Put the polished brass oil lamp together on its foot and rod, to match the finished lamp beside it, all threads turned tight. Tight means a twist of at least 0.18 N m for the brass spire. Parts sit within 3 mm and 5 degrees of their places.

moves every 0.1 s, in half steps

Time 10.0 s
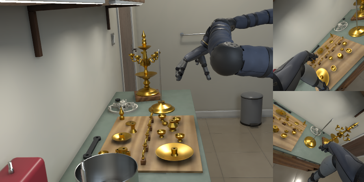C516 R589582641500600500406500534096t515488623i521606624m504606625r487607622l472604602e692525647 L549575540500600500594500466096t515512623i521394624m504394625r487393622l472396602e556543453

hold
L498500493
L492502484500498500500
L483504466500494500500
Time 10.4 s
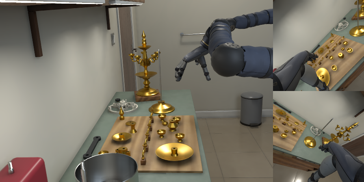C516 R589582642500600500406500534096t515488623i521606624m504606625r487607622l472604602e692525647 L549576538500600500594500467096t515512623i521394624m504394625r487393622l472396602e556543451

L475506445500492500500
L465508424500490500500
L459510409500488500500
L460510402500486500500e533514406
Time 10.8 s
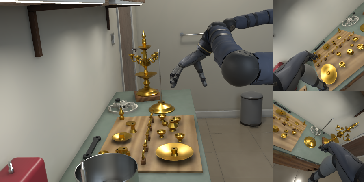C516 R589582641500600500406500534096t515488623i521606624m504606625r487607622l472604602e692526647 L540578520500600500597500475096t515512623i521394624m504394625r487393622l472396602e560546437

L465512399500486500500e540510410
L472512397500486500500
L478512396500486500500
L482512397500486500500
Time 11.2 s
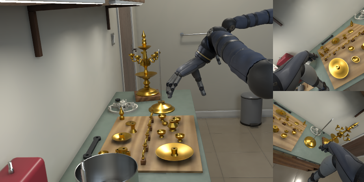C516 R589582641500600500406500534096t515488623i521606624m504606625r487607622l472604602e692525647 L534580498500600501599500486096t515512623i521394624m504394625r487393622l472396602e570550418

L486510395497486500500
L494512394497486500500
L500512393500484500500
L507510394500484500500
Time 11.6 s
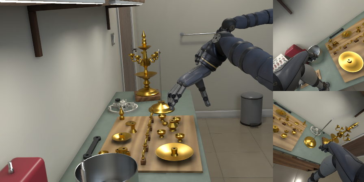C516 R589582641500600500406500534096t515488623i521606624m504606625r487607622l472604602e692525647 L533583477500600500600500496096t515512623i521394624m504394625r487393622l472396602e585553402

L512512395500486500500
L514512401500486500500
L516510411500486500500
L515508433500490500500
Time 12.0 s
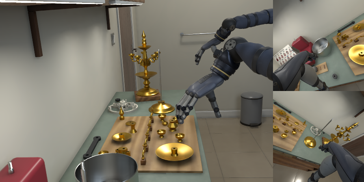C516 R589582641500600500406500534096t515488623i521606624m504606625r487607622l472604602e692525647 L536585456500600501600500506096t515512623i521394624m504394625r487393622l472396602e604555390

L510504455498494499500
L505502478
L501502493500498500500
hold
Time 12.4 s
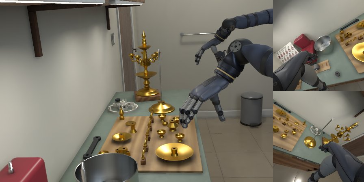C516 R589582641500600500406500534096t515488623i521606624m504606625r487607622l472604602e691525647 L538586450500600500600500509096t515512623i521394624m504394625r487393622l472396602e610555388

hold
hold
R501494498 L500494500
R500480500e500482500 L500480500e497486500
R500464500e500464500 L500464500e499468502
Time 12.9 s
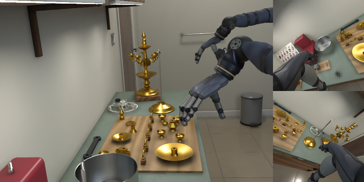C516 R589578641500600500406500534096t515488623i521606624m504606625r487607622l472604602e692524647 L537583450500600500600500509096t515512623i521394624m504394625r487393622l472396602e609554388

R500454500e500454500 L500452500e497456500
R503448500e501454498 L503448500e497456500
R502450501e501456498 L502450501e497456500
R500456500e500458500 L500456500e497458500
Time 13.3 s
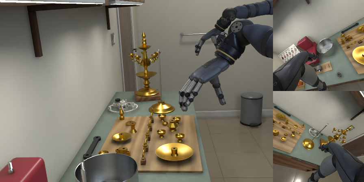C516 R589568641500600500406500534096t515488623i521606624m504606625r487607622l472604602e692514646 L538572450500600500600500509096t515512623i521394624m504394625r487393622l472396602e609544388

R500468500e499460502 L498468499e501458498
R500484500e499474502 L498484499e503470500
hold
L502500501
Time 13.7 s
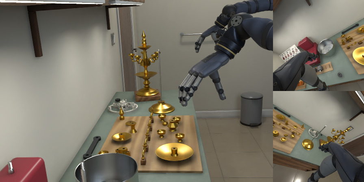C516 R589565641500600500406500534096t515488623i521606624m504606625r487607622l472604602e692508647 L538569450500600500600500509096t515512623i521394624m504394625r487393622l472396602e610538388

hold
hold
hold
B500500504
B500500513
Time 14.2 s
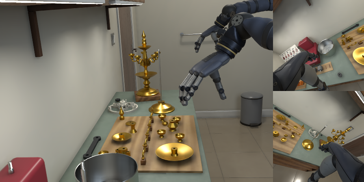C516 R588565641500600500406500533096t515488623i521606624m504606625r487607622l472604602e691508647 L538569449500600500599500510096t515512623i521394624m504394625r487393622l472396602e610538388

B500500525
R497500498 L500500497 B500500537
B500500546
L501500496 B500500555
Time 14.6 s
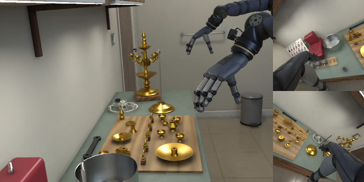C516 R573565630500600500402500522096t515488623i521606624m504606625r487607622l472604602e677508648 L547569433500600500598500522096t515512623i521394624m504394625r487393622l472396602e623538382

R500498497 B500500562
B500500569
L501500498 B500500574
B500500577
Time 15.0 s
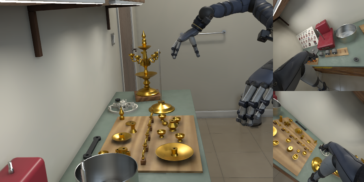C516 R551565606500600500400500500096t515488623i521606624m504606625r487607622l472604602e650508646 L567569409500600500591500542096t515512623i521394624m504394625r487393622l472396602e651539375

B500500578
B500500578
R500500500 B500500577
B500500574
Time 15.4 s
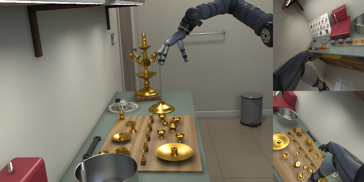C516 R533565575500600500403500477096t515488623i521606624m504606625r487607622l472604602e619508637 L594569387500600500579500562096t515512623i521394624m504394625r487393622l472396602e684539374

B500500569
B500500562
B500500554
R500500503 B500500545
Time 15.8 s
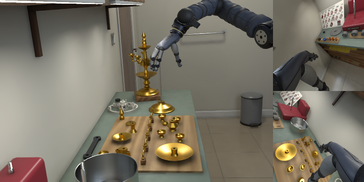C516 R524565549500600500408500460096t515488623i521606624m504606625r487607622l472604602e596508625 L618569375500600500566500575096t515512623i521394624m504394625r487393622l472396602e710539379

L499498502 B500500536
R500500503 B500500525
B500500514
R499500504 L496500502 B502500501
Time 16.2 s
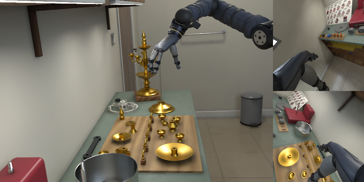C516 R522565540500600500411500454096t515488623i521606624m504606625r487607622l472604602e588508618 L627569371499600500561500579096t515512623i521394624m504394625r487393622l472396602e721539382

B508500486
R499500502 B517500470
R494502501 B527499455
L490502500 B535498443
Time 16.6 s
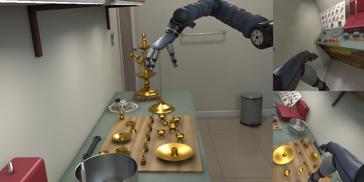C516 R518564552500600500407500463096t515488623i521606624m504606625r487607622l472604602e590508622 L605569373499600500569500573096t515512623i521394624m504394625r487393622l472396602e704538376

R492506501 L489502501 B540498435
B542497431
R502500504 B543497430
L502498504 B541497434
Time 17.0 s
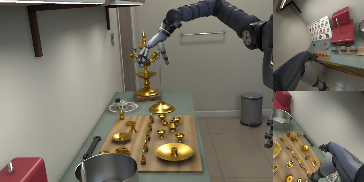C516 R511565576500600500401500483096t515488623i521606624m504606625r487607622l472604602e598509630 L559569384500600500582500557096t515512623i521394624m504394625r487393622l472396602e658538365

B536498443
B529498453
L505498497 B521499466
R504496498 B512499482
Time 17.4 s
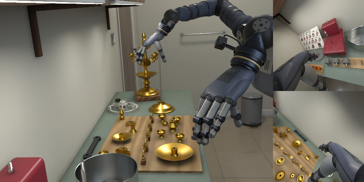C516 R510565592500600500400500496096t515488623i521606624m504606625r487607622l472604602e604509635 L532569395500600500589500545096t515512623i521394624m504394625r487393622l472396602e624538364

R505496497 L510496497
L510498497
hold
hold
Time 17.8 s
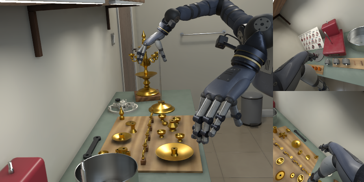C516 R511564592500600500400500496096t515488623i521606624m504606625r487607622l472604602e604509635 L534569395500600500589500545096t515512623i521394624m504394625r487393622l472396602e623538364

hold
R504498508 B500500500
R516492515
R533482523
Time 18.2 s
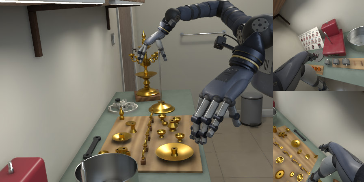C516 R512563594500600500400500497096t515488623i521606624m504606625r487607622l472604602e606511636 L533569395500600500589500545096t515512623i521394624m504394625r487393622l472396602e623538364

R546474529
R550472527e554530512
R550472521e563474494
R549472518e565456485
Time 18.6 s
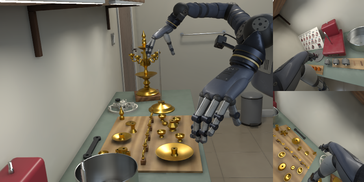C516 R523557600499600500400499496096t515488623i521606624m504606625r487607622l472604602e617516638 L533569395500600500589500545096t515512623i521394624m504394625r487393622l472396602e623538364

R541476512
R529484508
R512494507
R502500504
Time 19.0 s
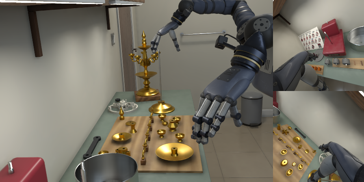C516 R528554601500600500400500496096t515488623i521606624m504606625r487607622l472604602e625512636 L533569395500600500589500545096t515512623i521394624m504394625r487393622l472396602e623538364

hold
hold
hold
hold
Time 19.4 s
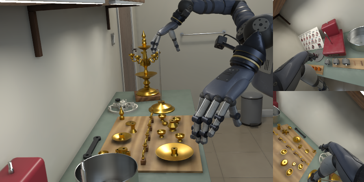C516 R528555601500600500400500497096t515488623i521606624m504606625r487607622l472604602e625512636 L533569395500600500589500545096t515512623i521394624m504394625r487393622l472396602e623538364

R500498500
hold
hold
hold
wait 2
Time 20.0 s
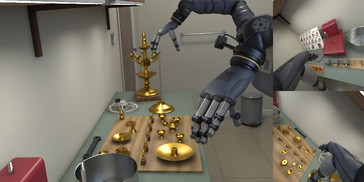C516 R528554601500600500400500497096t515488623i521606624m504606625r487607622l472604602e625512636 L533569395500600500589500545096t515512623i521394624m504394625r487393622l472396602e623538364

R499504502
R492512507496504499500e497516508
R486522512492508501500e486536512
R477534513490510500500e481552518
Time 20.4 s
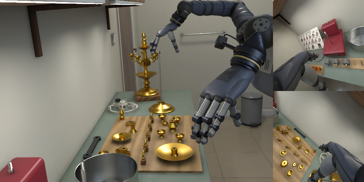C516 R527557602500600497400500499096t515488623i521606624m504606625r487607622l472604602e624516638 L533569395500600500589500545096t515512623i521394624m504394625r487393622l472396602e623538364

R470546512488510499500e472562519
R462558506487510497500e456572517
R451568494487510497500e448578515
R445574480490510497500e431578510
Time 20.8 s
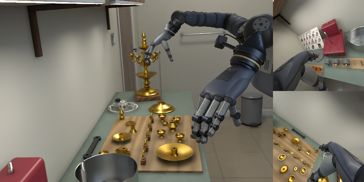C516 R518569603501599487400502507096t515488623i521606624m504606625r487607622l472604602e615531641 L533569395500600500589500545096t515512623i521394624m504394625r487393622l472396602e623538364

R440576463491508495500e422578499
R434574448497504495500e409572490 Le500502500
R432570434e404562480
R432558421506498499500e398544471
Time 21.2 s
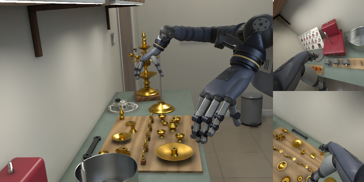C516 R504585592504598483401506510096t515488623i521606624m504606625r487607622l472604602e596546639 L533569395500600500589500545096t515512623i521394624m504394625r487393622l472396602e623539364

R437550418508496499500e399530464
R442536419512496501500e407522460
R451528423515496504500e415514456
R458518431513496506500e430506460
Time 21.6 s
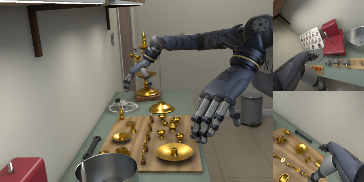C516 R492594575505600492400505508096t515488623i521606624m504606625r487607622l472604602e575552630 L533569395500600500589500545096t515512623i521394624m504394625r487393622l472396602e623539364

R465510444512496507500e443496465
R475506457511496506500e457496471
R485502473506496505500e474496482
R494502488503498502500e489494494
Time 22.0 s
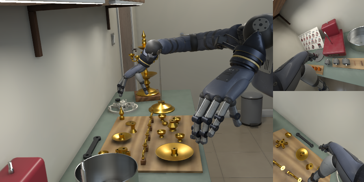C516 R486596566501600499400501505096t515488623i521606624m504606625r487607622l472604602e566551624 L533569395500600500589500545096t515512623i521394624m504394625r487393622l472396602e623539364

Re495498496
R500498500
hold
hold
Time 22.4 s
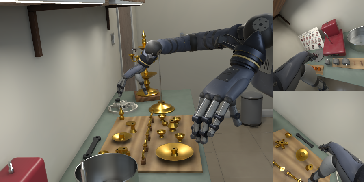C516 R485596565500600500400500505096t515488623i521606624m504606625r487607622l472604602e565551624 L533569395500600500589500545096t515512623i521394624m504394625r487393622l472396602e623539364

hold
hold
R499500502
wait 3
Ri499500500m500495500r500499500
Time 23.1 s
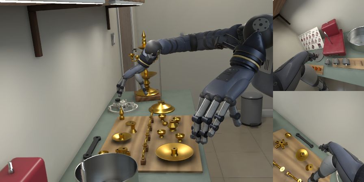C516 R485596565500600500400500505096t515488623i521606624m504606625r487607622l472604602e565551624 L533569395500600500589500545096t515512623i521394624m504394625r487393622l472396602e623539364

Ri497500500m500471496r500482501l500495503
R502500501i496500500m501447477r501452490l503467506
Ri495500500m502449460r502439461l507440489
Rm502472457r502459450l507445459
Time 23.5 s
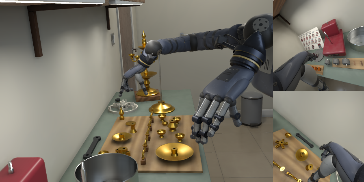C516 R485596565500600500400500505073t515488623i516605624m505548593r489545595l477552600e565551624 L533569395500600500589500545096t515512623i521394624m504394625r487393622l472396602e623539364

Rm501491473r501485464l502474455
Rm500499490r501498483l501496472
Rm500499497l500501491
Rr500501496l500501497
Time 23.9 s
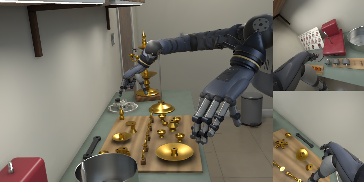C516 R485596565500600500400500505072t515488623i515605624m506543575r490540568l478539561e565551624 L533569395500600500589500545096t515512623i521394624m504394625r487393622l472396602e623539364

Rr500500498l500500498
Rr500500498
Rr500500499l501500500
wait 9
R511496499t500505502i500489502
R526494500t500512502i500482502
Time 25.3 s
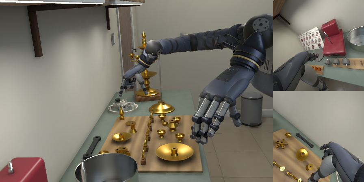C516 R485596565500600500400500505071t515488623i515605624m506543574r490540566l479539560e566551624 L533569395500600500589500545096t515512623i521394624m504394625r487393622l472396602e623539364

R545506505494500501500t500511501i500485501
R561524510489498501500t500511500i500489500
R570546517482498501500t500509500i500489500
R575564524477498500500t500511500i500490500
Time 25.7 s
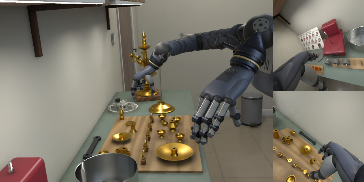C516 R496599566499600494400500504046t515503625i515585626m506543574r490540566l479539560e577551631 L533569395500600500589500545096t515512623i521394624m504394625r487393622l472396602e623539364

R577574525474496500500t500511500i500496500
R578576523472496501500t500509500i500498500
R578576523472496501500t500507499i501488498m500500499r500500499l500500499
R577574525474496500500t500500499i500499500m500501500r500501500l500500499
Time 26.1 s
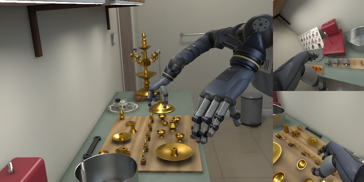C516 R515617572499596472400500501028t515516625i515574625m506543574r490540566l479539560e596549639 L533569395500600500589500545096t515512623i521394624m504394625r487393622l472396602e623539364

R571568523477498500500t500506499i500495499r500500499
R561560520477498500500t500500501i500505500m500500501r500500501l500500501
R544544515483498499500i500504500
R528526509490498500500t500498500
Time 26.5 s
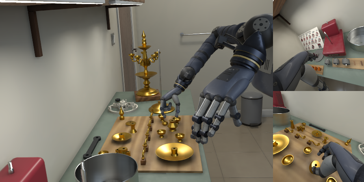C516 R528629575500591458400500500027t515517625i515575625m506544575r490540566l479539560e605545641 L533569395500600500589500545096t515512623i521394624m504394625r487393622l472396602e623539364

R513512503
Rr500500499
hold
hold
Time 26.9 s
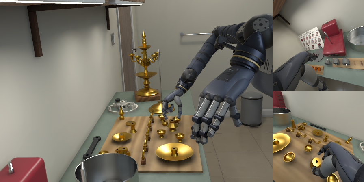C516 R530631576500590456400500499028t515517624i515577625m506543575r490540566l479539560e606545641 L533569395500600500589500545096t515512623i521394624m504394625r487393622l472396602e623539364

R497512500
R497526500t500504500i500497500
R499530502t500505500i500496500
R499524502i500496500
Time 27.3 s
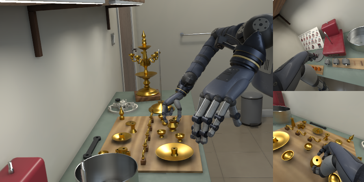C516 R529636576500590456400500499023t515521624i515574625m506543575r490540566l479539560e604548640 L533569395500600500589500545096t515512623i521394624m504394625r487393622l472396602e623539364

R500514500t500504500i500496500
Ri500496500
Rt500503500i500496500
R500500500t500503500i500496500
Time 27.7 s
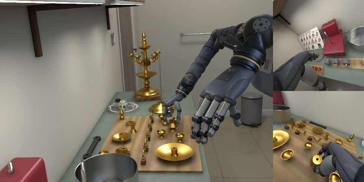C516 R529637576500590456400500499017t515524624i516569625m506543575r490540566l479539560e604549640 L533569395500600500589500545096t515512623i521394624m504394625r487393622l472396602e623539364

Rt500503500i500496500
Rt499504500i499496500
Rt499499500i499496500
Rt500503499i500497499m500500499l500500499
Rt500507498i501494498m500500497r500500498l500500498
Rr500500497l501500497
Rt501508499i501494499m500500497r500500497
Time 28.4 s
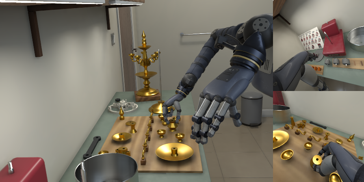C516 R529637576500590456400500499013t515526624i515566625m506543572r490540564l479539558e604549640 L533569395500600500589500545096t515512623i521394624m504394625r487393622l472396602e623539364

Rm500500497r500501498l500501498
Rt500507499r500501498
hold
hold
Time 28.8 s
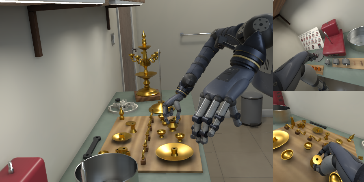C516 R529637576500590456400500499013t515527624i516566625m506544569r490541561l478540556e604548640 L533569395500600500589500545096t515512623i521394624m504394625r487393622l472396602e623539364

R499492504
R499480507500502500500
R500464516500504500500t500507498i500493498l501500499
R502448527499506502500t502508498i501492498m500500499r500500499
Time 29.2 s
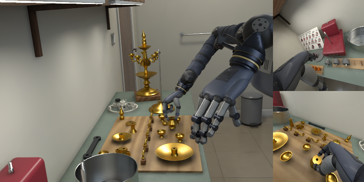C516 R529631578500590456400500501011t514528624i515565625m506543569r490541561l479540555e606546641 L533569395500600500589500545096t515512623i521394624m504394625r487393622l472396602e623539364

R509430540499514502500t502509498i501491498l500500499
R513420551500522500500t502510498i501490498m500501498r500501498l500500499
R517414559500528500500t502511497i501488497m500501498l500500498e575440498
R520414562500532500500t502513497i502487496m500501498r500501498l500501498e579442491
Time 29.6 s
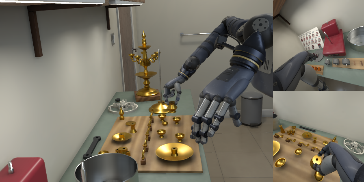C516 R532615590491590457402500519011t515529624i515564625m506544567r490542559l478540554e618533641 L533569395500600500589500545096t515512623i521394624m504394625r487393622l472396602e623539364

R521412564500534500500t502515496i502485495m500500498
R521412564500532500500
R518410565500532500500t503517495i503484495m500500498r499501498l500500499
R521412564500534500500
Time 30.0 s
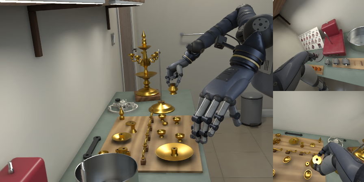C516 R535598603482590460408500540010t515529624i515564625m507544565r490542558l478541553e634520637 L533569395500600500589500545096t515512623i521394624m504394625r487393622l472396602e622539364

R519412563500534500500
R518412565500532500500e552448462
R518412565500532500500
R519412566500532500500m500501499r500500499l500501499
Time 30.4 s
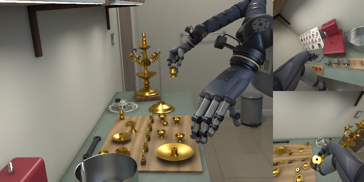C516 R539577619472590467423500564010t515529624i516564625m507545564r490543557l478541552e646508629 L533569395500600500589500545096t515512623i521394624m504394625r487393622l472396602e622539364

R521412564500532500500
R519412563500534500500
R516412564500534500500e525482474
R515414565500532500500e523506490
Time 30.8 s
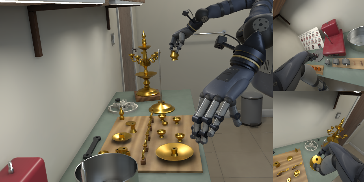C516 R543558633464590475442500581011t515529624i516564625m507546563r490543556l478542551e654501621 L533569395500600500589500545096t515512623i521394624m504394625r487393622l472396602e622539364

R508422567500532500500e508506499
R498436570500534500500
R479458572500534500500
R458476573501532498500
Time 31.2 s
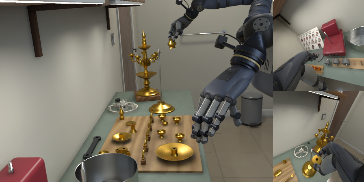C516 R541546649459590484464500593011t515529624i516564625m507546563r490543556l478542551e651500622 L533569395500600500589500545096t515512623i521394624m504394625r487393622l472396602e623539364

R446492569501530498500
R446502565500528500500
R460504547502520501500
R478500528502512501500
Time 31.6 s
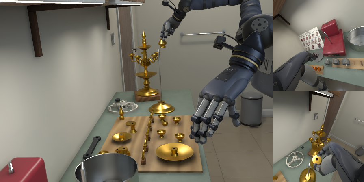C516 R531547661458590491480501598011t515529624i516564625m507546563r490543556l478542551e637499628 L533569395500600500589500545096t515512623i521394624m504394625r487393622l472396602e623539364

R494496511
R502494501502502501500
hold
hold
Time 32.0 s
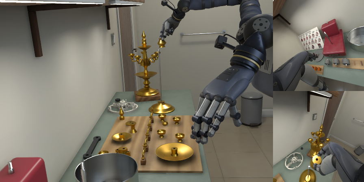C516 R530547663457590492482500598011t515529624i516564625m507546563r490543556l478542551e635499628 L533569395500600500589500545096t515512623i521394624m504394625r487393622l472396602e623539364

R490498490500500503500
R482498481502500504500
R482498478502500504500
R486498482502500504500t504517495l501500500
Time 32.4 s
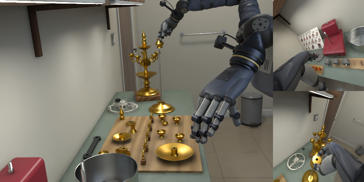C516 R526547660455589493482499598011t515529624i516564625m507546563r490543556l478542551e633499629 L533569395500600500589500545096t515512623i521394624m504394625r487393622l472396602e623539364

R490498487502500504500
R495498491
R498502496
R500508497
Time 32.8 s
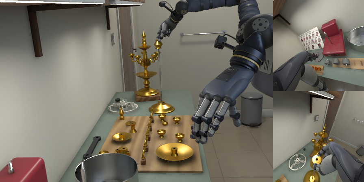C516 R525548658454588494482498598011t516529624i516564625m507546563r490543556l478542551e632499629 L533569395500600500589500545096t515512623i521394624m504394625r487393622l472396602e623539364

R501510498
R501510498
R501510498
R501510498
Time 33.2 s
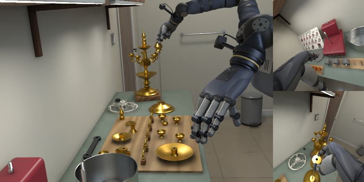C516 R525551658454588494482498598011t516529624i516564625m507546563r490543556l478542551e632500630 L533569395500600500589500545096t515512623i521394624m504394625r487393622l472396602e623539364

hold
hold
R501496498
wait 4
R502496497
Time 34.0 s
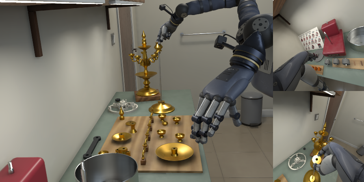C516 R525551658454588494482498598011t516529624i516564625m507546563r490543556l478542551e632500630 L533569395500600500589500545096t515512623i521394624m504394625r487393622l472396602e623539364

hold
hold
hold
R501506498
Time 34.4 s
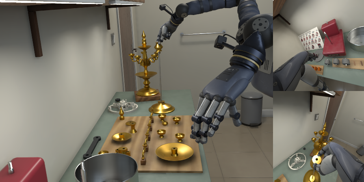C516 R525552658454588494482498598011t516529624i516564625m507546563r490543556l478542551e632500630 L533569395500600500589500545096t515512623i521394624m504394625r487393622l472396602e623539364

R501520498
R501542498
R501560498
R501574498
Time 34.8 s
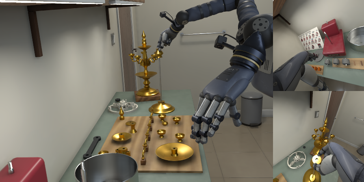C516 R525562658454588494482498598011t516529624i516564625m507546563r490543556l478542551e631503631 L533569395500600500589500545096t515512623i521394624m504394625r487393622l472396602e623539364

R501580498
R500582497
R500580497
R500582497
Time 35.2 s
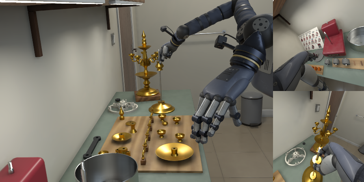C516 R525581658454588494482498598010t516529624i516564625m507546563r490543556l478542551e627509635 L533569395500600500589500545096t515512623i521394624m504394625r487393622l472396602e623539364

R501582498
R501582498
R500582497
R500580497
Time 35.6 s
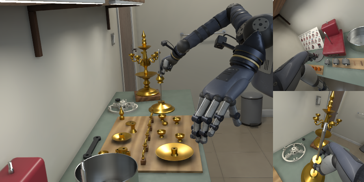C516 R525599658454588494482498598010t516529624i516564625m507546563r490543556l478542551e623518638 L533569395500600500589500545096t515512623i521394624m504394625r487393622l472396602e623539364

R501580498
R501582498t502516495i502483494
R501582498500500500500
R501574498
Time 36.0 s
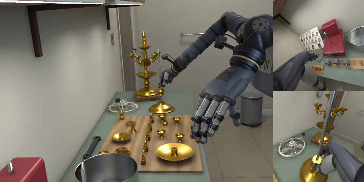C516 R525615658453588493482498598010t515529624i515564625m507546563r490543556l478542551e617528641 L533569395500600500589500545096t515512623i521394624m504394625r487393622l472396602e623539364

R501564498
R501542498
R501524498t502512497i502487496
R501508498t501504499i501496499
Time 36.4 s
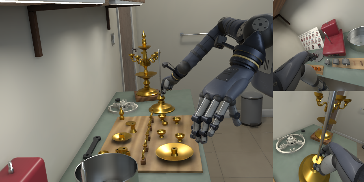C516 R525626658453588493482498598010t515529624i515564625m507546563r490543556l478542551e613534641 L533569395500600500589500545096t515512623i521394624m504394625r487393622l472396602e623539364

R501502498t500499500i500501500
Rt500498500i500502500
Rt500497500i500502500
R500502500t500496500i500503500
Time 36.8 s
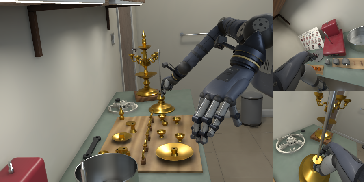C516 R525626658453588494482498598015t515526624i515568625m507546563r490543556l478542551e613534641 L533569395500600500589500545096t515512623i521394624m504394625r487393622l472396602e623539364

Ri500503500
hold
Rt500499500m500499503r500499502l500499502
Rt500499500i500501500m500498507r500499504
R500500503t500499500m500498507r501497505l501498505
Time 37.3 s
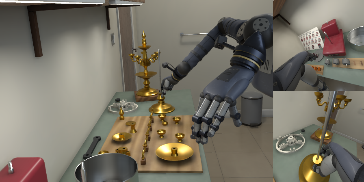C516 R525626658454588493482498598018t515524624i515570625m507544566r490542558l478541553e613534641 L533569395500600500589500545096t515512623i521394624m504394625r487393622l472396602e623539364

Rm500500506r500499506l501499503
Rm500500502r500500504
Rt500499500m500500502r500501503l501499503
Rm500500502r500500502
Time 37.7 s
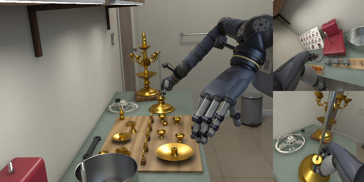C516 R525626658454588494482498598019t515523624i515571625m507543572r490541564l479539557e613534641 L533569395500600500589500545096t515512623i521394624m504394625r487393622l472396602e623539364

Rt500498501i500502501
Rt500491502i499510502
Rt500480502i499522501
Rt500472499i500527498m500500501r500500501l500500501
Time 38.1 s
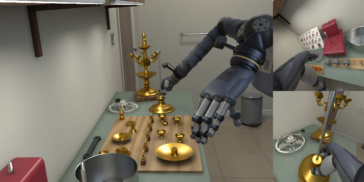C516 R525626658454588494482498598044t515508626i514589627m507544573r490540565l479539558e613534641 L533569395500600500589500545096t515512623i521394624m504394625r487393622l472396602e623539364

Rt500475497i501522496
Rl500500501
hold
hold
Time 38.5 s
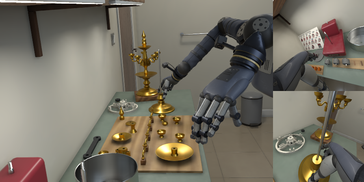C516 R525626658454588494482498598072t515488623i515605623m507543574r490540566l479539559e613534641 L533569395500600500589500545096t515512623i521394624m504394625r487393622l472396602e623539364

hold
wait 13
R513496503t500513501i500485502
R524488501t500516501i500481497
R534472486t500514498i500485494
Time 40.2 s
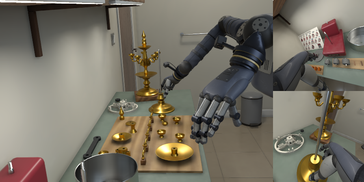C516 R527625658454588494482498598053t515499624i515591624m507543574r490540566l479539559e615532641 L533569395500600500589500545096t515512623i521394624m504394625r487393622l472396602e623539364

R539454467t500510493i500494493
R536440444500502497500t500505493i500496492
R527440427499502494500t500502495
R511460415499504494500t500503496i500500499
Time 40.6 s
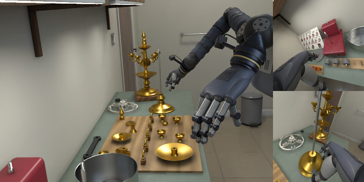C516 R534615650454589494483498599039t515509618i515583615m507543574r490540566l479539559e621521639 L533569395500600500589500545096t515512623i521394624m504394625r487393622l472396602e622539364

R496486408501504493500t500506497i500497500m500500499r500500499l500500499
R476512407500504490500t500502496i500500499m499500500r500499500l500500501
R458530414499506489500t500502500i500496499r500500499l500501500
R437540428499506489500t500498499i500501500m500500501r500500501l500500501
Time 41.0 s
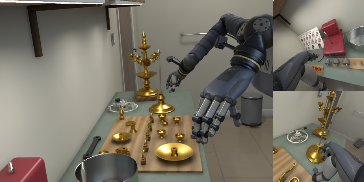C516 R531615628461592496487499599035t515513613i515581613m506543574r490540566l479539560e613533641 L533569395500600500589500545096t515512623i521394624m504394625r487393622l472396602e623539364

R419542444500506490500t500499499
R407544453500506490500i500502500
R404544457500506490500
R404544457500506490500r500500499
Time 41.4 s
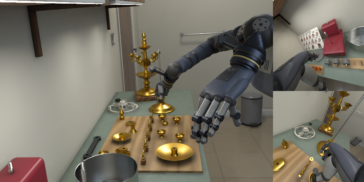C516 R512624617468595497492500600036t515512612i515582614m506544575r490540567l478539560e594560636 L533569395500600500589500545096t515512623i521394624m504394625r487393622l472396602e623539364

R404544457500506490500
R403542459500506490500
R404542460503506490500
R409540464502506491500e412536421
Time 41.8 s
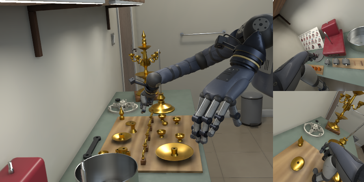C516 R491634608477597499496500600036t515512612i515582614m506544575r490540566l478539560e574576621 L533569395500600500589500545096t515512623i521394624m504394625r487393622l472396602e623539364

R421536468501506493500
R443524478501504496500
R466516488501502498500
R484506498
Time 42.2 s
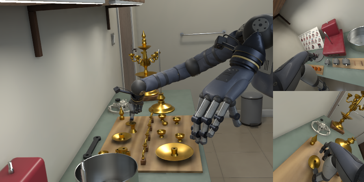C516 R479640603481598500499500600036t515512612i515582614m506544575r490540566l478539560e562580608 L533569395500600500589500545096t515512623i521394624m504394625r487393622l472396602e622539364

hold
hold
hold
hold
hold
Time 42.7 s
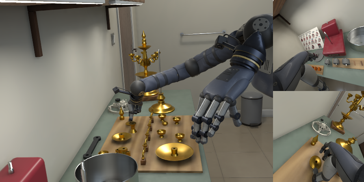C516 R478640603481598500499500600036t515512612i515582614m506544575r490540566l478539560e561580607 L533569395500600500589500545096t515512623i521394624m504394625r487393622l472396602e622539364

R500510500
R502518501
R500526500
R500528500
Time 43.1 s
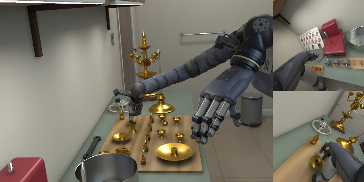C516 R478644603481598500499500600036t515512612i515582614m506544575r490540566l478539560e561581606 L533569395500600500589500545096t515512623i521394624m504394625r487393622l472396602e622539364

R500524500
R500516500t501504495i501496494
R500510500t501505494
R500506500i501496496
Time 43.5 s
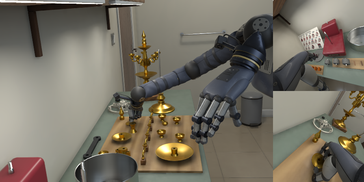C516 R478648603481598500499500600031t516515608i516578609m506544575r490540566l478539560e561582605 L533569395500600500589500545096t515512623i521394624m504394625r487393622l472396602e622539364

R500506500t499498502i500496499
R502506501t500501500i500499500l500500499
Rt500504499i500497499m500500497r500500498l501501498
R501506498t500506498r500500497l501500497
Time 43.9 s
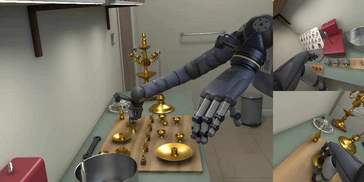C516 R478648603480598500499500600030t516515608i516578607m506544574r490540565l479539559e561583605 L533569395500600500589500545096t515512623i521394624m504394625r487393622l472396602e622539364

Ri500497500m500500497r500500497l501500497
Rt500504499m500500497r500500497
Rm500500497r500500497l500500498
Rm500500497r500500497l500500498
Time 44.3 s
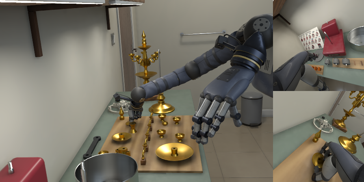C516 R478648603480598500499500600029t516516607i516578607m506544569r490540561l479539555e561583604 L533569395500600500589500545096t515512623i521394624m504394625r487393622l472396602e623539364

hold
Rm500500497r500501498l500501498
R502504501
R503490502
R506472505m500501498r499501499l500501499
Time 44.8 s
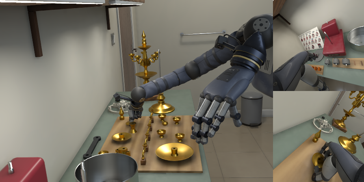C516 R478647603481598500499500600029t516517607i516578608m506544566r490541558l479540553e561582605 L533569395500600500589500545096t515512623i521394624m504394625r487393622l472396602e623539364

R518440516e513472538
R533414526
R544404535
R546402536
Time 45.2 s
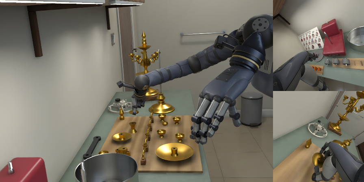C516 R484632608480598500499500600030t516517607i516578608m506545564r490541558l478541553e567576616 L533569395500600500589500545096t515512623i521394624m504394625r487393622l472396602e622539364

R546402536
R546402536
R546402536e537448547
R547400537e538446542
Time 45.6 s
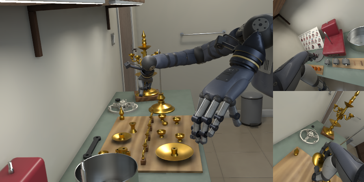C516 R494611615480598500499500600030t516517607i516578608m506545564r490541558l478541553e576566627 L533569395500600500589500545096t515512623i521394624m504394625r487393622l472396602e622539364

R549402538e543450539
R550404540e544450535
R552408541e548448533
R553412542
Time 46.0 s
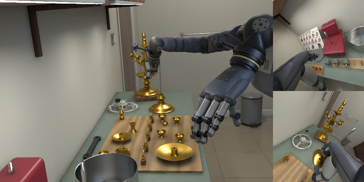C516 R505591624480598500499500600030t516517607i516578608m506545564r490541558l478541553e586555635 L533569395500600500589500545096t515512623i521394624m504394625r487393622l472396602e623539364

R557414545
R560416547
R563418549
R563420549
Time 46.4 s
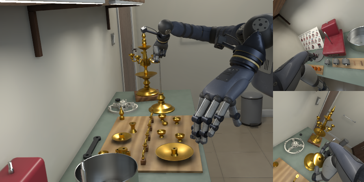C516 R518573634481598500499500600030t516517607i516578608m506545564r490541558l478541553e600544640 L533569395500600500589500545096t515512623i521394624m504394625r487393622l472396602e623539364

R563422549
R560426553
R545444563
R526466574
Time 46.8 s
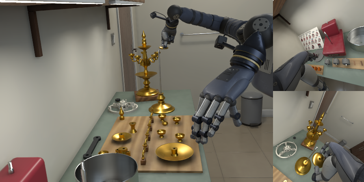C516 R530558646481598500499500600030t516517607i516578608m506545564r490541558l478541553e614533641 L533569395500600500589500545096t515512623i521394624m504394625r487393622l472396602e623539364

R506488571
R495502558
R494504531503500500500
R498500509
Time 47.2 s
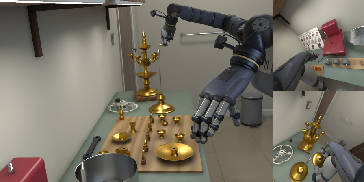C516 R530557658481598500499500600030t516517607i516578608m506545564r490541558l478541553e617531641 L533569395500600500589500545096t515512623i521394624m504394625r487393622l472396602e623539364

hold
hold
hold
hold
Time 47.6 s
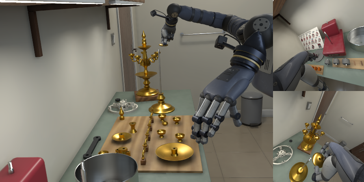C516 R530557658481598501499499600030t516517607i516578608m506545564r490541558l478541553e618531641 L533569395500600500589500545096t515512623i521394624m504394625r487393622l472396602e623539364

R498500499
R498500499
hold
hold
hold
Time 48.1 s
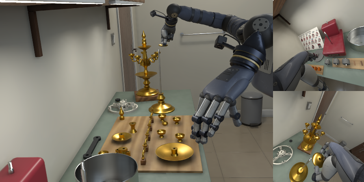C516 R530557658481598501499499600030t516517607i516578608m506545564r490541558l478541553e617531641 L533569395500600500589500545096t515512623i521394624m504394625r487393622l472396602e623539364

R488502499498500496500
R476504499499500492500
R471506498500500490500
R474506497502500491500
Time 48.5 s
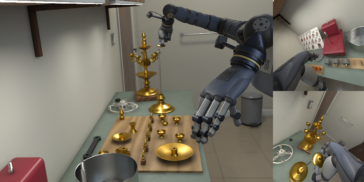C516 R527558658485599500499500600030t516517607i516578608m506545564r490541558l478541553e610536641 L533569395500600500589500545096t515512623i521394624m504394625r487393622l472396602e623539364

R483504499502500494500
R491504498501500496500
R498506499
R498510499
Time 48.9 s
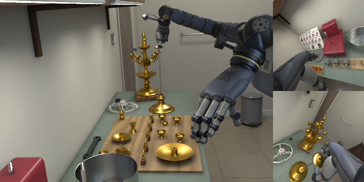C516 R524559658489599500499499600030t516517607i516578608m506545564r490541558l478541553e605539641 L533569395500600500589500545096t515512623i521394624m504394625r487393622l472396602e623539364

R500512500
R500512500
R501512498
R501512498
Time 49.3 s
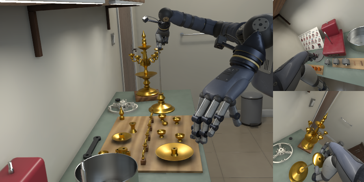C516 R523563658489599501499499600030t516517607i516578608m506545564r490541558l478541553e606539641 L533569395500600500589500545096t515512623i521394624m504394625r487393622l472396602e623539364

hold
hold
hold
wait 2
R503496500
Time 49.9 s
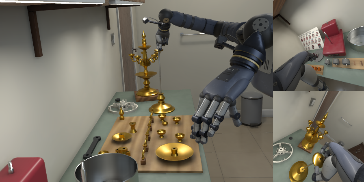C516 R524563658489599501499499600030t516517607i516578608m506545564r490541558l478541553e606539641 L533569395500600500589500545096t515512623i521394624m504394625r487393622l472396602e623539364

hold
hold
hold
R500508500500500503500t499503500i501496498r500501499
R500520500499500507500
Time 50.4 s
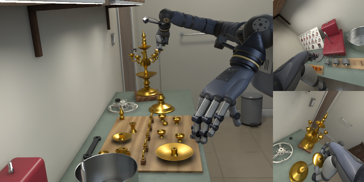C516 R524564658488599501499499600030t516517607i516578608m506545564r490542558l478541552e607538641 L533569395500600500589500545096t515512623i521394624m504394625r487393622l472396602e623539364

R503532500500500516500
R504540498500500523500
R504548498499500524500e550468498
R504556498498500522500
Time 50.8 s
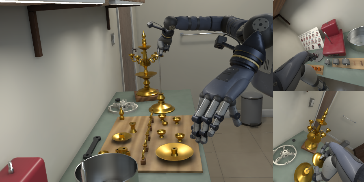C516 R523573658474597501500499600030t515517608i516578607m506545564r490542557l478541552e616532641 L533569395500600500589500545096t515512623i521394624m504394625r487393622l472396602e623539364

R504566498500500516500
R501574498500500510500
R501582498
R501586498
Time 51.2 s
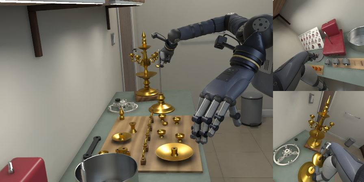C516 R523588658466594500500500600030t515517608i516578607m506545564r490542557l478541552e619530641 L533569395500600500589500545096t515512623i521394624m504394625r487393622l472396602e623539364

R501590498t501503499
R500592497t501503498i500495499
R500590497t501502499
R500570497t501502499
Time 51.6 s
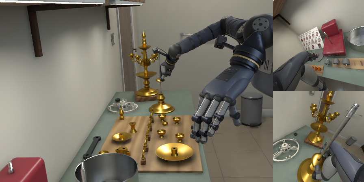C516 R524608658467594500500500600025t516521606i516577607m506545564r490542557l478541552e615534641 L533569395500600500589500545096t515512623i521394624m504394625r487393622l472396602e622539364

R500534497
hold
Ri501495499
R501500498
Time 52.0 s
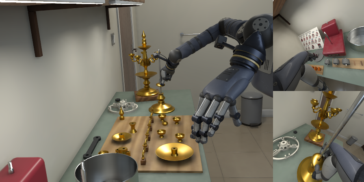C516 R524613658466594500500500600024t516521606i516576607m506545564r490542557l478541552e613535641 L533569395500600500589500545096t515512623i521394624m504394625r487393622l472396602e623539364

R501504498
R500510497
R500520497t499502500
R500526497
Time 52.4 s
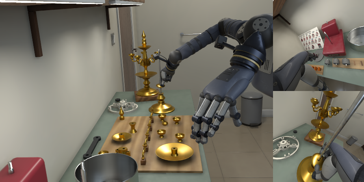C516 R524615658466594500500500600024t517521606i516576608m506545564r490542557l478541552e613536641 L533569395500600500589500545096t515512623i521394624m504394625r487393622l472396602e623539364

R500530497
R500530497
R500530497
R501526496
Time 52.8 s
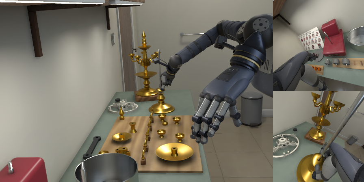C516 R524621658466594500500500600024t516521606i516576608m506545564r490542557l478541552e611538641 L533569395500600500589500545096t515512623i521394624m504394625r487393622l472396602e623539364

R500520497
R500516497t500501500i500497499
Rt500501500i500499500
R500504497t500499500i500501500
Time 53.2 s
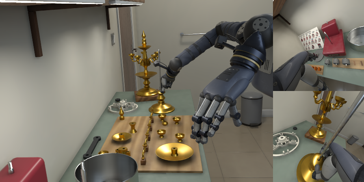C516 R524624658466594500500500600024t516521606i516577608m506545564r490542557l478541552e610540641 L533569395500600500589500545096t515512623i521394624m504394625r487393622l472396602e623539364

Rt499497501i500502501
Rt499496503i499503503
Rt498494506i499504506m500500501r500500501l500500501
Rt498493506i499503504m500499505r500499504l501498503
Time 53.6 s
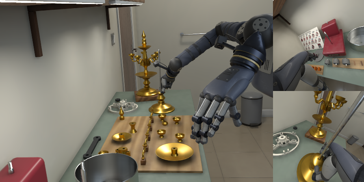C516 R524624658467594500500500600031t515517609i515581612m506545564r490542557l478541553e609540641 L533569395500600500589500545096t515512623i521394624m504394625r487393622l472396602e623539364

Rt499494504i500501501m500500506
Rt500498501m500500506l500500502
Rm500500505r500500502l500500502
Rr500500502
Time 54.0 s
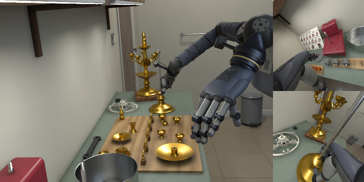C516 R524624658467594500500500600036t515512612i515582613m506544572r490541561l478540556e609540641 L533569395500600500589500545096t515512623i521394624m504394625r487393622l472396602e623539364

Rr500500502l500500502
Rm500500501r500500502
R503498500t500496504i500504506r500500502l500500502
R507490501t500495506r500500502
R513482500l501500501
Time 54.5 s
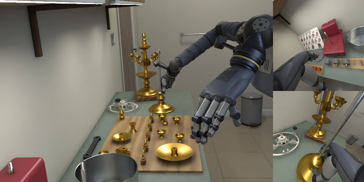C516 R524624658467594500500500600041t515509616i515586618m506544574r490541565l478539559e610539641 L533569395500600500589500545096t515512623i521394624m504394625r487393622l472396602e623539364

R521470499r500499501l501500501
R528464494r500499501
R529470482
R526480467
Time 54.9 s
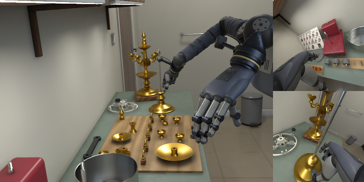C516 R530617656466594500500499600043t515507618i515586619m506544574r490540566l479539560e615533641 L533569395500600500589500545096t515512623i521394624m504394625r487393622l472396602e623539364

R525496446
R523508432
R520514429
R515514438
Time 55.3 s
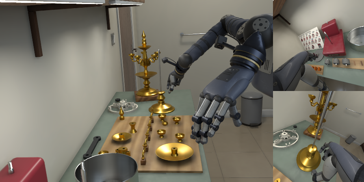C516 R535618643466594501500499600043t515507618i515586619m506544574r490540566l479539560e616532641 L533569395500600500589500545096t515512623i521394624m504394625r487393622l472396602e623539364

R509512456
R505508474
hold
hold
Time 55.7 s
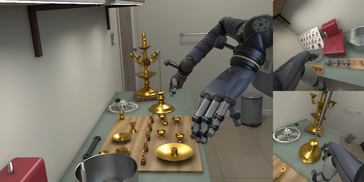C516 R536619636466594500500499600043t515507618i515586619m506544574r490540566l479539560e614534641 L533569395500600500589500545096t515512623i521394624m504394625r487393622l472396602e623539364

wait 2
Ri500502502
Rt501495504i500507505
Rt501488505i500510505
Rt497484504i500512503
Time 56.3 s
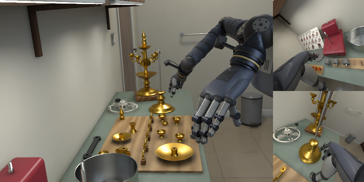C516 R536619636467594500500500600057t515498623i515596624m506544574r490540566l479539560e614534641 L533569395500600500589500545096t515512623i521394624m504394625r487393622l472396602e623539364

Rt500488501i500511500
Rt501493499i500507499
Rt501497499
hold
hold
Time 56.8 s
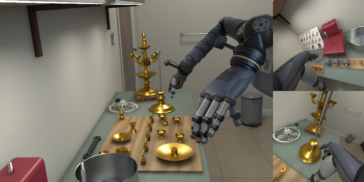C516 R536619636467594500500500600072t515488623i515605624m506544574r490540566l479539560e614534641 L533569395500600500589500545096t515512623i521394624m504394625r487393622l472396602e623539364

hold
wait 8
R501496488t500513502i500486502
R500492474t500518502i500482502
R497492452500496500500t500516501i500485501
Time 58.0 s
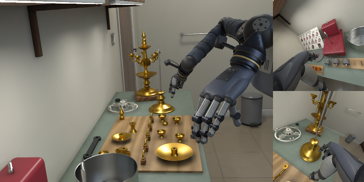C516 R536618632467594500499500600050t515502625i515590625m506544574r490540566l479539560e614535641 L533569395500600500589500545096t515512623i521394624m504394625r487393622l472396602e623539364

R495496432499490502500t500511500i500488500
R493504415499482502500t500512500i500489500
R490512403499476502500t500513500i500488500
R488516399498474503500t500501500i500499500
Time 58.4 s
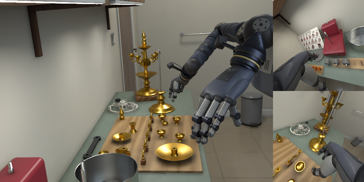C516 R534619613466594494485500599028t515516625i515576626m506544574r490540566l479539560e608541641 L533569395500600500589500545096t515512623i521394624m504394625r487393622l472396602e623539364

R488516399498474503500t501505499i501495499m500500498r500500498l500500498
R489516397498472503500t500502500i500497500m500499500r500500501l500499500
R489514397498472503500t500504500m500500501r500500501
R489514397499474502500t500501500m500500501r500500501l500500501e449562478
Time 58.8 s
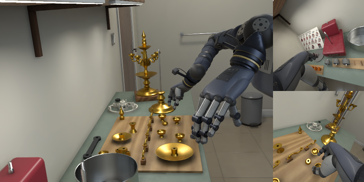C516 R532623590466593486465501594025t515519624i515574626m506543574r490540566l479539560e600554639 L533569395500600500589500545096t515512623i521394624m504394625r487393622l472396602e623539364

R489516397499474502500t500506499i500494499m500500499r500500498l500501499
R488514396499474504500t500502500i500497500m499500500r500500499l501500500
R489516397498474503500i500501500m500500501r500500501
R488514399498474503500r500500501
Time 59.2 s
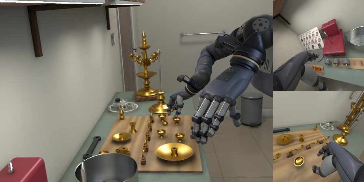C516 R529626568467592478447501585022t515521624i515572625m506543574r490540566l479539560e588569631 L533569395500600500589500545096t515512623i521394624m504394625r487393622l472396602e623539364

R488514399498474503500e449554452
R489514397498474503500e448550449
R489516397499472502500e452548444
R489516397499472502500e456546443
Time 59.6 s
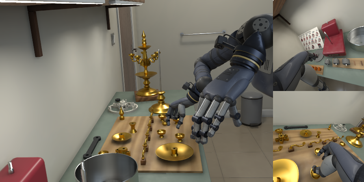C516 R527629545471591471431501573022t515521624i515573625m506543575r490540566l479539560e578581620 L533569395500600500589500545096t515512623i521394624m504394625r487393622l472396602e623539364

R488514399498474503500e457540441
R488514399498474503500e460534438
R488514399498474503500e461530436
R489512407498476503500e467524441
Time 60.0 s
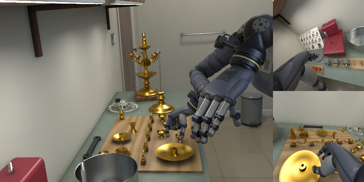C516 R525633522475590465419500558022t515521624i515573625m506543575r490540566l479539560e568589606 L533569395500600500589500545096t515512623i521394624m504394625r487393622l472396602e623539364

R492510420499480502500e473518451
R493506444499486502500e480510464
R496504466499490502500
R501502486
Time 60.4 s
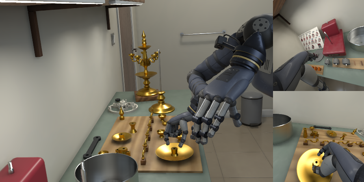C516 R523634511478590462413500550022t515521624i515573625m506543575r490540566l479539560e564591598 L533569395500600500589500545096t515512623i521394624m504394625r487393622l472396602e623539364

hold
hold
hold
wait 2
R499502502
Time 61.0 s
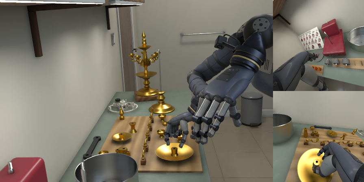C516 R524634511478590462413500550022t515521624i515573625m506543575r490540566l479539560e564592597 L533569395500600500589500545096t515512623i521394624m504394625r487393622l472396602e623539364

hold
hold
hold
R499510502
R500522503t500505500i500496500
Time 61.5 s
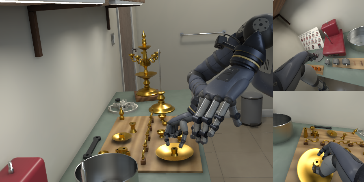C516 R523635512478590462413500550022t515521624i515573625m506543575r490540566l479539560e564592597 L533569395500600500589500545096t515512623i521394624m504394625r487393622l472396602e623539364

R500528503i500495500
R502524501t500505500i500495500
R500516500t500504500i500495500
Rt500504500i500495500
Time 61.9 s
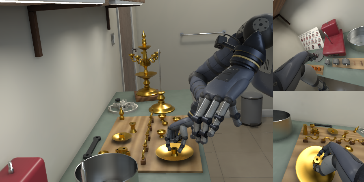C516 R523640512478590462413500550013t515527624i515567625m506543575r490540566l479539560e566593597 L533569395500600500589500545096t515512623i521394624m504394625r487393622l472396602e623539364

Rt500504500i500495500
Rt500504500i500495500
Rt500501500i500498500
Rt500506498i501493498m500500498r500500499l500501499
Rt501512496i502487496m500500497r500500497l500500497
Rt501516495i502485495m500500497
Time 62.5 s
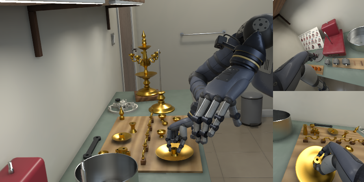C516 R523640512478590462413500550008t515530624i515563625m507544572r490540564l479539558e566593597 L533569395500600500589500545096t515512623i521394624m504394625r487393622l472396602e623539364

Rm500500497r500500497l501500497
Rt502516496i503484495m500500497r500500497
R502498501m500500497r500500497l501501498
R502490504m500500497r500500497l500500498
R501478508
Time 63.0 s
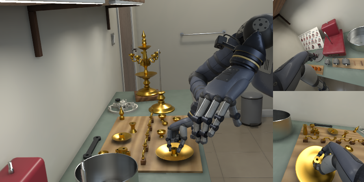C516 R524640512478590462413500550008t515530625i516563626m507544568r490540560l479540555e566593598 L533569395500600500589500545096t515512623i521394624m504394625r487393622l472396602e623539364

R498460519m500500497r500501497l500500498e492480519
R497448530500502500500e493472528
R496438550500508500500t503516495m500500497l500501498e502466540
R495432568500514500500e509462550
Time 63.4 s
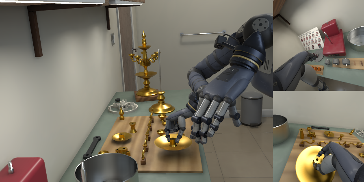C516 R523630519477590463415500552008t514530625i516563626m507544565r490541558l479540552e566588604 L533569395500600500589500545096t515512623i521394624m504394625r487393622l472396602e623539364

R491430579500518500500m500501498r499501499l500501499e513456558
R489430585500518500500e518452558
R488430587500518500500e523448559
R489430585500520500500r500502499l500501499e524446557
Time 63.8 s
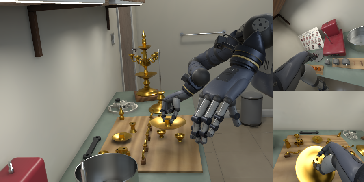C516 R520616537473590466422500563008t515530624i516563626m507545563r490541557l478541551e570578616 L533569395500600500589500545096t515512623i521394624m504394625r487393622l472396602e623539364

R490430587500520500500e528444552
R490430587500520500500e533442552
R490430587500520500500e536440548
R489428585502518501500e539440544
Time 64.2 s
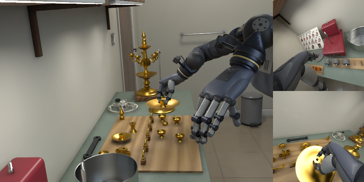C516 R518601556468590470433500574008t515530624i516563626m507545563r490543556l478542551e577566627 L533569395500600500589500545096t515512623i521394624m504394625r487393622l472396602e623539364

R489430585502518501500e542440538
R489430585500520500500
R489430588500520500500
R489428588500520500500
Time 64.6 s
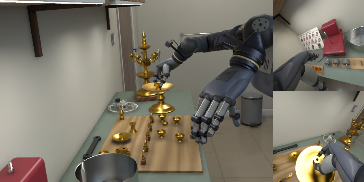C516 R515587575464590475444500583008t515530624i516563626m507545563r490543556l478542551e587553635 L533569395500600500589500545096t515512623i521394624m504394625r487393622l472396602e623539364

R490428587500520500500
R489428585502518501500
R489430585502518501500
R490430584500520500500t504516495
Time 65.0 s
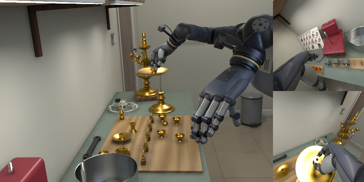C516 R512572594461590481456500590008t515530624i516563626m507545563r490543556l478542551e596545639 L533569395500600500589500545096t515512623i521394624m504394625r487393622l472396602e623539364

R492430585500520500500
R490430587502520501500
R496436589502520501500
R505442588500518500500
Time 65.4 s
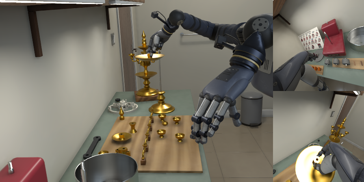C516 R510558613458590487470500595008t516530625i516563626m507545563r490543556l478542551e600541640 L533569395500600500589500545096t515512623i521394624m504394625r487393622l472396602e623539364

R518452590500518500500
R528460593502520501500
R539470597502520501500
R544478596502520501500
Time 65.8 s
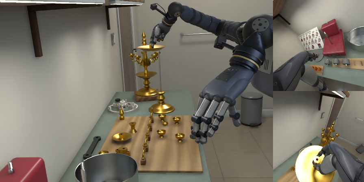C516 R515550634457590493484500599008t516530625i516563626m507545563r490543556l478542551e610536641 L533569395500600500589500545096t515512623i521394624m504394625r487393622l472396602e623539364

R544486596502520501500e560480501
R541494593500518500500e552484498
R533500577500514500500e538488497
R524504554501512498500
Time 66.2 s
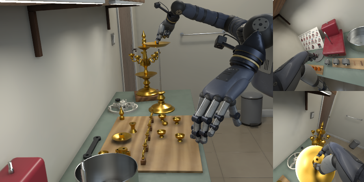C516 R522549653456590498496500600008t516530624i516563626m507545563r490543556l478542551e621532641 L533569395500600500589500545096t515512623i521394624m504394625r487393622l472396602e623539364

R512500527
R503498505502502501500
hold
hold
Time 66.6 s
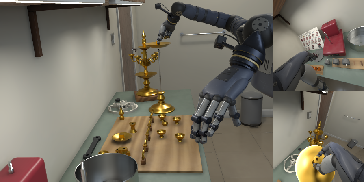C516 R524550658456590500499500600008t516530624i516563626m507545563r490543556l478542551e623532641 L533569395500600500589500545096t515512623i521394624m504394625r487393622l472396602e622539364

hold
hold
hold
R502494497
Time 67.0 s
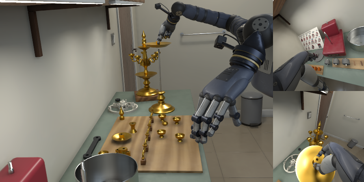C516 R524550658456590500500500600008t516530624i516563626m507545563r490543556l478542551e623532641 L533569395500600500589500545096t515512623i521394624m504394625r487393622l472396602e622539364

hold
hold
R504494498
hold
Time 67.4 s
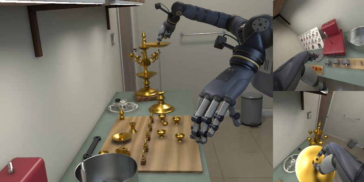C516 R524550658456590500500500600008t516530624i516563626m507545563r490543556l478542551e623532641 L533569395500600500589500545096t515512623i521394624m504394625r487393622l472396602e622539364

R504496498501500498500
R504500498501500496500
R504506498
R501508498
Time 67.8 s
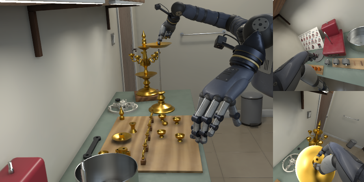C516 R525551658458591500500499600008t516530624i516563626m507545563r490543556l478542551e623532641 L533569395500600500589500545096t515512623i521394624m504394625r487393622l472396602e622539364

R501508498
R503508500
R504508498
R502508497
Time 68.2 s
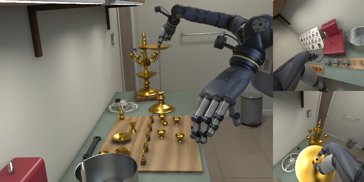C516 R525554658458591500500499600008t516530624i516563626m507545563r490543556l478542551e624531641 L533569395500600500589500545096t515512623i521394624m504394625r487393622l472396602e622539364

R502504497
hold
R501496498
hold
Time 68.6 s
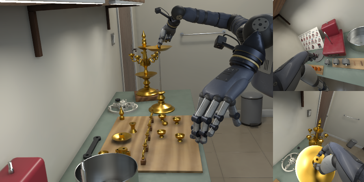C516 R525555658458591501500499600008t516530625i516563626m507545563r490543556l478542551e624531641 L533569395500600500589500545096t515512623i521394624m504394625r487393622l472396602e622539364

hold
R501506498
R502520497
R504542498
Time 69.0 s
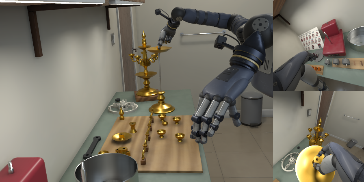C516 R525558658458591500499499600008t516530624i516563626m507545563r490543556l478542551e624531641 L533569395500600500589500545096t515512623i521394624m504394625r487393622l472396602e622539364

R503562500
R503576500
R501580498
R501582498
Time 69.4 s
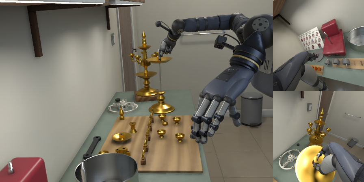C516 R525574658458591501500499600008t516530625i516563626m507545563r490543556l478542551e626530640 L533569395500600500589500545096t515512623i521394624m504394625r487393622l472396602e622539364

R502582497
R502582497
R502582497
R503582500
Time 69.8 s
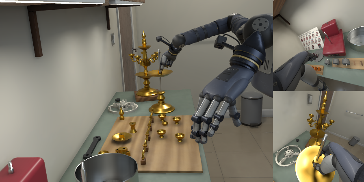C516 R525594658458591500499499600008t516530624i516563626m507545563r490543556l478542551e623530641 L533569395500600500589500545096t515512623i521394624m504394625r487393622l472396602e623539364

R503580500
R501574498
R502564497
R504544498
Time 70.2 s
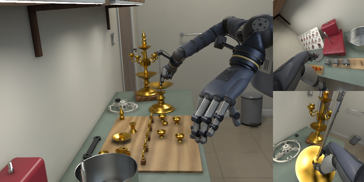C516 R525611658458591500499499600008t516530624i516563626m507545563r490543556l478542551e618534641 L533569395500600500589500545096t515512623i521394624m504394625r487393622l472396602e623539364

R503526500t502512497i501488496
R501508498t500504499i500496499
R504500498t500499500i500501500
Rt500498500i500502500
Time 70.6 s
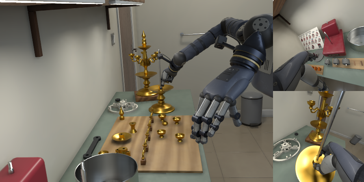C516 R525614658458591501500499600010t516530625i515564626m507545563r490543556l478542551e616535641 L533569395500600500589500545096t515512623i521394624m504394625r487393622l472396602e623539364

Rt500497500i500503500
Rt500496500i500503500
R500500500i500503500m500498503r500498503l500499504
Rt500499500m500498507r500497504l500499503
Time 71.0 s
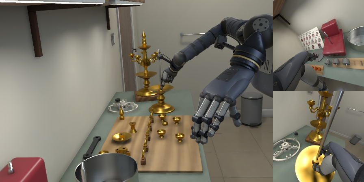C516 R525615658458591501500499600015t516526625i515568626m507544564r490542557l478541552e617535641 L533569395500600500589500545096t515512623i521394624m504394625r487393622l472396602e623539364

Rm500499509r500500505l501498505
Rt499500500r500499503l501499502
R499502502i499499500m499501504r500500502l500500502
Rr500500502l500500502
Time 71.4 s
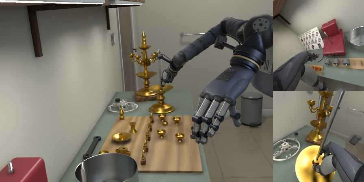C516 R525615658458591501500499600015t515525625i515569626m506543573r490541562l478540556e616535641 L533569395500600500589500545096t515512623i521394624m504394625r487393622l472396602e623539364

Rr500500502
Rm500500501r500500502
Rr500500502l500500502
R506496499t500493500i500506500r500500502
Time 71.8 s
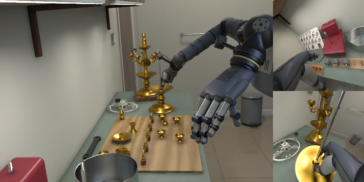C516 R525615658458591501500499600016t515525625i515569626m506543574r490541565l478540558e616535641 L533569395500600500589500545096t515512623i521394624m504394625r487393622l472396602e622539364

R516494500t500491500i500508500l501500501
R526486490r500499501
R528474471i500503499
R522464446l500499501
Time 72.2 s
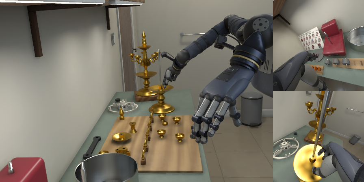C516 R530611654458591501500499600028t515517625i515576625m506543574r490540566l479539559e620532641 L533569395500600500589500545096t515512623i521394624m504394625r487393622l472396602e622539364

R509458421
R498456409
R489462407
R479476410
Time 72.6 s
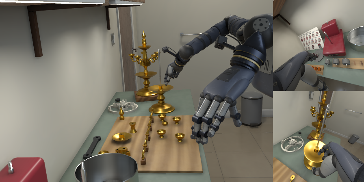C516 R530602635458591501500499600028t515517625i515576625m506543574r490540566l479539560e620532641 L533569395500600500589500545096t515512623i521394624m504394625r487393622l472396602e622539364

R471490414
R460506418
R449522422
R440536427e406562484
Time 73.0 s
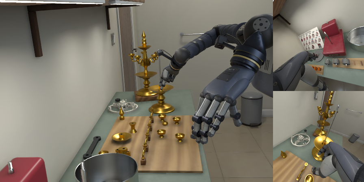C516 R520605617458591501500499600028t515516625i515576625m506543574r490540566l479539560e604543641 L533569395500600500589500545096t515512623i521394624m504394625r487393622l472396602e622539364

R436544429499500502500
R432546431
R435548431
R435546431
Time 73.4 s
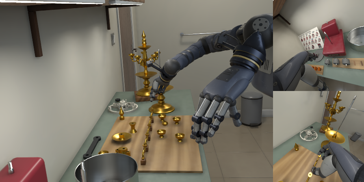C516 R506615602457590500500500600028t515516625i515576625m506543574r490540566l479539560e584557633 L533569395500600500589500545096t515512623i521394624m504394625r487393622l472396602e623539364

R433546430
R433548430e425544441
R435548431500500503500e428538436
R437544435
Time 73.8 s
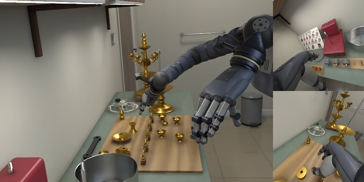C516 R491625587457590501500499600028t515516625i515576625m506543574r490540566l479539560e567567620 L533569395500600500589500545096t515512623i521394624m504394625r487393622l472396602e623539364

R443540440
R456530453
R471520469
R486510486
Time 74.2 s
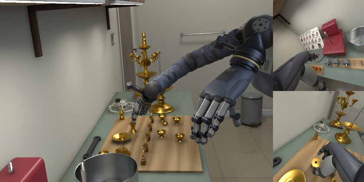C516 R482631578456590501500499600028t515516625i515576625m506543574r490540566l479539560e558573609 L533569395500600500589500545096t515512623i521394624m504394625r487393622l472396602e623539364

R497504495
hold
R500500500
hold
R502504501
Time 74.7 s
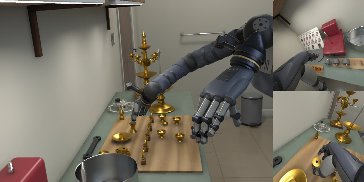C516 R482631577456590500500499600028t515516625i515576625m506543574r490540566l479539560e558573608 L533569395500600500589500545096t515512623i521394624m504394625r487393622l472396602e622539364

R502512504497498500500
R502522504
R500532503
R500532500t500506500i500496500
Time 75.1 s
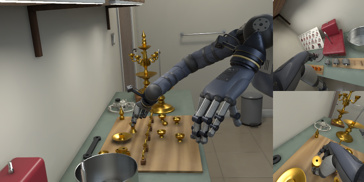C516 R482636578456590499499501600028t515516625i515576625m506543574r490540566l479539560e559575608 L533569395500600500589500545096t515512623i521394624m504394625r487393622l472396602e622539364

R500524500
R500514500t500506499i500496500
Rt500505499i500496500
Rt500504500i500496500
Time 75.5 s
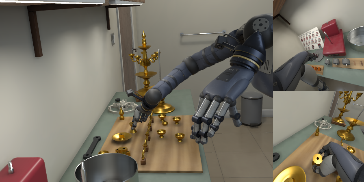C516 R482640578456590499499501600020t515523624i515572625m506543574r490540566l479539560e559577607 L533569395500600500589500545096t515512623i521394624m504394625r487393622l472396602e622539364

Ri500496500
Rt500503500i500496500
R500500500t500504500i500496500
Rt500504500i500496500
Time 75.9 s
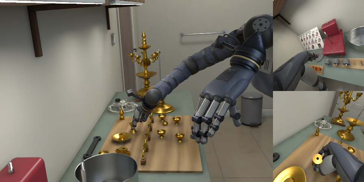C516 R482640578456590499499501600012t515528624i515567625m506543574r490540566l479539560e559577607 L533569395500600500589500545096t515512623i521394624m504394625r487393622l472396602e623539364

Rt500504500i500496500
Rt500504500i500496500
Rt500499500i500495500
Rt499500500i500499500
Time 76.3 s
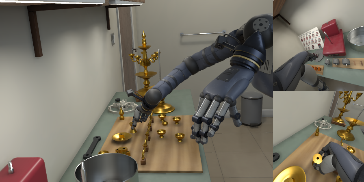C516 R482640578456590499499501600008t515530625i515563626m506543574r490540566l479539560e559577607 L533569395500600500589500545096t515512623i521394624m504394625r487393622l472396602e623539364

Rt500505499i500496499m500500499l500501499
Rt501507498i501495498m500500497r500500497l501500497
R502492501l501500497e498490503
R502478501i501494499m500500497r500500497l501500497
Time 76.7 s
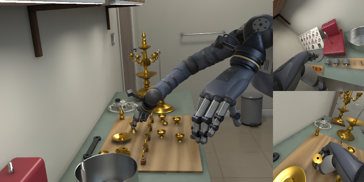C516 R483639578456590499499501600006t515532624i516562625m506543572r490540564l479539557e559576607 L533569395500600500589500545096t515512623i521394624m504394625r487393622l472396602e623539364

R507454513t500505499i500494498m500500497r500500497l500500497
R520432533m500500497
R527416549t501506499i501494498m500500497r500501498l500501498
R532410556t501508498i501493498m500500497r500501498e535452558
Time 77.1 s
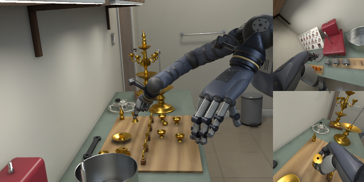C516 R486626584456590499499501600005t515532624i515561625m506544568r490540561l479539554e563570615 L533569395500600500589500545096t515512623i521394624m504394625r487393622l472396602e623539364

R532410556t501509498i501491498m500500497r500501497l501501498e537444557
R532410556t501510497i501490497m500500497l500501498
R532410556t502511497i502489496r500501498
R532412556t502512497i502488496m500501498l500501499
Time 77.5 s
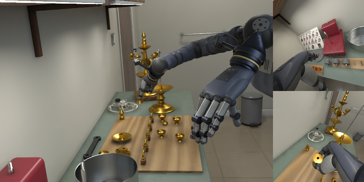C516 R493607597456590499499501600004t515533624i516561625m506544564r490541558l479541552e572559627 L533569395500600500589500545096t515512623i521394624m504394625r487393622l472396602e623539364

R531410558r499501499l500501499
R531410558m500501499r499501499
R532410556
R532410556
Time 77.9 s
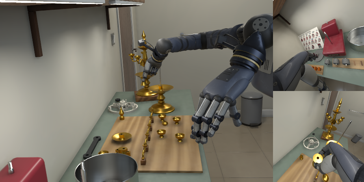C516 R500587609456590499499501600005t515533624i516561625m506545563r490542557l478542551e583550635 L533569395500600500589500545096t515512623i521394624m504394625r487393622l472396602e623539364

R532410556
R532410556
R532410556
R532410556
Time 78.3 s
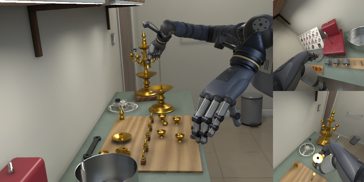C516 R507568621456590499499501600005t515533624i516561625m506545563r490542557l478542551e594542639 L533569395500600500589500545096t515512623i521394624m504394625r487393622l472396602e623539364

R531412558
R531412558
R531420560
R533436564500502500500
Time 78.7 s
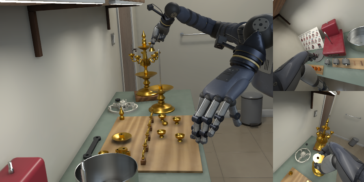C516 R514549634456590499499501600005t515533624i516561625m506545563r490542557l478542551e602538641 L533569395500600500589500545096t515512623i521394624m504394625r487393622l472396602e623539364

R534462573
R534488583
R534510586
R533522582e564494502
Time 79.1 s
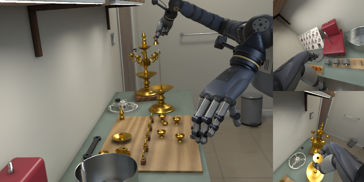C516 R521546651457590499499501600005t515533624i516561625m506545563r490542557l478542551e615536642 L533569395500600500589500545096t515512623i521394624m504394625r487393622l472396602e623539364

R525522568e550498498
R515514545e531500499
R510508523
hold
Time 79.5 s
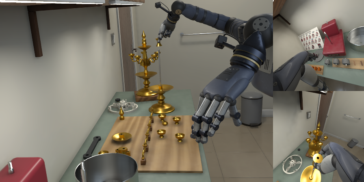C516 R525549662456590499499501600005t515533624i516561625m506545563r490542557l478542551e622535641 L533569395500600500589500545096t515512623i521394624m504394625r487393622l472396602e623539364

R500500500
hold
hold
R500502487505500504500
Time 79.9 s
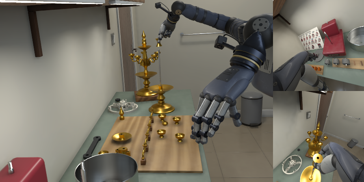C516 R525549662456590499500501600005t515533624i516561625m506545563r490542557l478542551e622535641 L533569395500600500589500545096t515512623i521394624m504394625r487393622l472396602e623539364

R497506475509500507500
R499506476509500507500
R499506482506500505500
R499510492
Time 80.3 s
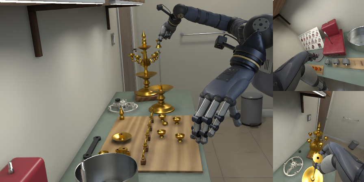C516 R524551658452588505500495600005t515533624i516561625m506545563r490542557l478542551e624535641 L533569395500600500589500545096t515512623i521394624m504394625r487393622l472396602e623539364

R500512497
R502512501
R502512501
R500512500
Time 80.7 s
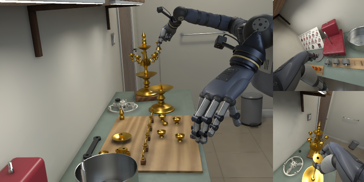C516 R524554658452588505500495600005t515533624i516561625m506545563r490542557l478542551e625535641 L533569395500600500589500545096t515512623i521394624m504394625r487393622l472396602e623539364

R501510498
R501506498
hold
hold
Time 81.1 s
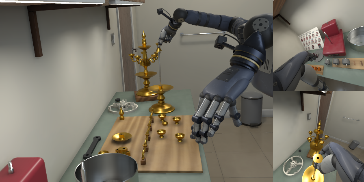C516 R524556658452588505500495600005t515533624i516561625m506545563r490542557l478542551e626535641 L533569395500600500589500545096t515512623i521394624m504394625r487393622l472396602e623539364

hold
R500510500
R500524500
R501548498
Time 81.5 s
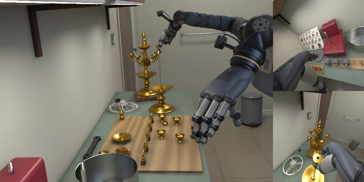C516 R524559658452588505500494600005t515533624i516561625m506545563r490542557l478542551e626534641 L533569395500600500589500545096t515512623i521394624m504394625r487393622l472396602e623539364

R501566498
R502580501
R500586500
R501588498
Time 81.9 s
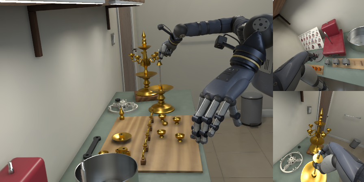C516 R524577658452588505500495600005t515533624i516561625m506545563r490542557l478542551e628533640 L533569395500600500589500545096t515512623i521394624m504394625r487393622l472396602e623539364

R501586498
R500586500
R500586500
R501582498
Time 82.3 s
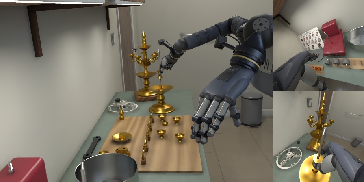C516 R524594658452588504500495600005t515533624i516561625m506545563r490542557l478542551e625534641 L533569395500600500589500545096t515512623i521394624m504394625r487393622l472396602e623539364

R503570500
R503548500
R500526500t502508498i501491498r500501499
R500512500t501503499i501497499
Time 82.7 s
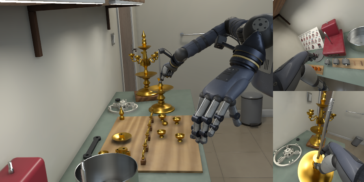C516 R524606658452588505500495600005t515533624i515561625m506545563r490543556l478542551e621535641 L533569395500600500589500545096t515512623i521394624m504394625r487393622l472396602e623539364

R501504498t500499500i500501500r500499500
Rt500498500i500502500r500499500
Rt499497500i499503500
Rt500496500i500504500
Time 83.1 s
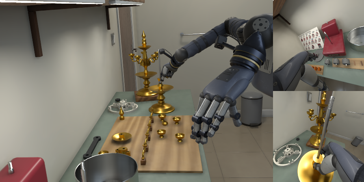C516 R524606658452588505500495600009t515530624i515564625m506545563r490542556l478542551e621535641 L533569395500600500589500545096t515512623i521394624m504394625r487393622l472396602e623539364

Rt500496500i500503500m500500502r500500502l500499501
Rt500496500i500502500m500498504l500498504
Rt500496500i500503500m500500506r500499506l500499503
R512496501t500493500i500507500m500500503r500499504l501499505
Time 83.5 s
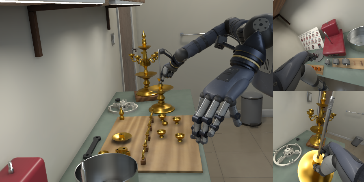C516 R524606658452588505500495600016t515525624i515569625m506544568r490541561l478540554e621535641 L533569395500600500589500545096t515512623i521394624m504394625r487393622l472396602e623539364

R526490500m500498504l501499504e525496497
R549478490m500498504r500500502l501499504
R564468477500498500500m500500505r500500502l500500502
R559468457r500500502
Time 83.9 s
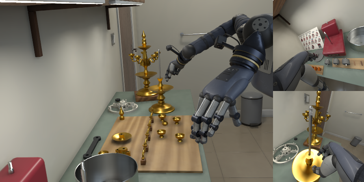C516 R535601655452588505499494600023t515520624i515574625m506543573r490541564l478539559e631532640 L533569395500600500589500545096t515512623i521394624m504394625r487393622l472396602e622539364

R541478438498496499500r500500502l500500501
R503498421498494499500r500500502
R466516410500494497500
R446526404500492497500
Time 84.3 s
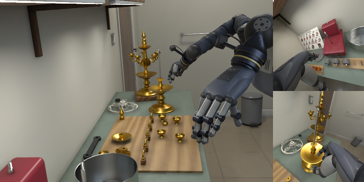C516 R534601637453588502495495600023t515520624i515574625m506543574r490540566l478539560e629532640 L533569395500600500589500545096t515512623i521394624m504394625r487393622l472396602e623539364

R443528404498492499500
R447528402498494499500
R448526401498494499500
R448526401498492499500
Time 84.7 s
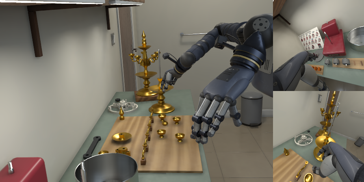C516 R524607618453588499490496599023t515520624i515574625m506543574r490541566l478539560e608541641 L533569395500600500589500545096t515512623i521394624m504394625r487393622l472396602e623539364

R447526402498492499500
R447526402498492499500e392542469
R447526402498492499500
R447526402500492500500
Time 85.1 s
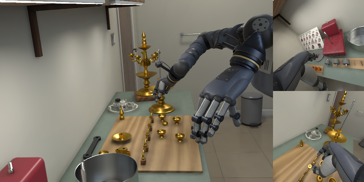C516 R511613594454589495484497599023t515520624i515574625m506543574r490541566l478539560e585551635 L533569395500600500589500545096t515512623i521394624m504394625r487393622l472396602e623539364

R449528404498494499500
R449526404498494499500
R449526404498492499500
R449526404498492499500e424530428
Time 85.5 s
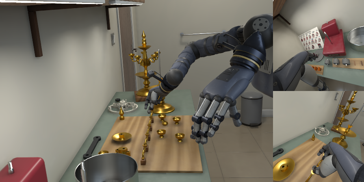C516 R500619572456589492479498598023t515520624i515574625m506543574r490541566l478539560e566561622 L533569395500600500589500545096t515512623i521394624m504394625r487393622l472396602e623539364

R447524402498492499500e428526423
R447524402500492500500e436526419
R450526402500492500500e445526418
R450526402498492499500e450522415
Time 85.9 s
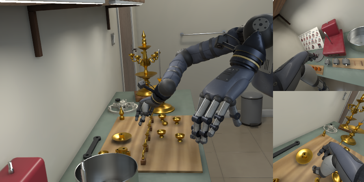C516 R488625551457590490473498596023t515520624i515574625m506543574r490541566l478539560e551566604 L533569395500600500589500545096t515512623i521394624m504394625r487393622l472396602e623539364

R449524404498494499500e455520411
R449524404497494500500e462518406
R449524404497492500500e467516406
R452524409500492500500e476514407
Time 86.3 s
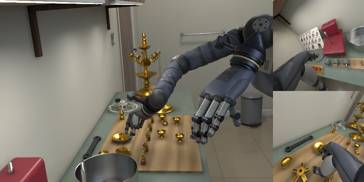C516 R478630532458590487469500595023t515520624i515574625m506543574r490541566l478539560e542570583 L533569395500600500589500545096t515512623i521394624m504394625r487393622l472396602e623539364

R456522420500494500500e482510412
R467516441499496502500
R480508464499496502500
R491504485
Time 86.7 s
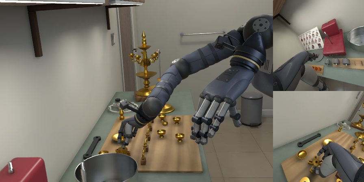C516 R471633518459590485465500594023t515520624i515574625m506543574r490541566l478539560e540572568 L533569395500600500589500545096t515512623i521394624m504394625r487393622l472396602e623539364

hold
hold
hold
R502510501
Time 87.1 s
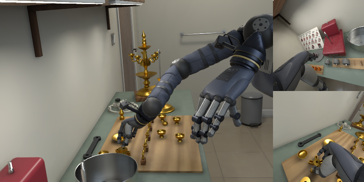C516 R471634518458590485465500594023t515520624i515574625m506543574r490541566l478539560e540572568 L533569395500600500589500545096t515512623i521394624m504394625r487393622l472396602e623539364

R503520502500500497500t500504500i499496500
R502526504
R500524503t500504500i500495500
R502516501t500503500i500495500
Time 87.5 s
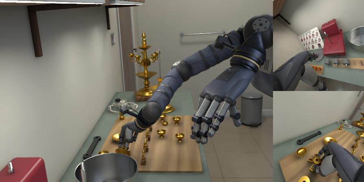C516 R471639519460590485465500594017t515524624i515569625m507543574r490541566l478539560e541575567 L533569395500600500589500545096t515512623i521394624m504394625r487393622l472396602e623539364

Rt500503500i500495500
R500502500t500503500i500495500
Rt500504500i500497500
Ri500499500
Rt500505500
Rt500505500
Rt500506500
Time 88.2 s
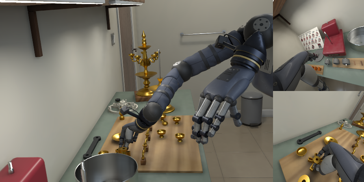C516 R471639518460590484465501594012t515528625i515567626m507543574r490541566l478539560e541575567 L533569395500600500589500545096t515512623i521394624m504394625r487393622l472396602e623539364

R499500502t500502499i501497499
R499490504t500508498i501490498m500500499r500500499l501500499
R503474510t501514496i502484496m500500497r500500497l501500497
R517454534500502500500t502519494i503481494e498474552
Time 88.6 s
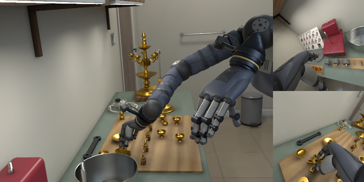C516 R472635520460590485465501594000t516535623i516557624m507543572r490540564l479539558e541574569 L533569395500600500589500545096t515512623i521394624m504394625r487393622l472396602e623539364

R533442562t502516495i503486495m500500497r500500497l501500497e503470581
R541440581500504500500t500508498i501494498m500500497r500500497l501500497e513470597
R543440585t498493503i498507503m500500503r500500504l500500503e520470594
R543438585500504500500t499495503i499505503e525466594
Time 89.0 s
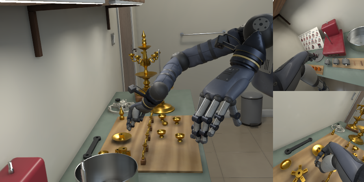C516 R481622537459590485467500595000t515538623i516556624m507543572r490540564l479539558e543567588 L533569395500600500589500545096t515512623i521394624m504394625r487393622l472396602e623539364

R543440585t499498502i499503502r500500504
R544440583501504498500t500503501i500499501
R544438583t500505500i500497500
R543438585500504500500t500505500i500496500e547458580
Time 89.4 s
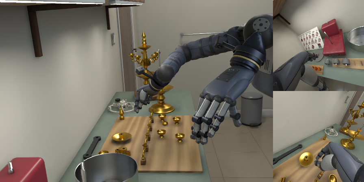C516 R490609555459590487470500595000t515540624i516555625m507543574r490540566l479539560e551561606 L533569395500600500589500545096t515512623i521394624m504394625r487393622l472396602e623539364

R543438585500504500500i500496500
R543440585i500496500
R544440583501504498500t501506498i501495498r500500499
R544440583t501513495i502488495m500500497r500500497l500500498
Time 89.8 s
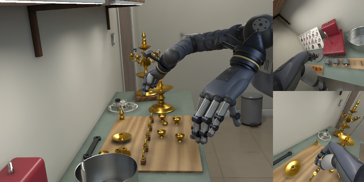C516 R499595573458590488472500596000t515542624i516553625m507544574r490540566l479539559e564552622 L533569395500600500589500545096t515512623i521394624m504394625r487393622l472396602e623539364

R543438582500504500500t501506498i501496498l501500497
R541438583m500500497r500500497
R541440583498504499500i501496499m500500497r500500497l500500498
R543440582m500500497r500501498
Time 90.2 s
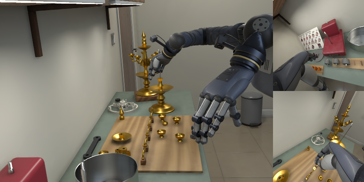C516 R508582591458590488475501597000t515543624i517554626m507544569r490540562l479539556e582545634 L533569395500600500589500545096t515512623i521394624m504394625r487393622l472396602e623539364

R544440583501504498500t500504499r500501498l500501499
R543438582i500496499l500501499
R543438582500504500500
R543440582
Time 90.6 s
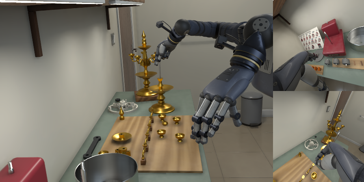C516 R518569609458590489477501597000t515543624i516554626m507544568r490541560l479540555e602539641 L533569395500600500589500545096t515512623i521394624m504394625r487393622l472396602e623539364

R543440585500504500500t501504498
R541438583
R543440582500504500500e568500500
R543440582e561508497
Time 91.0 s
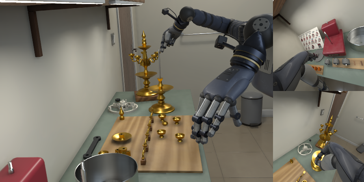C516 R527555627458590490479501598000t515542624i516554626m507544568r490541560l479540555e620537641 L533569395500600500589500545096t515512623i521394624m504394625r487393622l472396602e623539364

R540444585500502500500
R526460589501504498500i501497499
R514476590
R501494577502504501500
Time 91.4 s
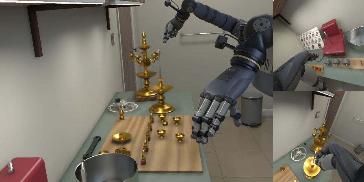C516 R532548646458590491481501598000t515542624i517554626m507544568r490541560l479540555e629538640 L533569395500600500589500545096t515512623i521394624m504394625r487393622l472396602e623539364

R493504558t500504499
R495504532
hold
hold
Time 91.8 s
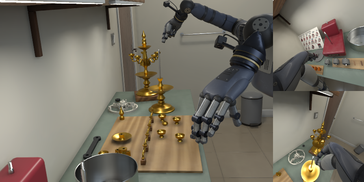C516 R531548652457590492482500598000t515542624i517554626m507544568r490541560l479540555e630538640 L533569395500600500589500545096t515512623i521394624m504394625r487393622l472396602e623539364

hold
R493496489t500503499
R485494478t501497500i500503500m500500502r500500501l500500501
R473504456t500485501i499514501m500500504r500499504l500499502
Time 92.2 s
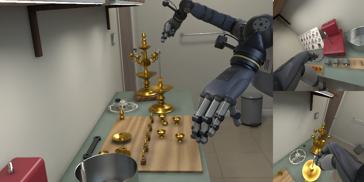C516 R529548649457590492482500598000t515540624i517556626m507543569r490541561l478540555e628538641 L533569395500600500589500545096t515512623i521394624m504394625r487393622l472396602e623539364

R467518438500498500500t500477500i498520500m500500506r500499505l500499504
R463536425i499517500l501499503
R462550416500496500500i499509499l500500502
R461560413l500500501
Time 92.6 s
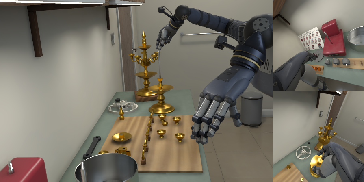C516 R521556632457590492480500598025t515519624i515575626m507544574r490540565l479539559e620537641 L533569395500600500589500545096t515512623i521394624m504394625r487393622l472396602e623539364

R461560413500496500500t500499500i499500500
R461558413498496499500i500499500
R461558413498496499500
R461560413500496500500t500501500
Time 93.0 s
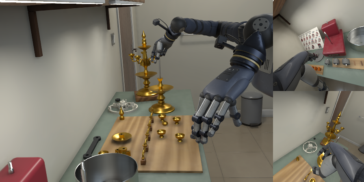C516 R513569613458590490478500597025t515519624i515574626m507544574r490540566l478539559e605538641 L533569395500600500589500545096t515512623i521394624m504394625r487393622l472396602e623539364

R463558415
R464558413500496500500
R462558412e413520475
R461558413500496500500
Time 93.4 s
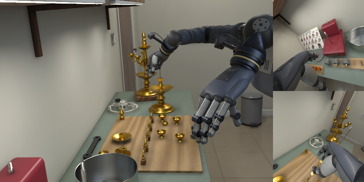C516 R505582594458590490475500597024t515519624i515574626m507544574r490540566l478539559e586543636 L533569395500600500589500545096t515512623i521394624m504394625r487393622l472396602e623539364

R461556413
R463558415500496500500
R463558415
R463558415499496502500e428530443
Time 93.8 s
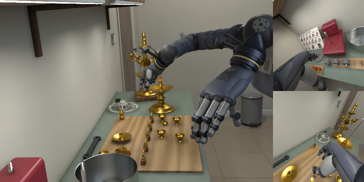C516 R496595575458590489473500596024t515519624i515574626m507544574r490540566l478539559e567550626 L533569395500600500589500545096t515512623i521394624m504394625r487393622l472396602e622539364

R462558412499496502500
R462558412500496500500
R463558415
R463558415500496500500
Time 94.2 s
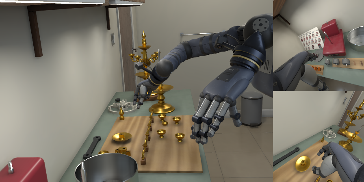C516 R488608556459590488471500596024t515519624i515574626m507544574r490540566l478539559e553558611 L533569395500600500589500545096t515512623i521394624m504394625r487393622l472396602e622539364

R463558415e454532423
R463558415499496502500e457528418
R461556413499496502500e464528416
R464558413
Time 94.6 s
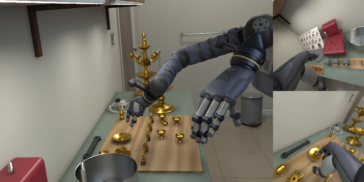C516 R479621537459590486468500595024t515519624i515574626m507544574r490540566l478539559e544565592 L533569395500600500589500545096t515512623i521394624m504394625r487393622l472396602e622539364

R466556414500496500500
R465552422
R469546432499496502500
R478534450e493512441
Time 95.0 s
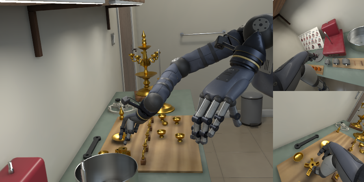C516 R472632521459590485466500594024t515519624i515574626m507544574r490540566l478539559e540572573 L533569395500600500589500545096t515512623i521394624m504394625r487393622l472396602e623539364

R488522470
R494508488
hold
hold
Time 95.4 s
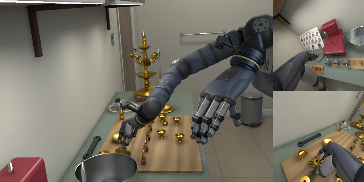C516 R471634518459590485466500594024t515519624i515574626m507544574r490540566l478539559e540572568 L533569395500600500589500545096t515512623i521394624m504394625r487393622l472396602e623539364

hold
R499508504
R498518506t500504500i500495500
R499526504i500494500
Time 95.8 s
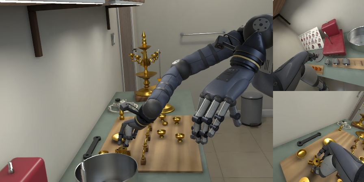C516 R471636519459590485466500594021t515521624i515572626m507544574r490540566l478539559e540573568 L533569395500600500589500545096t515512623i521394624m504394625r487393622l472396602e623539364

R500526503t500504500i500494500
R502516501t500504500i500494500
R500506500i500494500
Rt500504500i500494500
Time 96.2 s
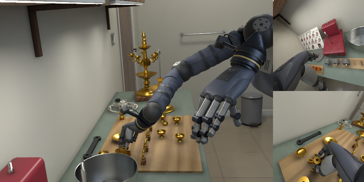C516 R471639519459590485466500594015t515525624i515566626m507544574r490540566l478539559e541575568 L533569395500600500589500545096t515512623i521394624m504394625r487393622l472396602e623539364

Rt500504500i500499499
Rt499505500
Rt499505500
Rt499502499i500496499
Rt500508498i502489498m500500498r500500499l501500499
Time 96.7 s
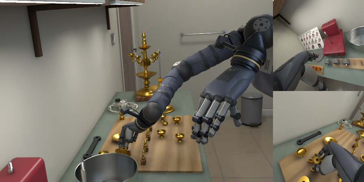C516 R471639519459590484465500594012t516527624i515566625m507544574r490540566l478539559e541575568 L533569395500600500589500545096t515512623i521394624m504394625r487393622l472396602e623539364

R500500503t501514496i503483496m500500497r500500497l501500497
R502488504t501517495i503482494m500500497
R503470510t500512497i501489497m500500497r500500497l501500497
R513448536t501510497i501491497m500500497r500500497e494470549
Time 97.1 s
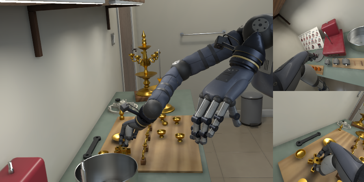C516 R472635521459590485465500594011t515528624i515564625m507544570r491540562l479539556e541574569 L533569395500600500589500545096t515512623i521394624m504394625r487393622l472396602e623539364

R527432562502502501500t501512497i501490497m500500497l500500498
R534428580t502514496i502487496m500500497r500500497l500500498
R534430586500504500500t502515496i502485495m500500497l500500498
R534428586t503517495i503484495m500500497r499501497l500501498
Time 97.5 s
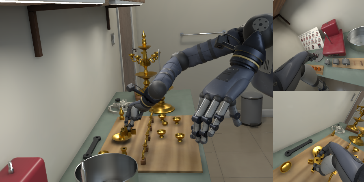C516 R479620538458590486468499595011t515528624i515564625m507544566r491540559l479539553e543567588 L533569395500600500589500545096t515512623i521394624m504394625r487393622l472396602e623539364

R536428584500504500500m500500497e529460589
R536428584l500501499e533456584
R536428584500502500500t502516495m500501498r500501499l500501499e539458579
R536428584500504500500e545460576
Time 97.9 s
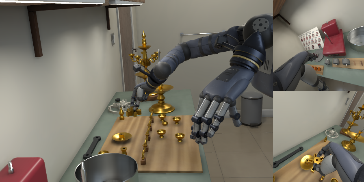C516 R486605556458590487469500595011t515528624i516564625m507545563r490541557l478541552e550559606 L533569395500600500589500545096t515512623i521394624m504394625r487393622l472396602e623539364

R534430586e552460574
R536430584500504497500r500502499l500501499e557462570
R536428584e560462563
R536430584500504500500e564460558
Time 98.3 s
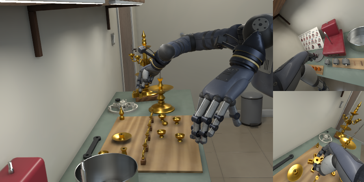C516 R494591575458590488472500596011t515529624i516564625m507545563r490543556l478542551e562550622 L533569395500600500589500545096t515512623i521394624m504394625r487393622l472396602e623539364

R534430583
R534430583500502500500
R536430584500504500500
R536430584
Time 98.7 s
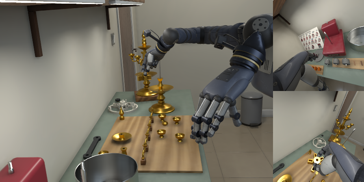C516 R501576593457590488474500597011t515529624i516564625m507545563r490543556l478542551e578543633 L533569395500600500589500545096t515512623i521394624m504394625r487393622l472396602e623539364

R535430581500502500500
R535430581500504500500
R536430584
R536430584503504500500t503516495
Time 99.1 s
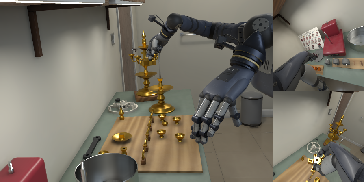C516 R508563609457590489476501597011t515529624i516564625m507545563r490543556l478542551e595539639 L533569395500600500589500545096t515512623i521394624m504394625r487393622l472396602e623539364

R534430583
R534430583500504500500
R536432584
R536442584500504500500
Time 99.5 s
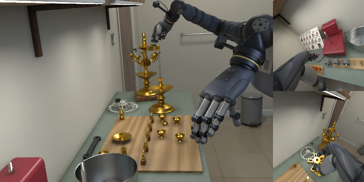C516 R516547630457590490478500598011t516529624i516564625m507545563r490543556l478542551e608537641 L533569395500600500589500545096t515512623i521394624m504394625r487393622l472396602e623539364

R536458587
R536482590500504500500
R537502592e560508501
R534518590502504501500e560510499
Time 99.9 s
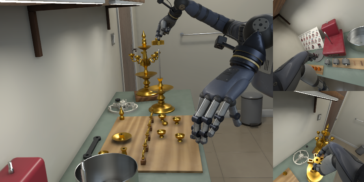C516 R524544649457590491481501598011t516529624i516564625m507545563r490543556l478542551e619538641 L533569395500600500589500545096t515512623i521394624m504394625r487393622l472396602e623539364

R530524582e554508496
R523520559e537504496
R514510534500502500500
R507502513
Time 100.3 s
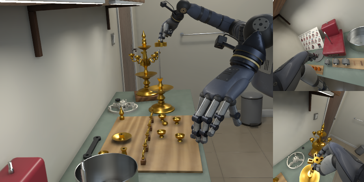C516 R528548661457590492482500598011t516529624i516564625m507545563r490543556l478542551e627539641 L533569395500600500589500545096t515512623i521394624m504394625r487393622l472396602e622539364

hold
R501498498
hold
R500498497
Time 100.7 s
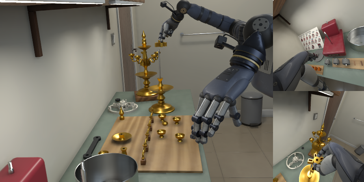C516 R528548661457590492482500598011t516529624i516564625m507545563r490543556l478542551e628539641 L533569395500600500589500545096t515512623i521394624m504394625r487393622l472396602e622539364

R492500491503500500500
R484502485504500498500
R484504485504500498500
R489504489
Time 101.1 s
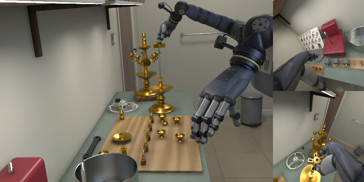C516 R525550659458590494482498598011t516529624i516564625m507545563r490543556l478542551e625538641 L533569395500600500589500545096t515512623i521394624m504394625r487393622l472396602e622539364

R495508493
R500510497
R503510500t503516496
R503510500
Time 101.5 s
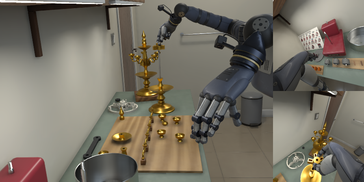C516 R525552658458590494482498598011t517529624i516564625m507545563r490543556l478542551e625538641 L533569395500600500589500545096t515512623i521394624m504394625r487393622l472396602e622539364

R500510500
R500510500
hold
hold
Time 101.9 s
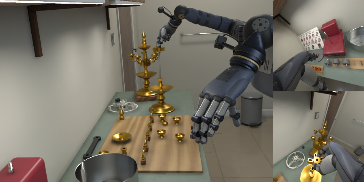C516 R525554658458590494482498598011t517529624i516564625m507545563r490543556l478542551e626538641 L533569395500600500589500545096t515512623i521394624m504394625r487393622l472396602e622539364

hold
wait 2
R502496497
hold
hold
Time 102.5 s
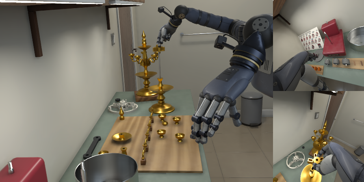C516 R525554658457590494482498598011t517529624i516564625m507545563r490543556l478542551e626538641 L533569395500600500589500545096t515512623i521394624m504394625r487393622l472396602e622539364

hold
R500508500
R500522500
R501544498
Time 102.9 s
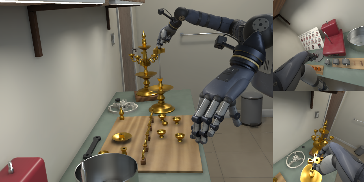C516 R525558658457590494482498598011t517529624i516564625m507545563r490543556l478542551e627538641 L533569395500600500589500545096t515512623i521394624m504394625r487393622l472396602e622539364

R503564500
R503576500
R501580498
R501584498e507504501
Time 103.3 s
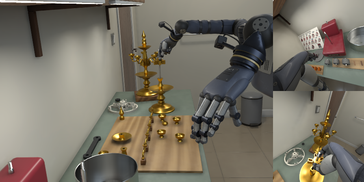C516 R525575658458590494482498598011t517529624i516564625m507545563r490543556l478542551e631537640 L533569395500600500589500545096t515512623i521394624m504394625r487393622l472396602e622539364

R501582498
R501576498
R501568498
R501544498
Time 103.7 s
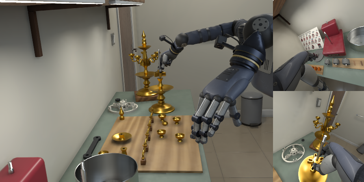C516 R525591658458590494482498598011t517529624i516564625m507545563r490543556l478542551e630538640 L533569395500600500589500545096t515512623i521394624m504394625r487393622l472396602e623539364

R501524498t501512497i501487496
R500510500t500504499i500496499
Rt500499500i500501500
R501502498t500498500i501502500
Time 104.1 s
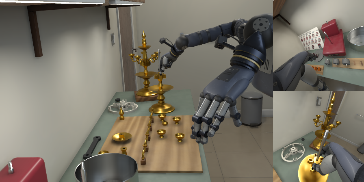C516 R525593658457590494482498598013t517527624i515566626m507545563r490543556l478542551e630537640 L533569395500600500589500545096t515512623i521394624m504394625r487393622l472396602e623539364

Rt500497500i501503500
Rt500496500i500504500
Rt499495500m500499505r500498504l500498504
R504500501t498494500i500503500m500499506r500499504l500499503
R515496504t497494500i500502500m499500506r500498507l501498505
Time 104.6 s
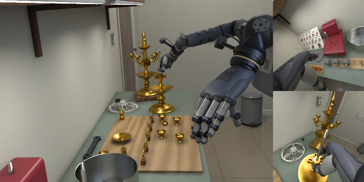C516 R525594658457590494482498598019t517523624i516570626m507544567r490541559l478540554e630537640 L533569395500600500589500545096t515512623i521394624m504394625r487393622l472396602e623539364

R527490508t497495500m499500506l501500503
R537478521t498500500m500500505r500499505l500500503
R541470532t500502500i499500500r500500502l500500502
R527480524m500500502r500500502
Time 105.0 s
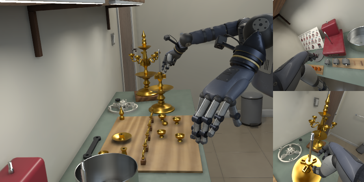C516 R532589662457590494482498598022t515521624i515572626m507544573r490540565l478540557e637536638 L533569395500600500589500545096t515512623i521394624m504394625r487393622l472396602e623539364

R509494507l500500501
Rl500500501
R497500500
Rl501499501
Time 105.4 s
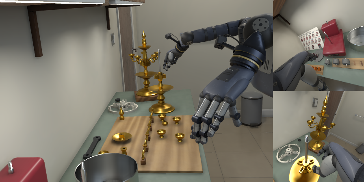C516 R533589663458590494482498598021t515522624i515572626m506544574r490540566l478540559e639536638 L533569395500600500589500545096t515512623i521394624m504394625r487393622l472396602e623539364

Rt500497501i501505501m500500504
Rt500487502i502515502m499504522
Rt500475501i505524501m498527543
Rt500472498i506525498m499549542
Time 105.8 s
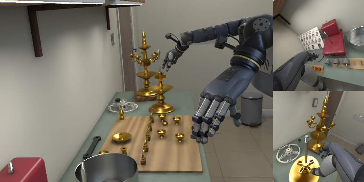C516 R533589663457590494482498598047t515507626i517589628m505550601r490540566l479539559e639536638 L533569395500600500589500545096t515512623i521394624m504394625r487393622l472396602e623539364

Rt500480496i506517496m501555524
Rm502533506
Rm501517500
Rt500499500i501504499
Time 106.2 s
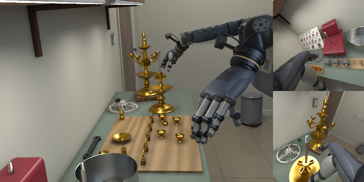C516 R533589663457590494482498598096t515488623i523601626m506603625r490540566l479539559e639536638 L533569395500600500589500545096t515512623i521394624m504394625r487393622l472396602e623539364

hold
hold
hold
R503496490t500504501i500495500m500495500
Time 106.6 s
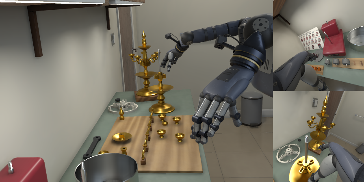C516 R533589663457590494482498598096t515488623i523605625m506607625r490540566l479539559e639536638 L533569395500600500589500545096t515512623i521394624m504394625r487393622l472396602e623539364

R505490474t500511501i500488500m500487500
R510484452501496498500t500511501i500489500m500487500e511504496
R513478431502492497500t500513500i500493498m500488500e517504495
R514476414502488497500t500512500i500490499m500488500e517502495
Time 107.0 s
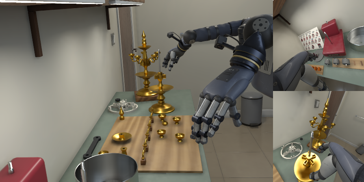C516 R535586654459591494479497598075t515501624i523591625m506592625r490540566l479539559e641537637 L533569395500600500589500545096t515512623i521394624m504394625r487393622l472396602e622539364

R513476406504486495500t500512500i500487500m500488500e507498498
R508488412505482494500t500512500i500487500m500488500e497498500
R498502425505476494500t500511500i500488500m500488500e490500503
R485522442506472492500t500510500i500488500m500488500
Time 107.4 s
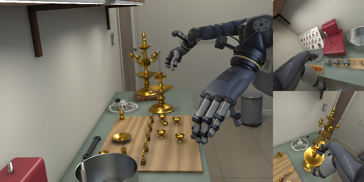C516 R537583635463593492466494594044t515516624i523575625m506576625r490540566l479539559e641536637 L533569395500600500589500545096t515512623i521394624m504394625r487393622l472396602e623539364

R473536456507468491500t500509500i500489500m500488500
R468548467507466491500t500510500i500496500m500495500
R464552472507466491500t500503500i500497500m500496500
R464554474509466492500t500504500
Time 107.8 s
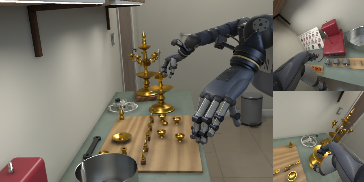C516 R531593627472595490444492582024t515527625i523566625m506566625r490540566l479539559e633536639 L533569395500600500589500545096t515512623i521394624m504394625r487393622l472396602e623539364

R464554474509466492500t500502499
R463552473509466492500t501509498i500496499m500496499r500501498l500500498
R463554473510466490500t500503500i500499500m500499500r499500500l500501500
R464554474510466490500t501507499i500497500m500497499r500500499l500500499
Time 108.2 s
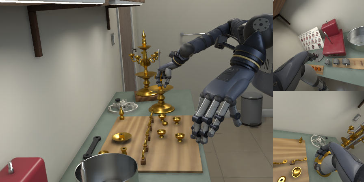C516 R523604621481598491424491564015t515532623i523563625m506562625r490540565l479539558e622537641 L533569395500600500589500545096t515512623i521394624m504394625r487393622l472396602e623539364

R464554474507466491500t500497501i500502501m500502501r500500501l500500501
R463554473507466491500
R464552472509466492500
R464552472509464492500
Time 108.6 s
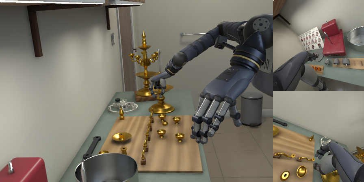C516 R515617615491599494409494542019t515530624i523564626m506564626r490540566l479539559e610540641 L533569395500600500589500545096t515512623i521394624m504394625r487393622l472396602e623539364

R464552474509466492500
R469550475509470492500
R472542478508472493500
R480530484505480494500
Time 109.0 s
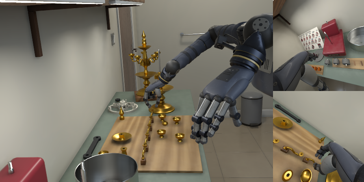C516 R508627610498600499402498519019t515530624i523564626m506564626r490540566l479539559e598545640 L533569395500600500589500545096t515512623i521394624m504394625r487393622l472396602e623539364

R487518490502488497500
R495508496
hold
hold
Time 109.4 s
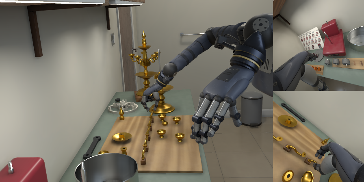C516 R507630609500600500401500513019t515530624i523564626m506564626r490540566l479539559e596546639 L533569395500600500589500545096t515512623i521394624m504394625r487393622l472396602e623539364

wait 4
R499500502
hold
hold
hold
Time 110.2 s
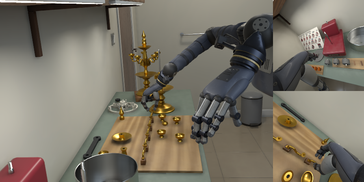C516 R507630609500600500401500514019t515530624i523564626m506564626r490540566l479539559e596546639 L533569395500600500589500545096t515512623i521394624m504394625r487393622l472396602e623539364

R502512501
R502526501501502498500t500504500i500495500m500495500
R502532501t500505500i500494500m500494500
R502530501t500505500i500494500m500494500
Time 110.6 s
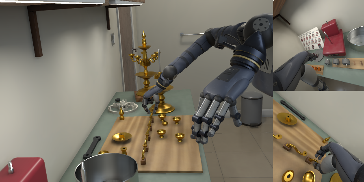C516 R507634609500600500401500514012t515533624i523561626m506560626r490540566l479539559e594547638 L533569395500600500589500545096t515512623i521394624m504394625r487393622l472396602e623539364

R500518500t500504500i500494499m500494499
Rt500504500i500494499m500494499
Rt500504500i500494500m500497500
R503500500t500503499i500499500m500499500
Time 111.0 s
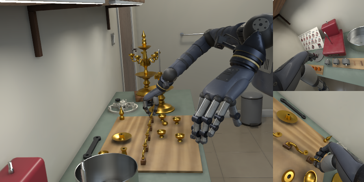C516 R507637609500600500401500514005t515535625i524555626m506555626r490540566l479539559e593548638 L533569395500600500589500545096t515512623i521394624m504394625r487393622l472396602e623539364

Rt501508497i499498498m500498498r500500498l500500498
Rt501509496i499497497m500496497r500500497l501500497
R500500500t501509497i499495498m500494497r500500497
Rr500500497l501501497
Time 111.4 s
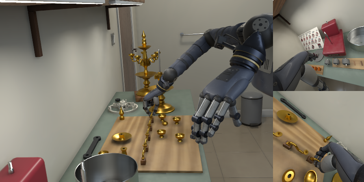C516 R507637609500600500401500514004t516537624i524556625m506555625r490540563l479539557e593548638 L533569395500600500589500545096t515512623i521394624m504394625r487393622l472396602e623539364

Ri499494499m500495498r500500497
Rr500500497l500500498
Rr500500497l500500498
hold
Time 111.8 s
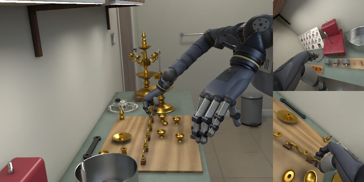C516 R507637609500600500401500514003t516536624i524555626m507555625r490540560l479540554e593548638 L533569395500600500589500545096t515512623i521394624m504394625r487393622l472396602e623539364

Rr500501497l500501498
hold
hold
R500496500r499501499l500501499
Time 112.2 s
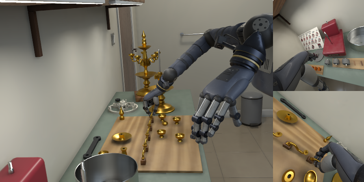C516 R507637609500600500401500514003t516536624i524555626m507555625r490541557l479541552e593548638 L533569395500600500589500545096t515512623i521394624m504394625r487393622l472396602e623539364

R500492500
R500486500
R503482500r500502499
R503478500
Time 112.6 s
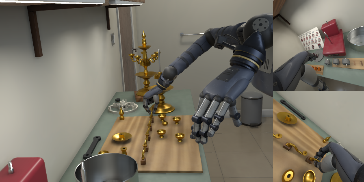C516 R507634609500600500401500514004t516536624i524555626m507555625r490543556l478542551e594547638 L533569395500600500589500545096t515512623i521394624m504394625r487393622l472396602e623539364

R500474500
R500464500
R500454503500498500500
R500442516500494500500
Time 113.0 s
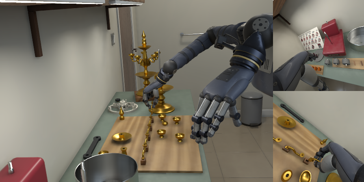C516 R507625610500600500401500513003t516536624i524555626m507555625r490543556l478542551e597545639 L533569395500600500589500545096t515512623i521394624m504394625r487393622l472396602e623539364

R501430528500488500500
R501420544502482501500
R501414554502478501500
R501410560500476500500
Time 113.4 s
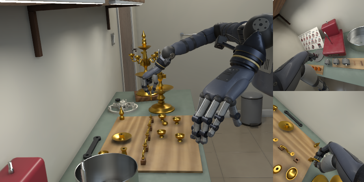C516 R507608620499600501400499500003t516536624i524555626m507555625r490543556l478542551e606541641 L533569395500600500589500545096t515512623i521394624m504394625r487393622l472396602e623539364

R501410560501476498500
R501410560503476500500
R501410560502476501500
R501410560500474500500
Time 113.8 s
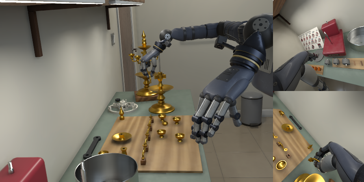C516 R507590631499600502401499484003t516536624i524555626m507555625r490543556l478542551e611539641 L533569395500600500589500545096t515512623i521394624m504394625r487393622l472396602e623539364

R501410560500474500500
R500410558503476500500
R501414560503476500500
R501434570503476500500
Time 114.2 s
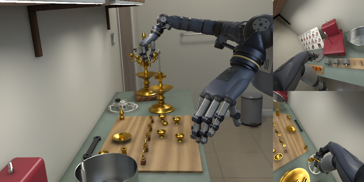C516 R508569646498600502407499464003t516536624i524555626m507555625r490543556l478542551e606538641 L533569395500600500589500545096t515512623i521394624m504394625r487393622l472396602e623539364

R505464578502476501500
R516510574500476500500
R529548563501476498500
R536568551503478500500
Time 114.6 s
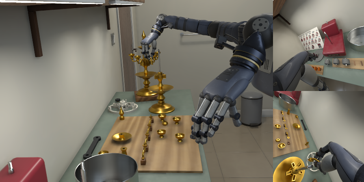C516 R512573661498600502415499448003t516536624i524555626m507555625r490543556l478542551e600538640 L533569395500600500589500545096t515512623i521394624m504394625r487393622l472396602e623539364

R539568538503482500500
R530550523503486500500t502509498i499495498m499496499
R517530514502492501500
R508514506
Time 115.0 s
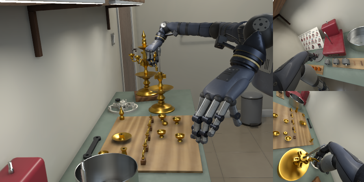C516 R517582666497600503420499441003t516536625i524555626m506555626r490543556l478542551e602539641 L533569395500600500589500545096t515512623i521394624m504394625r487393622l472396602e623539364

hold
R501500498
hold
hold
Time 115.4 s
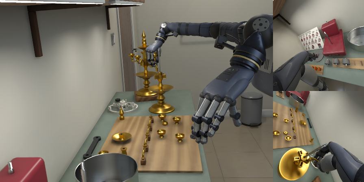C516 R518583666497600503420500441003t516536625i524555626m506555626r490543556l478542551e603539641 L533569395500600500589500545096t515512623i521394624m504394625r487393622l472396602e623539364

R501502498503498505500
R502504497507496508500
R505506497507498508500
R502506497505498507500
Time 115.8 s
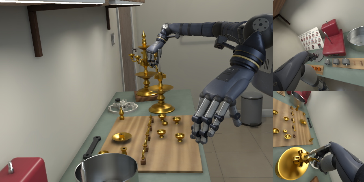C516 R518584666492599507421498439003t516536625i524555626m506555626r490543556l478542551e606539641 L533569395500600500589500545096t515512623i521394624m504394625r487393622l472396602e623539364

R501508498
R500512500
R500516500
R500514500
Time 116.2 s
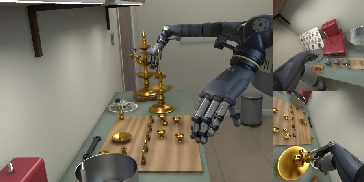C516 R518587666491599508421498439003t516536625i524555626m506555626r490543556l478542551e607539641 L533569395500600500589500545096t515512623i521394624m504394625r487393622l472396602e623539364

R500508500
hold
hold
hold
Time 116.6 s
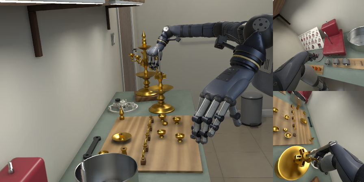C516 R518588666491599508421498439003t516536625i524555626m506555626r490543556l478542551e607539641 L533569395500600500589500545096t515512623i521394624m504394625r487393622l472396602e623539364

R501504498
R501508498
R501510498
R501512498
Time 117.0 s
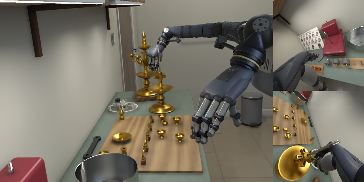C516 R518590665491599508421498439003t516536625i524555626m506555626r490543556l478542551e607539641 L533569395500600500589500545096t515512623i521394624m504394625r487393622l472396602e623539364

R501512498
R500508500t500507498i499496499m500497499
Rt500502499i500499499m500499499
R501500498t500499500i500501500m500501500
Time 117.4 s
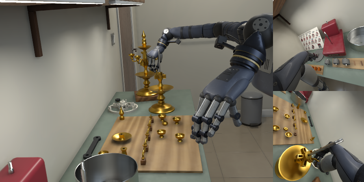C516 R518591665491599508421498439005t516536625i524555625m506555626r490543556l478542551e607539641 L533569395500600500589500545096t515512623i521394624m504394625r487393622l472396602e623539364

Rt500498500i500502500m500502500
Rt500497500i500504500m500504500
Rt500496500i500505500m500505500
Rt500498500m500505500r500498504l500498504
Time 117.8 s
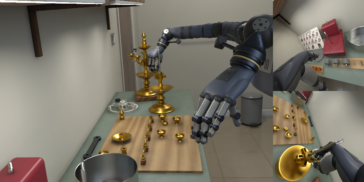C516 R518591665491599508421498439013t515532625i524560625m506560626r490543556l478542551e608539641 L533569395500600500589500545096t515512623i521394624m504394625r487393622l472396602e623539364

R499498502t500498500i500504500m500504500r500499503l500499503
R495488506t500498500i500504500m500504500r500498506l501498505
R488476509500502500500r500499504l500500503
R476458499500506500500r500500504l500500503
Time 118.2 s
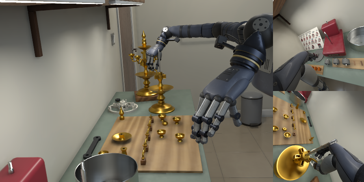C516 R516587666491599508420498440019t515530625i524564626m506565626r490541562l478540557e606539641 L533569395500600500589500545096t515512623i521394624m504394625r487393622l472396602e623539364

R462442483498510499500r500500502l500500502
R453432463498514499500r500500502
R448430446498518499500r500500502l501500501
R452446434497520500500r500500502l501500501
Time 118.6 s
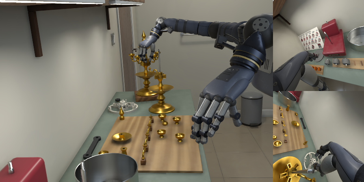C516 R506573657493600507414497449020t515530625i524565626m506565626r490541565l479540558e601539640 L533569395500600500589500545096t515512623i521394624m504394625r487393622l472396602e623539364

R463470430497520500500r500499501
R477502426497520498500l500499501
R486530420496520499500
R494554417497522500500
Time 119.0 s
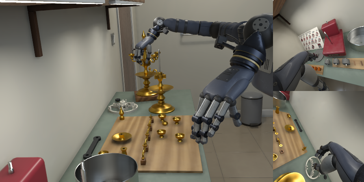C516 R501576641495600506407497463020t515530625i524565626m506565626r490540566l479539560e602539641 L533569395500600500589500545096t515512623i521394624m504394625r487393622l472396602e623539364

R500566413497522500500
R504572411496520499500
R504572411496520499500
R502572413497520498500
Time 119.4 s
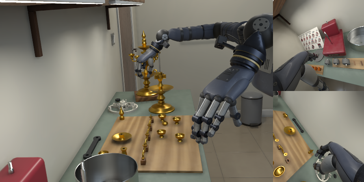C516 R502591621496600505402498478020t515530625i524565626m506565626r490540566l479539560e605540641 L533569395500600500589500545096t515512623i521394624m504394625r487393622l472396602e623539364

R501572412497520498500
R501570412496520499500
R504570411496520499500
R504570411496522499500e452518490
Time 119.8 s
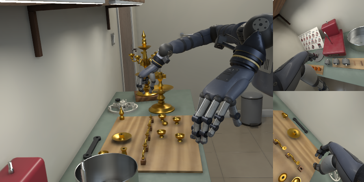C516 R503607602499600502400499493020t515530625i524565626m506565626r490540566l479539560e599543640 L533569395500600500589500545096t515512623i521394624m504394625r487393622l472396602e623539364

R502572413497522500500e444524484
R500570413497520500500
R502574420497520498500
R501572447498518499500
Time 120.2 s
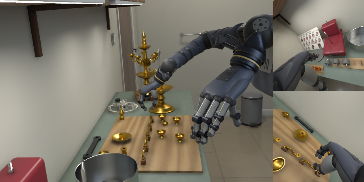C516 R503623584500600501400499508020t515530625i524565626m506565626r490540566l479539560e586550636 L533569395500600500589500545096t515512623i521394624m504394625r487393622l472396602e623538364

R501568476498516499500
R502542494
R500514500
hold
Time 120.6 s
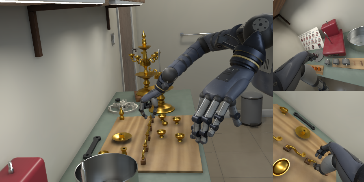C516 R503630583500600500401500513020t515530625i524565626m506565626r490540566l479539560e582555633 L533569395500600500589500545096t515512623i521394624m504394625r487393622l472396602e623538364

hold
R502512501500502500500
R502524504t500505500i500495500m500495500
R503530502t500506500i500494500m500494500
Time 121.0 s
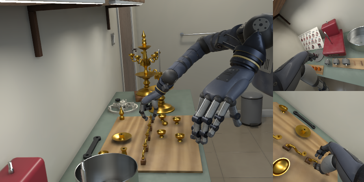C516 R503633583500600500401500514015t515532625i524562626m506562626r490540566l479539560e582556633 L533569395500600500589500545096t515512623i521394624m504394625r487393622l472396602e623538364

R502526501t500506500i500494500m500494500
R500516500t500505500i500494500m500494500
Rt499505500i500494500m500494500
Rt500501499i499497499m500498499
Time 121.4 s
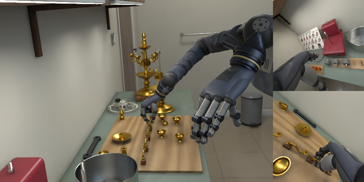C516 R503636583500600500401500514005t515536625i525556626m506556627r490540566l479539560e582558632 L533569395500600500589500545096t515512623i521394624m504394625r487393622l472396602e623538364

Rt500506498m500497498l500500499
Rt501511496i499496498m500496497r500500497l501500497
hold
Rr500500497l501501497
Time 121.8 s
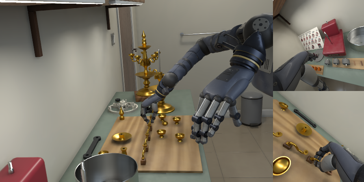C516 R503637583500600500401500514004t515538624i524556626m507556625r490540563l479539557e582558632 L533569395500600500589500545096t515512623i521394624m504394625r487393622l472396602e623538364

Ri499495498m499495498r500500497l501501497
Rr500500497
R500496500r500500497l500500498
R500490500
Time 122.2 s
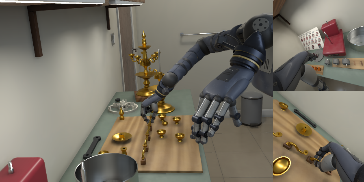C516 R503636583500600500401500514004t515537624i524556625m506556626r490540560l479540554e582558632 L533569395500600500589500545096t515512623i521394624m504394625r487393622l472396602e623538364

R500484500r500501497l500500498
R500482500
R500480500
R501476498r499501499l500501499
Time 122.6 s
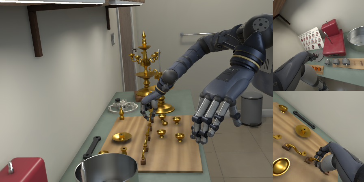C516 R503632583500600500401500514003t515538624i524556625m506556626r490541557l479540552e582556633 L533569395500600500589500545096t515512623i521394624m504394625r487393622l472396602e623538364

R501466498
R502458504500502500500
R514454518500504500500t502509497r500501499l500501499
R526454535500506500500
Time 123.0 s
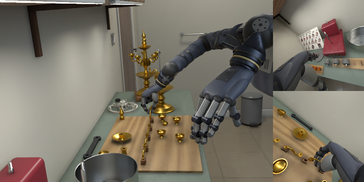C516 R505623586500600500401500516004t515537624i524556625m506556626r490542556l478541551e585553635 L533569395500600500589500545096t515512623i521394624m504394625r487393622l472396602e623538364

R541454555500508500500
R551454571500510500500
R557454576501512498500
R557454576501512498500
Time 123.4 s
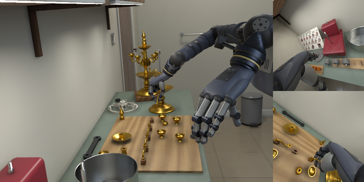C516 R516613601500600501403500524003t516537624i524556625m506556626r490542556l478542551e601544640 L533569395500600500589500545096t515512623i521394624m504394625r487393622l472396602e623538364

R555454576501512498500
R555454576501512498500
R556454577501512498500e592462499
R556454577500512500500e589470491
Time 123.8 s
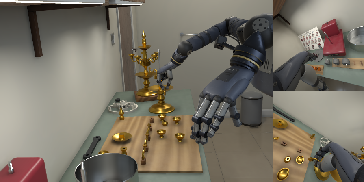C516 R527604615501600501405500532003t516537624i524556625m506556626r490542556l478542551e620534641 L533569395500600500589500545096t515512623i521394624m504394625r487393622l472396602e623539364

R556454577500514500500
R555456576501512498500
R552456576503512500500
R547456580503512500500
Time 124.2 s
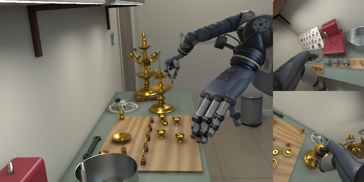C516 R540593634500600502409499542003t516537624i524556625m506556626r490542556l478542551e638528638 L533569395500600500589500545096t515512623i521394624m504394625r487393622l472396602e623538364

R534456583501512498500
R519458586501514498500e525498491
R501460592501514498500
R485464593501512498500
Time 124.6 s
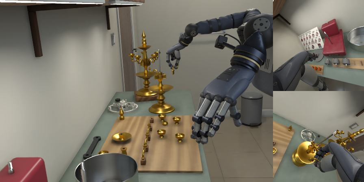C516 R543584654502600503414500551003t516537624i524556625m506556626r490542556l478542551e644526635 L533569395500600500589500545096t515512623i521394624m504394625r487393622l472396602e623538364

R463478580501512498500
R445490561503512500500
R442500538503510500500
R450504522502506501500
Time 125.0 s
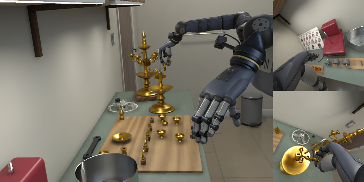C516 R532583666502600503418500557003t516537624i524556625m506556626r490542556l478542551e633529639 L533569395500600500589500545096t515512623i521394624m504394625r487393622l472396602e623538364

R473504509502504501500
hold
hold
hold
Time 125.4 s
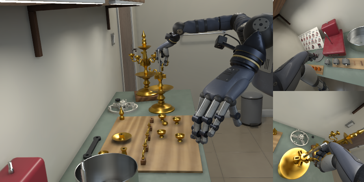C516 R530583666502600504418499558003t516537624i524556625m506556626r490542556l478542551e629530640 L533569395500600500589500545096t515512623i521394624m504394625r487393622l472396602e623538364

R498506496503498500500
R497512495506496499500
R498514496506496499500
R500514500
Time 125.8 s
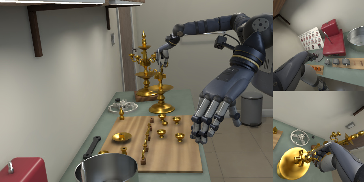C516 R530585666502600507417498556003t516537624i524556625m506556626r490542556l478542551e629530640 L533569395500600500589500545096t515512623i521394624m504394625r487393622l472396602e623538364

R500514500
R500514500
hold
R500502500
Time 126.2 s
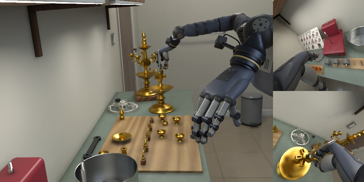C516 R530588666502600507417498556003t516537624i524556625m506556626r490542556l478542551e629530640 L533569395500600500589500545096t515512623i521394624m504394625r487393622l472396602e623538364

hold
hold
R501504498
R500508497t500509497m500496498r500501500
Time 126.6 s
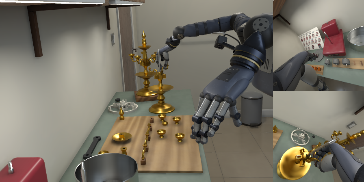C516 R530588666502600507417498556004t516537624i524556625m506556626r490542556l478542551e629530640 L533569395500600500589500545096t515512623i521394624m504394625r487393622l472396602e623538364

R498512499
R498512499
R501510498
R501508498500498500500
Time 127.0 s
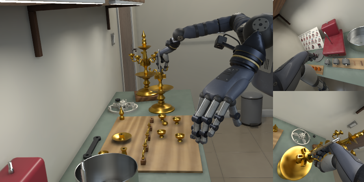C516 R530591666502600507417498556003t515537624i524556625m506556626r490543556l478542551e628530640 L533569395500600500589500545096t515512623i521394624m504394625r487393622l472396602e623538364

R497502500500492500500
R496500502500484500500
R493500502500476500500
R491500505500470500500
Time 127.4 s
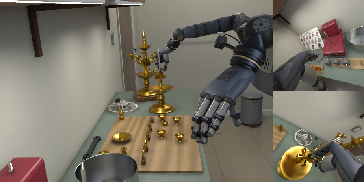C516 R528591666501600507410498544003t515537624i524556625m506556625r490543556l478542551e628530640 L533569395500600500589500545096t515512623i521394624m504394625r487393622l472396602e623538364

R489500504500466500500
R489500504500466500500
R489498501499466502500
R489498501499468502500
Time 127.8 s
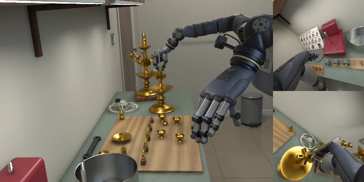C516 R526591667499600507402498520003t515537624i524556625m506556625r490543556l478542551e627531640 L533569395500600500589500545096t515512623i521394624m504394625r487393622l472396602e623538364

R492500501500472500500
R493500499501478498500t501507498i499496499m500497499
Rt500502500i500499500m500499500
R498498499t500499500i500501500m500501500
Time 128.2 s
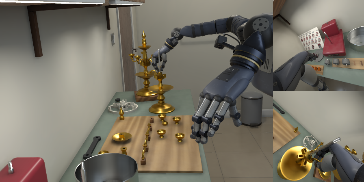C516 R525591667499600507400498507005t515536625i524556626m506556626r490543556l478542551e625532641 L533569395500600500589500545096t515512623i521394624m504394625r487393622l472396602e623538364

Rt500498500i500502500m500502500
Rt500497500i500504500m500504500
Rt500496500i500505500m500505500
Ri500503500
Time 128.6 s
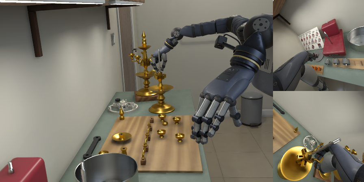C516 R525591667499600507400498507013t514532625i524561625m506561626r490543556l478542551e625532641 L533569395500600500589500545096t515512623i521394624m504394625r487393622l472396602e623538364

Ri500502500r500498504l500499501
R502498501t501498500i500502500m500502500r500499504l500498505
R502490507t501498500i500503500m500503500r500499507l500499504
R504480514r500499505l501499506
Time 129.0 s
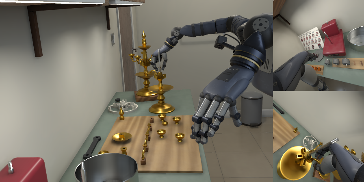C516 R525589668499600507400498507019t515530625i524564625m506564626r490541562l478540555e625532641 L533569395500600500589500545096t515512623i521394624m504394625r487393622l472396602e623538364

R522474507m500501500r500499505
R546472493r500500502l501499504e547492491
R574476474r500500501l500500502
R590484456r500500501
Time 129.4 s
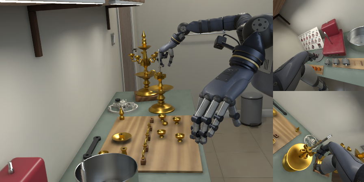C516 R537584665499600507400498507020t515530625i524565625m506565626r490541565l479539560e634530639 L533569395500600500589500545096t515512623i521394624m504394625r487393622l472396602e623539364

R586492446497500500500
R567500438
R536512432
R510524426498502499500
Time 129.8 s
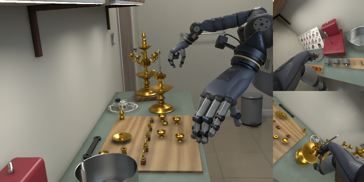C516 R549585651498600507400498508020t515530625i524565625m506565626r490541566l478539560e650524632 L533569395500600500589500545096t515512623i521394624m504394625r487393622l472396602e623539364

R483534421
R464540413e468502515
R452542409496500499500
R449544409496502499500
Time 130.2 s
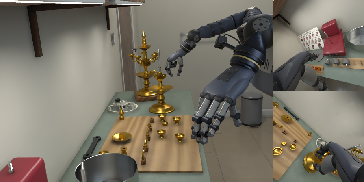C516 R541594632499600505400499509020t515530625i524565625m506565626r490541566l478539560e644524635 L533569395500600500589500545096t515512623i521394624m504394625r487393622l472396602e623538364

R449544409
R449544409499502502500
R449544409497502500500
R449544409
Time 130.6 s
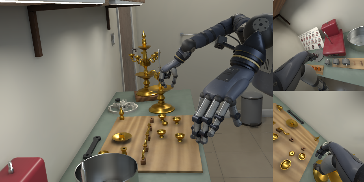C516 R530603612499600503401499510020t515530625i524565625m506565626r490541566l478539560e628531640 L533569395500600500589500545096t515512623i521394624m504394625r487393622l472396602e623538364

R451544408497502500500
R449544409
R449542409500502500500
R449542409500502500500
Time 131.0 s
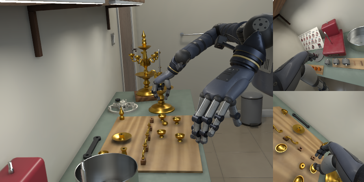C516 R520612595500600503401499511020t515530625i524565625m506565626r490541566l478539560e605542641 L533569395500600500589500545096t515512623i521394624m504394625r487393622l472396602e623538364

R451544408497502500500
R451544408497502500500e396552464
R449544409e398550455
R449542409499502502500e406550449
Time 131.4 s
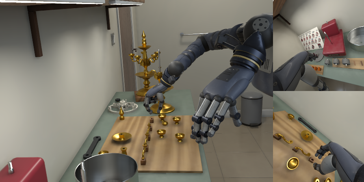C516 R508623572500600501401499513020t515530625i524565625m506565626r490541566l478539560e582553633 L533569395500600500589500545096t515512623i521394624m504394625r487393622l472396602e623538364

R454540416
R460536425
R470526444
R482516465
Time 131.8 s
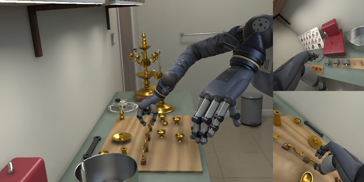C516 R500630558500600501401499513020t515530625i524565625m506565626r490541566l478539560e568563622 L533569395500600500589500545096t515512623i521394624m504394625r487393622l472396602e623539364

R491508485
R498502496498502499500
hold
R500498500499500502500
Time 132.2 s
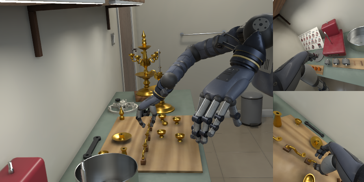C516 R499630556500600500401500514020t515530625i524565625m506565626r490541566l478539560e566564620 L533569395500600500589500545096t515512623i521394624m504394625r487393622l472396602e623539364

R500500500
hold
R502502501
R502510504501500498500
R503522505t500504500i499496500m500496500
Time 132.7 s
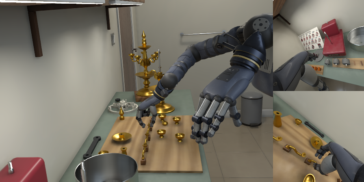C516 R499631557500600500401500514020t515530625i524565625m506565626r490541566l478539560e566564621 L533569395500600500589500545096t515512623i521394624m504394625r487393622l472396602e623539364

R503528502t500505500i499495500m500494500
R502528501t500505500i500494500m500494500
R500518500t500505500i500494500m500494500
R500508500t500505500i500494500m500494500
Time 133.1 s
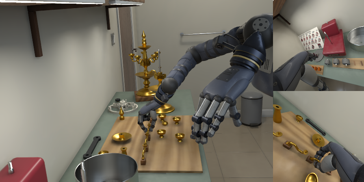C516 R500636557500600500401500514007t515535625i524558626m506558626r490541566l478539560e567567620 L533569395500600500589500545096t515512623i521394624m504394625r487393622l472396602e623539364

Rt500505500i500494500m500499500
Rt500503499i500498499m500498499
Rt501508497i499497498m500496497r500500498l500500498
Rt501509496i499496497m499494497r500500497l501500497
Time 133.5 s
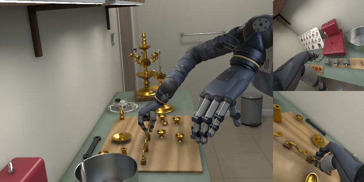C516 R500637557500600500401500514004t515537625i524556626m507556626r490541566l478539559e567567620 L533569395500600500589500545096t515512623i521394624m504394625r487393622l472396602e623539364

Rm499495498r500500497
Rt501509497i499494498r500500497l501501497
Rm500495498r500500497
Rr500500497l500500498
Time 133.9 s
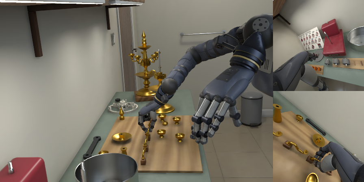C516 R500637557500600500401500514003t515537624i524556625m506555625r490541562l479540555e567567620 L533569395500600500589500545096t515512623i521394624m504394625r487393622l472396602e623539364

Rr500500497l500500498
hold
Rr500501497l500501498
hold
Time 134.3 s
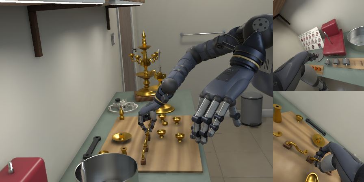C516 R500637557500600500401500514003t515537624i524555625m506555625r490541558l479540553e567567620 L533569395500600500589500545096t515512623i521394624m504394625r487393622l472396602e623539364

hold
R501494498r499501499l500501499
R501490498
R502484501
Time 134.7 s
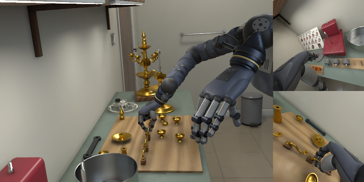C516 R500636557500600500401500514003t515537624i524555625m506555625r490542557l478541552e566566620 L533569395500600500589500545096t515512623i521394624m504394625r487393622l472396602e623539364

R502482501r500501499e498486503
R500478500498500499500
R500474500
R502464501
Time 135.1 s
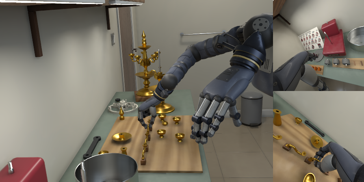C516 R500631557500600500401500514003t515537624i524555625m506555625r490543556l478542551e566564621 L533569395500600500589500545096t515512623i521394624m504394625r487393622l472396602e623538364

R503456505500502500500
R513452526501510498500
R522452550501518498500
R533456572500524500500
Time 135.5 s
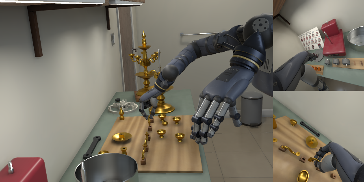C516 R502621563501600500402501521003t515537624i524555625m506555625r490543556l478542551e570559625 L533569395500600500589500545096t515512623i521394624m504394625r487393622l472396602e623538364

R540456588500528500500
R545458594501532498500
R543456595501532498500
R542458592502532497500
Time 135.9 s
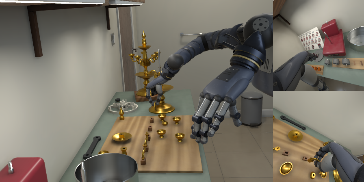C516 R512612582501600500409501542001t515538624i524554625m506554625r490543556l478542551e584552635 L533569395500600500589500545096t515512623i521394624m504394625r487393622l472396602e623538364

R542456592502532497500
R544456593501532498500t500504499
R543456595503534500500
R543458595503532500500
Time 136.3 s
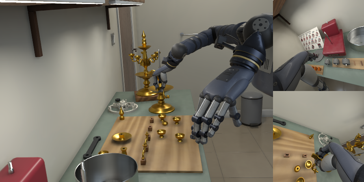C516 R521602603502600501423500563000t516542623i524552624m506552624r490543556l478542551e600543640 L533569395500600500589500545096t515512623i521394624m504394625r487393622l472396602e623538364

R543458595501532498500t499498501i500503501m500499501r500498510l501497508
R544456593501532498500t499500501
R542456592501532498500e563476504
R541456593501532498500t500501500i500499500r500500502e557484499
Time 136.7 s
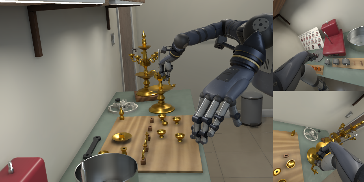C516 R530593623503600501440500580000t515541624i524555625m506551625r490541565l479539559e615536642 L533569395500600500589500545096t515512623i521394624m504394625r487393622l472396602e623538364

R543458595501532498500t500504498i499497499m500498498r500500498l500501499e554488496
R543458595501532498500t500506498i499496499m500497498r500500497l501500497
R538460594501532498500t500506498i499496499m500496499r500500497l501500497
R515470591503532500500m500497499r500500497l501500497
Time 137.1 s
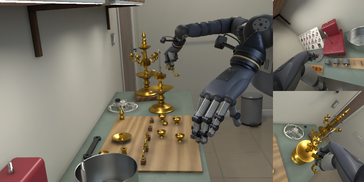C516 R539584644504600501461501592000t515542624i523553625m506551625r490540563l479539557e626534641 L533569395500600500589500545096t515512623i521394624m504394625r487393622l472396602e623539364

R492486585504532498500t500506498r500500497
R472500567501526498500m499496498r500500497l500500498
R467506545501518498500r500501497l500500498
R479504524l500501498
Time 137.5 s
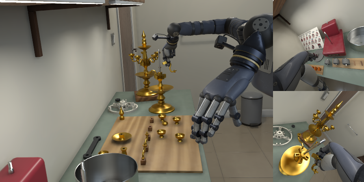C516 R535583659505600501480500598000t515542624i523553625m506550625r490541559l479539554e619535641 L533569395500600500589500545096t515512623i521394624m504394625r487393622l472396602e623539364

Rr500501497l500501498
R501498498502500501500
Rr500501498l500501499
R502500494
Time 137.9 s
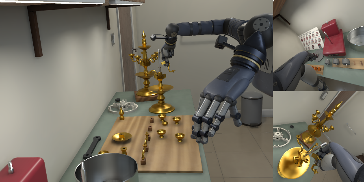C516 R535583660505600501481499598000t515542624i523553625m506550625r490542557l479540552e618535641 L533569395500600500589500545096t515512623i521394624m504394625r487393622l472396602e623539364

R504494472499502502500r499501499l500501499
R510488445496506502500l500501499
R519488418494508501500
R523492403493508499500r500501500
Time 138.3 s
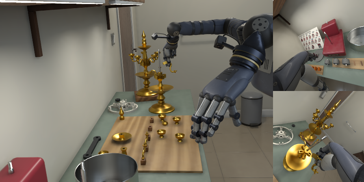C516 R537581649504600499484501599000t515542624i523553625m506550625r490543556l478542551e618535641 L533569395500600500589500545096t515512623i521394624m504394625r487393622l472396602e623539364

R511500405492508501500
R497508414492508501500
R478522424491508498500
R461534436491508498500
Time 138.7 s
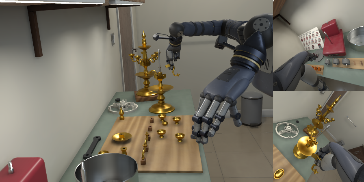C516 R537583630503600494490507599000t515542624i523553625m506550625r490543556l478542551e611537641 L533569395500600500589500545096t515512623i521394624m504394625r487393622l472396602e623539364

R444546448490508500500
R431554458492510501500
R424560463492510501500e414528480
R422562464492508501500
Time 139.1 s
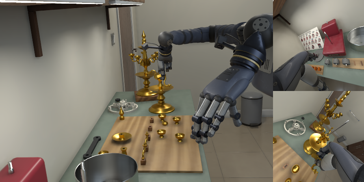C516 R523595620502599487497513599000t515542624i523553625m506550625r490543556l478542551e593544639 L533569395500600500589500545096t515512623i521394624m504394625r487393622l472396602e623539364

R420560465493508502500
R420562465493508502500
R420562465493508502500
R422560467493508502500
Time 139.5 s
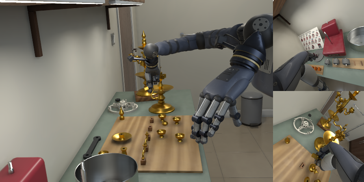C516 R505608612501598481503519598000t515542624i523553625m506550625r490543556l478542551e576551631 L533569395500600500589500545096t515512623i521394624m504394625r487393622l472396602e623539364

R422562467493508502500
R420562465493508502500
R420562465493508502500e433528437
R422558467493508502500e436524432
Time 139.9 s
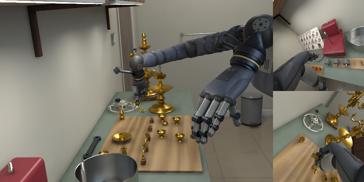C516 R488622604499597476509524597000t515542624i523553625m506550625r490543556l478542551e561558618 L533569395500600500589500545096t515512623i521394624m504394625r487393622l472396602e623539364

R427554470493508502500e442524429
R437548473495506503500
R454534481498504503500
R473520489499504502500
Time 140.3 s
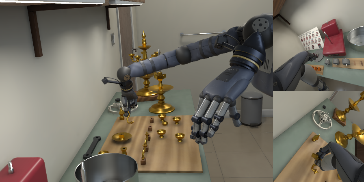C516 R474632598497596472514528595000t515542624i523553625m506550625r490543556l478542551e550563604 L533569395500600500589500545096t515512623i521394624m504394625r487393622l472396602e623538364

R490514497499502502500
R497514500
R500514500
R500514500
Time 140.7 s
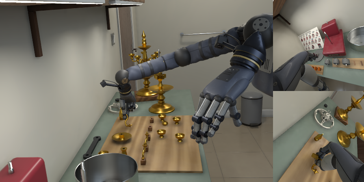C516 R472635597496596471514529595000t515542624i523553625m506550625r490543556l478542551e549565601 L533569395500600500589500545096t515512623i521394624m504394625r487393622l472396602e623538364

R500514500
R500514500i500497499m500497499
R502508501t500502499i500500499m500501499r500499502l500499501
Rt500493500i500506500m501509500r500499503l501498505
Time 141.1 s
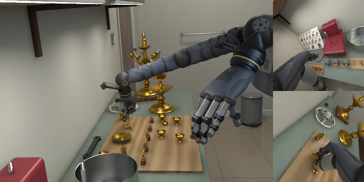C516 R472638597496596471514529595000t515543624i523553625m506551625r490543556l478541551e548566600 L533569395500600500589500545096t515512623i521394624m504394625r487393622l472396602e623538364

Rt500487501i501510501m500513501r500498508l501498508
R500500500i501510501m500511501r500498507
Ri500505500
R500500500r500500502l500500502
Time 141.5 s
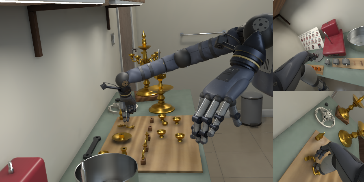C516 R472638597496596471514529595018t515530624i524564625m506563625r490540564l479539559e548566600 L533569395500600500589500545096t515512623i521394624m504394625r487393622l472396602e623538364

Rr500500502
hold
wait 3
R500500500
R500502500
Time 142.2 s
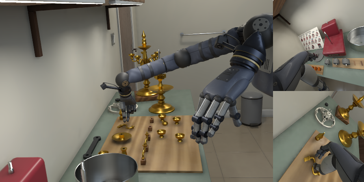C516 R472638597496596471514529595019t515530625i524564625m506564625r490540566l478539560e549566600 L533569395500600500589500545096t515512623i521394624m504394625r487393622l472396602e623538364

hold
hold
hold
R500490500
R500482500
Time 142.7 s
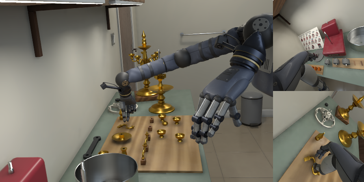C516 R472637597496596471514529595019t515530625i524564625m506564625r490540566l478539560e549566600 L533569395500600500589500545096t515512623i521394624m504394625r487393622l472396602e623538364

R500470500
R500464500
R500468500
R500476500
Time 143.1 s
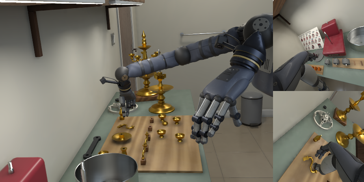C516 R472631597496596472514529595019t515530625i524564625m506564625r490540566l478539560e549563602 L533569395500600500589500545096t515512623i521394624m504394625r487393622l472396602e623538364

hold
hold
hold
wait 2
Rt499495501i500506502m500497498
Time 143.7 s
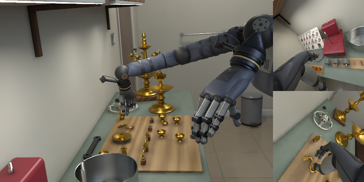C516 R472630597496596471514529595020t515529625i524564625m506564625r490540566l478539560e549563603 L533569395500600500589500545096t515512623i521394624m504394625r487393622l472396602e623538364

Rt499483502i498520503m499485486
Rt499469501i497532501m499482469
Rt500466498i494532497m500486459
Rt501476496i494520495m501495467
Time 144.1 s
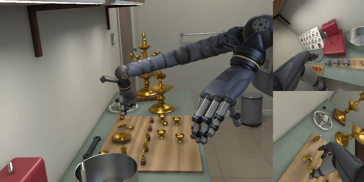C516 R472630597496596471514529595061t515495625i519600626m505544585r490540566l478539560e549563603 L533569395500600500589500545096t515512623i521394624m504394625r487393622l472396602e623538364

Ri495509497m501500484
R500498500m501500494
hold
hold
hold
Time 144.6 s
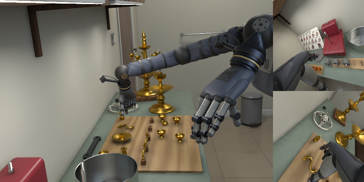C516 R472630597496596471514529595071t515488623i515605624m507543575r490540566l478539560e549563603 L533569395500600500589500545096t515512623i521394624m504394625r487393622l472396602e623538364

hold
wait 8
R499496489t500512501i500494501
R496492476t500516500i500488501
R495490471502492501500t500515497i500488501
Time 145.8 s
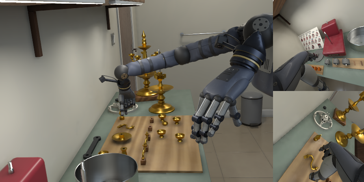C516 R472629594496596471514529595052t515502624i515594626m507543575r490540566l478539560e548562602 L533569395500600500589500545096t515512623i521394624m504394625r487393622l472396602e623538364

R498494473503482502500t500512490i500492498
R501500483505472504500t501512484i500491488e504492514
R501506493506464502500t501510487i501488482e508492516
R501506498506462502500t501512492i501490485
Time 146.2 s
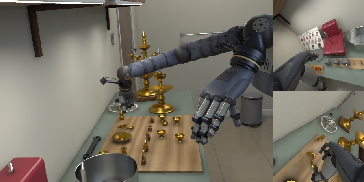C516 R472629591500597475491525596029t517517608i516579611m507543575r490540566l478539560e549561604 L533569395500600500589500545096t515512623i521394624m504394625r487393622l472396602e623539364

R501508498505462504500t500510497i501490493
R501508498505462504500t501512499i501490499
R501506496506462505500t500507500i501488500
R501506496506462505500i500495500
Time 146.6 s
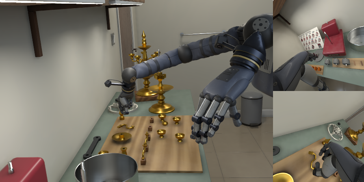C516 R472630591504598480463520591010t517529606i517566608m507543575r490540566l478539560e552562608 L533569395500600500589500545096t515512623i521394624m504394625r487393622l472396602e623539364

R502508497505462504500t500502500i500496500
R502508497506462502500t500498500i500498500
R502508497506462502500t501500500
R502506497506462505500t500498499i500498499
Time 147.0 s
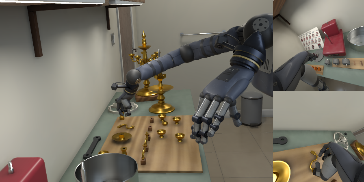C516 R473632590507599486438515577009t518529607i518564608m507543575r490540566l478539560e556562612 L533569395500600500589500545096t515512623i521394624m504394625r487393622l472396602e623539364

R502506497506462505500t500502499i501496499m500500497r500500498l501500498
R501508496505462504500t500501500i500499500m500500499r500500499l501500500e513494516
R502508497505464504500t500503499i500498499m500500499r500500499l500500499e513492516
R502506497505464504500t500501501i500502501m500500502r500500501l500500501
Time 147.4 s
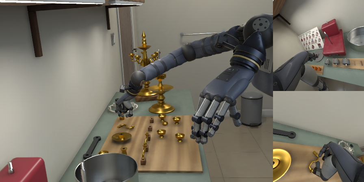C516 R473634589507599492421511560007t518531606i518561607m507543573r490540565l479539559e559561615 L533569395500600500589500545096t515512623i521394624m504394625r487393622l472396602e623538364

R502508497505462504500
R501508498506462505500t500499501
R501508498506462505500
R501508498505462504500
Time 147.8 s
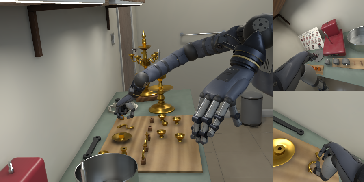C516 R473636589506600499405506532007t517531607i518563608m507543575r490540566l479539560e562561618 L533569395500600500589500545096t515512623i521394624m504394625r487393622l472396602e623538364

R501508498505462504500
R500508500506462505500
R501508498506462505500
R501508498506462502500
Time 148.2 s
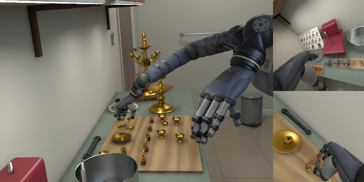C516 R473638589502600505400502503007t517531607i518563608m507543575r490540566l479539560e564561620 L533569395500600500589500545096t515512623i521394624m504394625r487393622l472396602e623538364

R500508500506462502500e505490507
R500506500505462504500e501488506
R501506498505462504500
R503508500505462504500
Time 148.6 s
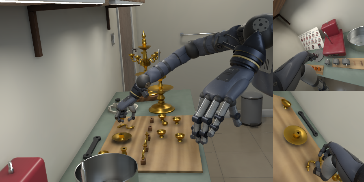C516 R473639589498600509403500475007t517531607i518563608m507543575r490540566l479539560e564559621 L533569395500600500589500545096t515512623i521394624m504394625r487393622l472396602e623539364

R502508501506462505500
R500508500506462505500
R501508498506464502500
R501508498506466502500
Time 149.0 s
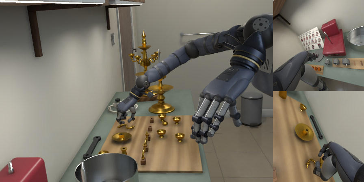C516 R473641589492599512414500449007t517531607i518563608m507543575r490540566l479539560e564559621 L533569395500600500589500545096t515512623i521394624m504394625r487393622l472396602e623539364

R501506498505468504500
R503504500503476502500
R502504501502486501500
R500502500502492501500
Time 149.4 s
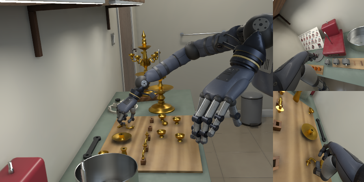C516 R473642589489599513423499437007t517531607i518563608m507543575r490540566l479539560e565561621 L533569395500600500589500545096t515512623i521394624m504394625r487393622l472396602e623539364

R500500500
hold
hold
R500514503
R502530504
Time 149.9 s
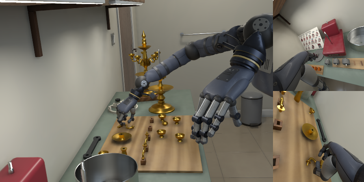C516 R473643589488598513423500436007t517531607i518563608m507543575r490540566l479539560e565561620 L533569395500600500589500545096t515512623i521394624m504394625r487393622l472396602e623539364

R502532501500500497500
R499526502
R500518500500500500500
R500512500
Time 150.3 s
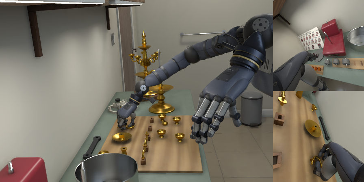C516 R473649589489599513423500436007t517531607i518563608m507543575r490540566l479539560e564565618 L533569395500600500589500545096t515512623i521394624m504394625r487393622l472396602e623539364

Ri499500500
hold
Ri499501501
Rt500505500i500496501
hold
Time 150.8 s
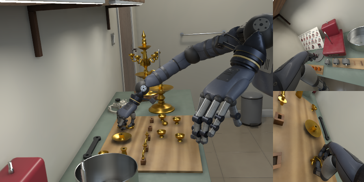C516 R473649589489599513423500436007t517531606i518562607m507543575r490540566l479539560e564565618 L533569395500600500589500545096t515512623i521394624m504394625r487393622l472396602e623539364

Ri500496501
R503506502t500502500i500495501
hold
Rt500502500i500498500
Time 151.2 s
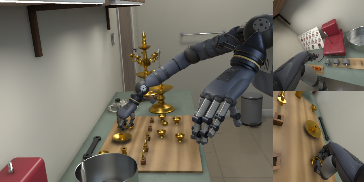C516 R473649589489599513423499436000t517536607i518557608m507543575r490540566l479539560e564565618 L533569395500600500589500545096t515512623i521394624m504394625r487393622l472396602e623539364

Rt500499499i500499499m500500499l500500499
Rt501502498i501497498m500500497r500500498l500500498
Rt501504497i501495497r500500497l501500497
Rm500500497r500500497
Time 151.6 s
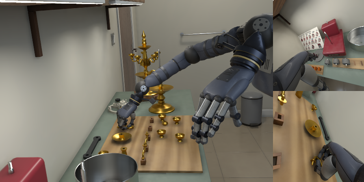C516 R473649589489599513423500436000t518536605i519556606m507543572r490540564l479539557e564565618 L533569395500600500589500545096t515512623i521394624m504394625r487393622l472396602e623539364

Rt500505498i500495499m500500497r500500497l501501497
Rt500504498m500500497r500500497
Rm500500497r500500497l500500498
Rt501505498m500500497r500500497l500500498
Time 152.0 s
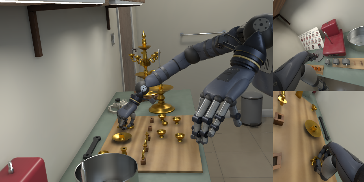C516 R473649589489599513423499436000t518536605i519555607m507544568r490540561l479540555e564565618 L533569395500600500589500545096t515512623i521394624m504394625r487393622l472396602e623539364

Ri501495498m500500497l500500498
Rm500500497r500501497l500501498
hold
Rt500505498m500501498l500501498
Rr500501499
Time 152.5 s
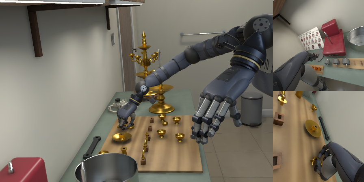C516 R473649589489599513423499436000t518537606i519555607m507544564r490541557l478541551e564565618 L533569395500600500589500545096t515512623i521394624m504394625r487393622l472396602e623539364

hold
hold
R503498502m500501499r499502499
R503490502e496486505
R500482503i501496499
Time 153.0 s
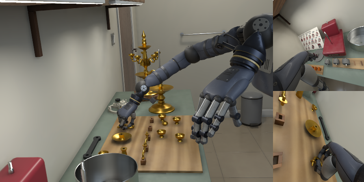C516 R474648589489599513423500436000t517537606i519555607m507545563r490543556l478541551e564564619 L533569395500600500589500545096t515512623i521394624m504394625r487393622l472396602e623539364

R500476500t500503499i500498500
R501472498t501502499m500499502r500499502l500500501
R500464497m500499503l501500502
R500460500r500499502l501499502
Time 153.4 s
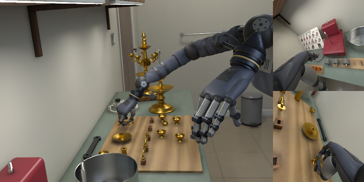C516 R474643589489599513423500436000t518536606i519555608m507545564r490543557l478541551e564560621 L533569395500600500589500545096t515512623i521394624m504394625r487393622l472396602e623539364

R499458502m500500502
R500466500t500503498i501497498
R500476500t500504498i501496497m500500499
R500488500t500505498i501495497r500501499l500501499
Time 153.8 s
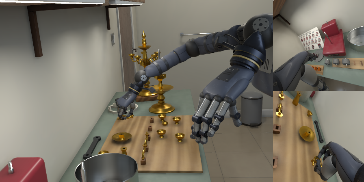C516 R474635590489598513423500436000t518536606i519555608m507545566r490542558l479540553e566557623 L533569395500600500589500545096t515512623i521394624m504394625r487393622l472396602e623539364

R500496500m500500498r500501498
Rt501506497i501495497m500500498l500501499
hold
R500498500i501494497l500500499
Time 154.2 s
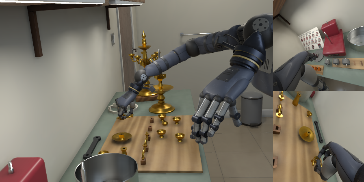C516 R473635590489599513423500436000t518536606i519555607m507545563r490543557l478542552e566557623 L533569395500600500589500545096t515512623i521394624m504394625r487393622l472396602e623539364

R503488502503498500500
R511474509506496499500
R530466523515490497500
R547464537525484494500
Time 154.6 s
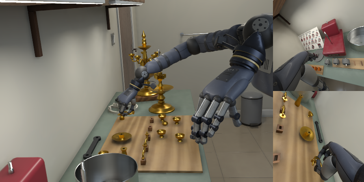C516 R476630592489598519426505433000t518536606i519555608m507545563r490543556l478541551e568554625 L533569395500600500589500545096t515512623i521394624m504394625r487393622l472396602e623539364

R554462545529482492500
R557462547530480491500
R557462547530480491500e534466524
R555464546532480492500
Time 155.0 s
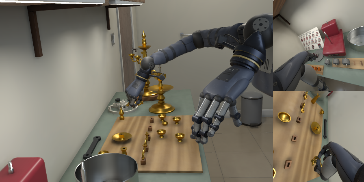C516 R489622603490592538437524427000t518536606i519555608m507545563r490543556l478541551e576547632 L533569395500600500589500545096t515512623i521394624m504394625r487393622l472396602e623539364

R557464545532480492500
R558464546530480491500
R557464547530480491500
R557464547532480492500
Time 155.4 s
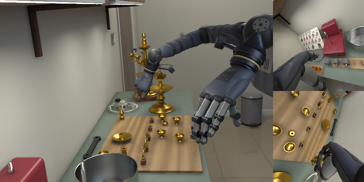C516 R501613614488581557450544426000t518536606i519555608m507545563r490543556l478541551e586543636 L533569395500600500589500545096t515512623i521394624m504394625r487393622l472396602e623538364

R557464547532480492500
R557464547532480492500
R557464547530482491500
R557464547530482491500
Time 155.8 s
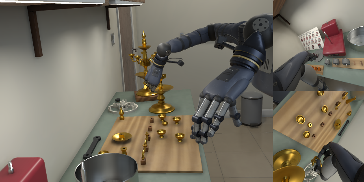C516 R513605625482567572464564432000t518536606i519555608m507545563r490543556l478541551e597540640 L533569395500600500589500545096t515512623i521394624m504394625r487393622l472396602e623538364

R557464547532480492500
R558466549532480492500
R558466549532482492500
R558464549532482492500
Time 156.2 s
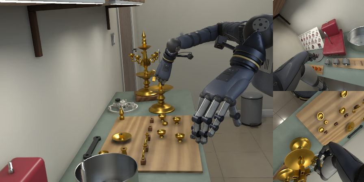C516 R525597636474550583477580445000t518537606i519555608m507545563r490543556l478541551e610539641 L533569395500600500589500545096t515512623i521394624m504394625r487393622l472396602e623538364

R558466549532480492500
R558466549530480491500e571500497
R552470551530480491500e569500496
R542476556532482492500e565498492
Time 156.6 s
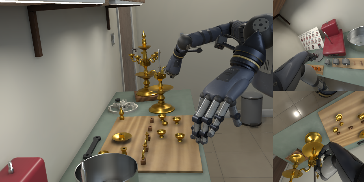C516 R536590645464534587488591460000t518537606i519555608m507545563r490543556l478541551e626539641 L533569395500600500589500545096t515512623i521394624m504394625r487393622l472396602e623539364

R526490564531482494500e546496493
R508502567528482494500e531496494
R497508556522486495500
R496508538514492496500
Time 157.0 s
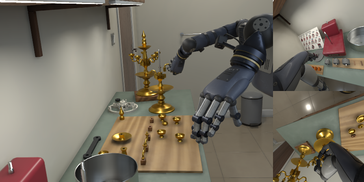C516 R540588660453516587498598481000t518537606i519555608m507545563r490543556l478541551e633538640 L533569395500600500589500545096t515512623i521394624m504394625r487393622l472396602e623539364

R496502518507496498500
R500500503503498500500
hold
hold
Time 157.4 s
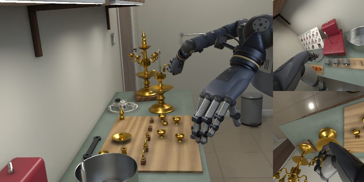C516 R539588662451513586499599485000t518537606i519555608m507545563r490543556l478541551e634538639 L533569395500600500589500545096t515512623i521394624m504394625r487393622l472396602e623539364

R499504502497504500500
R499508502496506499500
R497510500496508499500
R499510502496508499500
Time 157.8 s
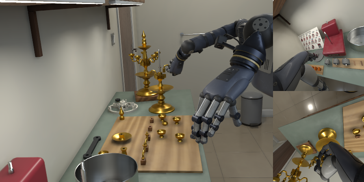C516 R539589663454515587499598483000t518537606i519555608m507545563r490543556l478541551e632538640 L533569395500600500589500545096t515512623i521394624m504394625r487393622l472396602e623539364

R500510500
R500508500
R500508500
R500508500
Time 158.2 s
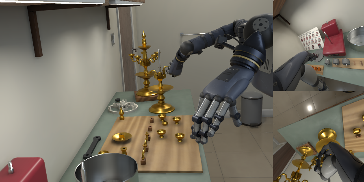C516 R539591663456516589499598481000t518537606i519555608m507545563r490543556l478541551e630538640 L533569395500600500589500545096t515512623i521394624m504394625r487393622l472396602e623539364

R500508500
R500508500
hold
hold
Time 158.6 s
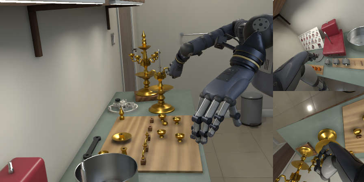C516 R539593663456516588499598481000t518537606i519555608m507545563r490543556l478541551e630538640 L533569395500600500589500545096t515512623i521394624m504394625r487393622l472396602e623539364

hold
hold
hold
R500500500502500501500
R500504500
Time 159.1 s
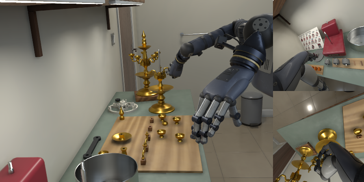C516 R539593663456516589498598482000t518537606i519555608m507545563r490543556l478541551e630538640 L533569395500600500589500545096t515512623i521394624m504394625r487393622l472396602e623539364

R501506498
R500508500
R500508500t500505498i501494496
hold
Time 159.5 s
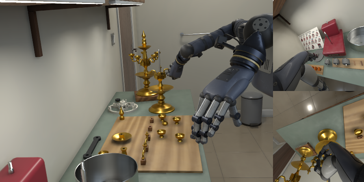C516 R539595663456516589498598482000t518537606i519555607m507545563r490543556l478541551e629538640 L533569395500600500589500545096t515512623i521394624m504394625r487393622l472396602e623539364

hold
hold
R500502500
R500504500t500504499i501495497
Rt500501499i500498499
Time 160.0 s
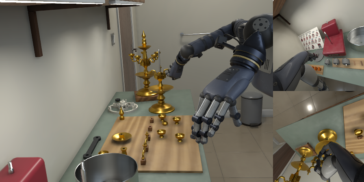C516 R539595663456516589498598482000t517536606i519555607m507545563r490543556l478541551e629538640 L533569395500600500589500545096t515512623i521394624m504394625r487393622l472396602e623539364

Rt500499500i500501500
Rt500498500i500502500
Rt500497501i499503500
Rt500496500i499504499
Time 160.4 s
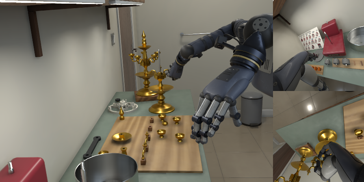C516 R539595663456516589498598482002t517534606i518557608m507545563r490543556l478541551e629538640 L533569395500600500589500545096t515512623i521394624m504394625r487393622l472396602e623539364

Rt500495501i499508500m500499505r500499502l501499504
Rt500497500i499507500m500500506r500498507l500499503
Rm499500506r500498506l501498506
Ri500501500m499500506r500499503l500500503
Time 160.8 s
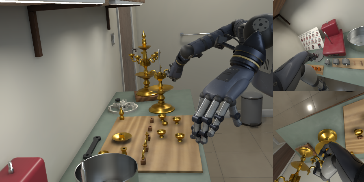C516 R539595663456516589498598482010t517530607i517565608m507544569r490541562l478540555e629538640 L533569395500600500589500545096t515512623i521394624m504394625r487393622l472396602e623539364

Rr500500502l500500503
Ri500499500r500500502l500500502
Rm500500502r500500502
Rr500500502
Rl501500501
R501500498
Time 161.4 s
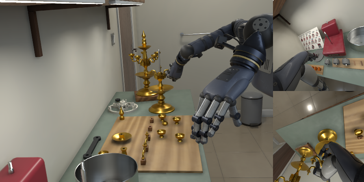C516 R539595663456516589498598482009t517530607i518565608m506543574r490540566l479540559e629538640 L533569395500600500589500545096t515512623i521394624m504394625r487393622l472396602e623539364

R503498492
R507498485
R513496474
R516494467
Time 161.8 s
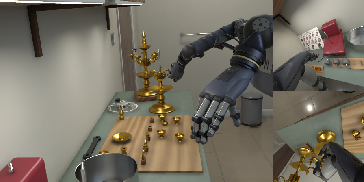C516 R541595659456516589498598482009t517530607i518565608m506543574r490540566l479540559e630538640 L533569395500600500589500545096t515512623i521394624m504394625r487393622l472396602e623539364

R515494471
R510496480
R505500491501500498500
hold
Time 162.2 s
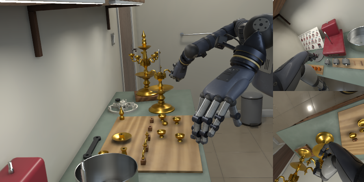C516 R543594655456515589499598482009t517530607i518565608m506543574r490540566l479540559e631537640 L533569395500600500589500545096t515512623i521394624m504394625r487393622l472396602e623539364

hold
hold
R489494491t500496500i500504500
R479488481
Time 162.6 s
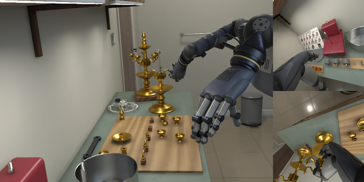C516 R541593654456515589499598482013t517528607i518567608m506543574r490540566l479540559e630537640 L533569395500600500589500545096t515512623i521394624m504394625r487393622l472396602e623539364

R472478465
R472472455
R484480469t500499500
hold
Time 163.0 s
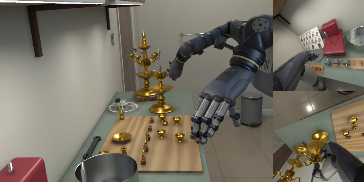C516 R537589647456515589499598482016t517526607i518569608m506544574r490540566l479540559e623538641 L533569395500600500589500545096t515512623i521394624m504394625r487393622l472396602e623539364

R500498500
hold
hold
Rt500498504i499504506m500500504
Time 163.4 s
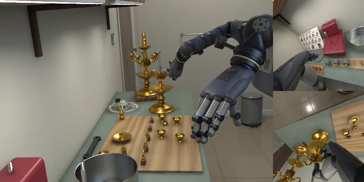C516 R537589647456515589499598482016t517525607i518569608m506544574r490540566l479540559e623538641 L533569395500600500589500545096t515512623i521394624m504394625r487393622l472396602e623539364

Rt500488513i500515515m499503522
Rt500475517i503528516m499525542
Rt500469511i504528508m500549542
Rt499476503i505515502m501556525
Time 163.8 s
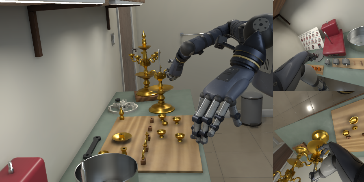C516 R537589647456515589499598482080t517495625i520601625m505580623r490540566l479540559e623538641 L533569395500600500589500545096t515512623i521394624m504394625r487393622l472396602e623539364

Rt498488499i504508499m501535506
Rt498496499m501517500
hold
Rt499503501i501496501m500494500
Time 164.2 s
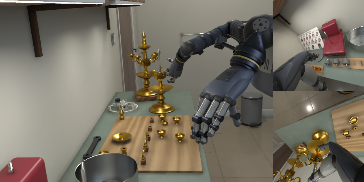C516 R537589647456515589499598482096t515488623i523606624m506606625r490540566l479540559e623538641 L533569395500600500589500545096t515512623i521394624m504394625r487393622l472396602e623539364

R507490501t500511501i500488501m500488500
R514480498499500502500t500511501i500489500m500488500e518504499
R517474498496506505500t500512500i500492499m500488500e521504499
R516476500495514509500t500510500i500491499m500488500e514504498
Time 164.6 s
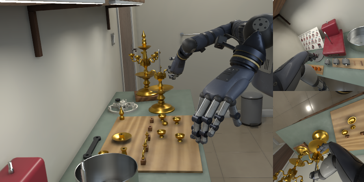C516 R540585647459516590496598481072t515503625i523591625m506589625r490540566l479540559e626539641 L533569395500600500589500545096t515512623i521394624m504394625r487393622l472396602e623539364

R508482503490520515500t500511500i500488500m500488500
R502490504488526519500t500512500i500488500m500488500
R498492506487528520500t500510500i500488500m500488500
R496494505487528520500t500510500i500488500m500488500
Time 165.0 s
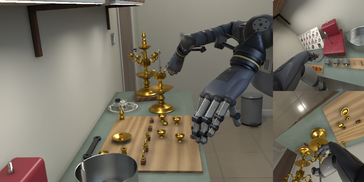C516 R541583648474519595478594474042t515516625i523575625m506573625r490540566l479540559e626539641 L533569395500600500589500545096t515512623i521394624m504394625r487393622l472396602e623539364

R499494504487528520500t500509500i500488500m500488500
R499492504487530520500t500510500i500488500m500493500
R499492504485530522500t500511500i500495500m500494500
R499492504485528522500t500507500i500498500m500499500
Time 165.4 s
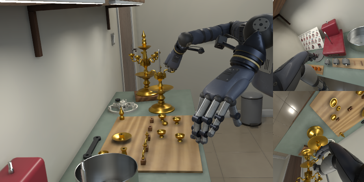C516 R541582649489526596460587472021t515527625i523563626m506563626r490540566l479540559e624540641 L533569395500600500589500545096t515512623i521394624m504394625r487393622l472396602e623539364

R499494507487528520500t500504499i500497499m500495499
R499494507487528520500t500503500i500497500m500498500
R499494507487528520500t500504499i500499500m500498499
R499494507487528520500t500502500i500499500m500501500
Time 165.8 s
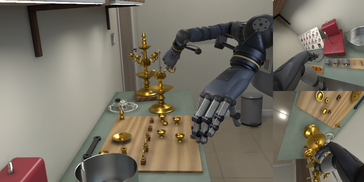C516 R542580650507537593439575475012t515533624i523561625m506560625r490540566l479540559e624540641 L533569395500600500589500545096t515512623i521394624m504394625r487393622l472396602e623539364

R499496507487528520500
R499496507487528520500
R500496510487528520500
R500498510487528520500e504508498
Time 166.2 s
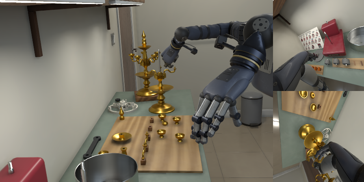C516 R542580652520548586424563482012t515533624i523560625m506561625r490540566l479540559e624540641 L533569395500600500589500545096t515512623i521394624m504394625r487393622l472396602e623539364

R501498508487528520500e504510498
R501498508487528520500i500501500
R501498511485528522500
R501500511485528522500
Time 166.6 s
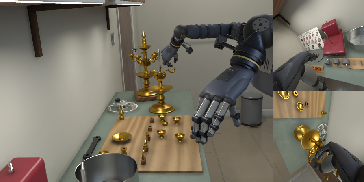C516 R543580654528561574413548494012t515533624i523561625m506561625r490540566l479540559e625541641 L533569395500600500589500545096t515512623i521394624m504394625r487393622l472396602e623539364

R503498510488528521500
R503498510487528520500
R501498511487528520500
R501500511487530520500
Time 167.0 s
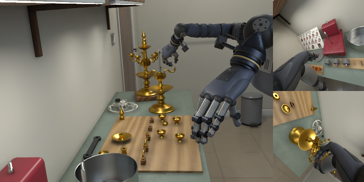C516 R543581655532571563407536507013t515533624i523561625m506561625r490540566l479540559e627542641 L533569395500600500589500545096t515512623i521394624m504394625r487393622l472396602e623539364

R503500510487530520500
R504498511487528520500
R504498511487528520500
R504498511487528520500
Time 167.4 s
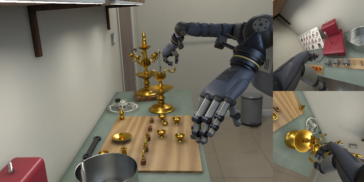C516 R544581657533583546406522527013t515533624i523561625m506561625r490540566l479540559e629543640 L533569395500600500589500545096t515512623i521394624m504394625r487393622l472396602e623539364

R504500511487528520500e515514497
R503500510488528521500
R503500510488528521500
R504500511487528520500
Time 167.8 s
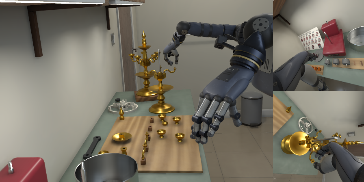C516 R544581659527591531412511545013t515533624i523561625m506561625r490540566l479540559e632545640 L533569395500600500589500545096t515512623i521394624m504394625r487393622l472396602e623538364

R506498512485528522500
R506498512485528522500
R505500509487528520500
R505502509487528520500
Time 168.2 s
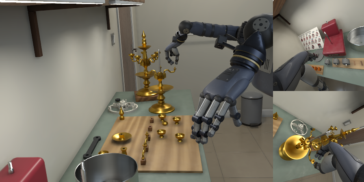C516 R545581660517597516422503562013t515533624i523561625m506561625r490540566l479540559e635547639 L533569395500600500589500545096t515512623i521394624m504394625r487393622l472396602e623538364

R504502511487528520500
R505500509487528520500e512516494
R505500509488526519500
R505500509489522517500
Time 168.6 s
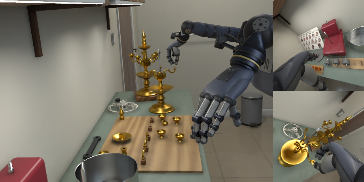C516 R546582662505600504436500577013t515533624i523561625m506561625r490540566l479540559e638549638 L533569395500600500589500545096t515512623i521394624m504394625r487393622l472396602e623538364

R503500505491516511500
R503500502495510506500
R502500501498506503500
hold
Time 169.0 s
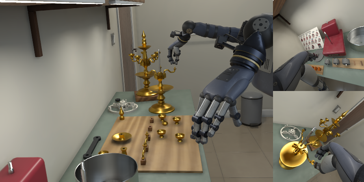C516 R546582663500600500442500581013t515533624i523561625m506561625r490540566l479540559e640550637 L533569395500600500589500545096t515512623i521394624m504394625r487393622l472396602e623538364

hold
R502508501
R502514501
R502522501
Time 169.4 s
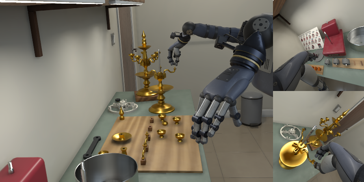C516 R546584663500600500442500581013t515533624i523561625m506561625r490540566l479540559e640550637 L533569395500600500589500545096t515512623i521394624m504394625r487393622l472396602e623538364

R502524501
R500520500
R500514500
R499506504500498500500
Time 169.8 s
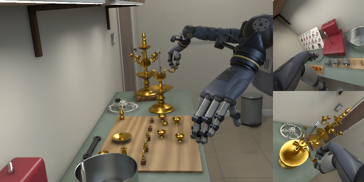C516 R546587663500600500441500581013t515533624i523561625m506561625r490540566l479540559e641550637 L533569395500600500589500545096t515512623i521394624m504394625r487393622l472396602e623538364

R498502509500496500500
R495500516500492500500
R491500524500490500500
R489500527500490500500e490506503
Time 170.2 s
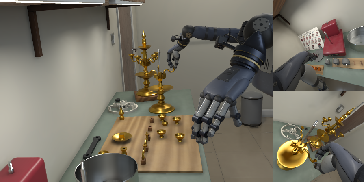C516 R545588666500600500437500578013t515533624i523561625m506561625r490540566l479540559e640550637 L533569395500600500589500545096t515512623i521394624m504394625r487393622l472396602e623538364

R487500526502490501500
R487500523502488501500
R485500522500488500500
R483500522500490500500
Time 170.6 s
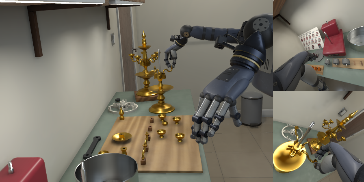C516 R542588672500600500430500572013t515533624i523561625m506561625r490540566l479540559e638550638 L533569395500600500589500545096t515512623i521394624m504394625r487393622l472396602e623539364

R481500521500490500500
R481500521500488500500
R480500520500488500500
R479500517502490501500
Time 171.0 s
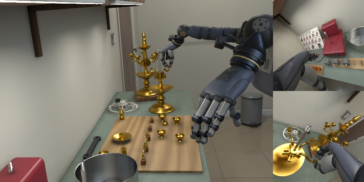C516 R537588676500600500424500565013t515533624i523561625m506561625r490540566l479540559e634549639 L533569395500600500589500545096t515512623i521394624m504394625r487393622l472396602e623539364

R479500514502490501500
R477500513500490500500
R474500513500488500500
R473500512500488500500t500501500
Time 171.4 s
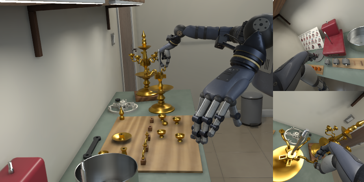C516 R532588679500600500419500559013t515533624i523561625m506561625r490540566l479540559e629547640 L533569395500600500589500545096t515512623i521394624m504394625r487393622l472396602e623539364

R474500510500490500500
R477500507500490500500
R479500504502492501500
R485500503502494501500
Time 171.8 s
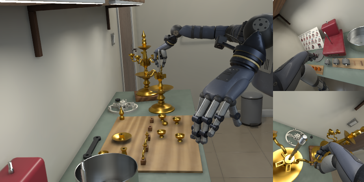C516 R527588681500600501415500553012t515533624i523561625m506561625r490540566l479540559e624545641 L533569395500600500589500545096t515512623i521394624m504394625r487393622l472396602e623539364

R490498503500496500500
R496494499
R498488499
R500484500
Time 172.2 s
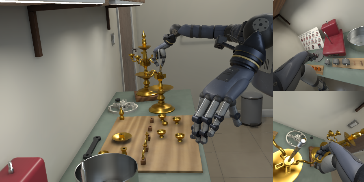C516 R526586681500600500415500552012t515533624i523561625m506561625r490540566l479540559e622544641 L533569395500600500589500545096t515512623i521394624m504394625r487393622l472396602e623539364

R500484500t500499500
R500484500t500499500
R500484500
hold
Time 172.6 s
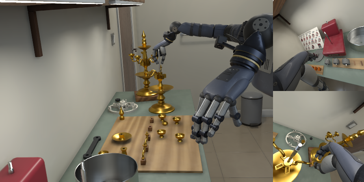C516 R526583681500600500415500552013t515533624i523561625m506561625r490540566l479540559e622544641 L533569395500600500589500545096t515512623i521394624m504394625r487393622l472396602e623539364

hold
hold
R509496495t500497500i500503500m500504500
R522490485
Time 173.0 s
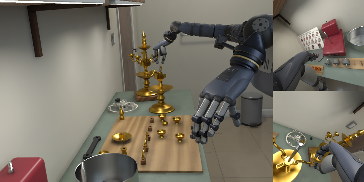C516 R528582680500600500415500552016t515531624i523563625m506563625r490540566l479540559e623544641 L533569395500600500589500545096t515512623i521394624m504394625r487393622l472396602e623539364

R539484467e542526492
R551478448500498500500e551528490
R556476432e557526486
R556478419498498499500e559524483
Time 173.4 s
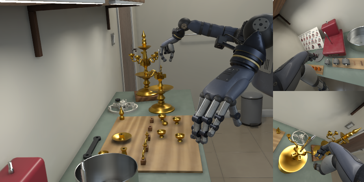C516 R539578668500600501414499551019t515530624i524564625m506565625r490540566l479540559e633550639 L533569395500600500589500545096t515512623i521394624m504394625r487393622l472396602e623539364

R544484412498496499500e548518484
R528498410498494499500e536512487
R503514408498494499500e518508494
R483526408498492499500
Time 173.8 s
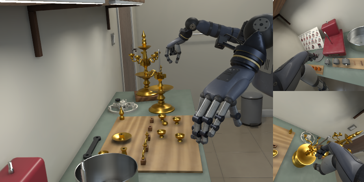C516 R543578648500600501412500548020t515530624i524564625m506565625r490540566l479540559e641553636 L533569395500600500589500545096t515512623i521394624m504394625r487393622l472396602e623539364

R469534407498492499500
R465542406498492499500
R463542405499490502500e466488511
R462542406499490502500e454490513
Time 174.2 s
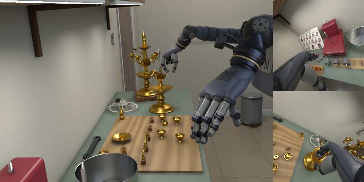C516 R535587628500600501409500542020t515530624i524564625m506565625r490540566l479540559e636550638 L533569395500600500589500545096t515512623i521394624m504394625r487393622l472396602e623539364

R462540406499492502500
R462542406500492500500
R462542406500492500500
R462542406500492500500
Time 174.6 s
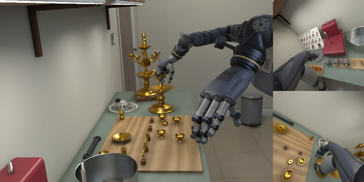C516 R527596607500600501407500537020t515530624i524564625m506565625r490540566l479540559e621544641 L533569395500600500589500545096t515512623i521394624m504394625r487393622l472396602e623538364

R462540406500492500500
R462540406498492499500
R462540406499492502500
R462542406499492502500
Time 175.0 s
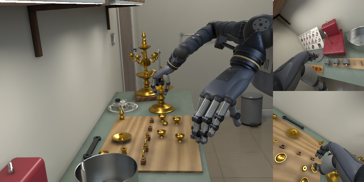C516 R518605587500600501405500531020t515530624i524564625m506565625r490540566l479540559e597538640 L533569395500600500589500545096t515512623i521394624m504394625r487393622l472396602e623538364

R462542406500492500500e380480462
R462540406500490500500e383486451
R462538406499490502500e392498443
R465542406499492502500e398512435
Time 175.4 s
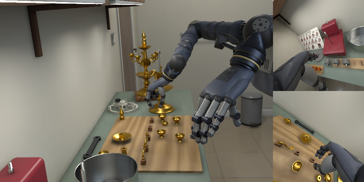C516 R510614566500600500403500524020t515530624i524564625m506565625r490540566l479540559e572535629 L533569395500600500589500545096t515512623i521394624m504394625r487393622l472396602e623538364

R463542408500492500500e405514430
R463540408500492500500e413520424
R462540406499492502500e425524421
R463540408499492502500e434526422
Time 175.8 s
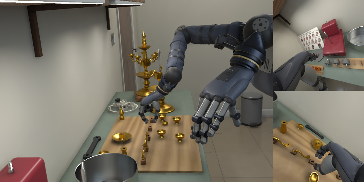C516 R502623546500600500402500518020t515530624i524564625m506565625r490540566l479540559e552540613 L533569395500600500589500545096t515512623i521394624m504394625r487393622l472396602e623538364

R467536416500492500500
R471532427500494500500
R478522447499496502500
R488514467499496502500
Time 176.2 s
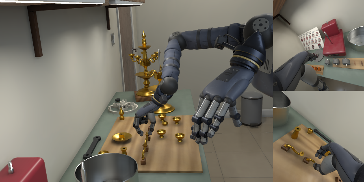C516 R496630532500600500401500514020t515530624i524564625m506565625r490540566l479540559e543545598 L533569395500600500589500545096t515512623i521394624m504394625r487393622l472396602e623539364

R496506486
R500502497
hold
hold
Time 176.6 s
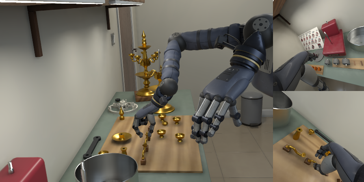C516 R496630531500600500401500514020t515530624i524564625m506565625r490540566l479540559e542546597 L533569395500600500589500545096t515512623i521394624m504394625r487393622l472396602e623539364

R502512501
R503524502500502500500t500505500i500497500m500496500
R503528502t500506500i500496500e498510493
R500524503t500506500i500496500m500495500
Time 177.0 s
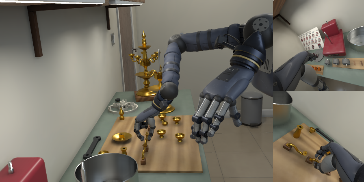C516 R496635531500600500401500514012t515534625i524561625m506561625r490540566l479540559e542548596 L533569395500600500589500545096t515512623i521394624m504394625r487393622l472396602e623539364

R500516503t500505500i500496500m500495500
Rt500505500i500496500m500495500
Rt500505500i500495500m500495500
Rt500500499i500497500m500501500
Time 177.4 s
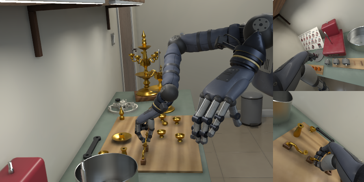C516 R496636531500600500401500514005t515537625i524557626m506557626r490540566l479540559e542549596 L533569395500600500589500545096t515512623i521394624m504394625r487393622l472396602e623538364

R500500500t501506498i500499499m500498499
Rt501511496i499497498m500496497r500500497l500500498
hold
Rt501509497i499496499r500500497l501500497
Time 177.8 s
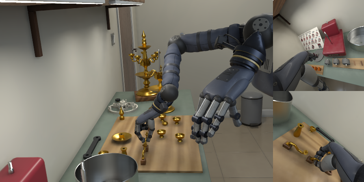C516 R496636531500600500401500514004t515539624i524558625m507557625r490540563l479540557e542549596 L533569395500600500589500545096t515512623i521394624m504394625r487393622l472396602e623538364

Rr500500497
R500496500m499495498l501500498
R500490500r500500497l500500498
R500484500
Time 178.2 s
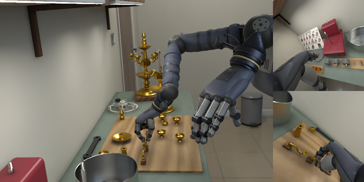C516 R496635531500600500401500515004t515539624i524558626m506557625r490540560l479540555e542549596 L533569395500600500589500545096t515512623i521394624m504394625r487393622l472396602e623538364

R500482500r500501497l500500498
R500478500
R502474501r500501498l500501498
R502464501
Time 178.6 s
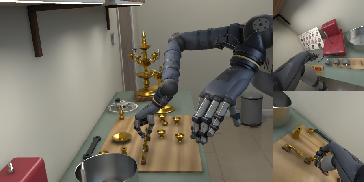C516 R496630531500600500401500515004t515539624i524558626m506557625r490541557l479540552e542546597 L533569395500600500589500545096t515512623i521394624m504394625r487393622l472396602e623538364

R503456505501502498500
R512452527501508498500i499495498r499501499l500501499e513468528
R521454554500516500500e525468545
R532458579500522500500e537472560
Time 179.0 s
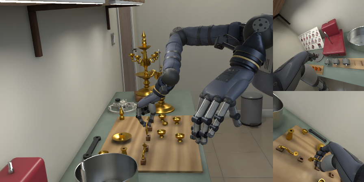C516 R499620539500600500403500523004t515538624i524557625m506557625r490542556l478541551e545540603 L533569395500600500589500545096t515512623i521394624m504394625r487393622l472396602e623538364

R539460592501526498500e549474567
R540460598501530498500e557478570
R540460598501530498500e562478567
R539460597501530498500
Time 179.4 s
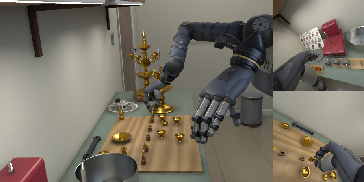C516 R508611560500600500410500543004t515538624i524557625m506557625r490542556l478542551e557535618 L533569395500600500589500545096t515512623i521394624m504394625r487393622l472396602e623538364

R540462598501528498500
R540460598501528498500
R540460598501530498500
R540460598501530498500
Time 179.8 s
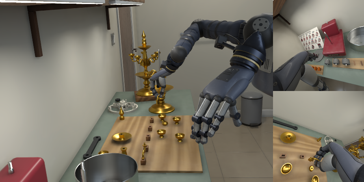C516 R517603582501600501421500562004t515538624i524557625m506557625r490542556l478542551e575534631 L533569395500600500589500545096t515512623i521394624m504394625r487393622l472396602e623538364

R540460598501530498500
R539460597501530498500
R539460597501528498500t500508498m500496499r500501499
R540460598504528498500
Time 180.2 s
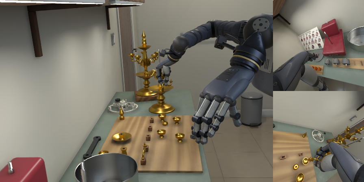C516 R524595600502600500435501576004t515538624i524557625m506557625r490542556l478542551e596536639 L533569395500600500589500545096t515512623i521394624m504394625r487393622l472396602e623538364

R540460598504530498500
R537460598501530498500
R537460598501530498500
R535464598501530498500e560526499
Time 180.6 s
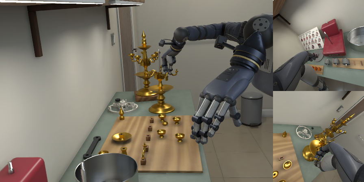C516 R534585624503600501456500590004t515538625i524557625m506557626r490543556l478542551e612540642 L533569395500600500589500545096t515512623i521394624m504394625r487393622l472396602e623538364

R526470599503528500500e544526499
R514482602503528500500
R501492605501530498500
R491500599501528498500
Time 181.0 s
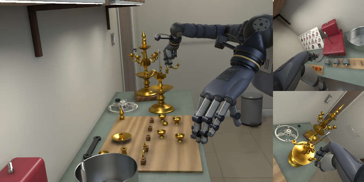C516 R536582647504600500476501597004t515538625i524557625m506557626r490543556l478542551e619544641 L533569395500600500589500545096t515512623i521394624m504394625r487393622l472396602e623538364

R485506587503524500500
R488504564503516500500
R492502539502510501500
R495500516
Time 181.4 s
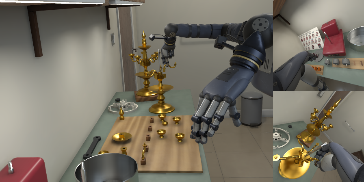C516 R534583659504600500487500599004t515538625i524557625m506557626r490543556l478542551e616542642 L533569395500600500589500545096t515512623i521394624m504394625r487393622l472396602e623538364

hold
R500500500503500500500
hold
hold
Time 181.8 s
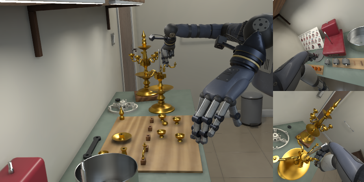C516 R534583659504600502487499599004t515538625i524557625m506557626r490543556l478542551e616542642 L533569395500600500589500545096t515512623i521394624m504394625r487393622l472396602e623538364

R498500499502502497500i499496499m500495497
R497502498505502494500
R497504498506502492500
R497506498
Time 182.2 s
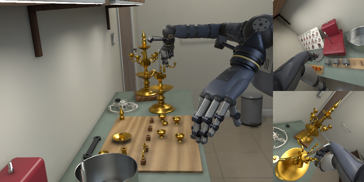C516 R534584659508600505488496599004t515538625i523557625m506557625r490543556l478542551e613541642 L533569395500600500589500545096t515512623i521394624m504394625r487393622l472396602e623538364

R498510499502500497500
R503512500
R503514500500500500500
R500514500
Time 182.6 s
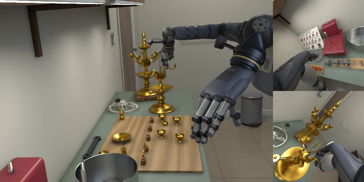C516 R534586659509599505488496599004t515538625i523557625m506557625r490543556l478542551e613541642 L533569395500600500589500545096t515512623i521394624m504394625r487393622l472396602e623538364

R500510500
hold
hold
hold
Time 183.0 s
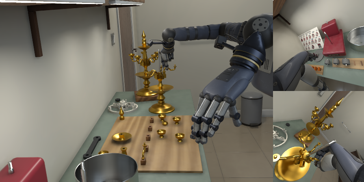C516 R534588659509599505489496599004t515538625i523557625m506557625r490543556l478542551e613541642 L533569395500600500589500545096t515512623i521394624m504394625r487393622l472396602e623538364

hold
hold
R500502500
R498508499
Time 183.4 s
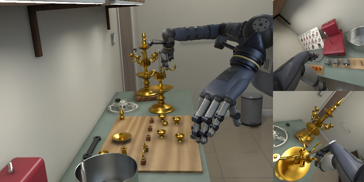C516 R534588659509599505489496599004t515538625i523557625m506557625r490543556l478542551e613541642 L533569395500600500589500545096t515512623i521394624m504394625r487393622l472396602e623538364

R498512499
R498512499
R500510500
R499508502500498500500
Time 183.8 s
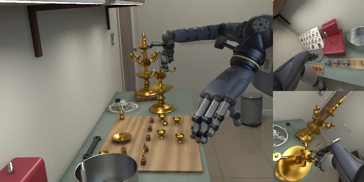C516 R533590659509599505488496599004t515538625i523557625m506557625r490543556l478542551e613541642 L533569395500600500589500545096t515512623i521394624m504394625r487393622l472396602e623538364

R499502502500492500500
R499498504500484500500
R499498507500474500500t502509497m499496499
R497500510500468500500
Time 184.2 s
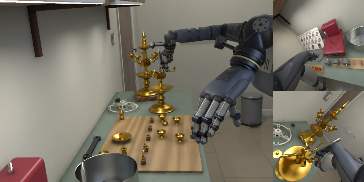C516 R533590660508599507474496596004t515538625i523557625m506557625r490543556l478542551e616542642 L533569395500600500589500545096t515512623i521394624m504394625r487393622l472396602e623538364

R497500510500466500500e535518497
R497500510500464500500
R494500511499464502500
R494500511499466502500
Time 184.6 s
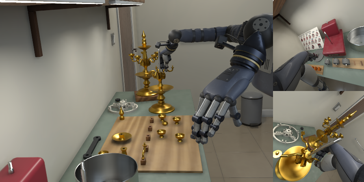C516 R532591663506599508449496586004t515538625i523557625m506556625r490543556l478542551e622545641 L533569395500600500589500545096t515512623i521394624m504394625r487393622l472396602e623539364

R495498509500466500500
R494500508502464501500
R493500509502464501500
R493498509499466502500
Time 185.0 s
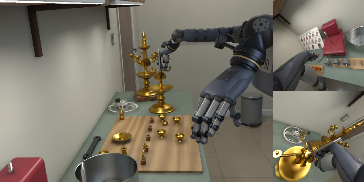C516 R531590665504599510428496570004t515538625i523557625m506556625r490543556l478542551e627546640 L533569395500600500589500545096t515512623i521394624m504394625r487393622l472396602e623539364

R491498508499466502500
R492500507500466500500e510510497
R492500507500466500500
R491500505500464500500
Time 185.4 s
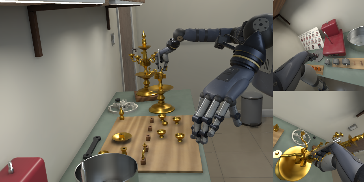C516 R529590666501599510413496549004t515538625i523557625m506556625r490543556l478542551e629548640 L533569395500600500589500545096t515512623i521394624m504394625r487393622l472396602e623539364

R491500505502464501500
R489500504502466501500
R489500504500466500500
R489500501498466499500t500509497m500497498
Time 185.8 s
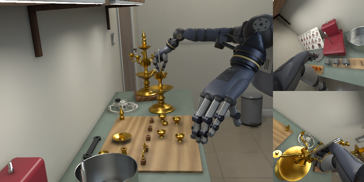C516 R526591667498599510403496524004t515538625i523557625m506556625r490543556l478542551e629547640 L533569395500600500589500545096t515512623i521394624m504394625r487393622l472396602e623539364

R492500501500472500500
R492498501500478500500t500507498i500497499m500498499
R497498500500488500500t500502500i500499500m500499500
R500498500t500499500i500501500m500501500
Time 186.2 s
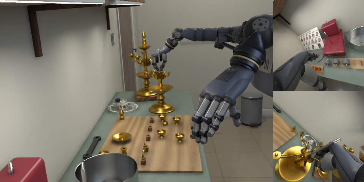C516 R525590667497599510401496511005t514537625i524557626m506557626r490543556l478542551e627547640 L533569395500600500589500545096t515512623i521394624m504394625r487393622l472396602e623539364

Rt501498500i500502500m500502500
Rt501497500i500503500m500503500
Rt500496500i500505500m500504500
Rt500496500i500503500r500498504l500499501
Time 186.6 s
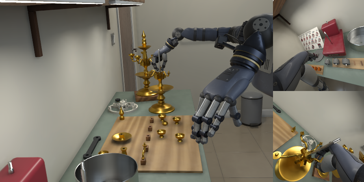C516 R525590667497599510401496511013t515533625i523562626m506561625r490543556l478542551e627547640 L533569395500600500589500545096t515512623i521394624m504394625r487393622l472396602e623539364

R500500500r500499504l501498505
R500498500t500498500i500501500m500502500r500498507l500499504
R494490501t500497500i500502500m500502500r500499505l500499503
R485478503r500501503l500500502
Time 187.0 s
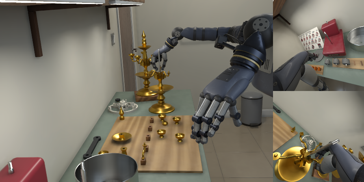C516 R524589668497599510401496511019t515530625i523564626m506564625r490540563l478540556e627546640 L533569395500600500589500545096t515512623i521394624m504394625r487393622l472396602e623539364

R465462508r500500502
R448448515r500500502l501500502
R435440515
R430442508r500500501l500500502
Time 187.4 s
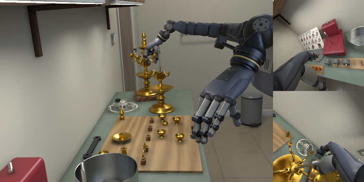C516 R512578670497599510401496511020t515529625i524564626m506564625r490541565l479539558e615542642 L533569395500600500589500545096t515512623i521394624m504394625r487393622l472396602e623539364

R432456480500500500500
R441472446498500499500l500500501
R449486419
R453494404
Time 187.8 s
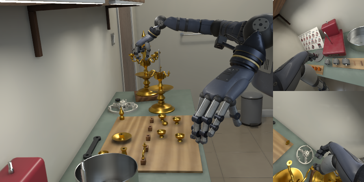C516 R500572657498600509401497511020t515529625i524564626m506564625r490541566l478539559e604537641 L533569395500600500589500545096t515512623i521394624m504394625r487393622l472396602e623539364

R458502398499500502500
R465510399497500500500e475486493
R475520399e477486494
R481524398497500500500
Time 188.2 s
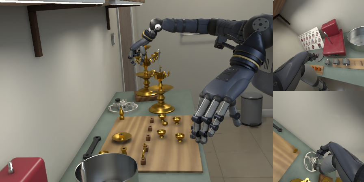C516 R493575635498600508401497512020t515529625i524564626m506564625r490541566l478539559e598534640 L533569395500600500589500545096t515512623i521394624m504394625r487393622l472396602e623538364

R489534397
R495540397
R499542398498500499500
R500542396
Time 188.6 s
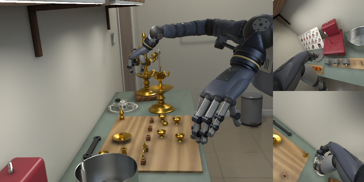C516 R492584613498600507401497512020t515529625i524564626m506564625r490541566l478539559e592534638 L533569395500600500589500545096t515512623i521394624m504394625r487393622l472396602e623538364

R500544396497502500500e460490486
R502544397e451490482
R499542398497500500500e446492478
R500544396e438496472
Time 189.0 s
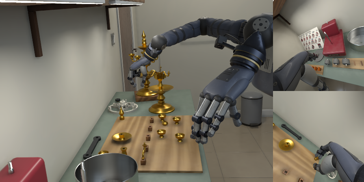C516 R492593590498600505401497512020t515529625i524564626m506564625r490541566l478539559e582532634 L533569395500600500589500545096t515512623i521394624m504394625r487393622l472396602e623538364

R499544398498500499500e433496465
R499544398497500498500
R499542398
R502542397497500500500
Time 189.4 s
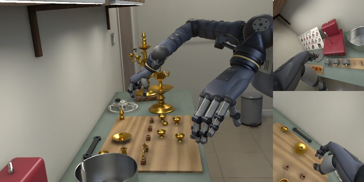C516 R492603567499600504401499513020t515529625i524564626m506564625r490541566l478539559e567532626 L533569395500600500589500545096t515512623i521394624m504394625r487393622l472396602e622539364

R500544396
R500544396e426518432
R500544396497500500500e432520428
R499544398e437524425
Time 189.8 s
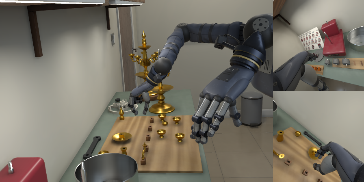C516 R492613545499600502401499513020t515529625i524564626m506564625r490541566l478539559e552536612 L533569395500600500589500545096t515512623i521394624m504394625r487393622l472396602e622539364

R501544399498502499500e443530420
R502542397e447530415
R502544397497500500500e454532410
R501544399
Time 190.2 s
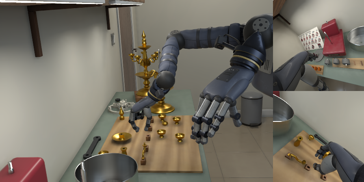C516 R492622522500600501401499513020t515529625i524564626m506564625r490541566l478539559e540543593 L533569395500600500589500545096t515512623i521394624m504394625r487393622l472396602e623539364

R499538405
R501536414
R501526437497500500500
R500516462e494514465
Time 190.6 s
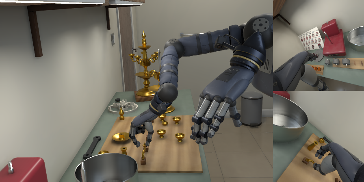C516 R492629506500600500401500513020t515529625i524564626m506564625r490541566l478539559e535551577 L533569395500600500589500545096t515512623i521394624m504394625r487393622l472396602e623539364

R500506484e496500482
R500502497
hold
hold
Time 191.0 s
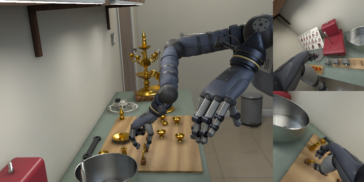C516 R492630505500600500401500513020t515529625i524564626m506564625r490541566l478539559e535551574 L533569395500600500589500545096t515512623i521394624m504394625r487393622l472396602e623538364

R502512501
R503524502t500506500i500495500m500496500
R503530502t500507500m500495500
R502528501t500507500i500494500m500495500
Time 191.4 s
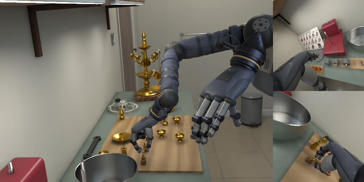C516 R492635505500600500401500513010t515535625i524560626m506560626r490541566l478539559e535554574 L533569395500600500589500545096t515512623i521394624m504394625r487393622l472396602e623538364

R502518501t500506500i500494500m500495500
Rt500506500i500494500m500495500
Rt500501499i500499499m500494499
Rt501506498i499497499m500498499
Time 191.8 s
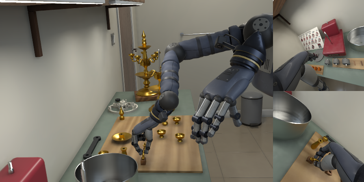C516 R492636505500600500401500513005t515536625i524557626m506556626r490541566l478539559e535555574 L533569395500600500589500545096t515512623i521394624m504394625r487393622l472396602e623538364

R500502500501500498500t501511496i499495498m500497498r500500497l501500498
Rt501512496
Rm500496498r500500497l501501497
Rt501510497r500500497
Ri499494498l500500498
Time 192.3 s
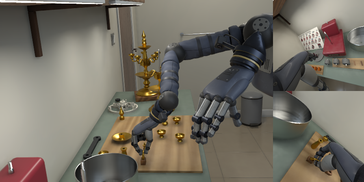C516 R492636505500600500401500513004t515538625i524557626m506557626r490541562l479540556e535555574 L533569395500600500589500545096t515512623i521394624m504394625r487393622l472396602e623538364

R500496500r500500497l500500498
R500492500
R500486500r500501497l500501498
R502482501
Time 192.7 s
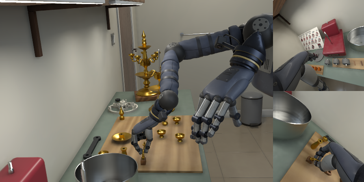C516 R492635505500600500401500513004t515538625i524556626m506557626r490541559l478541554e535554574 L533569395500600500589500545096t515512623i521394624m504394625r487393622l472396602e623538364

R502476501r500501498l500501498
R500472500e498480506
R500464500e496474502
R503458505500502500500r500501499l500500499e499472512
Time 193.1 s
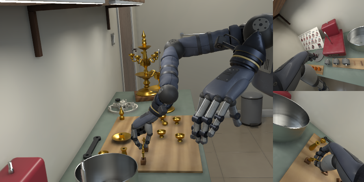C516 R493629505500600500401500513004t515538625i524556626m506557626r490542557l478542552e535550575 L533569395500600500589500545096t515512623i521394624m504394625r487393622l472396602e623539364

R512456527500506500500e504472531
R522460553500512500500e510476549
R532464576501518498500e516474564
R538466594501522498500e523474571
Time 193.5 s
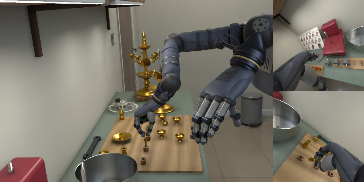C516 R497620515500600500402500522004t515538625i524556626m506557626r490542556l478542551e537545585 L533569395500600500589500545096t515512623i521394624m504394625r487393622l472396602e623538364

R542468599501522498500e531478580
R542470599501522498500e537478580
R542470599501522498500e542480576
R542470599501522498500e549482580
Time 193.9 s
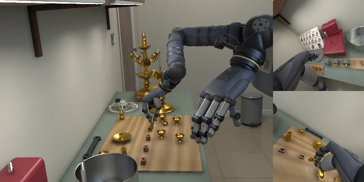C516 R506613537500600501407500538004t515538625i524556626m506557626r490542556l478542551e545540602 L533569395500600500589500545096t515512623i521394624m504394625r487393622l472396602e623539364

R543470600501522498500e558482579
R543470600501524498500e563482578
R543470600501524498500e570486573
R542470599501522498500e576486568
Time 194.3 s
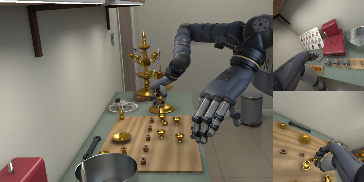C516 R515606558501600501415500553004t515538625i524556626m506557626r490542556l478542551e559536619 L533569395500600500589500545096t515512623i521394624m504394625r487393622l472396602e623538364

R542470599502522497500
R540468598501522498500
R542468599501522498500
R543470597501522498500
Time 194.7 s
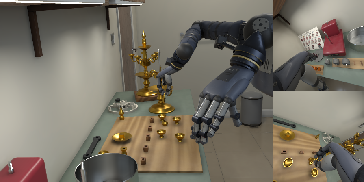C516 R524600580502600501425501566004t515538625i524556626m506557626r490542556l478542551e579536633 L533569395500600500589500545096t515512623i521394624m504394625r487393622l472396602e623539364

R543470597503524500500
R543470597503524500500
R540468598501522498500
R540468598501522498500
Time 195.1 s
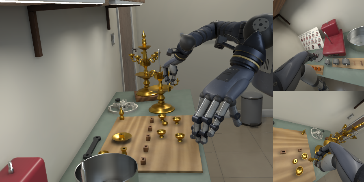C516 R533593601503600501438501578004t515538625i524556626m506557626r490542556l478542551e603538641 L533569395500600500589500545096t515512623i521394624m504394625r487393622l472396602e623539364

R542468599501522498500
R542470599501522498500e592526499
R542470599501522498500e585532496
R539470597503522500500
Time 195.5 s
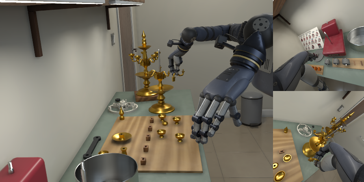C516 R541587620503600501450501586004t515538625i524556626m506557626r490542556l478542551e623544641 L533569395500600500589500545096t515512623i521394624m504394625r487393622l472396602e623538364

R530474595503524500500
R514478595503524500500
R490486594501522498500
R466496588501522498500
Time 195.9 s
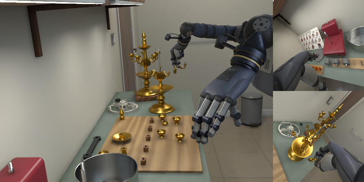C516 R546582644504600501467501594004t515538625i524556626m506557626r490542556l478542551e630546640 L533569395500600500589500545096t515512623i521394624m504394625r487393622l472396602e623539364

R451502578503520500500t502510497m500495497r499501499
R444506568503518500500
R456504547502512501500
R473502527502508501500
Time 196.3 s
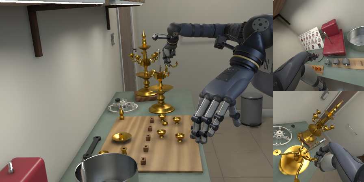C516 R536583658505600500480501598004t515538625i524556626m507557625r490543556l478542551e619542641 L533569395500600500589500545096t515512623i521394624m504394625r487393622l472396602e623539364

R489500511
R496500502
R498500499
hold
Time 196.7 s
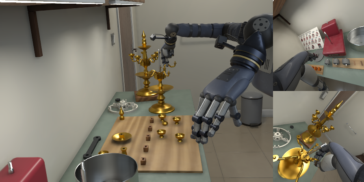C516 R534583660504600501481500598004t515538625i524556626m507557625r490543556l478542551e617541642 L533569395500600500589500545096t515512623i521394624m504394625r487393622l472396602e623539364

hold
hold
R498504499500504500500
R496510499500506500500
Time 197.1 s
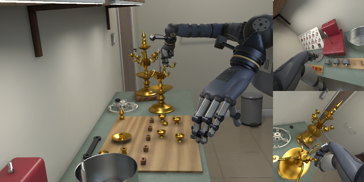C516 R534584660504600501483500599004t515538625i524556626m507557625r490543556l478542551e617541642 L533569395500600500589500545096t515512623i521394624m504394625r487393622l472396602e623539364

R496514499
R498514499
R500514500
R502514501
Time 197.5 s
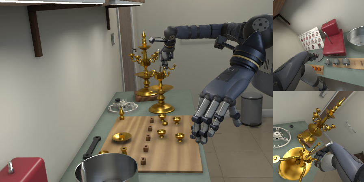C516 R533587660505600501484500599004t515538625i524556626m507557625r490543556l478542551e616541642 L533569395500600500589500545096t515512623i521394624m504394625r487393622l472396602e623539364

R502508501
hold
hold
R501504498
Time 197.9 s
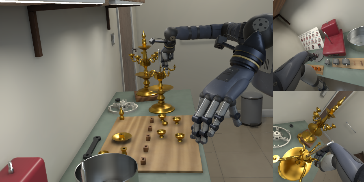C516 R533588660504600501484500599004t516538625i524556626m507557625r490543556l478542551e616541642 L533569395500600500589500545096t515512623i521394624m504394625r487393622l472396602e623539364

R500508500
R498512499
R498512499
R498510499
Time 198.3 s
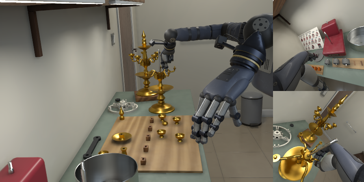C516 R533590660504600501484500599004t516538625i524556626m507557625r490543556l478542551e616541642 L533569395500600500589500545096t515512623i521394624m504394625r487393622l472396602e623539364

R500508500t501507498i499496499m499497499
R500504500t501502500i500499500m500499500
R500502500t500499500i500501500m500501500
Rt500498500i500502500m500502500
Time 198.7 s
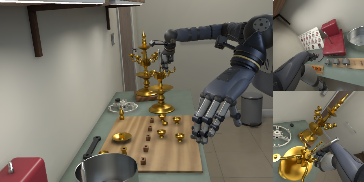C516 R533591660504600501484500599006t515536625i524557626m507558625r490543556l478542551e616541642 L533569395500600500589500545096t515512623i521394624m504394625r487393622l472396602e623539364

Rt500497500i500503500m500503500
Rt500496500i500504500m500504500
Rm500502500r500498504l501499504
Rt500498499m500501500r500499504l500499503
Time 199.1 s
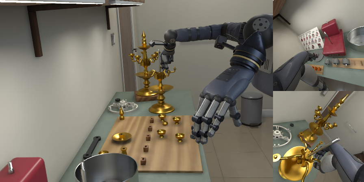C516 R533591660504600501484500599014t515532625i524561626m507561625r490542558l478541553e616541642 L533569395500600500589500545096t515512623i521394624m504394625r487393622l472396602e623539364

Ri499500499r500498506l501498506
R504494498t500494500i499506500m500506500r500500504l500500503
R509484495t500486500i500515500m500515500r500501503l500500503
R517472488t500481500i500519500m500519500r500500502l500500502
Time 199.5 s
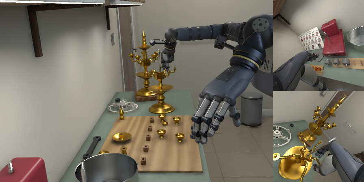C516 R534589659504600501484500599034t515523625i524572626m507572625r490542563l478540557e617541642 L533569395500600500589500545096t515512623i521394624m504394625r487393622l472396602e623539364

R524464479r500500502
R529468467500498500500e525514497
R533484452r500499501l501500501
R538506436500496500500r500499501
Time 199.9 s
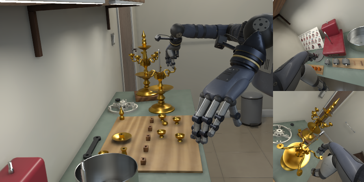C516 R541583650504600501483499598055t515512624i524582625m507582625r490541565l478540559e622543641 L533569395500600500589500545096t515512623i521394624m504394625r487393622l472396602e623539364

R543526419500494500500
R541538413499494502500r500500501l500499500
R536544412497494500500
R523552419497494500500e493500499
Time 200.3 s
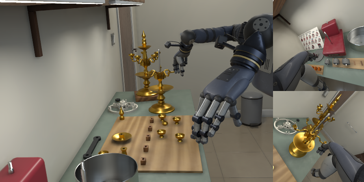C516 R549592632503600501478499598055t515512624i524582625m507582625r490541566l478539559e627544641 L533569395500600500589500545096t515512623i521394624m504394625r487393622l472396602e623539364

R506558428497494500500e475500503
R485562438499492502500
R470568448499492502500
R454574459497494500500
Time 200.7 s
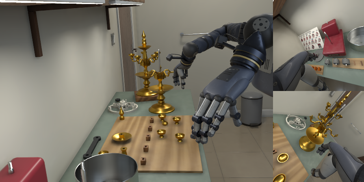C516 R545606619502600501473499596055t515512624i524582625m507582625r490541566l478539559e617542642 L533569395500600500589500545096t515512623i521394624m504394625r487393622l472396602e623539364

R439578465499494502500
R431582468500492500500
R428582472499492502500
R431578474499494502500
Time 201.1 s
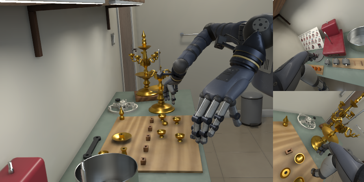C516 R530624612501600501468500595055t515512624i524582625m507582625r490541566l478539559e593540639 L533569395500600500589500545096t515512623i521394624m504394625r487393622l472396602e623539364

R437572476500494503500e406508467
R449556480
R466536488499496502500
R482520494
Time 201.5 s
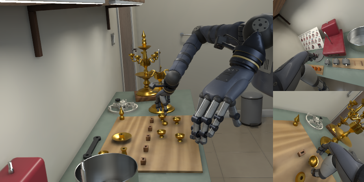C516 R521635609501600500465500594055t515512624i524582625m507582625r490541566l478539559e578543632 L533569395500600500589500545096t515512623i521394624m504394625r487393622l472396602e623538364

hold
hold
hold
hold
R500508500
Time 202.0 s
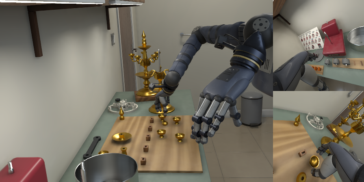C516 R520635608500600500465500594055t515512624i524582625m507582625r490541566l478539559e577543632 L533569395500600500589500545096t515512623i521394624m504394625r487393622l472396602e623538364

R500516500t500504500i500496500m500496500
R502522501499502502500t500505500i500495500m500495500
R502522501t500505500i500495500m500495500
R500514500500500500500t500504500i500495500m500495500
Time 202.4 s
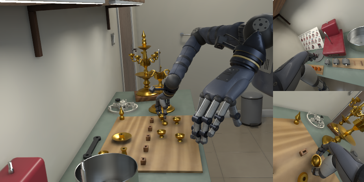C516 R520640609500600500466500594046t515516624i524577626m507577625r490541566l478539559e575545631 L533569395500600500589500545096t515512623i521394624m504394625r487393622l472396602e623539364

Rt500504500i500495500m500495500
Rt500504500i500495500m500495500
Rt500504500i500495500m500495500
R502500501t500499500i500494500m499500500
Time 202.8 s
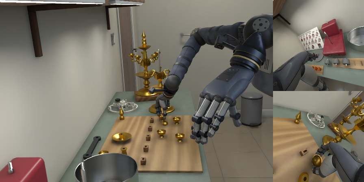C516 R520640608500600500465500594038t515519625i524571626m507572626r490541566l478539559e575545631 L533569395500600500589500545096t515512623i521394624m504394625r487393622l472396602e623538364

Rt500502500i500499500m500499500
Rt500507499i500499499m500497499r500500498l501501499
Rr500500497l501501497
Ri500498499r500500497
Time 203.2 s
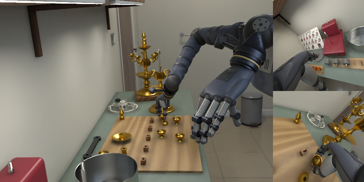C516 R520640609500600500465500594036t515520624i524571625m506571626r490541564l479539558e575545631 L533569395500600500589500545096t515512623i521394624m504394625r487393622l472396602e623539364

R500500500t500505499i499497500r500500497l500500498
R500498500l500500498
R503486500m500496499r500501498
R506470502
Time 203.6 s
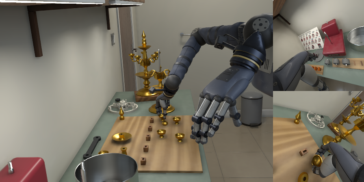C516 R521639609500600500465500594036t515520624i523570626m506571626r490541561l479540555e576545631 L533569395500600500589500545096t515512623i521394624m504394625r487393622l472396602e623539364

R527448511
R548430520t501506499m500497499l500501500
R562422528r500500499
R566422529t501507499l500501499
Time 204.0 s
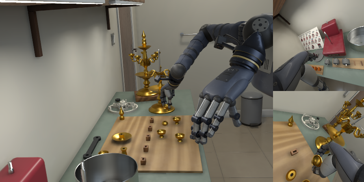C516 R529625612500600500465500594036t516519624i523570626m507571625r490541561l478540555e591541638 L533569395500600500589500545096t515512623i521394624m504394625r487393622l472396602e623538364

R566422529i500497499r500500499
R565420531498500499500t500507499
R562422531
R558424533
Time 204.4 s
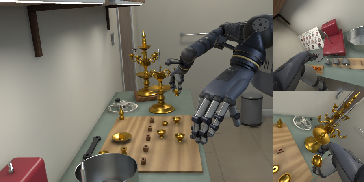C516 R543608619500600499465501594036t515520624i524570625m507571625r490541560l478541554e617542642 L533569395500600500589500545096t515512623i521394624m504394625r487393622l472396602e623538364

R549428541
R536430548e584522487
R521436557498500499500e564520487
R508440565e541518489
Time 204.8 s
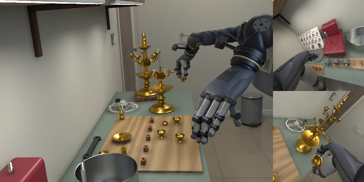C516 R552593629500600498465501594036t515520624i524570625m507571625r490541560l478541554e635546639 L533569395500600500589500545096t515512623i521394624m504394625r487393622l472396602e623539364

R494444572
R482448578500500500500
R473452586
R465454590
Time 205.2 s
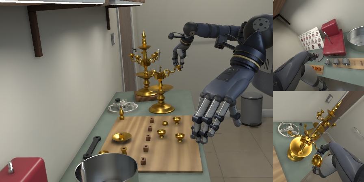C516 R549581646500600498465502594036t515520624i524570625m507571625r490541560l478541554e636546638 L533569395500600500589500545096t515512623i521394624m504394625r487393622l472396602e623538364

R461460589500500500500
R456468588e454492510
R448482586
R440492583
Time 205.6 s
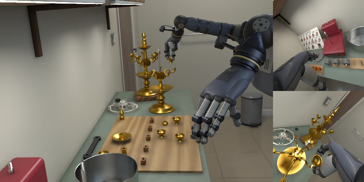C516 R539574666500600497465503594036t515520624i524570625m507571625r490541560l478541554e627544641 L533569395500600500589500545096t515512623i521394624m504394625r487393622l472396602e623539364

R441502575
R445506566502500501500
R460506547
R476504527
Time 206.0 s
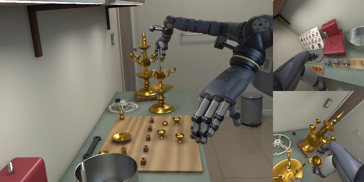C516 R528575680500600496465504594036t515520624i524570625m507571625r490541560l478541554e615540642 L533569395500600500589500545096t515512623i521394624m504394625r487393622l472396602e623539364

R489502511
hold
hold
hold
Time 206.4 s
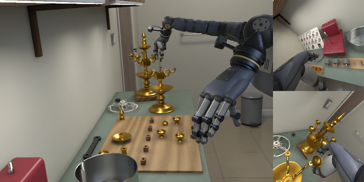C516 R526575681500600497465503594036t515520624i524570625m507571625r490541560l478541554e613540642 L533569395500600500589500545096t515512623i521394624m504394625r487393622l472396602e623539364

R500514500
R502526501501500498500
R503526500
R501518498
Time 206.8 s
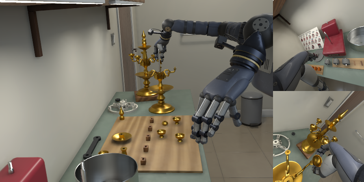C516 R527579681501600498465502594036t515520624i524570625m507571625r490541560l478541554e614540642 L533569395500600500589500545096t515512623i521394624m504394625r487393622l472396602e623539364

R498512499
R500510500
R500506500
hold
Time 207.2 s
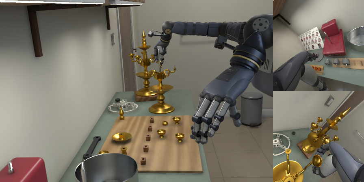C516 R527582681501600498465502594036t515520624i524570625m507571625r490541560l478541554e614540642 L533569395500600500589500545096t515512623i521394624m504394625r487393622l472396602e623539364

hold
R501506498
R500514497t501505500i500498500r500500499
Rt500502500i500499500m500499500r500500499
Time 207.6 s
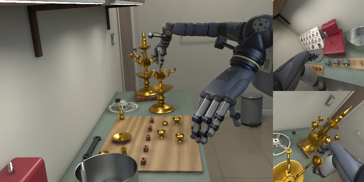C516 R527584681501600498465502594036t516520624i524570625m507571625r490541559l478541554e614540642 L533569395500600500589500545096t515512623i521394624m504394625r487393622l472396602e623539364

R500500500t500499500i500501500m500501500r500500501
Rt500498500i500502500m500502500r500500501
Rt500496500i500504500m500504500
Rt500496500i500505500m500504500
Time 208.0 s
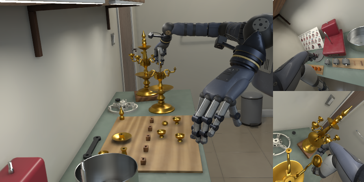C516 R527583681501600498465502594042t515516624i524573625m507574626r490541560l478541554e614540642 L533569395500600500589500545096t515512623i521394624m504394625r487393622l472396602e623539364

Rt500496500i500507500m500506500r500500502l500500502
Rt500498500r500499504
Rr500499505
R500498500t500498500i500503500m500503500r500499503l500500502
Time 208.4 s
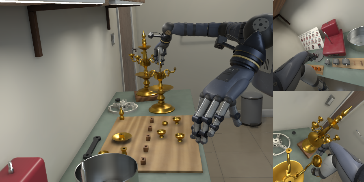C516 R527583681501600498465502594050t515514624i524579625m507580626r490540565l478541556e614540642 L533569395500600500589500545096t515512623i521394624m504394625r487393622l472396602e623539364

R500486500r500500502
R496472499
R477456494l500500501
R455446490500496500500l501498502
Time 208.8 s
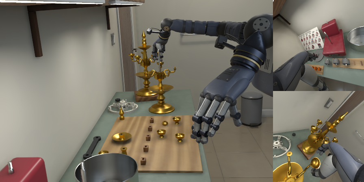C516 R523576680500600498464502593054t515512624i524581625m507582626r490540566l478541558e612539642 L533569395500600500589500545096t515512623i521394624m504394625r487393622l472396602e623539364

R431448481500494500500
R418458471500492500500
R426478452500488500500
R441500433500486500500
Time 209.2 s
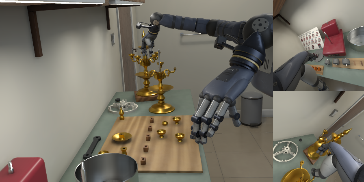C516 R507569672501600497458503590054t515512624i524581625m507582626r490540566l479539559e598536640 L533569395500600500589500545096t515512623i521394624m504394625r487393622l472396602e623539364

R456522417502482501500e482494494
R463536405502480501500e490496497
R467542400500480500500
R465544399500478500500
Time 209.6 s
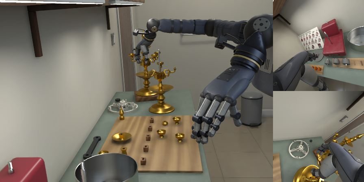C516 R500576654501600498446502584054t515512624i524581625m507582626r490540566l479539559e594535639 L533569395500600500589500545096t515512623i521394624m504394625r487393622l472396602e623539364

R464544400500478500500
R464542400499480502500
R467542400499480502500
R467542400500478500500
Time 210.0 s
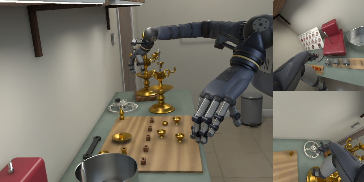C516 R492586630501600499432501574054t515512624i524581625m507582626r490540566l479539559e587536637 L533569395500600500589500545096t515512623i521394624m504394625r487393622l472396602e623539364

R467542400500478500500e452498480
R465542399499480502500e449498478
R465540402499480502500e449500475
R467544400500480500500
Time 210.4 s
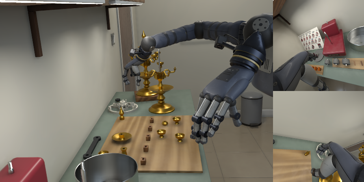C516 R484596608501600499422501562054t515512624i524581625m507582626r490540566l479539559e576536632 L533569395500600500589500545096t515512623i521394624m504394625r487393622l472396602e623538364

R467542400500478500500
R467542400500478500500
R465542402500480500500
R465542402499480502500
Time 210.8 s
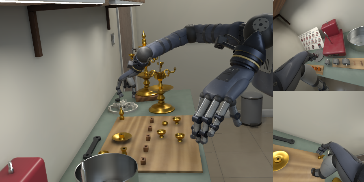C516 R477605586501600500413501549054t515512624i524581625m507582626r490540566l479539559e563539623 L533569395500600500589500545096t515512623i521394624m504394625r487393622l472396602e623538364

R465540399500480503500e442516447
R467542400502480501500e443514443 Le500500500
R467542400500478500500e447516441
R467542400499478502500e449526435
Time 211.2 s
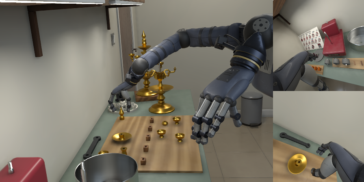C516 R469614564501600500406501534054t515512624i524581625m507582626r490540566l479539559e551543611 L533569395500600500589500545096t515512623i521394624m504394625r487393622l472396602e623539364

R464538400499480502500e455524434
R467542400499480502500e457524428
R468544401502478501500
R467540400500478503500
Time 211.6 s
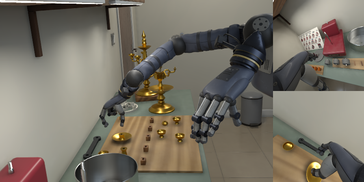C516 R462624542501600500402500519054t515512624i524581625m507582626r490540566l479539559e541549595 L533569395500600500589500545096t515512623i521394624m504394625r487393622l472396602e623539364

R467544400499480502500
R465542402499480502500e475532406
R468540408502482501500e483528405
R472534419502484501500e489528410
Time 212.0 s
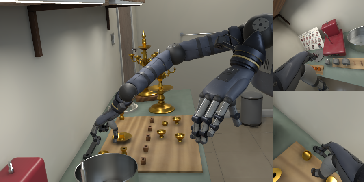C516 R455633521501600501400501504054t515512624i524581625m507582626r490540566l479539559e536556574 L533569395500600500589500545096t515512623i521394624m504394625r487393622l472396602e623539364

R480524441499488502500
R487514464499492502500
R494506488
R498502499
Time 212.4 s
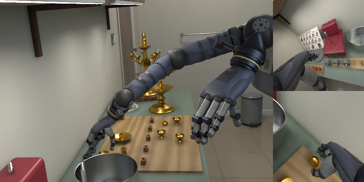C516 R452635515500600500400500499054t515512624i524581625m507582626r490540566l479539559e535560564 L533569395500600500589500545096t515512623i521394624m504394625r487393622l472396602e623539364

hold
hold
R502508501
R502518501t500504500i500496500m500495500
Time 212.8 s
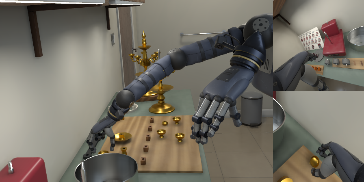C516 R452636515500600500400500499054t515512624i524581625m507582626r490540566l479539559e535560564 L533569395500600500589500545096t515512623i521394624m504394625r487393622l472396602e623539364

R502524501t500505500i500495500
R502522501t500505500i500495500m500494500
R499514502t500504500i500495500m500494500
Rt500504500i500495500m500494500
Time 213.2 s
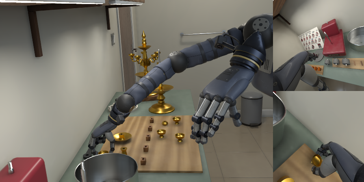C516 R452640515500600500400500499042t515518624i524575625m507574626r490540566l479539559e536563562 L533569395500600500589500545096t515512623i521394624m504394625r487393622l472396602e623539364

Rt500504500i500495500m500494500
Rt500504500i500495500m500497500
Rt500499500i500494500m500500499
Rt500504499i499499500m500497499
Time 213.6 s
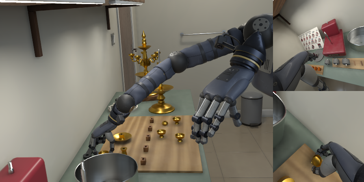C516 R452640515500600500400500499037t515518625i524570626m507571626r490540566l479539559e536563562 L533569395500600500589500545096t515512623i521394624m504394625r487393622l472396602e623539364

Rt500508499i499499499m500496499r500500497l500501498
Rl501500497
Ri500497499m500496499r500500497l501500497
Rr500500497l500500498
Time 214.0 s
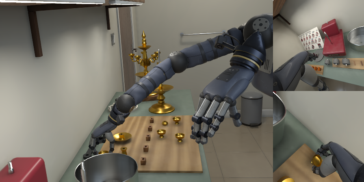C516 R452640515500600500400500499036t515520625i524571625m507571626r490540562l479539556e536563562 L533569395500600500589500545096t515512623i521394624m504394625r487393622l472396602e623539364

R502498501l500501498
R503486502r500501498
R507472511
R526460538
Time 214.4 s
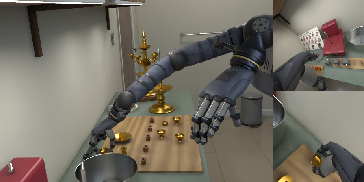C516 R454637516500600500400500499036t515520625i524571625m507571626r490541560l479540554e536561565 L533569395500600500589500545096t515512623i521394624m504394625r487393622l472396602e623539364

R545454566r500501498l500500499e509456609
R557454586499500502500e519454622
R562456589e531458619
R563456588
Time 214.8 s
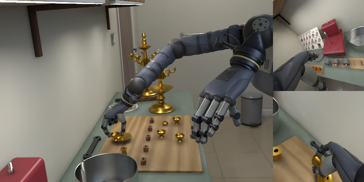C516 R466627535498600500400498500036t515520625i524571625m507571626r490542559l479540554e540552590 L533569395500600500589500545096t515512623i521394624m504394625r487393622l472396602e623538364

R560454585
R560456585
R562456587e564466593
R563456588500498500500e570464588
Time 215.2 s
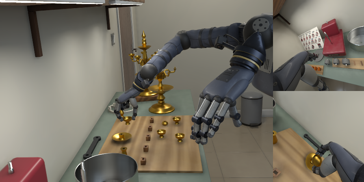C516 R479617553498600500400498499036t515520625i524571625m507571626r490542559l479540554e551545611 L533569395500600500589500545096t515512623i521394624m504394625r487393622l472396602e623538364

R562454589
R560454588
R562456587
R562456587
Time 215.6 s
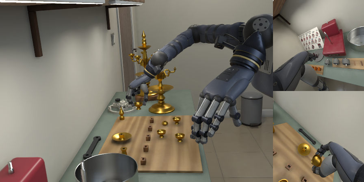C516 R492608572498600500400498499036t515520625i524571625m507571626r490542559l479540554e569540628 L533569395500600500589500545096t515512623i521394624m504394625r487393622l472396602e622539364

R560456588500500500500
R560454588e607488546
R562454587e608492537
R562456587
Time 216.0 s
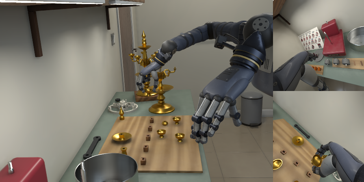C516 R505598591497600500400497499036t515520625i524571625m507571626r490542559l479540554e593538639 L533569395500600500589500545096t515512623i521394624m504394625r487393622l472396602e623538364

R562458587500500500500
R560456585
R559454587
R559456587500500500500e596518497
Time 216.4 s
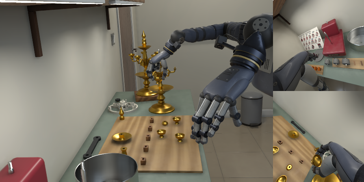C516 R518588610496600500400496499036t515520625i524571625m507571626r490542559l479540554e616540642 L533569395500600500589500545096t515512623i521394624m504394625r487393622l472396602e623538364

R560456585e586526491
R560456585
R559456587
R558460589500500500500t501507499m499495499
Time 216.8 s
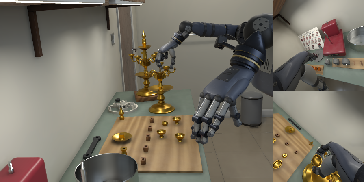C516 R530580626496600499400496499036t515520625i524571625m507571626r490542559l479540554e634545639 L533569395500600500589500545096t515512623i521394624m504394625r487393622l472396602e623538364

R556466590
R551478596e536516487
R545490599e526516490
R539500597e512512494
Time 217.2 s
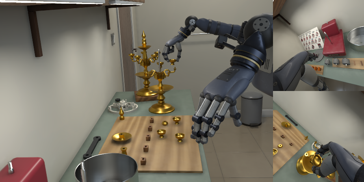C516 R542575650495600499400495499036t516519625i524571625m506570626r490542559l479540554e642548636 L533569395500600500589500545096t515512623i521394624m504394625r487393622l472396602e623538364

R533504587502500501500
R523504564
R513502538
R505500517
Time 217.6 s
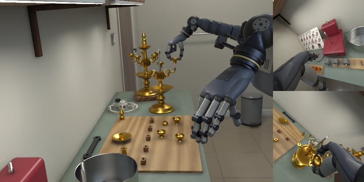C516 R547575661495600499400495499036t516519625i524571625m506570626r490542559l479540554e644549636 L533569395500600500589500545096t515512623i521394624m504394625r487393622l472396602e623539364

hold
hold
hold
R500514500504500498500t499507499
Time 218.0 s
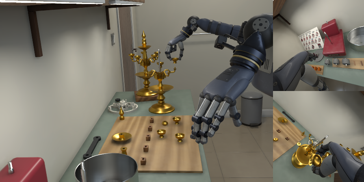C516 R547576662495600500400495499036t516519625i524571625m506570626r490542559l479540554e643549636 L533569395500600500589500545096t515512623i521394624m504394625r487393622l472396602e623539364

R498526499508500496500
R498526499
R498518499
R500512500
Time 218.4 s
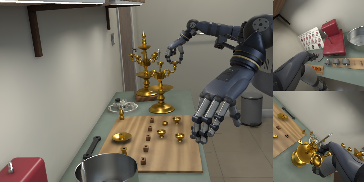C516 R546581662497600503400497499036t515520625i524570625m506570626r490542559l479540554e644549636 L533569395500600500589500545096t515512623i521394624m504394625r487393622l472396602e623539364

R500510500
R500508500
hold
hold
hold
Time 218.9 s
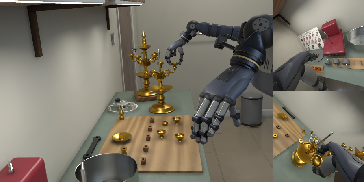C516 R546582662497600503400497499036t515520625i524570625m506570626r490542559l479540554e644549636 L533569395500600500589500545096t515512623i521394624m504394625r487393622l472396602e623539364

R500506500
R500512500t500505499i500498500m500496499
Rt500502500i500499500m500499500
Rt500499500i500501500m500501500
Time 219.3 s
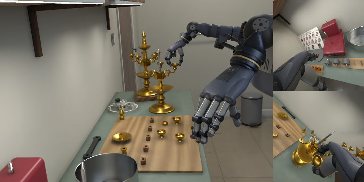C516 R546584662497600503400497499037t515519625i524571625m506570626r490542559l479540554e645549635 L533569395500600500589500545096t515512623i521394624m504394625r487393622l472396602e623539364

Rt500498500i500503500m500502500
Rt500497500i500504500m500504500
Rt500496500i500505500m500505500
Rt500496500i500505500m500507500r500499503l500500502
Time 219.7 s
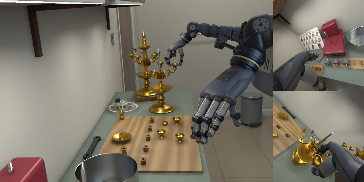C516 R546584662497600503400497499046t515515625i524576625m506575626r490542559l479540554e645549635 L533569395500600500589500545096t515512623i521394624m504394625r487393622l472396602e623539364

Rt500499500r500498503
Ri500502500r500498504
R500498497t500498500i500504500m500503499r500499503l500500502
R501496488
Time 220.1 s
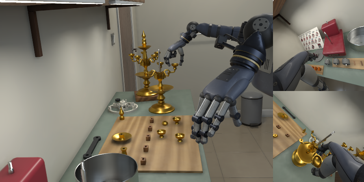C516 R546583662497600503400497499052t515513625i524580625m506581625r490539563l478540556e645549635 L533569395500600500589500545096t515512623i521394624m504394625r487393622l472396602e623539364

R500492474r500500502l500500502
R491484453l500500502e504502498
R481478434r500501502l501499502e493500502
R470476418l501499502e485494506
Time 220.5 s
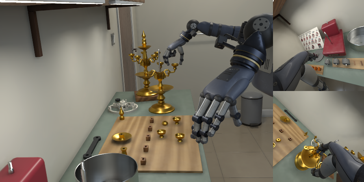C516 R543580650496600503400497499054t515512625i524581625m506582625r491540566l479539559e645549635 L533569395500600500589500545096t515512623i521394624m504394625r487393622l472396602e623538364

R462478409498498499500e477492510
R459490407
R462506409498496499500
R468526411
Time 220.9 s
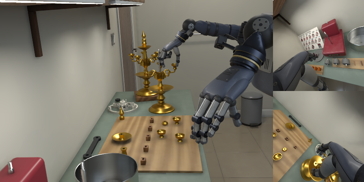C516 R535579630498600503400498497054t515512625i524581625m506582625r491540566l479539560e639546638 L533569395500600500589500545096t515512623i521394624m504394625r487393622l472396602e623538364

R473542415500496500500
R476556417500494500500
R476564417497494500500e460492509
R476566417497494500500e450496509
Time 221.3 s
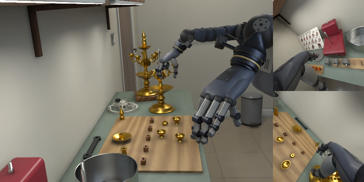C516 R530592612498600502400498493055t515512625i524582625m506582625r491540566l479539560e632544640 L533569395500600500589500545096t515512623i521394624m504394625r487393622l472396602e623538364

R476566420
R476566420500496500500
R476566417498494499500
R477566416498494499500
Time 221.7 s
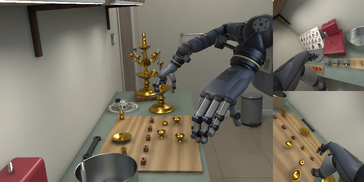C516 R525606594499600501401499489055t515512625i524582625m506582625r491540566l479539560e617541642 L533569395500600500589500545096t515512623i521394624m504394625r487393622l472396602e623539364

R477566419500494500500
R477566419500496500500
R477566419498496499500
R476566417497494500500e391510470
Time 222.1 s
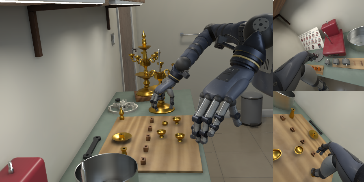C516 R520621576500600501401500486055t515512625i524582625m506582625r491540566l479539560e594541639 L533569395500600500589500545096t515512623i521394624m504394625r487393622l472396602e623539364

R476564420
R478558427500496500500
R482552435498496499500
R486538453
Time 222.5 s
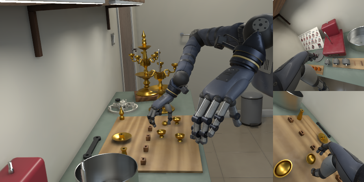C516 R515633561500600500402500482055t515512625i524582625m506582625r491540566l479539560e574546630 L533569395500600500589500545096t515512623i521394624m504394625r487393622l472396602e623539364

R491522473500498500500
R499510489
hold
hold
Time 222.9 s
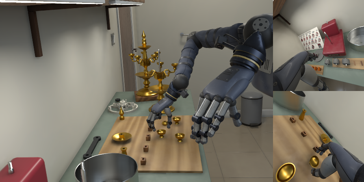C516 R515635558500600500402500482055t515512625i524582625m506582625r491540566l479539560e570549627 L533569395500600500589500545096t515512623i521394624m504394625r487393622l472396602e623539364

R500498500
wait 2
R500508500
R499518502t500504500i500496500m500496500
R500524500t500505500i500495500
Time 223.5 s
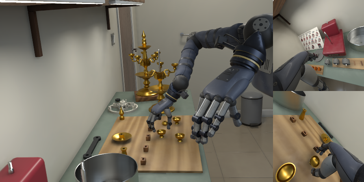C516 R514637558500600500402500482053t515513625i524581625m506581625r491540566l479539560e569550627 L533569395500600500589500545096t515512623i521394624m504394625r487393622l472396602e623539364

R502522501i500495500m500495500
R500514500t500504500i500495500m500495500
R500506500t500504500i500495500m500496500
Rt500504500i500495500m500496500
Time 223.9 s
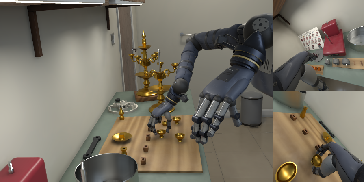C516 R514640558500600500402500482040t515518625i524574625m506574625r491540566l479539560e569552626 L533569395500600500589500545096t515512623i521394624m504394625r487393622l472396602e623539364

Rt500505500i500495500m500496500
Rt500500499i500499500m500496500
Rm500496501
Rt500506499i499497499m500499500r500500499l500500499
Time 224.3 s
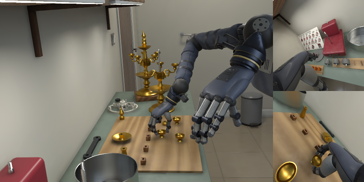C516 R514640558500600500402500482038t515518624i524572626m506570626r491540566l479539560e569552626 L533569395500600500589500545096t515512623i521394624m504394625r487393622l472396602e623539364

Rt500508499r500500497l500500498
Rl500500497
Rt501505500r500500497
R500496500m500498499l500501498
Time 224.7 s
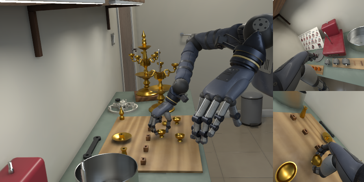C516 R514640559500600500402500482036t515521624i524572625m506572626r491540563l479539557e569552626 L533569395500600500589500545096t515512623i521394624m504394625r487393622l472396602e623539364

R500484503r499501498l500501498
R500470510e508476509
R497452536
R494436566
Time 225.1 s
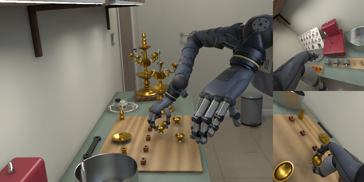C516 R514634562500600500402500482036t515520625i524572625m506571625r490541561l478540555e572547629 L533569395500600500589500545096t515512623i521394624m504394625r487393622l472396602e623538364

R494428582
R495428588498500499500
R492428588t500505499i500496500r500500499
R490428587
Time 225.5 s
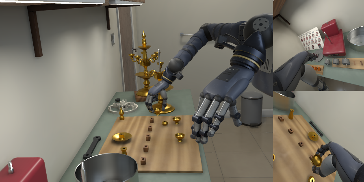C516 R513619580500600500402500482036t515520625i524572625m506571625r490541561l478540555e590540638 L533569395500600500589500545096t515512623i521394624m504394625r487393622l472396602e623539364

R492428585501500498500t500506499l500500499
R493428586
R492428588r500501499
R492428588
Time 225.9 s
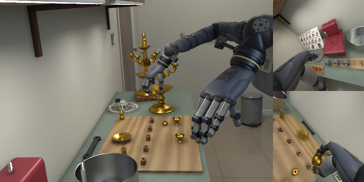C516 R511603599501600500402501482036t515520624i524571626m506571625r490541560l478540554e604539641 L533569395500600500589500545096t515512623i521394624m504394625r487393622l472396602e623539364

R492428588500500497500
R493430586
R492430585
R492428585
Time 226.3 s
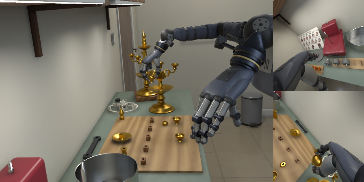C516 R509587618502600499402502482036t515520624i524571626m506571625r490542560l478540554e610540641 L533569395500600500589500545096t515512623i521394624m504394625r487393622l472396602e623539364

R493428586
R492430588501500498500
R489442588
R488458590
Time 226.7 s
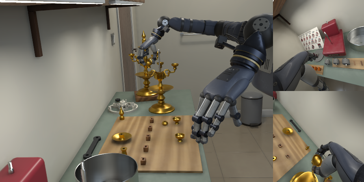C516 R507573637502600499402502482036t515520624i524571626m506571625r490542560l478540554e607538641 L533569395500600500589500545096t515512623i521394624m504394625r487393622l472396602e623539364

R486482596501500498500
R483502599
R484520594e457482489
R486526586500500500500e453482491
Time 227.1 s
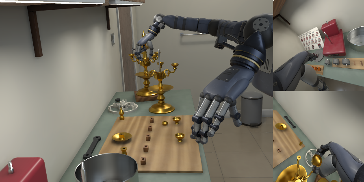C516 R504572658503600499402503482036t515520624i524571626m506571625r490542560l478540554e599535640 L533569395500600500589500545096t515512623i521394624m504394625r487393622l472396602e623538364

R489518563e462484490
R493514538e472494493
R498504516
R502502504
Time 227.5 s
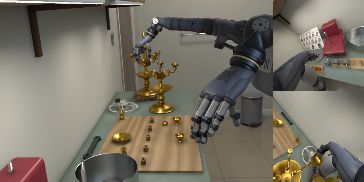C516 R502576668503600499402503481036t515520624i524571626m506571625r490542560l478540554e593533638 L533569395500600500589500545096t515512623i521394624m504394625r487393622l472396602e623538364

hold
hold
R502514504496502499500
R502526507493502499500
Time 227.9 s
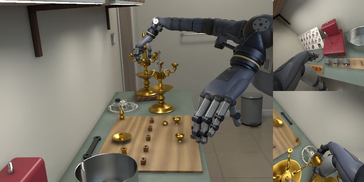C516 R503576668503600498402503482036t515520624i524571626m506571625r490542560l478540554e593533638 L533569395500600500589500545096t515512623i521394624m504394625r487393622l472396602e623538364

R502524504494500501500
R502516501
R503514500
R501512498
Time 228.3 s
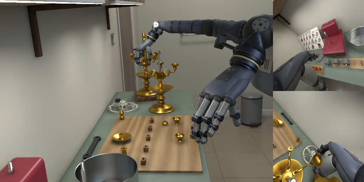C516 R503581669503600495402502482036t515520624i524571626m506571625r490542560l478540554e593534638 L533569395500600500589500545096t515512623i521394624m504394625r487393622l472396602e623538364

hold
R500502500
hold
hold
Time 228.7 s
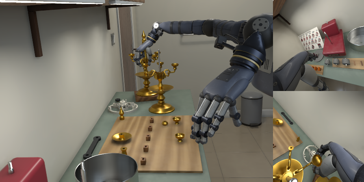C516 R503582668503600495402502482036t515520624i524571626m506571625r490542560l478540554e593535638 L533569395500600500589500545096t515512623i521394624m504394625r487393622l472396602e623538364

R500506500
R500512500t501505499i499497499
Rt500502500i500499500m500499500
Rt500499500i500501500m500501500
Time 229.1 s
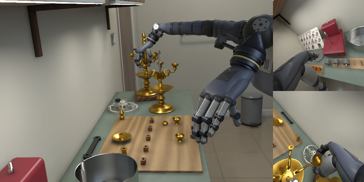C516 R503584668503600495402502482037t515520624i524572626m506571625r490542560l478540554e593535638 L533569395500600500589500545096t515512623i521394624m504394625r487393622l472396602e623538364

R503498500t500498500i500502500m500502500
Rt500497500i500503500m500504500
Rt500496500i500504500m500505500
Rt500496500i500506500m500505500r500500502l500500502
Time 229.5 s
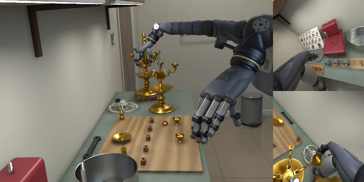C516 R503583668503600495402502482045t515516625i524576626m506576625r490542560l478540554e593535639 L533569395500600500589500545096t515512623i521394624m504394625r487393622l472396602e623538364

Rr500500503l501499504
Rr500500503
R500500497t500497500i500503500m500503500r500500502
R501496488m500503500r500500502l500500502
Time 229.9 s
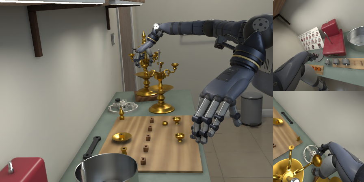C516 R503584668503600495402502482052t515513624i524581626m506580625r490542563l479539558e593535639 L533569395500600500589500545096t515512623i521394624m504394625r487393622l472396602e623538364

R505490474
R510482449500498500500r500499501
R514476424r500499501
R519474408500496500500
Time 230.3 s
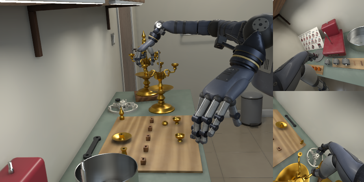C516 R505580655503600496402502481054t515512624i524582626m506581625r490541565l478539559e601536640 L533569395500600500589500545096t515512623i521394624m504394625r487393622l472396602e623538364

R519480401500494500500r500499501
R523496403500490500500
R526518411500488500500
R532544424499486502500
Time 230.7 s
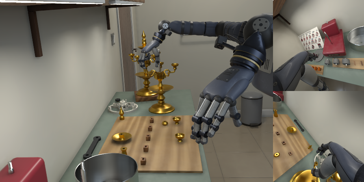C516 R511581635503600497404502474055t515512624i524582626m506581625r490540566l478539559e610539641 L533569395500600500589500545096t515512623i521394624m504394625r487393622l472396602e623538364

R539566431499482502500
R541578438499480502500e537518498
R541584438500480500500e531518496
R540584440502482501500
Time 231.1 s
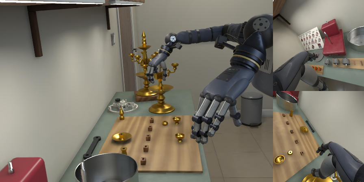C516 R519598621502600498408501460055t515512624i524582626m506581625r490540566l478539559e617543642 L533569395500600500589500545096t515512623i521394624m504394625r487393622l472396602e623539364

R540584440500482503500
R543588439500480503500
R543586439500480503500
R541586441502480501500
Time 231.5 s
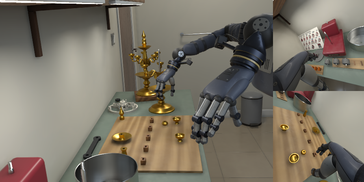C516 R529617608501600499415500447055t515512624i524582626m506581625r490540566l478539559e620543641 L533569395500600500589500545096t515512623i521394624m504394625r487393622l472396602e623538364

R540584440502480501500
R537578443500482503500
R533568452500484503500
R524548466500488500500
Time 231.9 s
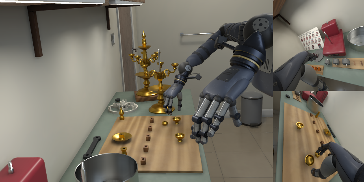C516 R536633597499600500423500436055t515512624i524582626m506581625r490540566l478539559e615542642 L533569395500600500589500545096t515512623i521394624m504394625r487393622l472396602e623538364

R515530478500494500500
R507514491
hold
hold
hold
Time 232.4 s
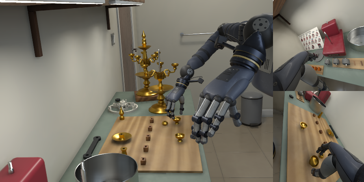C516 R537635595499600500424499435055t515512624i524582626m506581625r490540566l478539559e613542642 L533569395500600500589500545096t515512623i521394624m504394625r487393622l472396602e623538364

R498508499
R500516497t500504500i499496500m500496500
R501524498t500505500i499495500m500495500
R502524501t500505500i500495500m500495500
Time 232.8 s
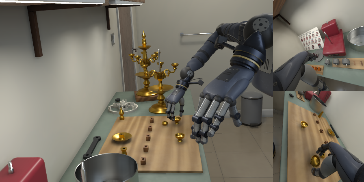C516 R537638595499600500424499435048t515515625i523578626m506578625r490540566l478539559e610542641 L533569395500600500589500545096t515512623i521394624m504394625r487393622l472396602e623538364

R500514500t500504500i500494500m500495500
R500504500t500504500i500494500m500495500
Rt500504500i500494500m500495500
Rt500504500i500494500m500495500
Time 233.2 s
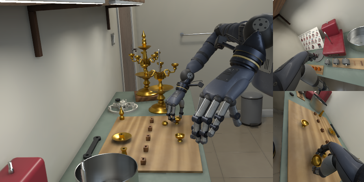C516 R537640595499600500424499435038t515519625i524572626m506572625r490540566l478539559e609542641 L533569395500600500589500545096t515512623i521394624m504394625r487393622l472396602e623538364

R500500500t500499500i500499500m500495500
Rt501504499i500497499m500499499
Rt501508499i500496499m500499499r500501498l500500498
Rr500500497l501500497
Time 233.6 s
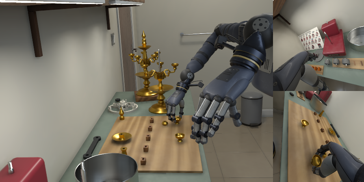C516 R537640595499600500424499435036t515519624i524570626m506570625r490540565l478539559e609542641 L533569395500600500589500545096t515512623i521394624m504394625r487393622l472396602e623538364

Rm500498499r500500497
Ri499495499r500500497l501501498
R500498500r500500497l500500498
R499486502
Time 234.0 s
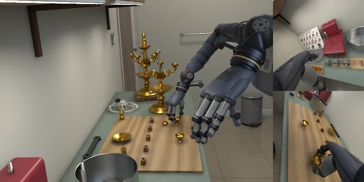C516 R538640595499600500424499435036t515520625i524570626m506570625r490540561l479540556e609542641 L533569395500600500589500545096t515512623i521394624m504394625r487393622l472396602e623538364

R496468505501502498500r500501498l500501498
R487442523501512498500
R479422540498522499500
R473412550498528499500
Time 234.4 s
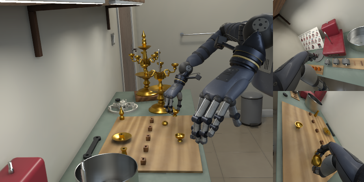C516 R535629599500600500418500442036t515520625i524570626m506570625r490541560l479541554e617542642 L533569395500600500589500545096t515512623i521394624m504394625r487393622l472396602e623538364

R469408552500532500500
R468408554501532498500
R469410552501530498500
R468410554501530498500
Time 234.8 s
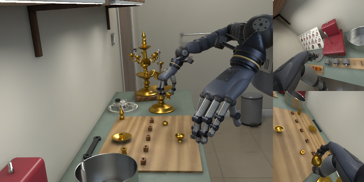C516 R528609611501600500407501463036t515520625i524570626m506570625r490541559l479541554e624542641 L533569395500600500589500545096t515512623i521394624m504394625r487393622l472396602e623538364

R468408554500532500500
R468408554500532500500
R469410552501530498500
R469410552501530498500
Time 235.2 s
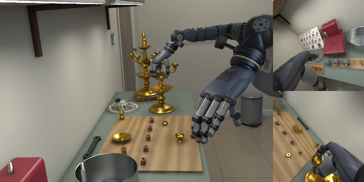C516 R521589623501600500401501486036t515520625i524570626m506570625r490541559l479541554e623541641 L533569395500600500589500545096t515512623i521394624m504394625r487393622l472396602e623538364

R467414555501530498500
R457434561503530500500
R452460564502530501500
R455486557500524500500
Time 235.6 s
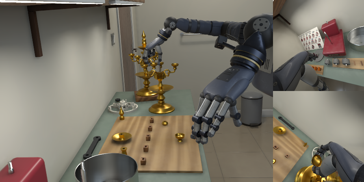C516 R513575636501600500400501508036t515520625i524570626m506570625r490541559l479541554e615539642 L533569395500600500589500545096t515512623i521394624m504394625r487393622l472396602e623538364

R464502543501518498500
R480506522
R495502506502502501500
hold
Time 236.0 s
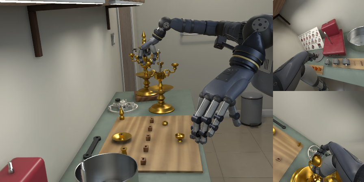C516 R508575642502600500401502517036t515520625i524570626m506570625r490541559l479541554e610538641 L533569395500600500589500545096t515512623i521394624m504394625r487393622l472396602e623538364

hold
hold
hold
R496516502
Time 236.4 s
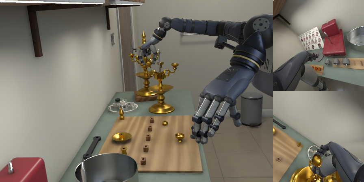C516 R508575642502600500401502516036t515520625i524570626m506570625r490541559l479541554e610539641 L533569395500600500589500545096t515512623i521394624m504394625r487393622l472396602e623538364

R494528501501500498500
R497526500
R500518500
R500512500
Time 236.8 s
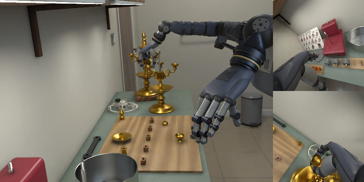C516 R507580642503600501401503516036t515520625i524570626m506570625r490541559l479541554e610539641 L533569395500600500589500545096t515512623i521394624m504394625r487393622l472396602e623538364

R500510500
R500506500
hold
R500500500t499507499m501499500
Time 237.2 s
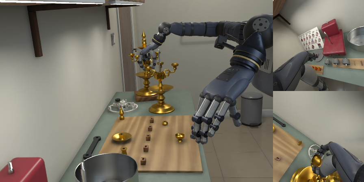C516 R507582642503600501401502516036t515520625i524570626m506570625r490541559l479541554e610539641 L533569395500600500589500545096t515512623i521394624m504394625r487393622l472396602e623538364

hold
hold
R500506500
R500512500t501505499i499497499
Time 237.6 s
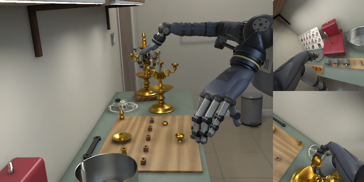C516 R507582642503600501401502516036t513520624i524570626m507571625r490541559l479541554e610539641 L533569395500600500589500545096t515512623i521394624m504394625r487393622l472396602e623538364

R502510501t500502500i500499500m500499500
R500502500t500499500i500501500m500501500
Rt500498500i500502500m500502500
R500498500t500497500i500503500m500504500
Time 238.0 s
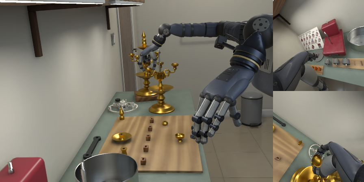C516 R507584642503600501401502516038t513518624i524572626m507572625r490541559l479541554e610539641 L533569395500600500589500545096t515512623i521394624m504394625r487393622l472396602e623538364

Rt500496500i500504500m500505500
Rt501496500i500507500m500506500r500500502l500499502
Rt501498500l500499504
Ri500503500l500499504
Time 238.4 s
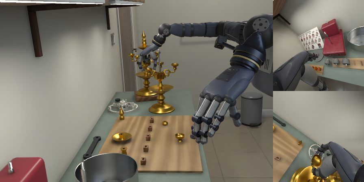C516 R507584642503600501401502516049t514514624i524579626m507579625r490541561l478540556e610539641 L533569395500600500589500545096t515512623i521394624m504394625r487393622l472396602e623538364

R501500498t501498500i500503500m499503500r500500502l501499503
R499496489t501497500l500500502
R499494476m500502500r500500502
R499500456500494500500t500499500r500500502l500500501
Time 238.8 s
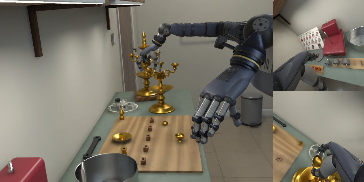C516 R507583640503600501401502516054t515512624i524581626m506581625r490541563l478539559e610539641 L533569395500600500589500545096t515512623i521394624m504394625r487393622l472396602e623538364

R505510438498488499500
R515528423500480500500r500500502
R524544415499474502500r500499501
R528552413499472502500r500499501
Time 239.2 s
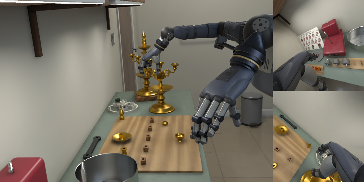C516 R510589624502600501400502503055t515512624i524581626m507582625r490541566l478539560e611539642 L533569395500600500589500545096t515512623i521394624m504394625r487393622l472396602e623538364

R528552413497472500500
R526552411497470500500
R525552413500470500500
R526552411500470500500
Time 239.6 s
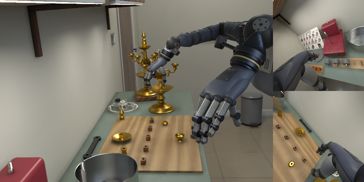C516 R516600605502600501402502481055t515512624i524581626m507582625r490540566l478539560e611539641 L533569395500600500589500545096t515512623i521394624m504394625r487393622l472396602e623538364

R526552411499472502500
R528552413499472502500
R528552413497470500500
R526552411497470500500
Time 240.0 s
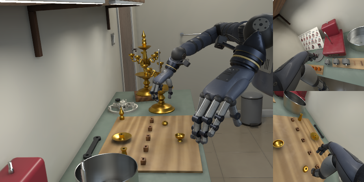C516 R522611585501600501409501460055t515512624i524581626m507582625r490540566l478539560e605541641 L533569395500600500589500545096t515512623i521394624m504394625r487393622l472396602e623538364

R526552411500472500500e447506494
R526552411500472500500e437506489
R525550413499470502500e436508485
R525552413499470502500e434518481
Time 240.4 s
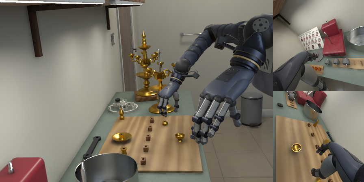C516 R527623566500600501420500440055t515512624i524581626m507582625r490540566l478539560e592543638 L533569395500600500589500545096t515512623i521394624m504394625r487393622l472396602e623539364

R528550413499472502500
R525546420499474502500
R520540432499478502500
R516528451500484500500
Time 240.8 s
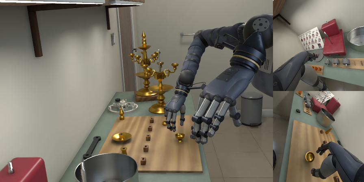C516 R532633549499600500433500426055t515512624i524581626m507582625r490540566l478539560e579549632 L533569395500600500589500545096t515512623i521394624m504394625r487393622l472396602e623539364

R511516470498490499500
R504508488
hold
R500500500
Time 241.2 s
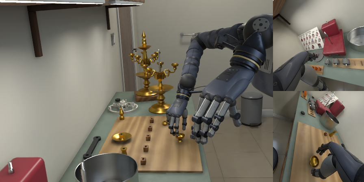C516 R534635545500600500436500423055t515512624i524581626m507582625r490540566l478539560e576551631 L533569395500600500589500545096t515512623i521394624m504394625r487393622l472396602e623539364

hold
hold
R500508500
R500516500502500501500t500504500i500496500m500496500
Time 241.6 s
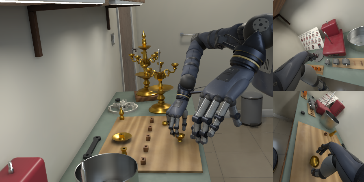C516 R534636545500600500436499423054t515512624i524581626m507581625r490540566l478539560e575551630 L533569395500600500589500545096t515512623i521394624m504394625r487393622l472396602e623539364

R500522500t500505500i500495500m500495500
R500524500t500505500i500495500m500495500
R499516502t500504500i500494500m500495500
Rt500504500i500494500m500495500
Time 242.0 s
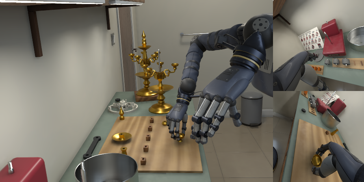C516 R534640545499600500436500423041t515518625i524574626m507574625r490540566l478539560e575554629 L533569395500600500589500545096t515512623i521394624m504394625r487393622l472396602e623539364

Rt500504500i500494500m500495500
Rt500504500i500494500m500495500
Rt500499500i500498500m500498500
Rt500505499i499497499m500499499r500500499l500500499
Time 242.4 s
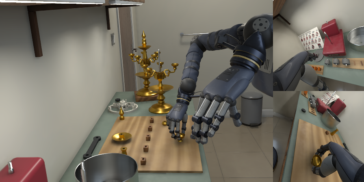C516 R534640545499600500436500423037t515518625i524570626m507571626r490540566l478539560e575554630 L533569395500600500589500545096t515512623i521394624m504394625r487393622l472396602e623539364

Rt501508499m500499499r500500497l501500497
Rt501509499i499496499m500498499
Rt501507499m500497499r500500497l501500497
Rr500500497
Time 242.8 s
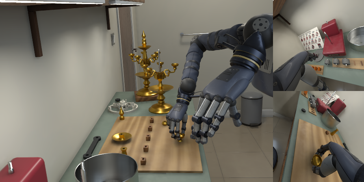C516 R534640545499600500436500423036t515520624i524570626m507571625r491540563l479539556e575554630 L533569395500600500589500545096t515512623i521394624m504394625r487393622l472396602e623539364

R500498500t500506499l500501498
R500486503
R500470510r499501499l500501499
R502452537501502498500
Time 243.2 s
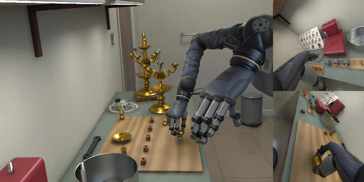C516 R534636547499600500436500423036t515520624i524570626m507571625r490540560l479540554e576552631 L533569395500600500589500545096t515512623i521394624m504394625r487393622l472396602e623539364

R503438564501504498500
R505432581502504501500i500496499r500501499l500500499
R506432586502504501500
R505432588500506500500
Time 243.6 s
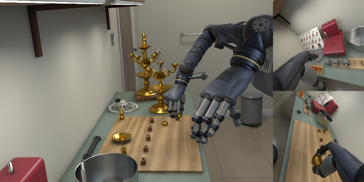C516 R534623562499600501434500425036t515520624i524570625m507571625r490541559l478541554e593542639 L533569395500600500589500545096t515512623i521394624m504394625r487393622l472396602e623539364

R503432586501506498500
R503432586503504500500
R503430586503504500500
R504430589
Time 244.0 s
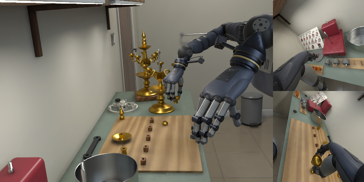C516 R535606583499600502431501428036t515520624i524570625m507571625r490541559l478541553e615541642 L533569395500600500589500545096t515512623i521394624m504394625r487393622l472396602e623539364

R504432589500504500500e568512495
R502432588502506501500e553516494
R503432586503506500500e541516494
R503432586503504500500
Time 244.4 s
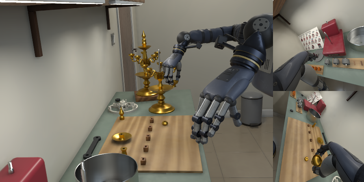C516 R536591602498600503428500431036t515520624i524570625m507571625r490541559l478541553e628544640 L533569395500600500589500545096t515512623i521394624m504394625r487393622l472396602e623539364

R502430588503504500500
R502432588503506500500
R501436590
R497452594501504498500
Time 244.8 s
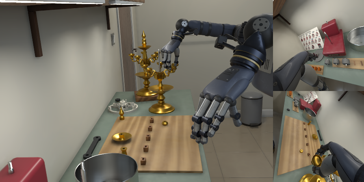C516 R537577622497600504426500433036t515520624i524570625m507571625r490541559l478541553e631545640 L533569395500600500589500545096t515512623i521394624m504394625r487393622l472396602e623539364

R493472593503506500500e483504502
R489492578e485500503
R490502558e488494503
R495506529501502498500e492500501
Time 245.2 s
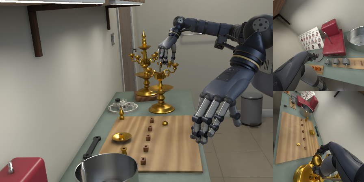C516 R535576636497600504424501435036t515520624i524570625m507571625r490541559l478541553e628545640 L533569395500600500589500545096t515512623i521394624m504394625r487393622l472396602e623539364

R498500509e497500500
Rt502507499
hold
hold
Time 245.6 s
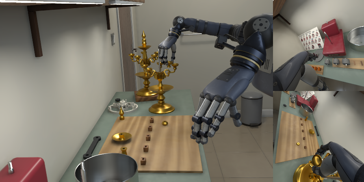C516 R535576637498600505424501435036t516520624i524570625m507571625r490541559l478541553e628545640 L533569395500600500589500545096t515512623i521394624m504394625r487393622l472396602e623539364

hold
R497512500
R496524499
R497524498500500497500
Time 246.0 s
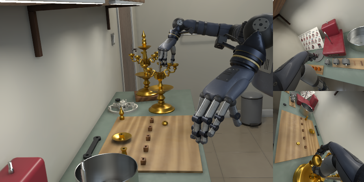C516 R534579637498600505424502435036t516520624i524570625m507571625r490541559l478541553e628545640 L533569395500600500589500545096t515512623i521394624m504394625r487393622l472396602e623539364

R498518499
R500514500500500500500
R502512501t500507499m500498500
hold
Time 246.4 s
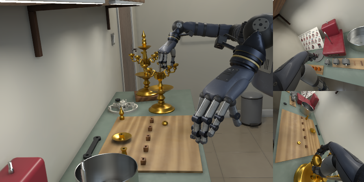C516 R534582637499600505424502435036t516520624i524570625m507571625r490541559l478541553e628544640 L533569395500600500589500545096t515512623i521394624m504394625r487393622l472396602e623539364

hold
hold
R500506500
R500514500t500505500i500497500
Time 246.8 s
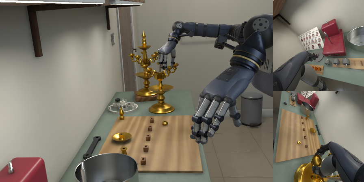C516 R534583637499600505424502435036t515520624i524570625m507571625r490541559l478541553e628544640 L533569395500600500589500545096t515512623i521394624m504394625r487393622l472396602e623539364

Rt500502500i500499500m500499500
R500500500t500499500i500501500m500501500
Rt500498500i500502500m500502500
Rt500497500i500504500m500504500
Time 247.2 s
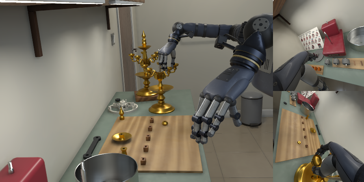C516 R534584637498600505424502435039t515518625i524572626m507573625r490541559l478541553e628544640 L533569395500600500589500545096t515512623i521394624m504394625r487393622l472396602e623539364

Rt500496500i500504500m500505500
Rt500495500i500507500m500506500r500500502l500499502
Rt500498500r500498503l500499504
Ri499503500r500498503
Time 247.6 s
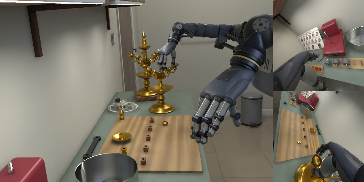C516 R534584637498600505424502435050t515514625i524579626m507579625r490540562l478539556e628544640 L533569395500600500589500545096t515512623i521394624m504394625r487393622l472396602e623539364

R500498500r500499503l501500504
R504490495l501500502
R507480488t500506500i500495500m500495500r500501503l501500502
R500472467
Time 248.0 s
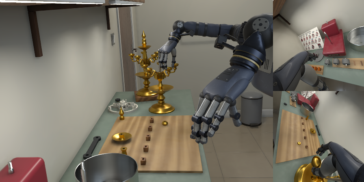C516 R535581635498600505424502435044t515517625i524576626m507577625r490540565l479539559e629544640 L533569395500600500589500545096t515512623i521394624m504394625r487393622l472396602e623539364

R488470447t500505500i500495500m500495500
R470474428t500503499i500497499
R456484414t500506499i500496499m500497499r500500498l500500498
R449496406t500501500i500498500m500499500r499500500l500499500
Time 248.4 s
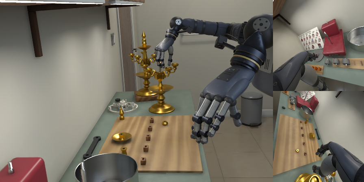C516 R528576619499600505424502435034t515523624i524571625m507572625r490540565l479539559e623542641 L533569395500600500589500545096t515512623i521394624m504394625r487393622l472396602e623539364

R453508404t500504499i500498500m500497499r500500499l500500498
R456516404497500500500t500498500i500501500m499500500r500500501l500500501
R457518403
R457520403m500501501
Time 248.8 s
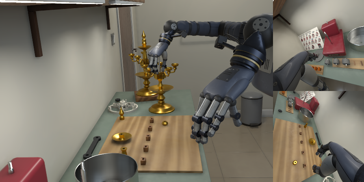C516 R518579598499600504424502435035t515522624i524572625m506572625r490540566l479539560e610539641 L533569395500600500589500545096t515512623i521394624m504394625r487393622l472396602e623539364

R456520404
R456520404497500500500e424484486
R459522404e421482481
R460526405e417482476
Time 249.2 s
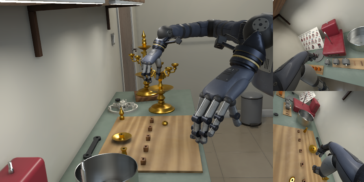C516 R509584577499600503424502435035t515521624i524572625m506572626r490540566l478539560e593536639 L533569395500600500589500545096t515512623i521394624m504394625r487393622l472396602e623538364

R459528407
R458530408499500502500
R459536409
R458540411
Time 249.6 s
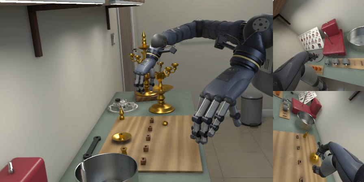C516 R499592557499600503424501435035t515521624i524572625m506572626r490540566l478539560e574534631 L533569395500600500589500545096t515512623i521394624m504394625r487393622l472396602e623538364

R460542412497500500500e421500448
R461544413e425504443
R461546413
R461550413
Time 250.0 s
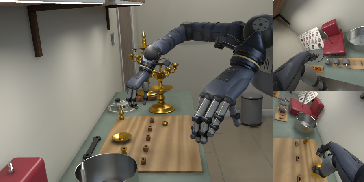C516 R491602537500600502424501435035t515521624i524572625m506572626r490540566l478539560e557535618 L533569395500600500589500545096t515512623i521394624m504394625r487393622l472396602e623538364

R460552415
R462554416
R462554416497500500500e446530420
R462552416
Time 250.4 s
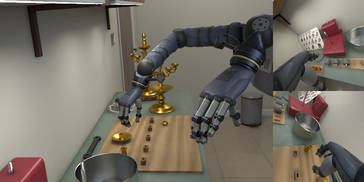C516 R483613518500600501424501435035t515521624i524572625m506572626r490540566l478539560e544542601 L533569395500600500589500545096t515512623i521394624m504394625r487393622l472396602e623538364

R462552419
R464550426499502502500
R468542434
R476530453
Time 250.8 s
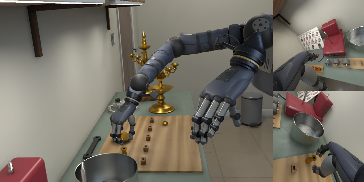C516 R476623502500600500424500435035t515521624i524572625m506572626r490540566l478539560e537550584 L533569395500600500589500545096t515512623i521394624m504394625r487393622l472396602e623538364

R485518473
R492508491
R498502499
hold
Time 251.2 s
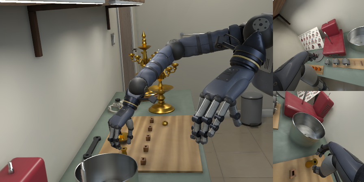C516 R474625500500600500424500435035t515521624i524572625m506572626r490540566l478539560e536552579 L533569395500600500589500545096t515512623i521394624m504394625r487393622l472396602e623538364

hold
hold
hold
R500506503
R499514504
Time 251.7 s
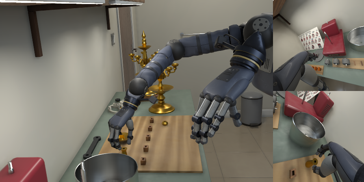C516 R474625500500600500424500435035t515521624i524572625m506572626r490540566l478539560e536552579 L533569395500600500589500545096t515512623i521394624m504394625r487393622l472396602e623538364

R499524504e498506493
R499528502t500504500i500497500m500495499
R499524502i500496500
R500516500t500504500i500496500m500495500
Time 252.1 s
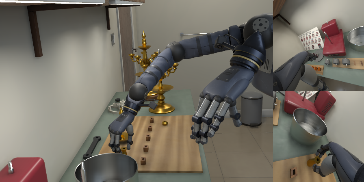C516 R474631501500600500424500435028t515525624i524569625m506568625r490540566l478539560e536554578 L533569395500600500589500545096t515512623i521394624m504394625r487393622l472396602e623539364

R500508500t500503500i500496500m500496500
Rt500503500i500496500m500496500
Rt500503500i500496500m500495500
Rt500503500i500496500m500496500
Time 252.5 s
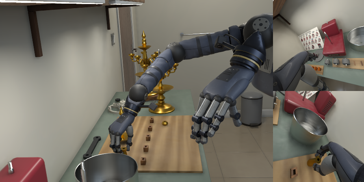C516 R474632501500600500424500435020t515528624i524564625m506562625r490540566l478539560e536555578 L533569395500600500589500545096t515512623i521394624m504394625r487393622l472396602e623539364

Rt500503500i500496500m500495500
Rt499504500i500496500m500495500
Ri500496500m500495500
Rt500499500i500496500m500500499
Rt500502500i500499500m500498499
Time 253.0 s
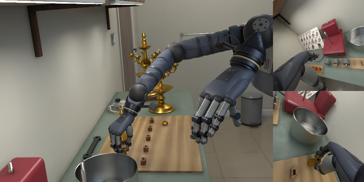C516 R474632501500600500424500435014t515530624i524559626m506558626r490540566l478539560e536555578 L533569395500600500589500545096t515512623i521394624m504394625r487393622l472396602e623539364

Rt501507498i499499499m500497498r500500499l500500499
Rt501509498i499499499m500496499r500500497l501500497
R502500501t501506498
R502498501t500506498i500497499r500500497l501501497
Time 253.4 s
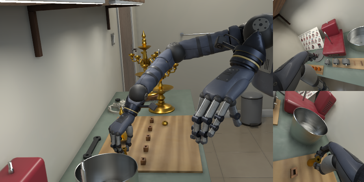C516 R474632501500600500424500435012t515532624i523560625m507558625r490540563l479539557e536555578 L533569395500600500589500545096t515512623i521394624m504394625r487393622l472396602e623539364

R502490504r500500497
R504480508l500500498
R505466517t500507499i499496499r500500497l500500498
R508454529t501508498m499496498l500500498
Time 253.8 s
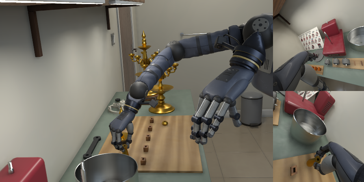C516 R475628503500600500424500435012t515532624i524560625m507558625r490540560l479540555e537553581 L533569395500600500589500545096t515512623i521394624m504394625r487393622l472396602e623539364

R514446550t501509498i499495498r500501497l500501498
R522448569500502500500l500501498
R527448582i499494498m500495498e529458579
R529448589501502498500r500501499l500501499
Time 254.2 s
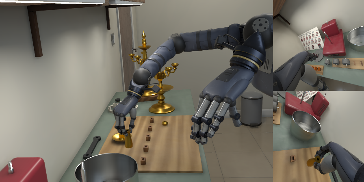C516 R479617516499600500423499436011t515533624i524560625m506557625r490541557l478541552e541545595 L533569395500600500589500545096t515512623i521394624m504394625r487393622l472396602e623539364

R529446592501504498500
R529446592
R529448592498502499500m500497499r499501499l500500499
R529448592498504499500e561472568
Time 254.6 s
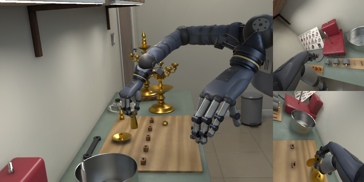C516 R485606536499600500422499438011t515533624i524560625m506557625r490542556l478542551e553539613 L533569395500600500589500545096t515512623i521394624m504394625r487393622l472396602e623539364

R528448593
R528448593501502498500
R529448592501502498500
R528448591500504500500
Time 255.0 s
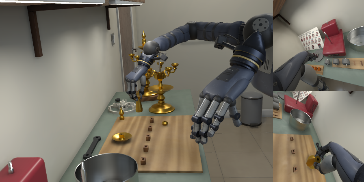C516 R490597554499600500420499440011t515533624i524560625m506557625r490542556l478542551e567535626 L533569395500600500589500545096t515512623i521394624m504394625r487393622l472396602e623539364

R528448591
R529448592501502498500e570490537
R528446593501504498500
R528448591
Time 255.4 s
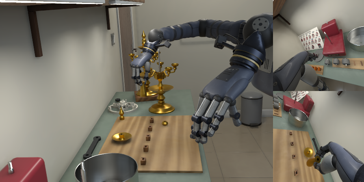C516 R497584577499600500419499442011t515533624i524560625m506557625r490542556l478542551e583534635 L533569395500600500589500545096t515512623i521394624m504394625r487393622l472396602e623538364

R528448591498502499500
R527448592500502500500
R528448593500504500500
R529448592
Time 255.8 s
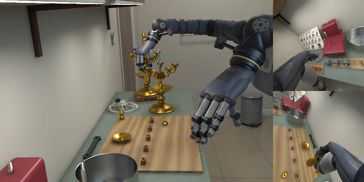C516 R503573597499600500417499444011t515533624i524560625m506557625r490542556l478542551e596535639 L533569395500600500589500545096t515512623i521394624m504394625r487393622l472396602e623538364

R529446589501504498500
R528446591
R528448591501502498500
R528448591500504500500
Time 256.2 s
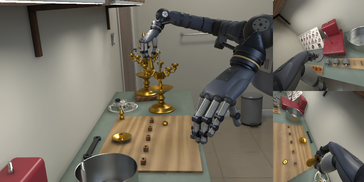C516 R510562617499600500416499445011t515533624i524560625m506557625r490542556l478542551e604536641 L533569395500600500589500545096t515512623i521394624m504394625r487393622l472396602e623538364

R528448591
R528448591
R528448591501502498500t500509497r500501500
R529450589501504498500
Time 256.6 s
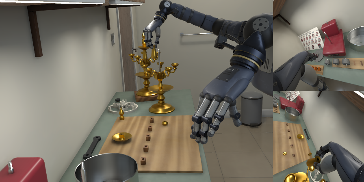C516 R516551637499600499415499447010t515533624i524560625m506557625r490542556l478542551e606536641 L533569395500600500589500545096t515512623i521394624m504394625r487393622l472396602e623538364

R525452581501504498500
R521458570
R515468552500502500500
R509480530
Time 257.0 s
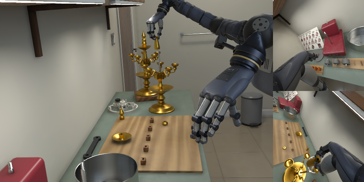C516 R521543652499600499414498449010t515533624i524560625m506557625r490543556l478542551e602534641 L533569395500600500589500545096t515512623i521394624m504394625r487393622l472396602e623538364

R503490512
hold
hold
hold
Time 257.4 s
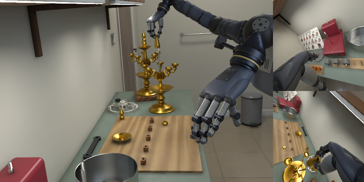C516 R521542654499600499414499449010t515533624i524560625m506557625r490543556l478542551e602533640 L533569395500600500589500545096t515512623i521394624m504394625r487393622l472396602e623538364

hold
R509500512500500503500
R515500522501500506500
R517502521
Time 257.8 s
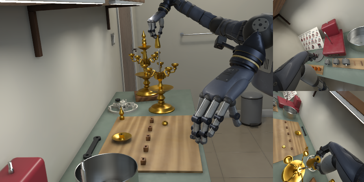C516 R522542657497600500414497449010t515533624i524560625m506557625r490543556l478542551e603534641 L533569395500600500589500545096t515512623i521394624m504394625r487393622l472396602e623538364

R512502514500500503500
R505506507
R500510500
R500510497
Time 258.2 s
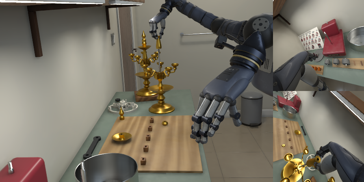C516 R524544659496600500414496449010t515533624i524560625m506557625r490543556l478542551e605534641 L533569395500600500589500545096t515512623i521394624m504394625r487393622l472396602e623538364

R501510498
R503512500
R502510501
R500504500499500502500
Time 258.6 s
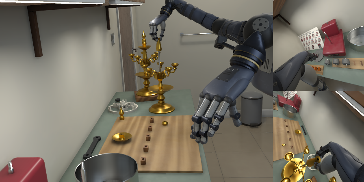C516 R524547659496600500414496449010t515533624i524560625m506557625r490543556l478542551e606535641 L533569395500600500589500545096t515512623i521394624m504394625r487393622l472396602e623538364

hold
hold
R501498498
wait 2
R501498498
hold
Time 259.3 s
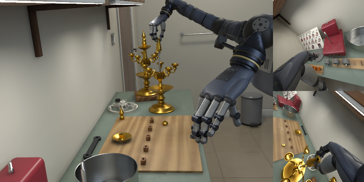C516 R524547659495600499414496449010t515533624i524560625m506557625r490543556l478542551e606535641 L533569395500600500589500545096t515512623i521394624m504394625r487393622l472396602e623538364

hold
R501508498
R501522498t501508498i499493498
R503546500
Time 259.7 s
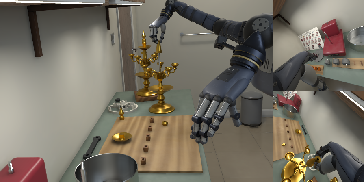C516 R524551658495600499414496449010t515533624i524559625m506557625r490543556l478542551e608536641 L533569395500600500589500545096t515512623i521394624m504394625r487393622l472396602e623538364

R501564498
R500578500
R500582500
R503578500
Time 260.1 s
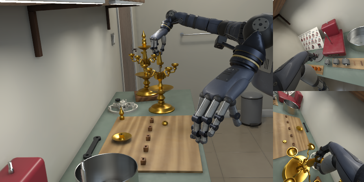C516 R524568658496600499414496449010t515532624i524559625m506557625r490543556l478542551e614538642 L533569395500600500589500545096t515512623i521394624m504394625r487393622l472396602e623538364

R501566498
R501546498
R501526498t501506498i499495498m500498499
R503510500t500502500i500498500m500499500
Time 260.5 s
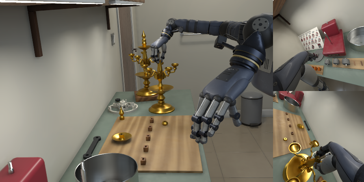C516 R524577658495600499414496449011t514532624i524559625m506557625r490543556l478542551e616539642 L533569395500600500589500545096t515512623i521394624m504394625r487393622l472396602e623538364

R501502498t500499500i500501500m500501500
Rt500498500i500502500m500502500
Rt500497500i500504500m500504500
Rt500496500i500505500m500504500
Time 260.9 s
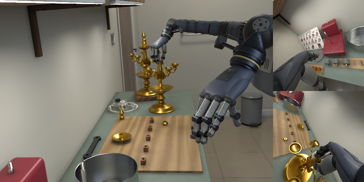C516 R524577658495600499414496449017t514529624i524563625m506560625r490543556l478542551e616539642 L533569395500600500589500545096t515512623i521394624m504394625r487393622l472396602e623538364

Rt501490500i500510500m500513500r500498503l501499504
Rt501493500r500497504l500499503
Rr500500505l501498506
Rr500500503l500500503
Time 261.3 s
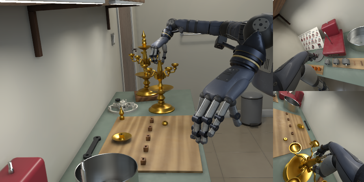C516 R524577658495600499414496449035t515522624i524571625m506572625r490541561l478540556e616539642 L533569395500600500589500545096t515512623i521394624m504394625r487393622l472396602e623538364

Rl500501503
R500498503t500499500i500501500m500501500r500500502l500500502
R494496511r500500502
R485488519r500500502
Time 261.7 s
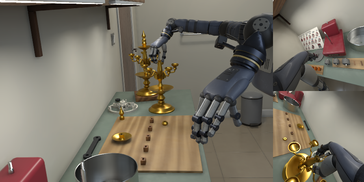C516 R523577660495600499414495449036t515521624i524572625m506573625r490541563l478540558e615539642 L533569395500600500589500545096t515512623i521394624m504394625r487393622l472396602e623538364

R469472524r500500502l501500501
R451456523
R437442512l501499501
R431438494r500499501
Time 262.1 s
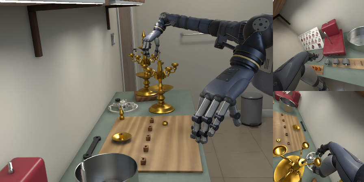C516 R512566664495600499414495449037t515521624i524572625m506573625r490541565l479539560e601536640 L533569395500600500589500545096t515512623i521394624m504394625r487393622l472396602e623538364

R438454466501500498500
R447476441e472486491
R457498418e498494499
R463510405
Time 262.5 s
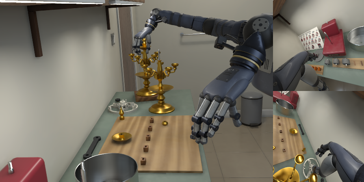C516 R501563649496600499414496449037t515521624i524572625m506573625r490540566l479539560e593534639 L533569395500600500589500545096t515512623i521394624m504394625r487393622l472396602e623538364

R466520397
R465522396500500500500
R465524399
R465530402498500499500
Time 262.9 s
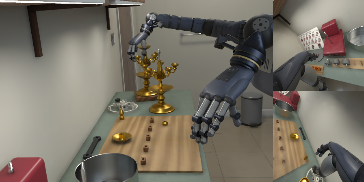C516 R493568627497600500414497449037t515521624i524572625m506573625r490540566l479539560e592535638 L533569395500600500589500545096t515512623i521394624m504394625r487393622l472396602e623538364

R467536406
R469542410500500500500
R470550412e469496488
R472558417e464498487
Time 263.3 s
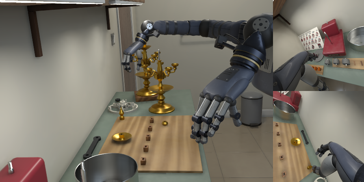C516 R487578607497600500414498449037t515521624i524572625m506573625r490540566l479539560e586535636 L533569395500600500589500545096t515512623i521394624m504394625r487393622l472396602e623538364

R472564419500500500500
R474572423
R476576427
R477580429500500500500
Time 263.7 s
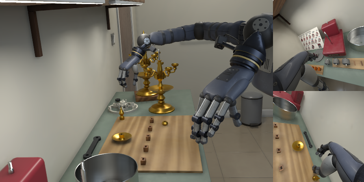C516 R481594591498600500414498449037t515521624i524572625m506573625r490540566l479539560e577537632 L533569395500600500589500545096t515512623i521394624m504394625r487393622l472396602e623538364

R476582430
R476582430
R476582430500500500500e447520464
R476584430
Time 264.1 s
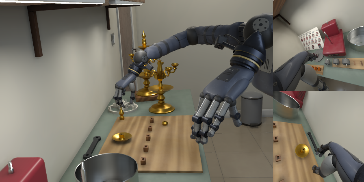C516 R476610577499600500414499449037t515521624i524572625m506573625r490540566l479539560e566542625 L533569395500600500589500545096t515512623i521394624m504394625r487393622l472396602e623538364

R476582430
R478582431500500500500
R478576437
R480568444
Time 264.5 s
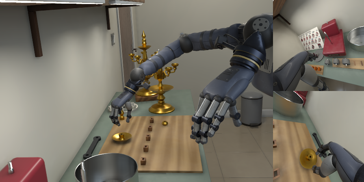C516 R471629561499600500414499449037t515521624i524572625m506573625r490540566l479539560e555550615 L533569395500600500589500545096t515512623i521394624m504394625r487393622l472396602e623538364

R485548460e471520462
R491528475
R496510489
hold
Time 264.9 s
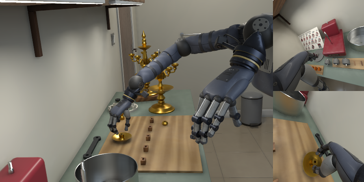C516 R469635556499600500414499449037t515521624i524572625m506573625r490540566l479539560e551553609 L533569395500600500589500545096t515512623i521394624m504394625r487393622l472396602e623538364

R500500503
hold
hold
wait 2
R499500502
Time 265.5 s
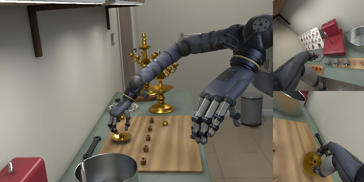C516 R469635556499600500414499449037t515521624i524572625m506573625r490540566l479539560e551553609 L533569395500600500589500545096t515512623i521394624m504394625r487393622l472396602e623538364

hold
hold
hold
R500508500500502497500
R502518501t500504500i499495500m500495500
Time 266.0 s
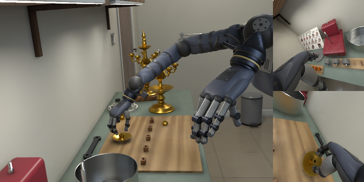C516 R469636557500600500413500450036t515521624i524572625m506573625r490540566l479539560e550554608 L533569395500600500589500545096t515512623i521394624m504394625r487393622l472396602e623538364

R502526501
R502526501t500504500i500495500m500495500
R500516500t500503500i500495500m500495500
Rt500503500i500495500m500495500
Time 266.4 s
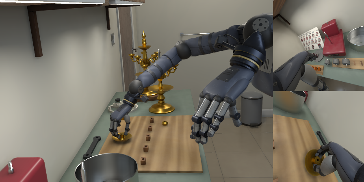C516 R469640557500600500413500450024t515526624i524565626m506566626r490540566l479539560e550557607 L533569395500600500589500545096t515512623i521394624m504394625r487393622l472396602e623538364

Rt500503500i500495500m500494500
Rt500504500i500495500m500494500
Ri500499500m500497500
Rt500501500i500498499m500498499
Rt500506499i499496499m500497498r500500499l500501499
Rt501508498i499495499m500496498r500500497l501500497
Rl501500497
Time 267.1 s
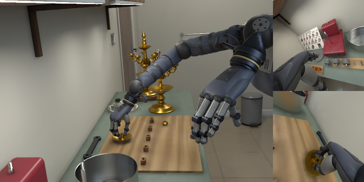C516 R469640557500600500413500450018t515529624i524562626m506561625r490540564l479539558e550557607 L533569395500600500589500545096t515512623i521394624m504394625r487393622l472396602e623538364

Rt501509498i499494498m500495498r500500497l501500497
R500498500r500500497l500500497
R500486503
R505468509r500500497l500500498
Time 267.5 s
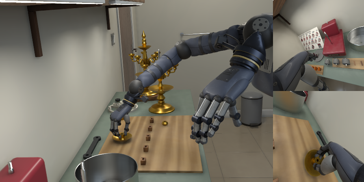C516 R469640557500600500413500450017t515529624i524561626m506561625r490540561l479539555e550556607 L533569395500600500589500545096t515512623i521394624m504394625r487393622l472396602e623538364

R515446532500500500500
R528430558r500501497l500501498
R539422574e555458566
R541424578e562456564
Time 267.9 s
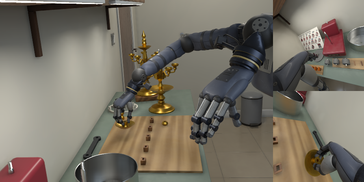C516 R474627568500600500413500450017t515529624i524561625m506560625r490541557l478540552e559549618 L533569395500600500589500545096t515512623i521394624m504394625r487393622l472396602e623538364

R539426579r500501499l500501499e562462557
R539426577
R539424577
R541426578r499501499l500501499
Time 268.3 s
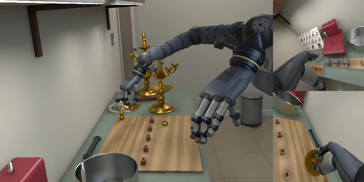C516 R483611585500600500413500450017t515529624i524561625m506560625r490541557l478541552e573542630 L533569395500600500589500545096t515512623i521394624m504394625r487393622l472396602e623538364

R539424579
R539424579
R541426578
R539426577
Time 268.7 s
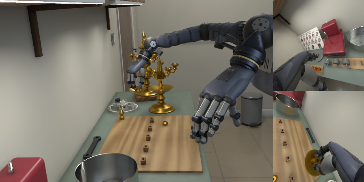C516 R490597600500600500413500450017t515529624i524561625m506560625r490542556l478542551e587539637 L533569395500600500589500545096t515512623i521394624m504394625r487393622l472396602e623538364

R538426578
R538424578
R539426579
R541426578
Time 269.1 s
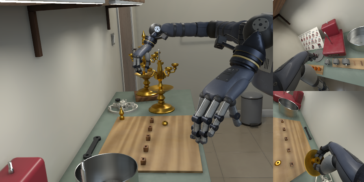C516 R499582617500600500413500450017t515529624i524561625m506560625r490542556l478542551e598537640 L533569395500600500589500545096t515512623i521394624m504394625r487393622l472396602e623538364

R539426577500500500500
R538426578
R538426578
R539428577
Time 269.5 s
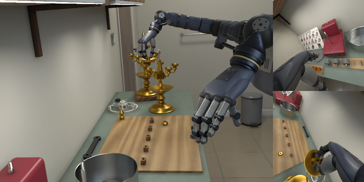C516 R508564636500600500414499450017t515528624i524561625m506560625r490542556l478542551e603536641 L533569395500600500589500545096t515512623i521394624m504394625r487393622l472396602e623538364

R536432571
R532438563500500500500
R523456546
R513472526
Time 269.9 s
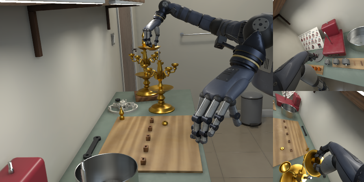C516 R515552650499600499414499450017t515528624i524561625m506560625r490542556l478542551e603535641 L533569395500600500589500545096t515512623i521394624m504394625r487393622l472396602e623538364

R505486509
R500494503
hold
hold
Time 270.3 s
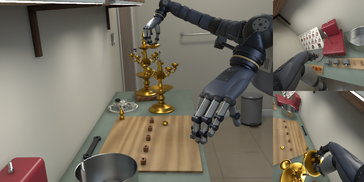C516 R516550651500600499414499450017t515528624i524561625m506560625r490542556l478542551e602534640 L533569395500600500589500545096t515512623i521394624m504394625r487393622l472396602e623538364

R501498498
hold
R508498503
R519500512503500500500t500510497i500495499m500497499r500501500
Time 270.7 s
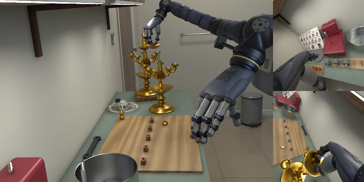C516 R517550652500600500414500450017t515529624i524561625m506560625r490542556l478542551e602535640 L533569395500600500589500545096t515512623i521394624m504394625r487393622l472396602e623538364

R526500518
R526500518502500501500
R523500516502500501500
R519500512
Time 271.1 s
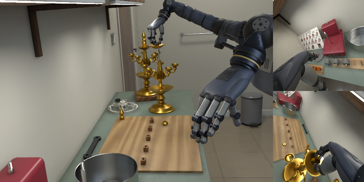C516 R522551656499600501414500450017t515529624i525561626m507561626r490543556l478542551e606536641 L533569395500600500589500545096t515512623i521394624m504394625r487393622l472396602e623538364

R514500508
R511500506502500501500
R508504503
R504508501
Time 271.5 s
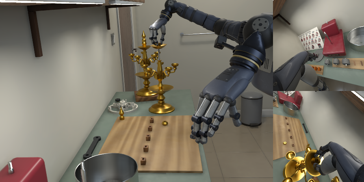C516 R524552657499600502414500450017t515529624i525561626m507561626r490543556l478542551e608536641 L533569395500600500589500545096t515512623i521394624m504394625r487393622l472396602e623538364

R501510498
R500510500
R500510500t502509498i498494498m499495498
R501510498
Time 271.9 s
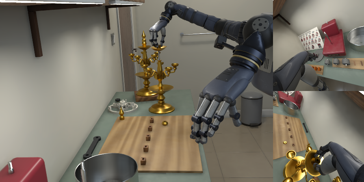C516 R524555658499600502414500450017t515529624i524561626m506561626r490543556l478542551e609537641 L533569395500600500589500545096t515512623i521394624m504394625r487393622l472396602e623538364

R501508498
hold
hold
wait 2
R501496498
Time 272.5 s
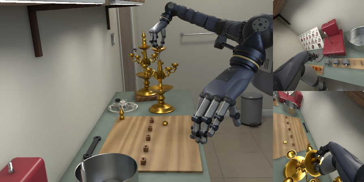C516 R524556658499600502414500450017t516529624i524561626m506560626r490543556l478542551e610537641 L533569395500600500589500545096t515512623i521394624m504394625r487393622l472396602e623538364

R502496497
hold
hold
R501502498
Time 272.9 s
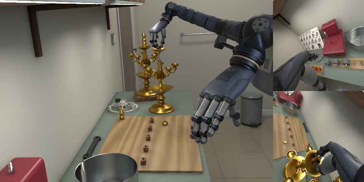C516 R524556657499600502414500450017t516529624i524561626m506560626r490543556l478542551e610537641 L533569395500600500589500545096t515512623i521394624m504394625r487393622l472396602e623538364

R501510498
R501524498t500510497m500497499
R501536498
R504542498
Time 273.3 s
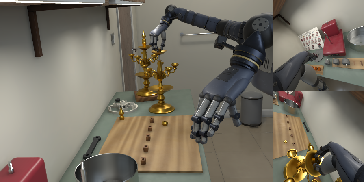C516 R524560657499600502414500450017t515529624i524561626m506561626r490543556l478542551e612537642 L533569395500600500589500545096t515512623i521394624m504394625r487393622l472396602e623538364

R502538497
R501530498
R501520498t501507499i499496499
R501510498t500502500i500499500m500499500
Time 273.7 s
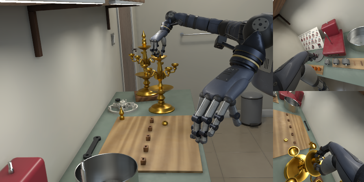C516 R524569657499600502414500450017t514529624i524561626m506561626r490543556l478542551e614538642 L533569395500600500589500545096t515512623i521394624m504394625r487393622l472396602e623538364

Rt500499500i500501500m500501500
R501502498t500498500i500503500m500503500
Rt500497500i500504500m500503500
Rt500496500i500505500m500504500
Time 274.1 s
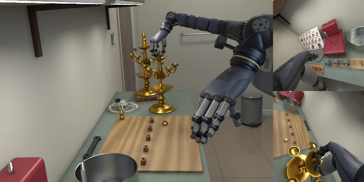C516 R524569657499600502414500450022t514526624i524563626m506564626r490543556l478542551e615538642 L533569395500600500589500545096t515512623i521394624m504394625r487393622l472396602e623538364

Rt501494500i500508500m500508500r500498504l501498504
Rt501497500m500506499r500499504l500499503
Rm501504499r500498507l501498505
Rl500500503
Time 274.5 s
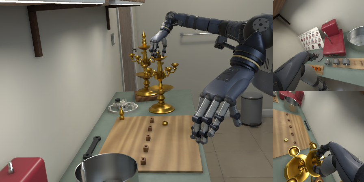C516 R524569657499600502414500450034t515522624i524571626m506571625r490541561l478540555e615538642 L533569395500600500589500545096t515512623i521394624m504394625r487393622l472396602e623538364

Rr500499505l500500503
Rr500500502l500500502
R499500502r500500502
Rl501500501
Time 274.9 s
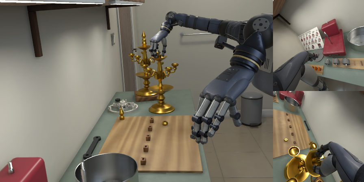C516 R524569657498600502414500450034t515522624i524571626m506572625r490540565l478540558e614538642 L533569395500600500589500545096t515512623i521394624m504394625r487393622l472396602e623538364

Rl501500501
hold
Rl500499501
R502496497t500496500i500504500m500504500
R505490494
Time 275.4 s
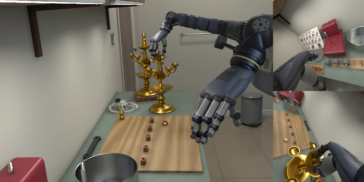C516 R524568657499600502414500450038t515520624i524573626m507574625r490540566l478539559e614538642 L533569395500600500589500545096t515512623i521394624m504394625r487393622l472396602e623538364

R505482484
R506476469
R503478451
R495488435
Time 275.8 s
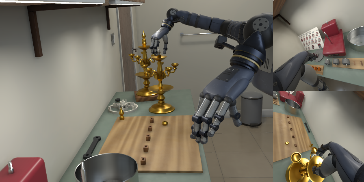C516 R525564649498600502414500450042t514518624i524575626m507576625r490540566l478539559e617538642 L533569395500600500589500545096t515512623i521394624m504394625r487393622l472396602e623538364

R492496435
R493500451
R494500472
hold
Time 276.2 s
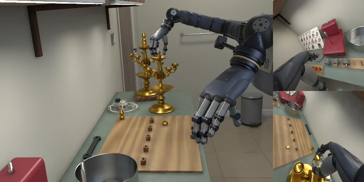C516 R524564640499600503414500450042t514518624i524575626m507576625r490540566l478539559e618538642 L533569395500600500589500545096t515512623i521394624m504394625r487393622l472396602e623538364

hold
R500500500
hold
Ri500502500m500499500
Rt500493501i498509501m499491497
Rt500482501i495520501m498475479
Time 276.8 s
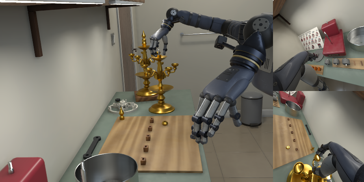C516 R524564640499600502414500450044t514517625i523579626m506573624r490540566l478539559e618538642 L533569395500600500589500545096t515512623i521394624m504394625r487393622l472396602e623538364

Rt500475500i493523499m499470459
Rt501478498i494519497m501481460
Ri496510497m501495477
Rm501498492
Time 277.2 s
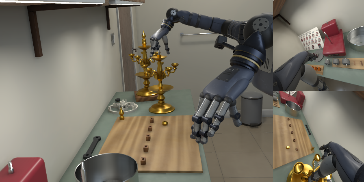C516 R524564640499600502414500450067t515491624i516603625m506543581r490540566l478539559e618538642 L533569395500600500589500545096t515512623i521394624m504394625r487393622l472396602e623538364

Rt500498499m501500495
hold
R499498494t500512501i500492502
R496494482t500516500i500489501
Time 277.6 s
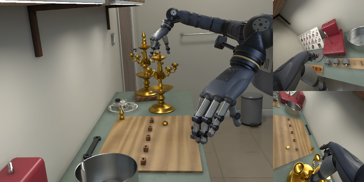C516 R523564640499600502414500450067t515491624i515603625m507543575r490540566l478539559e618538642 L533569395500600500589500545096t515512623i521394624m504394625r487393622l472396602e623538364

R494496462t500515496i500488501
R493504441502502501500t500512489i500489493
R495528432502504501500t501512485i500488487
R498560435502504501500t500508489i501488484
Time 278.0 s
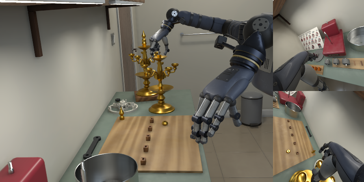C516 R522566628498600503413500451036t516512613i515584618m507543575r490540566l478539559e619538642 L533569395500600500589500545096t515512623i521394624m504394625r487393622l472396602e623538364

R500586444503506502500t500506493i500494491e520506500
R501598453503506502500t500505497i500497498m500500499r500500499e518508499 Le498504499
R501600457502506504500t500501498i500499498r500501500
R501600457502506504500t500502499i500500499r500500499
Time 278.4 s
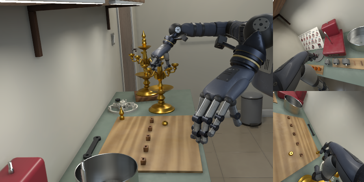C516 R522586617497600505411499455027t516519606i516577609m507543574r490540566l478539559e622539641 L533569395500600500589500545096t515512623i521394624m504394625r487393622l472396602e623539364

R502602456503506502500t500504499i500498499m500500498r500500498l501501498
R500602454503506502500t500499500i500499499m500500501r500500501l501500500
R499602456502506504500r500500501l500500501
R498602458502506504500
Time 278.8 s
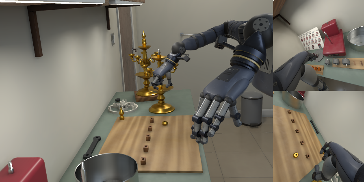C516 R522608608495600508409499459026t516519606i516576608m507543574r490540566l479539559e617539642 L533569395500600500589500545096t515512623i521394624m504394625r487393622l472396602e623539364

R499600459503506502500
R501600457503506502500
R501596457502506504500
R501588460502504504500e437520493
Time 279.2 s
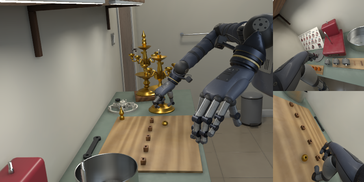C516 R522630599494599510407498463027t516518606i516576607m507543575r490540566l478539560e605543641 L533569395500600500589500545096t515512623i521394624m504394625r487393622l472396602e623539364

R501570470502504504500
R498544480
R500526490502502501500
hold
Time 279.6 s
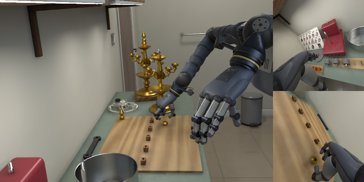C516 R522642594493599511407497464027t516518606i516576607m507543575r490540566l478539560e597546639 L533569395500600500589500545096t515512623i521394624m504394625r487393622l472396602e623538364

R500500500
hold
hold
R500512500
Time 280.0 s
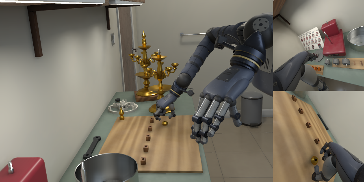C516 R522642594492599511406497465027t516518606i516576607m507543575r490540566l478539560e597546639 L533569395500600500589500545096t515512623i521394624m504394625r487393622l472396602e623538364

R500524500501502498500
R499530502
R499526502
R500516500
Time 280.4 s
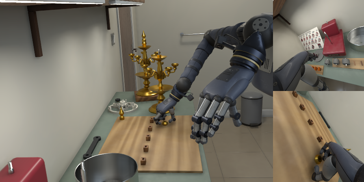C516 R522648594493599511406498465027t516518606i516576607m507543575r490540566l478539560e594549638 L533569395500600500589500545096t515512623i521394624m504394625r487393622l472396602e623538364

R500506500
hold
hold
R502502501
R502504501500498500500t500504500i500496500
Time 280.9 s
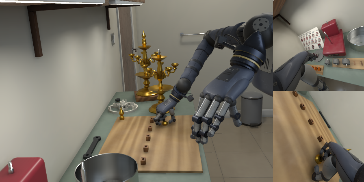C516 R522648594493599512406498465027t516518606i516576607m507543575r490540566l478539560e594549638 L533569395500600500589500545096t515512623i521394624m504394625r487393622l472396602e623538364

R500504500t501505500i501495500
Ri501495500
R500502500i501495500
Rt500501500i500495500
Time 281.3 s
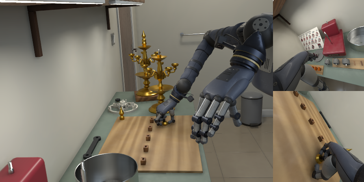C516 R522649594493599512406498465020t517522606i517571607m507543575r490540566l478539560e593550638 L533569395500600500589500545096t515512623i521394624m504394625r487393622l472396602e623538364

Rt500501500i499500500
Rt500503500
Rt499500500i500499500
Rt500502499i501496499m500500499r500500499l501500499
Rt500504498i501493498m500500497r500500497l501500497
Rt501505498m500500497
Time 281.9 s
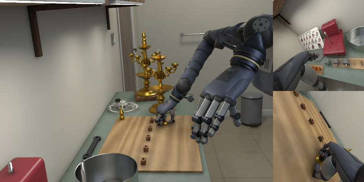C516 R522649594493599512406498465016t517524606i517567607m507543573r490540565l479539558e593550638 L533569395500600500589500545096t515512623i521394624m504394625r487393622l472396602e623538364

Rt501506499i501494499m500500497r500500497l501500497
Rm500500497r500500497
Ri501494499m500500497r500500497l501500498
Rt500506498i501494498m500500497r500500497l500500498
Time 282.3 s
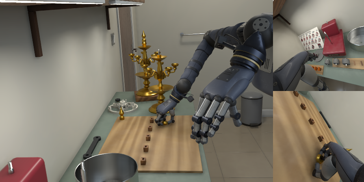C516 R522649594493599512406498465014t517526606i518566607m507544569r490540561l479539555e593550638 L533569395500600500589500545096t515512623i521394624m504394625r487393622l472396602e623538364

Rm500500497l500500498
Ri501493498m500500497r500501497l500500498
hold
Rt500505499m500500497l500501499
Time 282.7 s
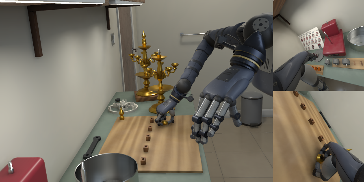C516 R522649594493599511406497465012t517527606i518566607m507544565r490541558l479539553e593550638 L533569395500600500589500545096t515512623i521394624m504394625r487393622l472396602e623538364

hold
Rm500501498r500501499l500501499
R500498500
R500492500
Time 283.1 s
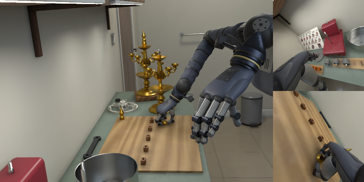C516 R522649594493599512406498465013t517527606i518566608m507544563r490541557l478540552e594550638 L533569395500600500589500545096t515512623i521394624m504394625r487393622l472396602e623538364

R502480501m500501500r499501499l500501499
R501464506
R501438518
R502414532501500498500
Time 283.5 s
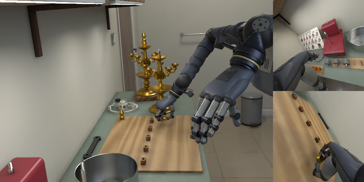C516 R522641596493599512406498465013t517527606i518566608m507545563r490542556l478541551e598546640 L533569395500600500589500545096t515512623i521394624m504394625r487393622l472396602e623538364

R505402542501500496500
R505400545
R505400545500500497500
R504400544501500496500
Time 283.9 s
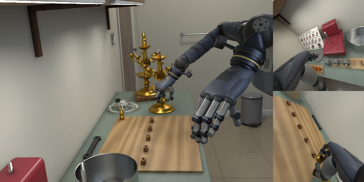C516 R523619605495599512406500465013t517527606i518566608m507545563r490542556l478541551e613540642 L533569395500600500589500545096t515512623i521394624m504394625r487393622l472396602e623538364

R504400544499500494500
R505400545e541498499
R505400545501500496500e535504497
R504400547501500496500e520504498
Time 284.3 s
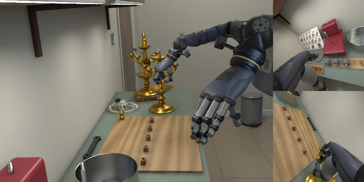C516 R524597615498599512406502465013t517527606i518566608m507545563r490542556l478541551e623539641 L533569395500600500589500545096t515512623i521394624m504394625r487393622l472396602e623538364

R504400547501500496500e511504499
R504400547501500496500
R504400544501500496500
R503402545501500496500
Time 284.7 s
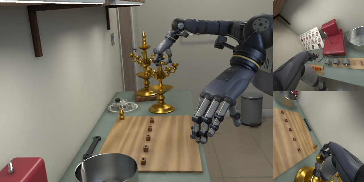C516 R526576625500599513407505465013t517527606i518566608m507545563r490542556l478541551e624539641 L533569395500600500589500545096t515512623i521394624m504394625r487393622l472396602e623538364

R499412553501502496500
R497426562501502496500
R492450575501500496500
R488472587501500496500
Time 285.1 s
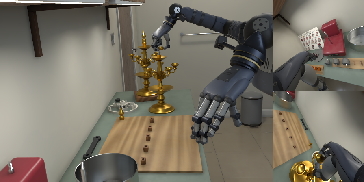C516 R525560639503599513407507465013t517527606i518566608m507545563r490542556l478541551e619538642 L533569395500600500589500545096t515512623i521394624m504394625r487393622l472396602e623538364

R485492590
R484502584501500498500
R487504561502500497500
R494504536
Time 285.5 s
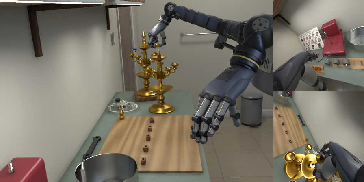C516 R522559656505599513407509465013t517527606i518566608m507545563r490542556l478541551e612537642 L533569395500600500589500545096t515512623i521394624m504394625r487393622l472396602e623538364

R498502516
hold
hold
hold
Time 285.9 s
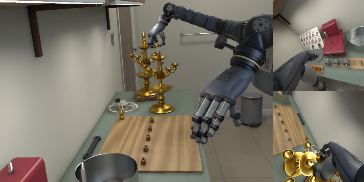C516 R522559658506599513407510465013t517527606i518566608m507545563r490542556l478541551e611537641 L533569395500600500589500545096t515512623i521394624m504394625r487393622l472396602e623538364

R506502502506500502500
R512504504512500501500
R513504503512500501500
R509504502509500502500
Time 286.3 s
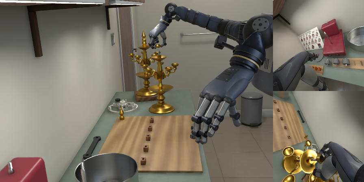C516 R524560659505598520407511466013t517527606i518566608m507545563r490542556l478541551e614537642 L533569395500600500589500545096t515512623i521394624m504394625r487393622l472396602e623538364

R504508501
R502514501
R500516500
R500514500
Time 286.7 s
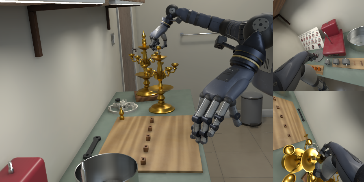C516 R524563659504598521407512466013t517527606i518566608m507545563r490542556l478541551e616537642 L533569395500600500589500545096t515512623i521394624m504394625r487393622l472396602e623538364

hold
hold
hold
R500508500
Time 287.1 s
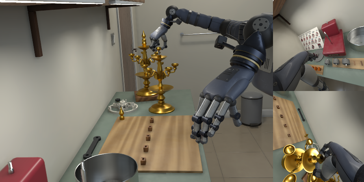C516 R524564659504598521407512466013t517527606i518566608m507545563r490542556l478541551e616537642 L533569395500600500589500545096t515512623i521394624m504394625r487393622l472396602e623538364

R500516500
R501522498
R501524498
R500518500
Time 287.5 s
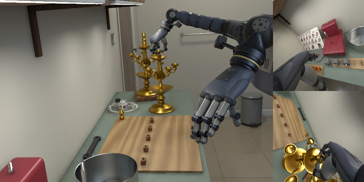C516 R524568659504598521407511466013t517527606i518566608m507545563r490542556l478541551e618538642 L533569395500600500589500545096t515512623i521394624m504394625r487393622l472396602e623538364

R500512500t501503499i501495498r500501500
R500510500t500501499i500498499r500501500
Rt500499500i500501500r500499500
Rt499498500i500502500r500499500
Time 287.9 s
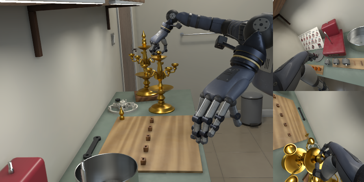C516 R524569659504598521407511466015t518526607i517567608m507546561r490543556l478541551e618538642 L533569395500600500589500545096t515512623i521394624m504394625r487393622l472396602e623538364

Rt499496501i500503500
Rt499496500i500504500
Rt499493500i499508499m500496505r500500503l500499503
Rt499495499i499506499m500497509r500499504
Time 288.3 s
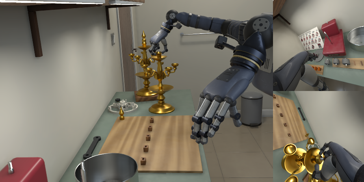C516 R524569659504598521407511466023t517521607i517572608m507545561r490542557l478541551e618538642 L533569395500600500589500545096t515512623i521394624m504394625r487393622l472396602e623538364

Rm500499511r500499507l501498506
Rt500497500i499503500m500500511l501499503
R502502501m499504513r500499504
R501490498m499503514r500500502l500500502
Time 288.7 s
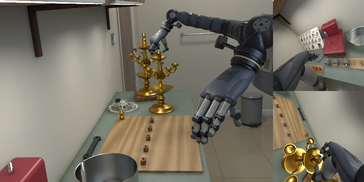C516 R524568659503598521406511466028t516517607i516577607m506542568r490541563l479539556e617538642 L533569395500600500589500545096t515512623i521394624m504394625r487393622l472396602e623538364

R501472498m500503512r500500502
R500452497m500501507
R498446496m500499496l501500502
R494452495m500498494
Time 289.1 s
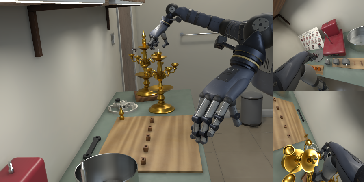C516 R524560659504598521407511466031t516516607i516578607m506545581r490540566l479539559e615537642 L533569395500600500589500545096t515512623i521394624m504394625r487393622l472396602e623538364

R480468490m500498494
R466488481m500499497
R449512468
R438530459
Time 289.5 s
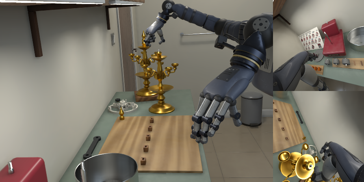C516 R517556655504598521407511466030t516516607i516578607m506543575r490540566l479539560e608536641 L533569395500600500589500545096t515512623i521394624m504394625r487393622l472396602e623538364

R435538456
R440538460
R455530473
R474518485e484496495
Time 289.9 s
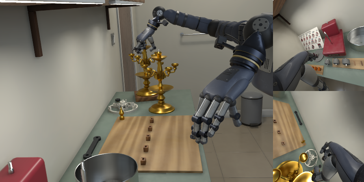C516 R505564646505598521407512466030t516516607i516578607m506543575r490540566l479539560e599537640 L533569395500600500589500545096t515512623i521394624m504394625r487393622l472396602e623538364

R491508493e492494497
Re501498498
hold
R500498500
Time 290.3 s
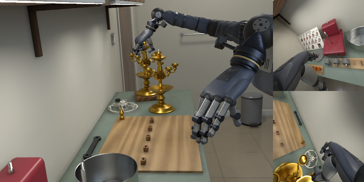C516 R503565646504598521407511466030t516516607i516578607m506543575r490540566l479539560e598536640 L533569395500600500589500545096t515512623i521394624m504394625r487393622l472396602e623538364

hold
Rt501499504i500503506m500500504
Rt503492512i501512514m499504521
Rt500482516i504521516m499525542
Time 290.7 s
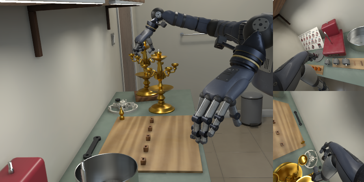C516 R503565646504598521407511466032t517515610i516581612m506543578r490540566l479539560e598536640 L533569395500600500589500545096t515512623i521394624m504394625r487393622l472396602e623538364

Rt497476511i504519509m500549542
Rt499483504i504511502m501556525
Rt499492500i505505500m501534507
Rt499497499m501517500
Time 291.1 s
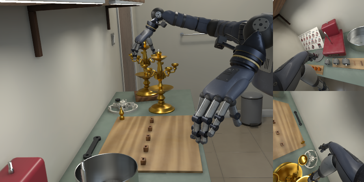C516 R503565646504598521407511466096t516490624i522605624m506601626r490540566l479539560e598536640 L533569395500600500589500545096t515512623i521394624m504394625r487393622l472396602e623538364

Ri502501500
hold
Rt500499500
R498500499t500509501i500496501m500496500
R490496497t500517501i500488501m500488500
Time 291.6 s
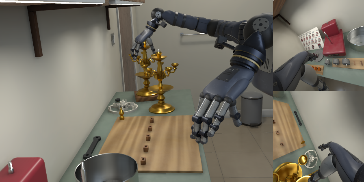C516 R503565645504598521407511466096t515490624i524604625m506605625r490540566l479539560e598536640 L533569395500600500589500545096t515512623i521394624m504394625r487393622l472396602e623538364

R478494493500502500500i500487501m500488500
R467502487499508502500t500512500i500489500m500488500
R461514482499516502500t500515500i500490500m500488500
R463532479498526503500t500510500i500490500m500488500
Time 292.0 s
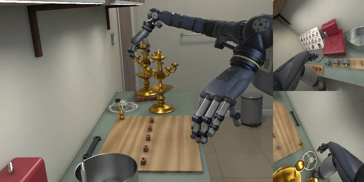C516 R497566643505598520405511472063t515510624i523588626m506589625r490540566l479539560e593536638 L533569395500600500589500545096t515512623i521394624m504394625r487393622l472396602e623538364

R466548478496532505500t500506500i500490500m500488500
R469554478496536505500t500503500i500490500m500489500
R469554478498536506500i500495500m500495500
R469554478497536508500t500503500i500496500m500497500
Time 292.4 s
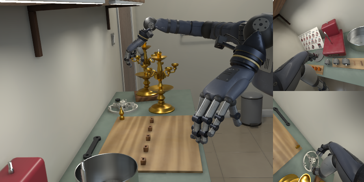C516 R490577638507598516400507497043t515517624i523576626m506575625r490540566l479539560e589538637 L533569395500600500589500545096t515512623i521394624m504394625r487393622l472396602e623538364

R468556480495536506500t500499500e475506493
R468556480496538505500t500504499i500495499m500496499r500500499l500500499e470504489
R468552480498538506500t500501500i500499500m500499500r500499500l500499500
R469554478498536506500t500506500i500498500m500498500r500500499l500500499
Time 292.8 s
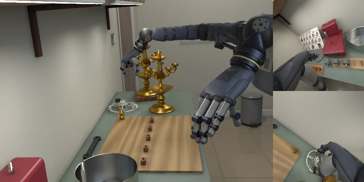C516 R483589633507599512403503525037t515520624i523572625m506572625r490540566l479539559e583539635 L533569395500600500589500545096t515512623i521394624m504394625r487393622l472396602e623538364

R469554478495536506500t500500501i500502500m500501500r500500501l500500501
R469554478495538506500t500499500
R470554479496538505500
R469556478496536505500
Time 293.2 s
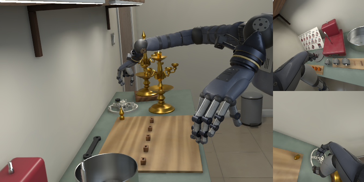C516 R476601629505600507414501550038t515520624i524574625m506573625r490540566l479539560e573544630 L533569395500600500589500545096t515512623i521394624m504394625r487393622l472396602e623538364

R469554478498536506500
R469554478498538506500e448520462
R470554479496538505500e451520459
R477556484496536505500e454528459
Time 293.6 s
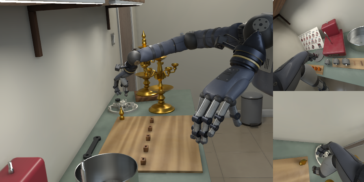C516 R469613624503600503431500572039t515520624i524574625m506573625r490540567l479539560e563548622 L533569395500600500589500545096t515512623i521394624m504394625r487393622l472396602e623538364

R485558490498534506500e461528462
R491550495498528506500
R498536499498520503500
R503518500499512502500
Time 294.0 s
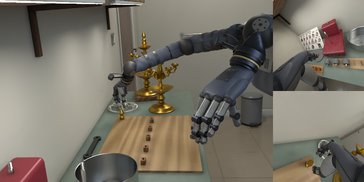C516 R467624622500600500448500585039t515520624i524574625m506573625r490540567l479539560e557554616 L533569395500600500589500545096t515512623i521394624m504394625r487393622l472396602e623538364

hold
hold
R500510500
R499520502
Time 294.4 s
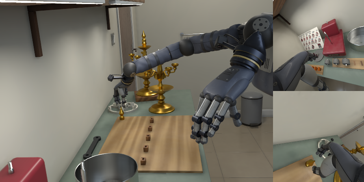C516 R467625622500600500450499586039t515520624i524574625m506573625r490540567l479539560e556554615 L533569395500600500589500545096t515512623i521394624m504394625r487393622l472396602e623538364

R500532500
R500540500
R500542500
R500540500t500504500i500496500m500497500
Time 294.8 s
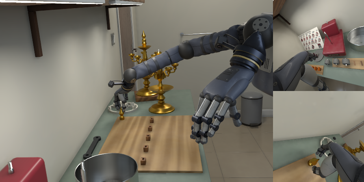C516 R467633622500600500449500586039t515520624i524574625m506573625r490540567l479539560e555558613 L533569395500600500589500545096t515512623i521394624m504394625r487393622l472396602e623538364

R502528501t500505500i500495500m500496500
R500518500i500495500m500496500
R500508500t500504500i500495500m500496500
Rt500503500i500495500m500496500
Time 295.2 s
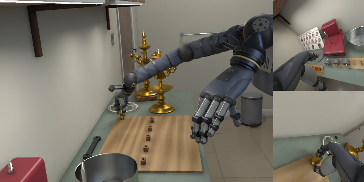C516 R467638622500600500449500586028t515525624i524568625m506568625r490540567l479539560e555561611 L533569395500600500589500545096t515512623i521394624m504394625r487393622l472396602e623538364

Rt500504500i500495500m500496500
R500500500498500499500t500504500i500495500m500496500
Rt500499500i500500499m500496500
Rt500501500i500498500m501500500
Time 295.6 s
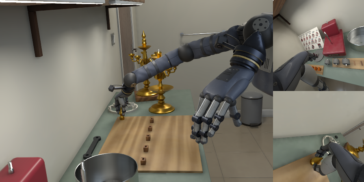C516 R467638622500600500449500586023t515526625i524564626m506564625r490540567l479539560e555561611 L533569395500600500589500545096t515512623i521394624m504394625r487393622l472396602e623538364

Rt501508498i499496499m500498499r500500498l500500499
Rt501515496i499493498m500496498r500500497l501500497
R501496498t501515496i499492498m499494498r500500497
R503484500500498500500t501515496m500493497r500500497l501501497
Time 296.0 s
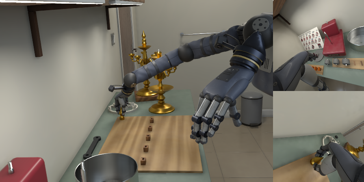C516 R467638622500600500449500586020t515529624i524563625m506564625r490540564l479539558e555561611 L533569395500600500589500545096t515512623i521394624m504394625r487393622l472396602e623538364

R506466502502496501500i499491497r500500497
R516446505500484500500r500500497l500500498
R531428506500472500500t502516495m499493497r500500497l500500498e550452562
R541422509500464500500i498492498l500500498
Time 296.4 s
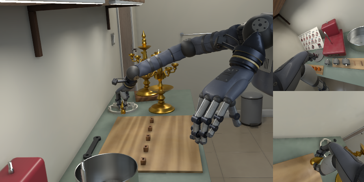C516 R470627623500600500440500580019t515529624i524562625m506564624r490540560l479540555e561554620 L533569395500600500589500545096t515512623i521394624m504394625r487393622l472396602e623538364

R544420509500460500500r500501497l500501498
R541420509498460499500l500501498
R539420508498462499500
R541420509500462500500t501515496i499491497r500501499l500501498
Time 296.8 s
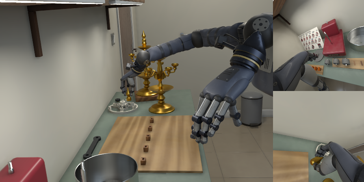C516 R479610625500600500419500559019t515530624i524563626m506564624r490541558l478541552e576546631 L533569395500600500589500545096t515512623i521394624m504394625r487393622l472396602e623538364

R542422508500460500500
R541420509498460499500
R541420509498460499500r499501499
R541420509497462500500
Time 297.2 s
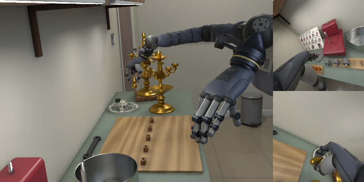C516 R488593627500600501406500533019t515529624i524562625m506564624r490542557l478541551e590541638 L533569395500600500589500545096t515512623i521394624m504394625r487393622l472396602e623538364

R541420509500462500500
R541422509500460500500
R541422509498460499500
R542420508498462499500
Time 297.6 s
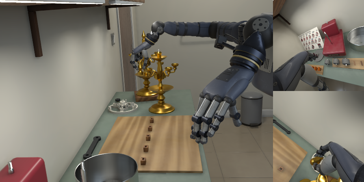C516 R497577629500600500400500504019t515529624i524562625m506564624r490542556l478542551e600538640 L533569395500600500589500545096t515512623i521394624m504394625r487393622l472396602e623538364

R541420509498462499500
R541420509500462500500
R539422508500460500500
R540426514498460499500
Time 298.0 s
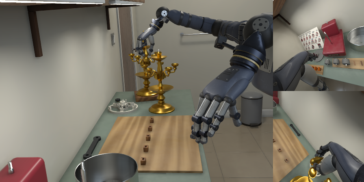C516 R506560631499600501403499475019t515529624i524562625m506564624r490542556l478542551e604537641 L533569395500600500589500545096t515512623i521394624m504394625r487393622l472396602e623538364

R539432518498462499500
R538446530500462500500
R535462543501462498500
R533478559500462497500
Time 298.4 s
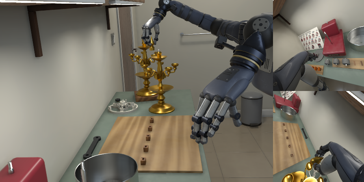C516 R515548637499600500414499448019t515529624i524562625m506564624r490542556l478542551e603535641 L533569395500600500589500545096t515512623i521394624m504394625r487393622l472396602e623538364

R530490569500462497500
R527500572500464500500e468486492
R523504564500468500500e468484492
R519502548501476498500
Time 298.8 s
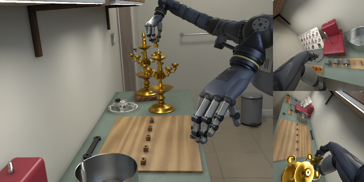C516 R521547652499600499431499428019t515529624i524562625m506564624r490542556l478542551e597533639 L533569395500600500589500545096t515512623i521394624m504394625r487393622l472396602e623538364

R512502527501486498500
R504500511501494498500
hold
hold
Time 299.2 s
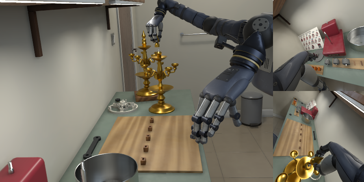C516 R522547656500600499436500423019t515529624i524562625m506564624r490542556l478542551e593532638 L533569395500600500589500545096t515512623i521394624m504394625r487393622l472396602e623538364

hold
R506502505502500501500
R513506510
R513506510503500500500
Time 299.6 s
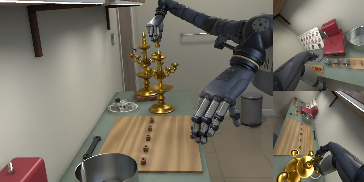C516 R523548657500600500436500423019t515529624i524562625m506564624r490542556l478542551e594532639 L533569395500600500589500545096t515512623i521394624m504394625r487393622l472396602e623538364

R509506507
R505510504
R500512500
R500514497
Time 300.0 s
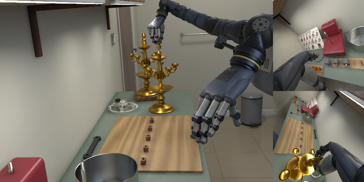C516 R524550658500600501436501423019t515529624i524562625m506564624r490542556l478542551e596533639 L533569395500600500589500545096t515512623i521394624m504394625r487393622l472396602e623538364

R501514498
hold
hold
hold
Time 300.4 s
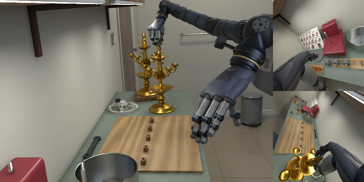C516 R524553658500600501436501423019t515529624i524562625m506564624r490542556l478542551e597534639 L533569395500600500589500545096t515512623i521394624m504394625r487393622l472396602e623538364

R500502500497500500500
R500506500496504502500t502516495i498491497m500493498r500501499
R500506500497528500500
R503502500500554500500
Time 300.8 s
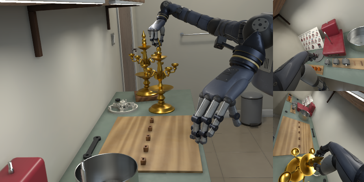C516 R524554658500600499426500433018t515530624i524562625m506563625r490543556l478542551e600535640 L533569395500600500589500545096t515512623i521394624m504394625r487393622l472396602e623538364

R503498500502576501500
R501498498500588500500
R501498498500594500500e569510503
R500498500500596500500
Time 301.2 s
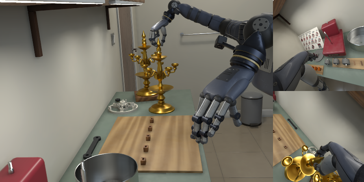C516 R524554658500600500400500492017t514530624i524562625m506563625r490543556l478542551e615537642 L533569395500600500589500545096t515512623i521394624m504394625r487393622l472396602e623538364

R500498500500594503500
R500498500502594501500e514502501
R500498500500594500500
R498500499500596500500
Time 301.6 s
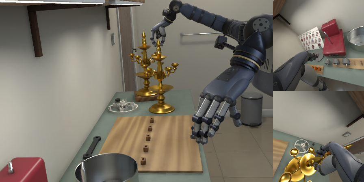C516 R524554658500600500419500558017t515530624i524562625m506563625r490543556l478542551e619537641 L533569395500600500589500545096t515512623i521394624m504394625r487393622l472396602e623538364

R498500499500596500500
R499498502500592500500
R499498502500582500500
R500498500500568500500
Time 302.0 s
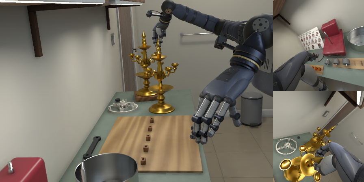C516 R524554658499600501470499596017t515530624i524562625m506563625r490543556l478542551e608537641 L533569395500600500589500545096t515512623i521394624m504394625r487393622l472396602e623538364

R500498500500540500500
Rt504515496
R502498501
R502498501498500499500
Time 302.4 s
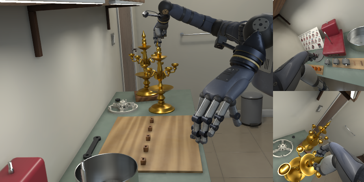C516 R524554658499600501482499598018t516530624i524562625m506563625r490543556l478542551e603537641 L533569395500600500589500545096t515512623i521394624m504394625r487393622l472396602e623538364

hold
R500500500500502500500t502512497i498493498m500496498
R500500500500504500500t500504499i499498499m500498499
Rt500499500i500501500m500501500
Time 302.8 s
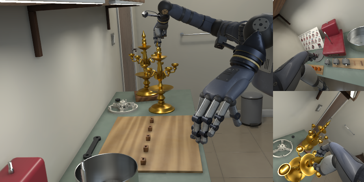C516 R524554658500600500483499599019t515529624i524563625m506563625r490543556l478542551e603537641 L533569395500600500589500545096t515512623i521394624m504394625r487393622l472396602e623538364

R500500500500476500500t500498500i500502500m500502500
R500500500500446500500t500497500i500503500m500503500
R503502500500422500500t500497500i500504500m500503500
R504502501500408500500t500498500
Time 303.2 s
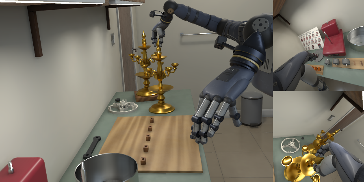C516 R524554658500600500443500582026t515526624i524567625m506567625r490543556l478542551e611537641 L533569395500600500589500545096t515512623i521394624m504394625r487393622l472396602e623538364

R503502500500404500500i500503500m500502500r500499504l500499503e558508500 Le500498500
R501502498499402502500m500502500
R500502500499402502500r500498507l501498506
R500504503499402502500m501501500l501499503
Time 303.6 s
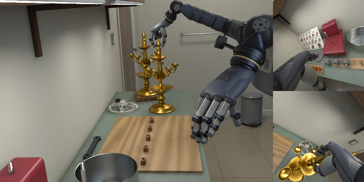C516 R524555658500600500405500532029t515525624i524569625m506569625r490541561l478540554e620538641 L533569395500600500589500545096t515512623i521394624m504394625r487393622l472396602e623538364

R500502503499402502500r500501503
R500502500499404502500r500500502l500500502
R498502499499416502500r500500502
R498504499500428500500
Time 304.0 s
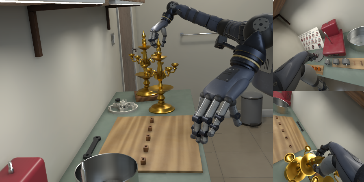C516 R524555658500600499409499459029t515525624i524569625m507569625r490541565l478539558e613537642 L533569395500600500589500545096t515512623i521394624m504394625r487393622l472396602e623538364

R500510500502444501500t500499500r500499501l500500502
R500516500502456501500r500499501
R502520501500462500500l501500501
R500518500500464500500t500503500i500497500m500497500
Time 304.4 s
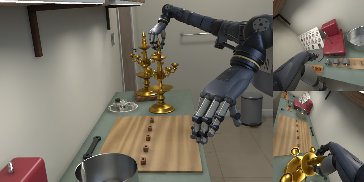C516 R524559658499600499428499431030t515524624i524569625m507569625r490540566l479539560e604537641 L533569395500600500589500545096t515512623i521394624m504394625r487393622l472396602e623538364

R497512500501474498500t500504500i500496500m500496500e471494495
R498504499501484498500i500496500m500496500e481492495
R500500500500492500500t500503500i500496500m500496500
Rt500498500i500496500m500496500
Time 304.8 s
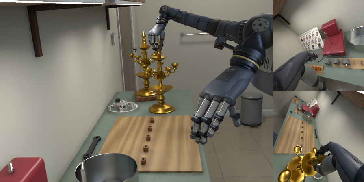C516 R524560658499600499436499423022t515527624i524564625m507564625r490540566l479539559e600536640 L533569395500600500589500545096t515512623i521394624m504394625r487393622l472396602e623538364

Ri500496500m500501500
R502500501500504500500t500504499i500499499m500499499
R502500501500528500500t501513498i499496499m499495498r500501498l500500498
R502500501500554500500t501516496i499494498m499492497r500500497
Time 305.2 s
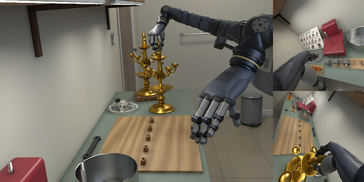C516 R524560658500600500426500433019t515529624i524563625m506564625r490540565l479539558e602536641 L533569395500600500589500545096t515512623i521394624m504394625r487393622l472396602e623538364

R503498500500576500500t501512497i499495498m500494498r500500497l501500497
R502500501500588500500t501513497i499493498m500493498r500500497
R500500500500594500500t502514496i498492498m500492497r500500497l501501498e570508502
R500500500500596500500t502516495i498491497m499490496r500500497l500500498
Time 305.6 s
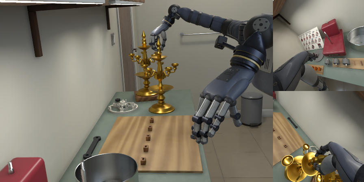C516 R524560658500600500400500492018t515530624i524562625m506564625r490540561l479540555e618537642 L533569395500600500589500545096t515512623i521394624m504394625r487393622l472396602e623538364

R500500500500594500500t502518494i498490497r500500497l500500498
R500500500500594500500m500490496l500500498
R500500500500594500500r500501497l500501498
R500500500500596500500t502518494l500501498
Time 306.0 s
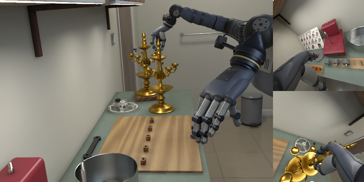C516 R524560658500600500419500558018t515530624i524562625m506564625r490541558l479540553e621537641 L533569395500600500589500545096t515512623i521394624m504394625r487393622l472396602e623538364

R500500500500596500500
R500500500502592501500
R500500500500582500500r500501499l500501499
R500500500500570500500t502514496i499493498m499492497
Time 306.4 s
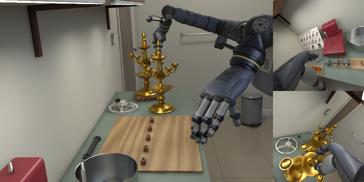C516 R524560658499600500471499596018t515530624i524562625m506563625r490541556l478541551e610537641 L533569395500600500589500545096t515512623i521394624m504394625r487393622l472396602e623538364

R500500500500544500500t501505499i500498499m500497499
Rt500499500i500501500m500501500r500499501l500499501
R502500501498474499500t500498500i500502500m500502500
R502500501498438499500t500497500i500503500m500503500
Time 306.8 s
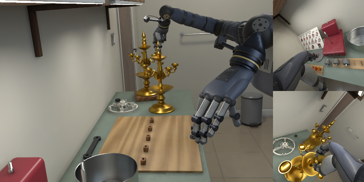C516 R524560658500600500476500597022t515527624i524564625m506565625r490541557l478541552e607537641 L533569395500600500589500545096t515512623i521394624m504394625r487393622l472396602e623538364

R503500500500410500500t500497500i500504500m500503500e572498503 Le500498500
R503500500500396500500
R503498500499392502500i500503500m500502500r500500502l501500502
R500498500499396502500r500500504
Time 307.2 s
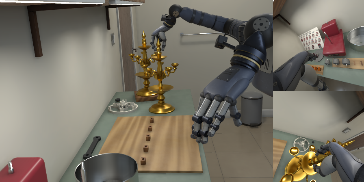C516 R525560658501600500413501549029t515525624i524568625m506569625r491540559l478541553e620537641 L533569395500600500589500545096t515512623i521394624m504394625r487393622l472396602e623538364

R497498500500398503500r500499504l501499505e512506501
R499500502500398503500r500500505l500499504
R499500502499396502500l500499504
R500500500499396502500r499501503
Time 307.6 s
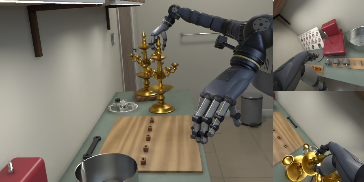C516 R524560658500600500403500475029t515525624i524569625m506569625r491540564l479539558e618537642 L533569395500600500589500545096t515512623i521394624m504394625r487393622l472396602e623538364

R500498500499400502500r500500502
R499500502500412500500l500500501
R498500499500434500500t500504500i500496500m500495500r500500501
R500500497500462500500e458492492
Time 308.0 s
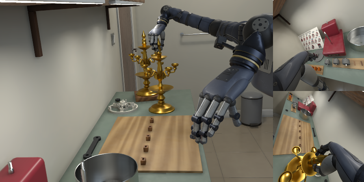C516 R524560658500600499433499426025t515526624i524567625m506566625r490540566l478539559e602537641 L533569395500600500589500545096t515512623i521394624m504394625r487393622l472396602e623538364

R501500498500482500500t500504500i500496500m500495500
Rt500499500i500496500m500495500
R502500501i500496500m501500500
Ri500495500m500500499
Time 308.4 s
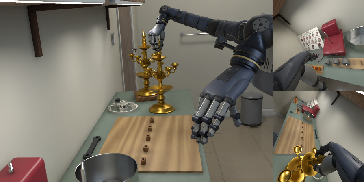C516 R524560658499600499436499423022t515526624i524563626m507565626r490540566l478539560e599536640 L533569395500600500589500545096t515512623i521394624m504394625r487393622l472396602e623537364

R502500501501516498500t501504500i499499500m500497499
R502500501500542500500t501511498i499496499m499493498r500500498l501500498
R503500502500566500500t501514497i498495498m500492498r500500497
R502500501500584500500t501514496i499493497m500492497r500500497l501500497
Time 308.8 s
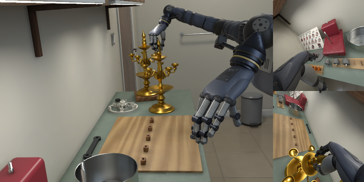C516 R524560658500600500417500444019t515529624i524562626m506563625r490540564l479539558e608537641 L533569395500600500589500545096t515512623i521394624m504394625r487393622l472396602e623537364

R502500501500592500500t502515495i498491496m500491496r500500497e579506503
R502500501502594501500t502517495i498490497m499490496r500500497l500500498
R500500500502594501500t502518494m499489495r500500497l500500498
R502500501500596500500i498490497r500500497l500500498e523502500
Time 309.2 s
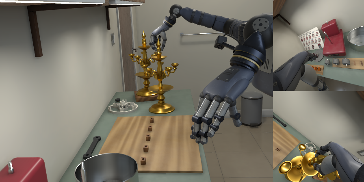C516 R524560658500600500402500518018t514530624i524562625m506563625r490540560l479539555e621537641 L533569395500600500589500545096t515512623i521394624m504394625r487393622l472396602e623538364

R502500501499596502500l500501498
R500500500500594500500r500501497l500501498
R500500500500594500500
R500500500500596500500l500501498
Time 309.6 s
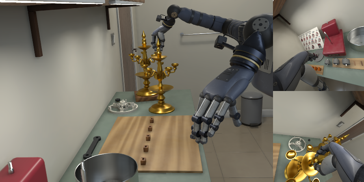C516 R524560658500600500437500578018t515530624i524562625m506562625r490541557l479540552e618537642 L533569395500600500589500545096t515512623i521394624m504394625r487393622l472396602e623538364

R502500501500588500500r499501499
R502500501500576500500
R500500500501554498500t501515496i498491497m500491497r500501499l500501499
R501498498501526498500t501512497i499493498m500493498r500502499
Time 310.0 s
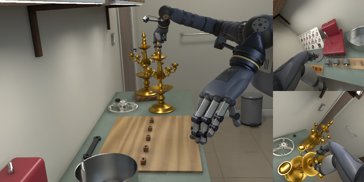C516 R524560658500600501481499598018t514529624i524562625m506563625r490542556l478542551e606537641 L533569395500600500589500545096t515512623i521394624m504394625r487393622l472396602e623538364

R503498500
hold
Rt501514496m500492497
R501500498500502500500t500507498i499496499m500496498
R501500498500506500500t499500500i499500500m499500500
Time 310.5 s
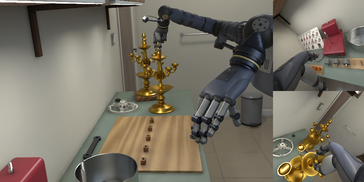C516 R524560658500600501483499599018t514529624i524562625m506562625r490543556l478542551e605537641 L533569395500600500589500545096t515512623i521394624m504394625r487393622l472396602e623538364

R503500500500488500500t500498500i500501500m500501500
R502500501498454499500t500497500i500503500m500503500
R503500500498424499500t500496500i500504500m500504500
R501500498499402502500t500496500i500504500m500504500
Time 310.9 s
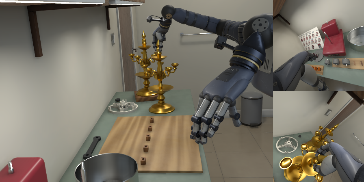C516 R524560658501600500455500589025t514525624i524565625m505566625r490543556l478542551e612537642 L533569395500600500589500545096t515512623i521394624m504394625r487393622l472396602e623538364

R501500498499394502500t500499500i500504500m500503500r500498502l500499502
R502498501499394502500t501500500m501502500r500499503l500499503
R499498502499396502500r500498506l501498506
R499498502500398503500r500499504l501499504e502508501
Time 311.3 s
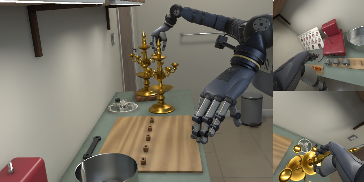C516 R524560658501600500405501531030t515524624i524569626m506569626r490542559l478540554e622536641 L533569395500600500589500545096t515512623i521394624m504394625r487393622l472396602e623538364

R499500502500398503500l500500502
R499500502499398502500r500500502l500500502
R500500500499398502500
R498498499499406502500r500500502
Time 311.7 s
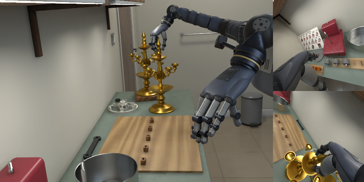C516 R524560658500600500410500457030t515524624i524569626m506569626r490541563l478540558e613537642 L533569395500600500589500545096t515512623i521394624m504394625r487393622l472396602e623538364

R498500499500420500500t500504500i499495500m500495500r500499503l501499502
R498500499500446500500
R500500500500472500500t500504500i500494500m500494500
Rt500501500i500494500m500494500
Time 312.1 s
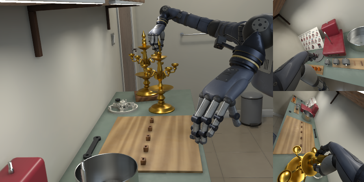C516 R524560658499600499436499423022t515527624i524565626m506564626r490540566l479539559e600537640 L533569395500600500589500545096t515512623i521394624m504394625r487393622l472396602e623538364

Rt500499500i500499500m500497500
R503500500501500498500t500507498i499496498m500497498r500500499l500500499
R502500501501504498500t501516496i499493497m500494496r500500497l500500498
R502500501500528500500t502521493i499489496m499490495l501500497
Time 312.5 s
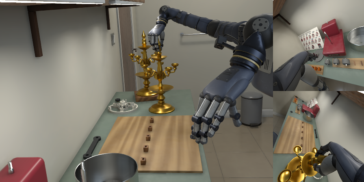C516 R524560658500600500436500423019t515528624i524563625m506562625r490540565l479539558e599537640 L533569395500600500589500545096t515512623i521394624m504394625r487393622l472396602e623538364

R502498501500556500500t502520494r500500497
R503498500500576500500i498489497r500500497l501501497
R503498500500588500500r500500497
R501500498500594500500r500500497l500500498e574500503
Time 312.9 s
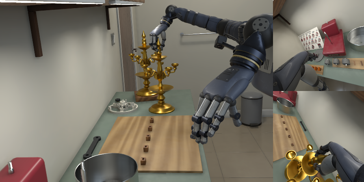C516 R524560658500600500406500466017t514530624i524563625m505562625r490540561l479540555e615537642 L533569395500600500589500545096t515512623i521394624m504394625r487393622l472396602e623538364

R500500500502596501500r500501497l500500498
R500500500502596501500
R501500498500594500500
R500500500500594500500r500501498l500501498
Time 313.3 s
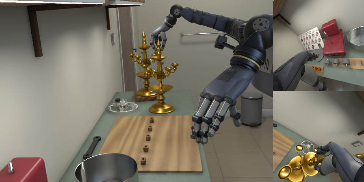C516 R524560658500600500404500527017t514530624i524563625m505562625r490541558l479540553e623536641 L533569395500600500589500545096t515512623i521394624m504394625r487393622l472396602e623538364

R500500500500596500500
R500500500502596501500
R500500500500592500500t504519494i497488496r499502499l500501499
R500500500500582500500
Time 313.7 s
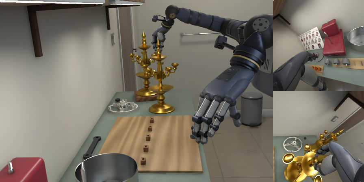C516 R524560658499600500451500587017t515530624i524563626m505562625r490542556l478541551e614536642 L533569395500600500589500545096t515512623i521394624m504394625r487393622l472396602e623538364

R500500500501570498500t502514496i498491497m500493498r500501500
R500498500500544497500t500505499i500497499m500498499r500499500
Rt499500500i501501500m500501500l500499501
R500500500500474500500t500498500i501502500m500502500r500499500
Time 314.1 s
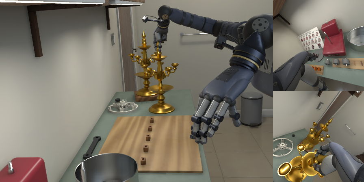C516 R524560658500600500483500599020t514528624i524563626m505562625r490542556l478541551e605538641 L533569395500600500589500545096t515512623i521394624m504394625r487393622l472396602e623538364

R501500498500438500500t500498500i500503500m500503500
R503500500500412500500t501497500i500504500m500504500
R503500500500396500500e573494501
R501500498500392500500t500499500i500503500m500503500r500500502l501500501
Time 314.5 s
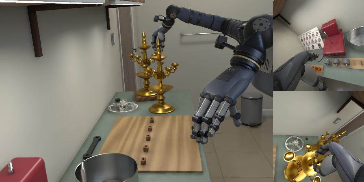C516 R524560658501600500431500572027t515525624i524568626m505567625r490541556l478541551e618536641 L533569395500600500589500545096t515512623i521394624m504394625r487393622l472396602e623538364

R500500500499396502500l500500503
R499500502499398502500m501502500r500499505l501499503
R499498502499398502500t501500500i499500500l501499506
R499498502499396502500l501499504
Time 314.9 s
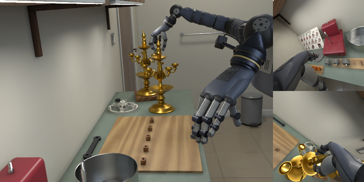C516 R524560658501600500400501503029t514525624i524569626m506569625r490540561l479539556e621536641 L533569395500600500589500545096t515512623i521394624m504394625r487393622l472396602e623538364

R499500502499396502500r500500502l500500504
R498500499499400502500r500500502l500500502
R498500499499412502500r500500502
R500500500500434500500t500504500i500495500m500495500r500500503e426498490
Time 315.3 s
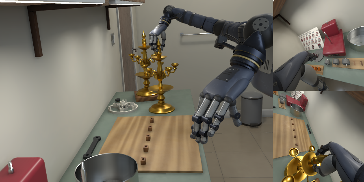C516 R524560658499600499423499436029t515525624i523569626m506569625r490540564l479539559e605538641 L533569395500600500589500545096t515512623i521394624m504394625r487393622l472396602e623538364

R501500498501462498500
R501500498501482498500t500504500i500494500m500495500
Rt500499500i500494500m500495500
Ri500499500m500495500
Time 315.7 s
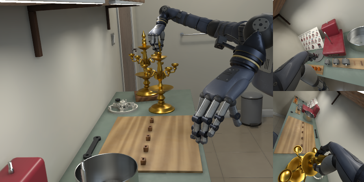C516 R524560658500600499437499423022t515527625i524563626m506564626r490540566l479539559e599537640 L533569395500600500589500545096t515512623i521394624m504394625r487393622l472396602e623537364

Rt501508498i500496498m500497498r500500499
R502500501500516500500t501518495i499493497m500495497r500500497l500500497
R503500502502542501500t502521494i499492497m500494497l501500497
R502498501502566501500r500500497
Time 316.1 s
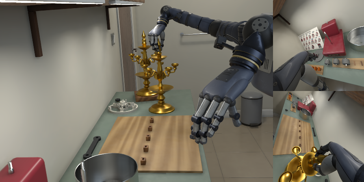C516 R524560658500600500426500433019t515529624i524563625m506563625r490540563l479539557e604537641 L533569395500600500589500545096t515512623i521394624m504394625r487393622l472396602e623537364

R503498500500584500500i498490497m499492497r500500497l501501498e583498507
R501498498499592502500t503520494i498489497m499491496l500500498
R500498500499594502500r500500497l500500498e564500499
R500500500500594500500l500500498
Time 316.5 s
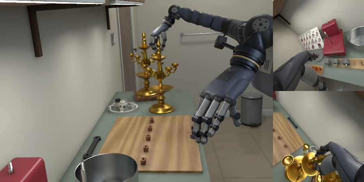C516 R524560658500600500401500483018t515530624i524563625m506563625r490540561l479540555e620536641 L533569395500600500589500545096t515512623i521394624m504394625r487393622l472396602e623538364

R500500500502596501500r500501497l500501498
R500500500502596501500
R498500499500594500500l500501498
R498500499500594500500i498488496r499501499
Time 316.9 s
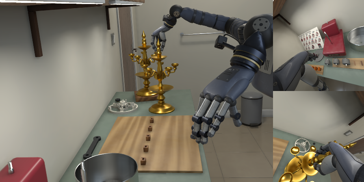C516 R524560658500600500419500559018t515530624i524563626m506563625r491541557l479541552e621535641 L533569395500600500589500545096t515512623i521394624m504394625r487393622l472396602e623538364

R499500502500594500500
R499500502500590500500
R500500500500578500500r500501499l500501499
R500500500500554500500
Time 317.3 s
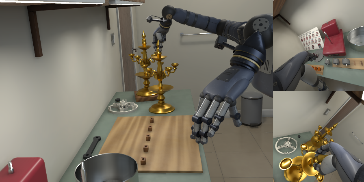C516 R524560658499600501471499596018t515530624i525563625m506562625r490542557l478541551e609538641 L533569395500600500589500545096t515512623i521394624m504394625r487393622l472396602e623538364

R499498502498526499500e474500497
hold
hold
hold
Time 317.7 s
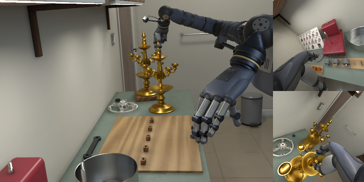C516 R524560658499600501482499598018t515529624i524562625m506562625r490542556l478542551e605538641 L533569395500600500589500545096t515512623i521394624m504394625r487393622l472396602e623537364

R500500500500504500500t502510497i499494498m500496498
R500500500500502500500t499500500i500499500m500499500
R500500500500472500500t500499500i500502500m500501500
R500500500498438499500t500498500i500503500m500503500
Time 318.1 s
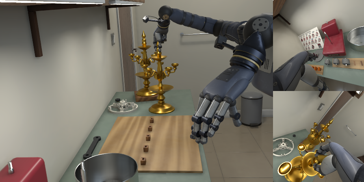C516 R524560658500600501475499597021t514527624i525563626m506563625r490542556l478542551e607537641 L533569395500600500589500545096t515512623i521394624m504394625r487393622l472396602e623537364

R503500500498412499500t500497500i500504500m500504500
R503500500500396500500t500497500i500504500m500504500
R501498498499394502500i500504500r500500501l500500501
R500498500499396502500m500502500r500500503l500498504
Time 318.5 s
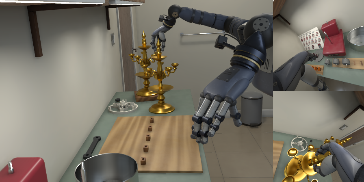C516 R524560658501600500424500564028t514524624i525568625m506567625r490542556l478542551e622533641 L533569395500600500589500545096t515512623i521394624m504394625r487393622l472396602e623538364

R499500502499400502500i499501500r500499503l500499503e513508500
R499500502499402502500m501501500r500498506l500499504
R499500502499400502500t501500500l500500503
R500502500499398502500r500500504l500500503
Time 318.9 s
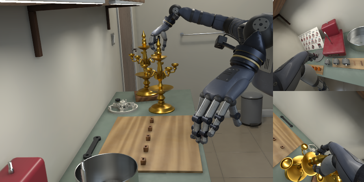C516 R524560658501600500401501486030t515524624i524569625m506569625r490540562l478540556e619535641 L533569395500600500589500545096t515512623i521394624m504394625r487393622l472396602e623537364

R498500499499400502500r500500502l501500502
R498500499500410500500r500500502
R498500499500430500500t500505500i500495500m500496500r500499502l501499502
R500500500500458500500
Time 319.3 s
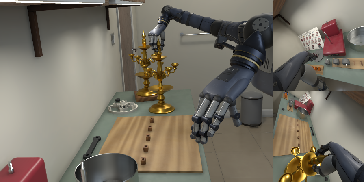C516 R524560658499600499430499429028t515525624i524568626m507568625r490540565l479540558e602537641 L533569395500600500589500545096t515512623i521394624m504394625r487393622l472396602e623537364

R503500500501480498500t500505500i500494500m500496500r500500501
Rt500499500i500494500m500496501
Ri500494500m500496501
Rt500506499i500498499m500499499
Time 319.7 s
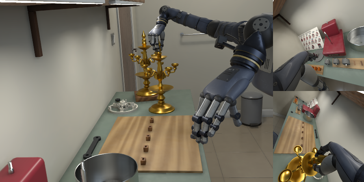C516 R524560658500600499437499423022t515526625i524562626m507564626r490540566l479539559e599537640 L533569395500600500589500545096t515512623i521394624m504394625r487393622l472396602e623537364

R502500501500514500500t501515496i499495497m499496497r500500497l500500498
R500500503500540500500t502522493i498492496m499493496
R502500501502564501500t501516496i498493498m500494498r500500497l501500497
R500498500502582501500i498492498m500494498r500500497
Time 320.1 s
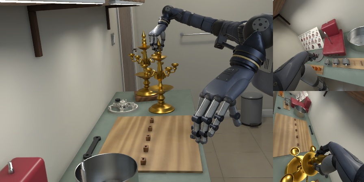C516 R524560658500600500418500442018t515530624i524562625m506564625r490540563l479540557e608537641 L533569395500600500589500545096t515512623i521394624m504394625r487393622l472396602e623537364

R500498500500592500500t501516495i498490497m500492497r500500497l501501498
R499500502499594502500t502518494i498489496m500491496r500500497l500500498e567490499
R499500502500594503500t503519494m499490496r500500497l500500498
R502500501502594501500l500500498
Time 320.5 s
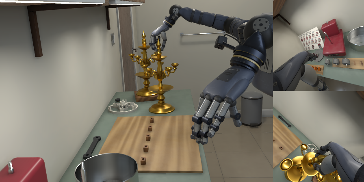C516 R524560658500600500400500508018t514529624i523562625m506563625r490540560l479540554e622534641 L533569395500600500589500545096t515512623i521394624m504394625r487393622l472396602e623537364

R500500503500594500500r500501497l500501498
R500500503499596502500
R500500503500596500500
R500500503500596500500m500491497r499501499l500501499
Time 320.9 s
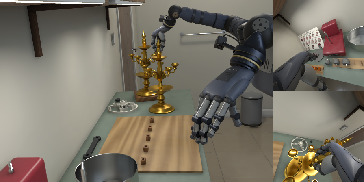C516 R524560658500600500429500571018t515530624i523562625m505563625r490541557l479541552e620533641 L533569395500600500589500545096t515512623i521394624m504394625r487393622l472396602e623537364

R500500503500590500500
R502500501500578500500
R502500501500558500500t501511497i499494498m500495498
R502500501500534500500t500501500i500499500m500499500
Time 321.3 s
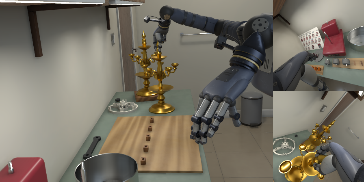C516 R524560658499600500475499597018t515529624i523562625m505563625r490541556l478542551e606537641 L533569395500600500589500545096t515512623i521394624m504394625r487393622l472396602e623537364

R503498500501500498500t500499500i500502500m500501500
R503500500501458498500t500498500i500503500m500503500
R503500500498424499500t500497500i500504500m500504500
R503500500498404499500e583478502
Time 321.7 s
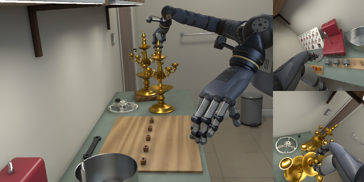C516 R524560658500600501456500590025t515526625i524565625m506566625r490541556l478542551e613535642 L533569395500600500589500545096t515512623i521394624m504394625r487393622l472396602e623537364

R503500500499394502500i500503500m500502500r500499501l500499501
R500500500499394502500r500500502
R497500500499396502500m500501500r500500502l500500501e527502498
R497498500498398503500i500501500r500500504l500500503
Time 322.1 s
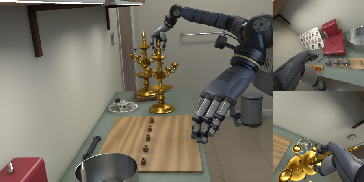C516 R524561658501600500406501534028t515525625i524568625m506568625r490541558l478541552e623533641 L533569395500600500589500545096t515512623i521394624m504394625r487393622l472396602e623537364

R497498500498402503500r500500504l500499503
R500500500500400503500m501501500l500500503
R500500500500396503500r500500502l501498503
R497498500499404502500r500500502l501498503
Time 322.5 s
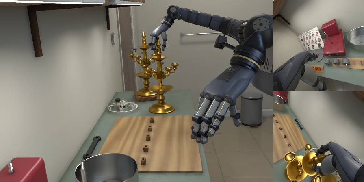C516 R524560658500600500408500460029t515524625i524569625m506569625r490541562l478540556e614536642 L533569395500600500589500545096t515512623i521394624m504394625r487393622l472396602e623537364

R497500500500416500500t500503500i500498500m500497500r500499504l501499503
R498500499500442500500t500506500i500496500m500495500
R501500498500468500500i500496500m500495500
R503500500501488498500t500501500i500496500m500495500
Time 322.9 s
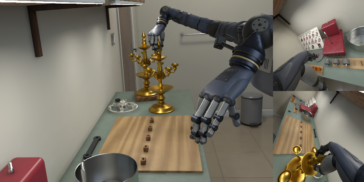C516 R524560658499600499435499424022t515528625i524565625m506565625r490540566l479539559e600538640 L533569395500600500589500545096t515512623i521394624m504394625r487393622l472396602e623537364

Ri500496500m500498500
Ri500496500m500500499
R500500500t500503499i500499500m500498499
R502500501500522500500t501512497i499497499m500494498r500500498l500500499
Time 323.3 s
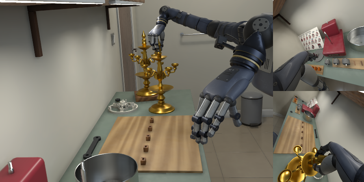C516 R524560658500600499436499423021t515527625i524563626m506564625r490540566l479539559e599538640 L533569395500600500589500545096t515512623i521394624m504394625r487393622l472396602e623537364

R502500501500550500500t501518495i499494498m500492498r500500497l501500497
R503500500500572500500t501518495i499493498m499492497r500500497
R503498500500586500500t502519494i499492497m499490496r500500497l501501497
R500500500500594500500t502520494i498491497m499489496r500500497e578488501
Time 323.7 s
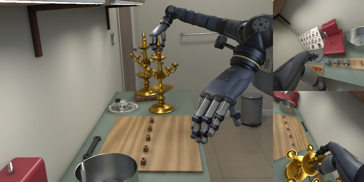C516 R524560658500600500407500462018t515530624i524562625m506564625r490540563l479539556e614535642 L533569395500600500589500545096t515512623i521394624m504394625r487393622l472396602e623537364

R500500500502596501500t503520493i498490497m500488495r500500497l500500498
R500498500502594501500i498491497r500500497l500500498
R500500500500594500500l500500498
R500500500500594500500r500501497l500501498
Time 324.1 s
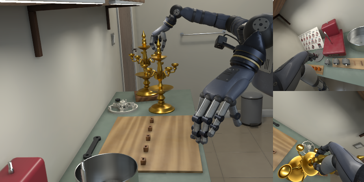C516 R524561658500600500405500532018t515530624i524562625m507563625r490540559l479540553e624533641 L533569395500600500589500545096t515512623i521394624m504394625r487393622l472396602e623538364

R500500500500594500500
R500500500500596500500
R500498500500596500500r500501499l500501499
R500498500500586500500
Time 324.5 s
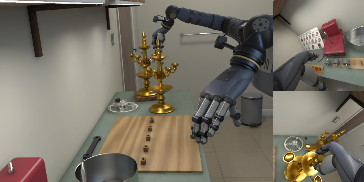C516 R524561658500600500449500586018t516530624i524562625m507563625r490541557l478541552e615534641 L533569395500600500589500545096t515512623i521394624m504394625r487393622l472396602e623538364

R500500500500572500500
R500498500500546500500r500501499
hold
Rt501519494i499492497m499490496r499502499
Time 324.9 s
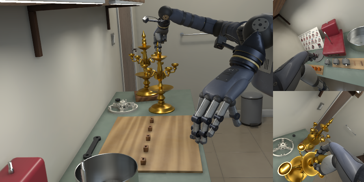C516 R524561658499600501482499598018t515530624i523562625m507563625r490542556l478542551e606538641 L533569395500600500589500545096t515512623i521394624m504394625r487393622l472396602e623538364

Rt501514496i499494498m499492497
Rt501512497i499495499m499493498r500501500
R500498500500504500500t500505499i500498500m500497499r500499500
R500500500500506500500t500500499i500501500m501500500
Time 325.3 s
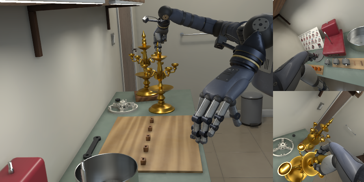C516 R524560658500600501483499598019t515529624i524563625m506563625r490543556l478542551e605538641 L533569395500600500589500545096t515512623i521394624m504394625r487393622l472396602e623538364

R500500500500480500500t500499500i500502500m501502500
R501500498500444500500t500498500i500503500m500503500
R503500500500416500500t500497500i500504500m500504500e578476505
R504500501498398499500t500497500
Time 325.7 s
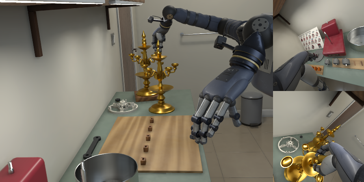C516 R524561658500600501450499586026t515526624i524566625m507567626r490542556l478542551e614535642 L533569395500600500589500545096t515512623i521394624m504394625r487393622l472396602e623538364

R503500500499394502500t500498500m500502500
R500500500499398502500i500502500r500500502l500500503
R500500500499402502500r500498506l500499504
R499500502499404502500r500499505l501497504
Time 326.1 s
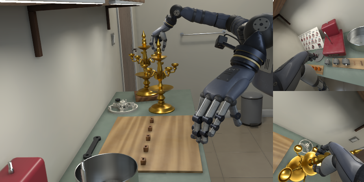C516 R524560658500600500404500528030t515524624i524569625m507569626r490541559l478541554e624532641 L533569395500600500589500545096t515512623i521394624m504394625r487393622l472396602e623538364

R499500502499402502500l501498504
R500500500499398502500r500500502l501499504
R500500500500398503500t500501500r500500502
R499500502502406501500r500500502
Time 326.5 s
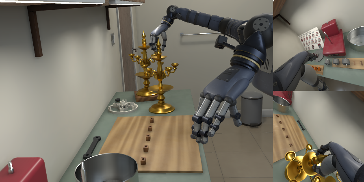C516 R524560658499600500411499455030t515524624i524569625m507569626r490541563l479539559e613536642 L533569395500600500589500545096t515512623i521394624m504394625r487393622l472396602e623538364

R498500499500422500500t500505500i500495500m500494500r500500503
R500500497501450498500t500505500
R501500498501476498500t500505500i500495500m500494500
Rt500499500i500495500m500499500
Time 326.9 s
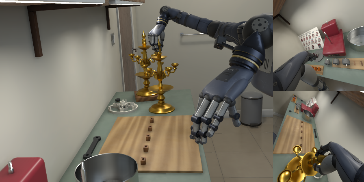C516 R524560658499600499436499424022t515527625i524564625m507564626r490541566l479539559e599538640 L533569395500600500589500545096t515512623i521394624m504394625r487393622l472396602e623538364

Rt500499500i500495500
Rt500502500i500499500m499497499
R502502501501506498500t501510498i499497499m499493498r500500499l500500499
R502502501500530500500t501514496i499495498m499492497r500500497l501500497
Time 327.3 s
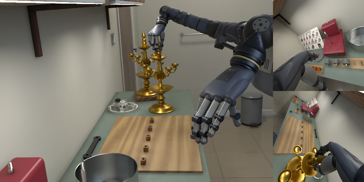C516 R524560658500600500435500424020t515528625i524562626m506563626r490541566l479539559e599538640 L533569395500600500589500545096t515512623i521394624m504394625r487393622l472396602e623538364

R502500501500556500500t501515496i499493498m500492497
R502500501500576500500t501517495i499493497m500491496r500500497l501501497
R502500501500590500500t501518494i498492497m500489495r500500497e589482504
R502500501500596500500t502520494i498491497l500500498
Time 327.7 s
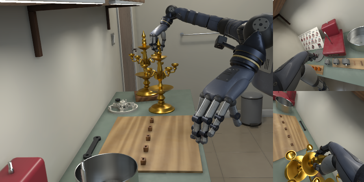C516 R524561658500600500405500467018t515530624i524562625m506563626r490541561l479540555e616535642 L533569395500600500589500545096t515512623i521394624m504394625r487393622l472396602e623538364

R502500501499596502500i498490497m499488495r500500497l500500498
R502500501500594503500l500500498e535490497
R500500500502594501500r500501497l500501498
R500500500500596500500
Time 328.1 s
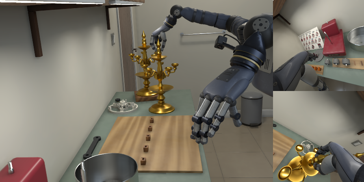C516 R524561658500600500407500537017t515530624i524562625m505563626r490541558l479540553e624533641 L533569395500600500589500545096t515512623i521394624m504394625r487393622l472396602e623538364

R500500500500596500500
R500500500500594500500t502519493r500501499l500501499
R500500500500592500500
R500500500500582500500
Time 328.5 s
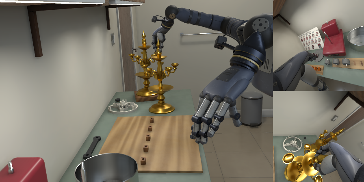C516 R524561658499600500453500588017t515530624i524562625m505563626r490542557l478541551e614535642 L533569395500600500589500545096t515512623i521394624m504394625r487393622l472396602e623538364

R500500500500566500500t501514496i498492498m500492497
R502500501501542498500t500504499i500498499m500498499
R502500501501512498500t500499500i500501500m500501500
R502500501498470499500t500498500i500503500m500502500
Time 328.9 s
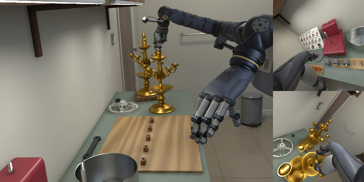C516 R524561658500600501483499599020t514528624i525562625m505563626r490542557l478541551e605538641 L533569395500600500589500545096t515512623i521394624m504394625r487393622l472396602e623538364

R503500500498434499500t501498500i500504500m500504500
R503500500500408500500t500497500i500505500m500505500r500500501l500500501
R501500498500396500500t500496500i500505500r500499504l500500503e578476498
R501498498499396502500t500498500m501502500l500499503
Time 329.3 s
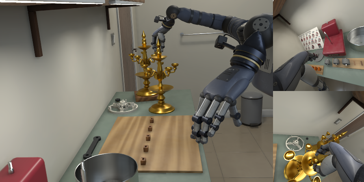C516 R524561658501600501429500571029t515525624i524568625m505569626r490542558l478541553e620533641 L533569395500600500589500545096t515512623i521394624m504394625r487393622l472396602e623538364

R500498500499398502500i499501500r500497504l501498505
R499498502499400502500r500499505
R499498502498402503500l500500503
R497498500498402503500r500501503l500500502
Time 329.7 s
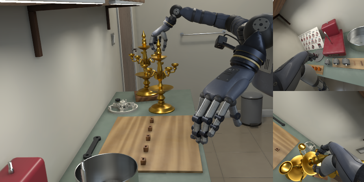C516 R524561658501600500401501513030t515524624i524569625m506569626r490540564l479539557e622533641 L533569395500600500589500545096t515512623i521394624m504394625r487393622l472396602e623538364

R499500502499398502500
R497500500500400503500
R498500499502410501500l500500501
R498500499500430500500t500505500i500495500m500494499
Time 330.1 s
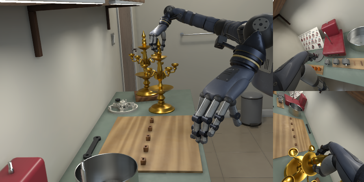C516 R524560658499600500422499437030t515524624i523569625m506569626r490540566l478539559e606537641 L533569395500600500589500545096t515512623i521394624m504394625r487393622l472396602e623538364

R500500500500458500500
R501500498501482498500t500504500i500495500m500494500
R503500500501494498500t500499500i500495500m500495500
R503500500t500501500i500499500m501500500
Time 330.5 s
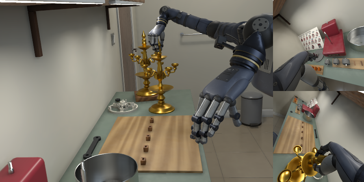C516 R524560658499600499436499423021t515527624i524564626m506563626r490540566l478539560e599539640 L533569395500600500589500545096t515512623i521394624m504394625r487393622l472396602e623538364

Rt501509498i499497499m500497498r500500499l501500499
R502500501501514498500t502517496i499493498m500494497r500500497l501500497
R502500501500540500500t502522493i499490496m499490495
R503500500500564500500t501514496i499493498m499493498r500500497l500500497
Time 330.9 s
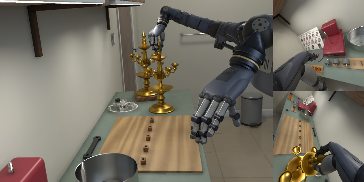C516 R524561658500600500427500432018t515529624i524563625m506562625r490540563l479540557e603538641 L533569395500600500589500545096t515512623i521394624m504394625r487393622l472396602e623538364

R503498500500582500500m500494498r500500497
R502500501500592500500t503515495i498491497m500492497l500500498e587482502
R500500500500594500500t503517494i498490496m500491496r500500497l501501498
R501500498500594503500t503518494i498489496l501501498
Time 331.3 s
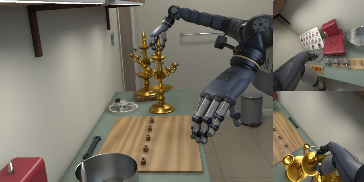C516 R524561658501600500401501490018t514530624i524563625m506562625r491540560l479540554e620534641 L533569395500600500589500545096t515512623i521394624m504394625r487393622l472396602e623538364

R501500498502594501500i498490497r500501497l500501498
R500498500500594500500l500500498
R500498500500596500500
R500500500502596501500r499501499l500501499
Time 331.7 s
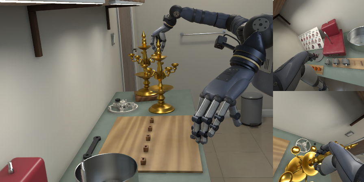C516 R524561658500600500418500557018t514530624i524563625m506563625r491541557l479541552e623532641 L533569395500600500589500545096t515512623i521394624m504394625r487393622l472396602e623538364

R500500500502596501500
R500498500500590500500
R500498500501578498500t506518494r500501499l500500499
R500498500501558498500
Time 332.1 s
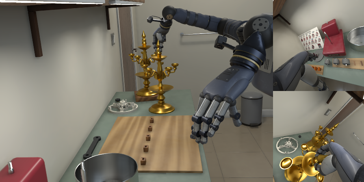C516 R524561658499600500463499593017t512530623i524563625m506562625r490542557l478542551e610536641 L533569395500600500589500545096t515512623i521394624m504394625r487393622l472396602e623538364

R500498500498530499500
hold
Rt509519494m499491496r500501500
R500498500501500498500
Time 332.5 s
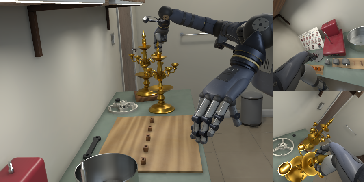C516 R524561658499600500482500598017t511530623i524562625m506562625r490543556l478542551e606538641 L533569395500600500589500545096t515512623i521394624m504394625r487393622l472396602e623538364

hold
hold
R500498500500506500500t505511497i499495498m500495498
R500498500500504500500t501501500i500499500m500499500
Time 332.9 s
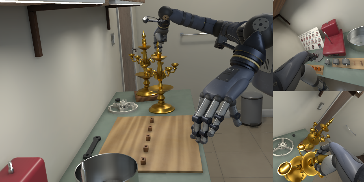C516 R524561658500600501483499598017t511530623i524562625m506562624r490543556l478542551e605538641 L533569395500600500589500545096t515512623i521394624m504394625r487393622l472396602e623538364

R500500500500474500500t500499500i500501500m500501500
R500500500500440500500t500498500i500503500m500503500
R501500498500414500500t501497500i500504500m500504500e579474503
R503500500497400500500
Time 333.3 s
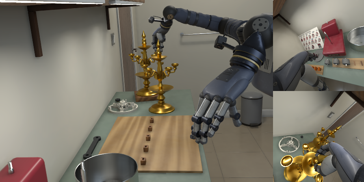C516 R524561658500600501447499585024t511527624i524566625m506565625r490543556l478542551e615534642 L533569395500600500589500545096t515512623i521394624m504394625r487393622l472396602e623538364

R503500500497398500500i500502500m500503500r500499501l500500501
R500500500499400502500t501499500r500499502
R499498502500408503500t502499500i500502500r500500504l501497503
R499498502500420503500t503502501i500499501m501499501r500498509l501498508
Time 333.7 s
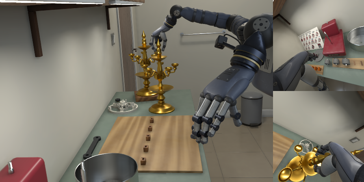C516 R524561658500600500404500527028t512525624i524568625m506568625r490542558l478540552e624532641 L533569395500600500589500545096t515512623i521394624m504394625r487393622l472396602e623538364

R500500500499444502500t503504501i500496501m501496501
R500500500499470502500t502505500i500495500
R500500500500488500500t501506500i500493500m500494500
R501500498500496500500t500501500i500493500m500496500
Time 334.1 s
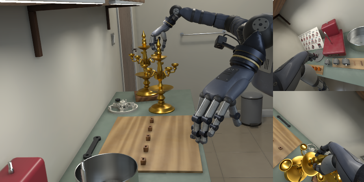C516 R524561658499600500400499500022t515528625i524564626m507565626r490540566l479539559e622533641 L533569395500600500589500545096t515512623i521394624m504394625r487393622l472396602e623538364

Rt500504499i499497499m500497499
Rt501515495i498494497m499493496r500500498l500500499
Rt502525491i498489495m499489494r500500497l500500497
Rt503527490i498487495m499487494
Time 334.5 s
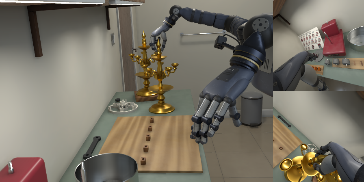C516 R524561658499600500400499499018t515530624i524562625m506564625r490540564l479539558e622533641 L533569395500600500589500545096t515512623i521394624m504394625r487393622l472396602e623538364

Ri498486495m500486494r500500497l501501498
R500498500500502500500r500500497l501501498
R500498500500526500500r500500497l501501498
R500498500500556500500r500500497l500500498
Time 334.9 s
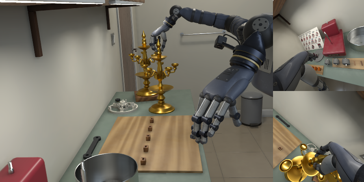C516 R524561658500600500400500502017t515530624i524561625m507563625r490540561l479540555e623532641 L533569395500600500589500545096t515512623i521394624m504394625r487393622l472396602e623538364

R502498501500578500500e506496499
R502500501500590500500t506526490i497488496r500501497l500500498
R500500503500600500500
R500500503500606500500t510525491m499484494l500501498
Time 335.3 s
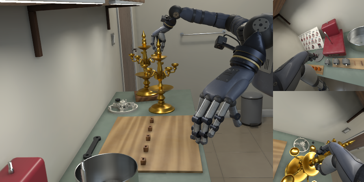C516 R524561657500600500418500558016t510531623i524560625m507564626r491541558l479541553e621532641 L533569395500600500589500545096t515512623i521394624m504394625r487393622l472396602e623538364

R502500504500602500500t512525491r499501499
R502498504501590498500
R505498504501566498500t514526491m498484493r499501499
R508500503500532500500t515526490r500502499
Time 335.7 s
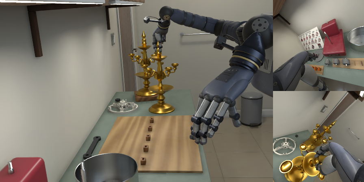C516 R523561658500600501478499598016t507531623i524559625m507564626r490542556l478541551e606538641 L533569395500600500589500545096t515512623i521394624m504394625r487393622l472396602e623538364

R506498502
Rt518526490
hold
R506498502498504499500t509514497i498495498m500492497
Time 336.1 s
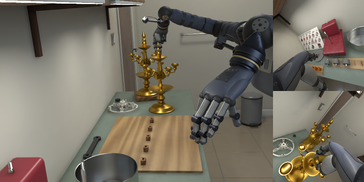C516 R523561658499600501481499598016t509531623i524559625m506564626r490543556l478541551e605538641 L533569395500600500589500545096t515512623i521394624m504394625r487393622l472396602e623538364

R506498502498508499500t499500500i500499500m500500501
R506498502500496500500t499499500i500501500m500501500
R506500502500470500500t500498500i500503500m500502500
R506500502500444500500t500497499i499503499m500504499
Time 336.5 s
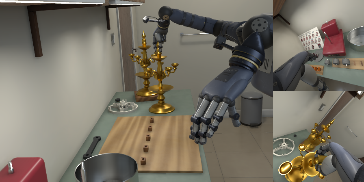C516 R524561658500600501475499597021t508528624i525562625m506566626r490543556l478541551e608537641 L533569395500600500589500545096t515512623i521394624m504394625r487393622l472396602e623538364

R506500499500426500500t502495500i500507500m500505500r500499502l500499502
R501500498500420500500t505496500i499507500m500503499r500498506l500499504e567478499
R500500497498418499500t506498501r500499504l500499503
R497500498499422502500i499501500r500497504l501499505
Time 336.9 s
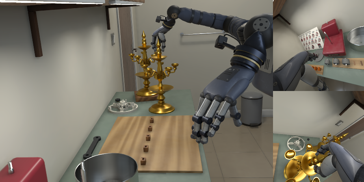C516 R524561658501600501427500569031t512524624i524570625m506570625r490542560l478540555e620533641 L533569395500600500589500545096t515512623i521394624m504394625r487393622l472396602e623538364

R498500499499432502500t502501500m501499500r500498504
R500498500499448502500t502506500i500496500m501495500r500499505l501499504
R500498500500468503500t501505500i500496500
R500498500500484503500t501504500i500495500m500495500l500500501
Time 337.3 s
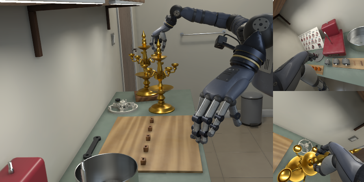C516 R524561658500600501407500536024t515528624i524567625m507566625r490540565l479539559e624531641 L533569395500600500589500545096t515512623i521394624m504394625r487393622l472396602e623538364

Rt500504500i500495500m500495500
Rt500499500i501500500m500495500
Rt501504499i500498499m500498499
Rt502514496i499493498m499495497r500501498l500500498
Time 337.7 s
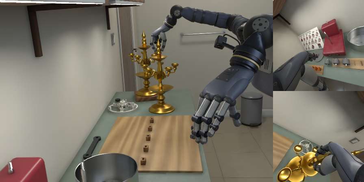C516 R524561658499600500406499534020t515528624i524564625m507563625r490540566l479539559e625531641 L533569395500600500589500545096t515512623i521394624m504394625r487393622l472396602e623538364

Rt502520494i498490497m499492496r500500497
R500500497r500500497l501500497
Ri498490497m500492497r500500497
R498500499500512500500t502519494r500500497l501501498
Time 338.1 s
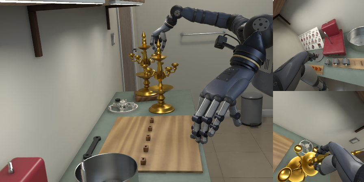C516 R524561658499600500406499535018t514530624i524564625m506562625r490540562l479539556e625531641 L533569395500600500589500545096t515512623i521394624m504394625r487393622l472396602e623538364

R498500499498534499500r500500497l500500498
R500500497498556499500t503520493i499490497r500500497l500500498
R500500500500572500500m499491496l500500498
R500500500500580500500t507521493m499490496r500501497l500501498
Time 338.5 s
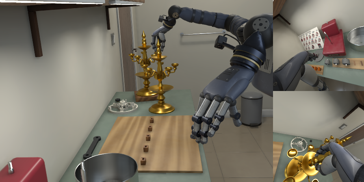C516 R524561658499600500430500572016t509531623i524562625m506563625r490540559l479540553e622532641 L533569395500600500589500545096t515512623i521394624m504394625r487393622l472396602e623538364

R498500499501584498500t509523492i498489497m499488495l500501498
R498500499501578498500t512524491i497488496m500487494
R498500499501568498500m500489496r499501499l500501499
R498498499500548500500t517523492i496487496m500490496l500501499
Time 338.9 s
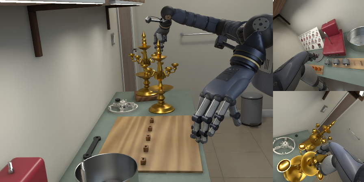C516 R525561659500600501477499597011t507534622i524562625m506558624r490541557l478541552e609537641 L533569395500600500589500545096t515512623i521394624m504394625r487393622l472396602e623538364

R494498495500522500500i498487495m500493497r500502499
Rt510524492i498486496m500492497
hold
Ri497485495m500492496
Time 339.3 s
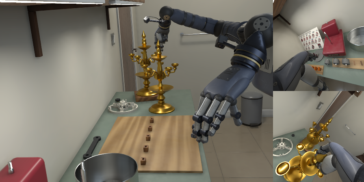C516 R525561659500600501483499598006t506537622i525562626m506555623r490543556l478542551e606538641 L534568395500600500589500545096t515512623i521394624m504394625r487393622l472396602e623538364

Rt511519493i497487495m500494497r499500501
Rt510506499i498495498m500502500r500498503l501498502
Rt509492502i499504500m500511502r500498505l500499505
Rt509487502i500506500m500514502r500498508l500499505
Rt511487503i500506500m500513502l500499503
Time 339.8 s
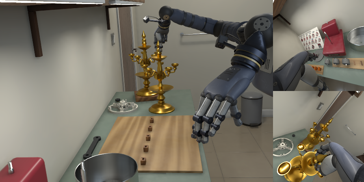C516 R524561658499600501482499598025t513527624i524567625m506567625r490540563l478540556e606538641 L534569395500600500589500545096t515512623i521394624m504394625r487393622l472396602e623538364

Rt508492501m500505501r500500504l500500502
Rt501498500i500501500r500500502l500500502
R505500504m500499500 L502498501
R506500502500486500500t498502500
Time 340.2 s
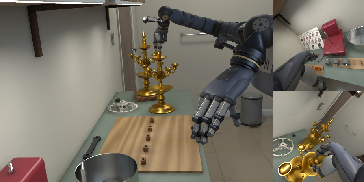C516 R524561658500600501481499598031t516523624i524570626m506570626r490540566l478540558e605538641 L533569395500600500589500545096t515512623i521394624m504394625r487393622l472396602e623538364

R502500501500460500500l501500501
R500500500500436500500
R501498498500420500500e568470500
R501498498500418500500l500499501 L503500500
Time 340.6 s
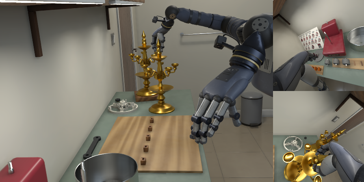C516 R524561658500600501436500577030t515524624i524569626m506570626r490540566l479540559e617533641 L533569395500600500589500545096t515512623i521394624m504394625r487393622l472396602e623538364

R500498500499426502500
R500500500499444502500t500505500i500494500m500494500 L500500500
R499498502499466502500
R499498502499484502500t500505500i500494500m500494500
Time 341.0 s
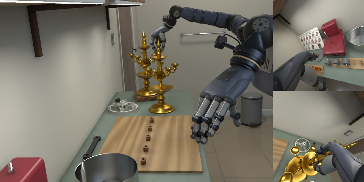C516 R524561658500600500414500550022t515527625i524565626m506565626r490540566l478539560e623531641 L533569395500600500589500545096t515512623i521394624m504394625r487393622l472396602e623537364

R500498500t499500500i500494500m500494500
Ri499499500m500494500
Rt500509498i499495498m500496498
Rt502524493i498489496m499491495r500500498l501501498
Rt504535486i497483494m499486492r500500497
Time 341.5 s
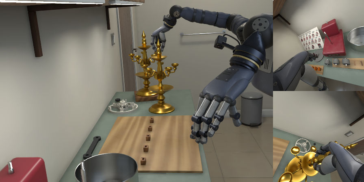C516 R524561658500600500413500550018t514529625i524562625m506562626r490540566l479539559e624531641 L533569395500600500589500545096t515512623i521394624m504394625r487393622l472396602e623537364

Rt505533486r500500497l501500497
Rt505533486i497482493m500484492r500500497l501500497
R500500500500510500500t505533486i497481493r500500497
R498500499500528500500t506535484i497480492m499483491r500500497l500500498
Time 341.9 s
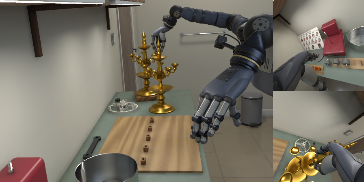C516 R524561658499600500416500554017t514530624i524562626m507562625r490540561l479540555e624531641 L533569395500600500589500545096t515512623i521394624m504394625r487393622l472396602e623537364

R498500499500540500500m498482491r500500497l500500498
R500500500501544498500t508537483i497480492l500500498
R502500501501542498500r500501497l500501498
R502498501500538500500t512537483i496482493l500501498
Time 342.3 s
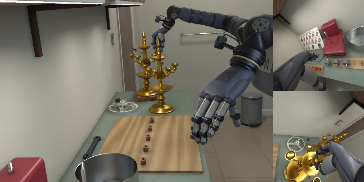C516 R524561658500600500437500577014t509531624i526560625m504561625r490540558l479540552e619532641 L533569395500600500589500545096t515512623i521394624m504394625r487393622l472396602e623537364

R500498500500526500500
R500498500500512500500t515536483i495482492m501482491r499501499l500501499
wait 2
Rt514528489i496485494m501486493r500501500
Rt505510498i499495499m501495498
Rt500499500i500501500m500501500r500499500
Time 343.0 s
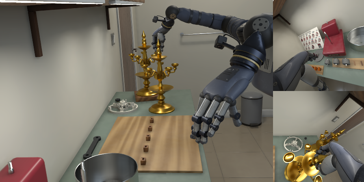C516 R524561658499600500443499582015t508531624i525561625m504561625r490542557l478541551e617533641 L533569395500600500589500545096t515512623i521394624m504394625r487393622l472396602e623537364

Rt500498500i500502500m499502500r500499500
Rt500498500i500503500m499503500
Rt500497500i500504500m500504500
Rt504489500i499512500m501511500r500500503l501498502
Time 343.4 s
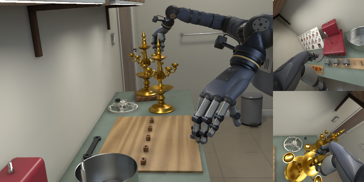C516 R524561658499600500443499582022t507528624i525565626m503565625r490541557l478541551e617533641 L533569395500600500589500545096t515512623i521394624m504394625r487393622l472396602e623537364

Rt506490500i499510500m502509500r500499503l501498505
Rt506494501i499506500r500499507l500498505
Rr500500505l500500502
Rt502501500m501501500l500500502
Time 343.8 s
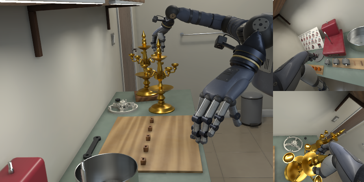C516 R524561658499600500443500582041t514518625i524574626m505574625r490540563l478539556e617533641 L533569395500600500589500545096t515512623i521394624m504394625r487393622l472396602e623537364

Rr500500502
Rr500500502l500500502
hold
Rl501500502
R500500500500498500500t501504500i500495500m500495500
R498500499500486500500i500494500
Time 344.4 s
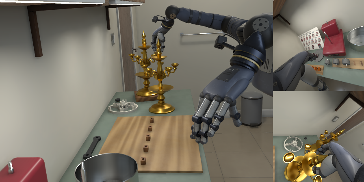C516 R524561658499600500443500582040t514520624i524574626m506575625r490540566l479539559e617533641 L533569395500600500589500545096t515512623i521394624m504394625r487393622l472396602e623537364

R497500498500470500500t500504500m500495500
R497500498500464500500t500502500
R500500497500466500500t501512497i499493498m500494498r500500498l500500498
R500500497500478500500t500502499i499498499m500498499r500501500l499500500
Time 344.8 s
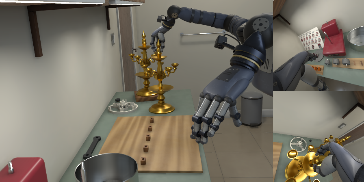C516 R523561657500600500425500566025t515527624i524567625m506567625r490540565l479539559e621531641 L533569395500600500589500545096t515512623i521394624m504394625r487393622l472396602e623537364

Rt500498501i500502500m500501500r500500501l500500501
hold
Rt500500501i500498501m500497501
R500498500t500505500
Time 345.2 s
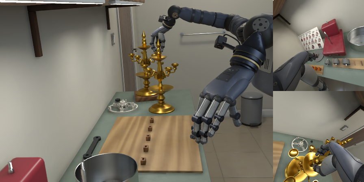C516 R523561657500600500423500564027t515525624i524568625m506567625r490540566l479539560e621531641 L533569395500600500589500545096t515512623i521394624m504394625r487393622l472396602e623537364

Ri500495500m500495500
R500500500t500505500i500494500m500499500
Rt500499500i500494500
Ri500494500
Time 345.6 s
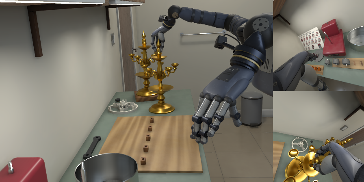C516 R523561657500600500423500564020t515528625i524561626m506565626r490540566l479539560e621531641 L533569395500600500589500545096t515512623i521394624m504394625r487393622l472396602e623537364

Rt500508498i499497499m500495498r500500499l500500499
Rt502521494i498491496m500489496r500500497l500500498
Rt502526491i498489495m499488495l501500497
Ri498489495m499488495r500500497
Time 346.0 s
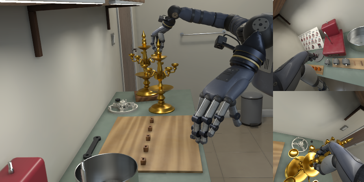C516 R523561657500600500423500564016t516530624i524559625m506564625r490540564l479539558e621531641 L533569395500600500589500545096t515512623i521394624m504394625r487393622l472396602e623537364

Rt502524491i498488495r500500497l501501497
Rt502526490m500486494r500500497
Rt503528489i498489496m500485493r500500497l500500498
Rt503530487i497488495m500483492r500500497l500500498
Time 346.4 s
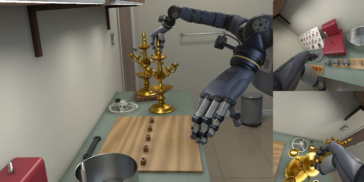C516 R523561657500600500423500564014t515531624i524557624m506564625r490540560l479540555e621531641 L533569395500600500589500545096t515512623i521394624m504394625r487393622l472396602e623537364

R500498503500502500500t503532486i497487495l500500498
R499498502500516500500m499482492r500501498l500501498
R499498502500530500500l500501498
R499500502502536501500t504532486r499501498
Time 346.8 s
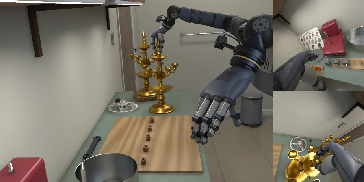C516 R523561657500600500430500572014t513531624i524556624m505564625r491541558l479541552e619532641 L533569395500600500589500545096t515512623i521394624m504394625r487393622l472396602e623537364

R498500503502538501500
R499498504500538500500t508532486i498491496m500481491r500501499l500501499
R501500506498538499500
R501500508500540500500t511532486i498494497r500502499
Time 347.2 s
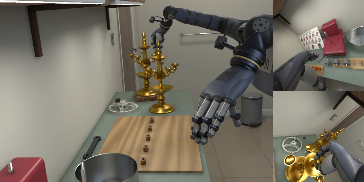C516 R522561657500600500452500588012t509532623i523553623m505565626r490542556l478542551e613535641 L533569395500600500589500545096t515512623i521394624m504394625r487393622l472396602e623537364

R502498507500540500500
R504498508500540500500t514533486i499496499m500479490
R504500508500538500500
R504500508501526498500
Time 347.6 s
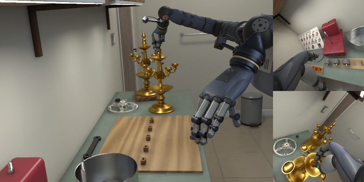C516 R521561657499600501478499597002t520541622i522551623m508564625r490543556l478542551e605538641 L533569395500600500589500545096t515512623i521394624m504394625r487393622l472396602e623537364

R509500505t499524488i499491496m497480492 L503498502
Rt496514493i498486494
R512496494t496514493
R511496496498500499500t496515493
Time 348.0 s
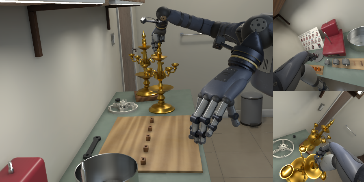C516 R521561658499600502482498598000t522550618i525556625m506559624r490543556l478542551e603539641 L532569395500600500589500545096t515512623i521394624m504394625r487393622l472396602e623537364

Ri495484493m499484493
hold
Rt497516492 L507498498
Rt497511495i499488496m499489496
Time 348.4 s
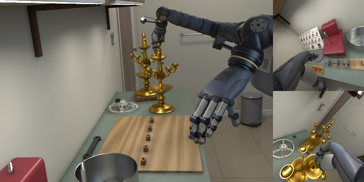C516 R521561658499600501482499598000t522550619i523557625m507559625r490543556l478542551e603539641 L532569395500600500589500545096t515512623i521394624m504394625r487393622l472396602e623537364

Rt499502499i500497499m499497499
Rt500499500i500501500m500501500
Rt499497500i499502499m500502499
R511498496t498495500i500502499m500502499
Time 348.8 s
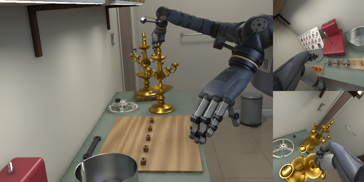C516 R521561658500600501482499598000t525550618i524560626m507563626r490543556l478542551e603539641 L533569395500600500589500545096t515512623i521394624m504394625r487393622l472396602e623537364

Rt497491502i500504499m500504499r500499501l500500501
Rt492476506i500509500m499510500r500498504l500498504
Rt488469507l501497504
Rt486471504m499503500r500499506l500499504
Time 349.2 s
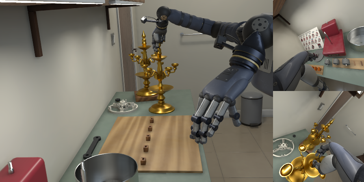C516 R522561658500600501482499598026t520530623i524569625m506572625r490541559l478540554e603539641 L533569395500600500589500545096t515512623i521394624m504394625r487393622l472396602e623537364

Rl500500502
R500500500500496500500t499500500m500498500r500499504l500500502
R502500501500484500500t503507500r500500502
R504500501500472500500r500500502l501500502
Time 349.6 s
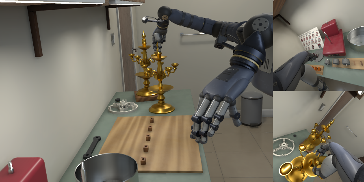C516 R523561658500600501477499597036t513519624i524570625m506571625r490540564l478539557e605538641 L533569395500600500589500545096t515512623i521394624m504394625r487393622l472396602e623537364

R508500499500468500500t502504500r500500502
R508498499500462500500l500500502
R504500501500442500500e554480502
R502500501499426502500l500500501
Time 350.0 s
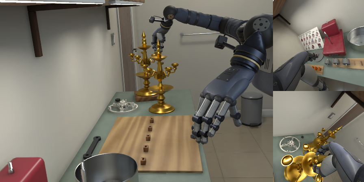C516 R524561658500600501447499585032t515523624i524570625m506570625r490540566l478539559e615534641 L533569395500600500589500545096t515512623i521394624m504394625r487393622l472396602e623537364

R500500500499424502500
R500498500499436502500t500504500i500495500m500495500
R500498500499458502500
R500498500499478502500t500504500i500495500m500495500
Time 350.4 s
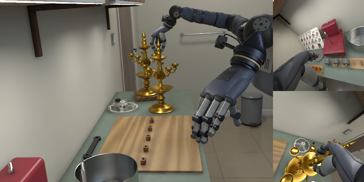C516 R524561658500600500416500555027t515525624i524567625m506568625r490540566l478539559e623531641 L533569395500600500589500545096t515512623i521394624m504394625r487393622l472396602e623538364

R500500500500492500500t500503500i500495500m500495500
Rt500499500i500495500m500495500
Ri500499500m500498500
Rt500511497i499495498m500496498r500500499
Rt502525493i498489496m500490495r500500497l501500498
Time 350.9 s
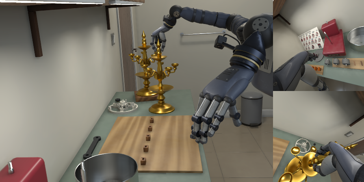C516 R524561658499600500413499549021t515527624i524562625m506563625r490540566l478539559e624531641 L533569395500600500589500545096t515512623i521394624m504394625r487393622l472396602e623537364

R501500498500506500500t504536485i497482493m499484492
R500500500500520500500t504535485m499483492r500500497l501500497
R500500500500532500500t505535485i497480493m499482492r500500497
R499500502500538500500r500500497l500500498
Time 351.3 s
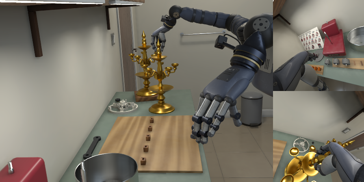C516 R524561658499600500418499557017t513530624i524562625m506562625r490540563l479539556e622531641 L533569395500600500589500545096t515512623i521394624m504394625r487393622l472396602e623538364

R499500502500538500500i497482493m499481491r500500497l500500498
R499500502500538500500t509536484r500500497l500500498
R499500502500540500500
R500500500500540500500t511536484i496485493r500501498l500501498
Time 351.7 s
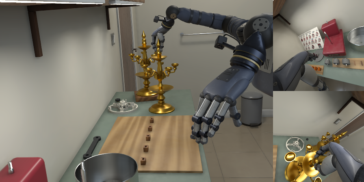C516 R523561658499600500438499578016t512529624i524558625m508563625r490540559l479540554e617533641 L533569395500600500589500545096t515512623i521394624m504394625r487393622l472396602e623538364

R502500501501538498500t510533486i497488495m497482491
R500500503500538497500t512535485i497487495m496479490r500501498l500501498
R502500504498540499500t513535484r499501499
R503498502500540500500i498489495m499478489l500501499
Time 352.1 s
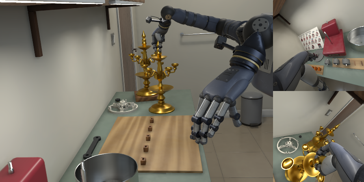C516 R523561658500600500466500594014t510530623i523556624m501562625r490541557l478541551e609536641 L533569395500600500589500545096t515512623i521394624m504394625r487393622l472396602e623538364

R502498504500534500500t514535484m504481491r499502499
R502498504500520500500
Ri496488495m500480490
hold
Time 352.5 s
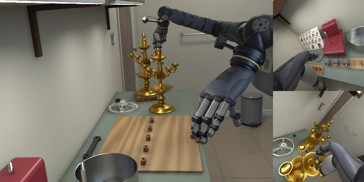C516 R523561658500600501481499598014t510530623i525557624m505563626r490543556l478542551e605538641 L533569395500600500589500545096t515512623i521394624m504394625r487393622l472396602e623538364

Rt516535483i496487494m500479489
R502498504500506500500
R502498504500520500500m505482490
R502498504500532500500
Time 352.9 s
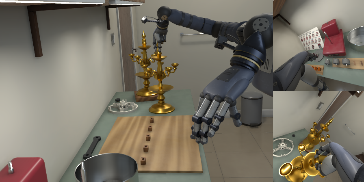C516 R523561658500600501487499599013t510531623i525557624m501562625r490543556l478542551e603539641 L533569395500600500589500545096t515512623i521394624m504394625r487393622l472396602e623538364

R499498504500534500500
R499500504500532500500t517534484i495486494m501479490e471496495 Le500502500
R499498504500524500500
Rt520535484m500478489
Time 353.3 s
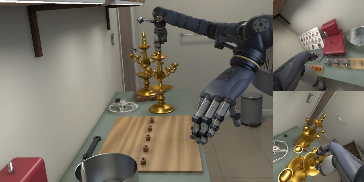C516 R523561658500600501508499600014t508531623i525557624m505564626r490543556l478542551e597539640 L533569395500600500589500545096t515512623i521394624m504394625r487393622l472396602e623538364

hold
Rt521535483
hold
Rt512519494i498493497m500488495
Rt499500500i500499500m500499500
Rt500499500i500502500m500501500
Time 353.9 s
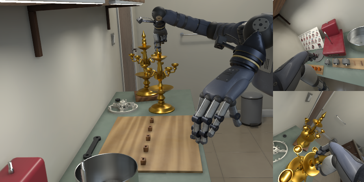C516 R523561658500600501509499600016t507530623i525557624m505564626r490543556l478542551e597540640 L533569395500600500589500545096t515512623i521394624m504394625r487393622l472396602e623538364

Rt501498500i500503500m500503500
Rt502497500i500504500m500504500
Rt504493500i500509500m500507500r500499502l500499501
R500500500t507487501i500517501m501511500r501497503l501497503
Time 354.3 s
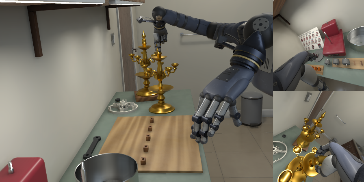C516 R523561658500600501509499600026t508525623i525563624m505570626r490542556l478541551e597540640 L533569395500600500589500545096t515512623i521394624m504394625r487393622l472396602e623538364

Rt506491501i499513501m501507500r500498506l501498505
Rt504496501r500499504l500499503
Rm500500499l500500502
Rt501501500r500500502l500500502
Rt501501500
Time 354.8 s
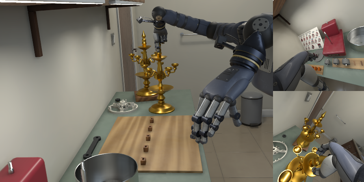C516 R523561658500600501509499600044t514517624i524576625m506576625r490540563l478539557e597540640 L533569395500600500589500545096t515512623i521394624m504394625r487393622l472396602e623538364

Rr500500502l501500502
Rr500500502l501500502
Rr500500502
R503500500500492500500t500505500i500495500m500496500r500500502l500500501
R506500499500478500500l500500501
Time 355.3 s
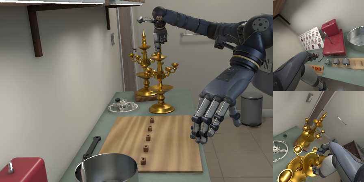C516 R523561658500600501505499600039t515520624i524573625m506574625r490540566l479539559e597539640 L533569395500600500589500545096t515512623i521394624m504394625r487393622l472396602e623538364

R506500499500452500500t500505500i500495500m500496500
R503498500500422500500t500501500i500499500m501500500
R503498500499406502500t501510498i499495499m500496499r500500499l500500499e591480508
R504498498499404502500t500502500i500499500m500497500r500501500l501500500
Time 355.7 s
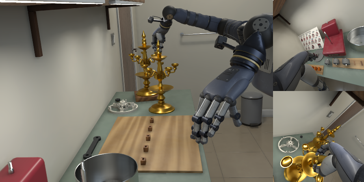C516 R524561658500600501449500586028t515527624i524568625m506570624r490540566l479539559e612536641 L533569395500600500589500545096t515512623i521394624m504394625r487393622l472396602e623538364

R501498498499414502500t501509498i499495499m500496499r500500499l500500499e564490499
R498498499499428502500t501518495i499491498m500492498r500500497l500500498 Le502494501
R498500499499446502500t502523493i499488497m500490497r500500497l501500497e528502499
R499500502500468503500t503532486i498485495m499487495r500500497
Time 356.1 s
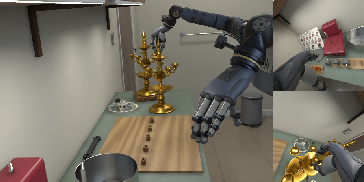C516 R524561658500600500417500555019t516530623i523564624m506565623r490540563l479539557e622534641 L533569395500600500589500545096t515512623i521394624m504394625r487393622l472396602e623538364

R498500503499484502500r500500497l501501497
R498500503500494500500t502532486i498483495m500486495
Rr500500497l500500498
Ri498483494r500501497l500500498
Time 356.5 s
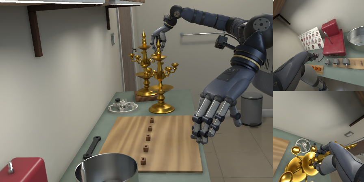C516 R524561658499600501413499549017t517531623i524562625m506564624r490540560l479540554e623535641 L533569395500600500589500545096t515512623i521394624m504394625r487393622l472396602e623538364

Rt501532485l500500498
hold
R498500503500510500500r500501498l500501499
R496500502500524500500
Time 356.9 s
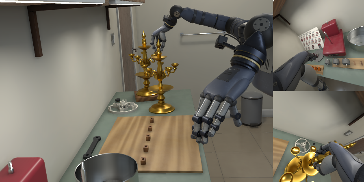C516 R524561658499600501416499553017t517531623i525562625m506564624r490542557l479540552e623535641 L533569395500600500589500545096t515512623i521394624m504394625r487393622l472396602e623538364

R496502502500534500500
R498502503498538499500i496486495m499486494r499501499l500501499
R499502504498540499500
R498500506500542500500
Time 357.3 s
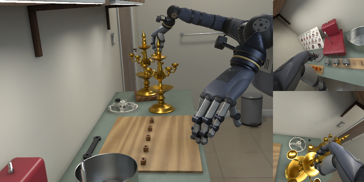C516 R523561657500600500433499574016t515532623i523561624m506565624r490543556l478542551e619535641 L533569395500600500589500545096t515512623i521394624m504394625r487393622l472396602e623538364

R499500507500540500500
R501500506500540500500
R502500507500542500500t506531486m500484493
R503500510500542500500
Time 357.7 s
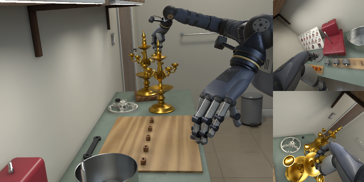C516 R523561657499600500457499590015t510532623i523559624m507566624r490543556l478542551e613536642 L533569395500600500589500545096t515512623i521394624m504394625r487393622l472396602e623538364

R503500510500542500500t510531486 L500498503
R504500508500542497500
R504500508500542497500t513532486i499491496m498483492 L503498502
R504500508500542500500
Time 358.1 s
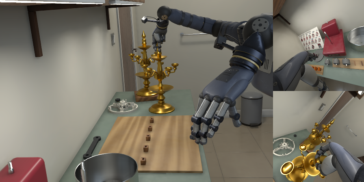C516 R522561657500600500484500599014t508532622i523556623m507567624r490543556l478542551e604538641 L533569395500600500589500545096t515512623i521394624m504394625r487393622l472396602e623538364

R505500509500542500500
R505500509500542500500t516532485i498494497m498481491
R507500508501536498500
Rt519532485m498480491
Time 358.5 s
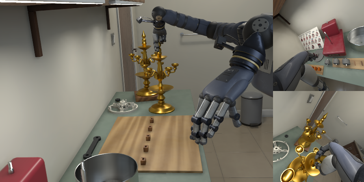C516 R521561658500600501507499600007t518538621i522555622m507567624r490543556l478542551e597539640 L533569395500600500589500545096t515512623i521394624m504394625r487393622l472396602e623538364

R509500507t513533485i499492498m498476490
Rt496516492i499491497m498483494
Rt495513494i499486495m497487495
Rt497507497i499493498m498494498
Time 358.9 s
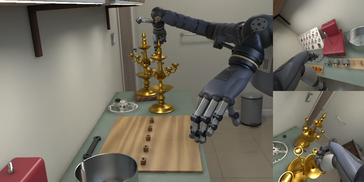C516 R522561659500600501509499600000t524551617i523557624m506560623r490543556l478542551e596539639 L533569395500600500589500545096t515512623i521394624m504394625r487393622l472396602e623538364

Rt501501499i499500499m501500499
Rt501499499i499501499m501501499
Rt500498500i500502499m501501499
R509496495499502502500t498496500i500502499m501501499
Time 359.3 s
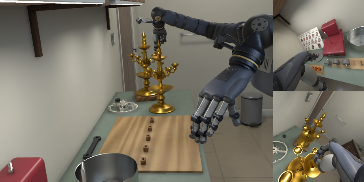C516 R522561659500600501509499600000t528551616i523561624m508564623r490543556l478542551e596539639 L533569395500600500589500545096t515512623i521394624m504394625r487393622l472396602e623538364

Rt495484504i500508500m501507500r500499502l500499501
Rt489468508i500514502m500516502r501497503l501497503
Rt486460508i501512502m499515502r500498506l501498505
Rt484462504i501508501m498506501r500499504l501499503
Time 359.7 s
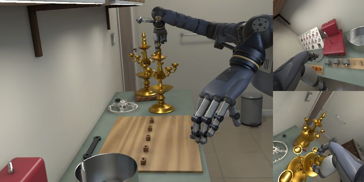C516 R523561658500600501510499600045t517517623i523574625m508579625r490540561l479539555e596539639 L533569395500600500589500545096t515512623i521394624m504394625r487393622l472396602e623538364

R503498500t493486501r500500503l500500502
Rt500503500r500500502l500500502
Rt503510501i500501500r500500502
Rr500500502l501500502
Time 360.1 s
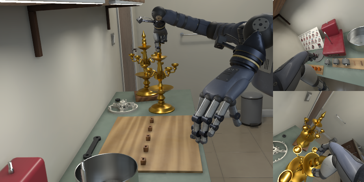C516 R523561658500600500510500600048t514514624i524577625m507578625r490540564l478539557e597539640 L533569395500600500589500545096t515512623i521394624m504394625r487393622l472396602e623538364

Rr500500502
Rr500500502l500500502
hold
Rl500500501
hold
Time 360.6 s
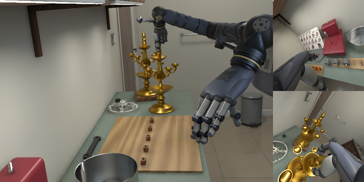C516 R523561658500600500510500600046t515516625i524577625m507578625r490540566l478539559e597539640 L533569395500600500589500545096t515512623i521394624m504394625r487393622l472396602e623538364

hold
R512496501500492500500t500492500i500508500m500508501
R526494503500484500500
R542490505500474500500
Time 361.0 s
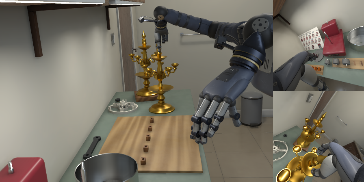C516 R525560659500600501504499600058t515510625i524583625m507584626r490540566l479539560e601539640 L533569395500600500589500545096t515512623i521394624m504394625r487393622l472396602e623538364

R552486505500466500500m500501500
R556484506500464500500
R555484505500464500500e588486501
R553486504500462500500e585494496
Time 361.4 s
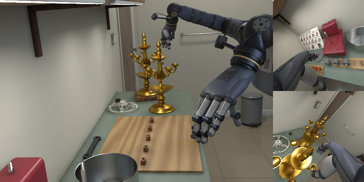C516 R537557660500600501478499598062t515508625i524585625m507585626r490540566l479539560e619535641 L533569395500600500589500545096t515512623i521394624m504394625r487393622l472396602e623538364

R552488502497462500500
R551490500497462500500
R552490498500464500500
R551490497500464500500
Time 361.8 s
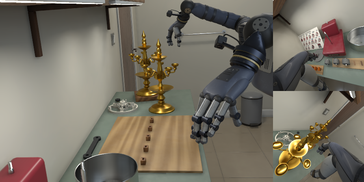C516 R548555660500600501451499587062t515508625i524585625m507585626r490540566l479539560e637534639 L533569395500600500589500545096t515512623i521394624m504394625r487393622l472396602e623538364

R548492497500462500500
R548492497500462500500
R548492497500464500500
R544492496499466502500
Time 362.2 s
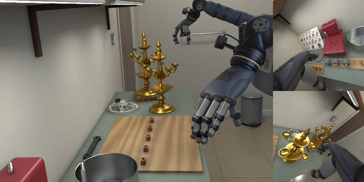C516 R557553659500600501431499573062t515508625i524585625m507585626r490540566l479539560e650536634 L533569395500600500589500545096t515512623i521394624m504394625r487393622l472396602e623538364

R540494498500470500500
R528496499500480500500e521516489
R517498498498488499500
R507498498498494499500
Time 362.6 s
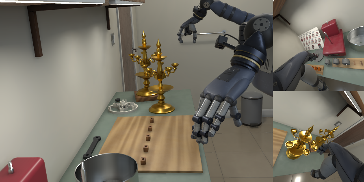C516 R565552659499600500418499557062t515508625i524585625m507585626r490540566l479539560e656539631 L533569395500600500589500545096t515512623i521394624m504394625r487393622l472396602e623538364

hold
hold
R500500500
hold
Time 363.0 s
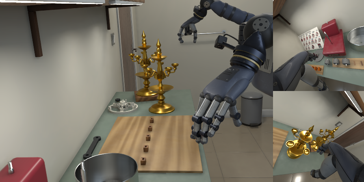C516 R565552659500600500418500557062t515508625i524585625m507585626r490540566l479539560e656539631 L533569395500600500589500545096t515512623i521394624m504394625r487393622l472396602e623538364

hold
hold
hold
hold
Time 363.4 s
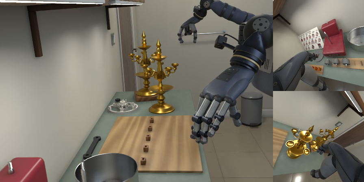C516 R565552659500600500418500557062t515508625i524585625m507585626r490540566l479539560e656539631 L533569395500600500589500545096t515512623i521394624m504394625r487393622l472396602e623538364

L500500500
done
